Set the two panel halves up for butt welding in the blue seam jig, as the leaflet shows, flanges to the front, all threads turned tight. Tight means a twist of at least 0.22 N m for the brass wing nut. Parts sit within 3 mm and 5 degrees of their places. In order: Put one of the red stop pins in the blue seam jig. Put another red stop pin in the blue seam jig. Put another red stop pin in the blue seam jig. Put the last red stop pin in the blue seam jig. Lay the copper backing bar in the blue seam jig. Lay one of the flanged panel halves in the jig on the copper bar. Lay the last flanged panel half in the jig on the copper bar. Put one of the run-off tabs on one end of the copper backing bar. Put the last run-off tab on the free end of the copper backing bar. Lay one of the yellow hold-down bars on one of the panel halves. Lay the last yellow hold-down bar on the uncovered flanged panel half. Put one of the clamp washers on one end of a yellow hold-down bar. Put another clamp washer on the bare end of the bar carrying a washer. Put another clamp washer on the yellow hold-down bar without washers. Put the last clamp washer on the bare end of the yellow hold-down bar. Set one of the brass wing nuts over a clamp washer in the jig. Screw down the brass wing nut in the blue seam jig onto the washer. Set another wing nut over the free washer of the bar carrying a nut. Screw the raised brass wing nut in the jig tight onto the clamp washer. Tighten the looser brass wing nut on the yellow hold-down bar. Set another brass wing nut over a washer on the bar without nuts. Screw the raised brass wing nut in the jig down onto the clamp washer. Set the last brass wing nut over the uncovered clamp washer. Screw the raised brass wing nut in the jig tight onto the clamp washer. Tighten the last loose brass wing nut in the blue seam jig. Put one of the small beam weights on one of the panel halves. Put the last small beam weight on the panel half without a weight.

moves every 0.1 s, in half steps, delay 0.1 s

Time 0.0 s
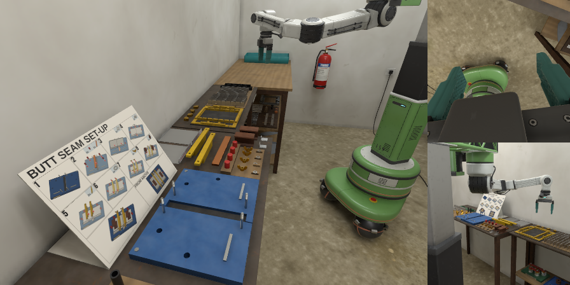C528 R577567620500600500478500598094e611520546

hold
B501501500
B502505498
B505510496
B508515495
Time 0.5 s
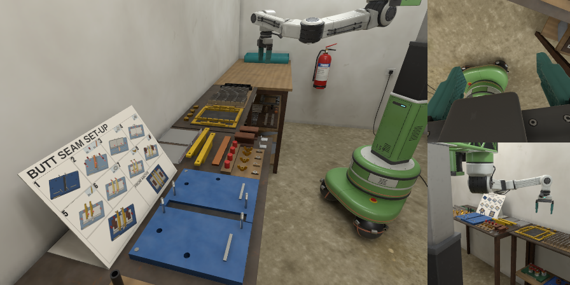C528 R576566619500600500479500598094e610520545

B510520493
B512524491
B515529490
R500500500 B518533489
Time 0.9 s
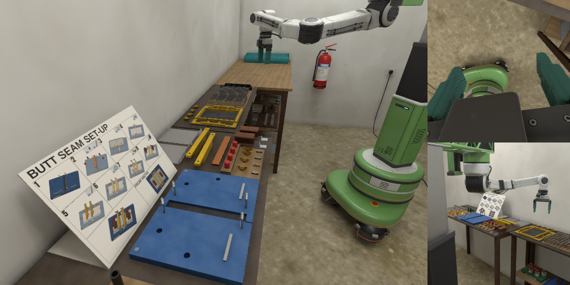C528 R574566613500600500482500598094e606520538

B520538487
B522542485
B524545484
B526548483
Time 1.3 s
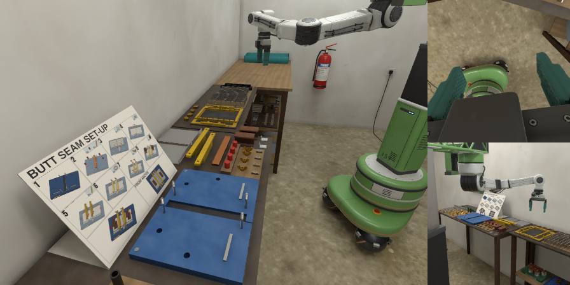C528 R570567602500600500486500599094e598520526

B527552482
B529555480
B530557479
B532559479
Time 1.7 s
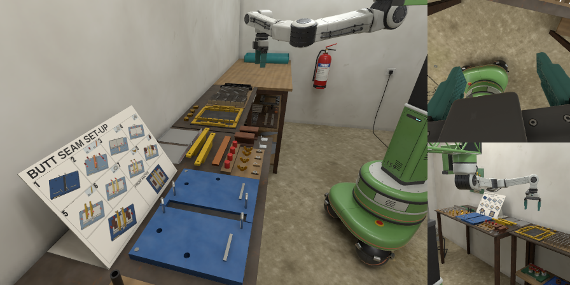C528 R563567589500600500492500600094e588520511

B533561479
B534563478
B534564477
B534565477
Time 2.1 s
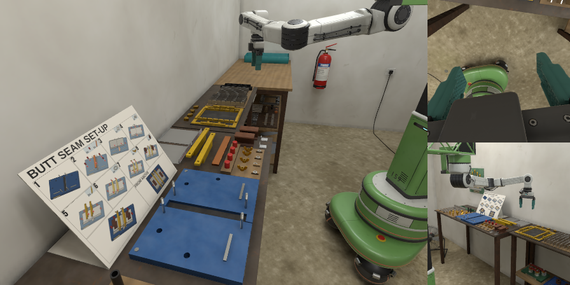C528 R555567574500600500498500600094e574520495

B535565477
B535565477
B535565477
B535564477
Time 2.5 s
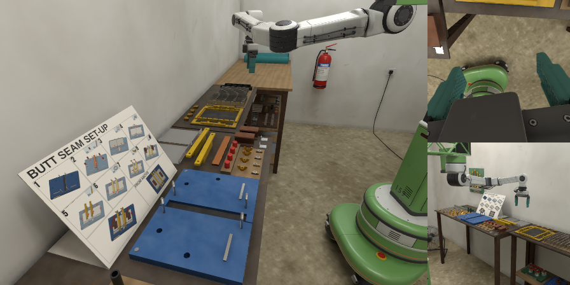C528 R545567559500600500505500600094e559520478

B534563477
B533562478
B532560479
B530558480
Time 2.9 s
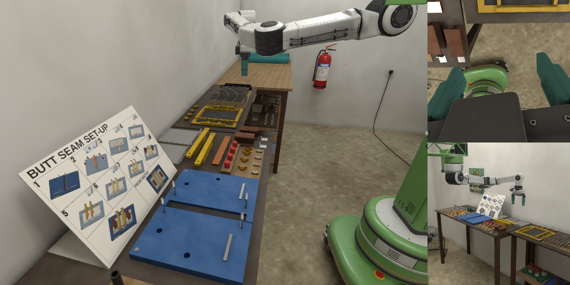C528 R535566545500600500512500599094e543520464

B529555480
B528552481
B526549483
B524546484
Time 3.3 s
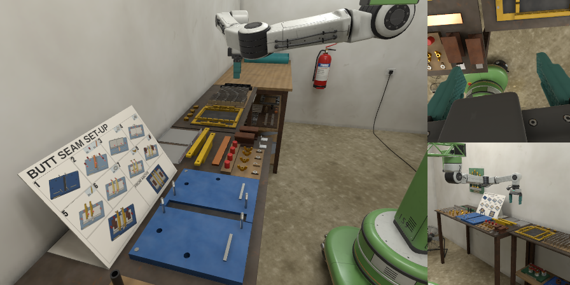C528 R526567534500600500518500598094e529520453

B522543485
B521539486
B518534488
B516529490
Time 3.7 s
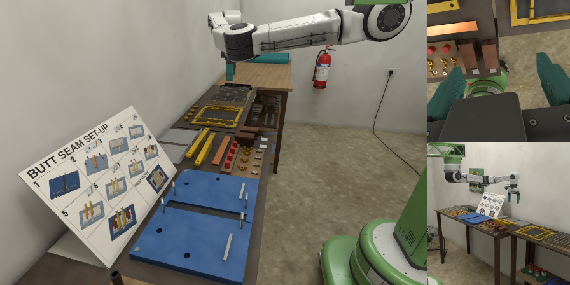C528 R518567526500600500522500598094e518520445

B513525491
B511521492
B508516494
B506511496
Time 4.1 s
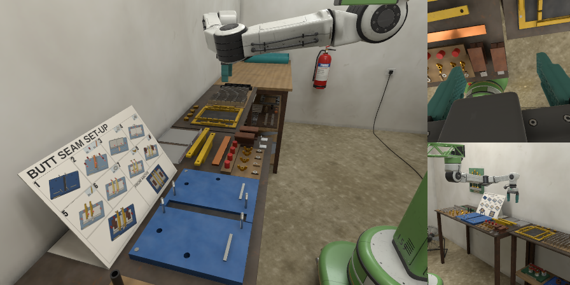C528 R514567522500600500524500597094e512520441

B503506498
hold
hold
hold
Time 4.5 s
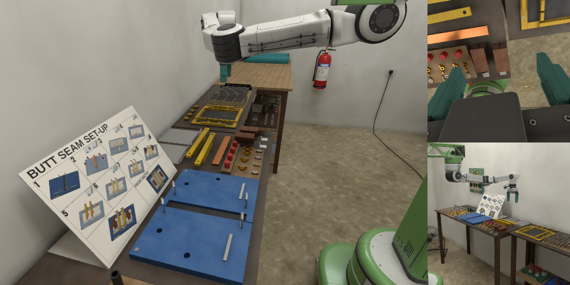C528 R514566522500600500525500597094e511520440

R500508500e500508500
R500522500e500524500
R500540500e500540500
R500550500e500548500
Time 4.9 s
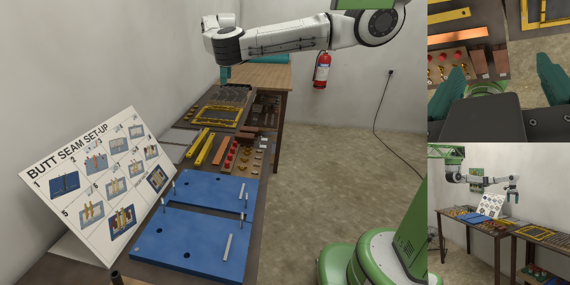C528 R513571522500600500525500597094e511524440

R500556500e501554498
R500552500e501550498
R500542500e500542500
R500538500e500540500
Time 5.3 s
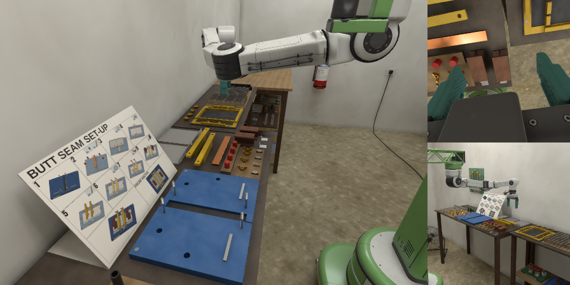C528 R513582522500600500525500597094e511535440

R500534500e500538500
R500522500e499528502
hold
hold
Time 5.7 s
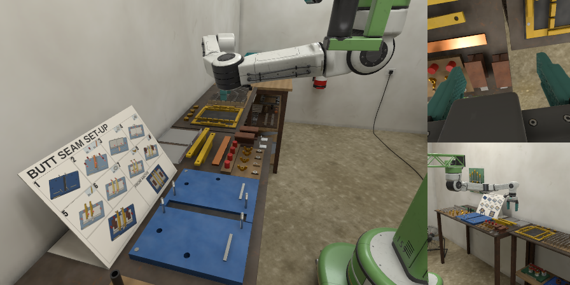C528 R513587522500600500525500597094e511540440

hold
R503502499
hold
R500502496500500500460
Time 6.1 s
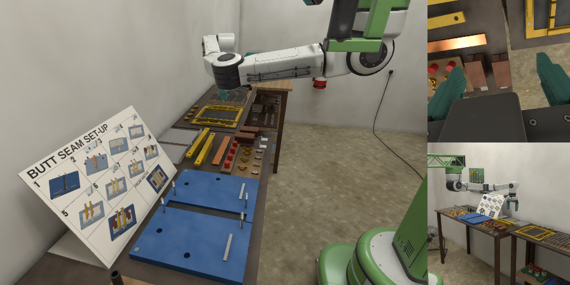C528 R514587522500600500525500597094e511540440

R500508481500500500460
R498514461500500500460
R495524436
R495532414500500500460
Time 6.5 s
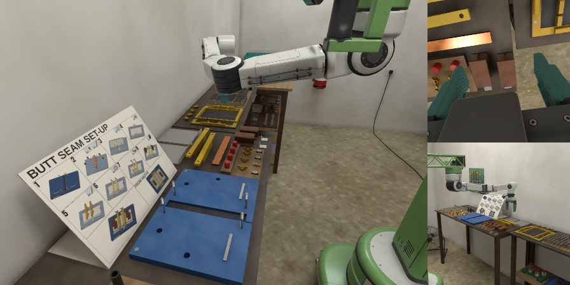C528 R513590514500600500525500597078e511543433

R497538404500500500460e502528402
R496538401500500500467e508524401
R494540400e515526401
R494540400e522526401
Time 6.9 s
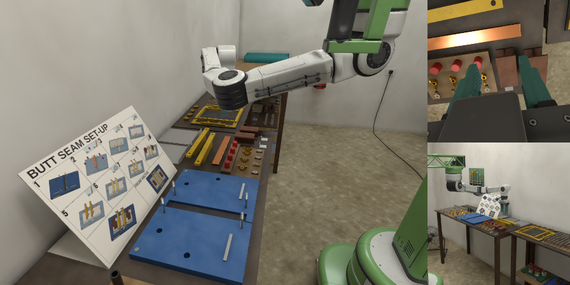C528 R512598494500600501525499597042e512549411

R494538400
R496538401
R494538400
R496538401e544514407
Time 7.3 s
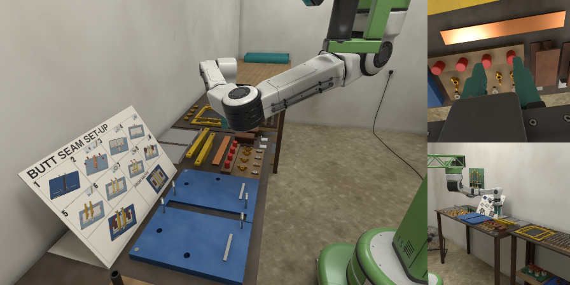C528 R511606473500600501525499597036e519555390

R494538400e549510410
R494538400e554508414
R496536405
R496534415
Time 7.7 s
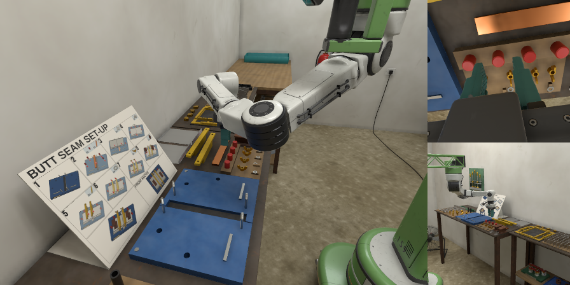C528 R510614452500600501525499597036e531557372

R498526435
R499516457
R498508477
hold
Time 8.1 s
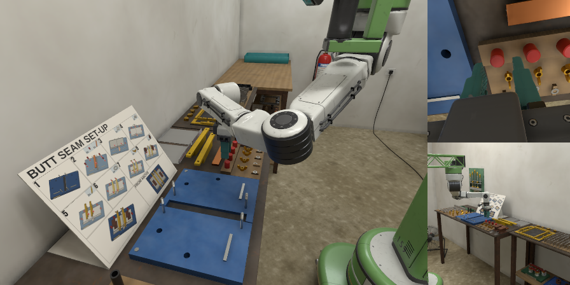C528 R509619442500600501525499597036e538558364

R499500497
hold
hold
hold
R503514502
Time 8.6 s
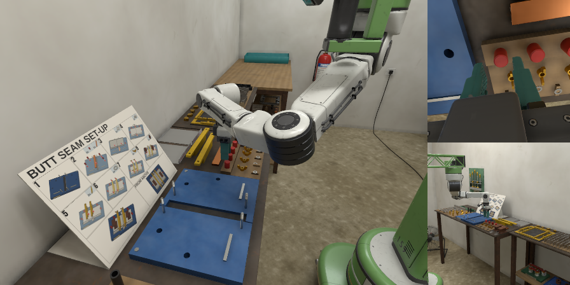C528 R509619441500600501525499597036e538558364

R508528503
R508542503
R504546500499500502500e504516505
R503540499
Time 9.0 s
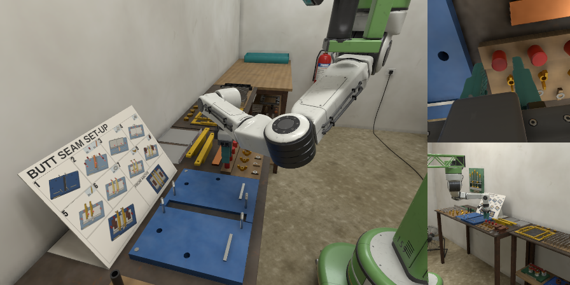C528 R510625442500600500525500597036e539562365

R500526500
R500512500
R500504500
hold
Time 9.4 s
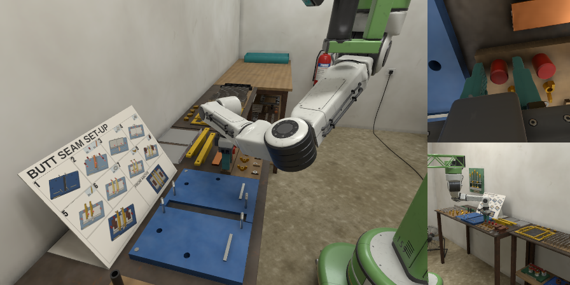C528 R510630442499600500525500597036e540563365

hold
R502500501500500500464
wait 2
R500498500
hold
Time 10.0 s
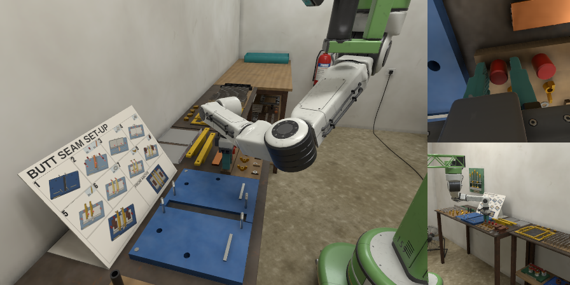C528 R511630442499600500525500597022e540564365

hold
hold
hold
R500486500
R500466500
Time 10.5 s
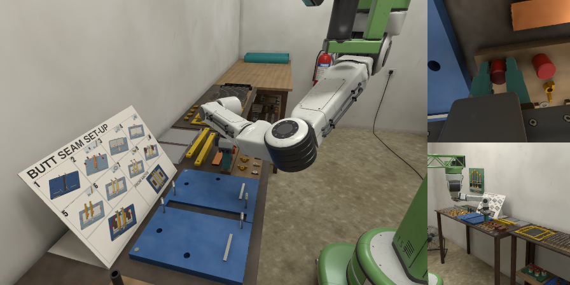C528 R511630442499600500525500597021e540563365

R496446488
R490436468
R480442438
R471460411e539458444
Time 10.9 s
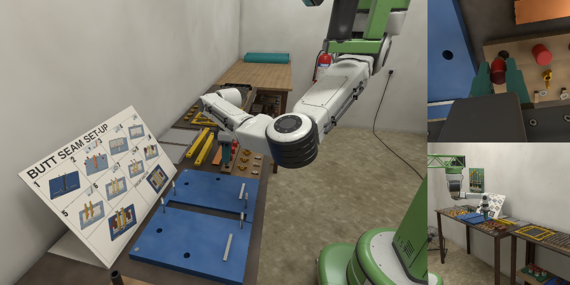C528 R509619437499600500525500597021e541557359

R465478393e553466441
R464488388e556474448
R464494388e552474455
R464494388498500499500
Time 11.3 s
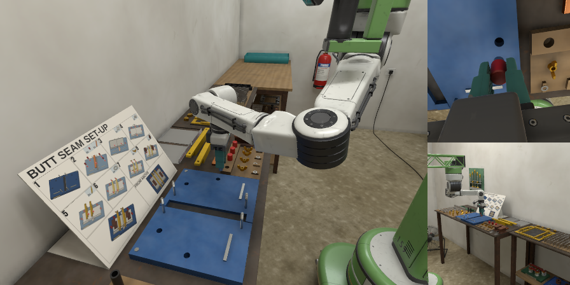C528 R502615415500600500525500597021e552550348

R464492388
R464492388
R464494388
R463494390e525482483
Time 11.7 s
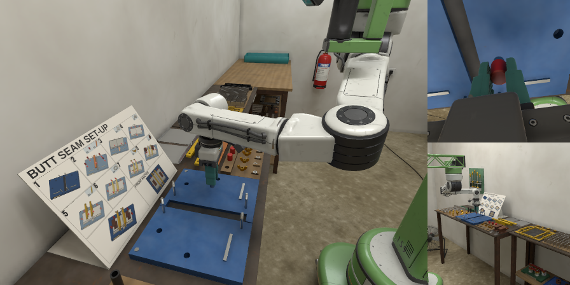C528 R494614392500600500525500597021e561547342

R463492390e518480486
R463492390e511482490
R464494388e506488494
R463496390e498490499
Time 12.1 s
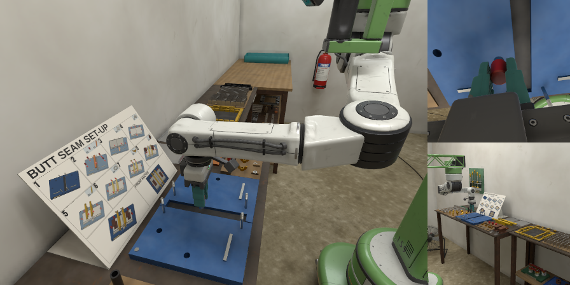C528 R486612368500600500525500597021e563544340

R467504402e491496504
R471516418e486504508
R480526445e487510509
R493532474e493516507
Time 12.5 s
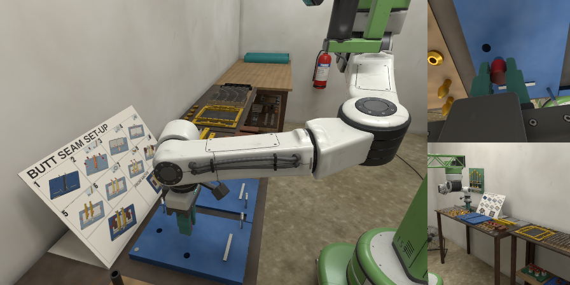C528 R480614349500600500525500597021e561544342

R499526494e497514505
R501516503e501510503
R501506503e500500500
hold
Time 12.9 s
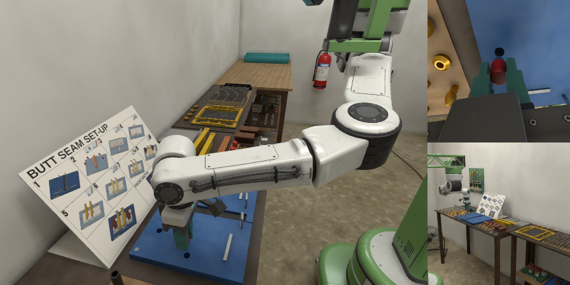C528 R479619347500600500525501597021e561546342

hold
hold
R500518500
R502534501
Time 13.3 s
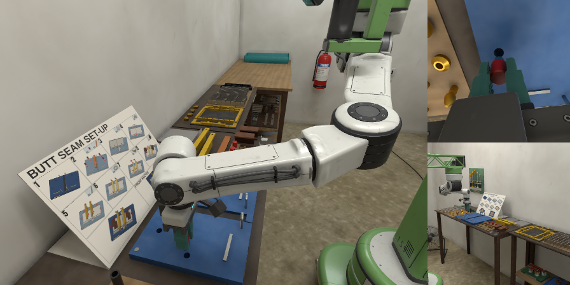C528 R479619347500600499525501597021e560547342

R502536501
R503526499
R500526500
R500526500
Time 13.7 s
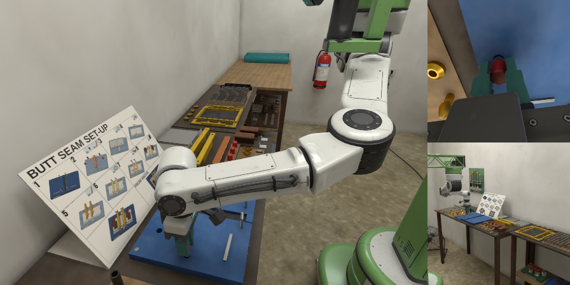C528 R480627347500600499525501597021e560551344

R500520500
hold
hold
R502498501500500500515
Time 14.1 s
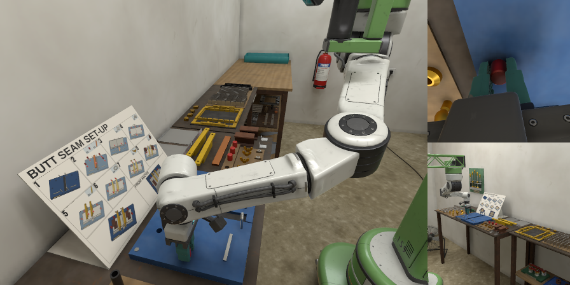C528 R480630347500600499525501597021e560552344

hold
hold
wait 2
R500500500
R500496500
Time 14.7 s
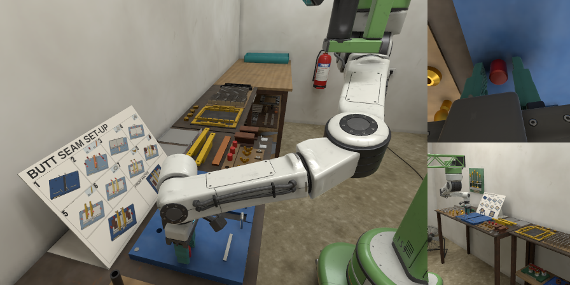C528 R480630347500600500525500597036e560552344

R500478500
R501458503
R506442513
R510438532e510464485
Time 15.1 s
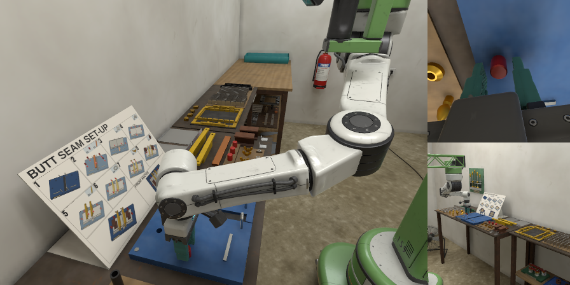C528 R480624348500600500524500597036e561549343

R520452562
R529474589
R536492605
R535500609e499506502
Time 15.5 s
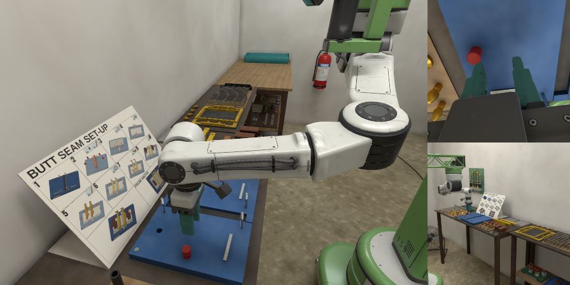C528 R484616362500600499525501597036e564546341

R535504609e492504505
R534504608
R534504608
R535504607
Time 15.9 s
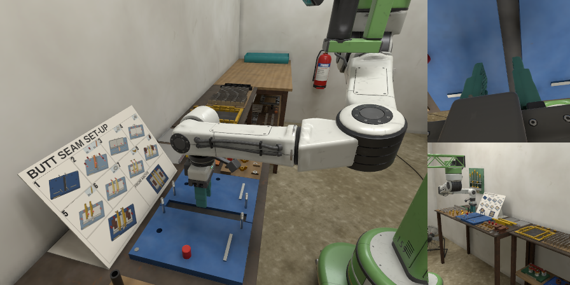C528 R492616385500600499525501597036e561548343

R535504607e467514522
R535504607e464514524
R534504608e458516530
R534504608e453520537
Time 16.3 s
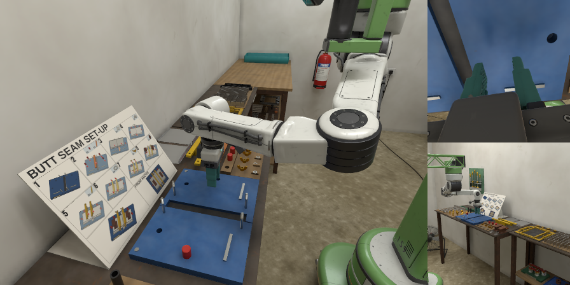C528 R499617407500600499525501597036e553552348

R535504607e449520544
R535504607e449522548
R535504607e447524554
R535504607e445524562
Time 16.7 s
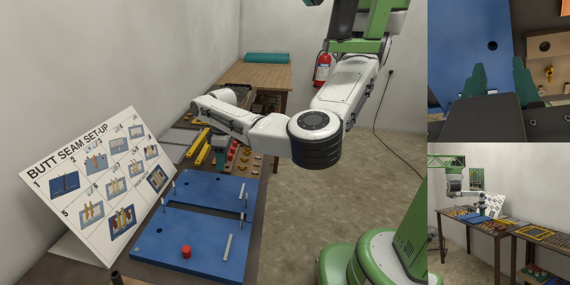C528 R506618430500600499525501597036e542556358

R534504604502500501500e447522566
R530502595e452520565
R524502571
R515502547
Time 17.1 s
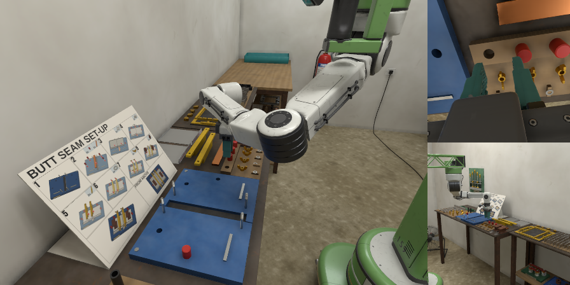C528 R513619450500600500525500597036e532560371

R507500523
R503500511
hold
hold
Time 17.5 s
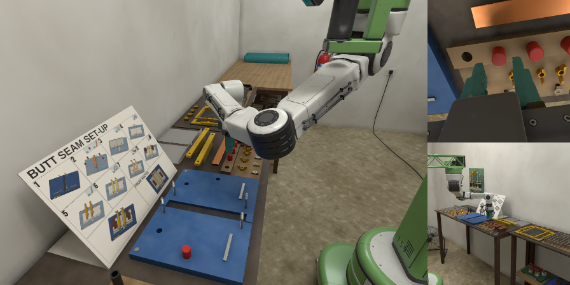C528 R514619455500600500525500597036e531561374

hold
hold
R501522498
R501546498
R501552498
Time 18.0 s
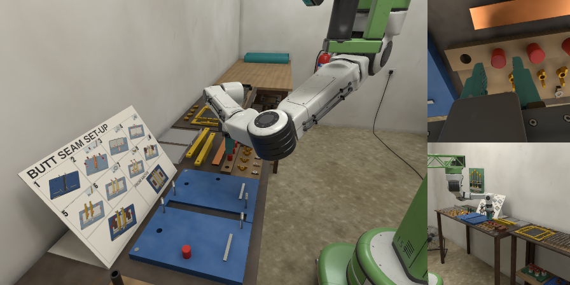C528 R514624455500600500525500597036e532564374

R500542500
R500524500
hold
hold
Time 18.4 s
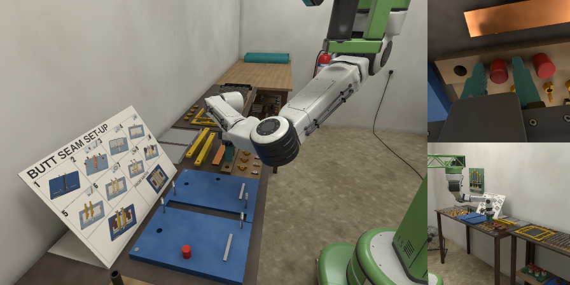C528 R514630455500600500525500597036e534567375

hold
hold
R500500500500500500464
hold
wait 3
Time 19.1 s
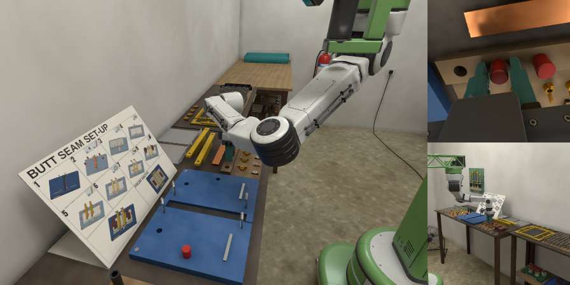C528 R514630455500600500525500597022e534567375

hold
R500496500
R500478500e492484497
R499458497
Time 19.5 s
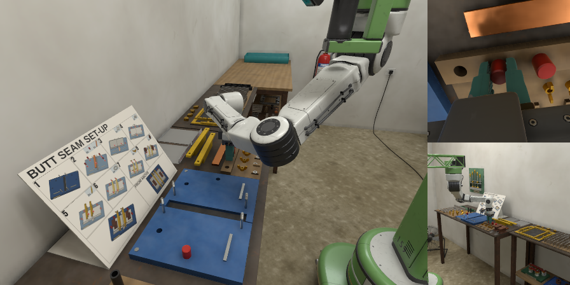C528 R514630455500600500525500597021e533565374

R491442485
R479438466
R462448441
R449466419
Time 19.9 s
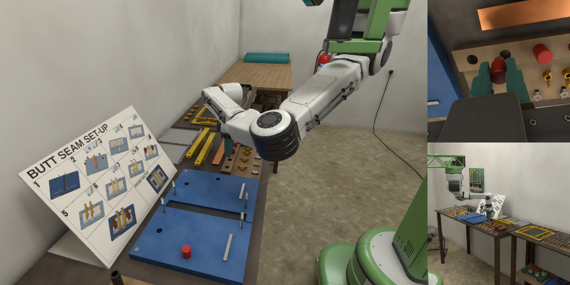C528 R511618450499600500525500597021e534559369

R442482407e535468444
R441490406e534470450
R441494406e530474460
R442494405
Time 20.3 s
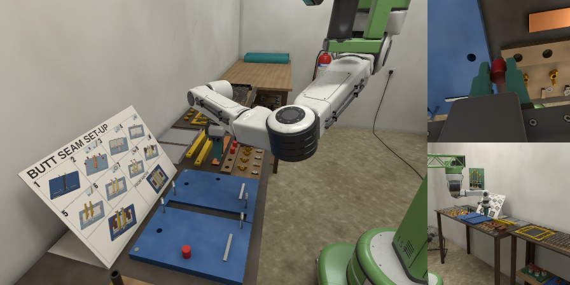C528 R499615431500600500525500597021e541553358

R440494404500500500500
R441494406
R441494406e514480481
R441494406e508480486
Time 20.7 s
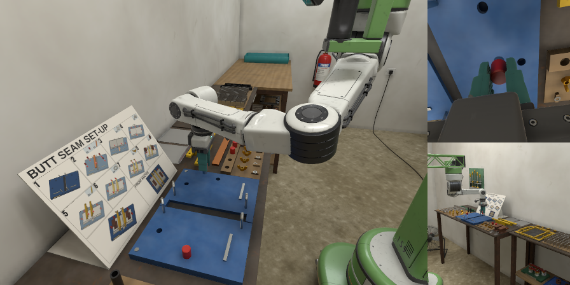C528 R487614411500600501525499597021e545550353

R441494406e506484490
R441494406e500486496
R441494406e493484500
R441494406
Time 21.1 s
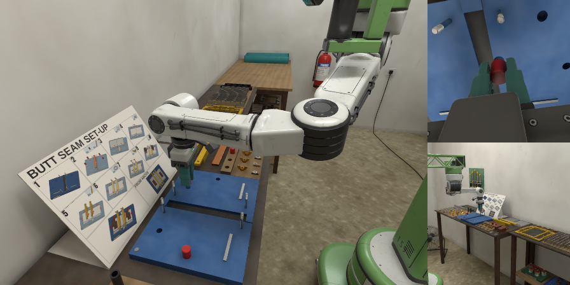C528 R474613391500600501525499597021e546546352

R441496409
R446502412
R454512426
R464524444
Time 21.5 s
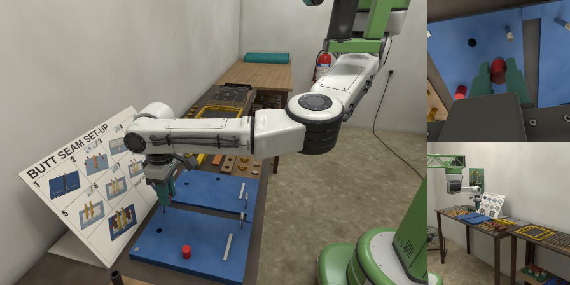C528 R462613372500600501525499597021e542545355

R480530471
R492530490
R500520500
hold
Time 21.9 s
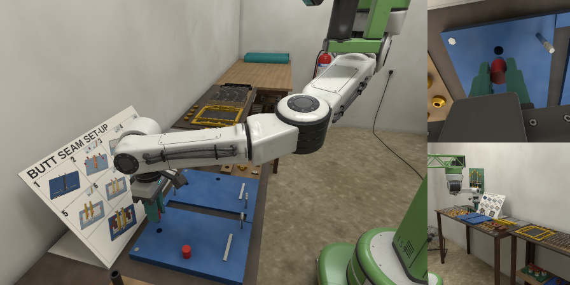C528 R458619366500600500525500597021e540548357

R501500503
hold
hold
hold
R500518500e495502504
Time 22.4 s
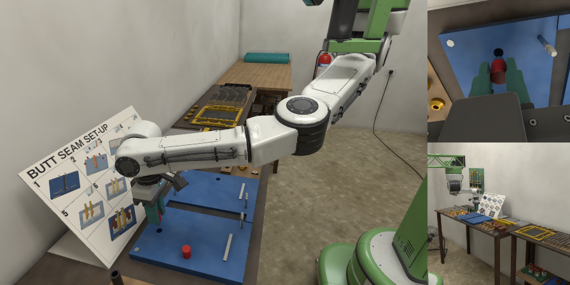C528 R458619367500600500525500597021e540548357

R501534498
R501536498
R501526498
R500526500
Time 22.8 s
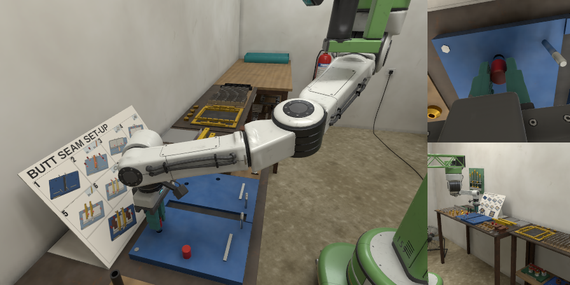C528 R458626367500600500525500597021e539551359

R502526501
R502518501
R500504500
hold
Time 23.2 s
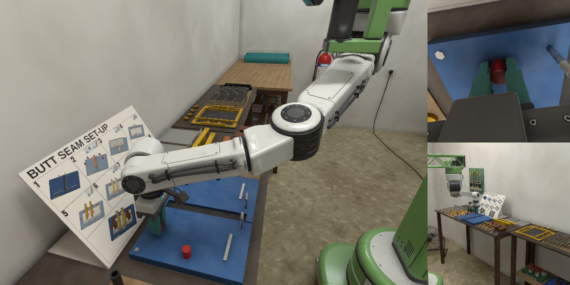C528 R459630367500600500525500597021e539553360

hold
R500500500500500500515
hold
hold
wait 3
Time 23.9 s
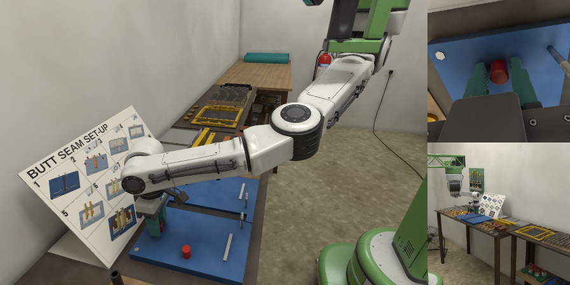C528 R458630367500600500525500597036e539553360

R502488501
R502464501
R502438501
R502420504e503456480
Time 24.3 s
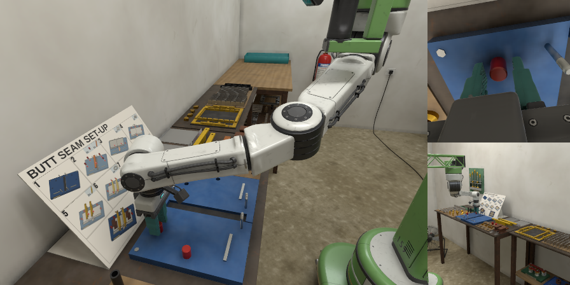C528 R459625367500600500525500597036e540550358

R516426527
R538446564
R557474594
R565494611e518506486
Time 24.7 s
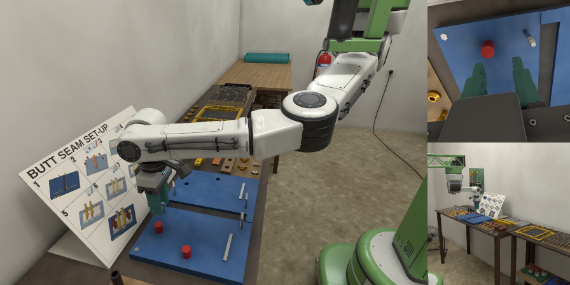C528 R464612376499600500525500597036e544545353

R569506619e510512495
R570510622e503516502
R573512621e496520510
R573512621e487522518
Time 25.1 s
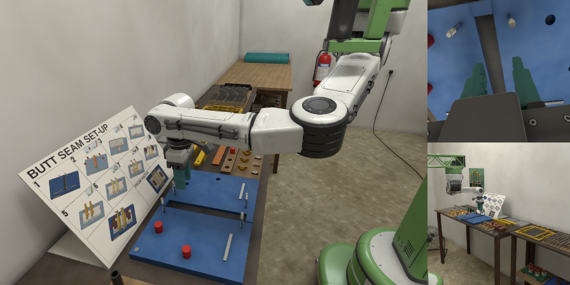C528 R478613400499600500525500597036e545548353

R571512620e479524527
R570512622e472524534
R568510621e465522542
R571512620
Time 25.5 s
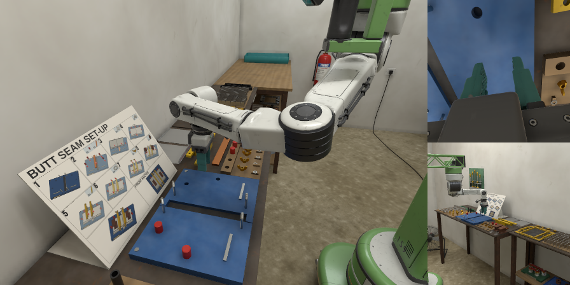C528 R493615425500600500525500597036e540553359

R569510619
R571510620
R567510615e454526577
R562510608e456522578
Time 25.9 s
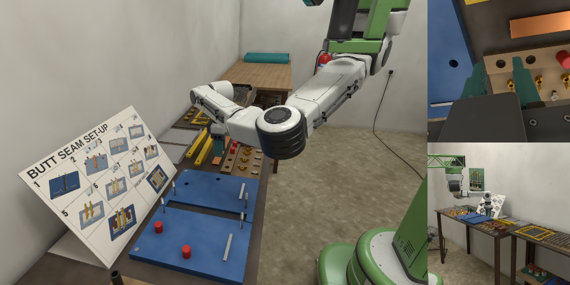C528 R508618450500600500525500597036e530559373

R552508587e465518570
R537506561
R521502534
R509500515
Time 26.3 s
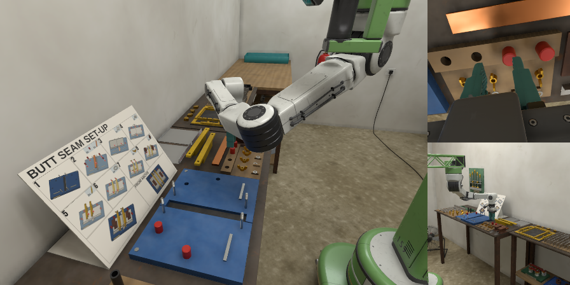C528 R517619466500600500525500597036e525562385

R503500507
hold
hold
hold
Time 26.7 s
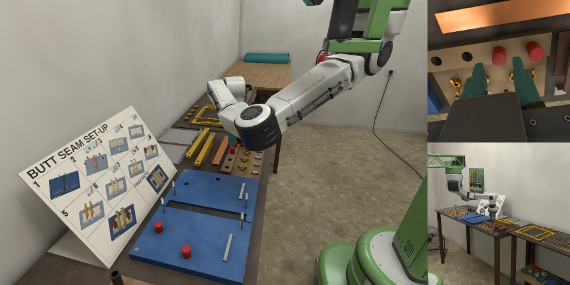C528 R518619468500600500525500597036e525562385

R502524501
R502546501
R502552501
R500542500
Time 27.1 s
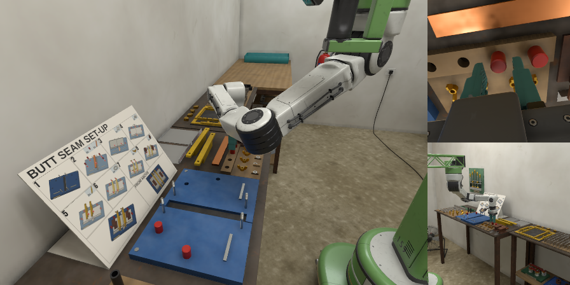C528 R518627468500600500525500597036e527566386

R500524500
hold
R500500500
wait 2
R500500500500500500464
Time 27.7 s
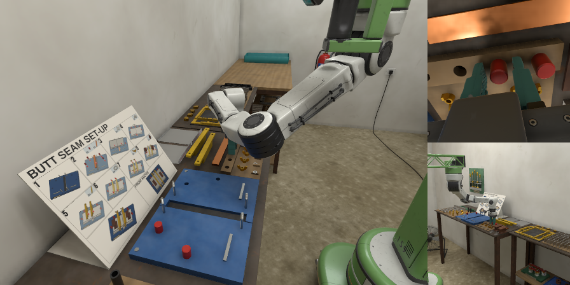C528 R518630468500600500525500597036e528568386

hold
hold
hold
hold
hold
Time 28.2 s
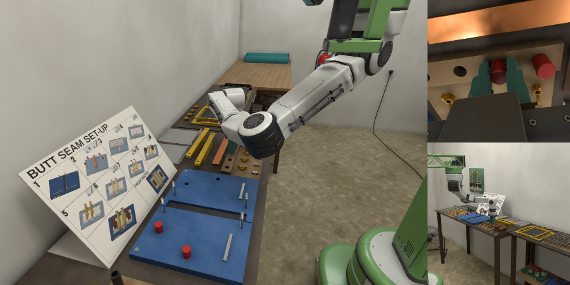C528 R518630468500600500525500597021e528568386

R501488498
R501468498
R494448494e486470492
R483436482e487460483
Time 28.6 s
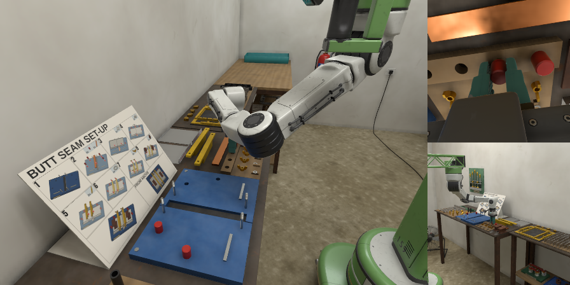C528 R518626468500600500525500597021e526565385

R466440460e498460466
R445456437e512464451
R432472424e521470444
R429484418e524472447
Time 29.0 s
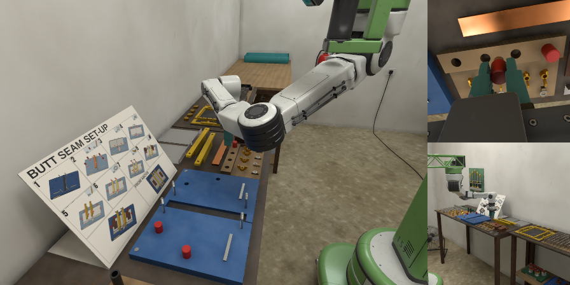C528 R509615458500600500525500597021e528557376

R429490418e524476451
R427492417e522478457
R427492417e520480465
R427490417e516478470
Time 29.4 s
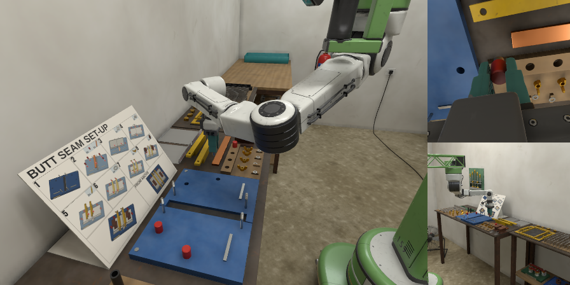C528 R494613441500600500525500597021e533553367

R429492418
R429496420
R436506429
R449516442
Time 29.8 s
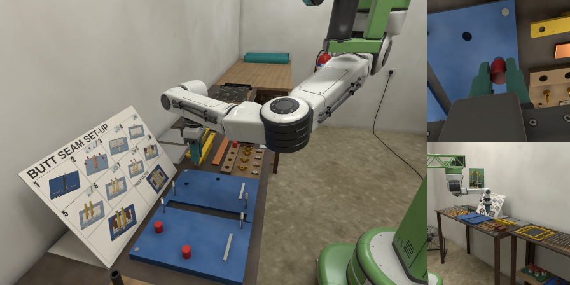C528 R479612424500600501525499597021e535550363

R469526462
R486530484
R497526498
R500514500e498502503
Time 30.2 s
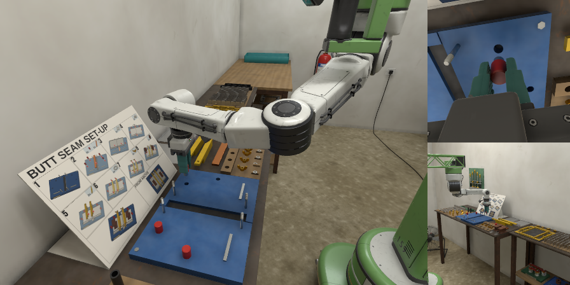C528 R473618417500600500525500597021e536553363

Re497494501
hold
hold
hold
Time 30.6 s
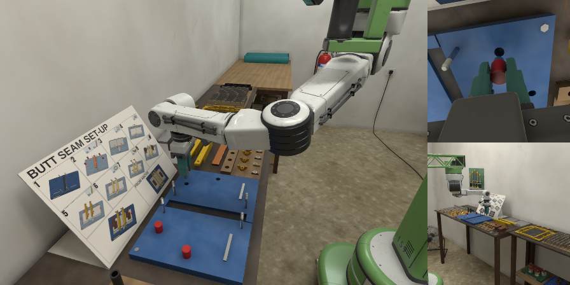C528 R473619417500600500525500597021e535552363

hold
R502516501
R501534503
R501536503
R500528500
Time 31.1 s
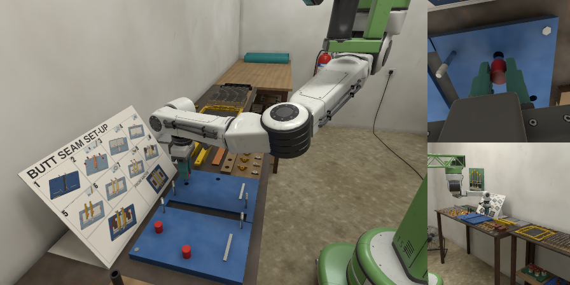C528 R473624417500600500525500597021e536555364

R501526498
R500526500
R502518501
hold
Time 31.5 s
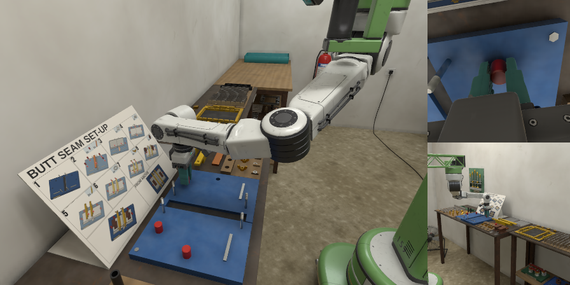C528 R473630417500600500525500597021e536558365

hold
hold
R500500500500500500515
hold
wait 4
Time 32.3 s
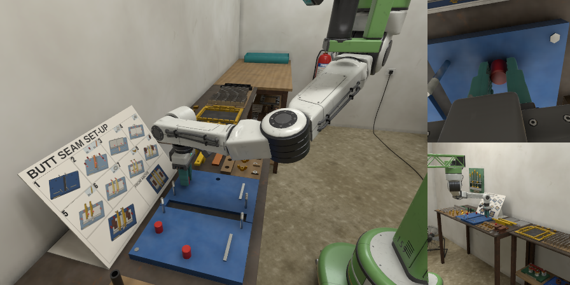C528 R473630417500600500525500597031e536558365

hold
hold
R500486500
R500466500
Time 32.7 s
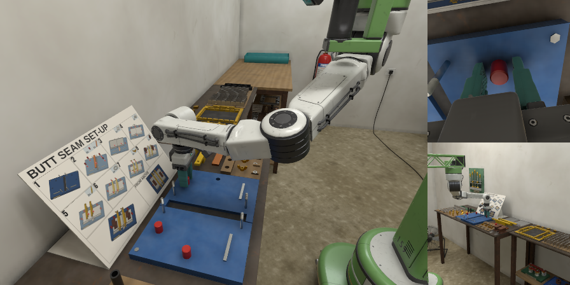C528 R473629417500600500525500597036e536558365

R507448507e494472491
R518438521e491466492
R535446543
R552466568
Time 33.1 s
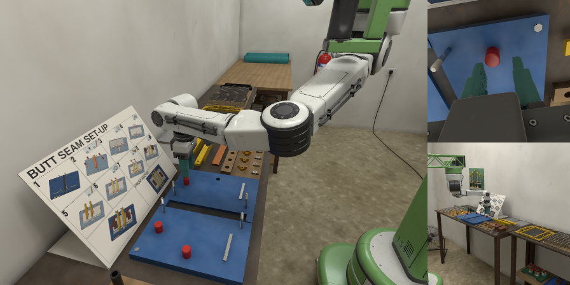C528 R477618422500600500525500597036e535552364

R565486585
R569498593e482514529
R570504591e479514534
R572506592e476514539
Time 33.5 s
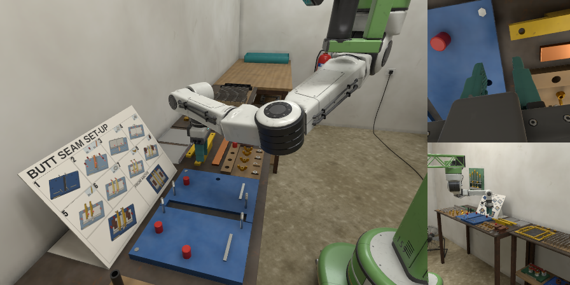C528 R490616440499600500525500597036e532554369

R570506591
R569506593
R570506591
R570506591e471520569
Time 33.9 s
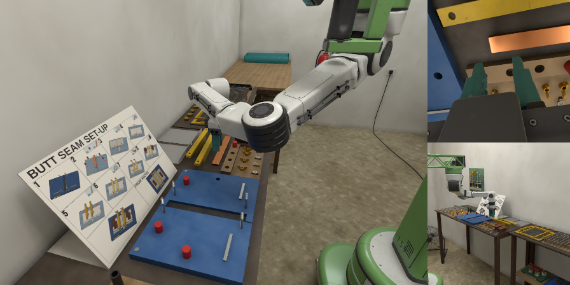C528 R505618459500600500525500597036e527559380

R567506589e472516572
R566506586e475518574
R556504573e481518564
R539502550e488512549
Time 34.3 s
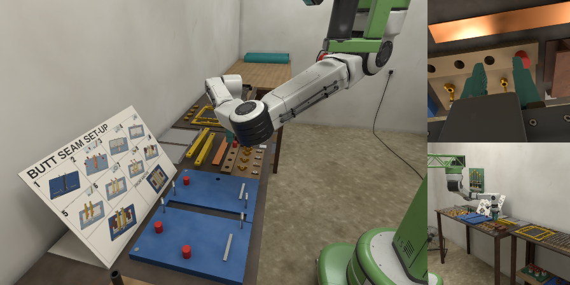C528 R519619477500600500525500597036e521563394

R522502528
R510500514
R503500507
hold
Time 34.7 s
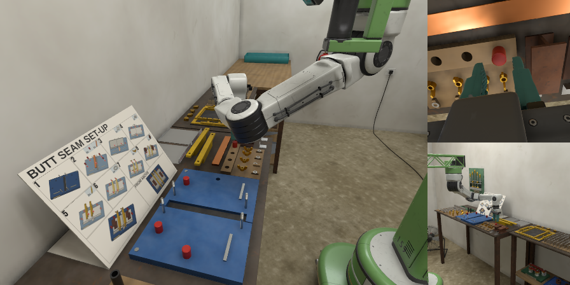C528 R522619481500600500525500597036e520564398

hold
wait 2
R501524498
R501548498
R501554498
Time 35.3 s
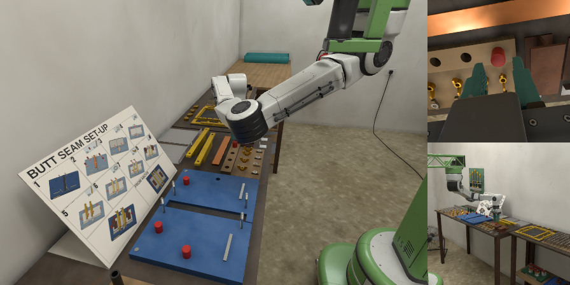C528 R522623481500600500525500597036e522566398

R501542498
R501524498
hold
hold
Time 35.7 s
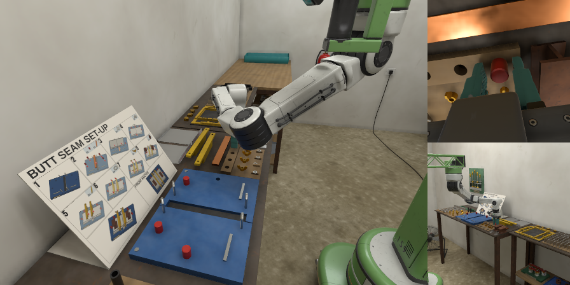C528 R522630481500600500525500597036e523569398

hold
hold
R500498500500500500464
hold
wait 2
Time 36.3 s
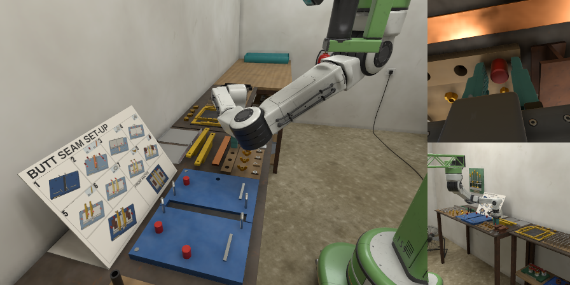C528 R522630481500600500525500597023e523569398

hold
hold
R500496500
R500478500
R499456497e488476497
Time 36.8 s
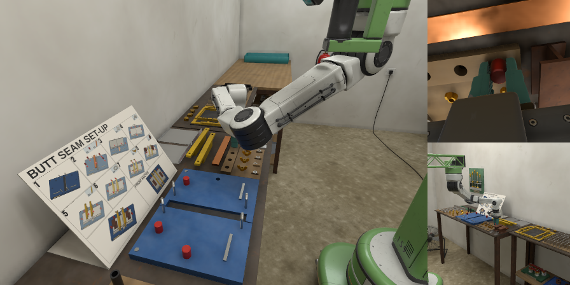C528 R522629480500600500525500597021e523568398

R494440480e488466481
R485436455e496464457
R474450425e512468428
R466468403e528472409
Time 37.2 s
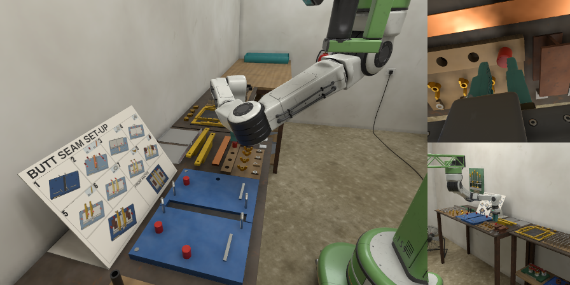C528 R519617474500600500525500597015e523561389

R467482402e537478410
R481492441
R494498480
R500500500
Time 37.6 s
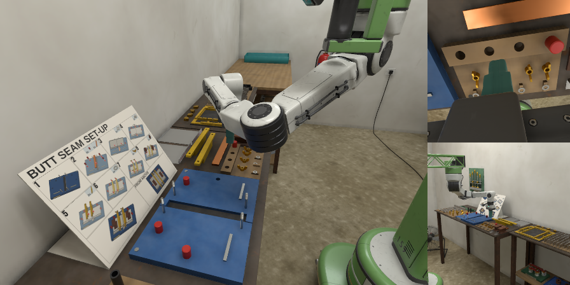C528 R514614459500600500525500597000e528559377

hold
R505502510500500500536
R511506531
R519512559
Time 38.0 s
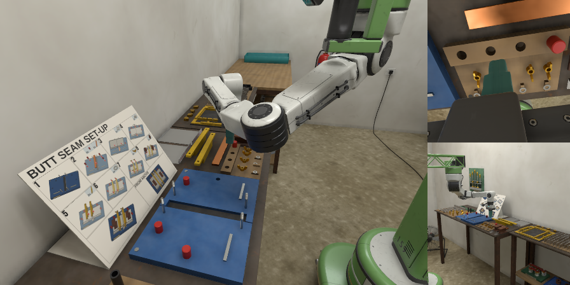C528 R515615460500600500525500597000e527559379

R529520586
R531522590e470520585
R525516570e478512569
R516508543
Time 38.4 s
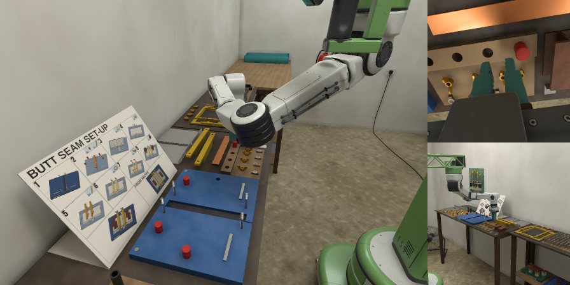C528 R520619476500600500525500597027e521563395

R508502521
R504500509
hold
R500500500
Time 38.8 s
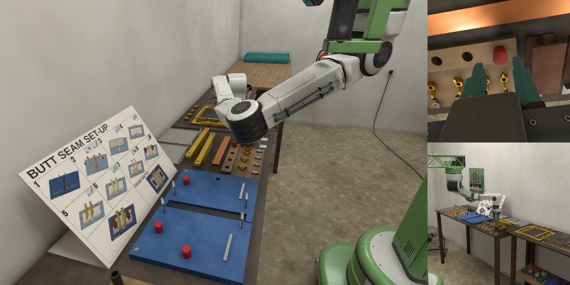C528 R522619481500600500525500597036e520564398

hold
hold
R500512500
R500526500
R499540502
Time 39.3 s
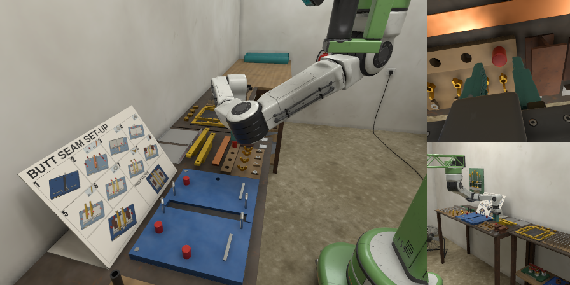C528 R522622481500600500525500597036e521565398

R499544502
R500536500
R501524498
R502512501
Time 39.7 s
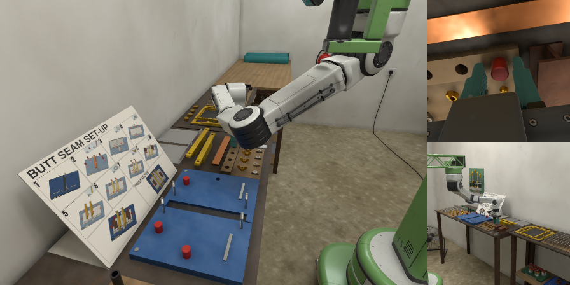C528 R521630481500600500525500597036e523569398

hold
R500500500
hold
hold
R500498500500500500464
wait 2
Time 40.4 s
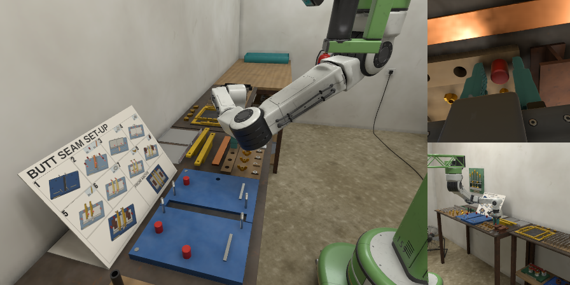C528 R521630481500600500525500597036e523569398

hold
hold
hold
hold
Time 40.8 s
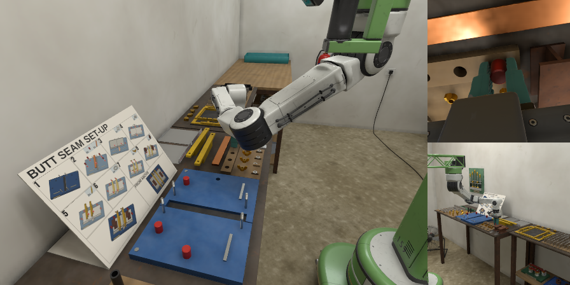C528 R521630481500600500525500597021e523569398

hold
R500488500
R500466500e489478503
R497446489
R490436468
R480442438
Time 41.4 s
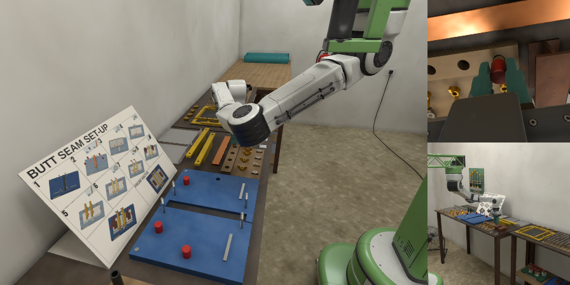C528 R521622479500600500525500597021e522564395

R470458413
R464474395e532470407
R462484391e542470403
R461488388e548474408
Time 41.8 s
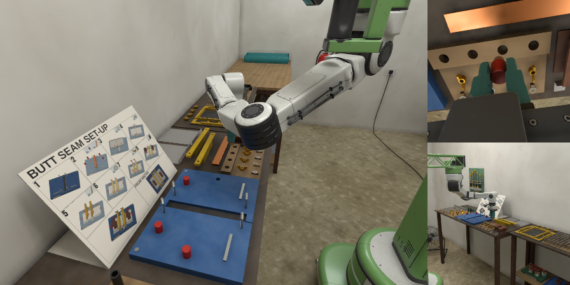C528 R514614461500600500525500597021e528558376

R463490390e553478415
R463492390e555478423
R462494391e557480432
R467502402e551484445
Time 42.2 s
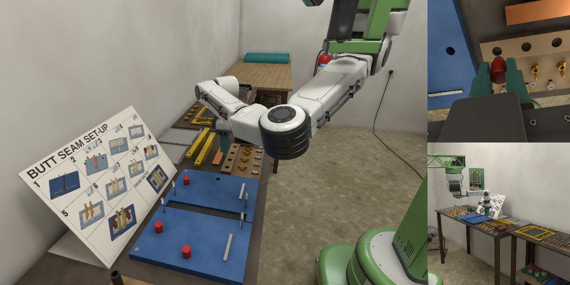C528 R506613438500600500525500597021e540554360

R473514419e542490460
R480524445e529502476
R490530475
R497526493
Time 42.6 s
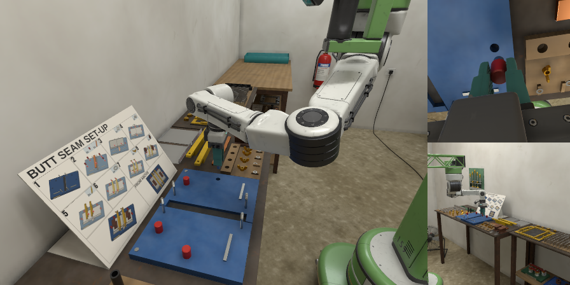C528 R501616423500600501525499597021e547554354

R500514500
hold
hold
R502500501
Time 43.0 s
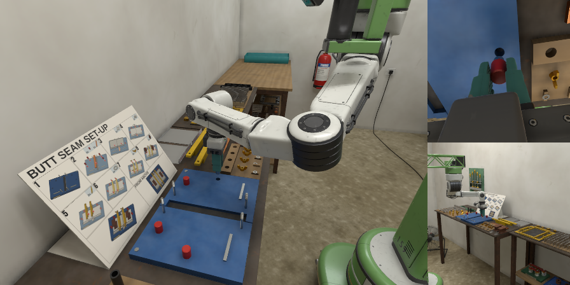C528 R501619422500600500525500597021e547555354

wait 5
R501498503
hold
hold
hold
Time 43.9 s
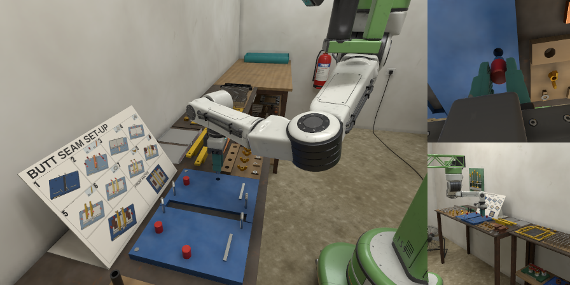C528 R501619423500600500525500597021e547555354

R500516500
R498534499
R499536497
R501526498
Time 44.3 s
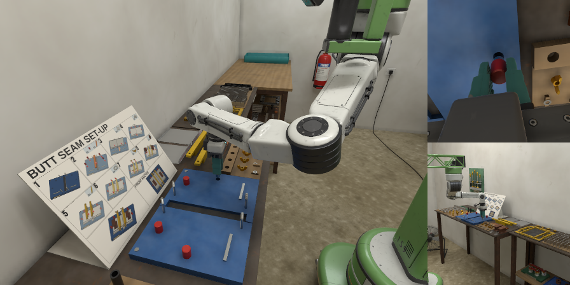C528 R501625423500600500525500597021e548558355

R502526501
R500526500
R500518500
hold
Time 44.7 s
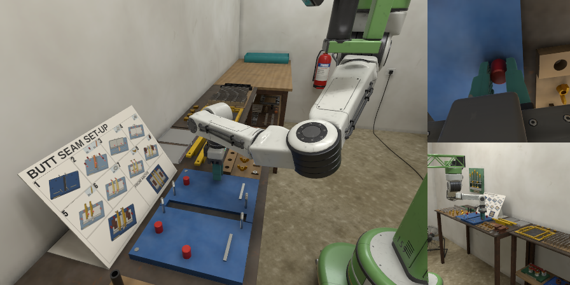C528 R501630423500600500525500597021e548561355

hold
R500500500498500499520
hold
hold
hold
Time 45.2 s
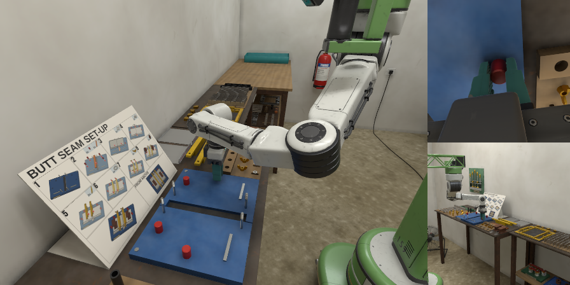C528 R501630423501600500525500597021e548561356

hold
hold
hold
hold
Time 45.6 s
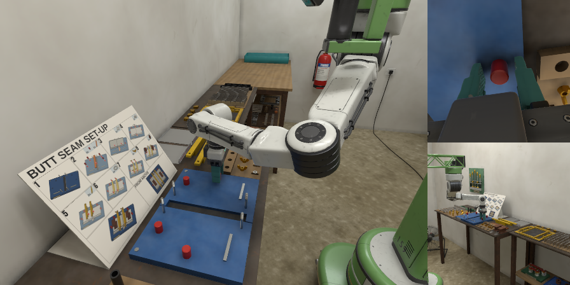C528 R501630423500600500525500597041e548561356

R502496501
R502478501
R501456503502504501500e493472493
R499438516502522501500
R499434535500546500500
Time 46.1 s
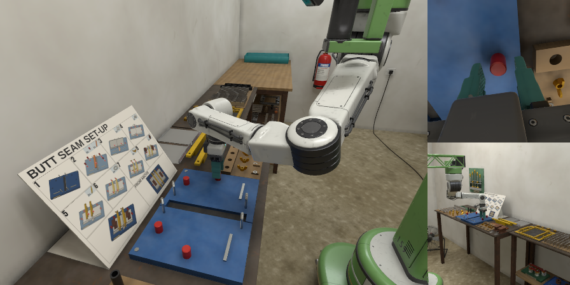C528 R501622424500600500530500595041e546556355

R499452558498576499500
R499476573498596499500
R500492580500606500500e439472552
R500498583500608500500e442476556
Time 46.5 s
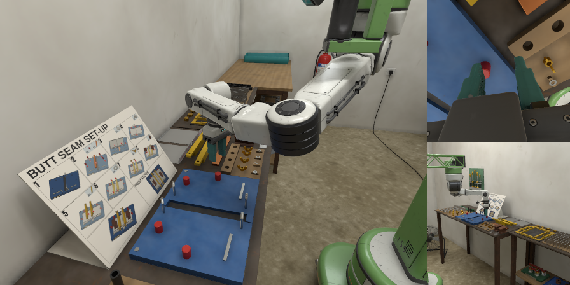C528 R501615438500600500581500558041e534549363

R501500581500608500500e444476559
R500502580500606500500
R500500564500588500500
R499500547500564500500
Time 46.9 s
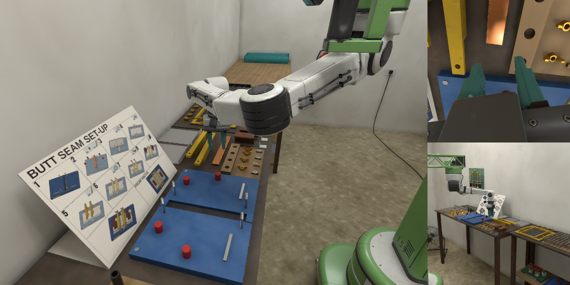C528 R501615454500600499599500489041e524545376

R500500526500536500500
R500500512500516500500
hold
R500498500
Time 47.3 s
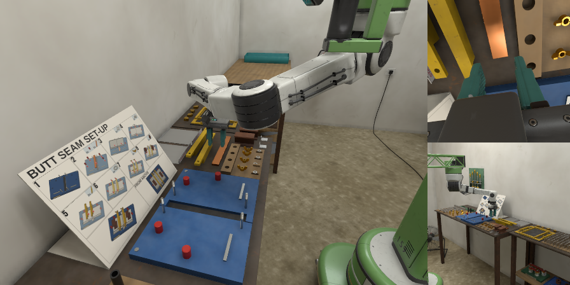C528 R501615457500600499596500472041e522545379

hold
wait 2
R505508515502500501503
R511520535
R516534557e480520551
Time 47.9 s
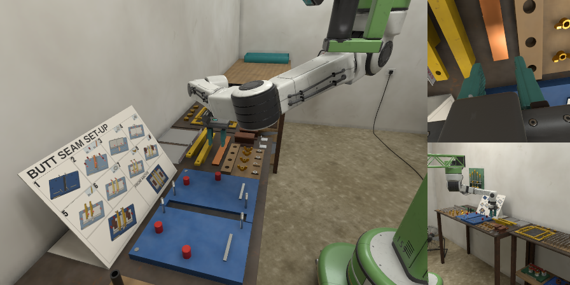C528 R502617461500600500596500472043e521547381

R521542572
R523544580
R522546578
R517546560
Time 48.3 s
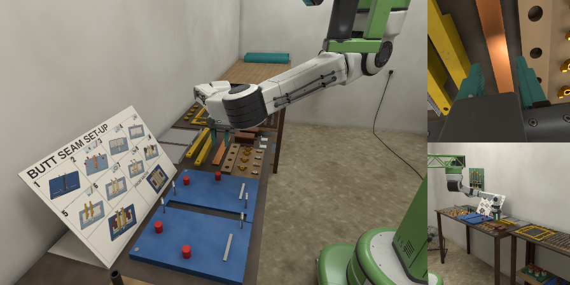C528 R506627476500600500596500472044e517553396

R512544538
R506536518
R503528507
R502516501
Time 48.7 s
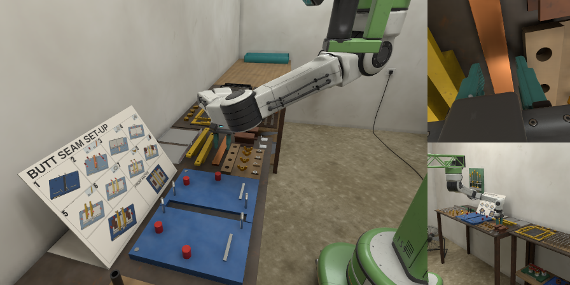C528 R508635481500600500596500472044e517558401

R500506500
Re497494501
hold
hold
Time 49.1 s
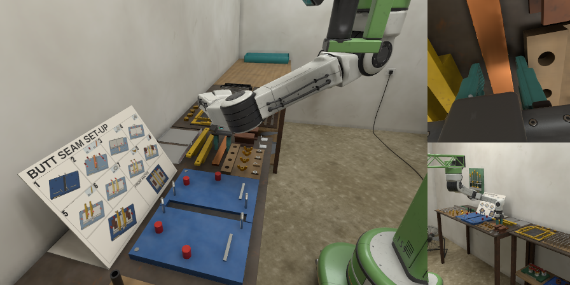C528 R508635481499600500596501472044e517558402

R500500500500500500460
R500500500500500500460
R500498500500500500460
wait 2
R501500498500500500464
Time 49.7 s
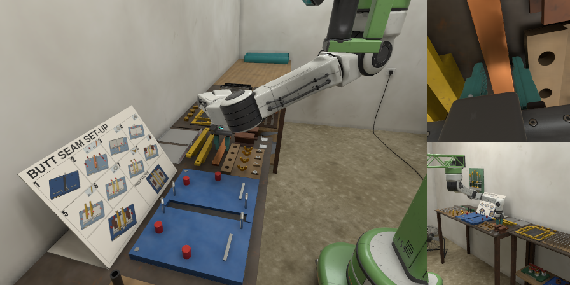C528 R508635481500600500596500472030e517558402

hold
hold
R500488500
R500466500
R498442485500494500500
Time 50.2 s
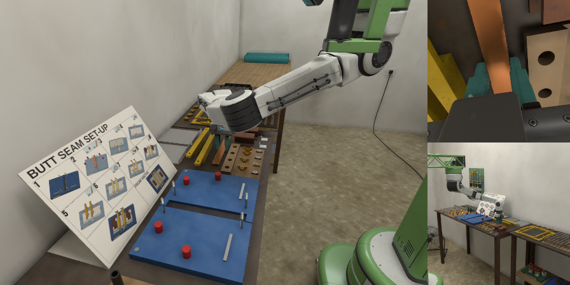C528 R508634481500600500596500472030e517557401

R493424455500480500500
R485428422500464500500e515464420
R480444393501450498500e533474398
R478462373501442498500e549482387
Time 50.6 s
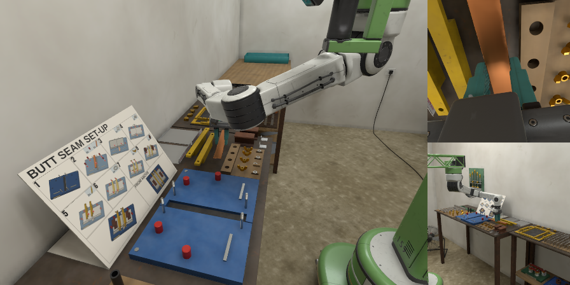C528 R505621470500600500600500491030e520551386

R477468367500438500500e558482388
R477470367500438500500e564484398
R477472367498438499500e568486406
R477472367498440499500e573486414
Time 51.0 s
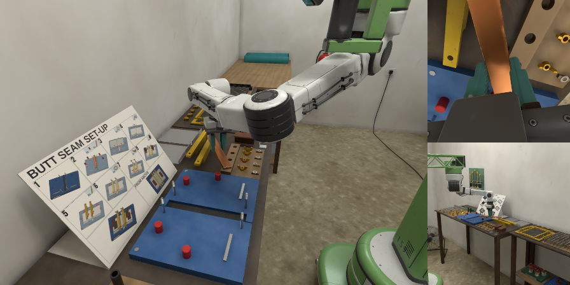C528 R500615442500600501594500535030e533548364

R478472369500440500500e574484423
R477474367500438500500e574482431
R477472367500438500500e569484442
R476474369500438500500e566488451
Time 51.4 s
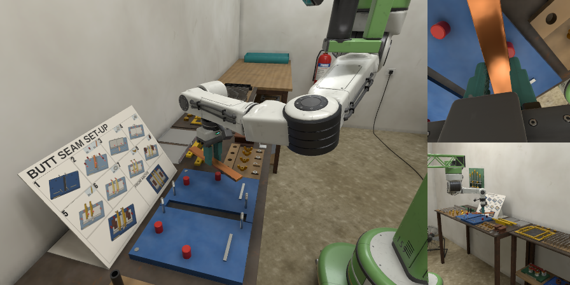C528 R496610414500600501569499573030e549545349

R477480370499440502500e560490460
R479496386497448501500e550494470
R485520415498462499500e531506484
R490536451500476500500e518516494
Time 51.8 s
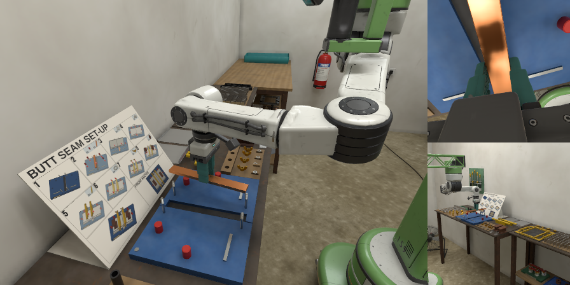C528 R491609389500600500534500594030e559545342

R497540479
R499528497
R501514503
R501502503
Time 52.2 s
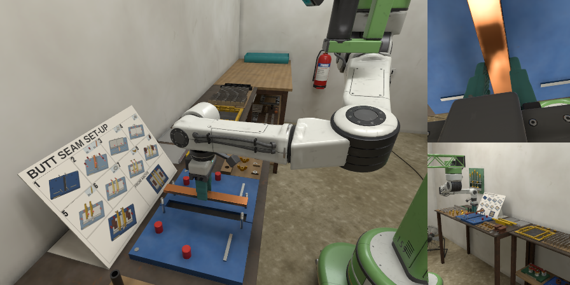C528 R490616385500600500528500596030e561548343

hold
hold
hold
R502508501495500497500
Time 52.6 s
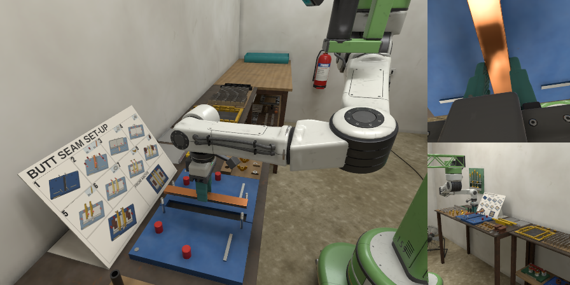C528 R490617385500600500528500596030e561549343

R503522499489500495500
R503530499484500495500
R502530497484500495500
R503530499489500495500
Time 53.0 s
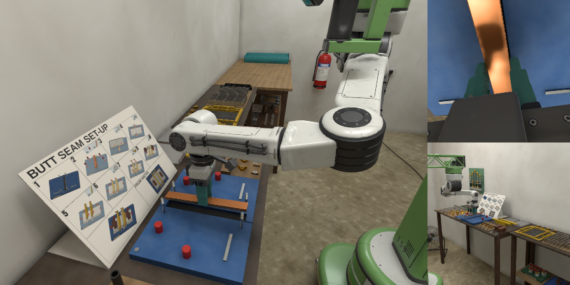C528 R491623385503599490528508596030e556550345

R503526499
R499516502498500499500
R495506504
R496500507
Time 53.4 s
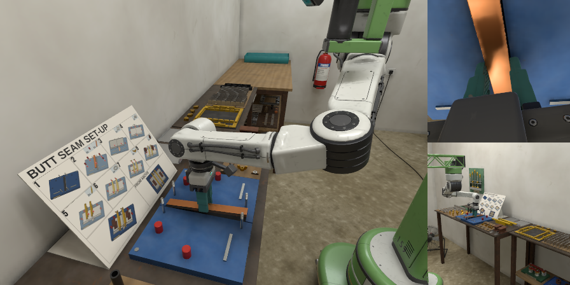C528 R490628385505599488528510596030e555552347

R496498507503500499500
R498498503508500498500
R497500501515500498500e509506496
R497504501516500501500
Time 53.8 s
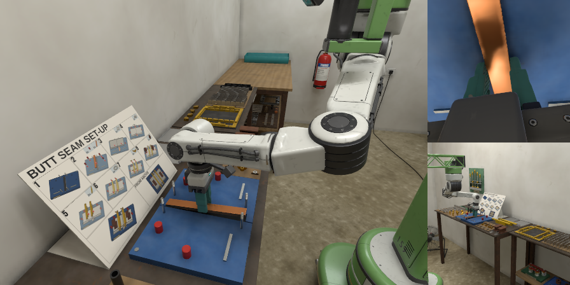C528 R490629385506600494528504596030e555553347

R499506502511500505500
R499508502506500509500
R499508502504500509500
R499504502503500507500
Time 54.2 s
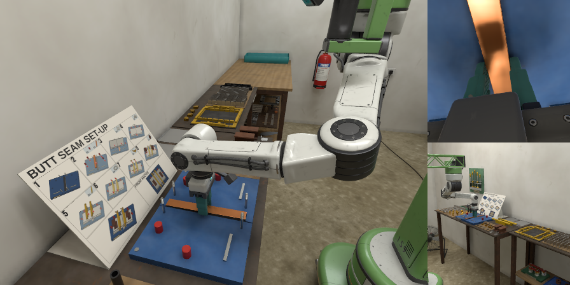C528 R490631385501600499528500596030e560556346

R499498502
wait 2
R499500502501500503510
R499500502501500503508
hold
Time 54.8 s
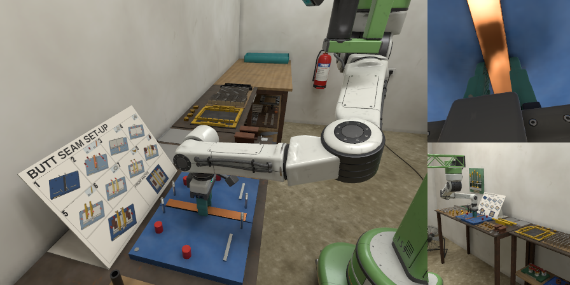C528 R490631385500600500528500596030e561556345

R499500502500500500500
hold
hold
R500490504500502500500
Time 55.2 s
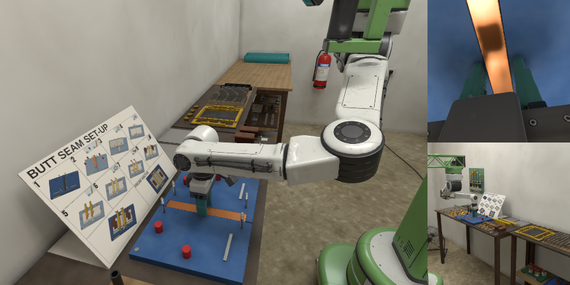C528 R490631385500600500528500596038e560556346

R498472515500508500500
R490458543500522500500
R479456583500542500500e442472525
R470466616500558500500e419474543
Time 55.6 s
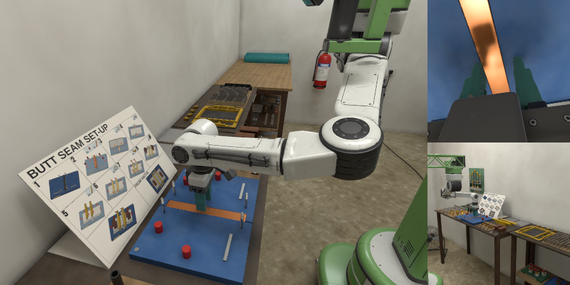C528 R488625391500600500538500592038e554552348

R466478630500566500500e411484560
R466486634500568500500e411492571
R465488636500568500500e411490581
R465490636500568500500e416490589
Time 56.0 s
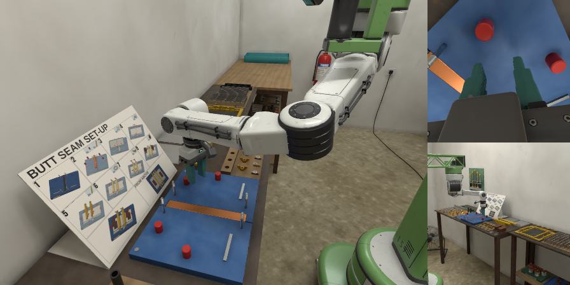C528 R481621418500600500576500565038e535549362

R465490636502568501500e422488595
R466490634502568501500
R466488634502566501500
R466488630499564502500
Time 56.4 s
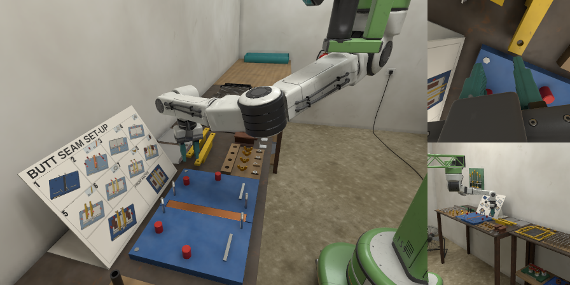C528 R474619447501600500598499520038e520547384

R469490622499562502500
R476492598502550501500e466484592
R484494568502534501500e481486561
R488496538501520503500e490498539
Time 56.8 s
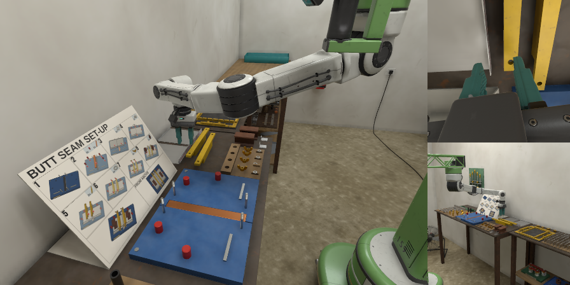C528 R468617470500600500598500481038e512545403

R494498517500510500500e498500515
Re500500504
R500498500
hold
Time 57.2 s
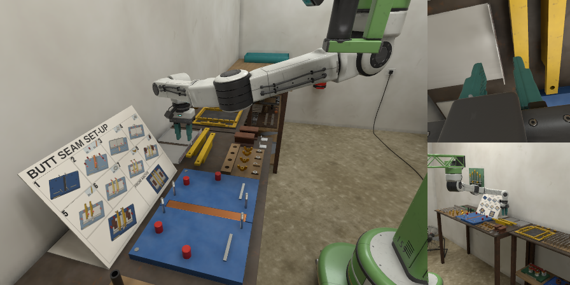C528 R467617473500600500597500474038e512545406

R500500500
hold
R500500500500500500477
hold
hold
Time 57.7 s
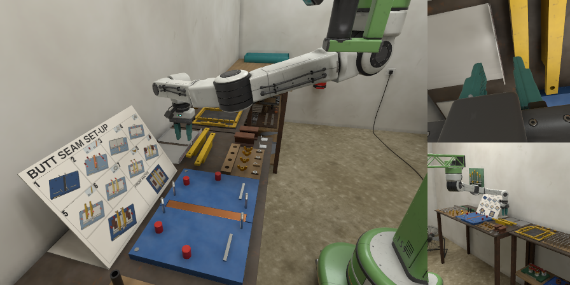C528 R467617474500600500597500474035e512545406

hold
hold
hold
R500502500
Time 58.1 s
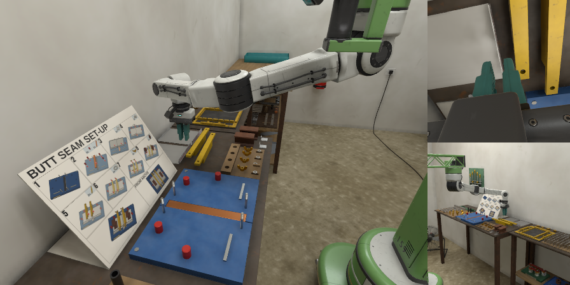C528 R467617474500600500597500474015e512545406

R499522497
R498548496
R498570496
R498576499
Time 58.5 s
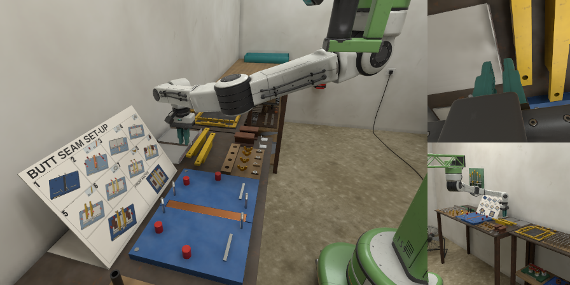C528 R466626473501600500597499474015e513550407

R499566497
R500546500e505516508
R500522500e501502503
hold
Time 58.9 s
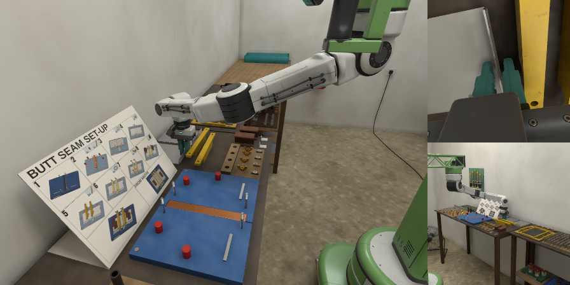C528 R466636473500600500597500474015e514555410

hold
hold
R500498500500500500485
hold
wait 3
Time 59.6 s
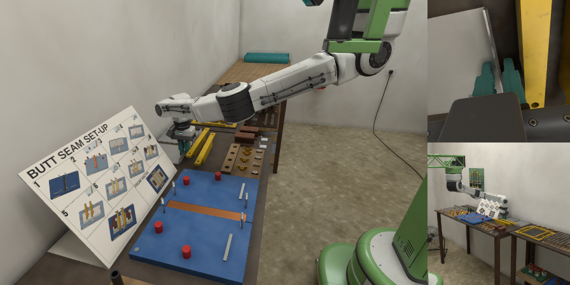C528 R466636473500600500597500474009e514555410

hold
R500498500
R500484500
R500466500
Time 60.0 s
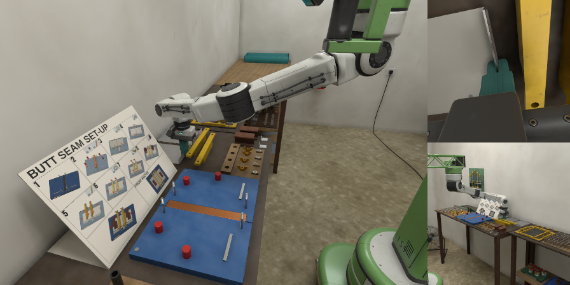C528 R466635473501600500597499474002e514554409

R499438502
R500414500
R506402499
R517406496
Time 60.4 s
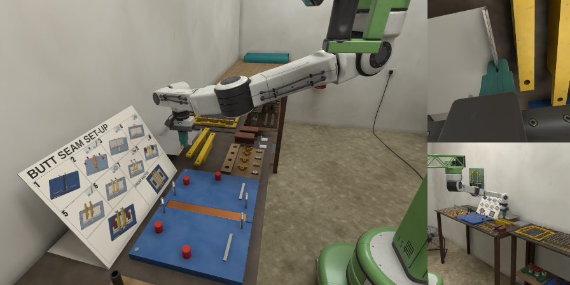C528 R467620473501600500597499474002e512547406

R548430488501502503500e503462450
R578454478e513476435
R598478467e522492424
R604492461e527500423
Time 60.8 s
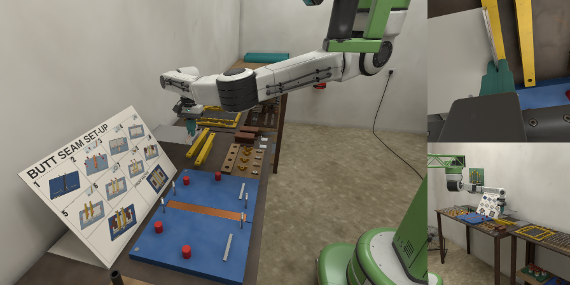C528 R481610469500600500596500473002e515542394

R599498444e535506418
R586498426e543500409
R568500410e552496403
R552500398e562496402
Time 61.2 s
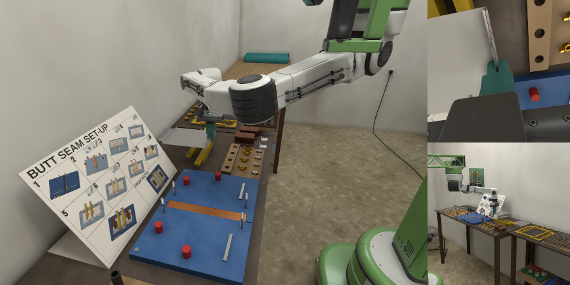C528 R499610454500600500596500473002e523542376

R533498391e569496404
R519500387e574490407
R508500385e577486414
R505498383e583486420
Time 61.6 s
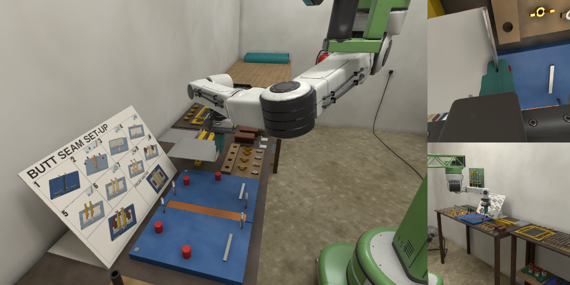C528 R504610431501600500596499473002e538541357

R504498384e586486426
R504498384e590500436
R504498384e593516445
R504496384
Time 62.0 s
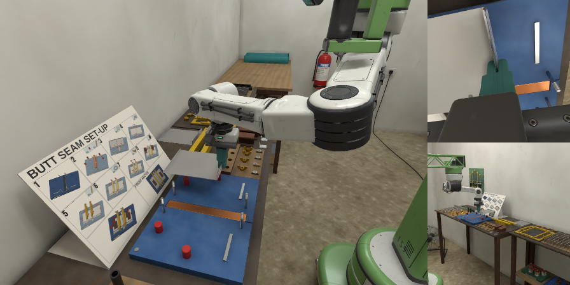C528 R505610406501600500596499473002e556541343

R506496386
R504498387
R503500386500500504500
R503502386
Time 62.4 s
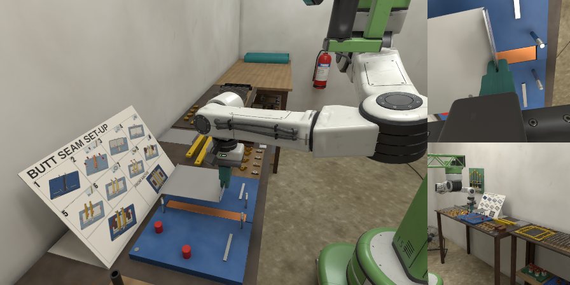C528 R506611382501600500596499473002e572540336

R504510392e554496485
R504518403e542496489
R504526434
R501526465
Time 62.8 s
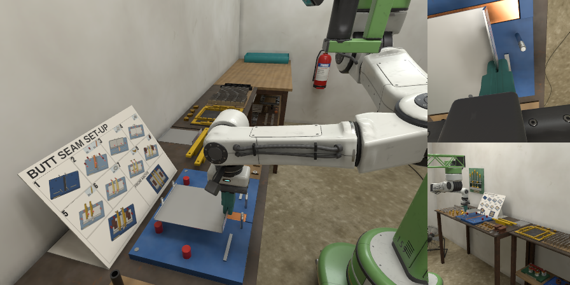C528 R507615363500600500596500473002e582540333

R500518488
R499506497
R500498500
hold
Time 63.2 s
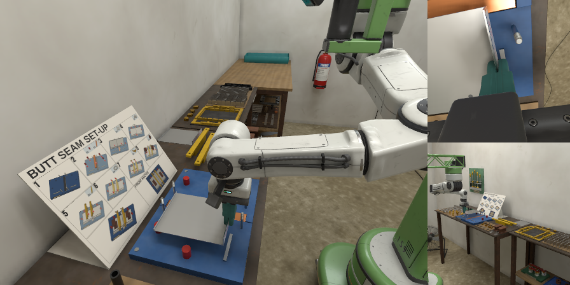C528 R507618361500600500596500473002e582542333

hold
R502514504
R504532505
R504540505
R502534501501502503500
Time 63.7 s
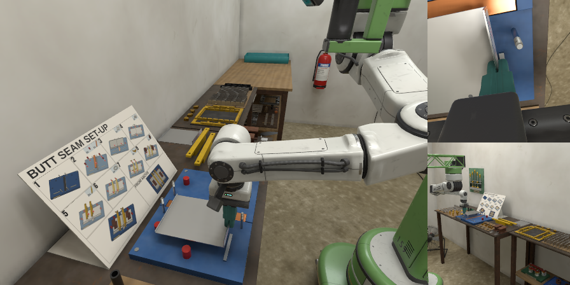C528 R507622362500600500596500473002e583545334

R497522498
R492510495
R493508496
R497512498
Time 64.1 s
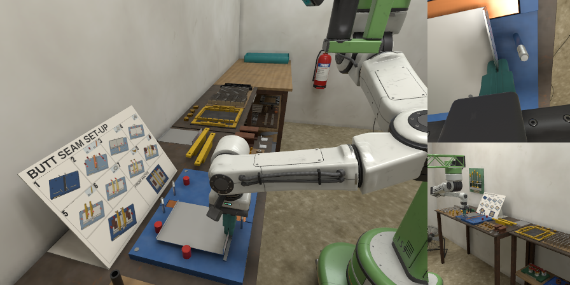C528 R506627361500600500596500472002e582548335

R500514500
R501514503
hold
hold
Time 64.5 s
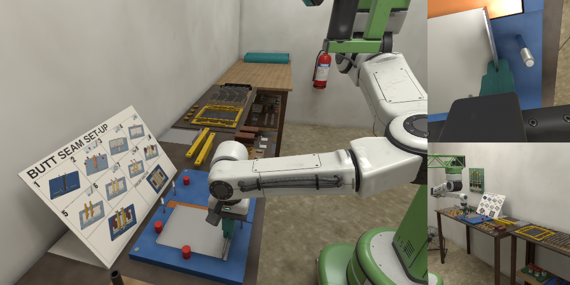C528 R506630361500600500596500472002e582549335

R499506502502500501514
hold
hold
hold
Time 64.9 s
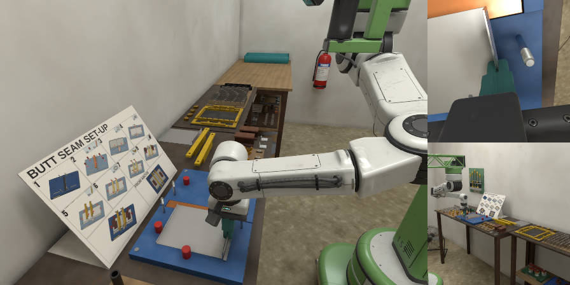C528 R506630361500600500596500472010e581549336

hold
R507506500
R507502500
R507484500
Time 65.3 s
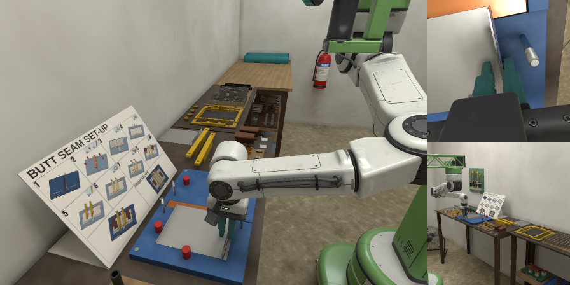C528 R506630361499600500596501472015e582549335

R505462503
R499440516e493462493
R494436536
R487450570
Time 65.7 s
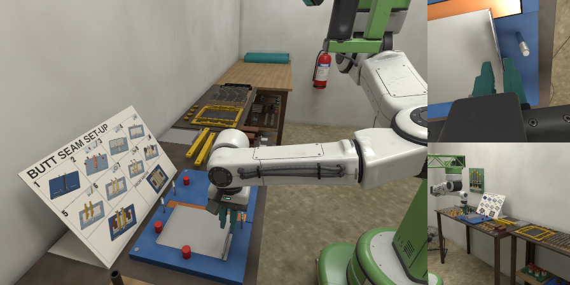C528 R506620365499600500596501472016e581543334

R483472595
R478486611
R478496614e423508529
R480500615e419506535
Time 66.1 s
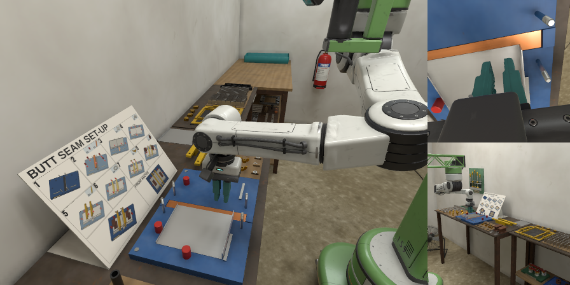C528 R501616386499600500596501472016e568544338

R480500615
R480500615
R478500614
R478500614
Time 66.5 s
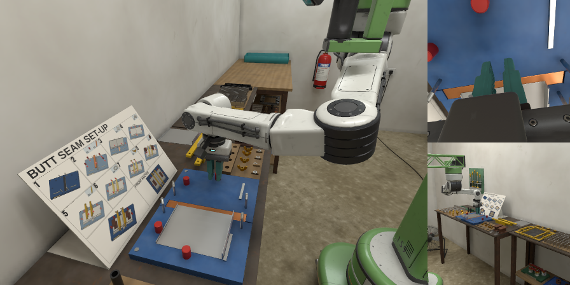C528 R497616410500600500596500472016e551546348

R478500614e418508567
R480500615
R478500614
R478500614
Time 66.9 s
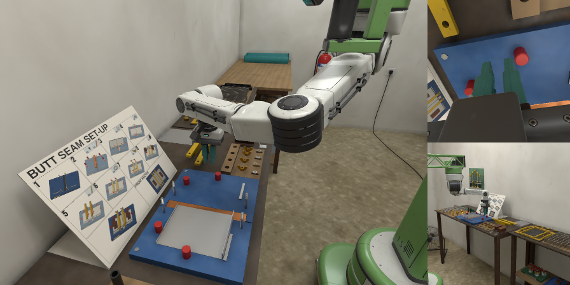C528 R493616434500600500596500472016e534549363

R479500612
R481500613e440504592
R478500614e444500597
R478500614e449496600
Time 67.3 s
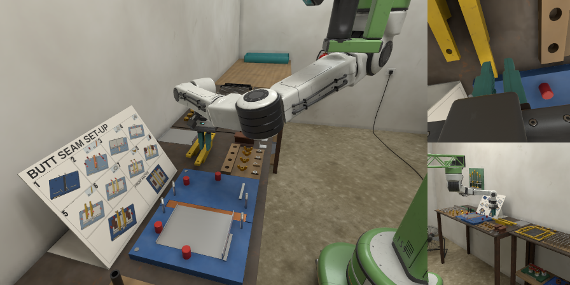C528 R488616458500600500596500472016e521550383

R478500614
R478500614
R480500615
R481500613
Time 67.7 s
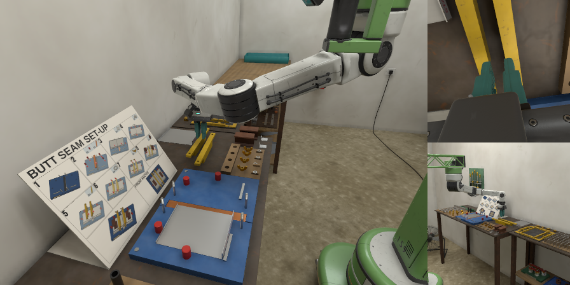C528 R484617482500600500596500472016e513550406

R479500612e484492613
R479500609e490488614
R481498602e499490608
R486498576e504494580
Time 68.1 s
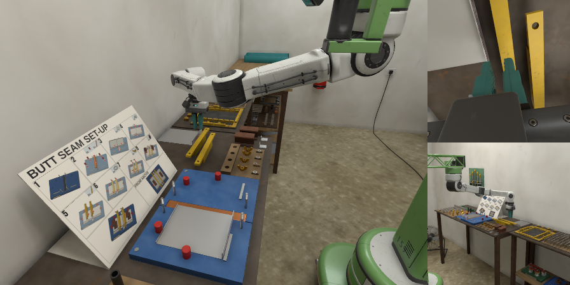C528 R480617505500600500596500472016e511548429

R490500550e504496557
R491500525
R498500511
R499500502
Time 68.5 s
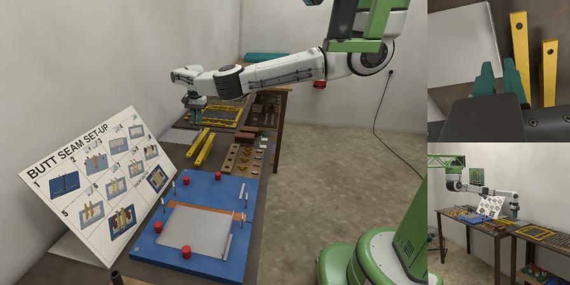C528 R478617512500600500596500472016e512548437

hold
hold
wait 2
R501522498
R499548497
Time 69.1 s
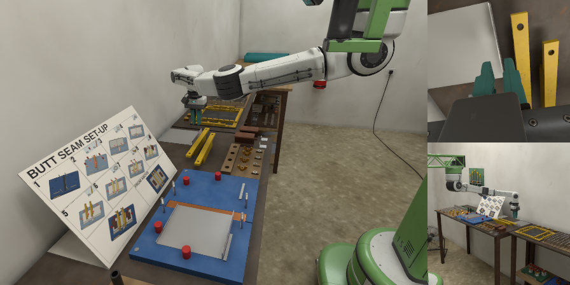C528 R478618512500600500596500472016e512549438

R499572497
R500578500
R500566500500498500500
R500544500
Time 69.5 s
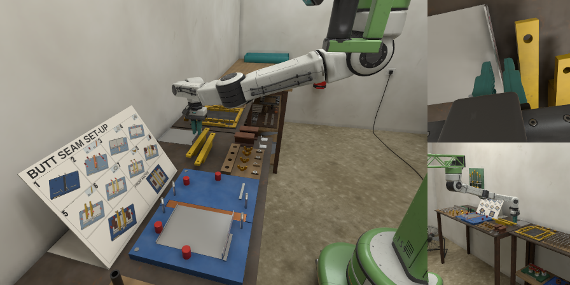C528 R478633512500600500596500473016e515556440

R500520500
R500506500
hold
hold
R500498500500500500484
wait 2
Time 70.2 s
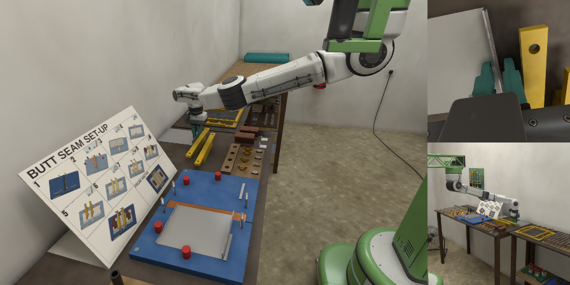C528 R478636512500600500596500473016e516558441

hold
hold
hold
R501492498
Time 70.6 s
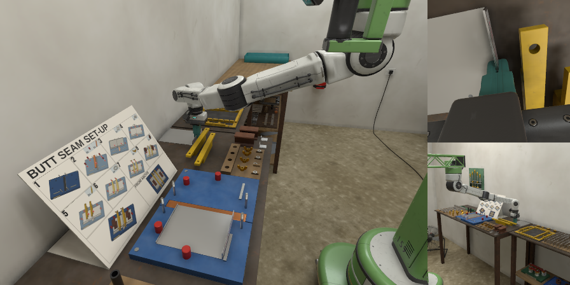C528 R478636512500600500596500473002e516558441

R500476500e492482495
R499452497
R500430496
R514424474
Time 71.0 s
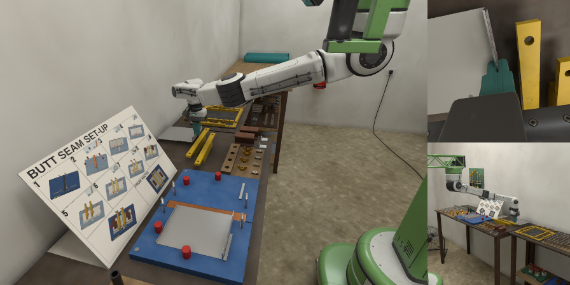C528 R478628511501600500596499473002e514553439

R530432441
R546452408e490486380
R555468390e501494366
R561480380e513500362
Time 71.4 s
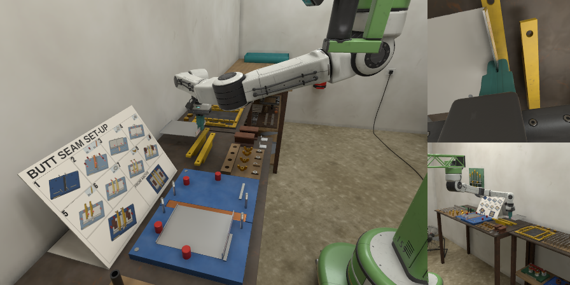C528 R487618495500600500596500473002e512550416

R561484376e524500364
R558486373e533496368
R553484373
R548484370
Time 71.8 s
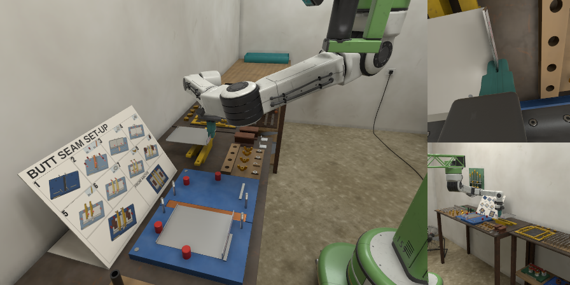C528 R498615469500600500596500473002e519550389

R546484370
R539484369e574482379
R536484367e583478387
R532484366e595478390
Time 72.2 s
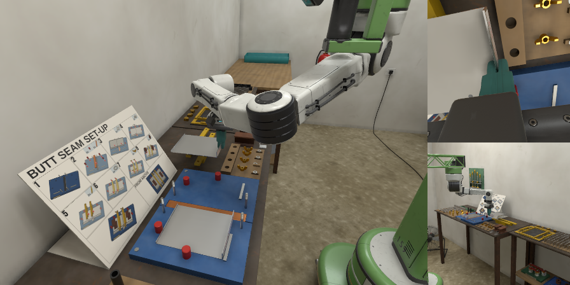C528 R507612441501600500596499473002e534548363

R532486366e604476398
R530486365e613474406
R528488364e619472416
R526498375499500502500e613478432
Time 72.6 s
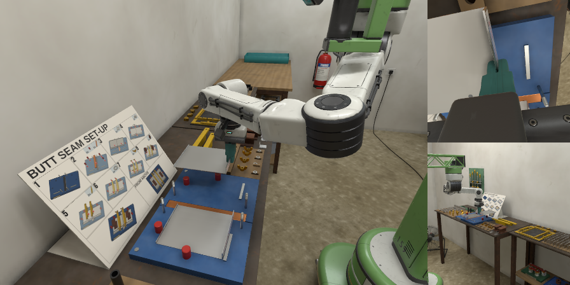C528 R513610413501600500596499473002e556543343

R523512392e598490453
R516526425e573502470
R507534462e538512488
R502530489e517514496
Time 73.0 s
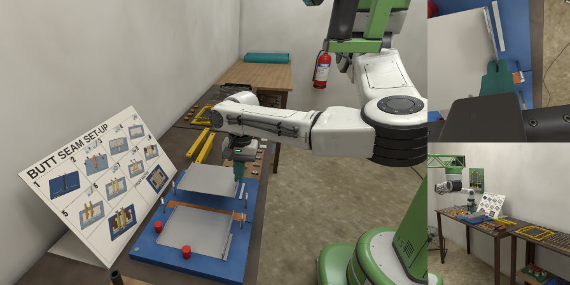C528 R517615397501600500596499473002e571542337

R498514499
R498502499
hold
hold
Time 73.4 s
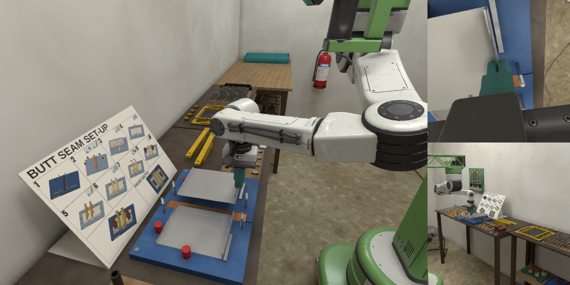C528 R517617396501600500596499473002e571544337

R500496500502500504500
hold
hold
R501506498494500506500
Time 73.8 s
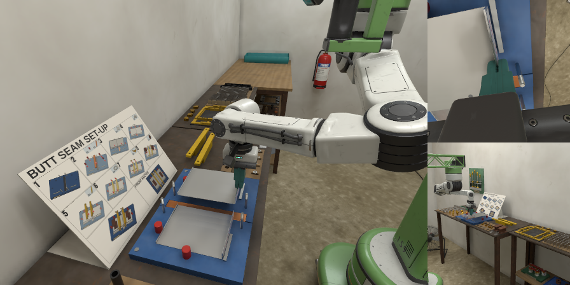C528 R517617396501600500596499473002e572544337

R502518497490500508500
R502526497492500505500
R500526500
R499518506
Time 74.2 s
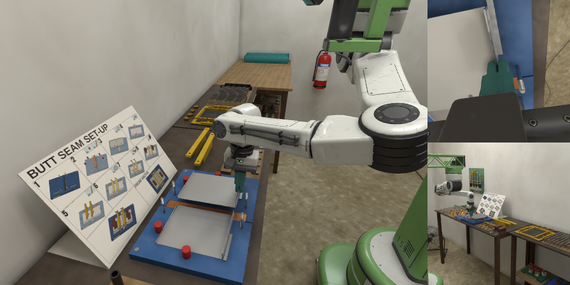C528 R517623395499600495596500473002e571546338

R496508510
R496506507505500503500
R498510503509500501500
R500514500512500500500
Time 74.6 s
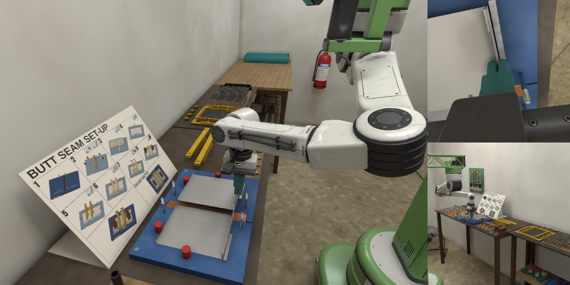C528 R517625397499600498596500473002e571548338

R500516500512500500500
R499516497510500499500
R501514498507500500500
hold
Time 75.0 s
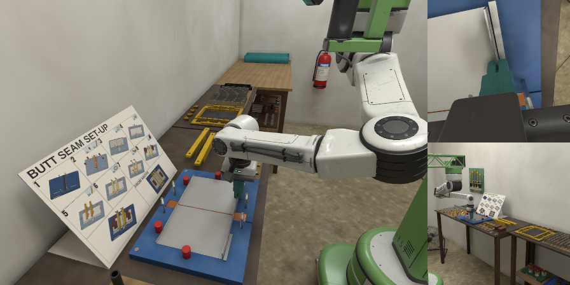C528 R517629396500600504596501472002e574551338

R500506500
hold
hold
R500508500502500497514
hold
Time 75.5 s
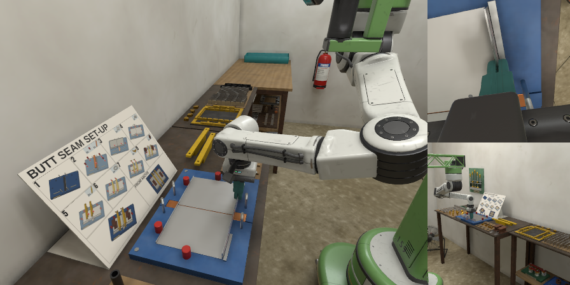C528 R517629397501600504596500472002e574551338

R500508500503500499500
hold
R502502501
hold
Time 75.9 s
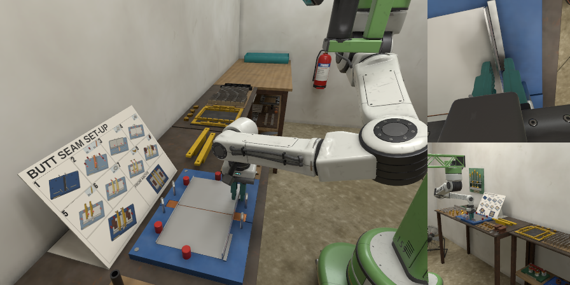C528 R517630396501600505596500472016e574552338

R502488501
R500468500
R503450507
R508440521
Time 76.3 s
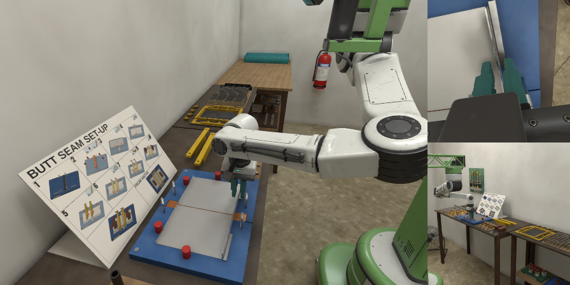C528 R517624397501600505596500472016e574549338

R518446547
R528464576e457490513
R535482595498500499500
R538494602497500501500
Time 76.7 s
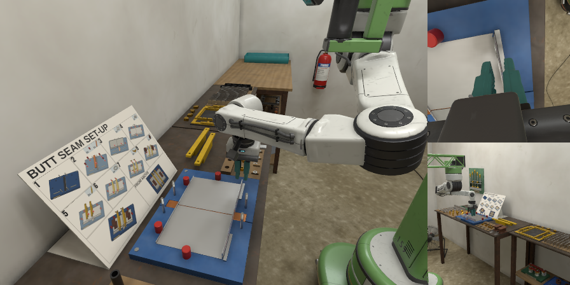C528 R522616411501600504596500472016e566547340

R539502604
R539504604
R539504604498500499500
R540504603
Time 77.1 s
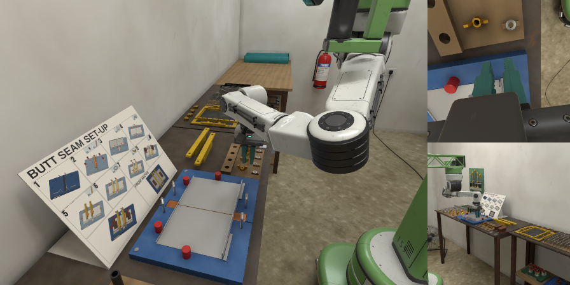C528 R530617433501600503596500472016e550554351

R539504604
R537504603499500502500
R537504603
R540504603
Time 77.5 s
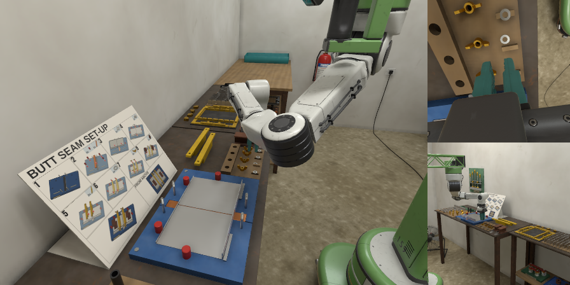C528 R538618454500600502596500472016e534563371

R540504603
R539504604497500501500
R536504601e456518626
R537504596e455490621
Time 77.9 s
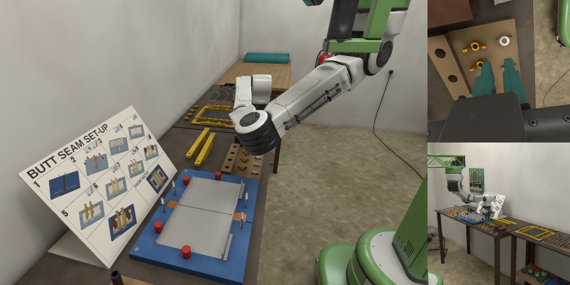C528 R546619476500600500596500472016e524569397

R530502580e466484599
R521502558e483494569
R512502534
hold
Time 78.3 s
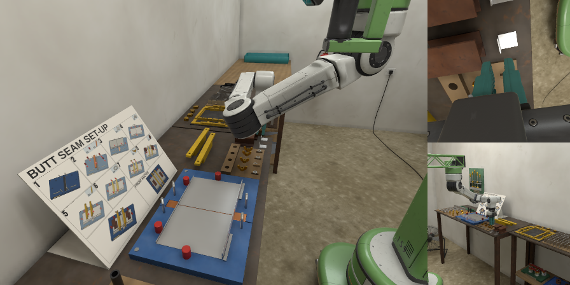C528 R551619489500600500596500472016e519567413

R502500504
R502498501500500500500
hold
hold
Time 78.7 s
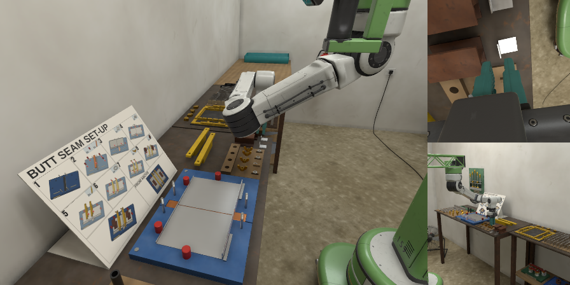C528 R551619489500600500596500472016e519568414

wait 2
R500520500500498500500
R501540498500494500500
R503560499500494500500
R503566499500494500500
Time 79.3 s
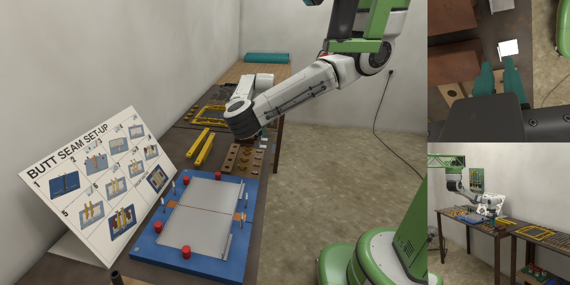C528 R551625489500600500597500475016e521571412

R503556499
R501536498
R500516500
hold
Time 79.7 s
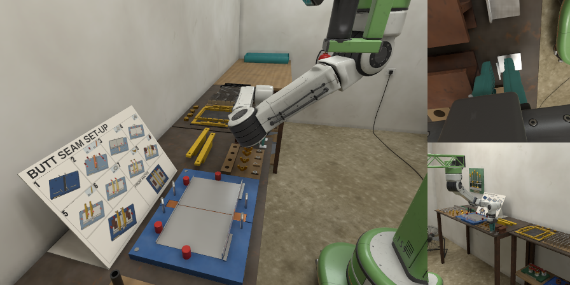C528 R552635489500600500597500477016e524575411

R500500500
hold
hold
R500498500500500500484
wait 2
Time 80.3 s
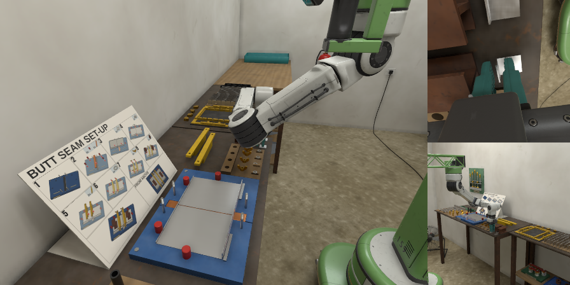C528 R552635489500600500597500477014e524575411

hold
hold
hold
R500488500
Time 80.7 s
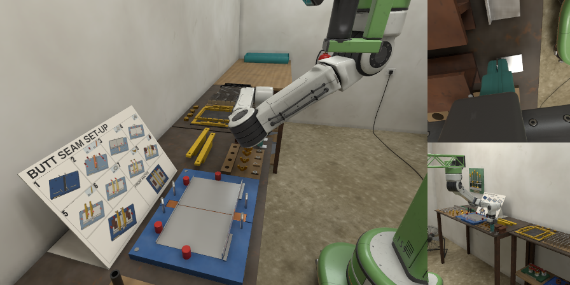C528 R552635489500600500597500477001e524575411

R500468500
R498444496
R494426491
R476426473
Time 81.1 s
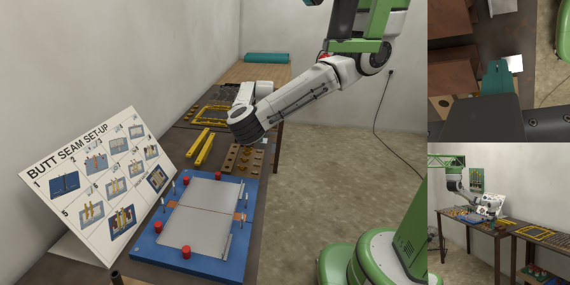C528 R551625488500600500597500477001e521571411

R450444448e488454436
R431464426
R424478417500502500500
R423488416
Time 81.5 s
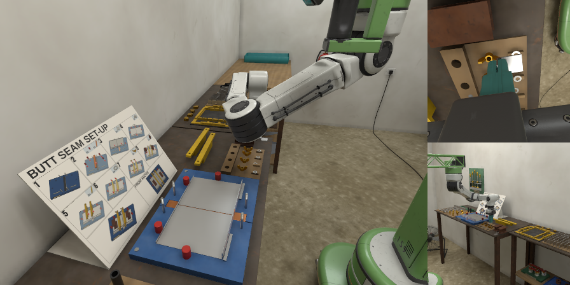C528 R538616475500600500597500476001e521562394

R421492415
R420492417
R421492415
R421492415499502502500
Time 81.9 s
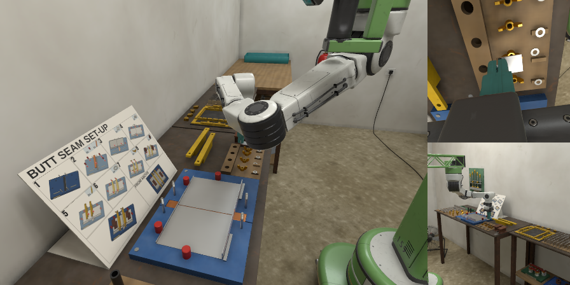C528 R521614457500600500597500476001e528556375

R421492415e532466437
R420492417e529466445
R420492417
R422490418500502500500
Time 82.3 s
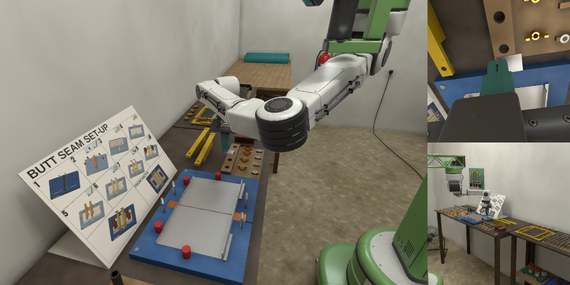C528 R505613440500600500597500475001e535550363

R422490418
R421492415
R421492415
R421492415e505476489
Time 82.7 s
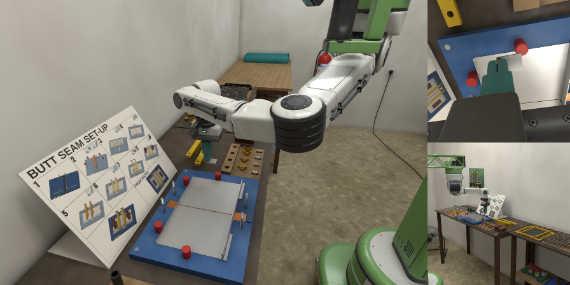C528 R488611422500600500597500474001e539547357

R422492418499502502500
R422494418
R422494418
R425504420
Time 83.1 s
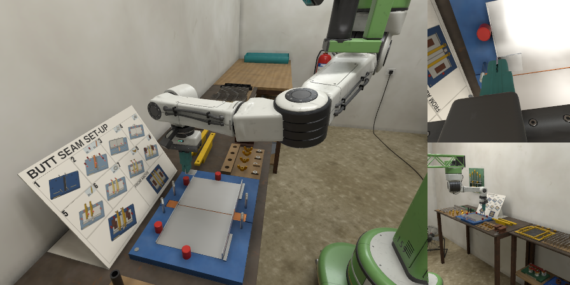C528 R471610404500600500596500473001e539543357

R431520429500502500500
R450534448
R474536474
R493530493e496508507
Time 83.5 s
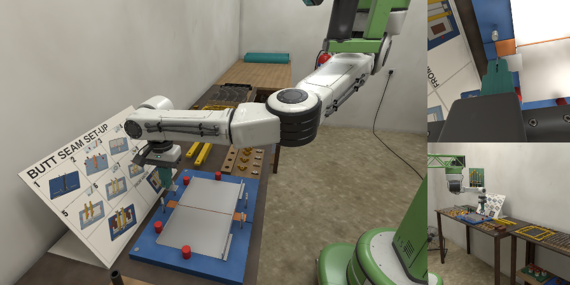C528 R461616393500600501596500472001e536546360

R500518500
R499506502
hold
hold
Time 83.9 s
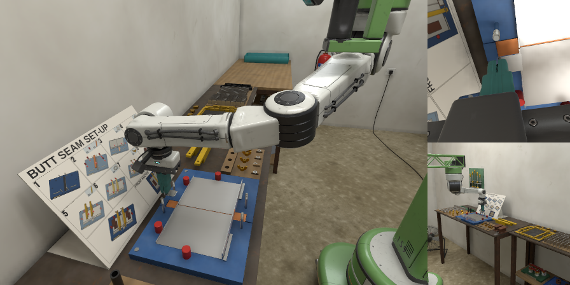C528 R461618393500600500596500472001e536546361

hold
R501516503
R499532502
R499542502
R499538502
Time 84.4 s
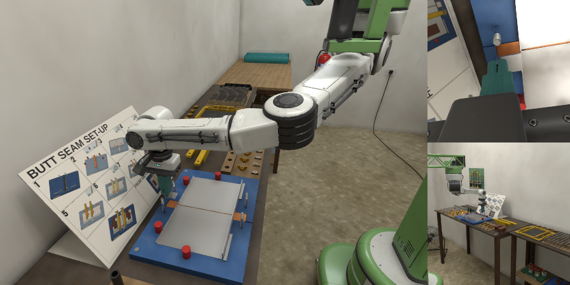C528 R460622393500600500596500472001e535549362

R502530501
R503520499
R504512498
R503506499
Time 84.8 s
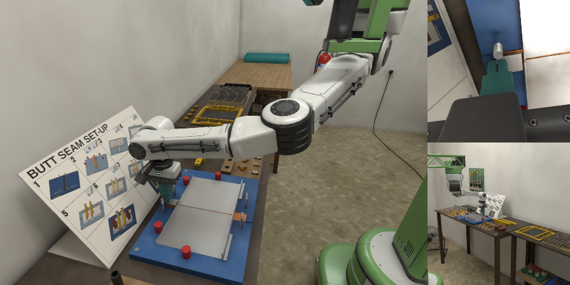C528 R461628393500600500596500472001e536552363

R503506499
R502508501
hold
hold
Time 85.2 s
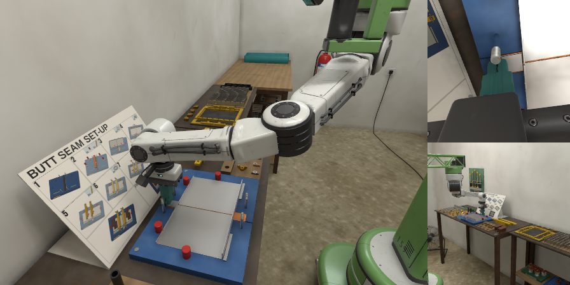C528 R461629393500600500596500472001e536553363

hold
R501504498
R503504499
hold
hold
R503504499498500499535
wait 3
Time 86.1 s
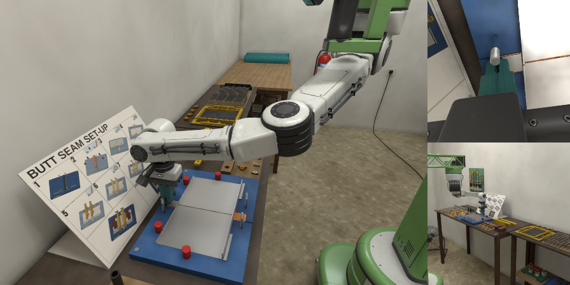C528 R461630393500600500596500472013e536553363

hold
hold
hold
hold
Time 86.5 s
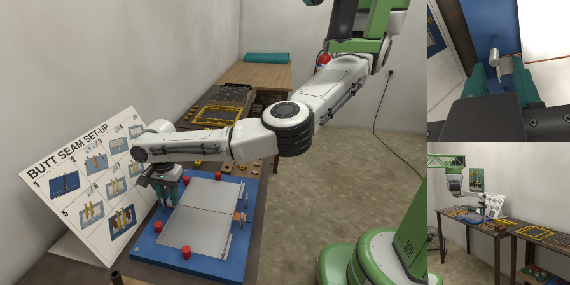C528 R461630393500600500596500472036e536553363

R500488500
R500466500
R502442501e502468485
R503422502e502456482
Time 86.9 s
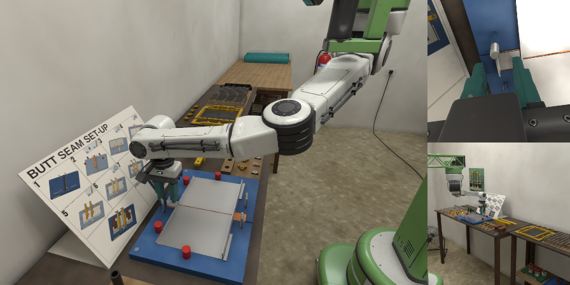C528 R461624393500600499596500472036e536549362

R516422520500508500500e506456480
R538440545501518498500
R560466570501526498500
R570486581500532500500
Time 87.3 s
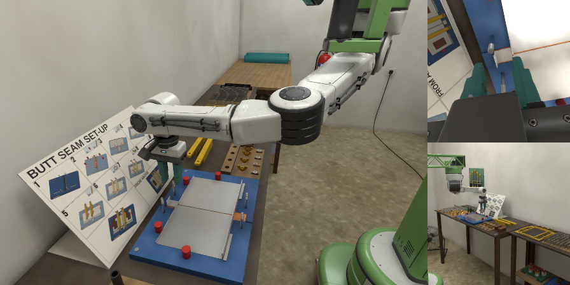C528 R468611402500600500592500462036e538543358

R575500587500534500500e505502496
R577506588501534498500e498504503
R576508590501534498500e492506509
R576510590501534498500e489512514
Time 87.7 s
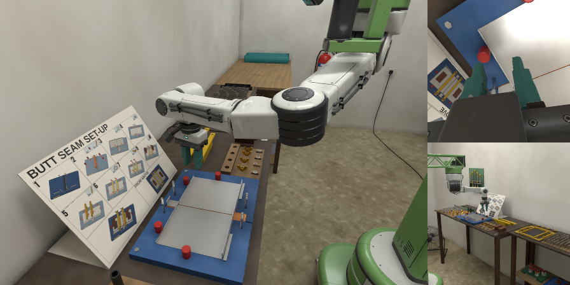C528 R484612420500600500580500440036e538544358

R574508589500534500500e482510522
R574506589500534500500e476508527
R575508587501534498500e472510534
R575508587501534498500e469514542
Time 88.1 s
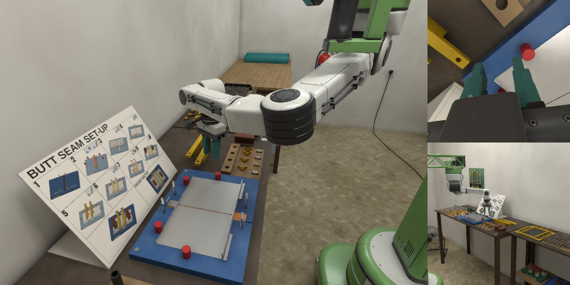C528 R500614438500600500563500422036e533546363

R574508589500534500500e464512550
R576506590500534500500
R577508588500534500500
R575508587501534498500
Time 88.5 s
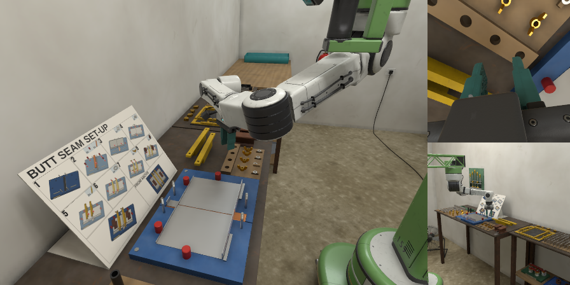C528 R516615457499600500542500409036e525549375

R574508589501534498500
R574506589500534500500
R576506590500534500500
R577506588500534500500e468510607
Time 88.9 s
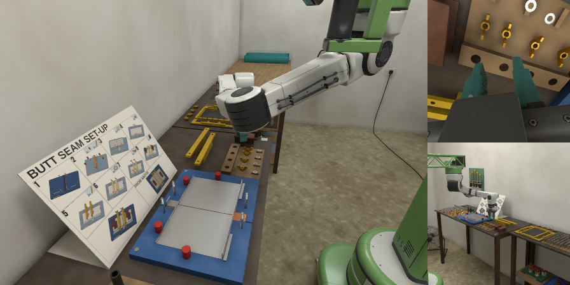C528 R531617476500600500518500402036e517553395

R575508587500534500500e475510612
R574508589500534500500e481512613
R572508588501532498500e492514615
R571506582501532498500
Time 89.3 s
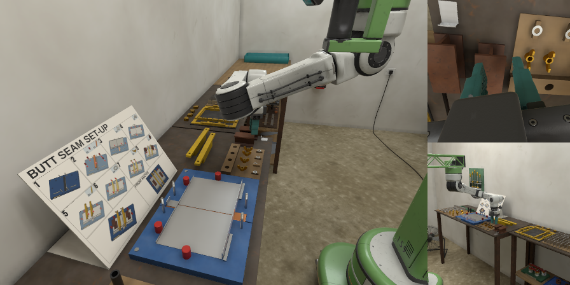C528 R547619494500600499494499400036e513555419

R561504569500528500500
R544504551502520501500
R524502529502510501500
R510500514501504498500
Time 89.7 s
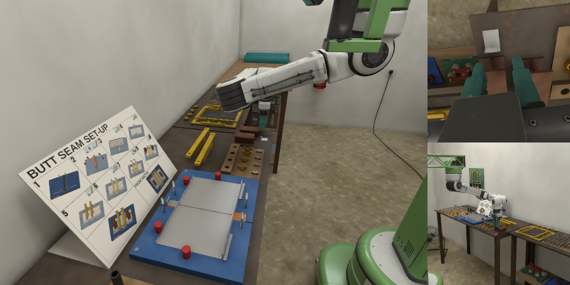C528 R557620505500600500479500402036e514556435

hold
hold
hold
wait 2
R501500498
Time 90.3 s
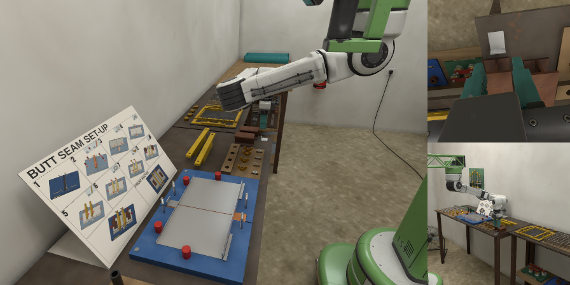C528 R557620506500600500478500402036e515557435

hold
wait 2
R498518503500508500500
R497540505500514500500
R497560505
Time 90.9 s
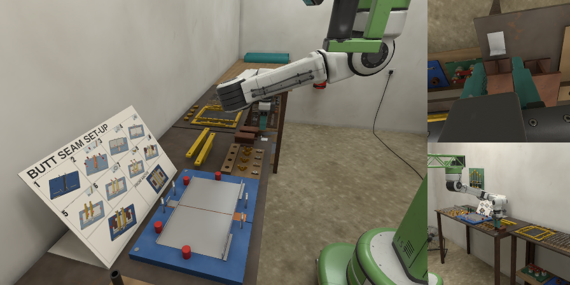C528 R556624506500600500473500404036e515558435

R499566502500504500500
R500556500
R500538500
R500518500
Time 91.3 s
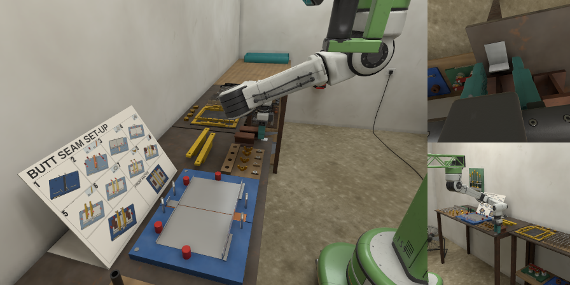C528 R556635506500600500472500404036e517564435

hold
hold
hold
R500500500502500501464
hold
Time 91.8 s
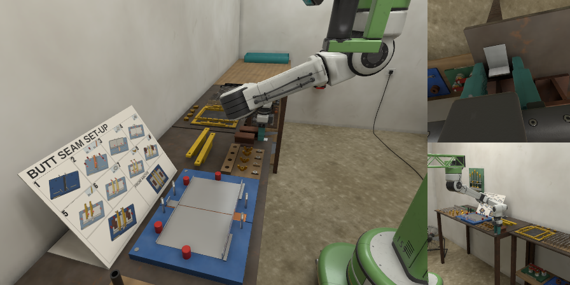C528 R556636506500600500472500404036e518564434

hold
hold
hold
hold
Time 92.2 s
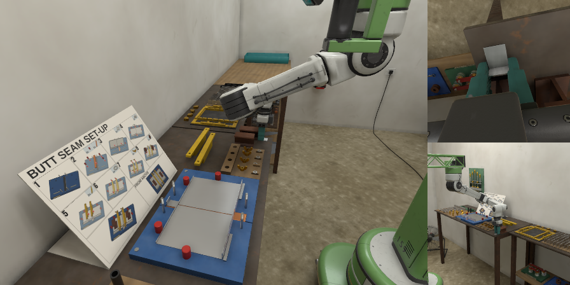C528 R556636506500600501472501404025e518564434

R500488500
R500466500
R500436500e486464508
R500410500
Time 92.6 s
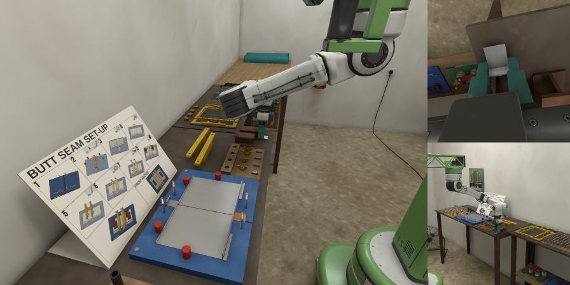C528 R556629506500600501472501404025e516561435

R497406482498488499500
R488422452498466499500
R477448417500442500500
R468470388500422500500
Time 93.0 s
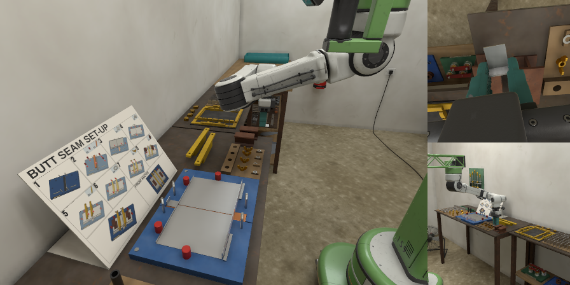C528 R554613497500600501494501400025e513554425

R465484372498412499500e517510348
R463492366498408499500e533506339
R463496366498408499500e552510334
R462496365497408501500
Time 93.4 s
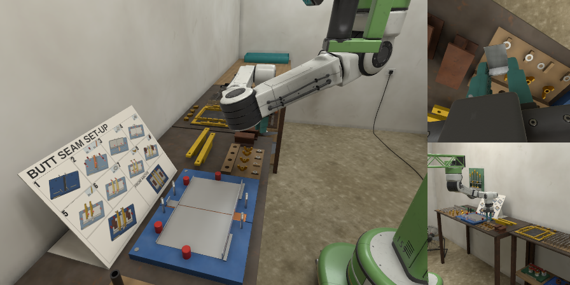C528 R546611470500600501556500417025e520557392

R462496365497406501500
R464496365500406500500
R464496365500408500500
R463496366500408500500
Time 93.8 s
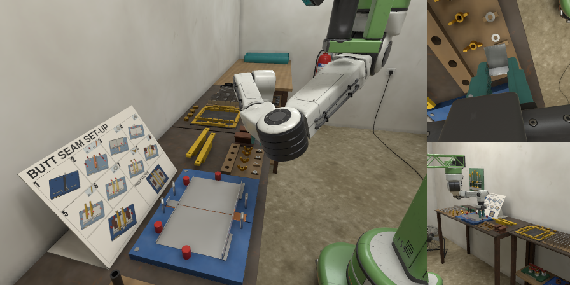C528 R538610442500600501595500470025e542558359

R462494368498408499500
R463494366498408499500
R463494366498408499500
R462496368499408502500
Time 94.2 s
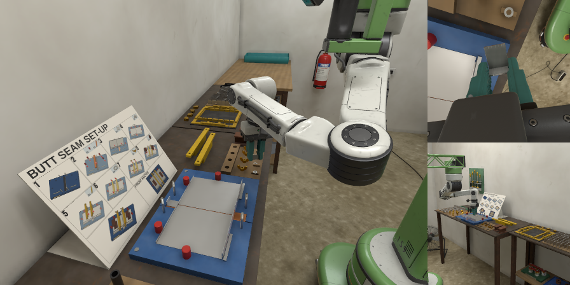C528 R531609414500600500593499536025e570557342

R462496368499408502500e600494468
R462498368500408500500e585494478
R467506376500414500500
R471522392499424502500
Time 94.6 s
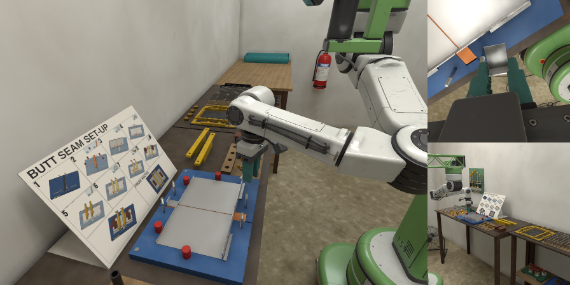C528 R523609387500600501551499586025e588557337

R478534422497446501500
R488538459498472499500
R496532488
R498518499
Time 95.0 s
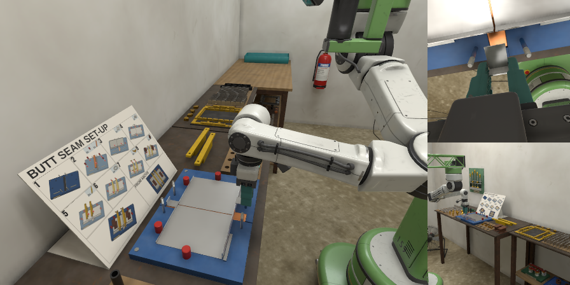C528 R520616376500600500527500596025e593561338

R499506502
hold
R502500501
hold
hold
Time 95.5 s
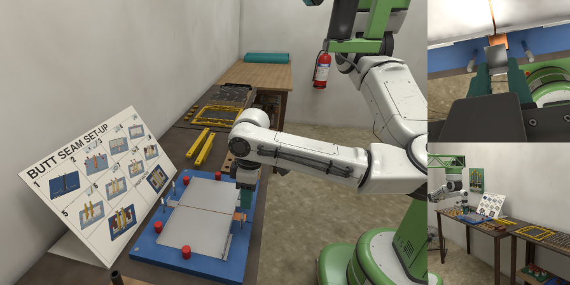C528 R520617376500600500528500596025e593561338

hold
hold
R501518503
R501536503
R501546503
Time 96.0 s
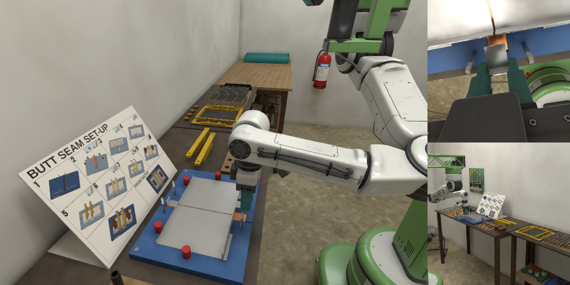C528 R520620376500600500528500596025e593563339

R502546501
R500536500
R499524502
R497512501
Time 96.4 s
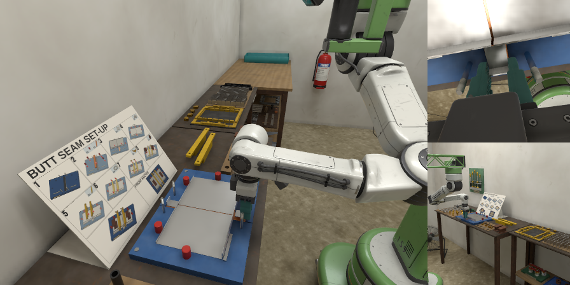C528 R520628377500600500528500596025e594567340

R497508501
R497506501
R500508500
hold
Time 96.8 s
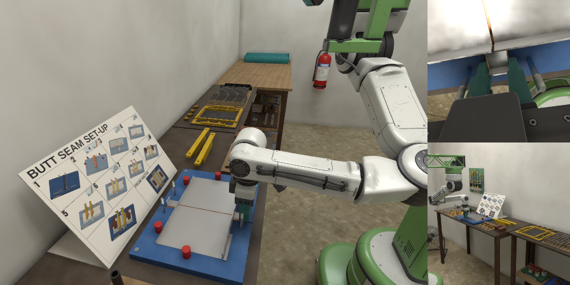C528 R519630377500600500528500596025e594568341

hold
hold
R500504500
hold
R499504502
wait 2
R500488500
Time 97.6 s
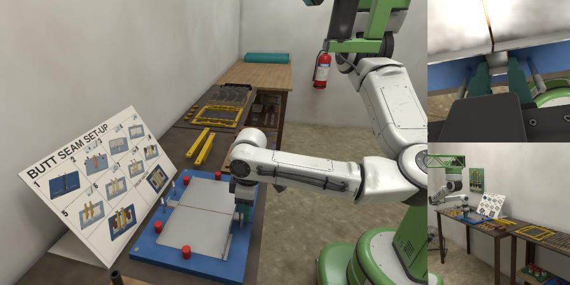C528 R519630377500600500528500596025e594568341

R500470500e494480491
R500454500
R500450500
R502456501
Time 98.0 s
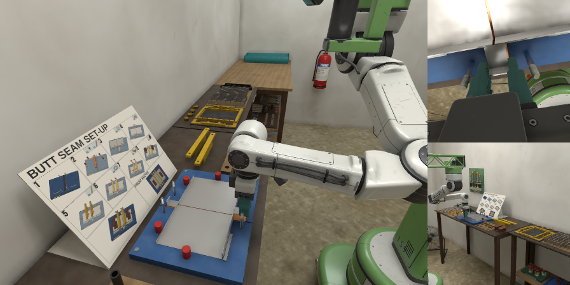C528 R519622377500600500528500596025e593563339

R504464498
R504478500
R503488499
R500496500
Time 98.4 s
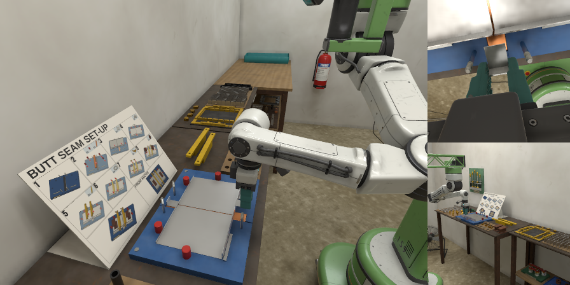C528 R520617377500600500528500596025e593561338

hold
hold
hold
R503518499
R503536499
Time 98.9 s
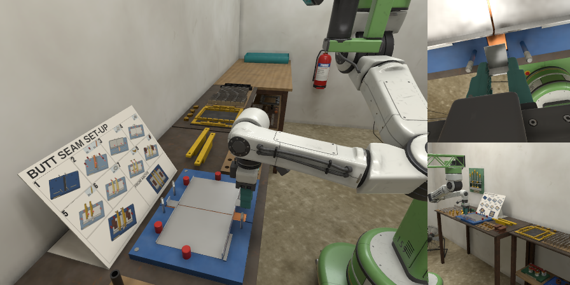C528 R520618377500600500528500596025e593562338

R503546499
R500546500
R500536500
R499524502
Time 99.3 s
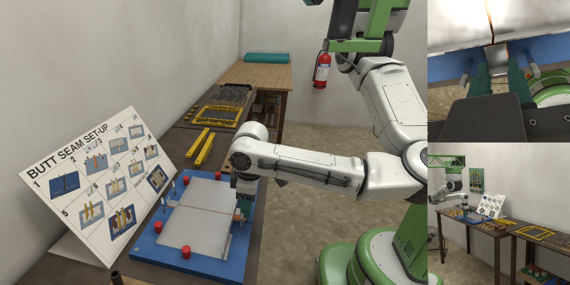C528 R520627376500600500528500596025e594566340

R497514501
R497508501
R499506502
R500508500
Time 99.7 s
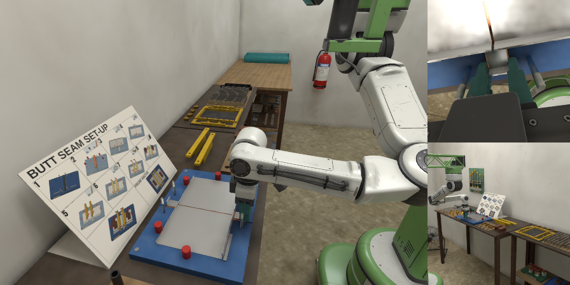C528 R520630377500600500528500596025e594567341

hold
hold
R500504500500498500510
R500504500500498500508
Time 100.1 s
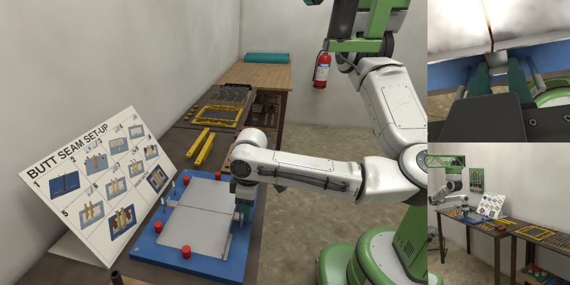C528 R520630377500600500528500596025e594568341

hold
hold
hold
hold
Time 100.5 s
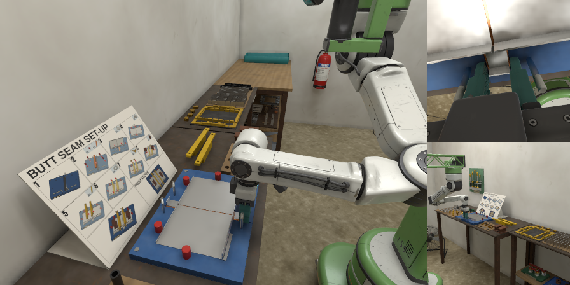C528 R520630377500600500527500596033e594568341

R500486500
R500464500
R502438501e492466483
R502412501
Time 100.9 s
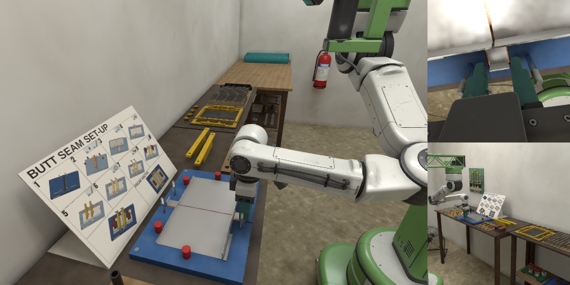C528 R520624377500600500527500596033e594565339

R492410516500510500500
R479430546500528500500
R463458578500546500500
R450482603500562500500
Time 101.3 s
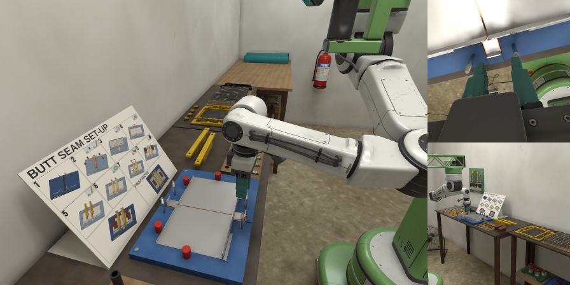C528 R516609385500600500544500590033e583557338

R442498619500570500500
R440508625500572500500e368486549
R440510625500572500500
R441510624500574500500
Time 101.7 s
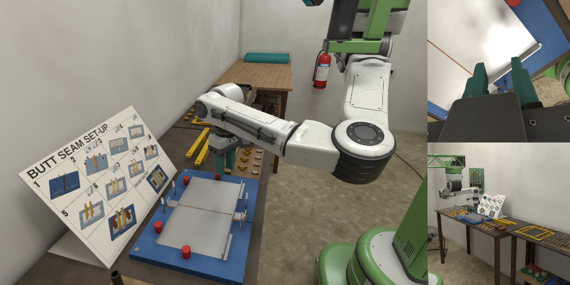C528 R503610411500600500583500556033e556555347

R440510623500574500500
R440508623500572500500
R442508619502570501500
R446508613501566503500
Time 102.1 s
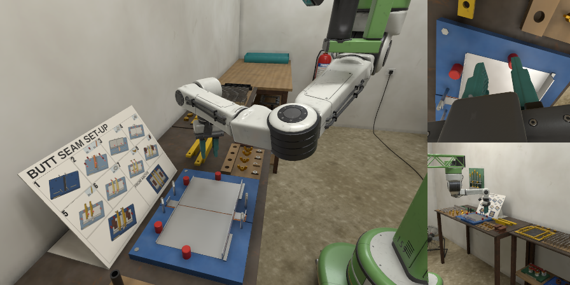C528 R491612436501600500600499507033e533553366

R455508590501554503500e438484577
R468504563502536501500
R482502533502520501500
R492500516502510501500
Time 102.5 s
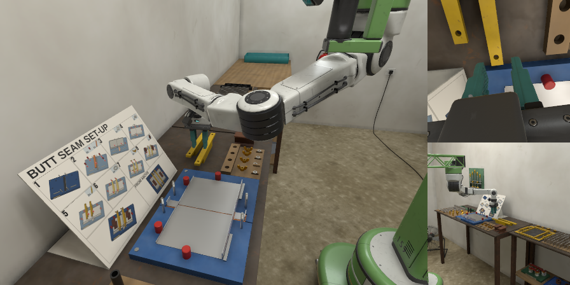C528 R484613451500600500597500477033e524551379

R497500505
hold
hold
hold
R506510518500500500503
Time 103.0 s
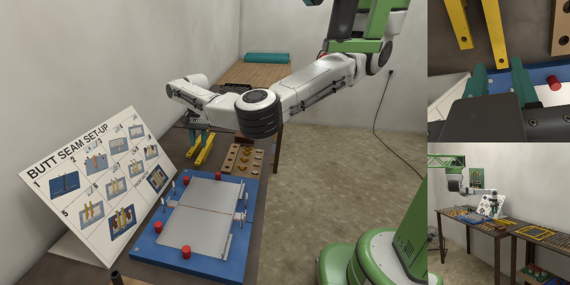C528 R483613452500600501597500476033e523551379

R512520538
R519532564
R521540579
R522546585
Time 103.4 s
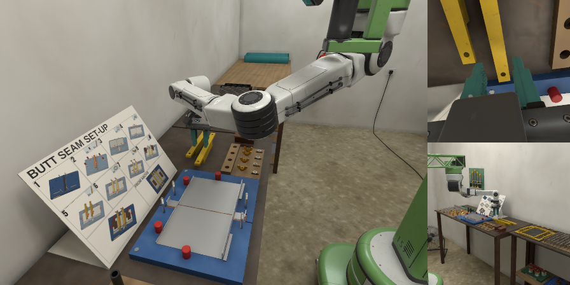C528 R486618461500600500597500476036e521555388

R521546577e483520565
R513546551499500502500e492520547
R506548525e500522526
R502544508
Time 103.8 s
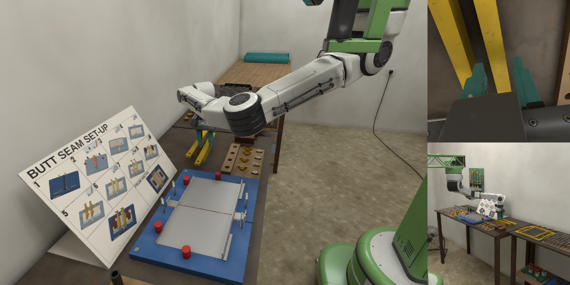C528 R489628474500600500597500476036e519560398

R502534501
R500516500
hold
R500500500
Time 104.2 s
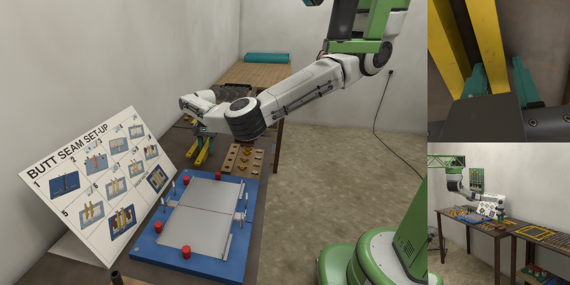C528 R490634475500600500597500476036e519562399

hold
hold
R500498500500500500464
hold
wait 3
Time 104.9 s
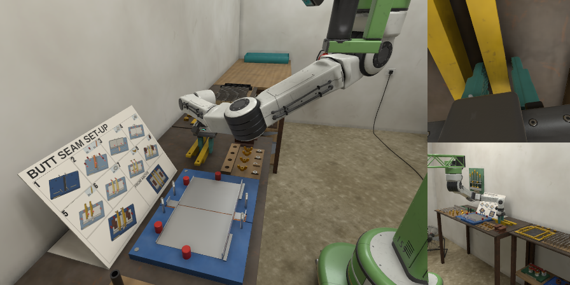C528 R489634475499600500597500476024e520562399

hold
hold
hold
R501490498
R501472498
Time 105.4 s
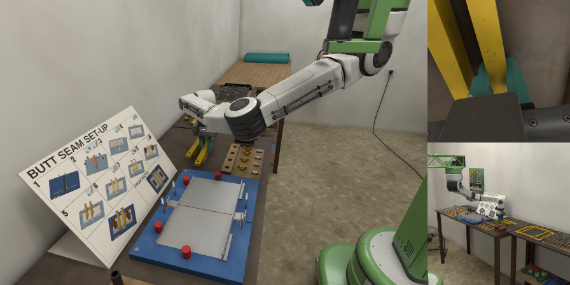C528 R490633475500600500597500476022e519562399

R500450488500494500500
R499436468500486500500
R498438435500472500500e513474437
R499454403501458498500e530484415
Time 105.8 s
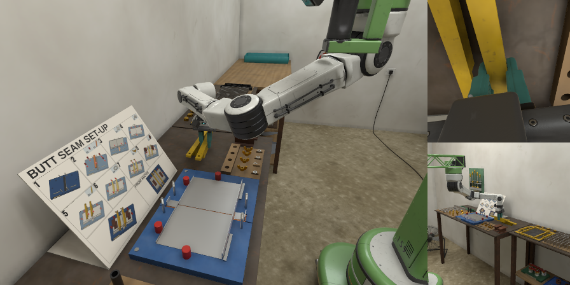C528 R489622468499600500599501486022e520558392

R498470383500448500500e544492403
R499480374500444500500e554500402
R499484374500444500500e560500408
R497486373500444500500e565500415
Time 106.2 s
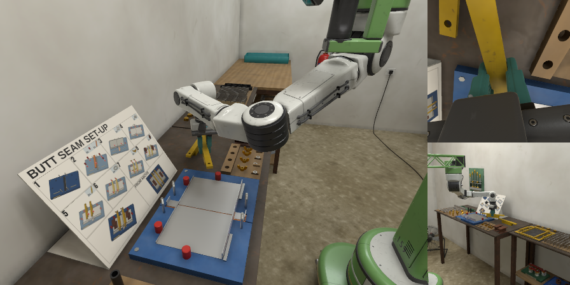C528 R489618442499600500597501525022e531557371

R499486374500444500500e567498424
R499486374500444500500e568498429
R499486374500444500500e568498436
R499486374500444500500e566496444
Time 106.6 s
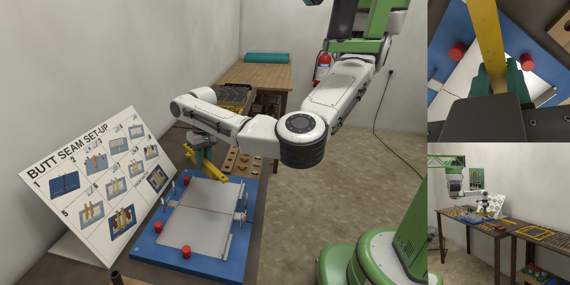C528 R488616416499600500579500562022e546557356

R499486374500444500500e564494450
R497486373500444500500e560494457
R498486379498448499500e554496466
R500488391498452499500e545494474
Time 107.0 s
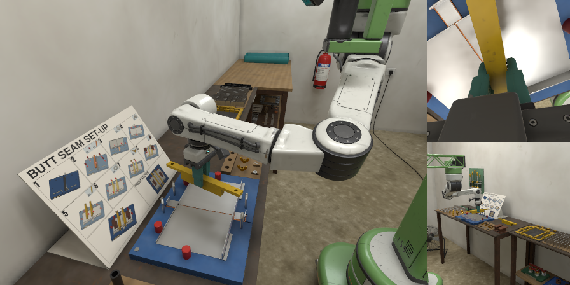C528 R488613390500600500548500588022e559557347

R499488415500462500500e533492481
R499492441500474500500e520492487
R498494466500486500500
R498496485500492500500
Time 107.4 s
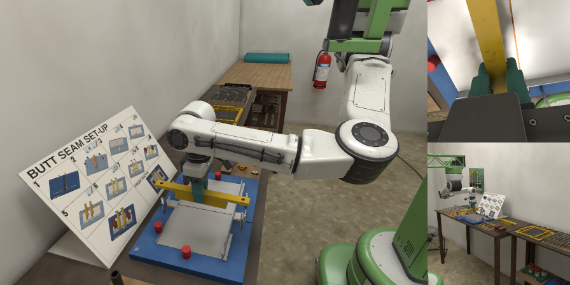C528 R488612376500600500529500596022e564556344

R500496496
hold
hold
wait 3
R499496502
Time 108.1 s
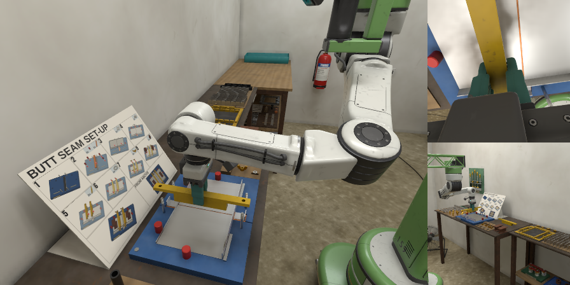C528 R488612375500600500527500596022e564556344

hold
hold
hold
R502520501
R502540501
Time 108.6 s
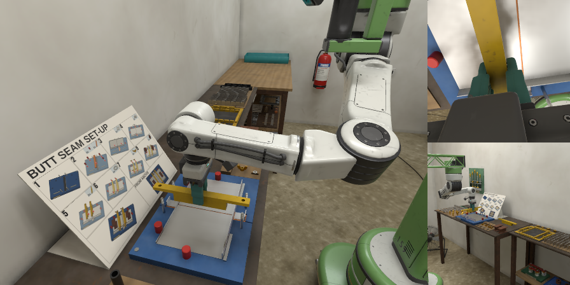C528 R488612375500600500527500596022e564556344

R502544501
R501532498
R500530500
R500530500
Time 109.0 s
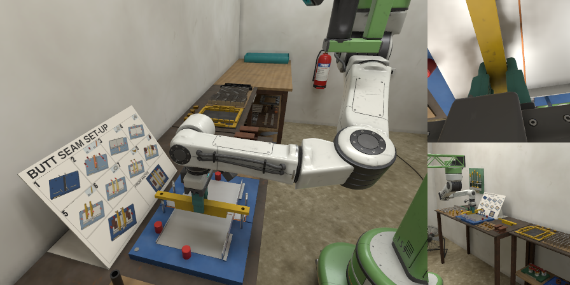C528 R488621375500600500527500596022e564561346

R500532500
R500528500e502510504
R500516500e499502502
R502504501
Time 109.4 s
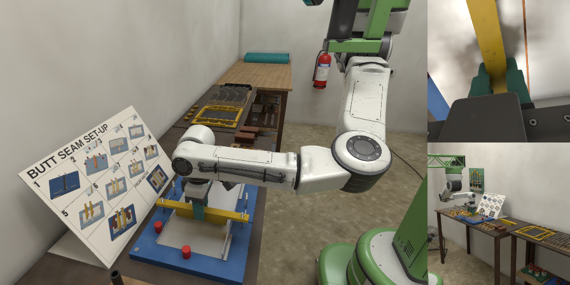C528 R488628375500600500527500596022e565563347

hold
hold
R500502500500500500514
hold
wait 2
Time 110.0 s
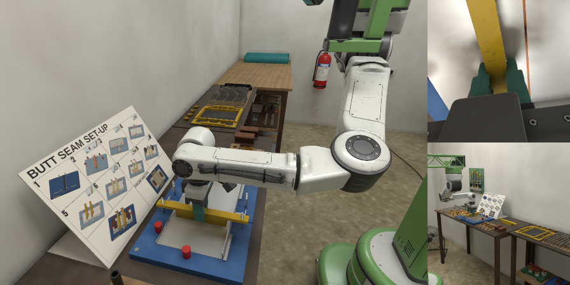C528 R488628375500600500528500596023e565563347

hold
hold
R500488500
R500470500
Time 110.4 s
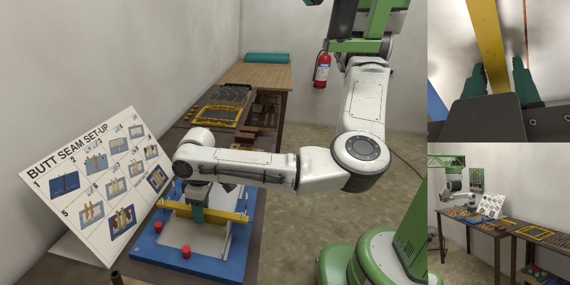C528 R488627375500600500528500596036e565563346

R501446503
R501428506500502500500
R497428524500512500500
R492442559500530500500e465466504
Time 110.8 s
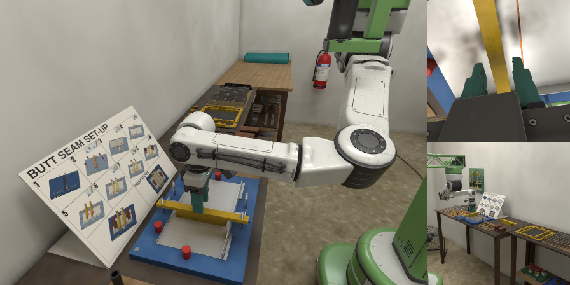C528 R487614377500600500531500595036e563557345

R487466593500546500500e446474518
R483484614500556500500e435486532
R482498623500562500500e427494544
R483504626500564500500e425496552
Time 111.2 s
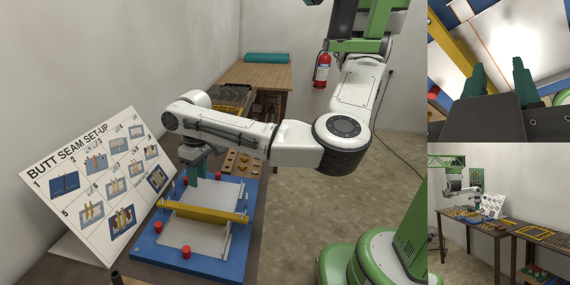C528 R484610399500600500564500577036e551554351

R482506628500562500500e423496558
R482506628500562500500e424496565
R483504626500562500500e427494572
R483504626500562500500e430494579
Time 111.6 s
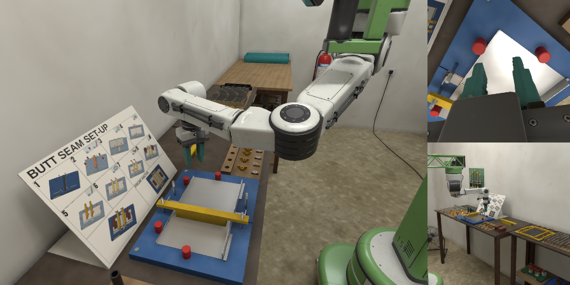C528 R480611426500600500591500541036e535553364

R483506626500562500500e433492585
R482506628500564500500e437490590
R481504620502560501500
R484504608502554501500
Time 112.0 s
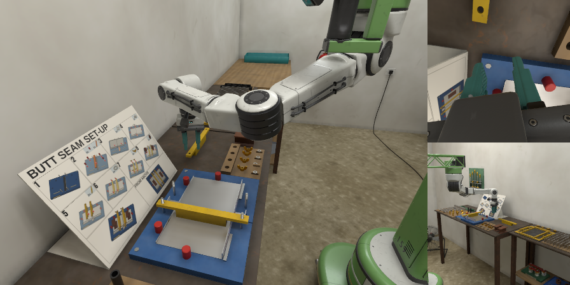C528 R476612452500600499600500496036e521551383

R488502587500542500500
R492502561500530500500
R495500535502518501500
R498500515502508501500
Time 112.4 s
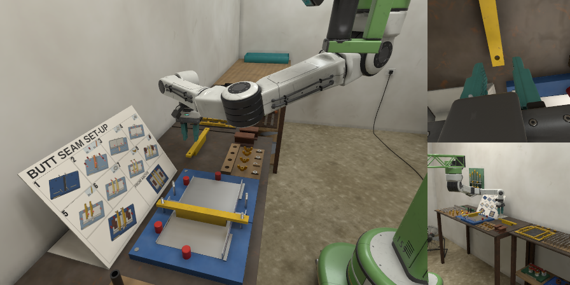C528 R474613466500600500596500473036e516550395

hold
hold
hold
hold
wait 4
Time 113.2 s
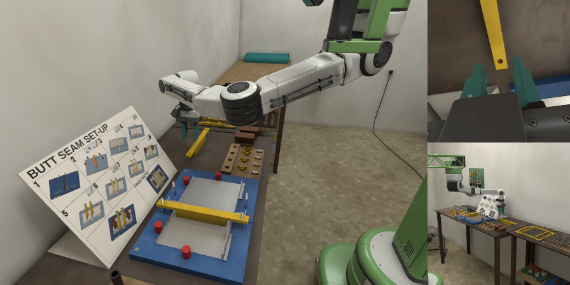C528 R474613467500600500596500472036e516550396

R506508518
R512518538
R519532564e491512549
R522540578e490514562
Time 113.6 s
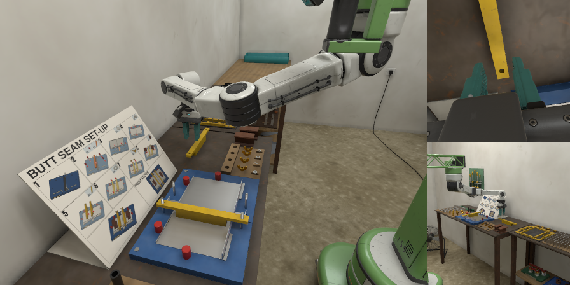C528 R477617474500600500596500472036e515552401

R525544584
R523546576
R516546550
R507548523
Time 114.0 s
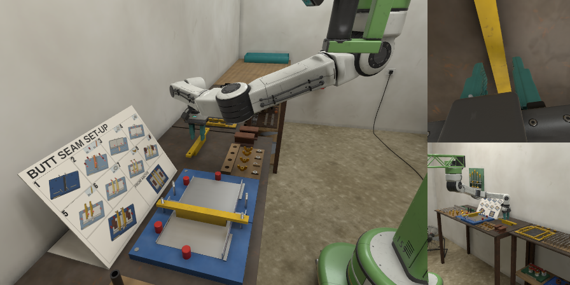C528 R481627489500600500596500472036e514557414

R501542506
R501532503
R502518501
R500506500
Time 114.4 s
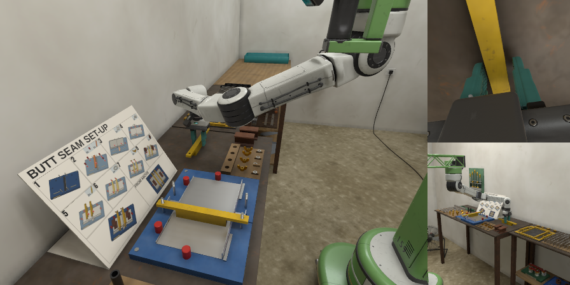C528 R481634490500600500596500472036e516561416

hold
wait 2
R500498500500502500464
hold
hold
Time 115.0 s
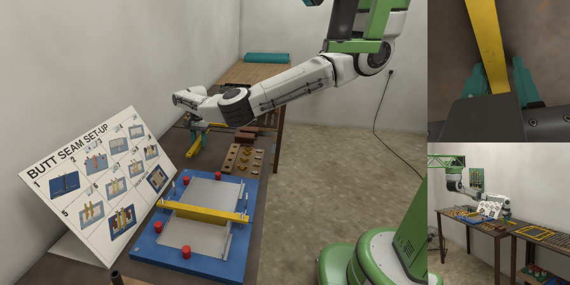C528 R481634490500600500596500471036e516561416

hold
hold
hold
hold
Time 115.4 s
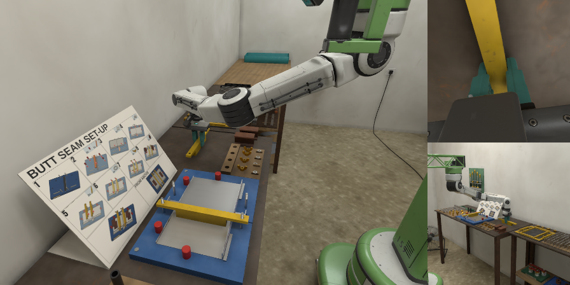C528 R481634490500600500596500471022e516561416

hold
R499498497500498500500
R497484489500494500500
R495468473500488500500e496482472
R489456439500472500500e499476441
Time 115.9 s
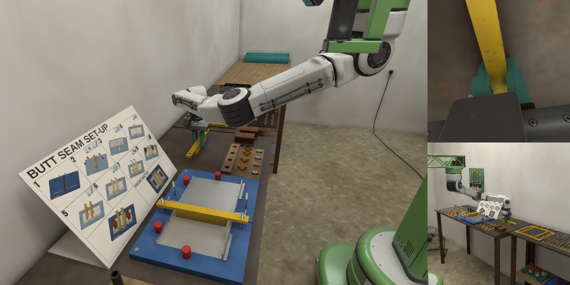C528 R481632488500600500597500474022e515559413

R484458405500456500500
R486464383500444500500
R490470376500440500500
R501474371500440500500e540500395
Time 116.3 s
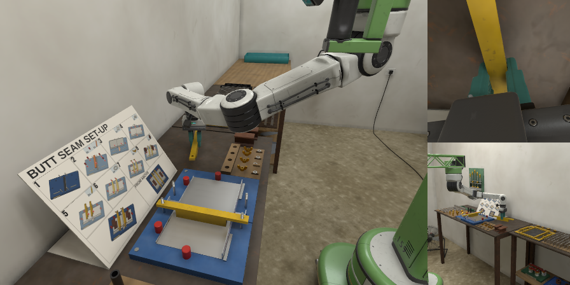C528 R478624468500600500600500507022e519558394

R510476372500440500500e547496395
R518476372500440500500
R525476374500440500500
R531476375498440499500
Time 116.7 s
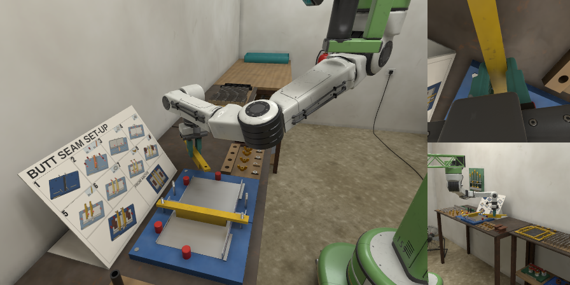C528 R480620441499600500587501549022e531558372

R534476377499442497500e575500415
R537478377501442498500e579498419
R537478377500442500500e583500427
R533478386500446500500e580502439
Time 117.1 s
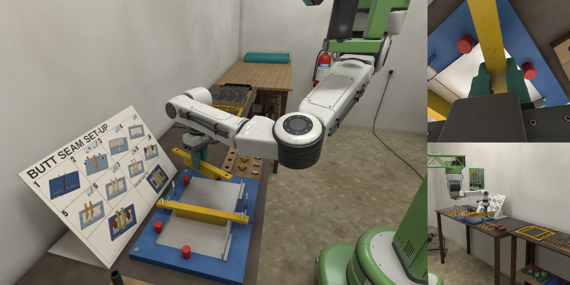C528 R487615415500600500559500581022e548559355

R528480402500452500500e570498452
R521484428500464500500e549494467
R513488454498476499500
R506492475
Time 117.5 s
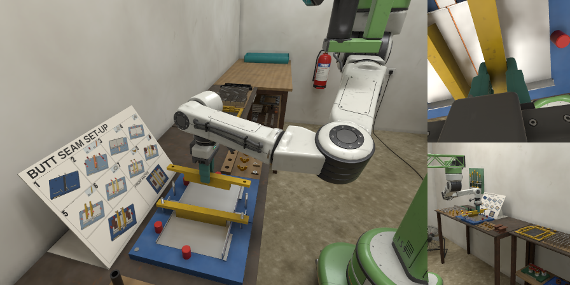C528 R493612397499600500531500595022e559558347

R502496489500496500500
hold
hold
hold
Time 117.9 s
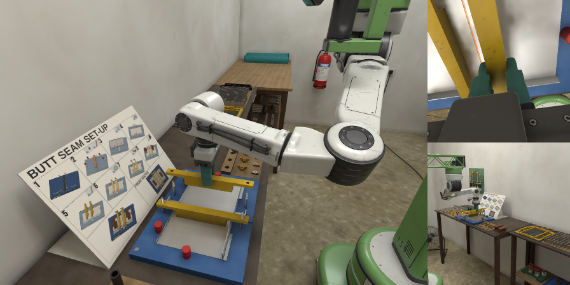C528 R493612394500600500528500596022e560558347

hold
R500516500
R500534500
R502536501
R502528501
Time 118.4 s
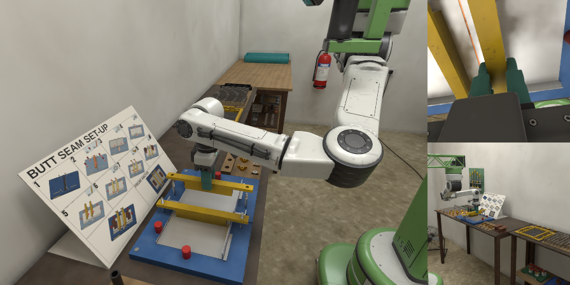C528 R493617395500600500528500596022e561561348

R500526500
R500528500
R500530500
R501528498
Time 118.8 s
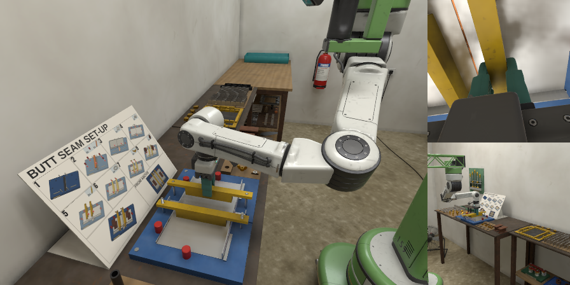C528 R493624395500600500528500596022e562565349

R500516500
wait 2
R500498500
hold
R500500500500500500510
R500500500500500500508
hold
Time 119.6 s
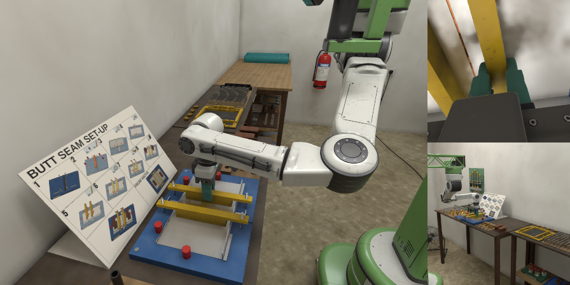C528 R493626395500600500528500596022e562566349

hold
hold
hold
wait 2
R502490501
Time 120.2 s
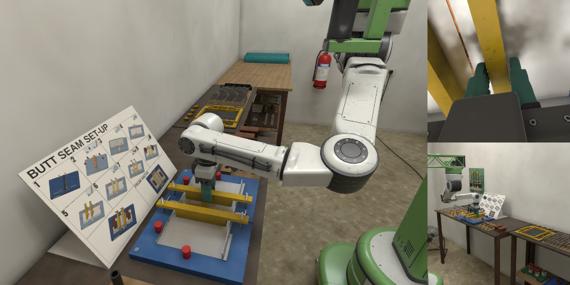C528 R493627394500600500528500596030e562566349

R502472501
R505452503
R511440509e494468487
R527446524
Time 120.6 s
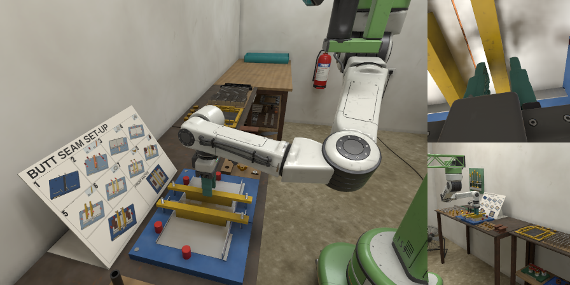C528 R494618395500600500528500596030e562562348

R551464546
R568484564
R576498571
R578508572e505520508
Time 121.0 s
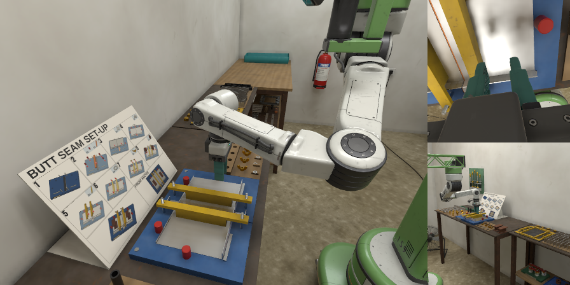C528 R507613407500600500528500596030e563564348

R577512569e493498503
R577510569e487496506
R579510570e486514515
R576510571e475510517
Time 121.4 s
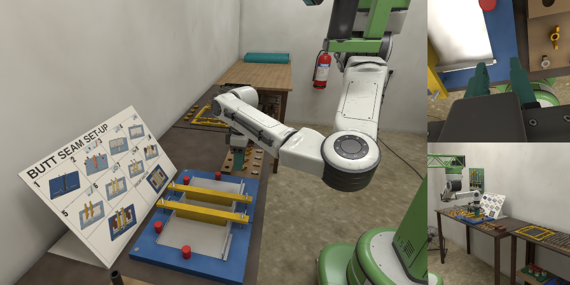C528 R523616422500600500528500596030e562565349

R570510565e465500518
R557508552e468504520
R540506537
R524502522
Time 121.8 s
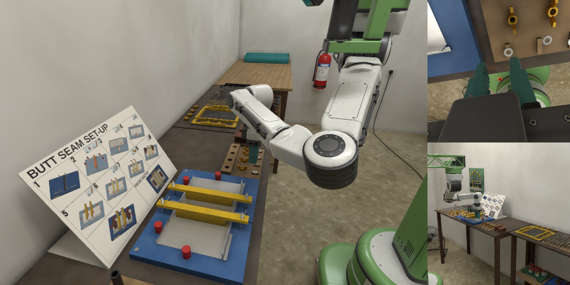C528 R535618433500600500528500596030e556566353

R511502512
hold
hold
hold
R500518500500500500495
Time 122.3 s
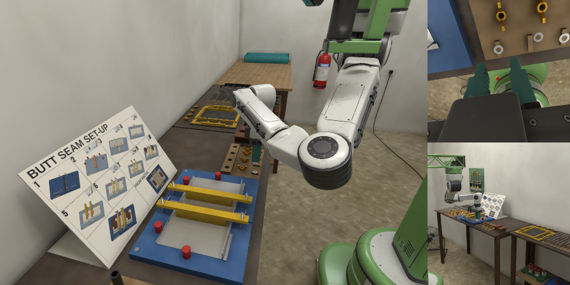C528 R537618434500600500528500596030e555568354

R501538498
R501558498
R501564498
R500554500
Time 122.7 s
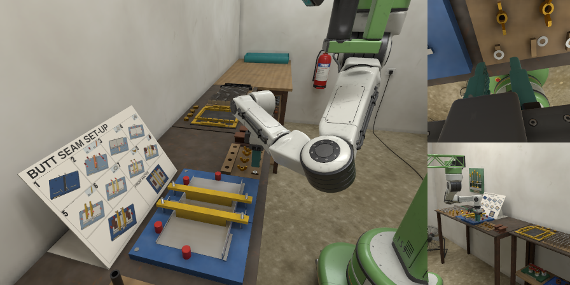C528 R537627434500600500528500596029e559571355

R500536500
R500518500
hold
hold
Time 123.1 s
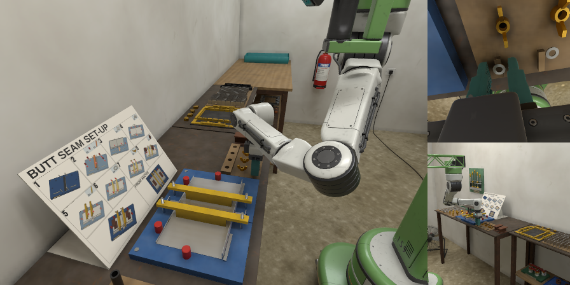C528 R537634434500600500528500596025e560573355

hold
R500498500500500500475
hold
hold
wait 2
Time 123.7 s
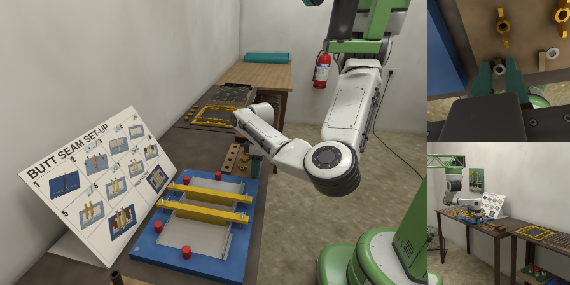C528 R537634434500600500528500596015e560573355

hold
R499490494
R496474483
R489458460
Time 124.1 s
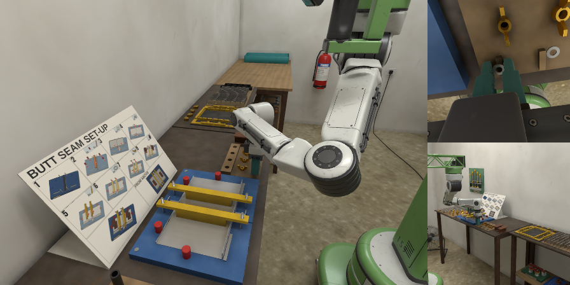C528 R536631433500600500528500596015e560572354

R479450432
R472448409
R470454401
R469458398e560434450
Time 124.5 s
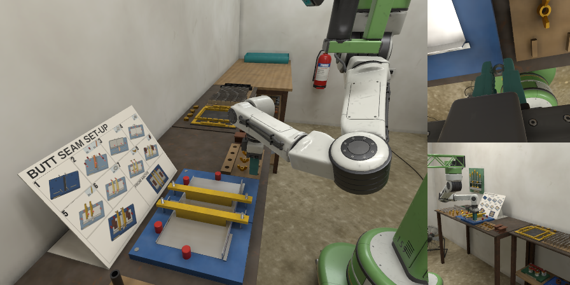C528 R531621416500600500528500596015e570560343

R468460397
R469460395
R469462395
R469462395
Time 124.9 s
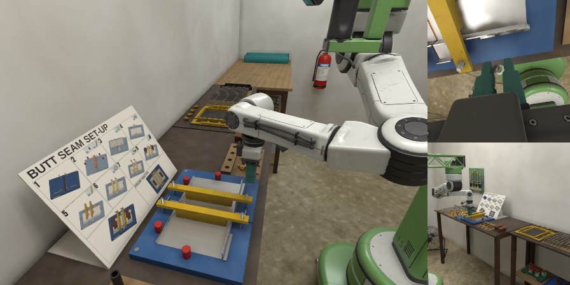C528 R524613394500600500528500596015e582548335

R468462397
R468468400e532462487
R471476406e525468490
R477492427
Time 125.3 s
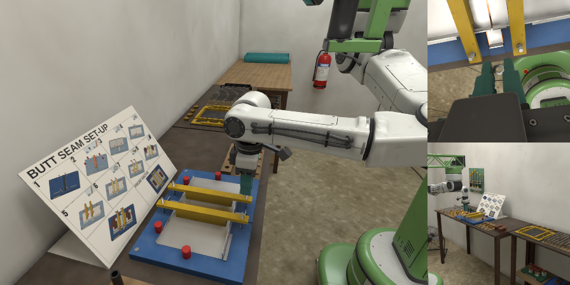C528 R518606373500600500528500596015e589541332

R487512457
R493520481
R499516494
R500510500
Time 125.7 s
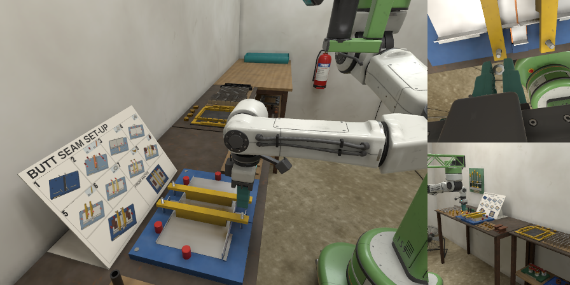C528 R516609367500600500528500596015e590542332

R502508501
R500506500
R500504500
hold
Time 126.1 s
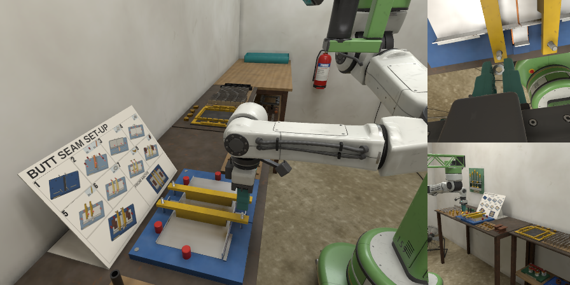C528 R516610367500600500528500596015e590543332

R500502500
hold
hold
hold
R501516503
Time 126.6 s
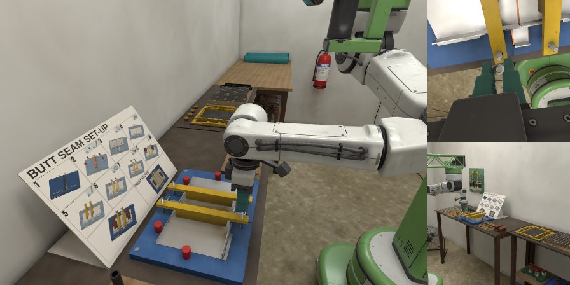C528 R516611367500600500528500596015e590543332

R501530503
R499532502
R500524500
R500520500
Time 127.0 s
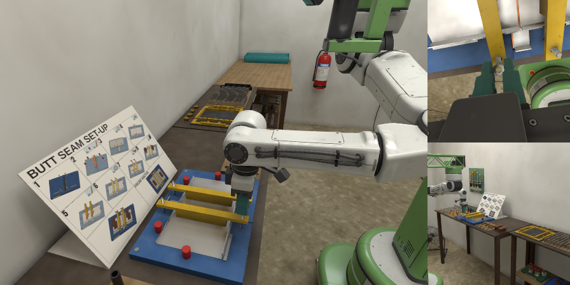C528 R516616367500600500528500596015e590547333

R500518500
R500520500
R500522500
R500516500
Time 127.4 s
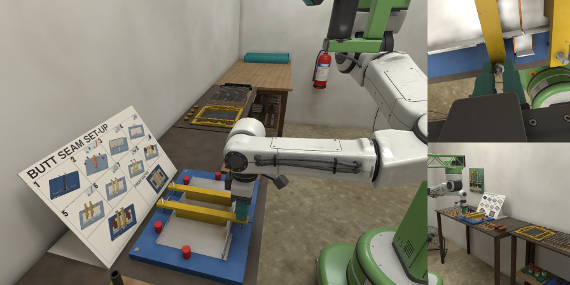C528 R516620367500600500528500596015e590549334

hold
hold
R500502500500500500510
hold
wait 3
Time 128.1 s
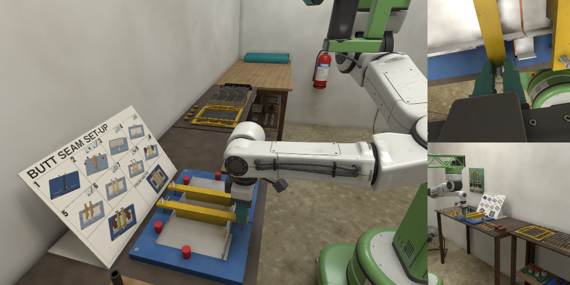C528 R516621367500600500528500596015e590549334

R501502503
hold
hold
R501490503e498486496
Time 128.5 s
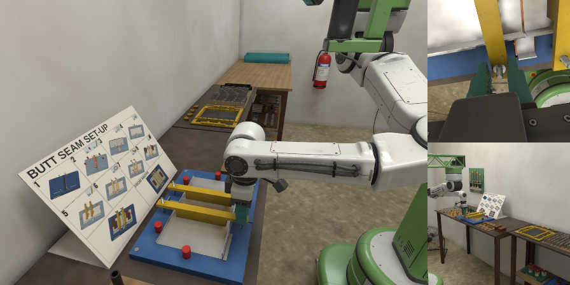C528 R516621367500600500528500596024e590549334

R501470503
R504450509500504500500
R508440524500514500500
R515450554500530500500
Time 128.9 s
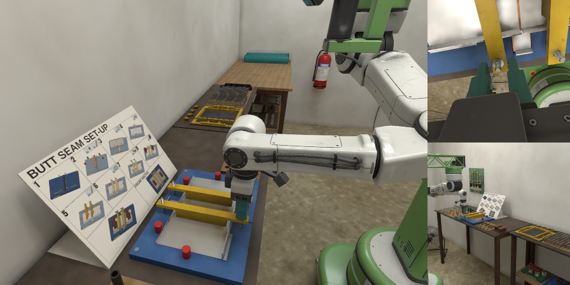C528 R516614369500600500530500595025e590544333

R526474590500548500500
R534498616500560500500e455496507
R536512627500566500500
R536516627500566500500
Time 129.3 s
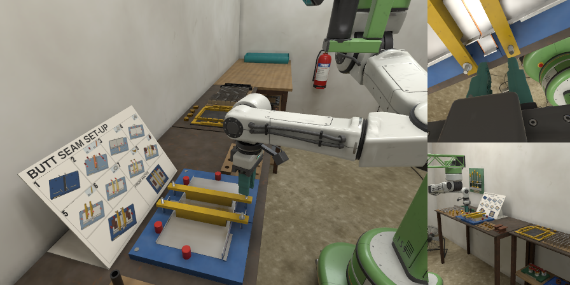C528 R522610388500600500561501579025e581543334

R538518628501566498500
R536518627501568498500
R538520628500568500500
R536518627500566500500e383522566
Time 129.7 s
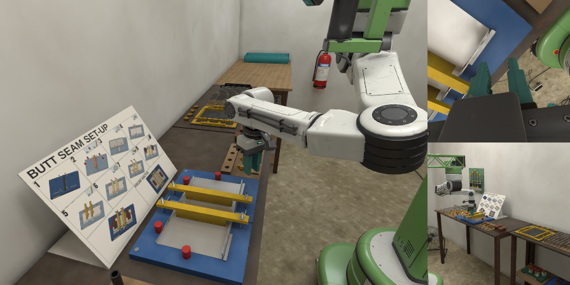C528 R530614415500600500591500540025e562548342

R537518629500566500500e377524583
R534518623500564500500e384526595
R533516613501560498500e400526600
R526512590501548498500
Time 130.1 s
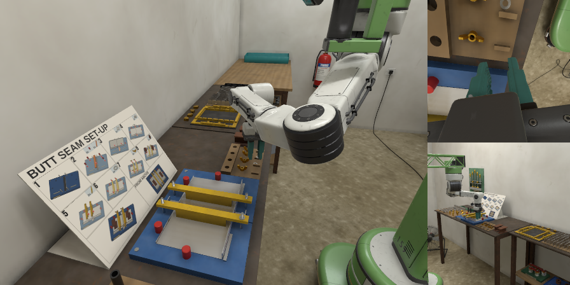C528 R537618441500600499600500494025e537553361

R519508564502532501500
R513506536502518501500
R506502518500508500500
hold
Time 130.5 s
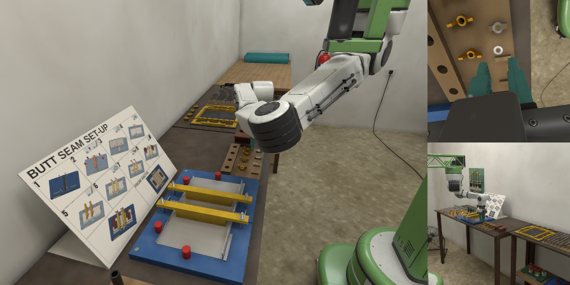C528 R541620452500600500596500473025e530555371

hold
hold
hold
R498518499
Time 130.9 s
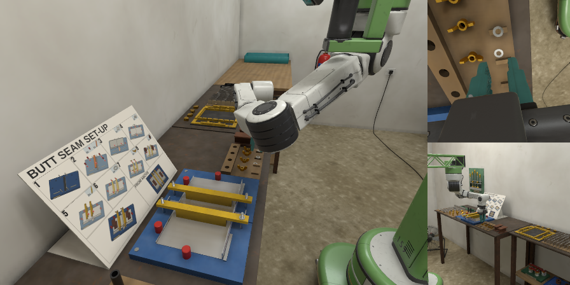C528 R541620453500600500596500473025e530555371

R498540499
R500558500
R500564500
R500554500
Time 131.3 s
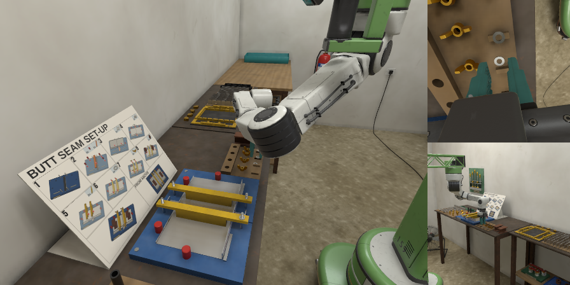C528 R540631453500600500596500473025e532560372

R500536500
R500516500
hold
R500502500
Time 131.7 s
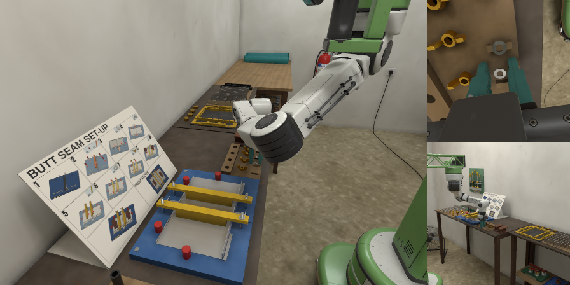C528 R540635453500600500596500473025e533562372

hold
hold
R500502500500500500475
hold
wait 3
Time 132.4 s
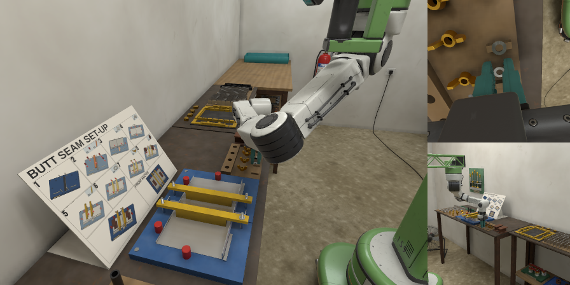C528 R541635453500600500596500473014e533562372

hold
R500490500
R500470500
R497446498
R493426493
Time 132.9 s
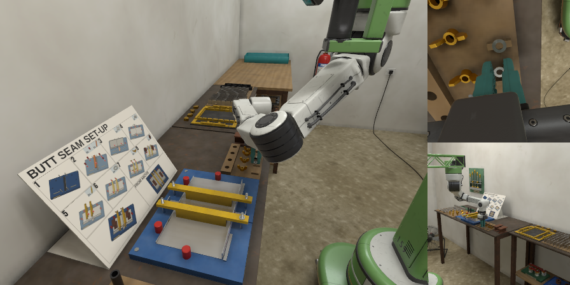C528 R540631453500600500596500473014e532560371

R476424478
R449438457
R428456438
R418470432
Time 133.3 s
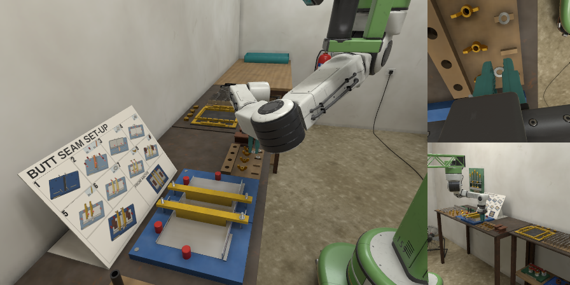C528 R533617446500600500596500473014e535549363

R416478431
R415482428
R415484428e529466464
R415484428e522466472
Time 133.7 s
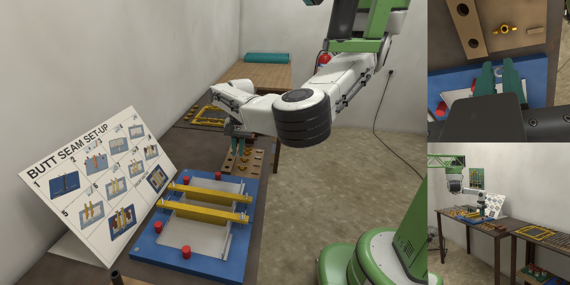C528 R515613432500600500596500473014e542541354

R414484430
R414482430e518502486
R414482430e514514492
R415484428e507508497
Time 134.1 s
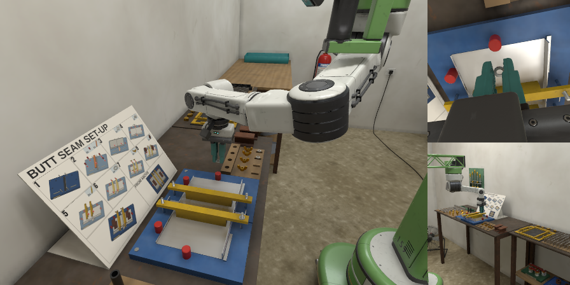C528 R497609417500600500596500473014e545540350

R415484428e497494501
R417484429e490488505
R416484431e485486509
R416484431e479486515
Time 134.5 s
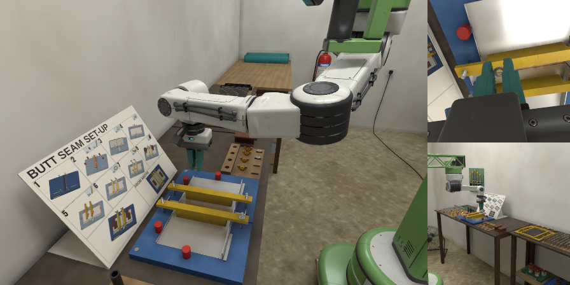C528 R479606402500600500596500473014e543538352

R418490432e473488521
R424498436
R441510451
R464522471
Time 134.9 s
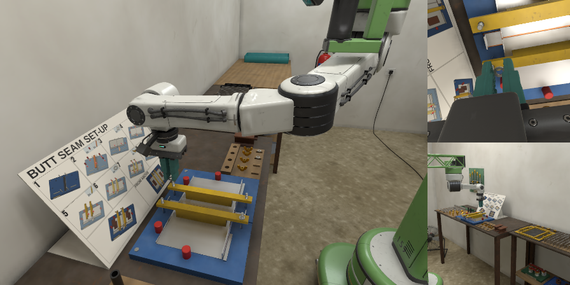C528 R463605388500600500596500473014e538537356

R484524488
R495518497
R500510500
R502508501
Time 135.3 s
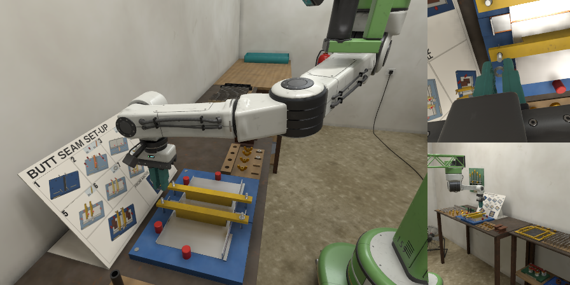C528 R460609385500600500596500473014e537539358

R502506501
hold
R499504502
hold
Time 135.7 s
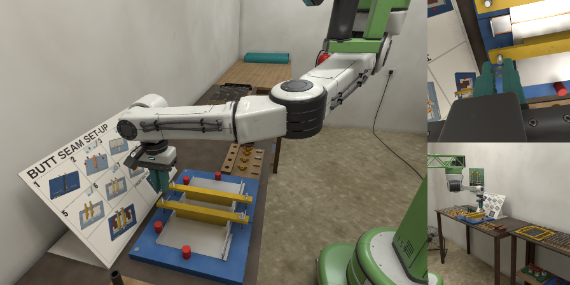C528 R460610385500600500596500473014e537540358

hold
hold
R500514496
R500528493
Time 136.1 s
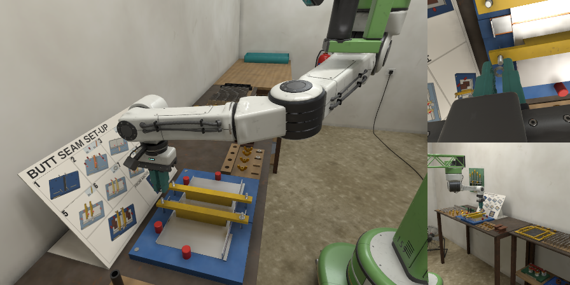C528 R459610385500600500596500473014e537541358

R500532496
R501524498
R501520498
R500520500
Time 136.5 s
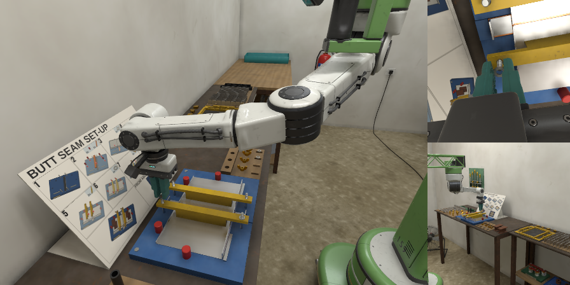C528 R460617384500600500596500473014e537544359

R500520500
R500520500
R501514498
hold
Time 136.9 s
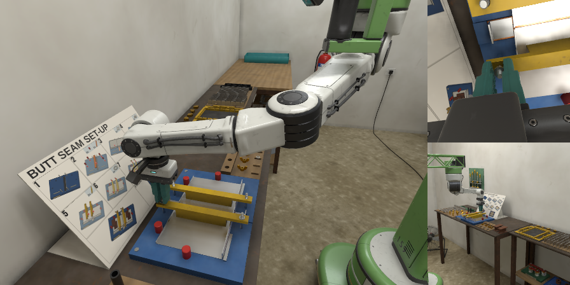C528 R459621384500600500596500473014e537546360

hold
hold
R500498500500500500511
hold
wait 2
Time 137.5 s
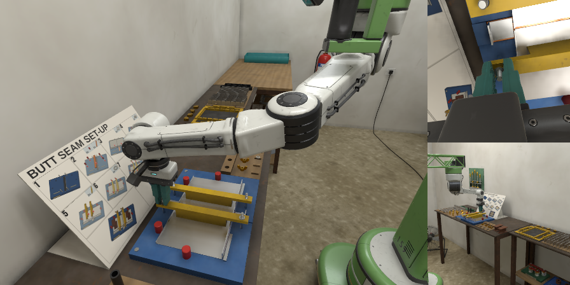C528 R459621384500600500596500473014e537546360

hold
hold
R502488501
R502470501e496478495
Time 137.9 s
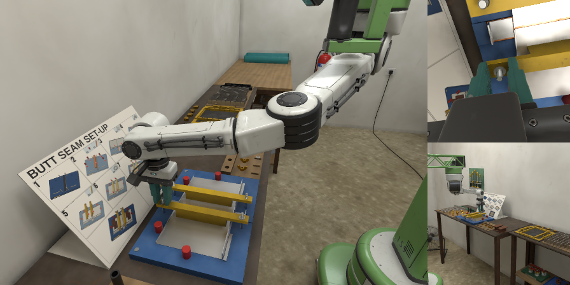C528 R460620384500600500596500473025e537546359

R506452506500498500500e499468490
R518442516500492500500e509466482
R540448537500478500500
R569468560500464500500
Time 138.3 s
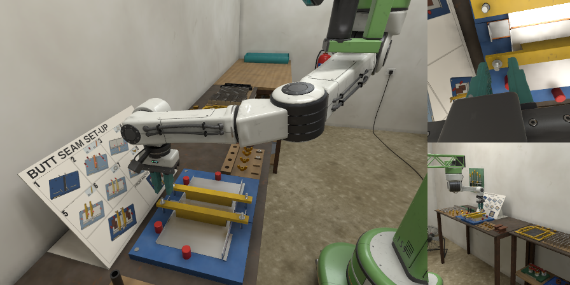C528 R463610388500600500598500480025e539540356

R588492578500454500500
R595506585501450498500e527510479
R599512588501448498500
R599512588501448498500
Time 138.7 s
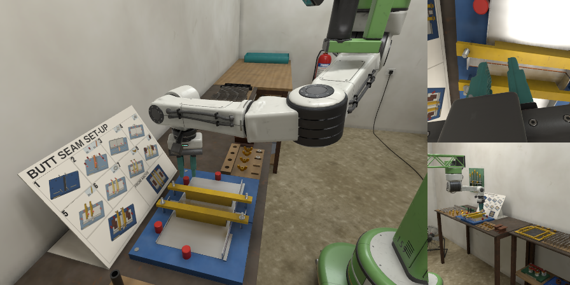C528 R482610405499600500599501514025e544541351

R599512588501448498500
R599512588501448498500e500526507
R599514588500448500500
R597512587500448500500
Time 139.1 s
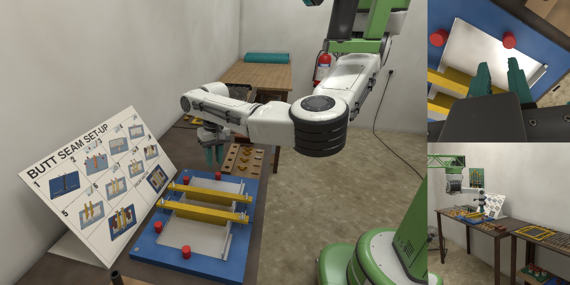C528 R503612423499600500587501549025e545547352

R597514587501448498500
R597512587503448499500
R597512587503448499500
R597512587500448500500e469558561
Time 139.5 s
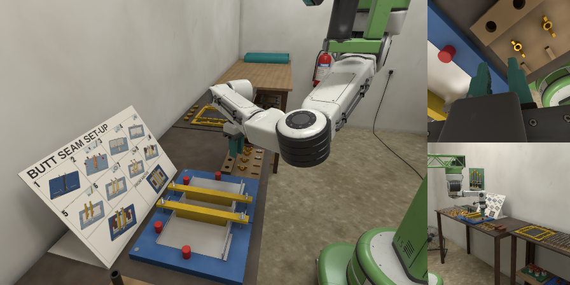C528 R523615441499600500563500578025e542559360

R592512583500450500500e465554570
R584510576501454498500e458532571
R566508560501462498500e465522563
R546504540500474500500e473512547
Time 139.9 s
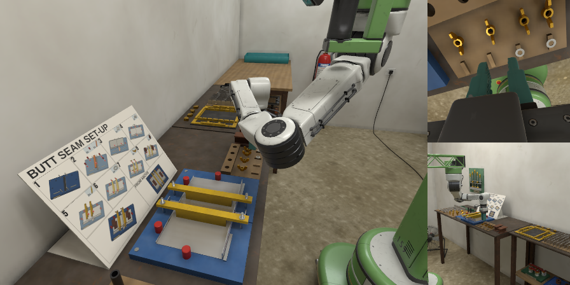C528 R540617456500600500535500594025e534567375

R527502524500484500500e479498527
R514500511e481484512
R504500505501498498500e488484504
hold
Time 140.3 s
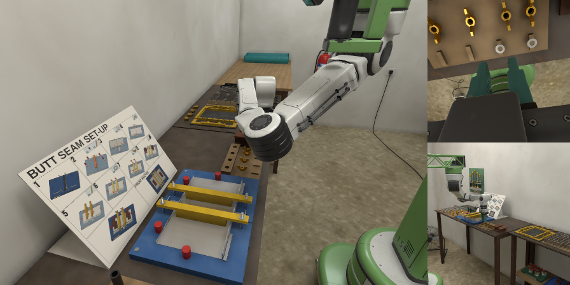C528 R544618460500600500528500596025e530565379

R500500500
hold
hold
R500518500
R500540500
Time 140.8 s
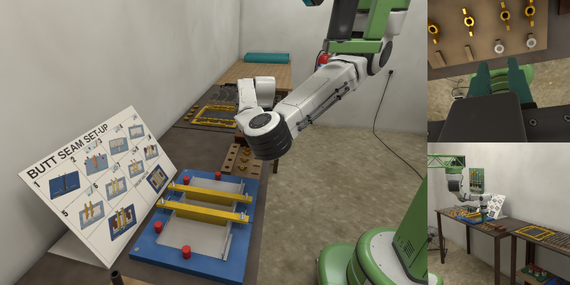C528 R544618460500600500528500596025e530565378

R499558502
R501564503500498500500
R502554501
R500538500
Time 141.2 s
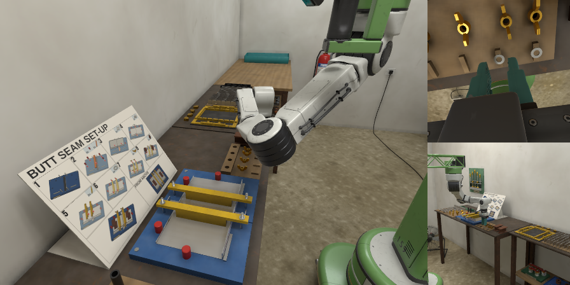C528 R544630460500600500527500596025e534571378

R500518500
hold
hold
R500498500500500500475
hold
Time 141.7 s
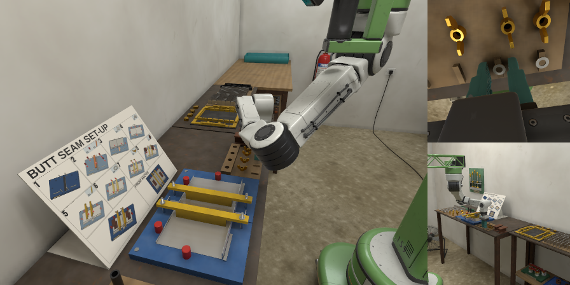C528 R544634460500600500527500596025e535572378

hold
hold
hold
hold
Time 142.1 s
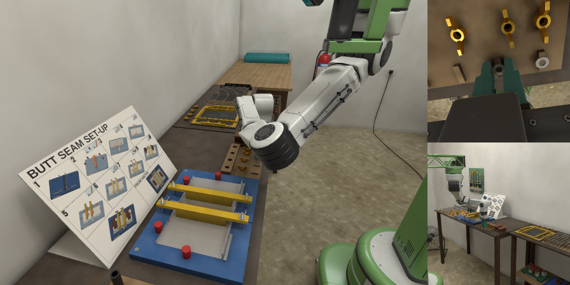C528 R544634460500600500527500596015e535572378

R501498498
R497484489
R493468477
R484456450e509454449
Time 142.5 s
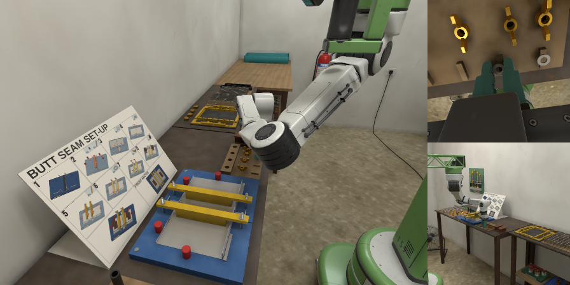C528 R544630458500600500527500596015e535570375

R478452425
R471456406
R472462402
R470464401
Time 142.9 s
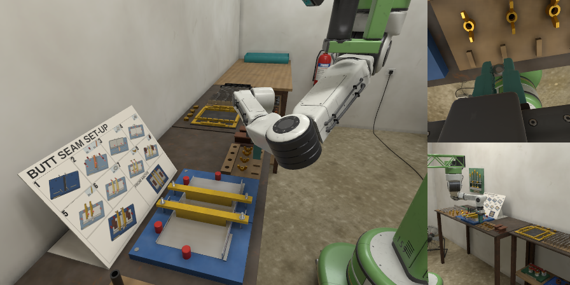C528 R538621440500600501527499596015e543557358

R470464401
R468466400e575434429
R468466400
R470466401
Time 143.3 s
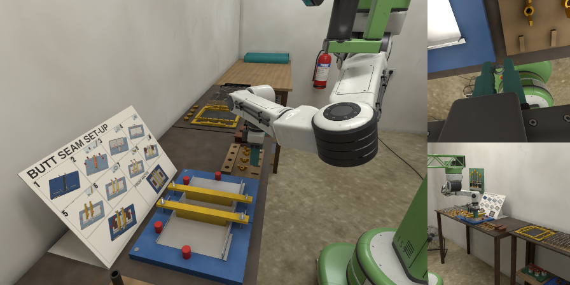C528 R531614419500600501527500596015e559544342

R471466399
R470468401
R470470401e566454473
R472478409
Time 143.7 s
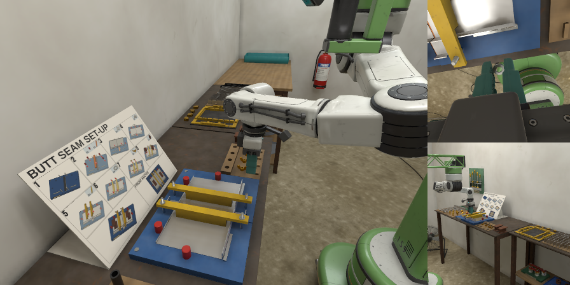C528 R525607398500600501527499596015e575534334

R474488420
R483506447
R492518471
R498520492
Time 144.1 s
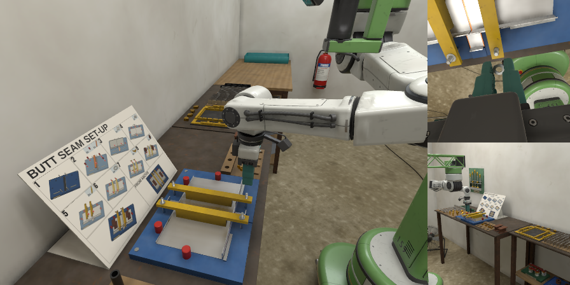C528 R522608386500600501527499596015e582532332

R500514500
R500508500
R500506500
R500506500
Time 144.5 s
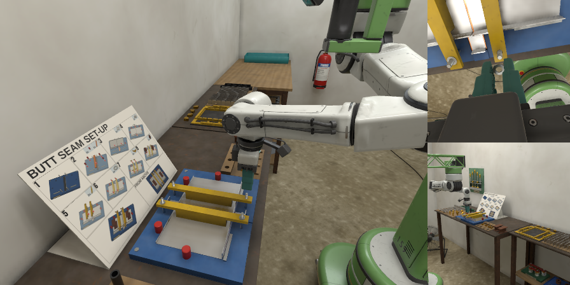C528 R521610386500600500527500596015e582534332

hold
R500502500
hold
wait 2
R501516503
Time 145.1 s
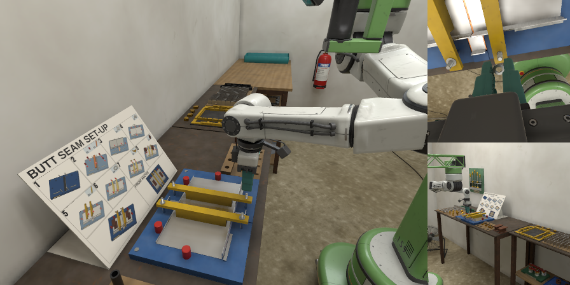C528 R521611386500600500527500596015e582534333

R501530503
R501532503
R500524500
R502520501
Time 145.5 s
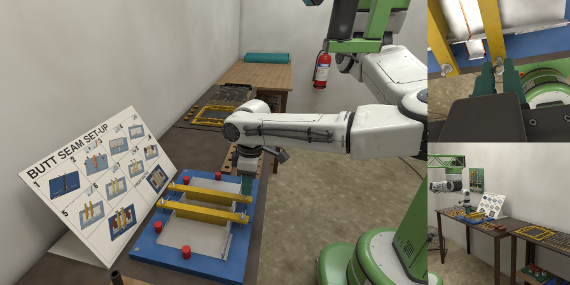C528 R521616386500600500527500596015e582538333

R500518500
R500520500
R500522500e493504503
R502514501e496504502
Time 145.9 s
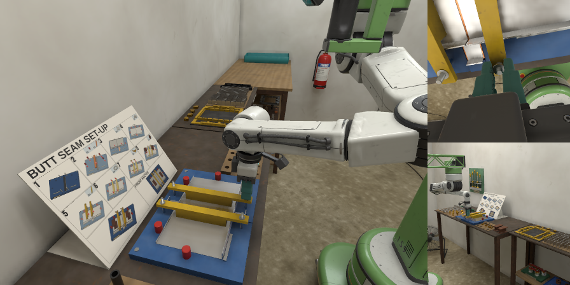C528 R521620386500600500527500596015e581540334

R500504500e497498501
Re499504502
hold
hold
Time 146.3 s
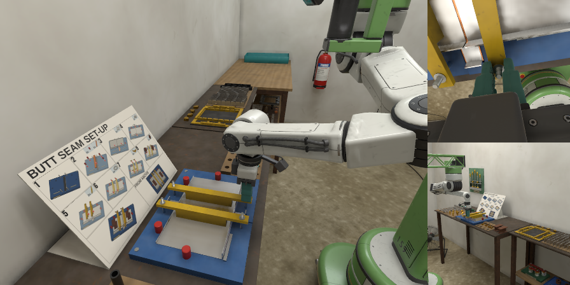C528 R522621386500600500527500596015e581540334

R500502500500500500510
hold
hold
hold
hold
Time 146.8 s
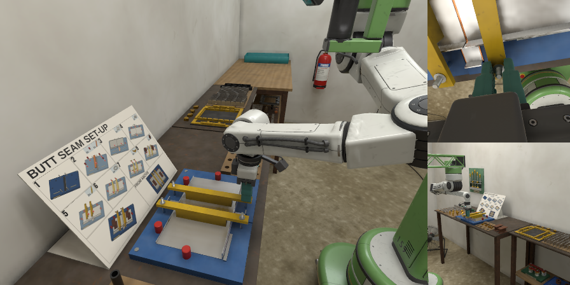C528 R522621387500600500527500596023e581540334

hold
R500490500
R500470500
R502450508
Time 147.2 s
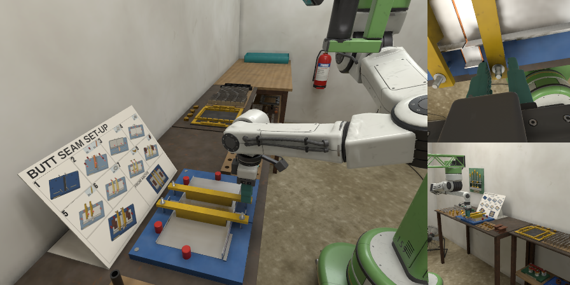C528 R521620387500600500527500596025e581539333

R508440524
R516450550
R525472581e453492511
R531492602
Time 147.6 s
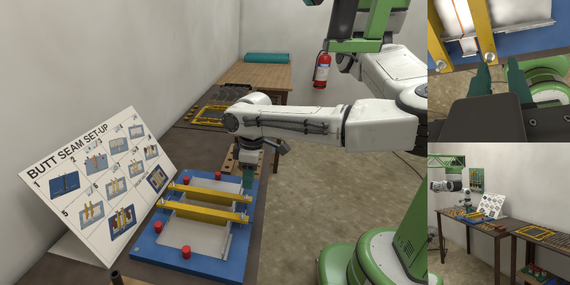C528 R524610394500600500527500596025e576535334

R534504608
R535512609500500500500
R535514609
R533514610e402542562
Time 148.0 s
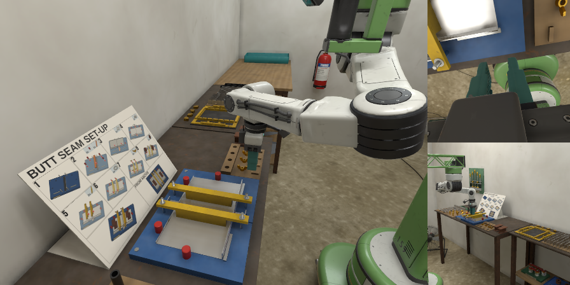C528 R531611416500600500527500596025e559542342

R533512610
R534514608
R534512608
R534512608
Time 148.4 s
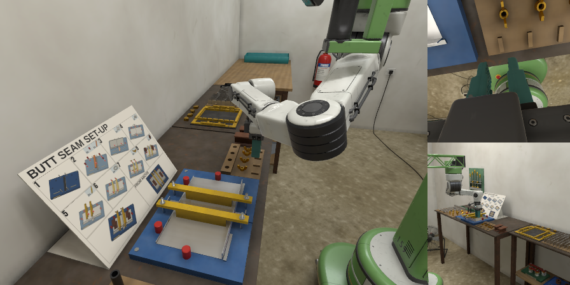C528 R538614439500600500527500596025e539552360

R534514608e425546616
R533514606e436542618
R531512602e448538616
R527510585
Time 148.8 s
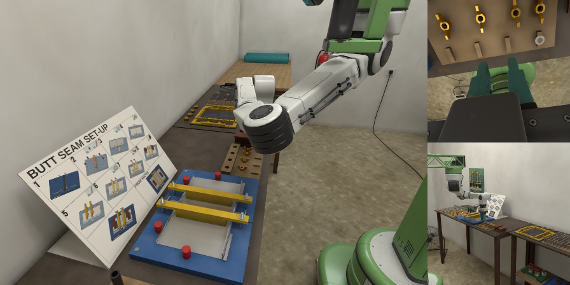C528 R545616462500600499527500596025e525562384

R520506562
R511504535
R504502517
R501500506
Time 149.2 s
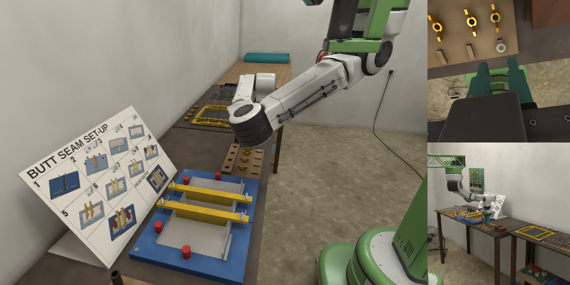C528 R548618473500600499527501596025e522565395

hold
hold
hold
R500518500
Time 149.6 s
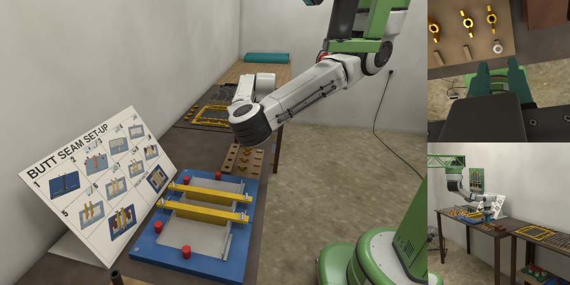C528 R548618473500600500527500596025e522565395

R500540500
R498558499
R498564499
R498554499e511516493
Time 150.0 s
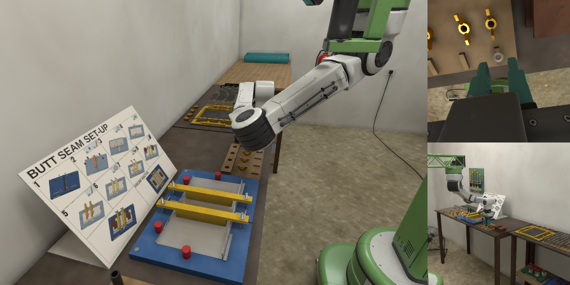C528 R548629473500600500528500596025e525570394

R500536500
R500516500
hold
hold
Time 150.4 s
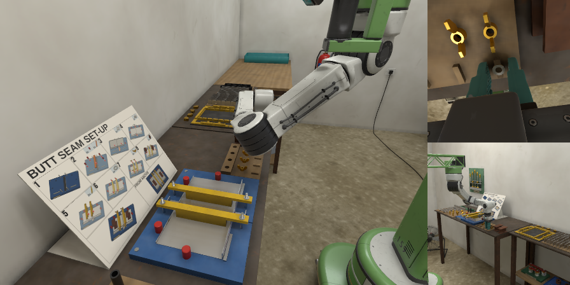C528 R548634473500600500527500596025e526571394

R501500498500500500475
hold
hold
hold
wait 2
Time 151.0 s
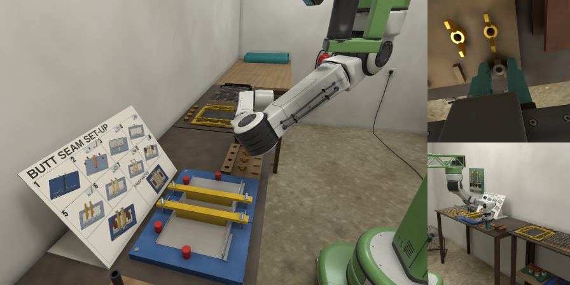C528 R548634473500600500527500596016e526571393

hold
hold
R500494500
R498476499
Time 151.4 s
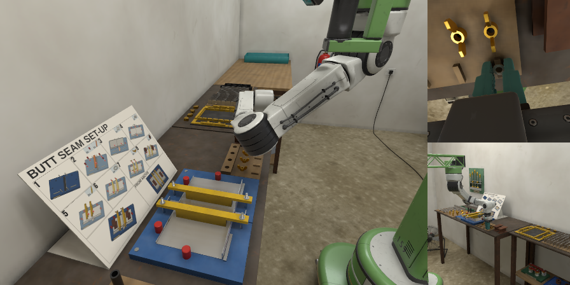C528 R548633473500600500527500596015e526571393

R492458495
R464444471
R435440445
R412450426e512436409
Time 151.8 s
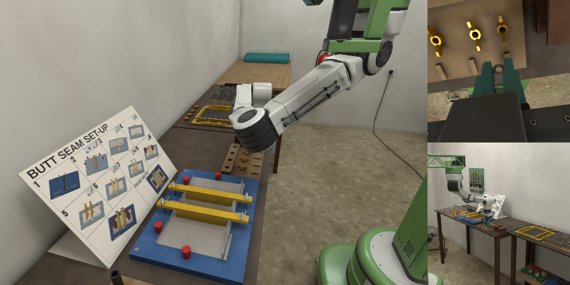C528 R541623467500600500527500596015e525564386

R403464418e523438406
R399472413e532444411
R399474413e535450421
R397474412
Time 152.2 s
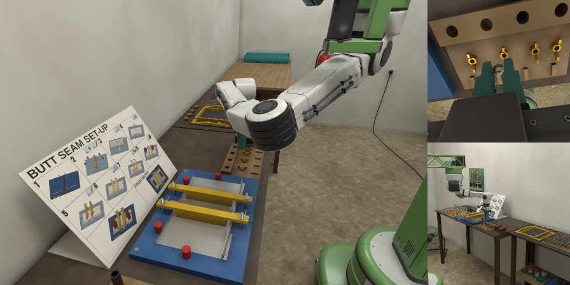C528 R520616450500600500527500596015e531552368

R397474412
R396474414
R398476415e519468469
R398474415e512466477
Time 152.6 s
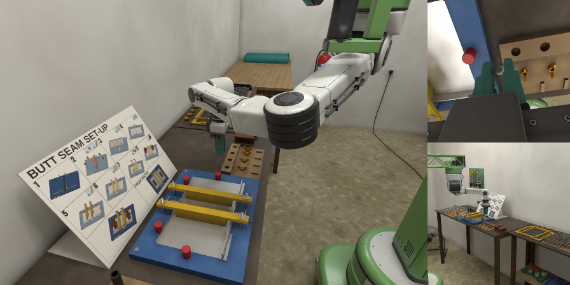C528 R498611431501600500527500596015e537545359

R399474413e507472485
R399476413e499474494
R400478414
R407484423
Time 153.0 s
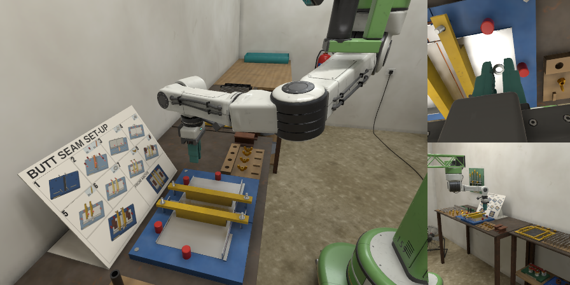C528 R477606413501600500527499596015e537539357

R421496434
R448512455
R473522476
R490522494
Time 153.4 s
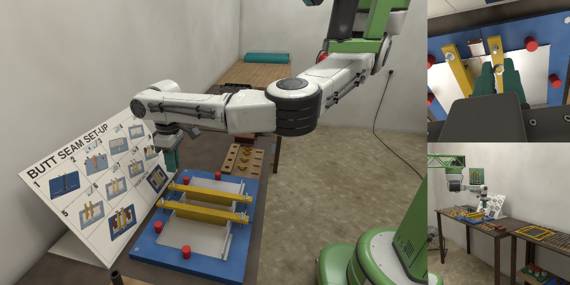C528 R465607403500600500527500596015e535540360

R497516501
R501510503
R502506501
R502504501
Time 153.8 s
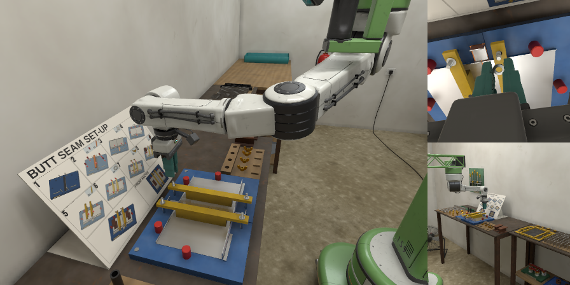C528 R465610403500600500527500596015e535542360

R500504500
hold
hold
hold
R503516499
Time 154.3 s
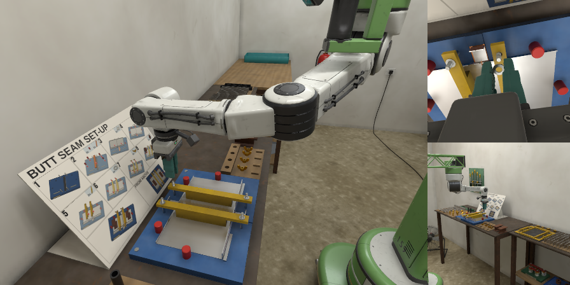C528 R464611403500600500527500596015e535542360

R503530499e502510501
R503532499
R503524499
R503520499
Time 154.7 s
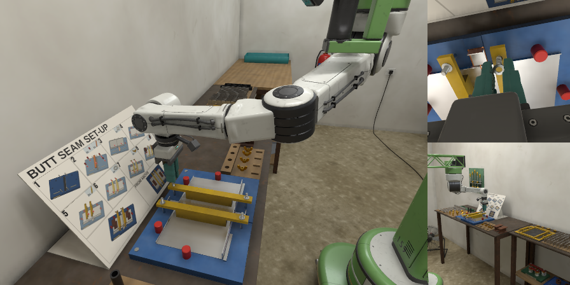C528 R465616403500600500527500596015e535544361

R500518500
R500520500500502500500
R500524500
hold
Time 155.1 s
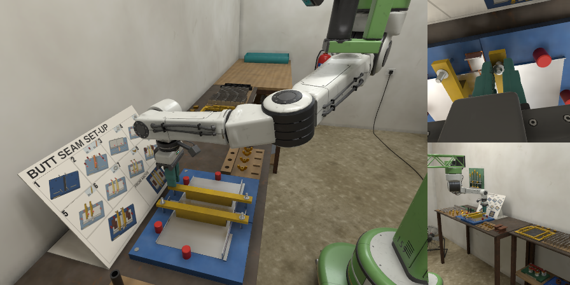C528 R465620403500600500528500596015e535547362

R500504500
hold
hold
R502500501500500500511
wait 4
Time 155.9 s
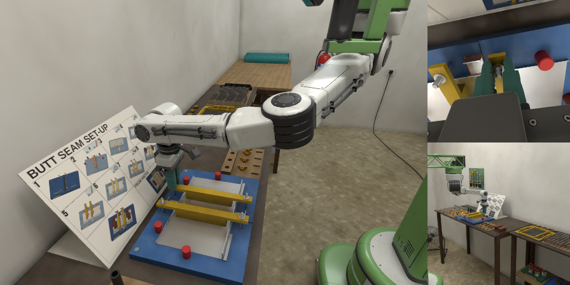C528 R465621403500600500528500596015e535547362

hold
R500500500
hold
R500490500
R500470500
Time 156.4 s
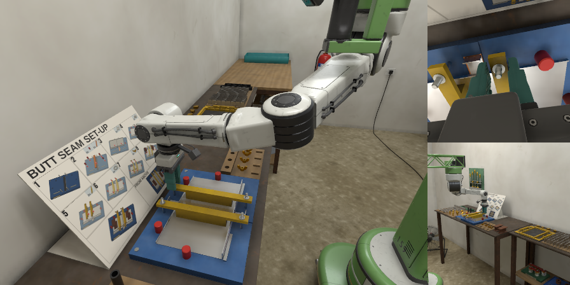C528 R465622403500600500528500596026e535547362

R505452503
R515442510e504466486
R537452523e509468482
R563472539500498500500
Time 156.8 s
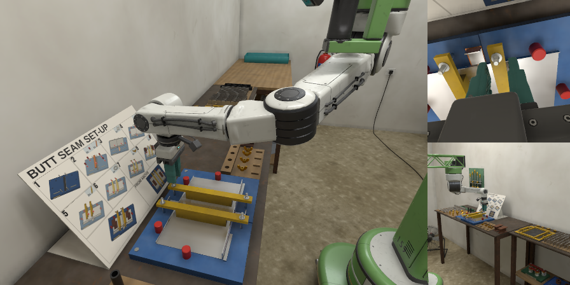C528 R467612404500600500528500596026e536541359

R581494551
R587506557
R589514558
R590518556e514518492
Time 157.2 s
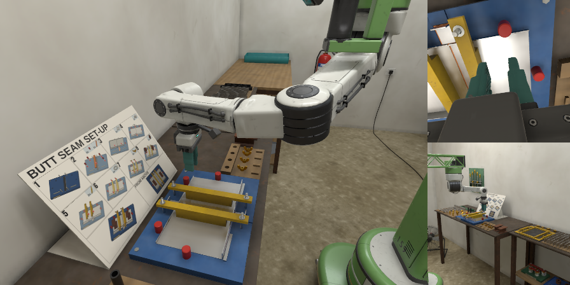C528 R484611415499600500527500596026e541543355

R592518557e509516496
R589518558e503516502
R589518558e500522507
R590518556e496522510
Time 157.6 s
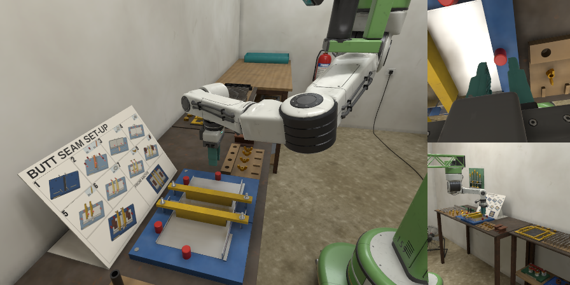C528 R502615427499600500527500596026e542547355

R586516554501498498500
R581514551
R567512544
R548510532500500500500
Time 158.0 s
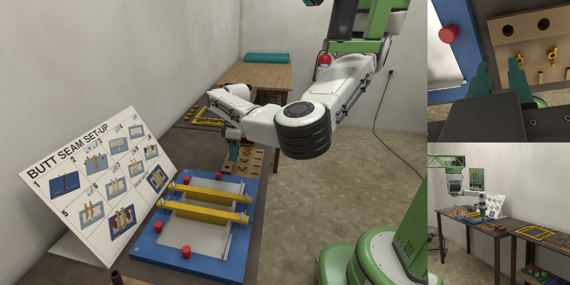C528 R520618438500600500526500596026e540553358

R529506518
R514502508
R505500503
hold
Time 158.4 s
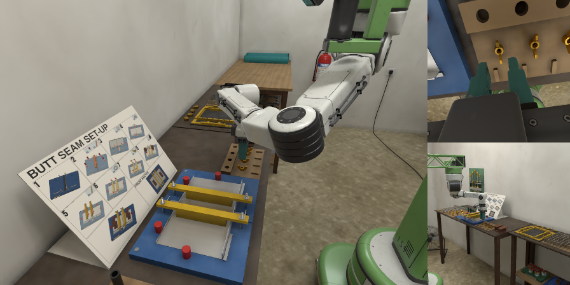C528 R525619441500600500526500597026e540554360

hold
hold
R500518500
R498538499
R498558499
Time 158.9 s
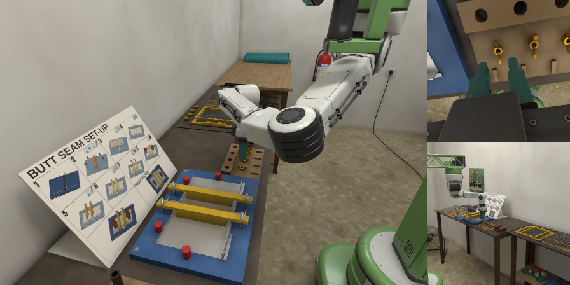C528 R526622441500600500526500596026e540556360

R498564499
R500554500e506520506
R500534500
R500516500
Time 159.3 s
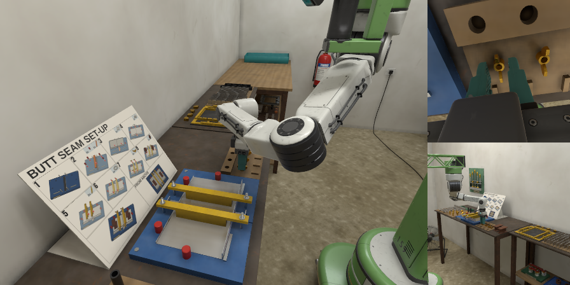C528 R525633441500600500526500596026e542561361

hold
hold
hold
R500498500500500500474
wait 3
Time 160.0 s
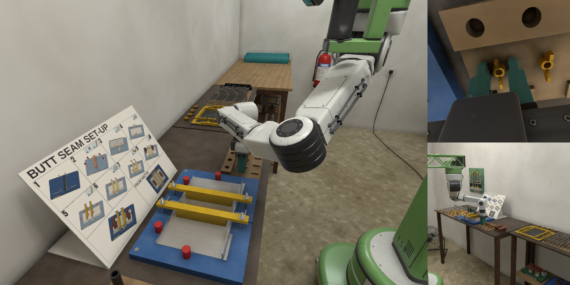C528 R525635441500600500526500596026e542561361

hold
hold
hold
hold
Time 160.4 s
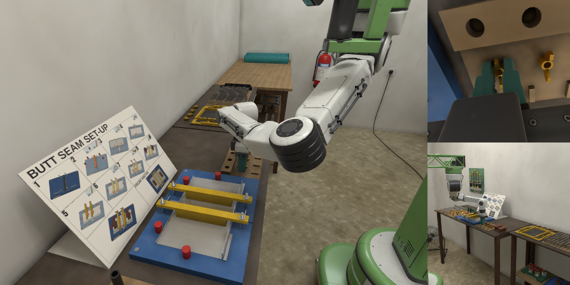C528 R525635441500600500526500596014e542561361

R499490494500498500500
R499474483500496500500
R497458460500490500500
R491448431500482500500
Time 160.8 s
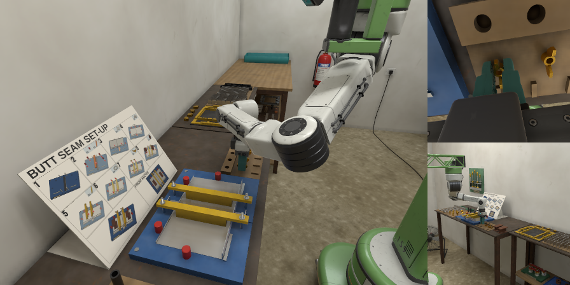C528 R525630437500600500523500597014e544558358

R489446408500476500500
R488452398500472500500
R488456395500472500500e578454440
R488458395498472499500e576454446
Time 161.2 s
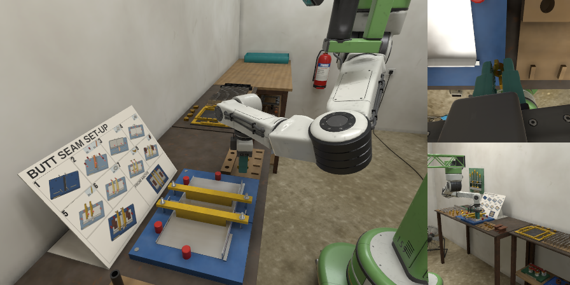C528 R522620417500600501504500600014e559550344

R486458394498472499500e576456453
R488458395500472500500e575460462
R486458394500472500500e575464467
R486458394500472500500e568464474
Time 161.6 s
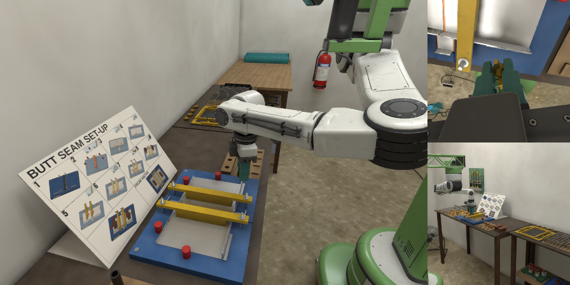C528 R519611395500600500484500599014e576541335

R486460394500472500500
R488464395498472499500
R490476407498476499500
R490492425500480500500
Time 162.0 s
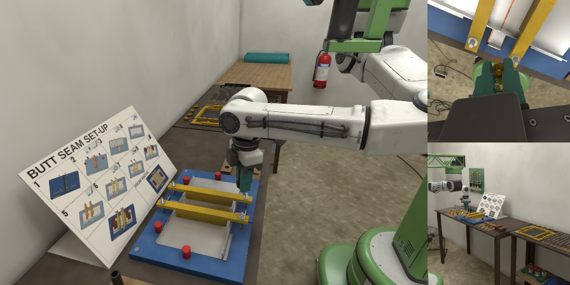C528 R517604374500600500465500594014e587536332

R493510451499488502500
R497524479499494502500e507506500
R500524496
R500514500
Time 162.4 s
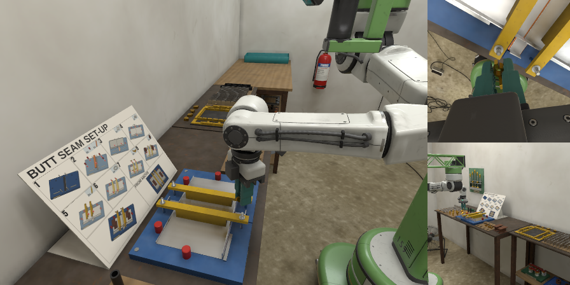C528 R516607367500600500459500591014e590537332

hold
hold
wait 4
R499500502
hold
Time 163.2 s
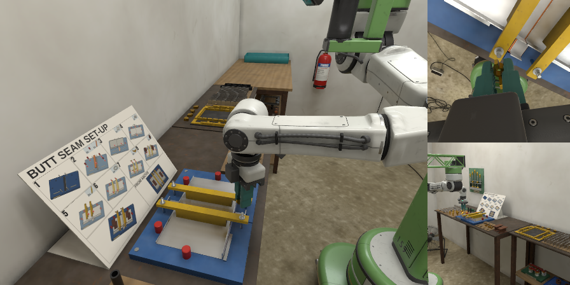C528 R516608367500600500459500591014e589537332

hold
hold
R503514499
R503530499
R502538501
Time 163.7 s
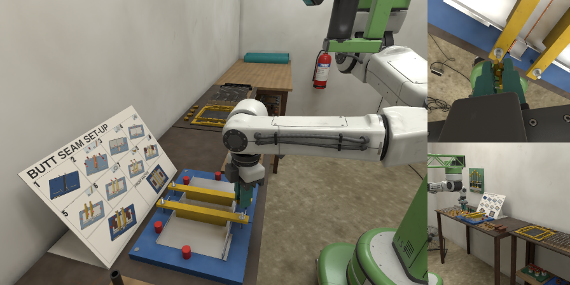C528 R516610367500600500459500591014e590539332

R500536500
R500528500
R500522500
R500518500
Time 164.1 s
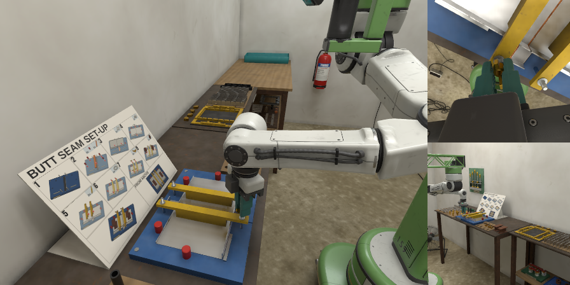C528 R516617367500600500459500591014e589543333

R500516500500506500500
R500510500500540500500
R500506500500574500500e492482497
R500506500498594499500
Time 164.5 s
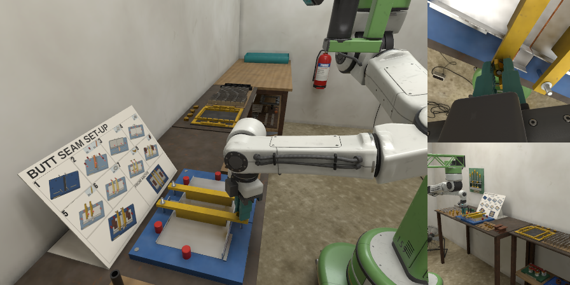C528 R516619367500600500477500597014e589542333

R500506500498592499500
R502506501500560500500
hold
hold
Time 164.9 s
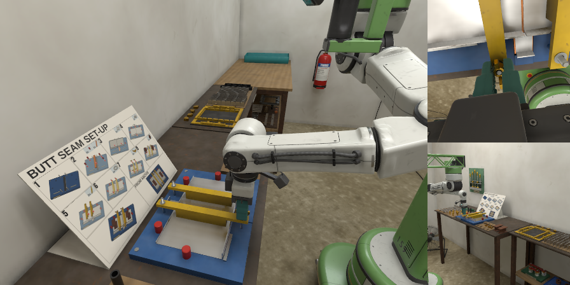C528 R516619367499600500527500596014e588540332

hold
R500506500501500498534
hold
hold
hold
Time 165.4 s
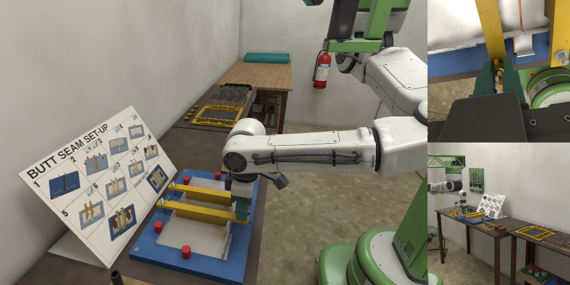C528 R516619367500600500527500596016e588540332

hold
hold
hold
R502498501
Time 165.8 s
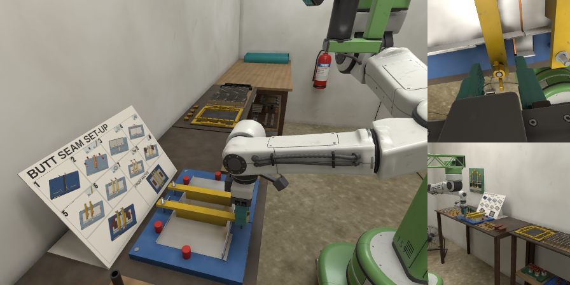C528 R516620367500600501527499596048e588541332

R514496490
R532494471e540484492
R534494450
R510496438
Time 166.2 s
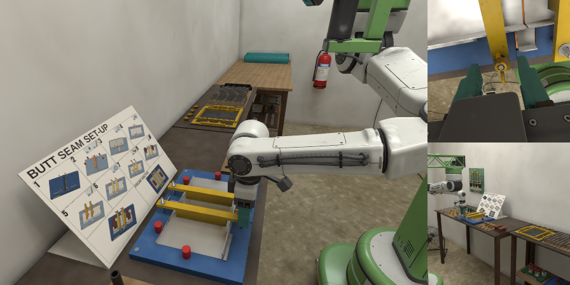C528 R520619363500600500527500596048e594538331

R476500447
R450500471497500501500
R438500501
R437500522
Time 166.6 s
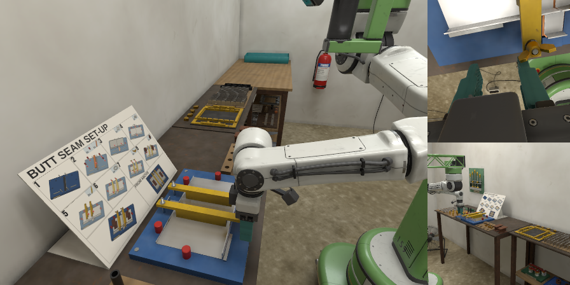C528 R514619355500600500528500596048e589539332

R457500539500500500500e447500509
R489500559
R523498554
R549498531
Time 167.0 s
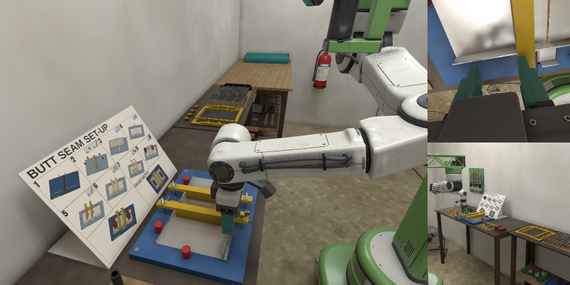C528 R508619363500600500528500596047e582539333

R564500500
R565500479
R543500461e555488492
R512500444e529486495
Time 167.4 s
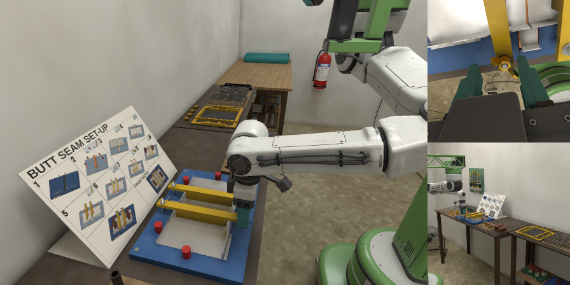C528 R520619363500600500528500596048e594538331

R479500447
R452498468
R437498498
R435500521
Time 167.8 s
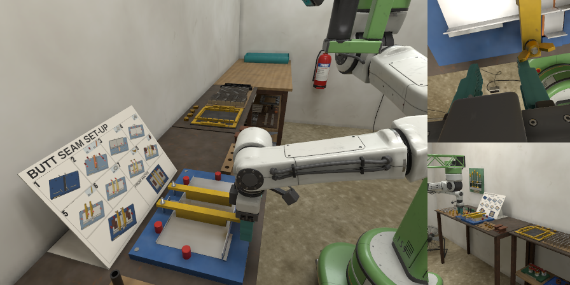C528 R514619355501600500528500596048e588538332

R456500541
R489500559
R523498554e503498499
R547498530e533492492
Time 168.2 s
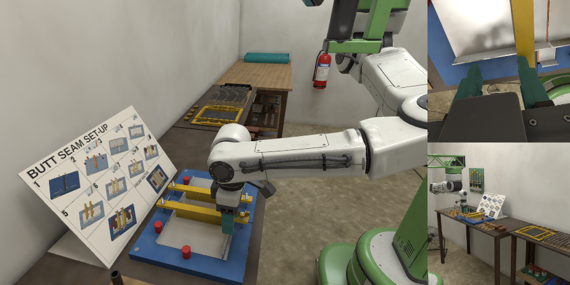C528 R508619363500600500528500596047e582539333

R564500500e560490488
R567500480e566490489
R545500462
R512500444
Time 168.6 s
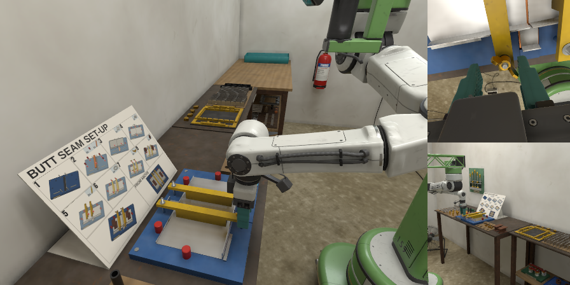C528 R520619363500600500528500596048e594537331

R477500446
R451498469
R438498501
R437500522
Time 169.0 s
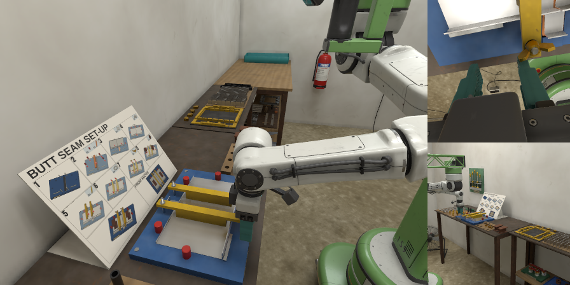C528 R514619355501600500528500596048e588538332

R455500538
R488500556e471498505
R523498554
R548498532
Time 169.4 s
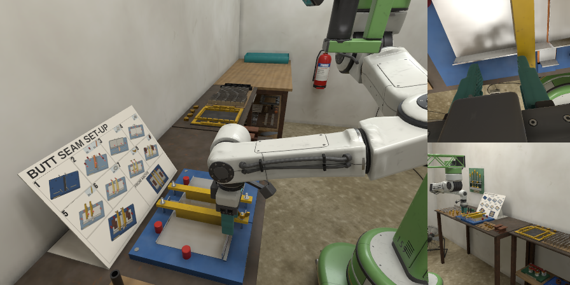C528 R508619363500600500528500596047e582539333

R563500502
R565500479
R546500460
R513500442e531490496
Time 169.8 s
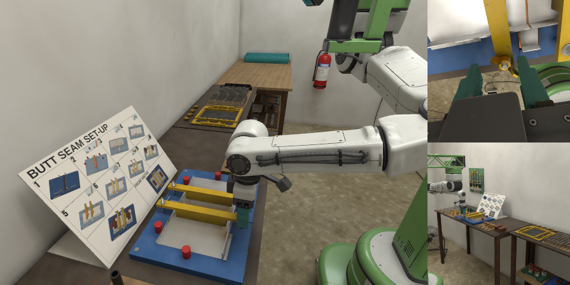C528 R520619363500600500528500596048e594538331

R477500446e493494500
R451498469e460498503
R438498501e441506508
R437498522e437506510
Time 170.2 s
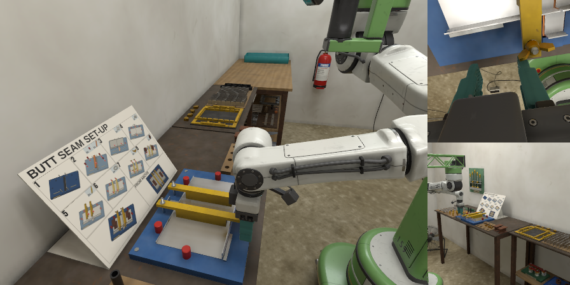C528 R514619355501600500528500596048e588538332

R453498541e446506511
R480500565e461506509
R518500566e494502501
R554500538e536496492
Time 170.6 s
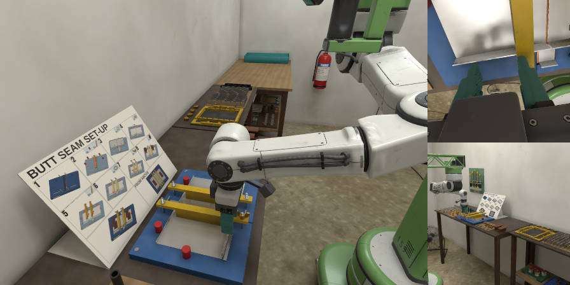C528 R507619365500600500528500596048e580539333

R561500508
R536500499
hold
hold
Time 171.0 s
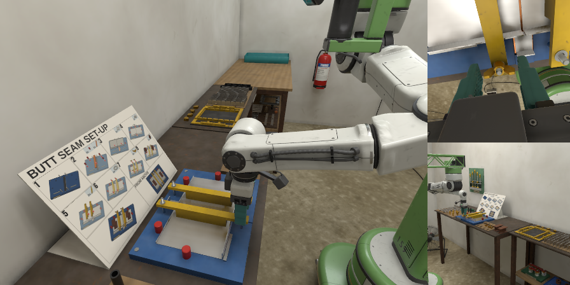C528 R516619367500600500528500596048e587538332

hold
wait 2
R501498498
hold
hold
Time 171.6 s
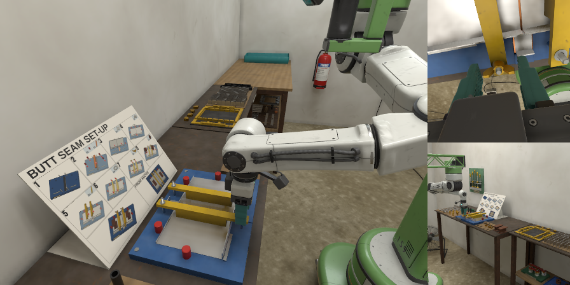C528 R516619367500600500528500596048e587538332

R500500500
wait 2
R500480500500500500478
R501458503
R503448521
R507452545
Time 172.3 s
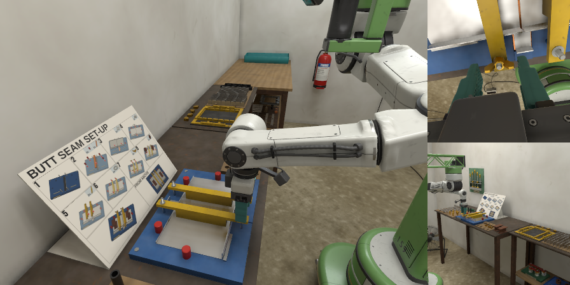C528 R516614367500600500528500596048e587535332

R510470575e473484502
R515488597e458498507
R518506608500502500500e444514514
R516512609e437522517
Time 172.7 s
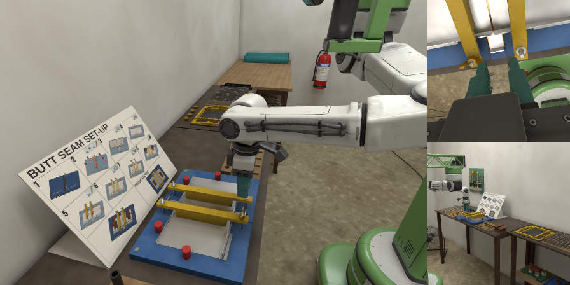C528 R519609384500600500528500596026e579534333

R516516609e429526524
R516516609e422528531
R516516609e417530538
R516516609502502501500
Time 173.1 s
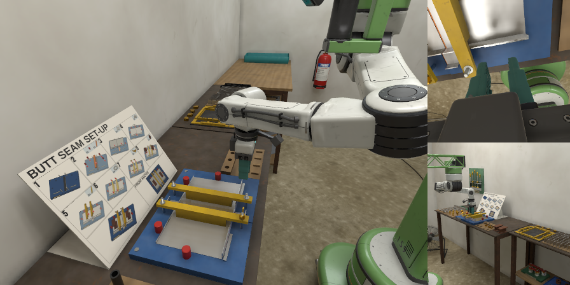C528 R522612407500600500528500596026e563540340

R516516609
R516516609500502500500
R518516608
R518516608e415534579
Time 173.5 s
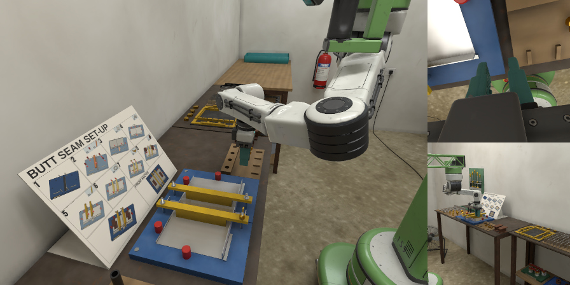C528 R525615430500600500530500596026e545549353

R515514604
R513514596501502498500
R511510573
R508506547
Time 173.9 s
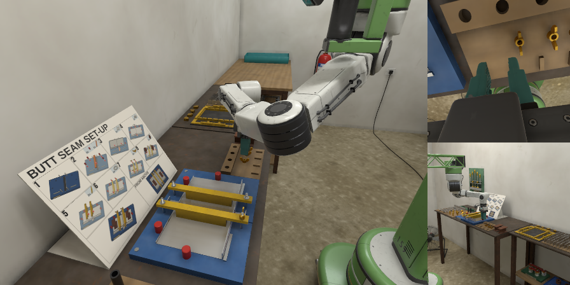C528 R529619451501600500530500595026e531555370

R504502524
R501502510502500501500
R501500503
hold
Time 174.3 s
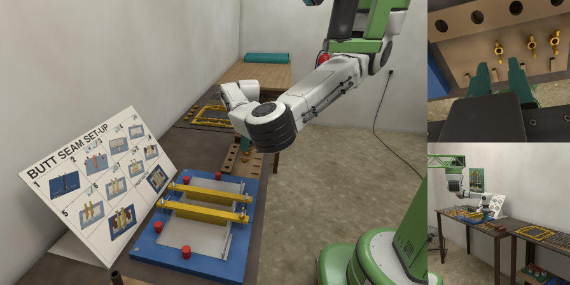C528 R529619455500600500530500595026e530557373

hold
hold
R498518499
R498538499
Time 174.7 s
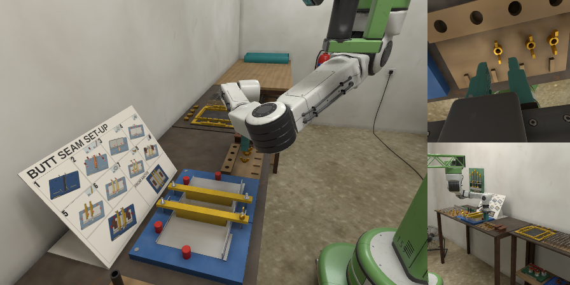C528 R529621455500600500531500595026e530557373

R499556497
R501562498e510522504
R500554500e507520507
R501536503
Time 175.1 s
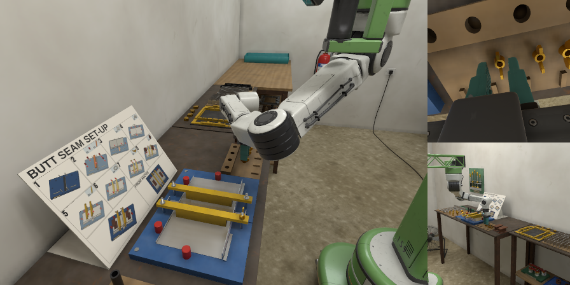C528 R529633455500600500531500595026e532562373

R502518501
hold
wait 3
R500498500500500500474
hold
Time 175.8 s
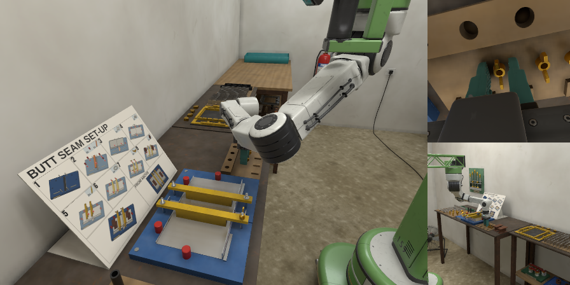C528 R529635455500600500530500595026e533563373

hold
hold
hold
hold
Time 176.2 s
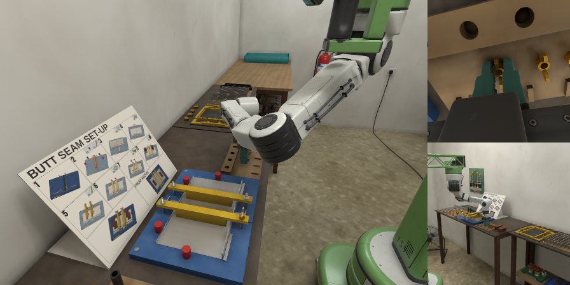C528 R529635455500600500531500595014e533563373

R498496499
R494480494
R486462484500496500500
R466450464500490500500
R446446443500484500500
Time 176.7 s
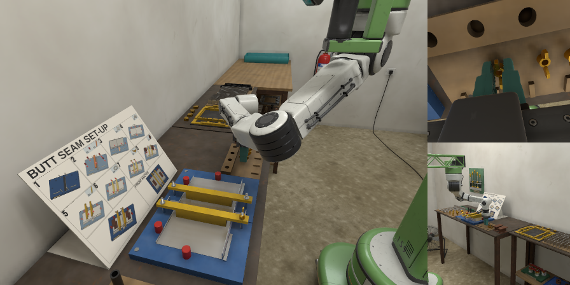C528 R527630453500600500529499596014e533559370

R430452428500478500500
R426462423500476500500e527460453
R422468421498476499500
R422470421499478502500
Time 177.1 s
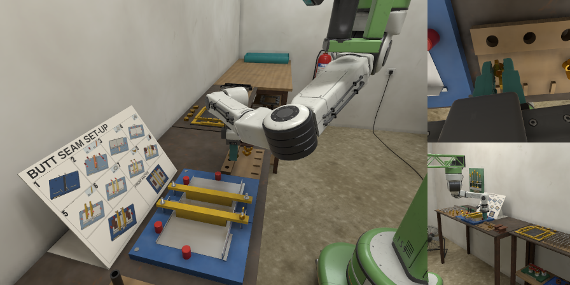C528 R512620438500600500514500599014e539551359

R422470421499478502500
R422470421500476500500e518474476
R422470421500476500500e512472481
R422470421500476500500e506472487
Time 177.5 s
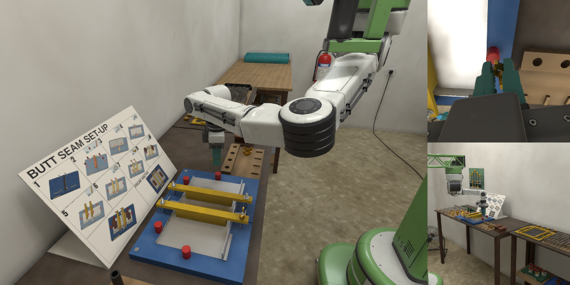C528 R496614421500600500497500600014e543546354

R425470420500478500500
R422468421499478502500
R424470422499476502500
R424470422499476502500
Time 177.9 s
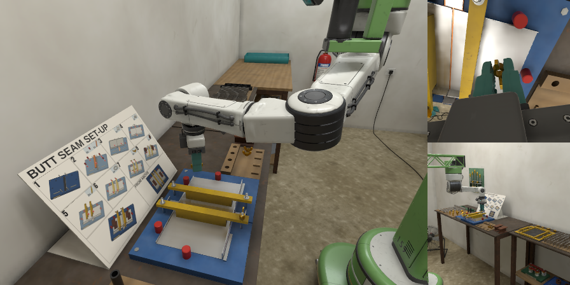C528 R480608404500600500480500598014e543542353

R424474422499478502500e482478510
R426478426500478500500e476476516
R436492436500480500500
R453506451499486502500
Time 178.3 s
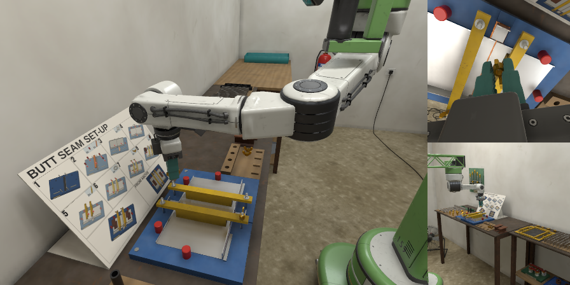C528 R464603388501600501464499593014e538538356

R473522471499492502500
R490528489
R500522500
R501510503
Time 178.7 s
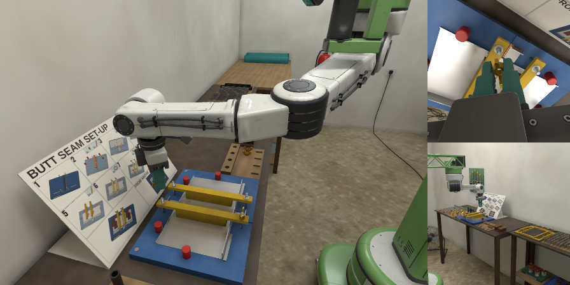C528 R459607383500600501459500591014e537541358

hold
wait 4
R502498501
hold
hold
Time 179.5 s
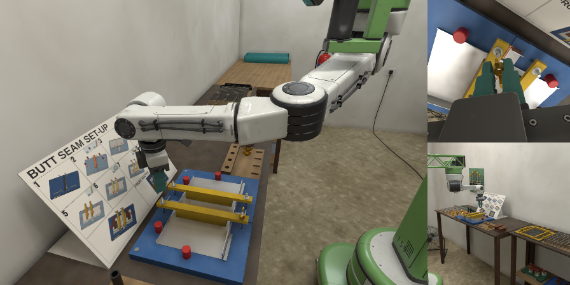C528 R459608384500600500459500591014e537541358

hold
R500520500
R500540500
R502544501
R502534501
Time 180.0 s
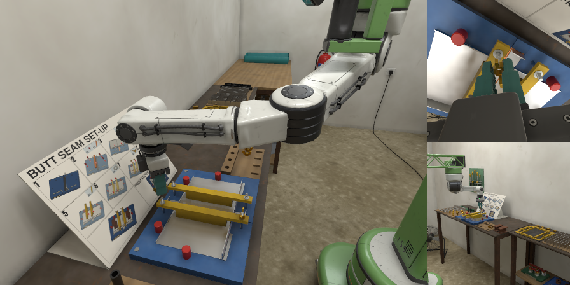C528 R459613383500600500459500591014e537544359

R500526500
R500524500500506500500
R500516500500538500500e496498502
R502504501500574500500
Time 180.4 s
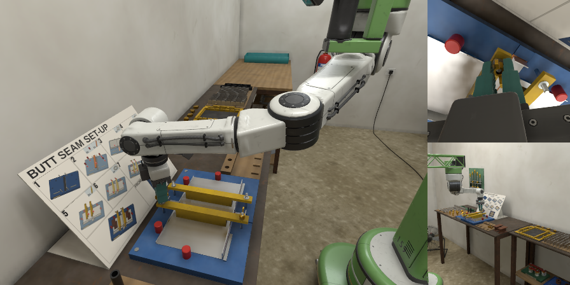C528 R459619383500600500463500593014e537546359

R502502501498594499500
R502502501500592500500
R502502501500560500500
hold
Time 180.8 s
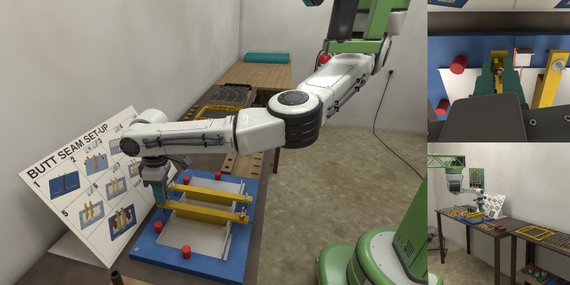C528 R459619383500600500523500597014e537546359

hold
hold
R502502501500500500534
hold
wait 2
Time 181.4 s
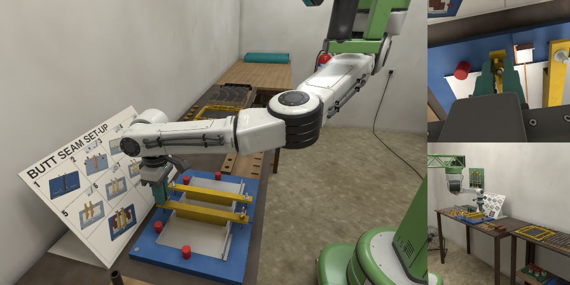C528 R459619383500600500527500596017e537546359

R500500500
hold
hold
hold
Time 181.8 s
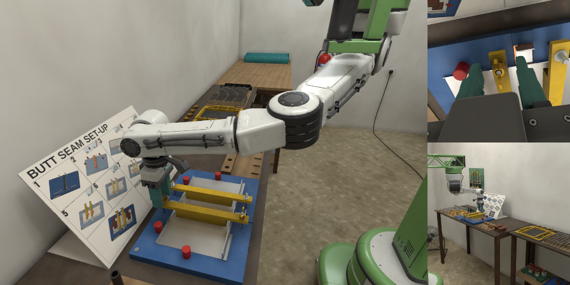C528 R459619383500600500527500596048e537546359

R512498489
R532498471e528492470
R534498450
R509498437
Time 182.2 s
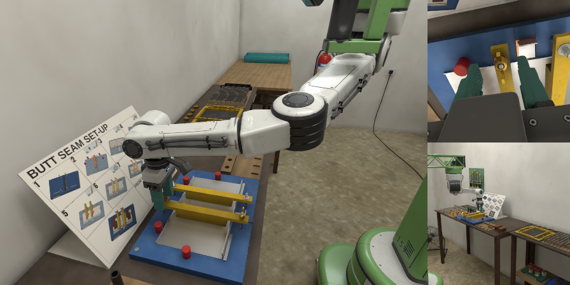C528 R463619379500600500527500596048e542545354

R476500447
R453500470
R440500502
R437498522
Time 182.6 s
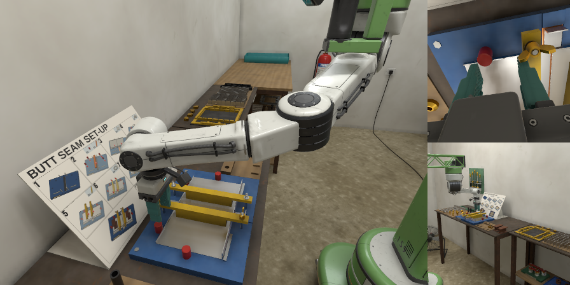C528 R458619371500600500528499596048e536545360

R456498541
R490500557
R523500554e511496486
R547500530
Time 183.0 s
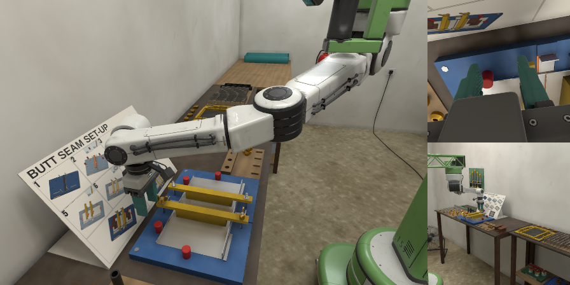C528 R451619379500600500528500596047e532545364

R563498502
R567500480
R546500460
R513500442
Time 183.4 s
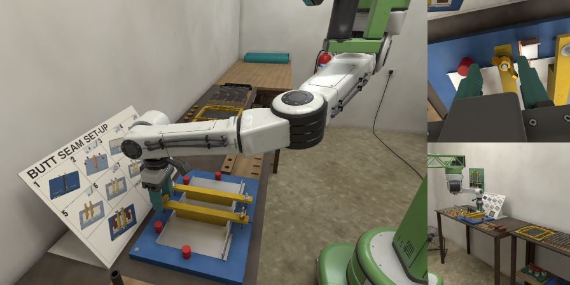C528 R463619379499600500527500596048e542546355

R477500446
R453498470
R438498501
R436498524e440490559
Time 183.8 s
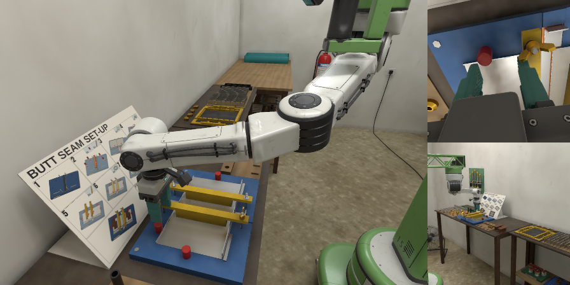C528 R458619371500600501528499596048e536546360

R454498540
R487498558
R524500553
R549500531
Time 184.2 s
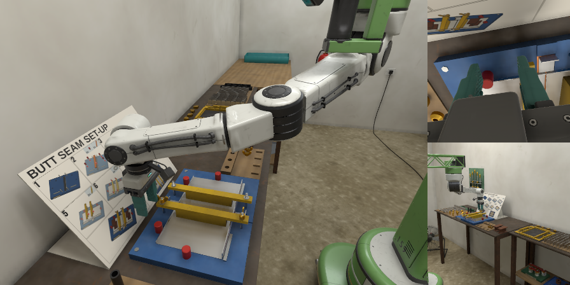C528 R451619380500600500528500596047e532545364

R564500500
R565500479e552498447
R546500460
R511498441
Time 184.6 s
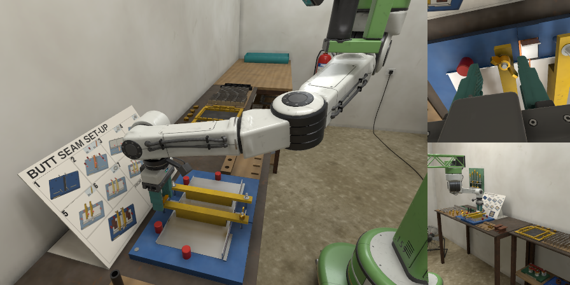C528 R463619379499600500527500596048e542545355

R477498446
R451498472
R438500501
R437500522
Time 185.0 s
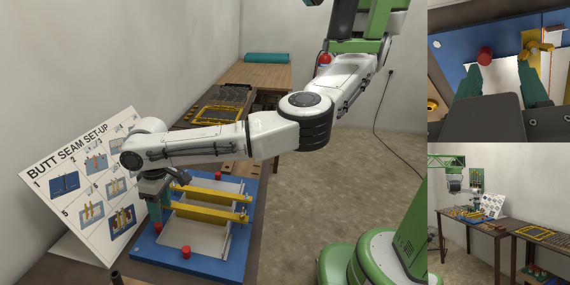C528 R458619371500600500528500596048e536545360

R457498539
R489498559e481494519
R523498554
R547500530
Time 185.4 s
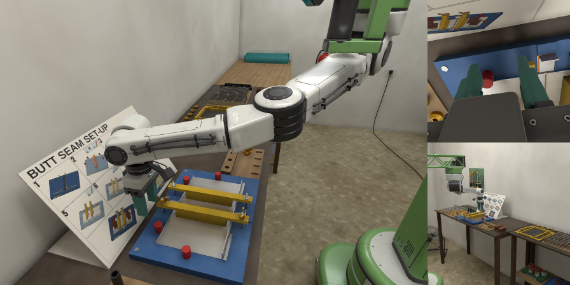C528 R451619380500600500528500596047e532544364

R562500499
R565500479
R546500460
R512500444
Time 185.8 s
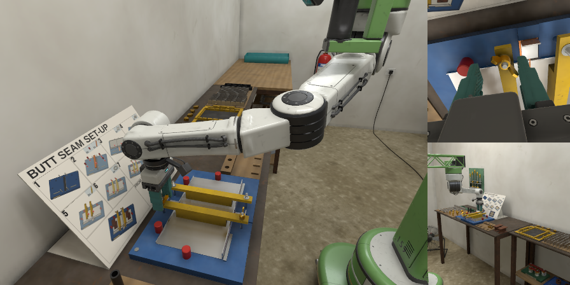C528 R463619379499600500527500596048e542546354

R476500447
R453498470
R438498501e445490550
R437498522
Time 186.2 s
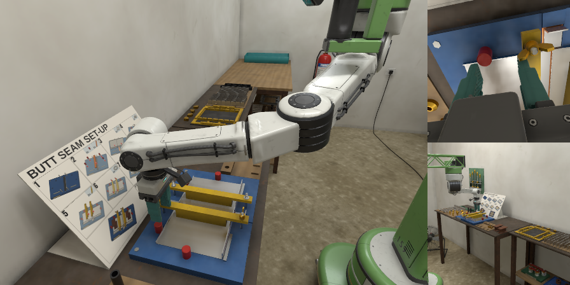C528 R458619371500600501528499596048e536545360

R452498543
R482500567
R517500563
R555500537
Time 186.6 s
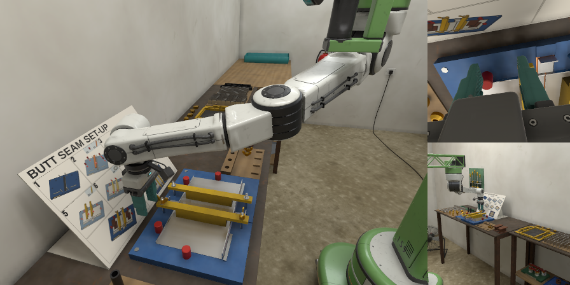C528 R450619381500600500528500596048e531545366

R561500508e543498449
R538500500
R509498501
hold
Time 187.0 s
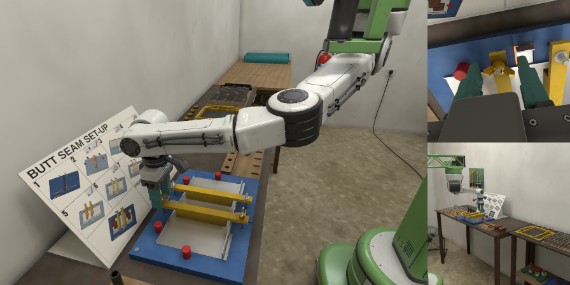C528 R459619384500600500527500596048e537545359

hold
hold
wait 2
R498500499
hold
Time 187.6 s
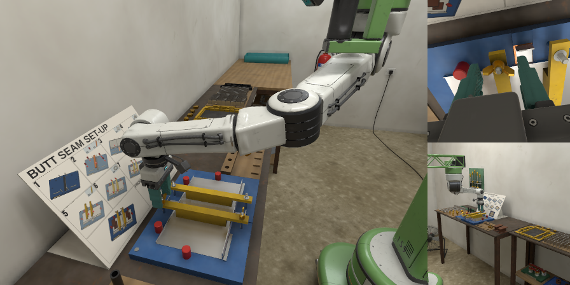C528 R459619383500600500527500596048e537545359

hold
hold
R500500500500458500500
R500502500500416500500
R502502501500396500500e502506501
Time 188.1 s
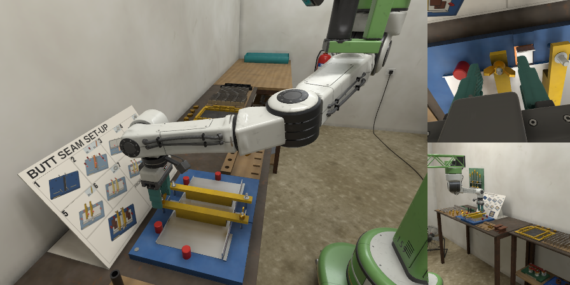C528 R459619383500600500508500600048e537546359

R502502501500394500500
R500502500500392500500
R500504500500400500500e502506501
R502502501500436500500
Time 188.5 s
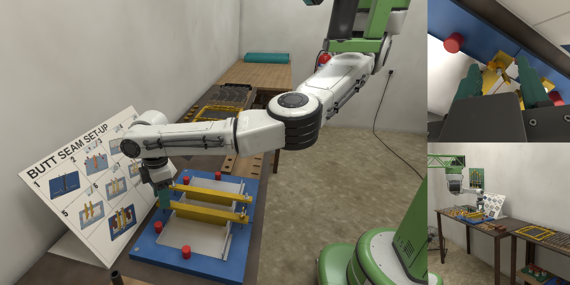C528 R459620383500600500437500578048e537547360

hold
R500498500500496500500
R500498500
hold
R500500500500500500497
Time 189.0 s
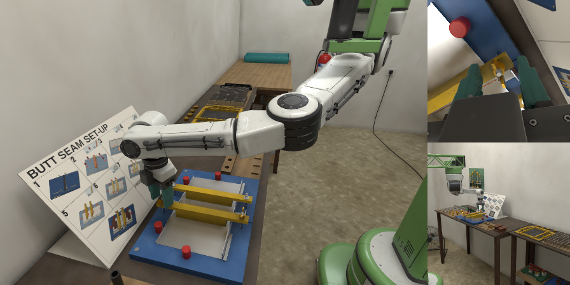C528 R459620383500600500423500564048e537547360

hold
hold
hold
R502498501500500500497
R503498499500500500497
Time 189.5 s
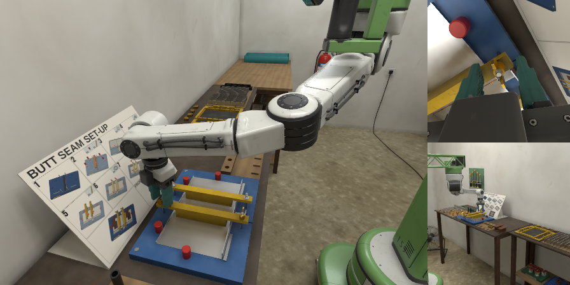C528 R459620383500600500423500564043e537547360

R501500498500500500497
R500500500500500500497
R499500502500500500497
R500498500500500500497
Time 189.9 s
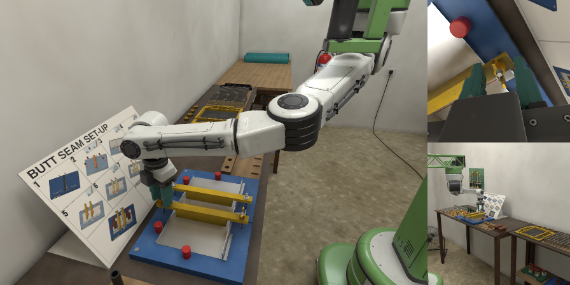C528 R459620383500600500423500564037e537547360

R500498500500500500497
R500498500500500500497
R502500501500500500497
R500500500500500500497
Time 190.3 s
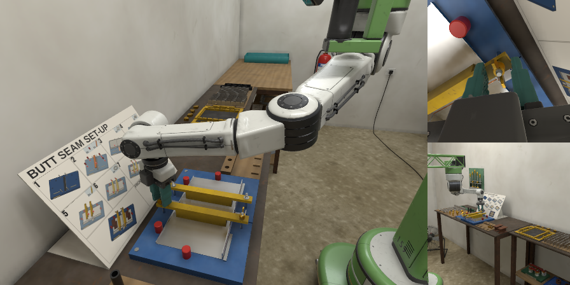C528 R459620383500600500423500564031e537547360

R500500500500500500497
R500500500500500500497
R502500501500500500497
R502498501500500500497
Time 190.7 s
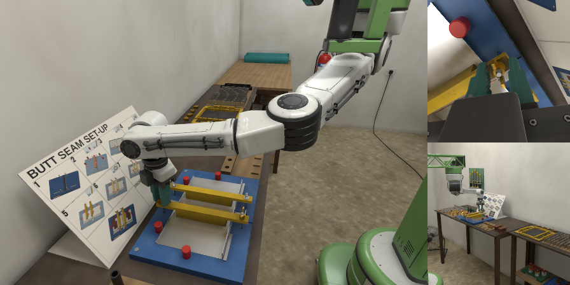C528 R459620383500600500423500564025e537547360

R500498500500500500497
R501498498500500500497
R500500500500500500497
R500500500500500500497
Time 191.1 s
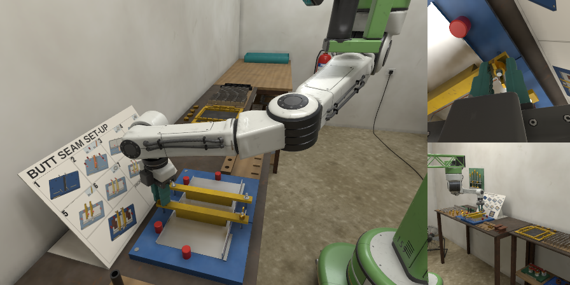C528 R459620383500600500423500564019e537547360

R500500500500500500497
R500498500500500500497
R502498501500500500497
R502498501500500500497
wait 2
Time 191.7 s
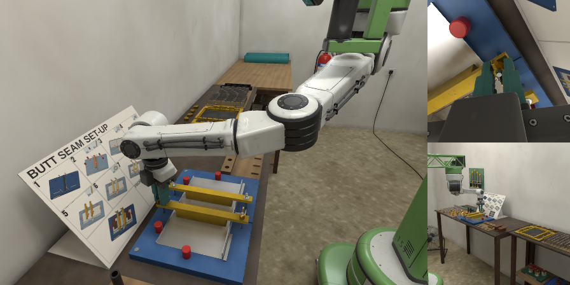C528 R459620383500600500423500564014e537547360

R500498500500522500497
R500498500500562500500
R500498500500592500500e498490499
R502498501500602500500
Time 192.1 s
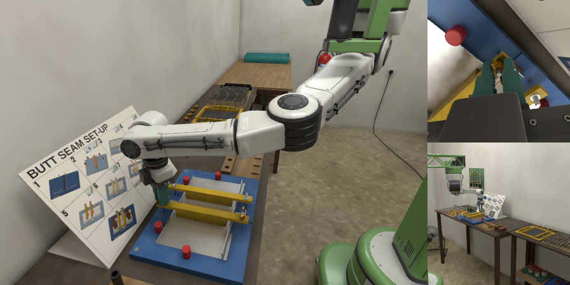C528 R459620383500600500452500588014e537547360

R500498500500602500500
R500498500500602500500e498494499
R500500500500602500500
R500500500500604500500
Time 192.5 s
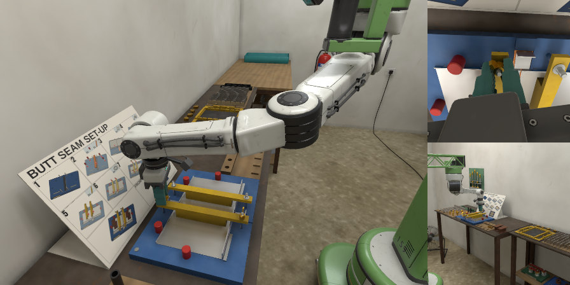C528 R459620383500600500523500597014e537546359

R500500500500604500500e498490499
R500500500500604500500
R500500500500584500500
R500498500500546500500
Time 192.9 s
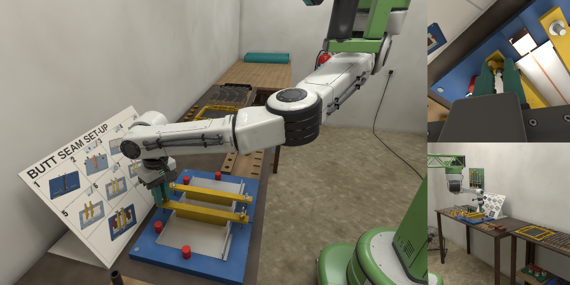C528 R459620383500600500579500562016e536545359

R500498500500518500507
hold
hold
hold
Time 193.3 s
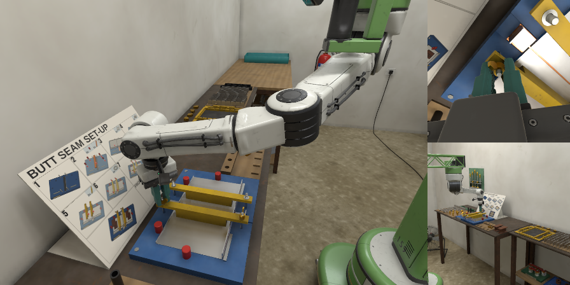C528 R459620383500600500582500558016e536545359

hold
hold
hold
R502498501498504499518
hold
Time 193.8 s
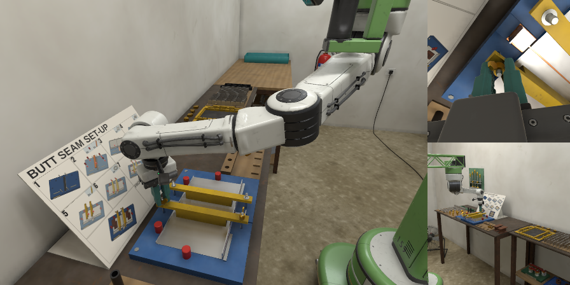C528 R459620383500600500582500557025e536545360

R500500500500502500500
hold
R500488500
R502468501
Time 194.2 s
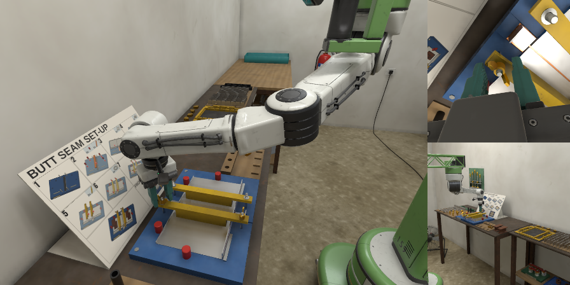C528 R459619383500600500583500556035e536544359

R511448497500490500500
R529438492500472500500
R553442483500446500500e543470454
R579458476500420500500e568480441
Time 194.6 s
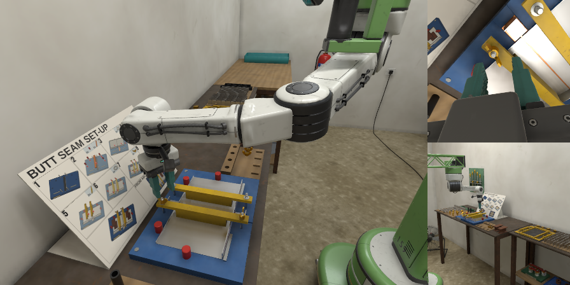C528 R465608382500600500570500571035e541539353

R595476472500402500500e583502439
R602488472500394500500e589516445
R603494470501394498500e593514450
R603496470501394498500e593512457
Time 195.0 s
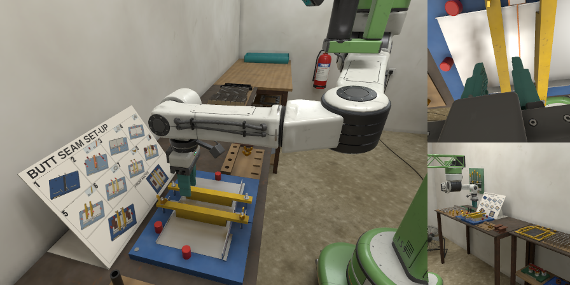C528 R485604376499600500505500600035e560540341

R603498470501394498500e600514461
R602500472500394500500e600516468
R598508472500398500500e600520475
R592522473501404498500e594530486
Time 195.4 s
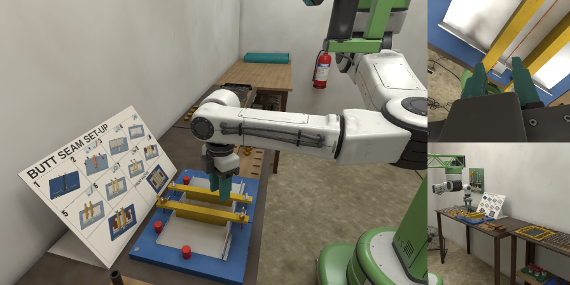C528 R506604370499600499435500576035e581543334

R571540481501426498500e577536494
R538560488500460500500e543548506
R514564497500486500500e518552513
R503554499501496498500
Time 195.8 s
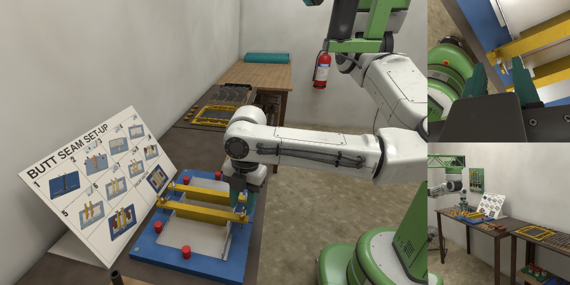C528 R516615367500600500413500549035e592552335

R500534500
R499516502500500500500
R500504500
hold
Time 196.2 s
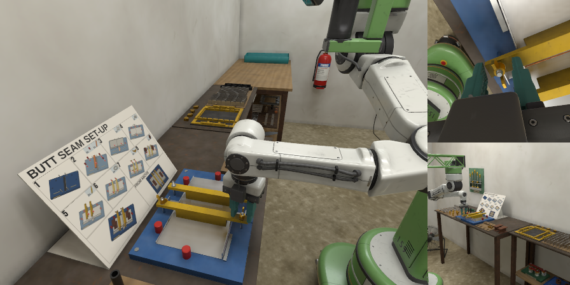C528 R516620367500600500413500548035e592555336

hold
hold
R500500500500500500497
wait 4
R500498500500500500497
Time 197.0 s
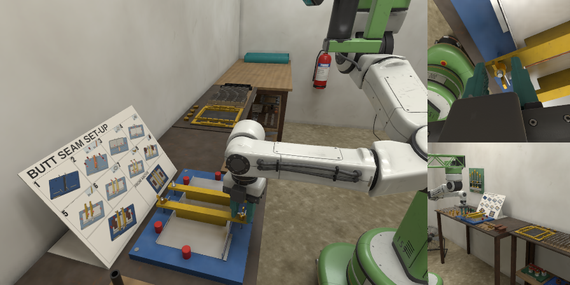C528 R516620367500600500413500548032e592555336

hold
R500500500500500500497
hold
R502500501500500500497
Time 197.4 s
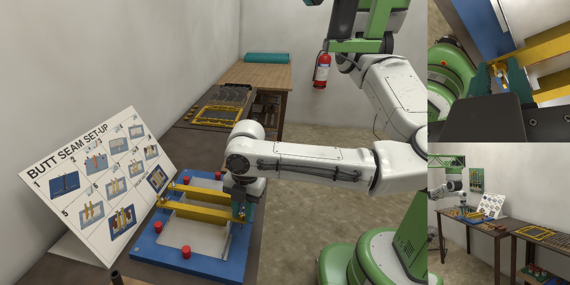C528 R516620367500600500413500548026e592555336

hold
R500498500500500500497
hold
R500500500500500500497
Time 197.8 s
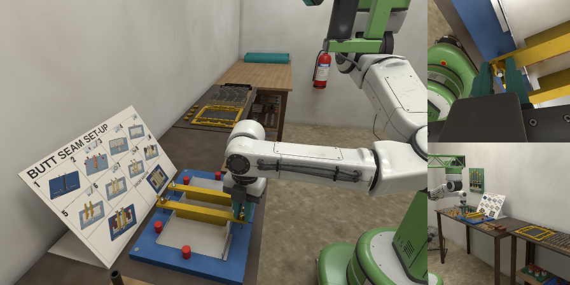C528 R516620367500600500413500548020e592555336

hold
R500500500500500500497
hold
R502498501500500500497
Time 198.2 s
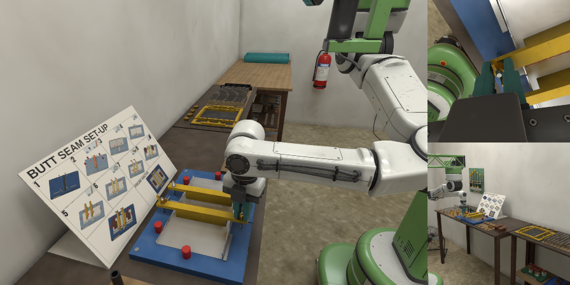C528 R516620367500600500413500548014e592556336

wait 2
R500498500500522500500
R500498500500562500500
R501500498500592500500e491470492
R503500499498602499500
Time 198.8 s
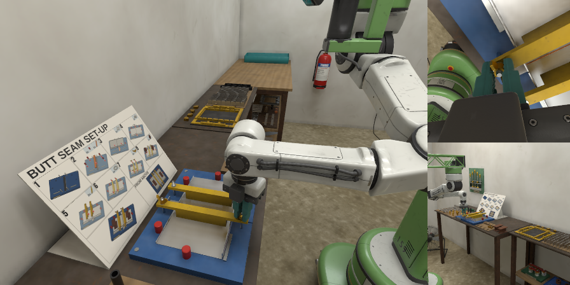C528 R516620367500600500430500571014e591553335

R503500499498604499500
R503500499498606499500
R503500499499606497500e488466493
R503500499498604499500
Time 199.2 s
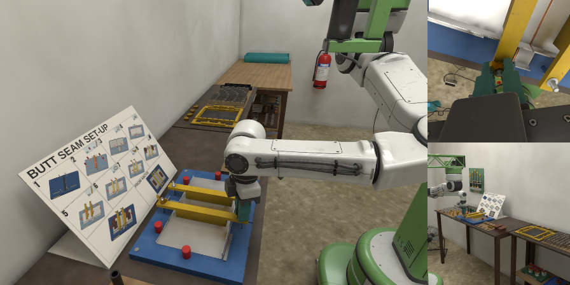C528 R516620367499600500496500600015e590547333

R503500499498604499500
R503500499498606499500
R501500498498584499500
R501500498498546499507e495482497
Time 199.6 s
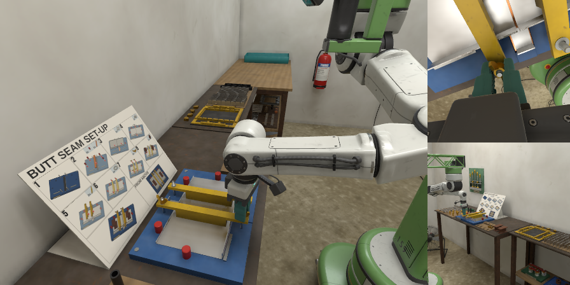C528 R516620367500600500563500578016e589543333

hold
R501500498498508499507
hold
hold
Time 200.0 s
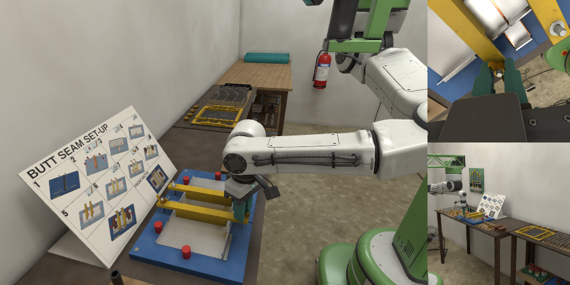C528 R516620367500600500570500571018e588541332

hold
R501500498500504500514
hold
hold
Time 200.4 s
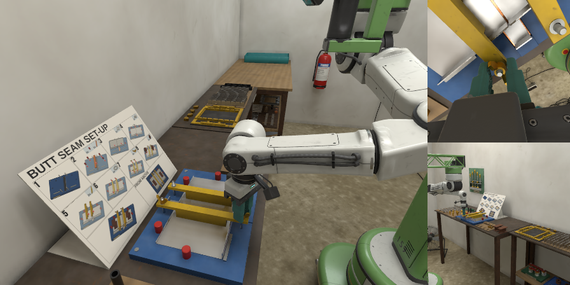C528 R516620367500600500571500570031e588541332

hold
R502486501
R502466501
R502450508
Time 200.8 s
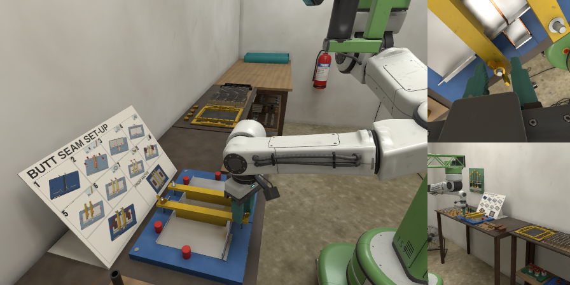C528 R516618367500600500572500570032e589540332

R505444527500496500500
R510454556500490500500
R515474585500486500500e466490505
R519496606500482500500
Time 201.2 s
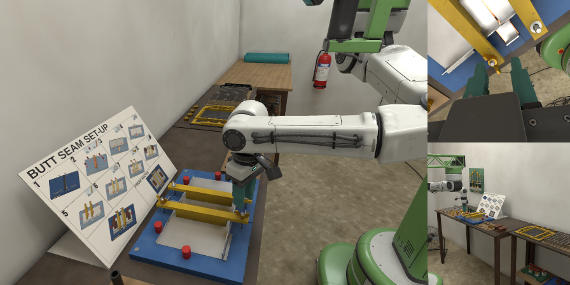C528 R517608375499600500569500573032e585536332

R520508612501482498500
R520514612501482498500
R518514610500480500500
R520514612500480500500e422534534
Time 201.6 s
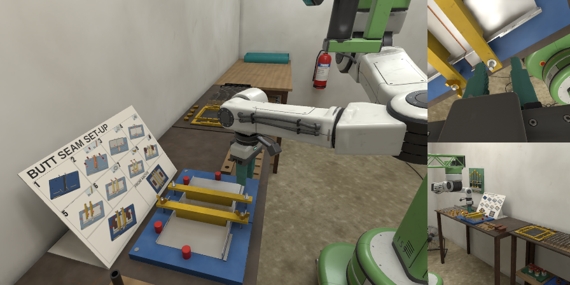C528 R521610398500600500558500581032e572542336

R520514612500480500500e418538541
R520514612500480500500e414542550
R520514612500480500500e412546561
R518514610500482500500e414548569
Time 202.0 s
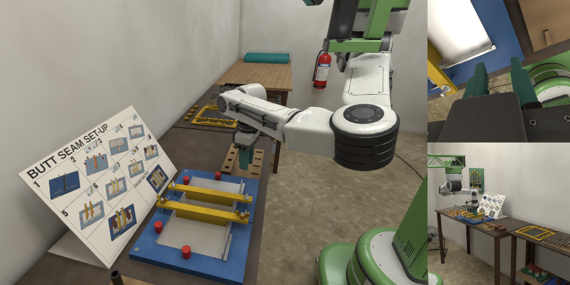C528 R525613421500600499546501589032e554550347

R518514610502482501500e420550579
R520514612502480501500e423550589
R520514612500480500500e428550596
R519514609501482498500e436546602
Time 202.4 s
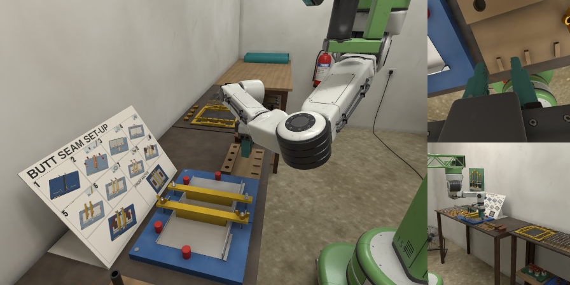C528 R530616445500600500534501594032e537561366

R518514603502482501500e447540599
R517510586502484501500
R511508561500490500500
R505504536500494500500
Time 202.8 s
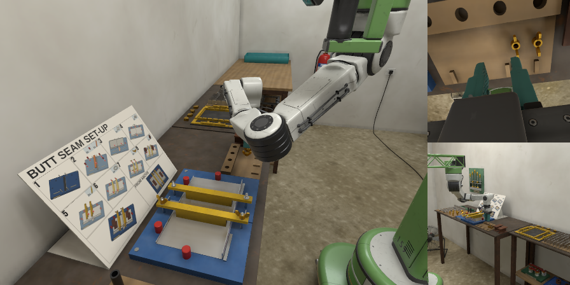C528 R533619464500600500522500598032e529568384

R501502517
R501500506
hold
hold
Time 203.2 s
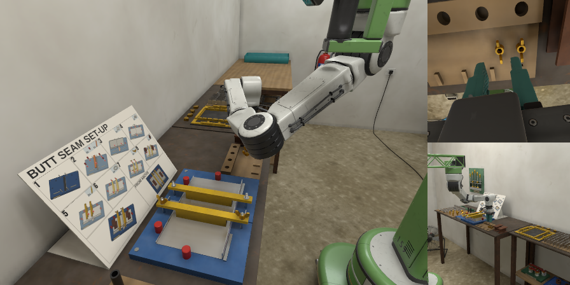C528 R534619468500600500520500598032e528569386

hold
R500498500500500500494
hold
hold
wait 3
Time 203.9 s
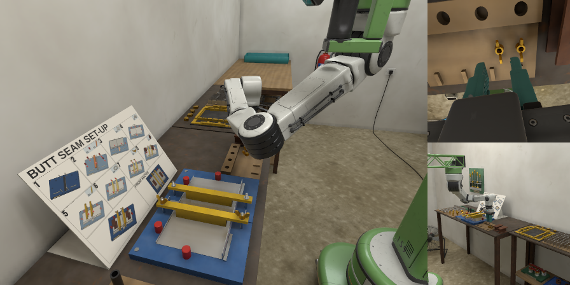C528 R534619468500600500520500598026e528569386

R500510500
R500528500
R502548501
R502562501
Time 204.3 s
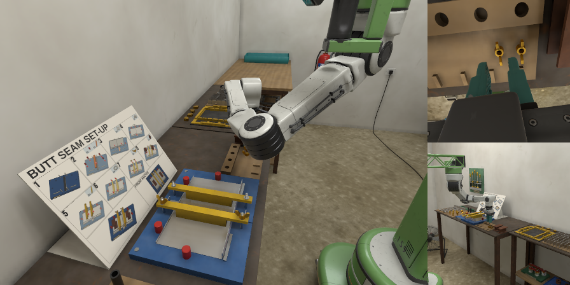C528 R534623468500600500520500598026e530571386

R502558501e515520495
R500544500e509512496
R500526500
hold
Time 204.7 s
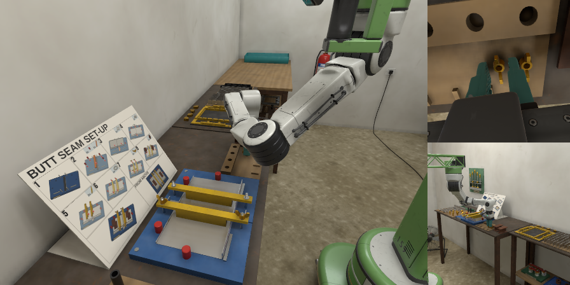C528 R534634468500600500520500598026e532574386

hold
hold
R500498500500500500474
hold
R500500500
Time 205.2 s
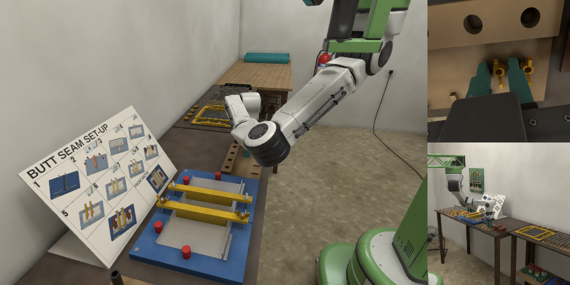C528 R534635468500600500520500598026e532574386

hold
hold
hold
R499490494500498500500
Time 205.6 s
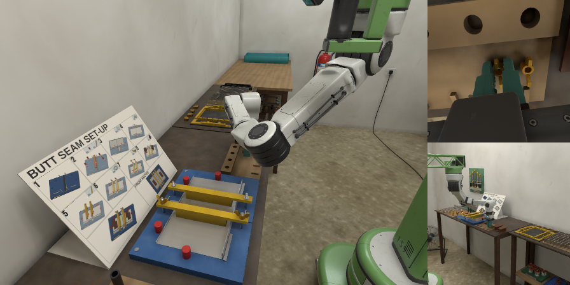C528 R534635468500600500520500598014e532574386

R498476485500496500500
R495460464500492500500
R491452435500486500500
R487450412500480500500e538466413
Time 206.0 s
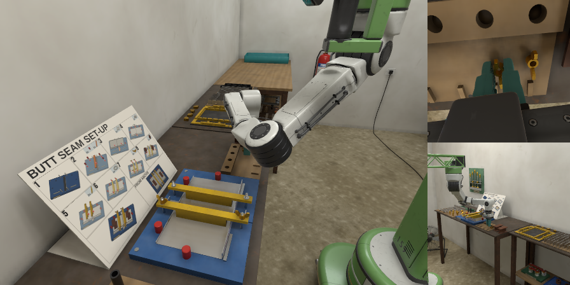C528 R533629463500600500516500599014e534571378

R486456402500478500500e549462406
R485460399500478500500e558462407
R486462397500478500500e567464412
R486462397498478499500e570462419
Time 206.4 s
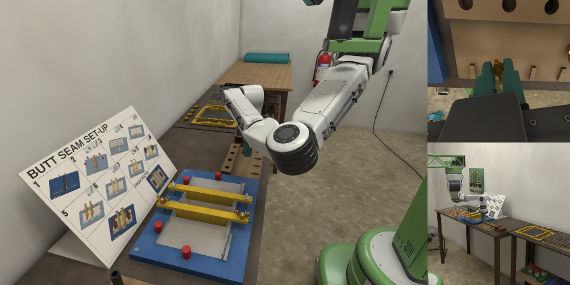C528 R530620442500600501501499600014e546563358

R485464396498478499500e574460426
R484464398498478499500e576458432
R485464399500478500500
R485462399500478500500
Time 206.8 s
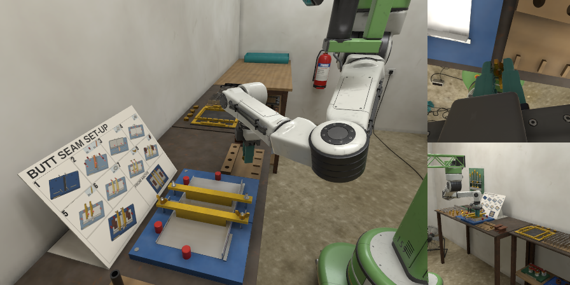C528 R526612421500600500484500599014e563555344

R486462397500478500500
R485466399500478500500
R484470401498478499500
R487482412498480499500e556474478
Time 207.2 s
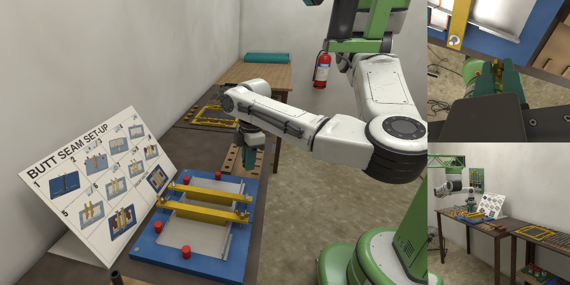C528 R524605399500600501469499595014e579549336

R490496430500484500500e545484485
R495514455500490500500
R498524480
R498524496
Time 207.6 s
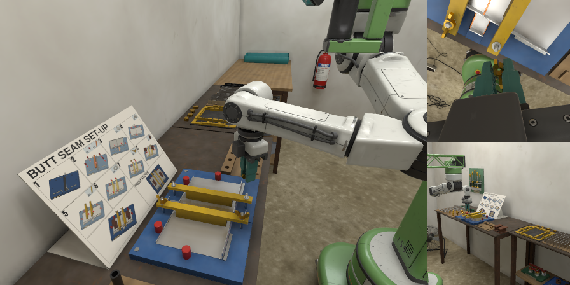C528 R522605386500600501459500591014e586548334

R498514499
hold
R502500501
hold
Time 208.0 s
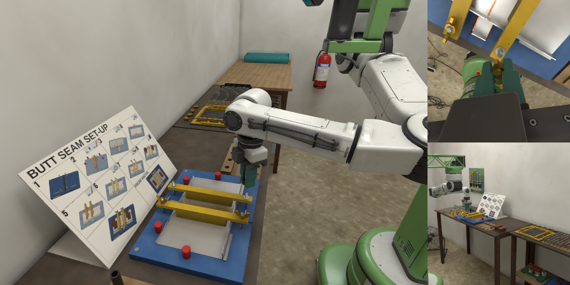C528 R522608386500600500460500591014e586549335

hold
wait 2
R499516502
R501530503
R501538503
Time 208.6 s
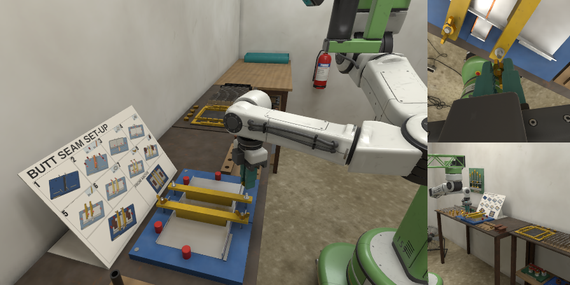C528 R521611387500600500460500591014e586551335

R500534500
R500528500
R500522500
R500518500
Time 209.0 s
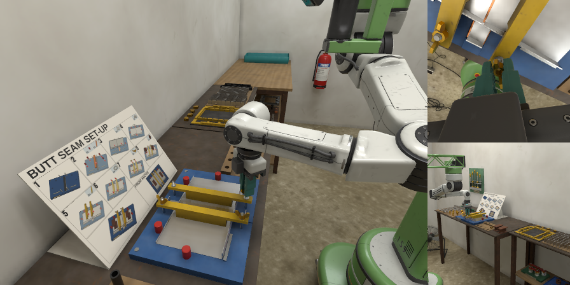C528 R521617387500600500459500591014e587554336

R500516500499506502500
R500510500500538500500
R500504500500574500500e488468493
R500504500500594500500
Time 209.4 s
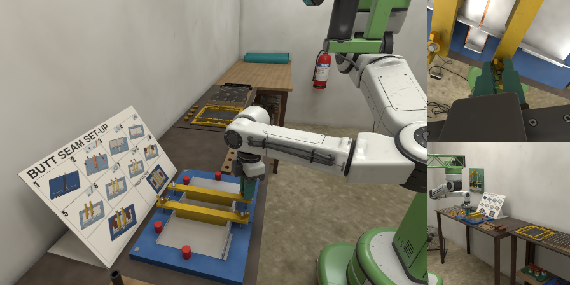C528 R521619386500600500484500599014e586552335

R500504500500592500500
R500504500500560500500
hold
hold
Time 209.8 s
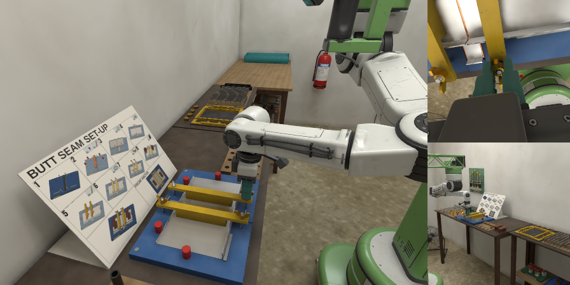C528 R521619386500600500527500596014e584548334

hold
R501504503500500500534
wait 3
R500504500
R500500500
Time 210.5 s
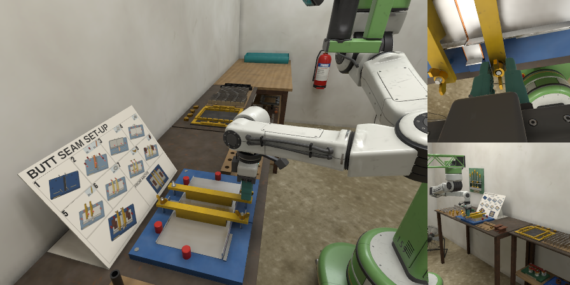C528 R522620387500600500527500596028e584548335

hold
hold
hold
hold
R488498511
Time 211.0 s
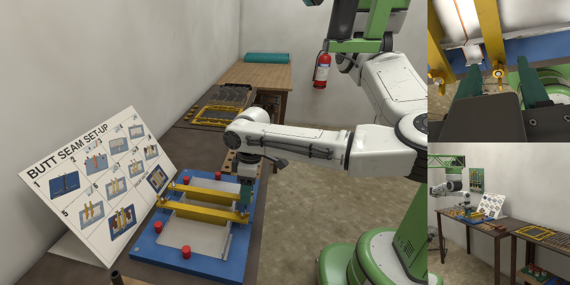C528 R521620387500600500527500596048e584548335

R468496529
R468496548
R491496563e447506517
R523498554
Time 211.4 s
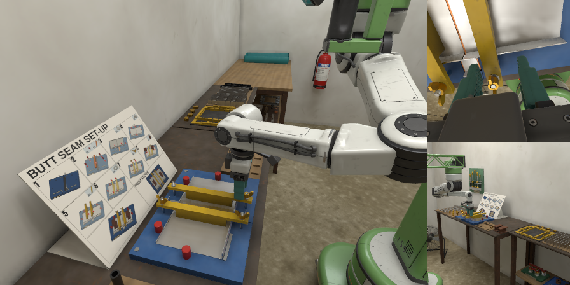C528 R517619394500600500527500596048e575550337

R550498529
R564500500
R563500478
R543500461
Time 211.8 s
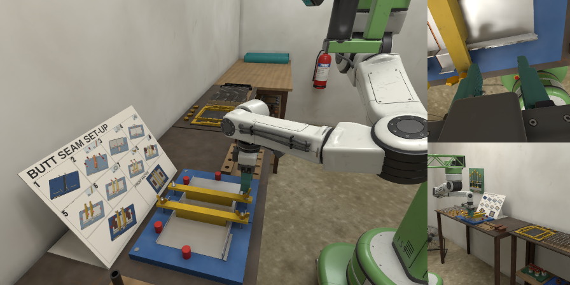C528 R527619398500600500528500596048e582550335

R510498443
R479500447
R453500470
R437500498e444496510
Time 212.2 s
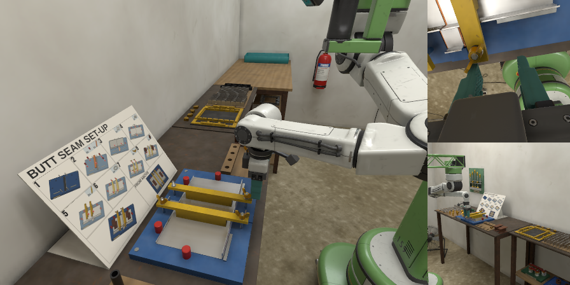C528 R527619388500600500527500596048e587548334

R435498521
R457498539
R489500559
R523500554
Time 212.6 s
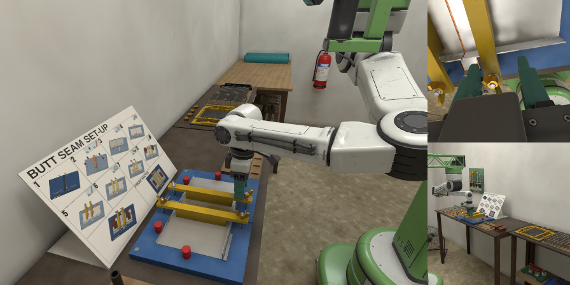C528 R517619393500600500527500596048e574549337

R549500531
R564498500
R565498479
R546500460e564482481
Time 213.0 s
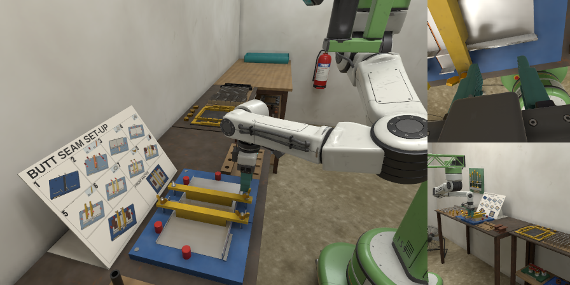C528 R526619398500600500528500596048e582550335

R510500443
R477500446
R453500470
R439500500
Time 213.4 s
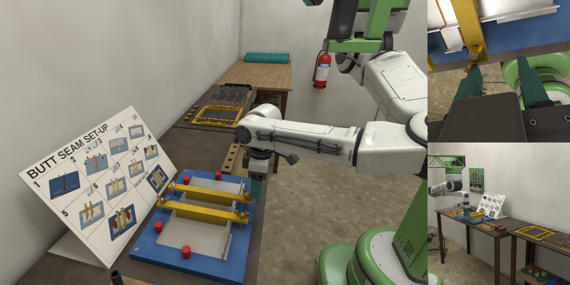C528 R527619388500600500527500596048e586547334

R435498521
R454498540
R487500558
R523500554e479506508
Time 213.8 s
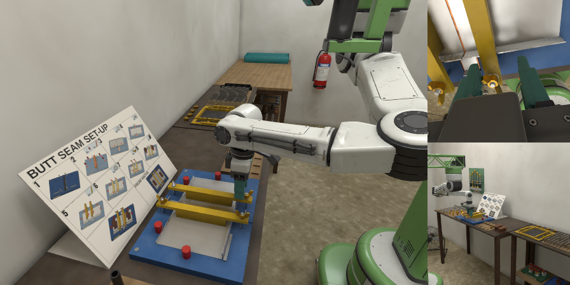C528 R517619393500600500527500596048e574549337

R549500531
R564498500
R565498479
R543500461
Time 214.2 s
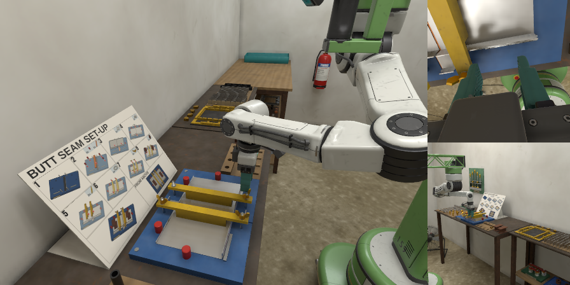C528 R527619398500600500527500596048e582548335

R510500443
R479500447
R453500470
R437500498
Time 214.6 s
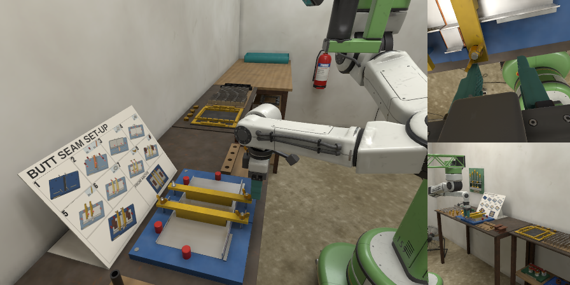C528 R527619388500600500527500596048e586547334

R435498521e431502516
R454498540e436502516
R487500558
R523500554
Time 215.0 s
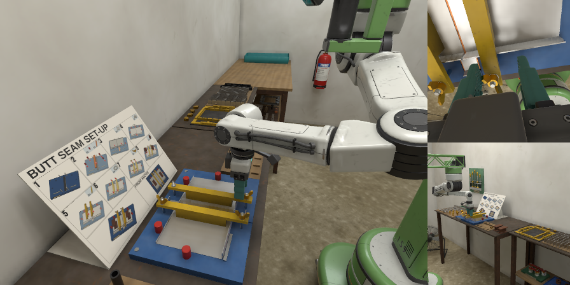C528 R517619393500600500527500596048e574548337

R549498531
R564498500
R565500479
R550500458
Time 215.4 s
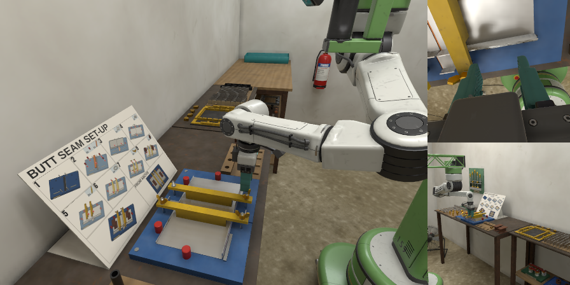C528 R526619398500600500528500596048e581548335

R520500435
R483500437
R445500463e474484500
R440498491e451494507
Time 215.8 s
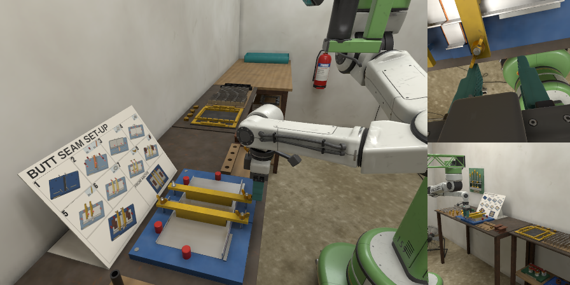C528 R528619387500600500527500596048e587545333

R464498501
hold
hold
hold
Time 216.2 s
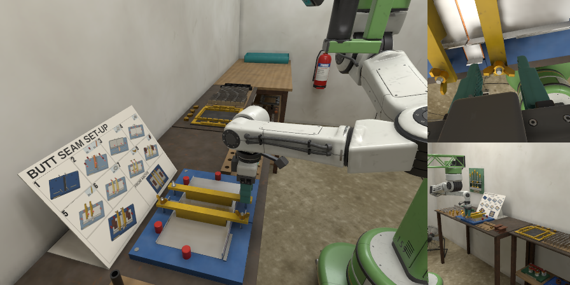C528 R521619386500600500527500596048e583545334

hold
hold
R502500501
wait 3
R500480500500500500478
R502458504
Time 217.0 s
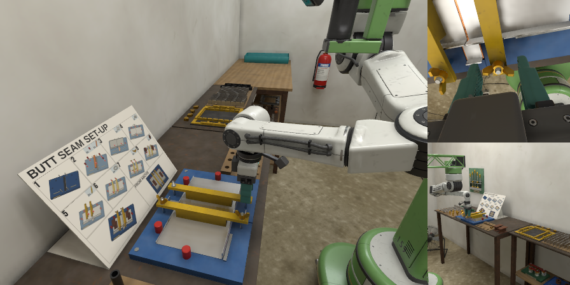C528 R521618387500600500527500596048e583545334

R505448522
R507452545
R511470577500502500500
R516490599e426508524
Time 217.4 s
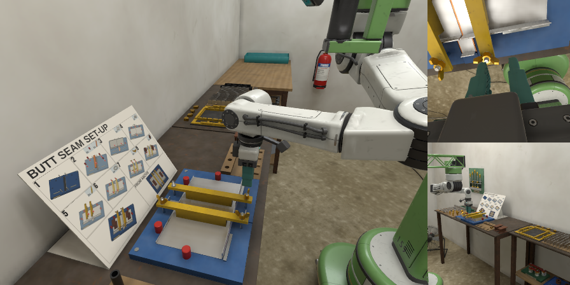C528 R523608396500600500528500596026e578541335

R520506612
R520514612
R518516610
R517516612
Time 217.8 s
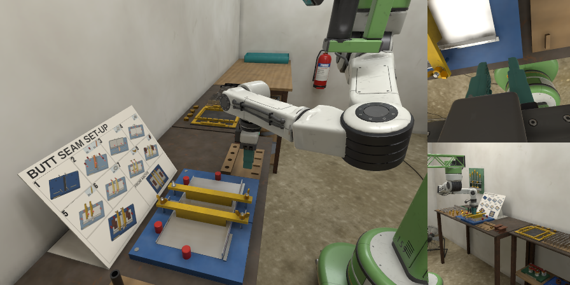C528 R527611419500600500528500596026e559548343

R517516612e405538573
R518516610e409536582
R518516610e413538590
R518516610
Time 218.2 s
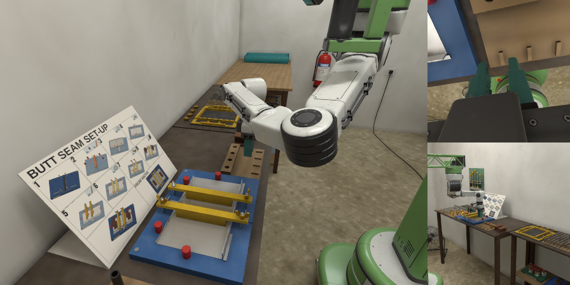C528 R531614442500600500528500596026e540556360

R518516610
R518516610
R516514607502502501500
R517514598e458522601
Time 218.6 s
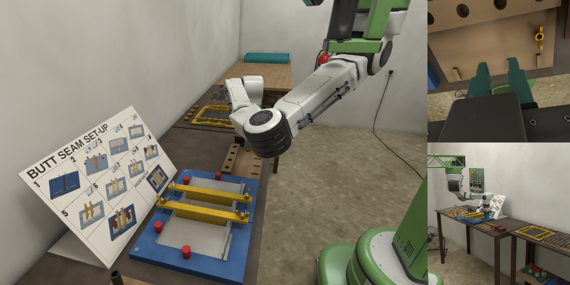C528 R534618465500600500528500596026e527564383

R513510574
R509506550
R504502524
R503502511
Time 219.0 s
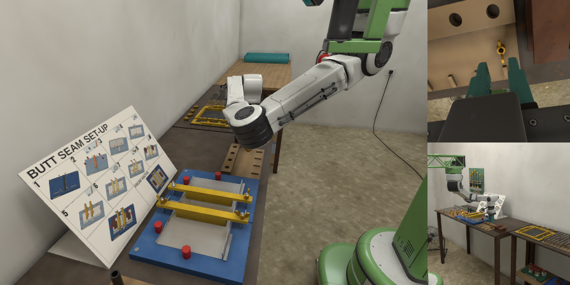C528 R536619477500600500529500596026e523567395

R501500503
hold
hold
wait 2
R498518499
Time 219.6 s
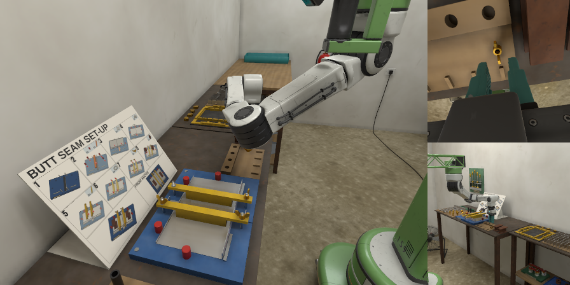C528 R536619477500600500529500596026e523567396

R499538497500498500500
R499556497
R501562498500498500500
R501554498e513518499
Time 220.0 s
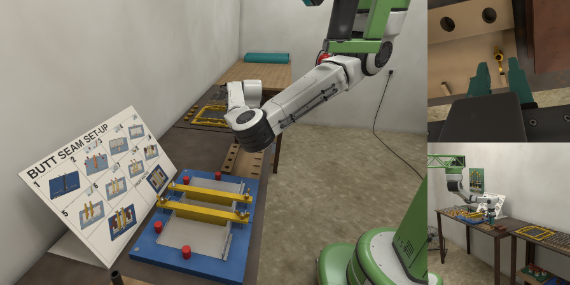C528 R536628477500600500528500596026e526572395

R501536498
R500516500
hold
hold
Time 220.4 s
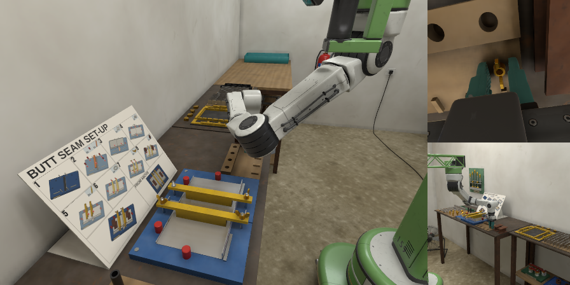C528 R536635476500600500528500596026e527573394

hold
hold
R500500500500500500474
hold
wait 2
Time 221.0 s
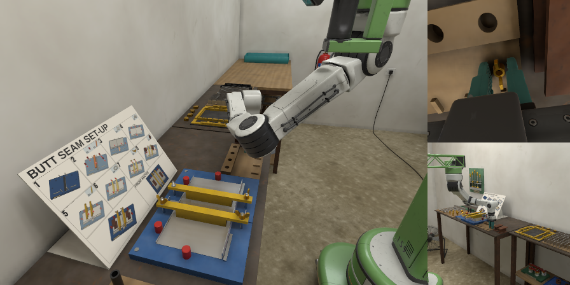C528 R536635477500600500528500596015e527573394

hold
hold
R499496497
R492480490500498500500
R479464480500494500500
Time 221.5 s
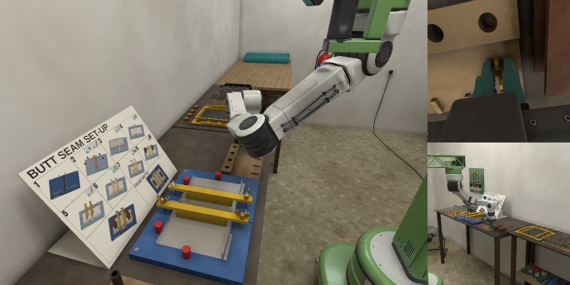C528 R536634476500600500527500596014e527572393

R458456457500488500500
R439456436498482499500
R427458424498480499500e515460427
R424464422500478500500e518460429
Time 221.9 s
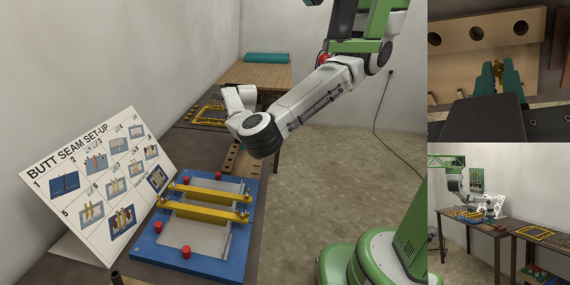C528 R526625466500600500518500598014e529566382

R423466419500478500500
R423468419500478500500
R422468421500478500500
R422468421500478500500
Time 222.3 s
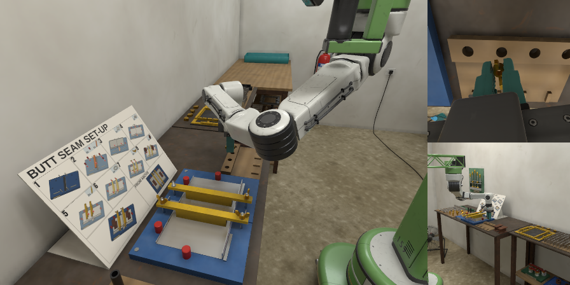C528 R510618449500600500502500600014e534559369

R423468419499478502500e517466461
R423466419499478502500e514464466
R422466421500478500500e511470474
R422468421500478500500e508472479
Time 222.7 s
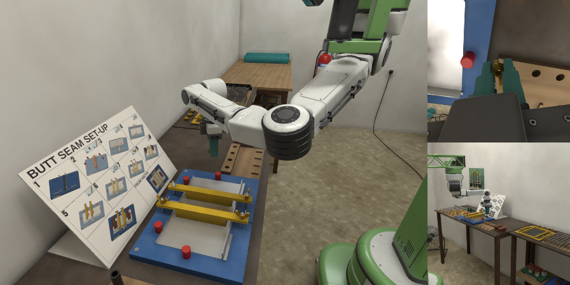C528 R494611432500600500486500599014e537553362

R422468421499480502500e502470485
R423468419499480502500e500472488
R425470420500478500500e496476495
R427476424500478500500e494476499
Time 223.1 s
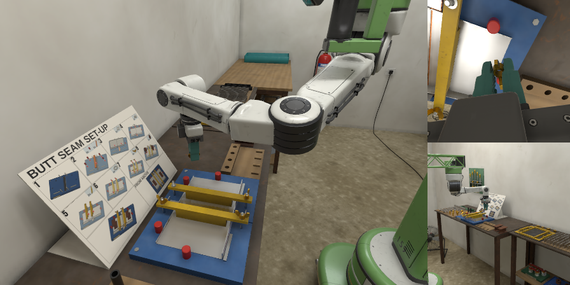C528 R477605416500600500471500596014e537547359

R439490436499482502500
R451506450499486502500
R472520473
R489528491
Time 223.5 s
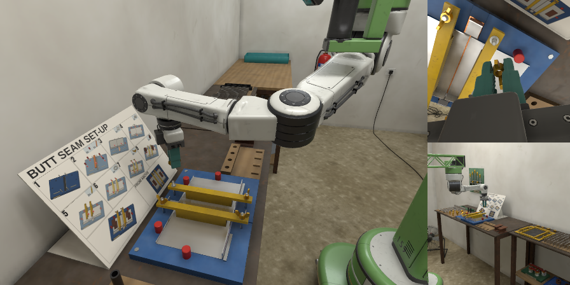C528 R465604403500600500459500591014e536546361

R500522500
R502510501
hold
hold
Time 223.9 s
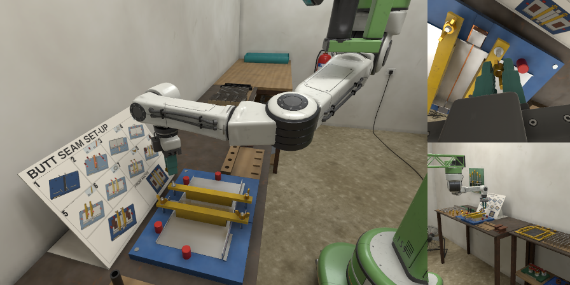C528 R465608403500600500460500591014e536548361

R502516501
R502530501
R500538500
R500534500
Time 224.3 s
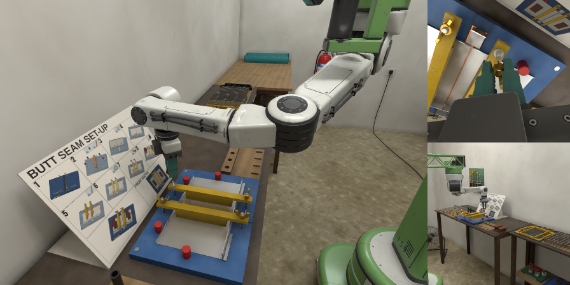C528 R465612403500600500460500591014e536550362

R502530501
R500522500
R500518500e499502502
R500524500500506500500
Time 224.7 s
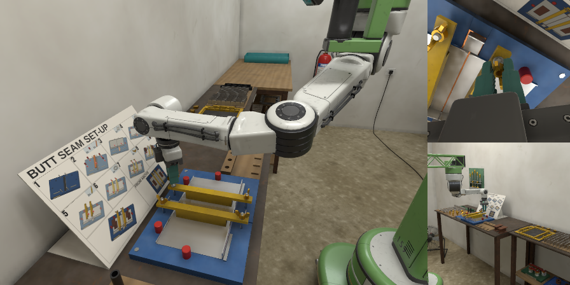C528 R465617403500600500460500591014e537552362

R502520501500538500500
R502506501500574500500
R502502501498594499500
R503502499498592499500e494484499
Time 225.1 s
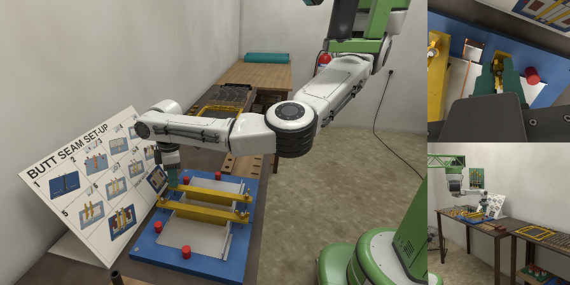C528 R465619403499600500493500600014e536552362

R502502501499560497500
hold
R502502501500504500500
hold
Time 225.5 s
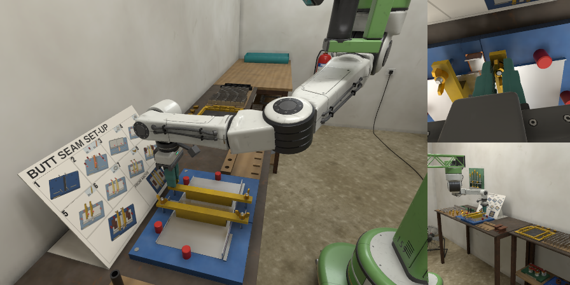C528 R465619403500600500527500596014e536550362

hold
R502502501500500500534
hold
hold
hold
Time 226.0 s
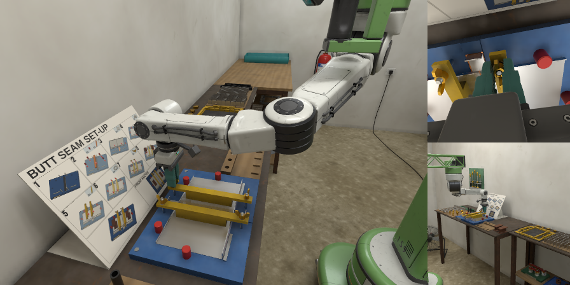C528 R465620403500600500527500596022e536551362

hold
hold
hold
hold
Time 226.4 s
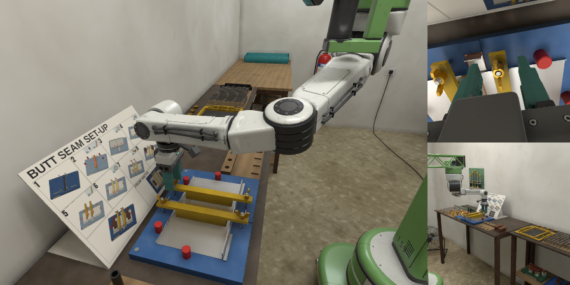C528 R465620403500600500527500596048e536551362

R489498510
R468496529
R468496551
R490496565
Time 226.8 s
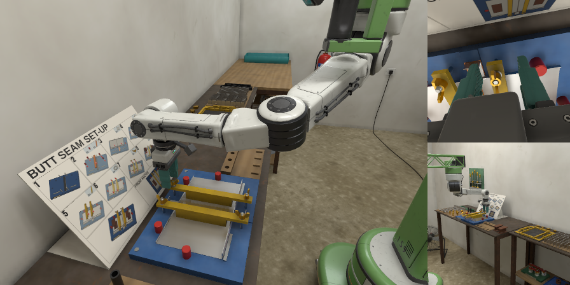C528 R460619408500600500528500596048e531550367

R524498553500500500500
R550498529e517504480
R562500499e534502460
R563498478
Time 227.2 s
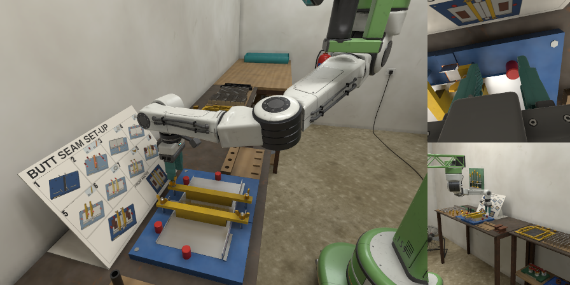C528 R468619414500600500528500596048e534551365

R545500462
R512500444
R477500446
R453500470
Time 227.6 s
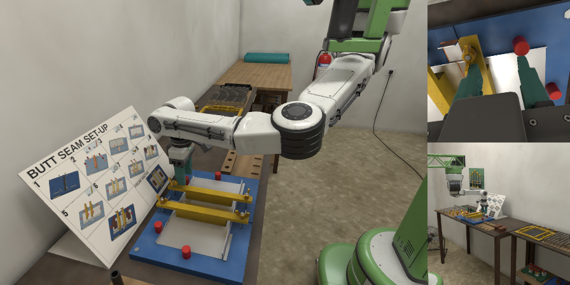C528 R472619406500600500528500596048e539552359

R439498500
R435498521e450488549
R454498540e458488545
R489500559
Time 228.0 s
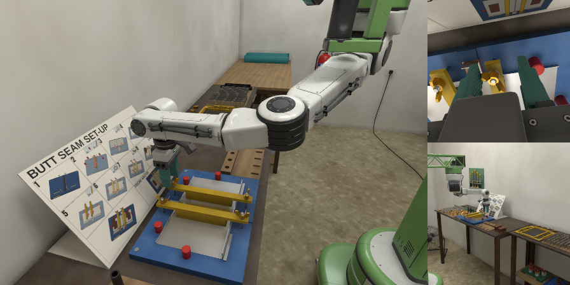C528 R460619408501600500527500596048e531550368

R523500554
R549500531
R564498500
R565500479e545504450
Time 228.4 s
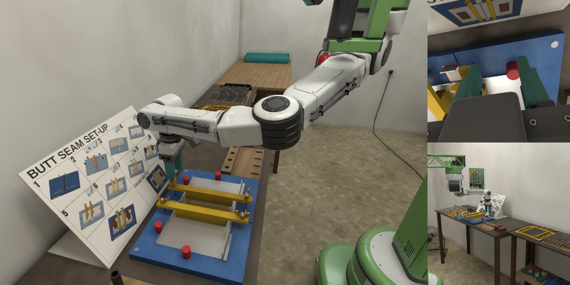C528 R468619415500600500528500596048e534552365

R545500462
R511498441
R477498446
R453500470
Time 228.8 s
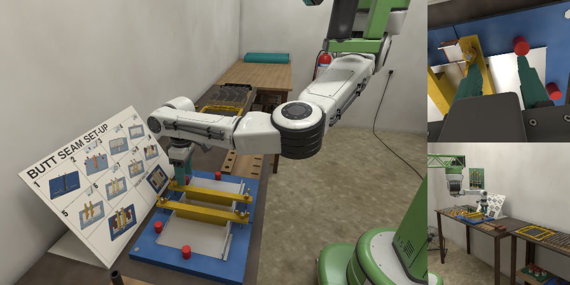C528 R472619405500600500528500596048e539551359

R439500500
R435498521
R456498541e457492546
R489500559e470494533
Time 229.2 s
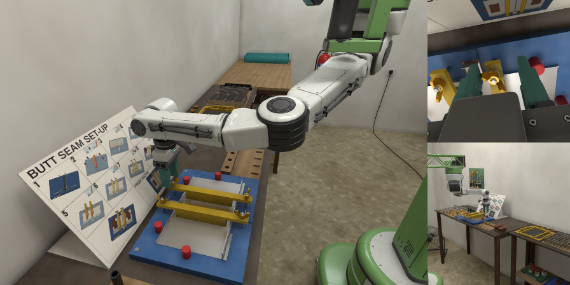C528 R460619408501600500527500596048e531550367

R523500554
R549498531
R564498500
R565500479
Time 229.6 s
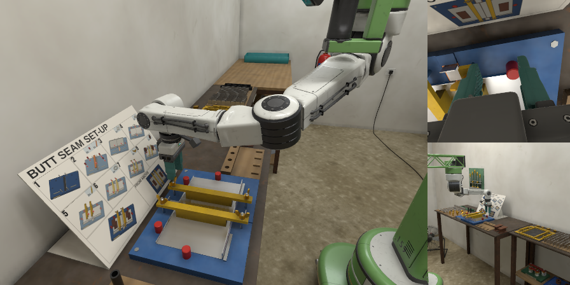C528 R468619415500600500528500596048e534551365

R543500461
R510500443e529494469
R477500446
R454500469
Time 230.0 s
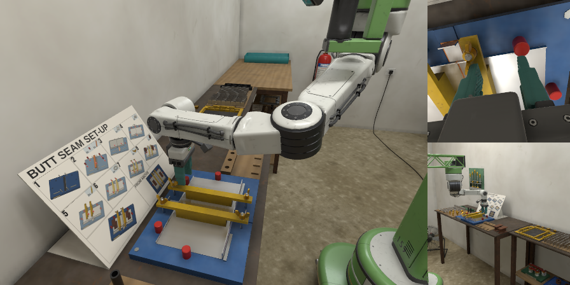C528 R472619405500600500528500596048e539551359

R439498500
R437498522
R456498541
R489500559e473496532
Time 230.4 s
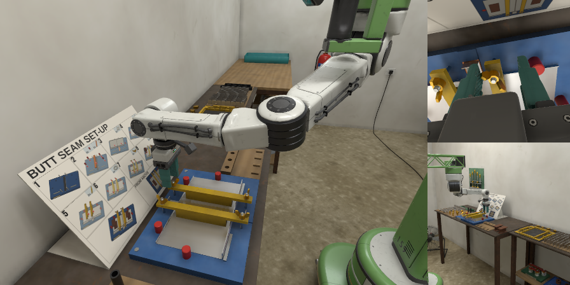C528 R460619408500600500527500596048e531550367

R523498554
R548498532
R564500500
R565500479
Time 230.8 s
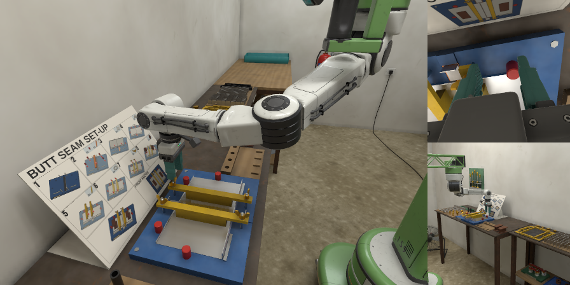C528 R468619415500600500528500596048e534551365

R548500457
R520498435e536492461
R483500437
R445500463
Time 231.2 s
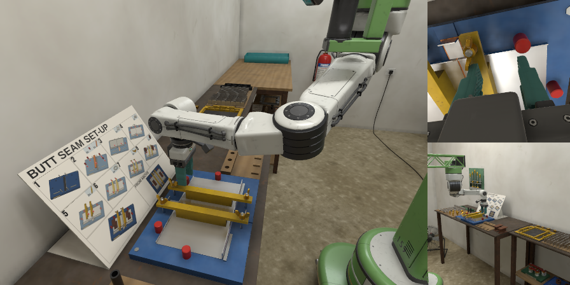C528 R473619404500600500528500596048e540551358

R439500492
hold
R491498499
hold
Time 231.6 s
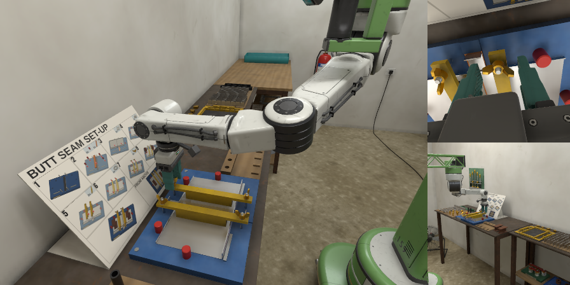C528 R465619403500600500528500596048e536550362

hold
R502500501500460500500
R500502500500420500500e502508501
R500504500500404500500
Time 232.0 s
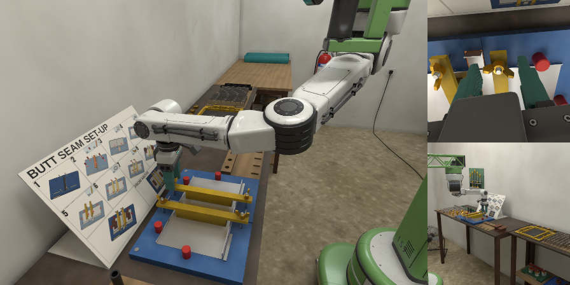C528 R465619403500600500500500600048e536551362

R500502500500402500500
R502502501500402500500e503512502
R500502500500408500500
R500502500499440502500
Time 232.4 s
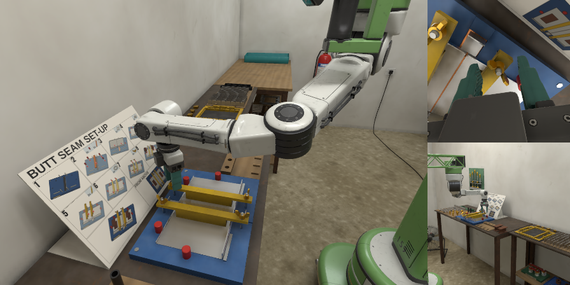C528 R465620403500600500437500577048e537554363

R500502500500476500500
hold
R500498500
hold
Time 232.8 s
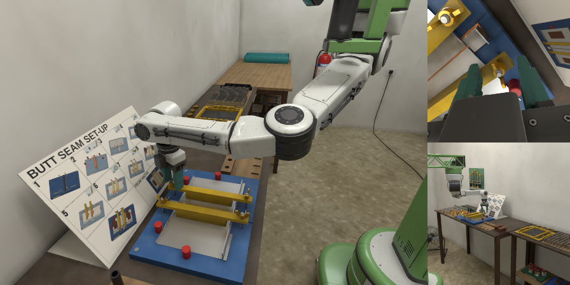C528 R465620403500600500429500570048e537555363

hold
R500500500500500500497
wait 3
R502498501500500500497
hold
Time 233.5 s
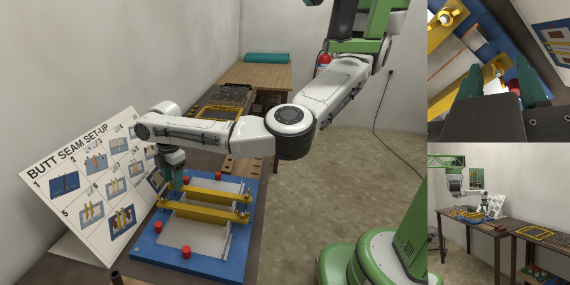C528 R465620403500600500429500570042e537555363

R500500500500500500497
hold
R500500500500500500497
hold
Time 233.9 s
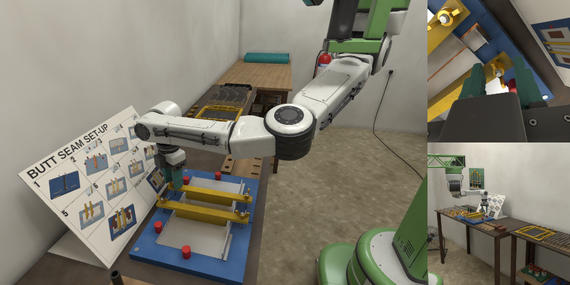C528 R465620403500600500429500570036e537555363

R500498500500500500497
hold
R500498500500500500497
hold
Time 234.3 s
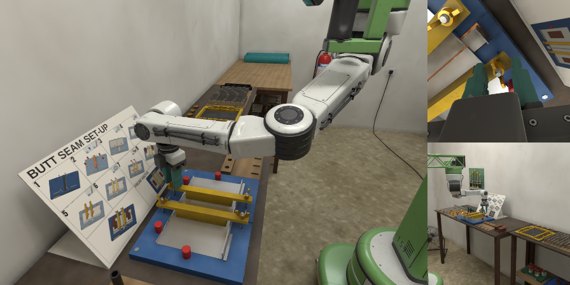C528 R465620403500600500429500570030e537555363

R500500500500500500497
hold
R502500501500500500497
hold
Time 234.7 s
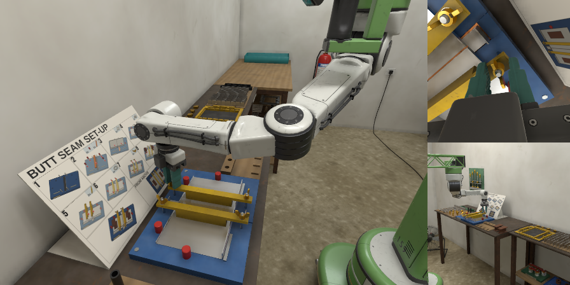C528 R465620403500600500429500570024e537555363

R501498498500500500497
hold
R500500500499500502497
hold
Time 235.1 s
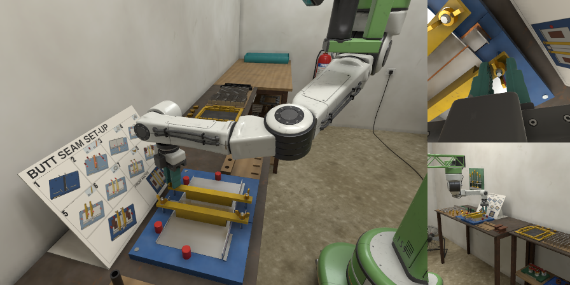C528 R465620403500600500429500570018e537555363

R502500501500500500497
hold
R500498500500500500497
hold
R500498500500508500500
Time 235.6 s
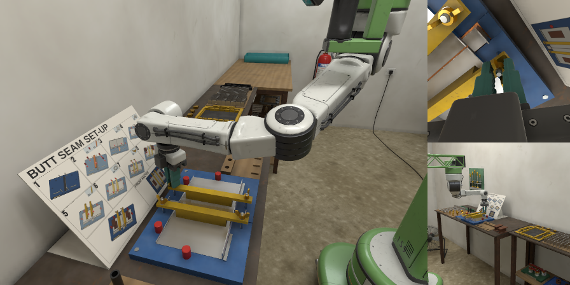C528 R465620403500600500429500570015e537555363

R500498500500540500497
R500498500500574500500e498486496
R500498500500594500500
R500498500500598500500
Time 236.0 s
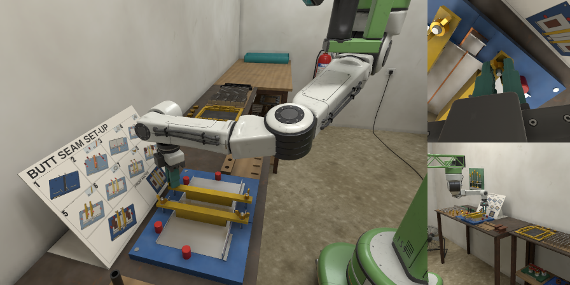C528 R465620403500600500458500591014e536553362

R499500502500598500500e497486498
R499500502500598500500
R499500502500600500500
R499500502500602500500e496488500
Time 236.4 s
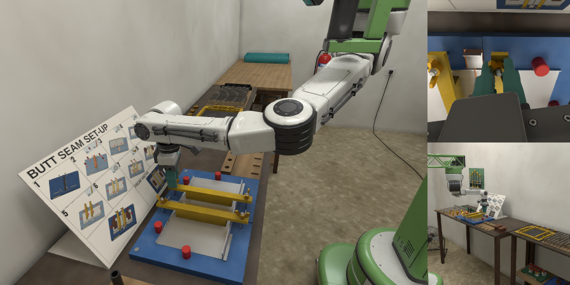C528 R465620403500600500525500597015e536551362

R499500502500602500500
R501500503500594500500
R501498503500564500500
R501498503500530500507
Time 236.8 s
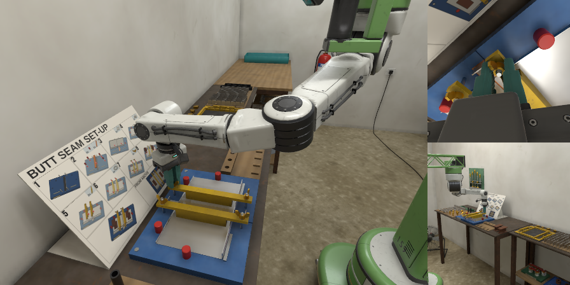C528 R465620403500600500579500562016e535549362

hold
hold
hold
R501498503500504500507
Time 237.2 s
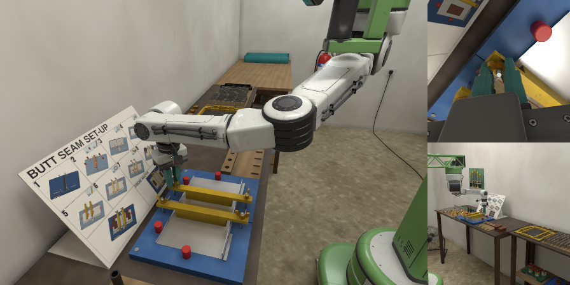C528 R465620403500600500582500557017e535549362

hold
hold
R501498503500504500517
hold
hold
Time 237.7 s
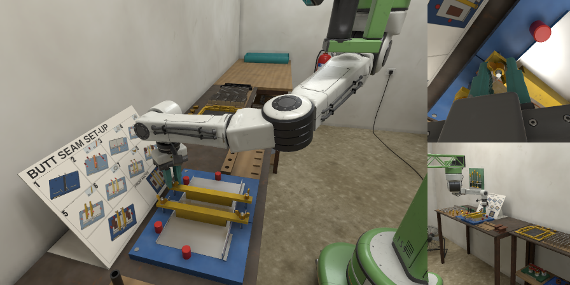C528 R465620403500600500583500556030e535549362

R501500498
R501498498
R500480500
R503460499500498500500e498474492
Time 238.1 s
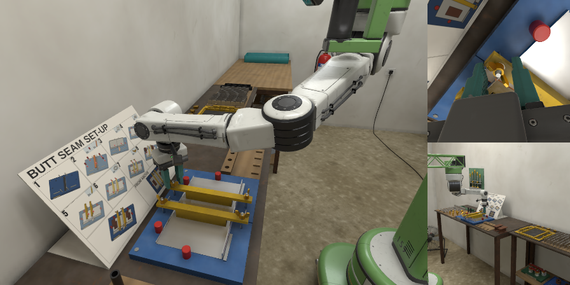C528 R465620403500600500583500556034e535548362

R515444495500488500500e507466481
R532438490500472500500e522470469
R563448483500442500500e547484451
R591466475500416500500e568498441
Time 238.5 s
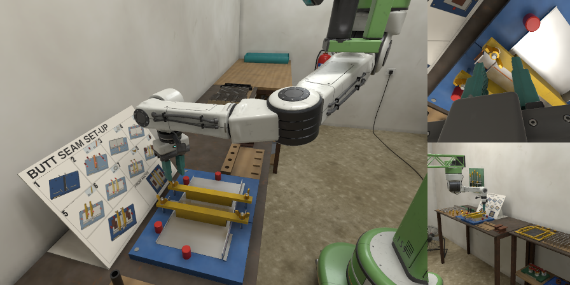C528 R469608401500600500574501567034e540542355

R605480469503404499500e584508437
R607490468503400499500e587512444
R609494469501400498500
R608496471501400498500
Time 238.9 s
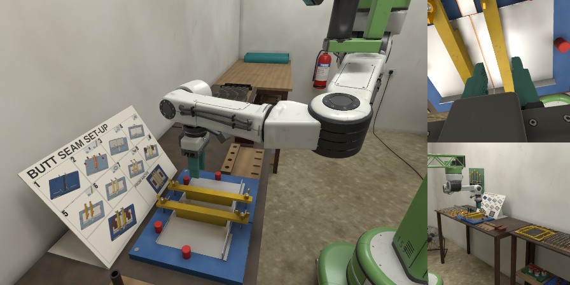C528 R491605395499600500514500599034e558545343

R608498471500400500500
R606504470500400500500e603530470
R597518473501410498500e597532481
R580534477501426498500
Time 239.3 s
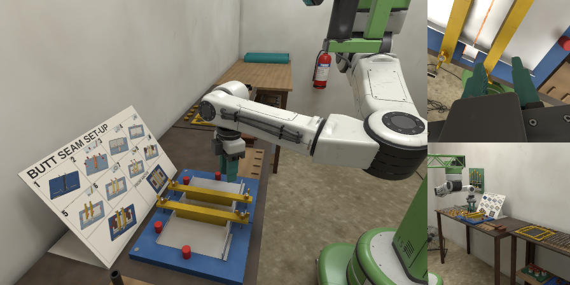C528 R513605389499600500446500584034e580551337

R549554486501456498500
R520564494501482498500
R504556500
R500540500498498499500
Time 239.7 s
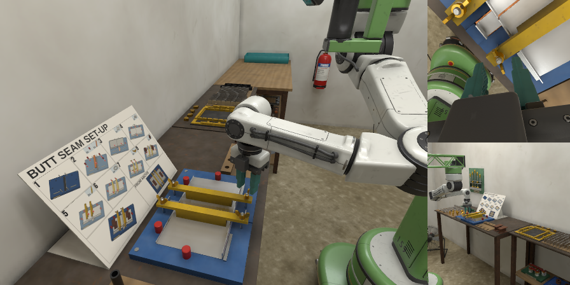C528 R522616386500600501425500566034e588560338

R500522500
R500510500500500500500
hold
hold
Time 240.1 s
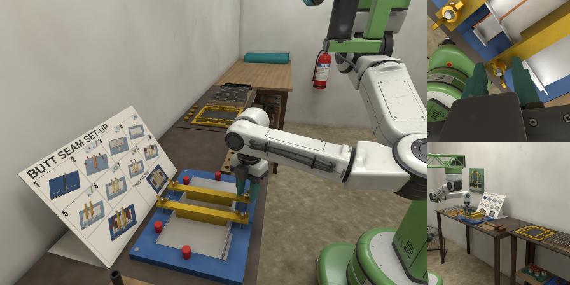C528 R522620386500600500425500566034e589561338

hold
R500498500500500500497
hold
hold
R500500500500500500497
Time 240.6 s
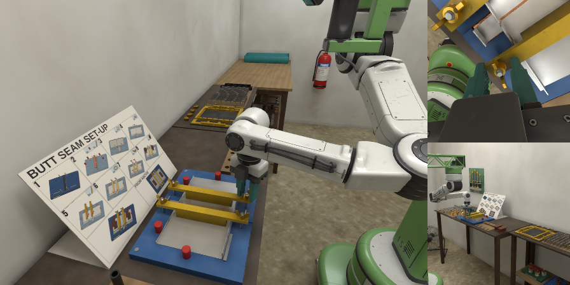C528 R522620386500600500425500566031e589561338

hold
R500500500500500500497
hold
R500500500500500500497
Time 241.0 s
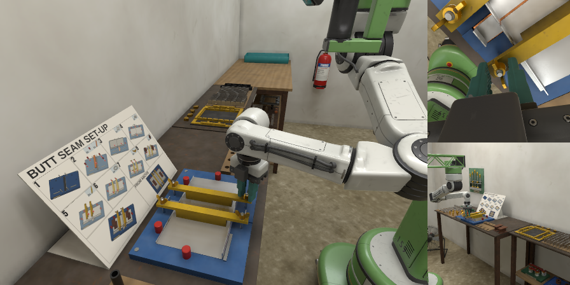C528 R521620386500600500425500566025e589561338

hold
R502500501500500500497
hold
R500498500500500500497
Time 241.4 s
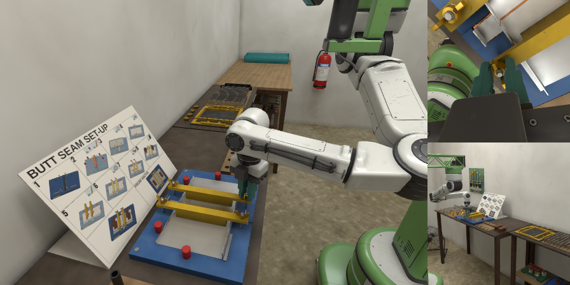C528 R522620386500600500425500566019e589561338

hold
R500498500500500500497
hold
R500500500500500500497
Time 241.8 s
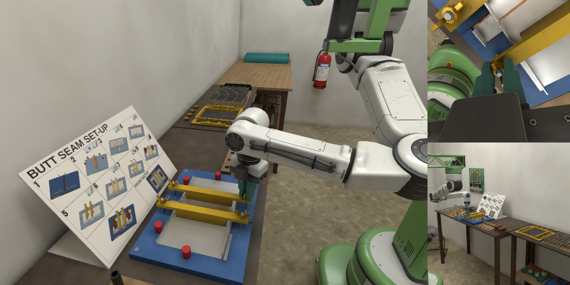C528 R521620386500600500425500566014e589561338

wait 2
R500500500500520500500
R500500500500556500500e490470489
R502500501500582500500
R502500501500590500500
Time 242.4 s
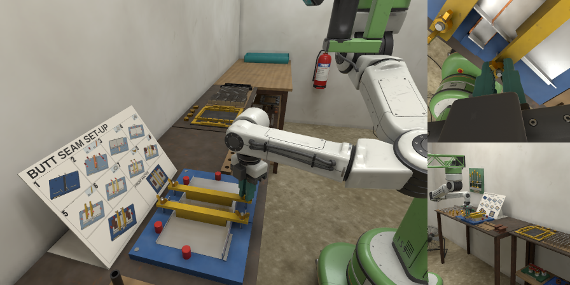C528 R521620386500600500451500587014e587556337

R502500501500592500500
R502500501498592499500
R502500501498592499500e485460490
R502500501500594500500
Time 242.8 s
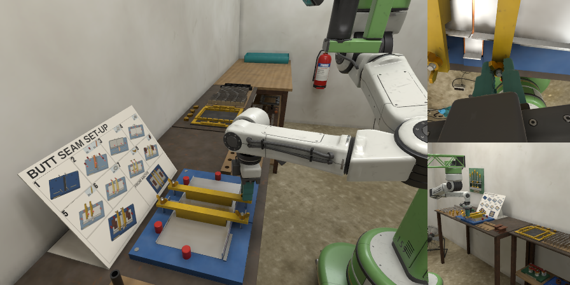C528 R521620386500600500514500599014e585549335

R502500501500594500500
R502500501500594500500
R502500501500576500500
R500500500500542500507
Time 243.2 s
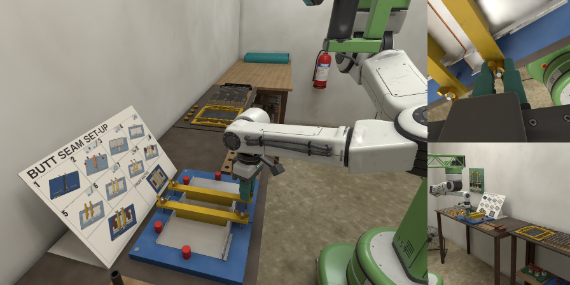C528 R521620386500600500567500574017e583544334

hold
R500500500500508500507
hold
hold
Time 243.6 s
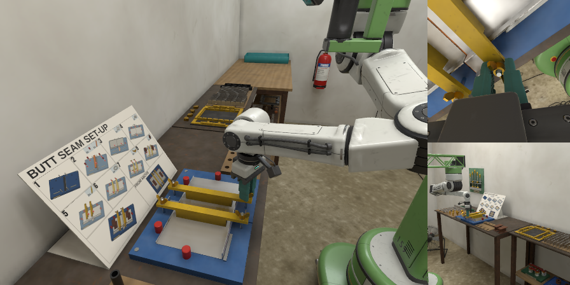C528 R521620386500600500570500571017e583543334

hold
hold
R500500500500504500540
R500500500500504500540
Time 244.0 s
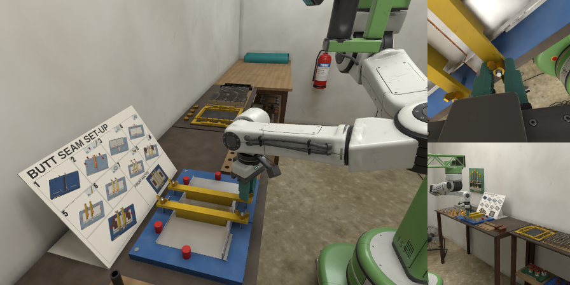C528 R521620386500600500571500570026e583543334

R500498500498502499536
hold
hold
hold
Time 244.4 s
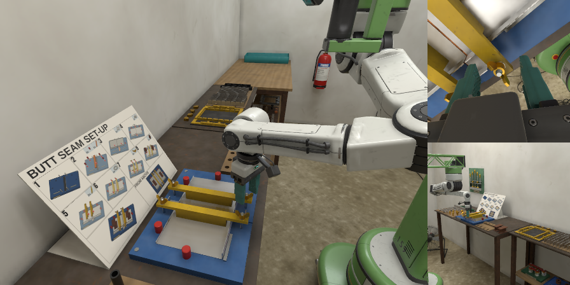C528 R521620386500600500572500570062e582543334

hold
hold
R502488501
R502468501e501476494
R502450515500498500500e494470494
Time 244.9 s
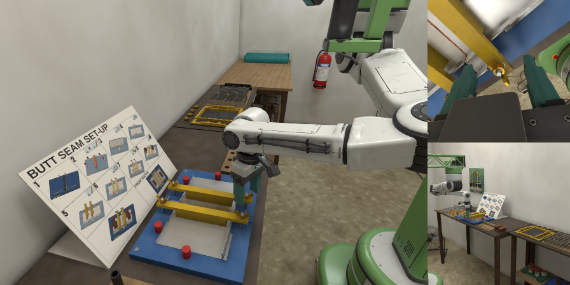C528 R522618386500600500572500570062e582541333

R505446541500494500500e476476501
R509456572500490500500e454488509
R515476597500488500500
R517492612500486500500
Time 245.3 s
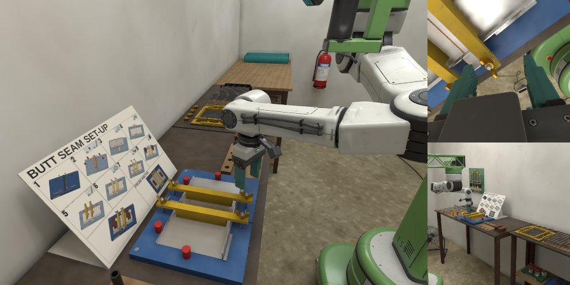C528 R523609397500600500568500573062e573538335

R517502617500484500500
R515504616502482501500
R517506617502482501500e401536563
R517506617500484500500
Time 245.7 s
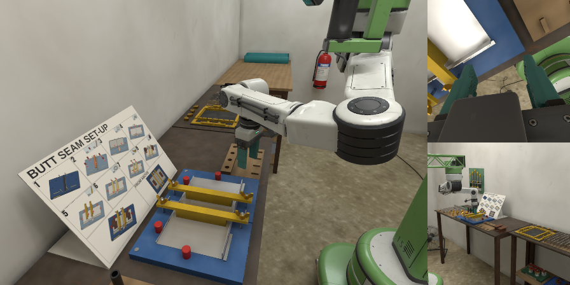C528 R526609421500600500559500581062e553546346

R517506617501484498500
R517506617501484498500
R515506616502484501500
R517506617502484501500e423532612
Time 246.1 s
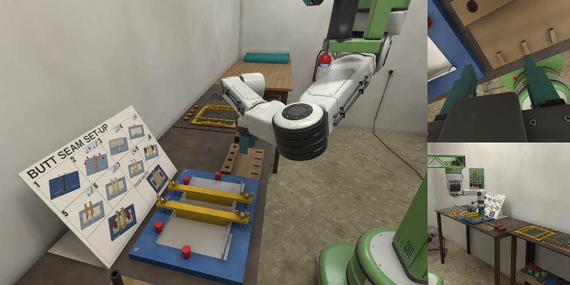C528 R530610445500600500550500587062e534555366

R517506617500482500500
R515506616500482500500
R518506615502484501500
R517506612502486501500e463520619
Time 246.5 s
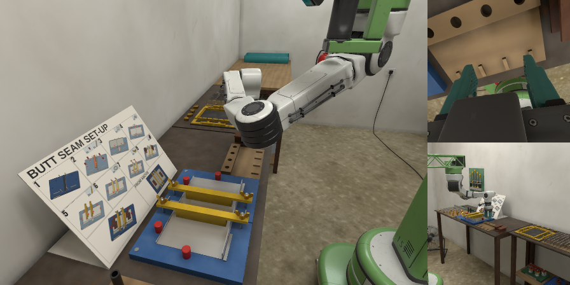C528 R533612470500600499538500592062e521561392

R515506608500486500500e472512617
R513504593500486500500e482510597
R511502566502490501500e491506567
R506500539
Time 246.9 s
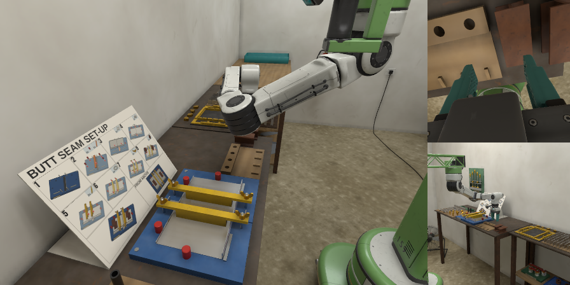C528 R536613491500600499529501596062e517563413

R503500518502498501500
hold
hold
hold
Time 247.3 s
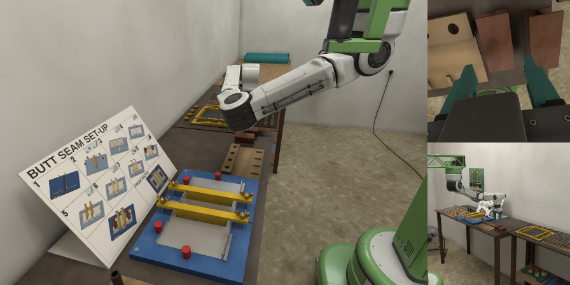C528 R537613494500600500527500596062e517564415

R493518503
R488540504
R488560504
R489566503
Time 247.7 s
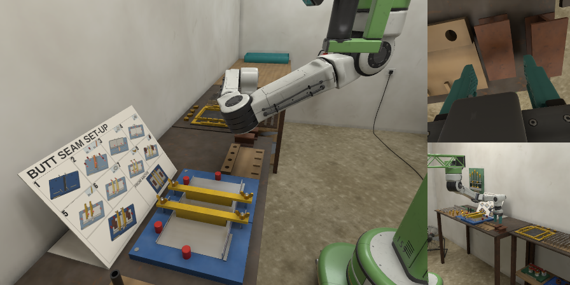C528 R535620495500600500527500596062e519567414

R494556501
R497536501
R500518500
hold
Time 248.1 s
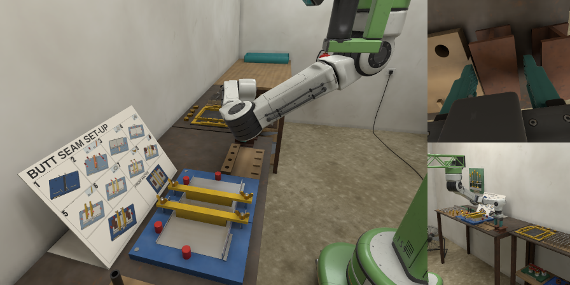C528 R534629495500600500527500596062e521571414

hold
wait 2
R500498500501500498460
R500498500501500498460
R500500500500500500460
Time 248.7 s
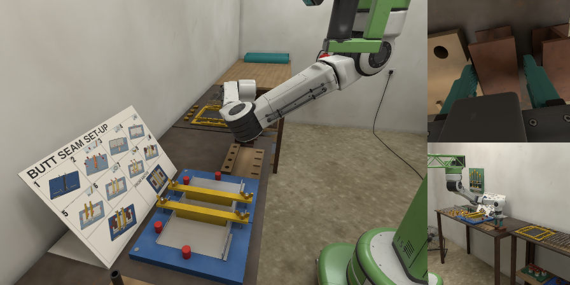C528 R534629495500600500527500596059e521571413

R503500499500500500460
R503500499500500500460
R500498500500500500490
R500496500500500500490e494490501
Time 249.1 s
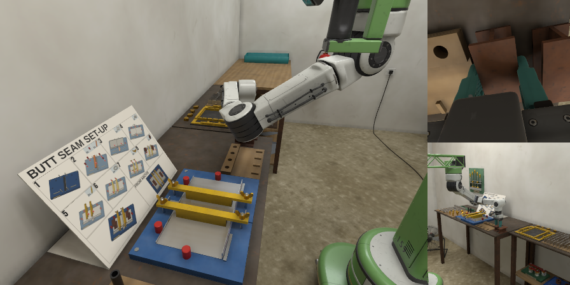C528 R534629495500600500527500596046e521571413

R500476500500500500490
R499454497
R495434485
R486426465
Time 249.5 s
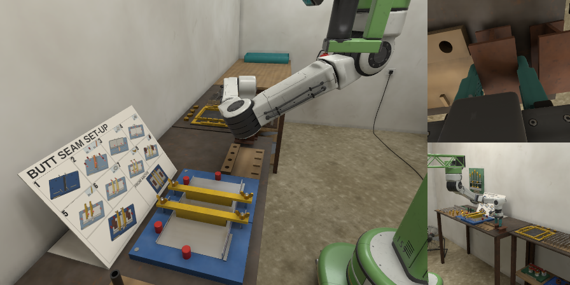C528 R534622494500600500527500596046e519567413

R472438431
R460460397e511470391
R454478377e527472370
R452486373e540474372
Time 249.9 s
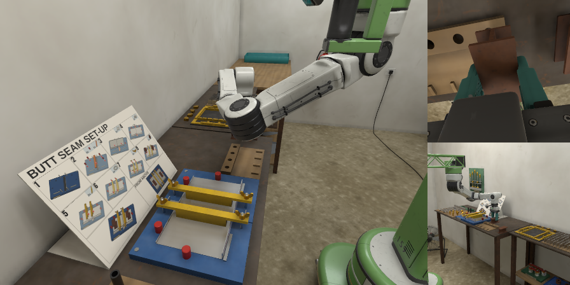C528 R526613475500600501527500596046e521561393

R454492374e551476376
R454492374e559474383
R455492373e565472392
R452490373e569470401
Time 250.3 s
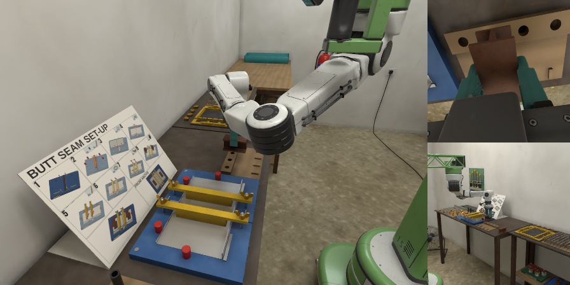C528 R517612449500600501527499596046e533556368

R452490373e570470414
R452490373e571470424
R454490374e569472435
R453490376e562472447
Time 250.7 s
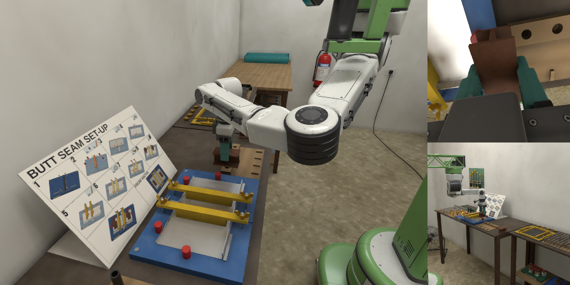C528 R506610422500600501527499596046e549551351

R451490375e556476455
R452490373e548474464
R454490374
R454490374
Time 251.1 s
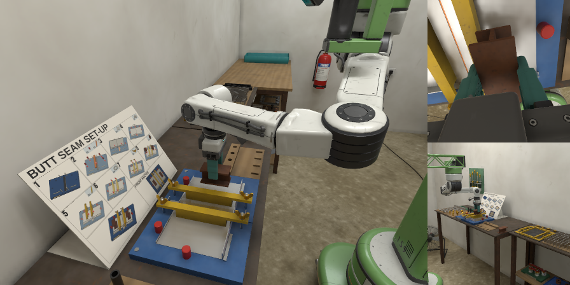C528 R496609395500600501527499596046e560546343

R453492376
R453494376e514482490
R456502385e503486495
R463512401e497498501
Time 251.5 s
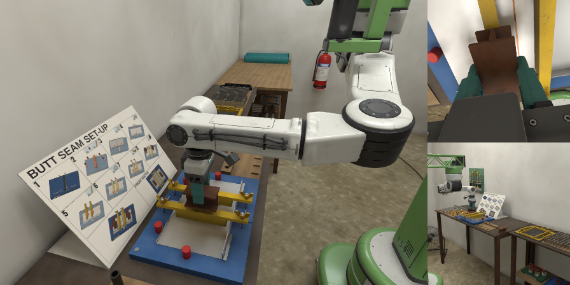C528 R487609370500600501527499596046e563543340

R475522435e495508504
R486526465e495508504
R495518490
R498506499
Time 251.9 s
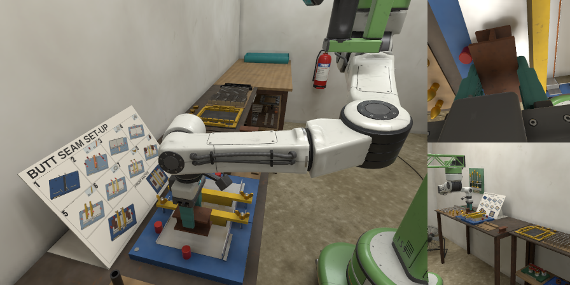C528 R483614360500600500527500596046e563545341

R499498502
hold
hold
hold
R502518501
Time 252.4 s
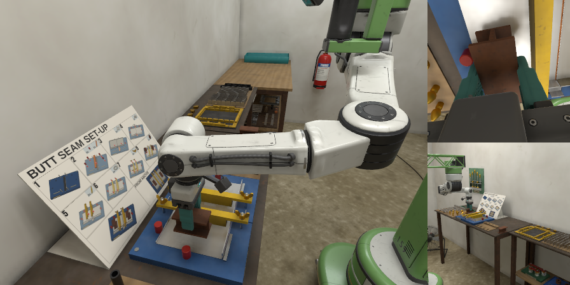C528 R483614360500600500527500596046e562545341

R502538501
R502544501
R500532500
R503516499
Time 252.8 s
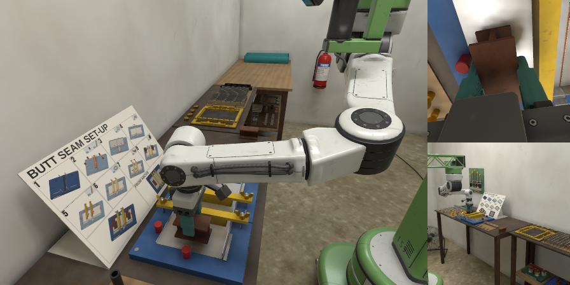C528 R483622360500600500527500596046e562550342

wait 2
R500498500
hold
R500502500498500499516
hold
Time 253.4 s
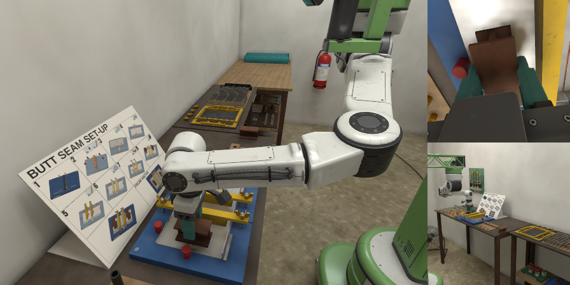C528 R483623360500600500527500596046e562550343

hold
R500502500500500500500
hold
hold
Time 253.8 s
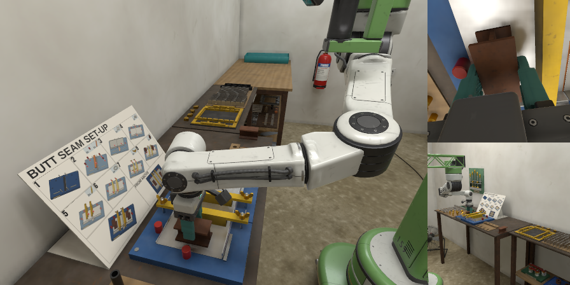C528 R483624360500600501527500596056e562551343

hold
hold
R500486500
R500466500
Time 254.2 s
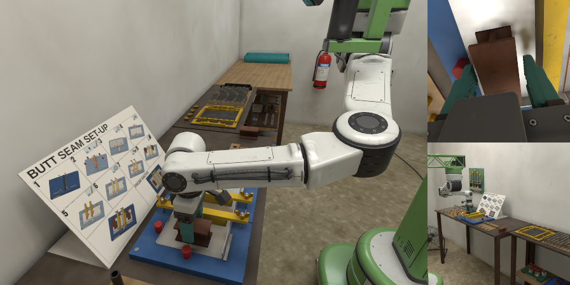C528 R483624360500600500527500596062e562550343

R505446508
R511436524e505466489
R522444556e504468490
R535462591e504480493
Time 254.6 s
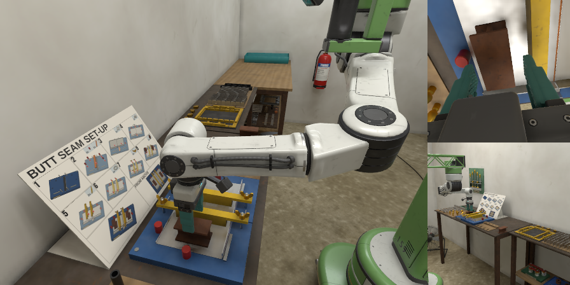C528 R484612363500600500527500596062e563544340

R547484617
R552496624
R553502627
R551504626e469514519
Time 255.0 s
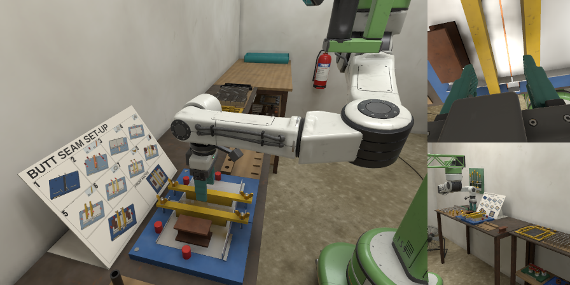C528 R494609387500600500527500596062e562546342

R551504626e458512526
R551504626e451518533
R551502626e443522542
R551502626
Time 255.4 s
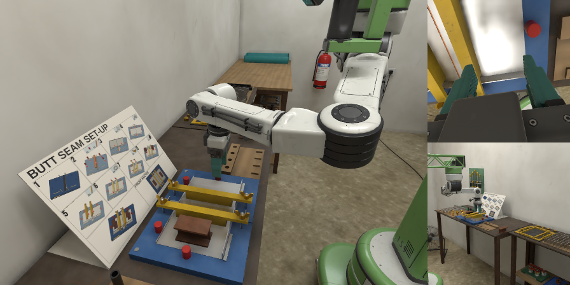C528 R505610414500600500527500596062e551549348

R551504626
R551504626
R551504626e426526584
R551502626e426522593
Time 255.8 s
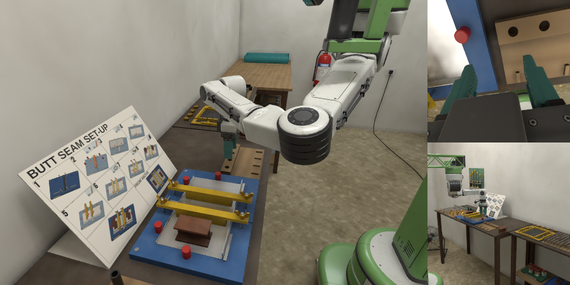C528 R515611440500600500527500596062e537555364

R552502624e429524606
R551504626e437528616
R551504626e445526626
R551502626e453522631
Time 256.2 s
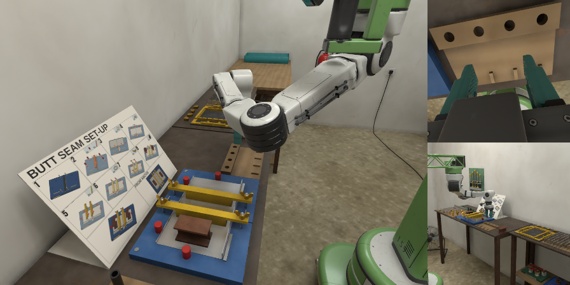C528 R526612467500600500527500596062e523560388

R551502626e463518635
R551502626e474514639
R550504621502500501500e484510634
R546504611e494506623
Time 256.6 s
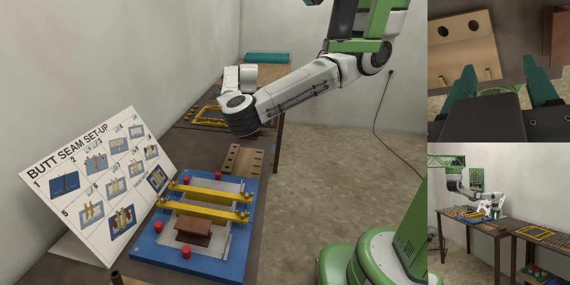C528 R537612493501600499527500596062e517563417

R538502590
R526500564
R513500536
R507500516
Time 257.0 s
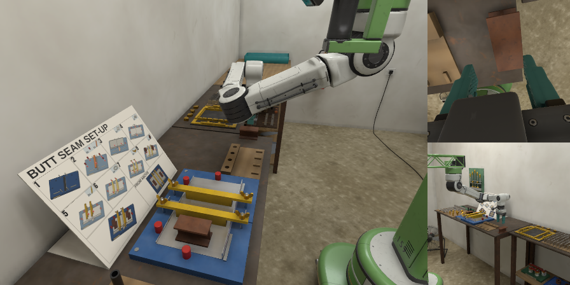C528 R544613510500600500527500596062e517564433

R504500505
hold
hold
hold
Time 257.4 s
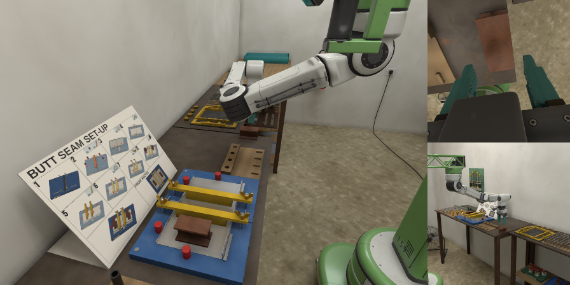C528 R544613511500600500527500596062e517564434

R494518501
R489540503
R486560503
R489566503e511522493
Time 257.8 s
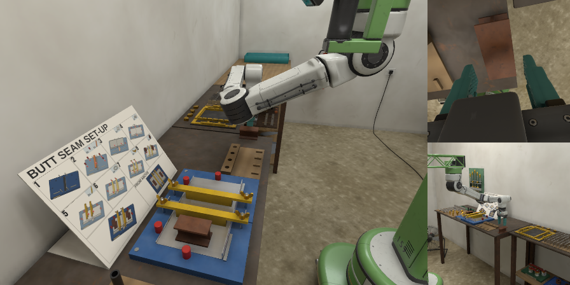C528 R543620512500600500527500596062e519568433

R494556501
R497538501
R500518500
R500506500
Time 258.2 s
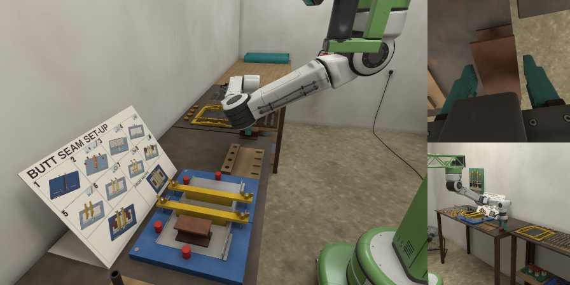C528 R542629512500600500527500596062e521571432

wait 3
R500498500500500500460
R500498500500500500460
R500498500500500500460
R500500500500500500460
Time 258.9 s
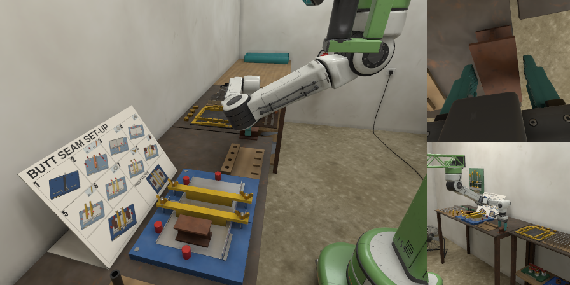C528 R542629512500600500527500596055e521571432

R500500500500500500460
R500500500500500500490
R497492493500500500490
R493476481500500500490
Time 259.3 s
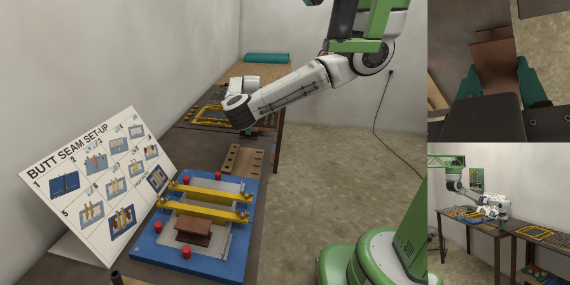C528 R542629512500600500527500596046e521571431

R483464459
R469458429e486478428
R458466408e490478402
R455474399e500480391
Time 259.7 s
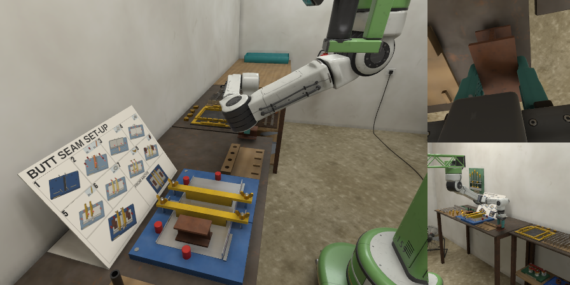C528 R537623501500600500527500596046e518567417

R456480397e510482390
R457482395e515478389
R457482395e522476393
R454482396e528474395
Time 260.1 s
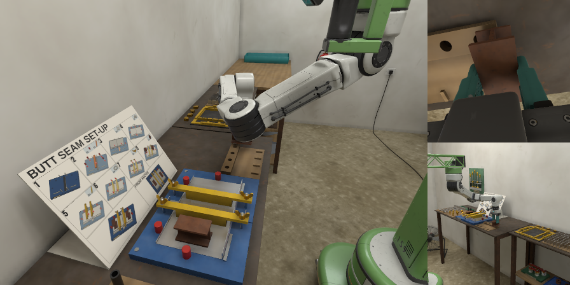C528 R528619479500600501527499596046e522563394

R454482396e535472399
R456484397e539470404
R456482397
R454482396
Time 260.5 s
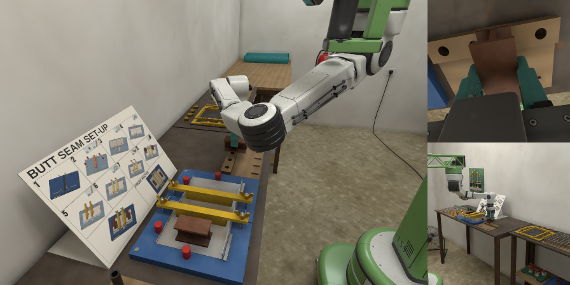C528 R518616458500600501527499596046e530558373

R454482396
R456482397e551470430
R456482397e548466438
R456484397e548470445
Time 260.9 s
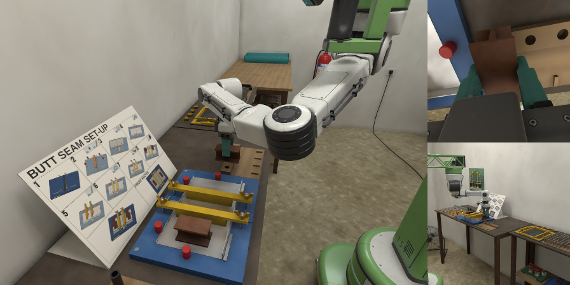C528 R509613436500600501527499596046e541552357

R455486399e546474453
R457492402e543480461
R464500421e533490474
R478510448e520498487
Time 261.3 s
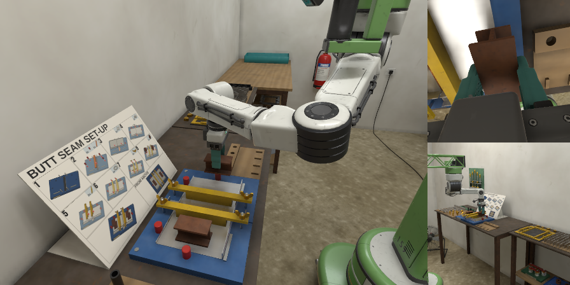C528 R499612415500600501527499596046e550548349

R488512474e508500495
R496506488
R499500497
hold
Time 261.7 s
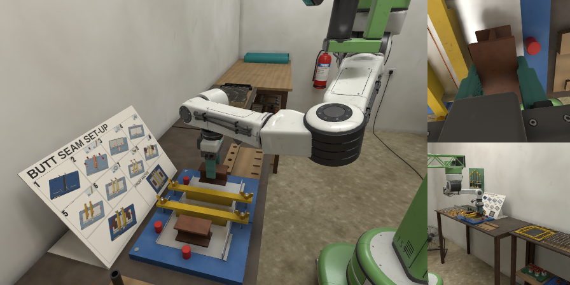C528 R497614409500600500527500596046e552548348

hold
hold
R502518501
R502538501
R502544501
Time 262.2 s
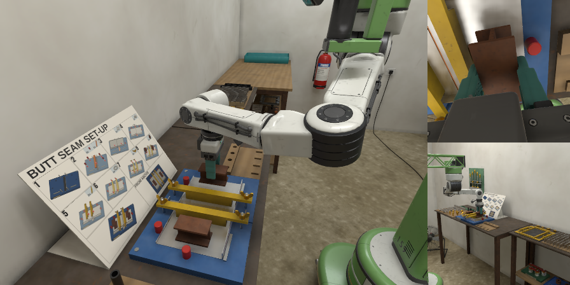C528 R497617410500600501527499596046e552551349

R500532500
R500516500
hold
hold
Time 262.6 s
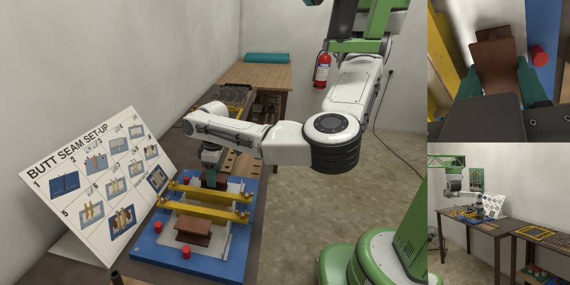C528 R497623410500600500527500596046e552554349

R500502500498502499516
hold
R502504501500500500500
hold
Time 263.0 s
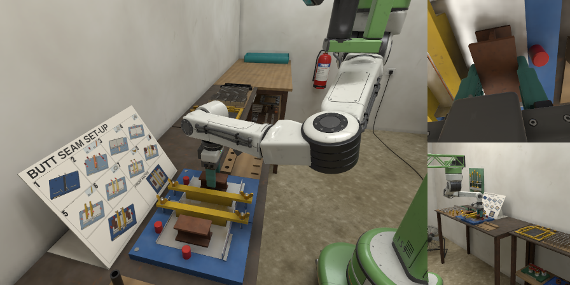C528 R497623410500600500528500596050e552554349

hold
R500498500
R500488500
R500470500
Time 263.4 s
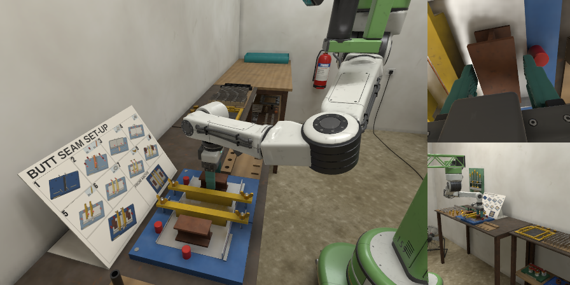C528 R497623410500600500528500596062e552554349

R507446500
R518422502e500454486
R535412505
R552414507
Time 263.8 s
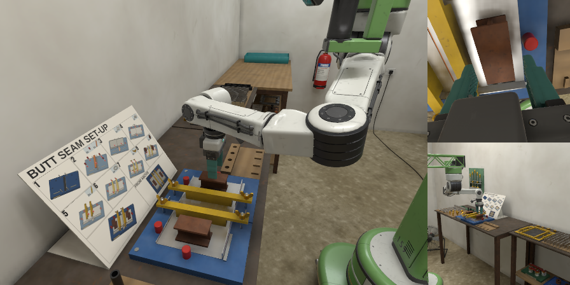C528 R501609410500600500528500596062e553546346

R564422507
R566428508
R557442507
R542460505
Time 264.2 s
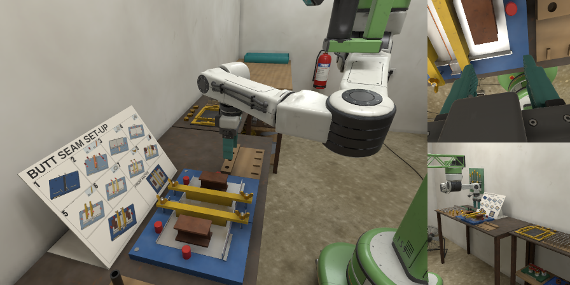C528 R514594412500600500528500596062e558539342

R524476503e507500497
R511488502
hold
hold
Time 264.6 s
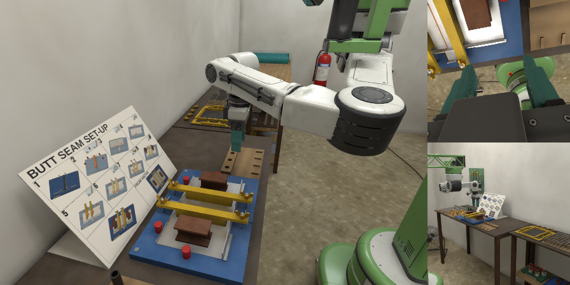C528 R517590412500600500528500596062e559539342

hold
hold
hold
hold
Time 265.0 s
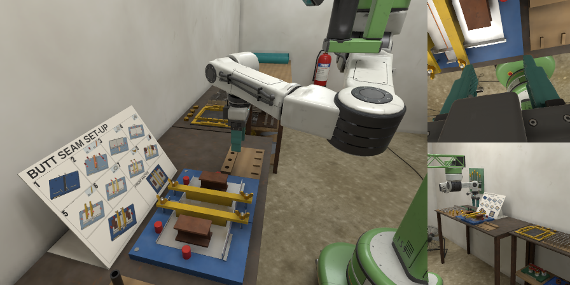C528 R517591412500600500528500596062e559539342

hold
hold
hold
hold
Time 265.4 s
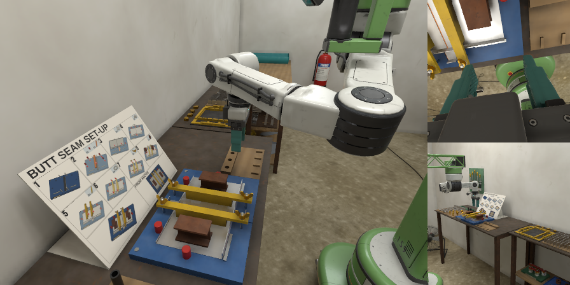C528 R517591412500600500528500596062e559539342

done
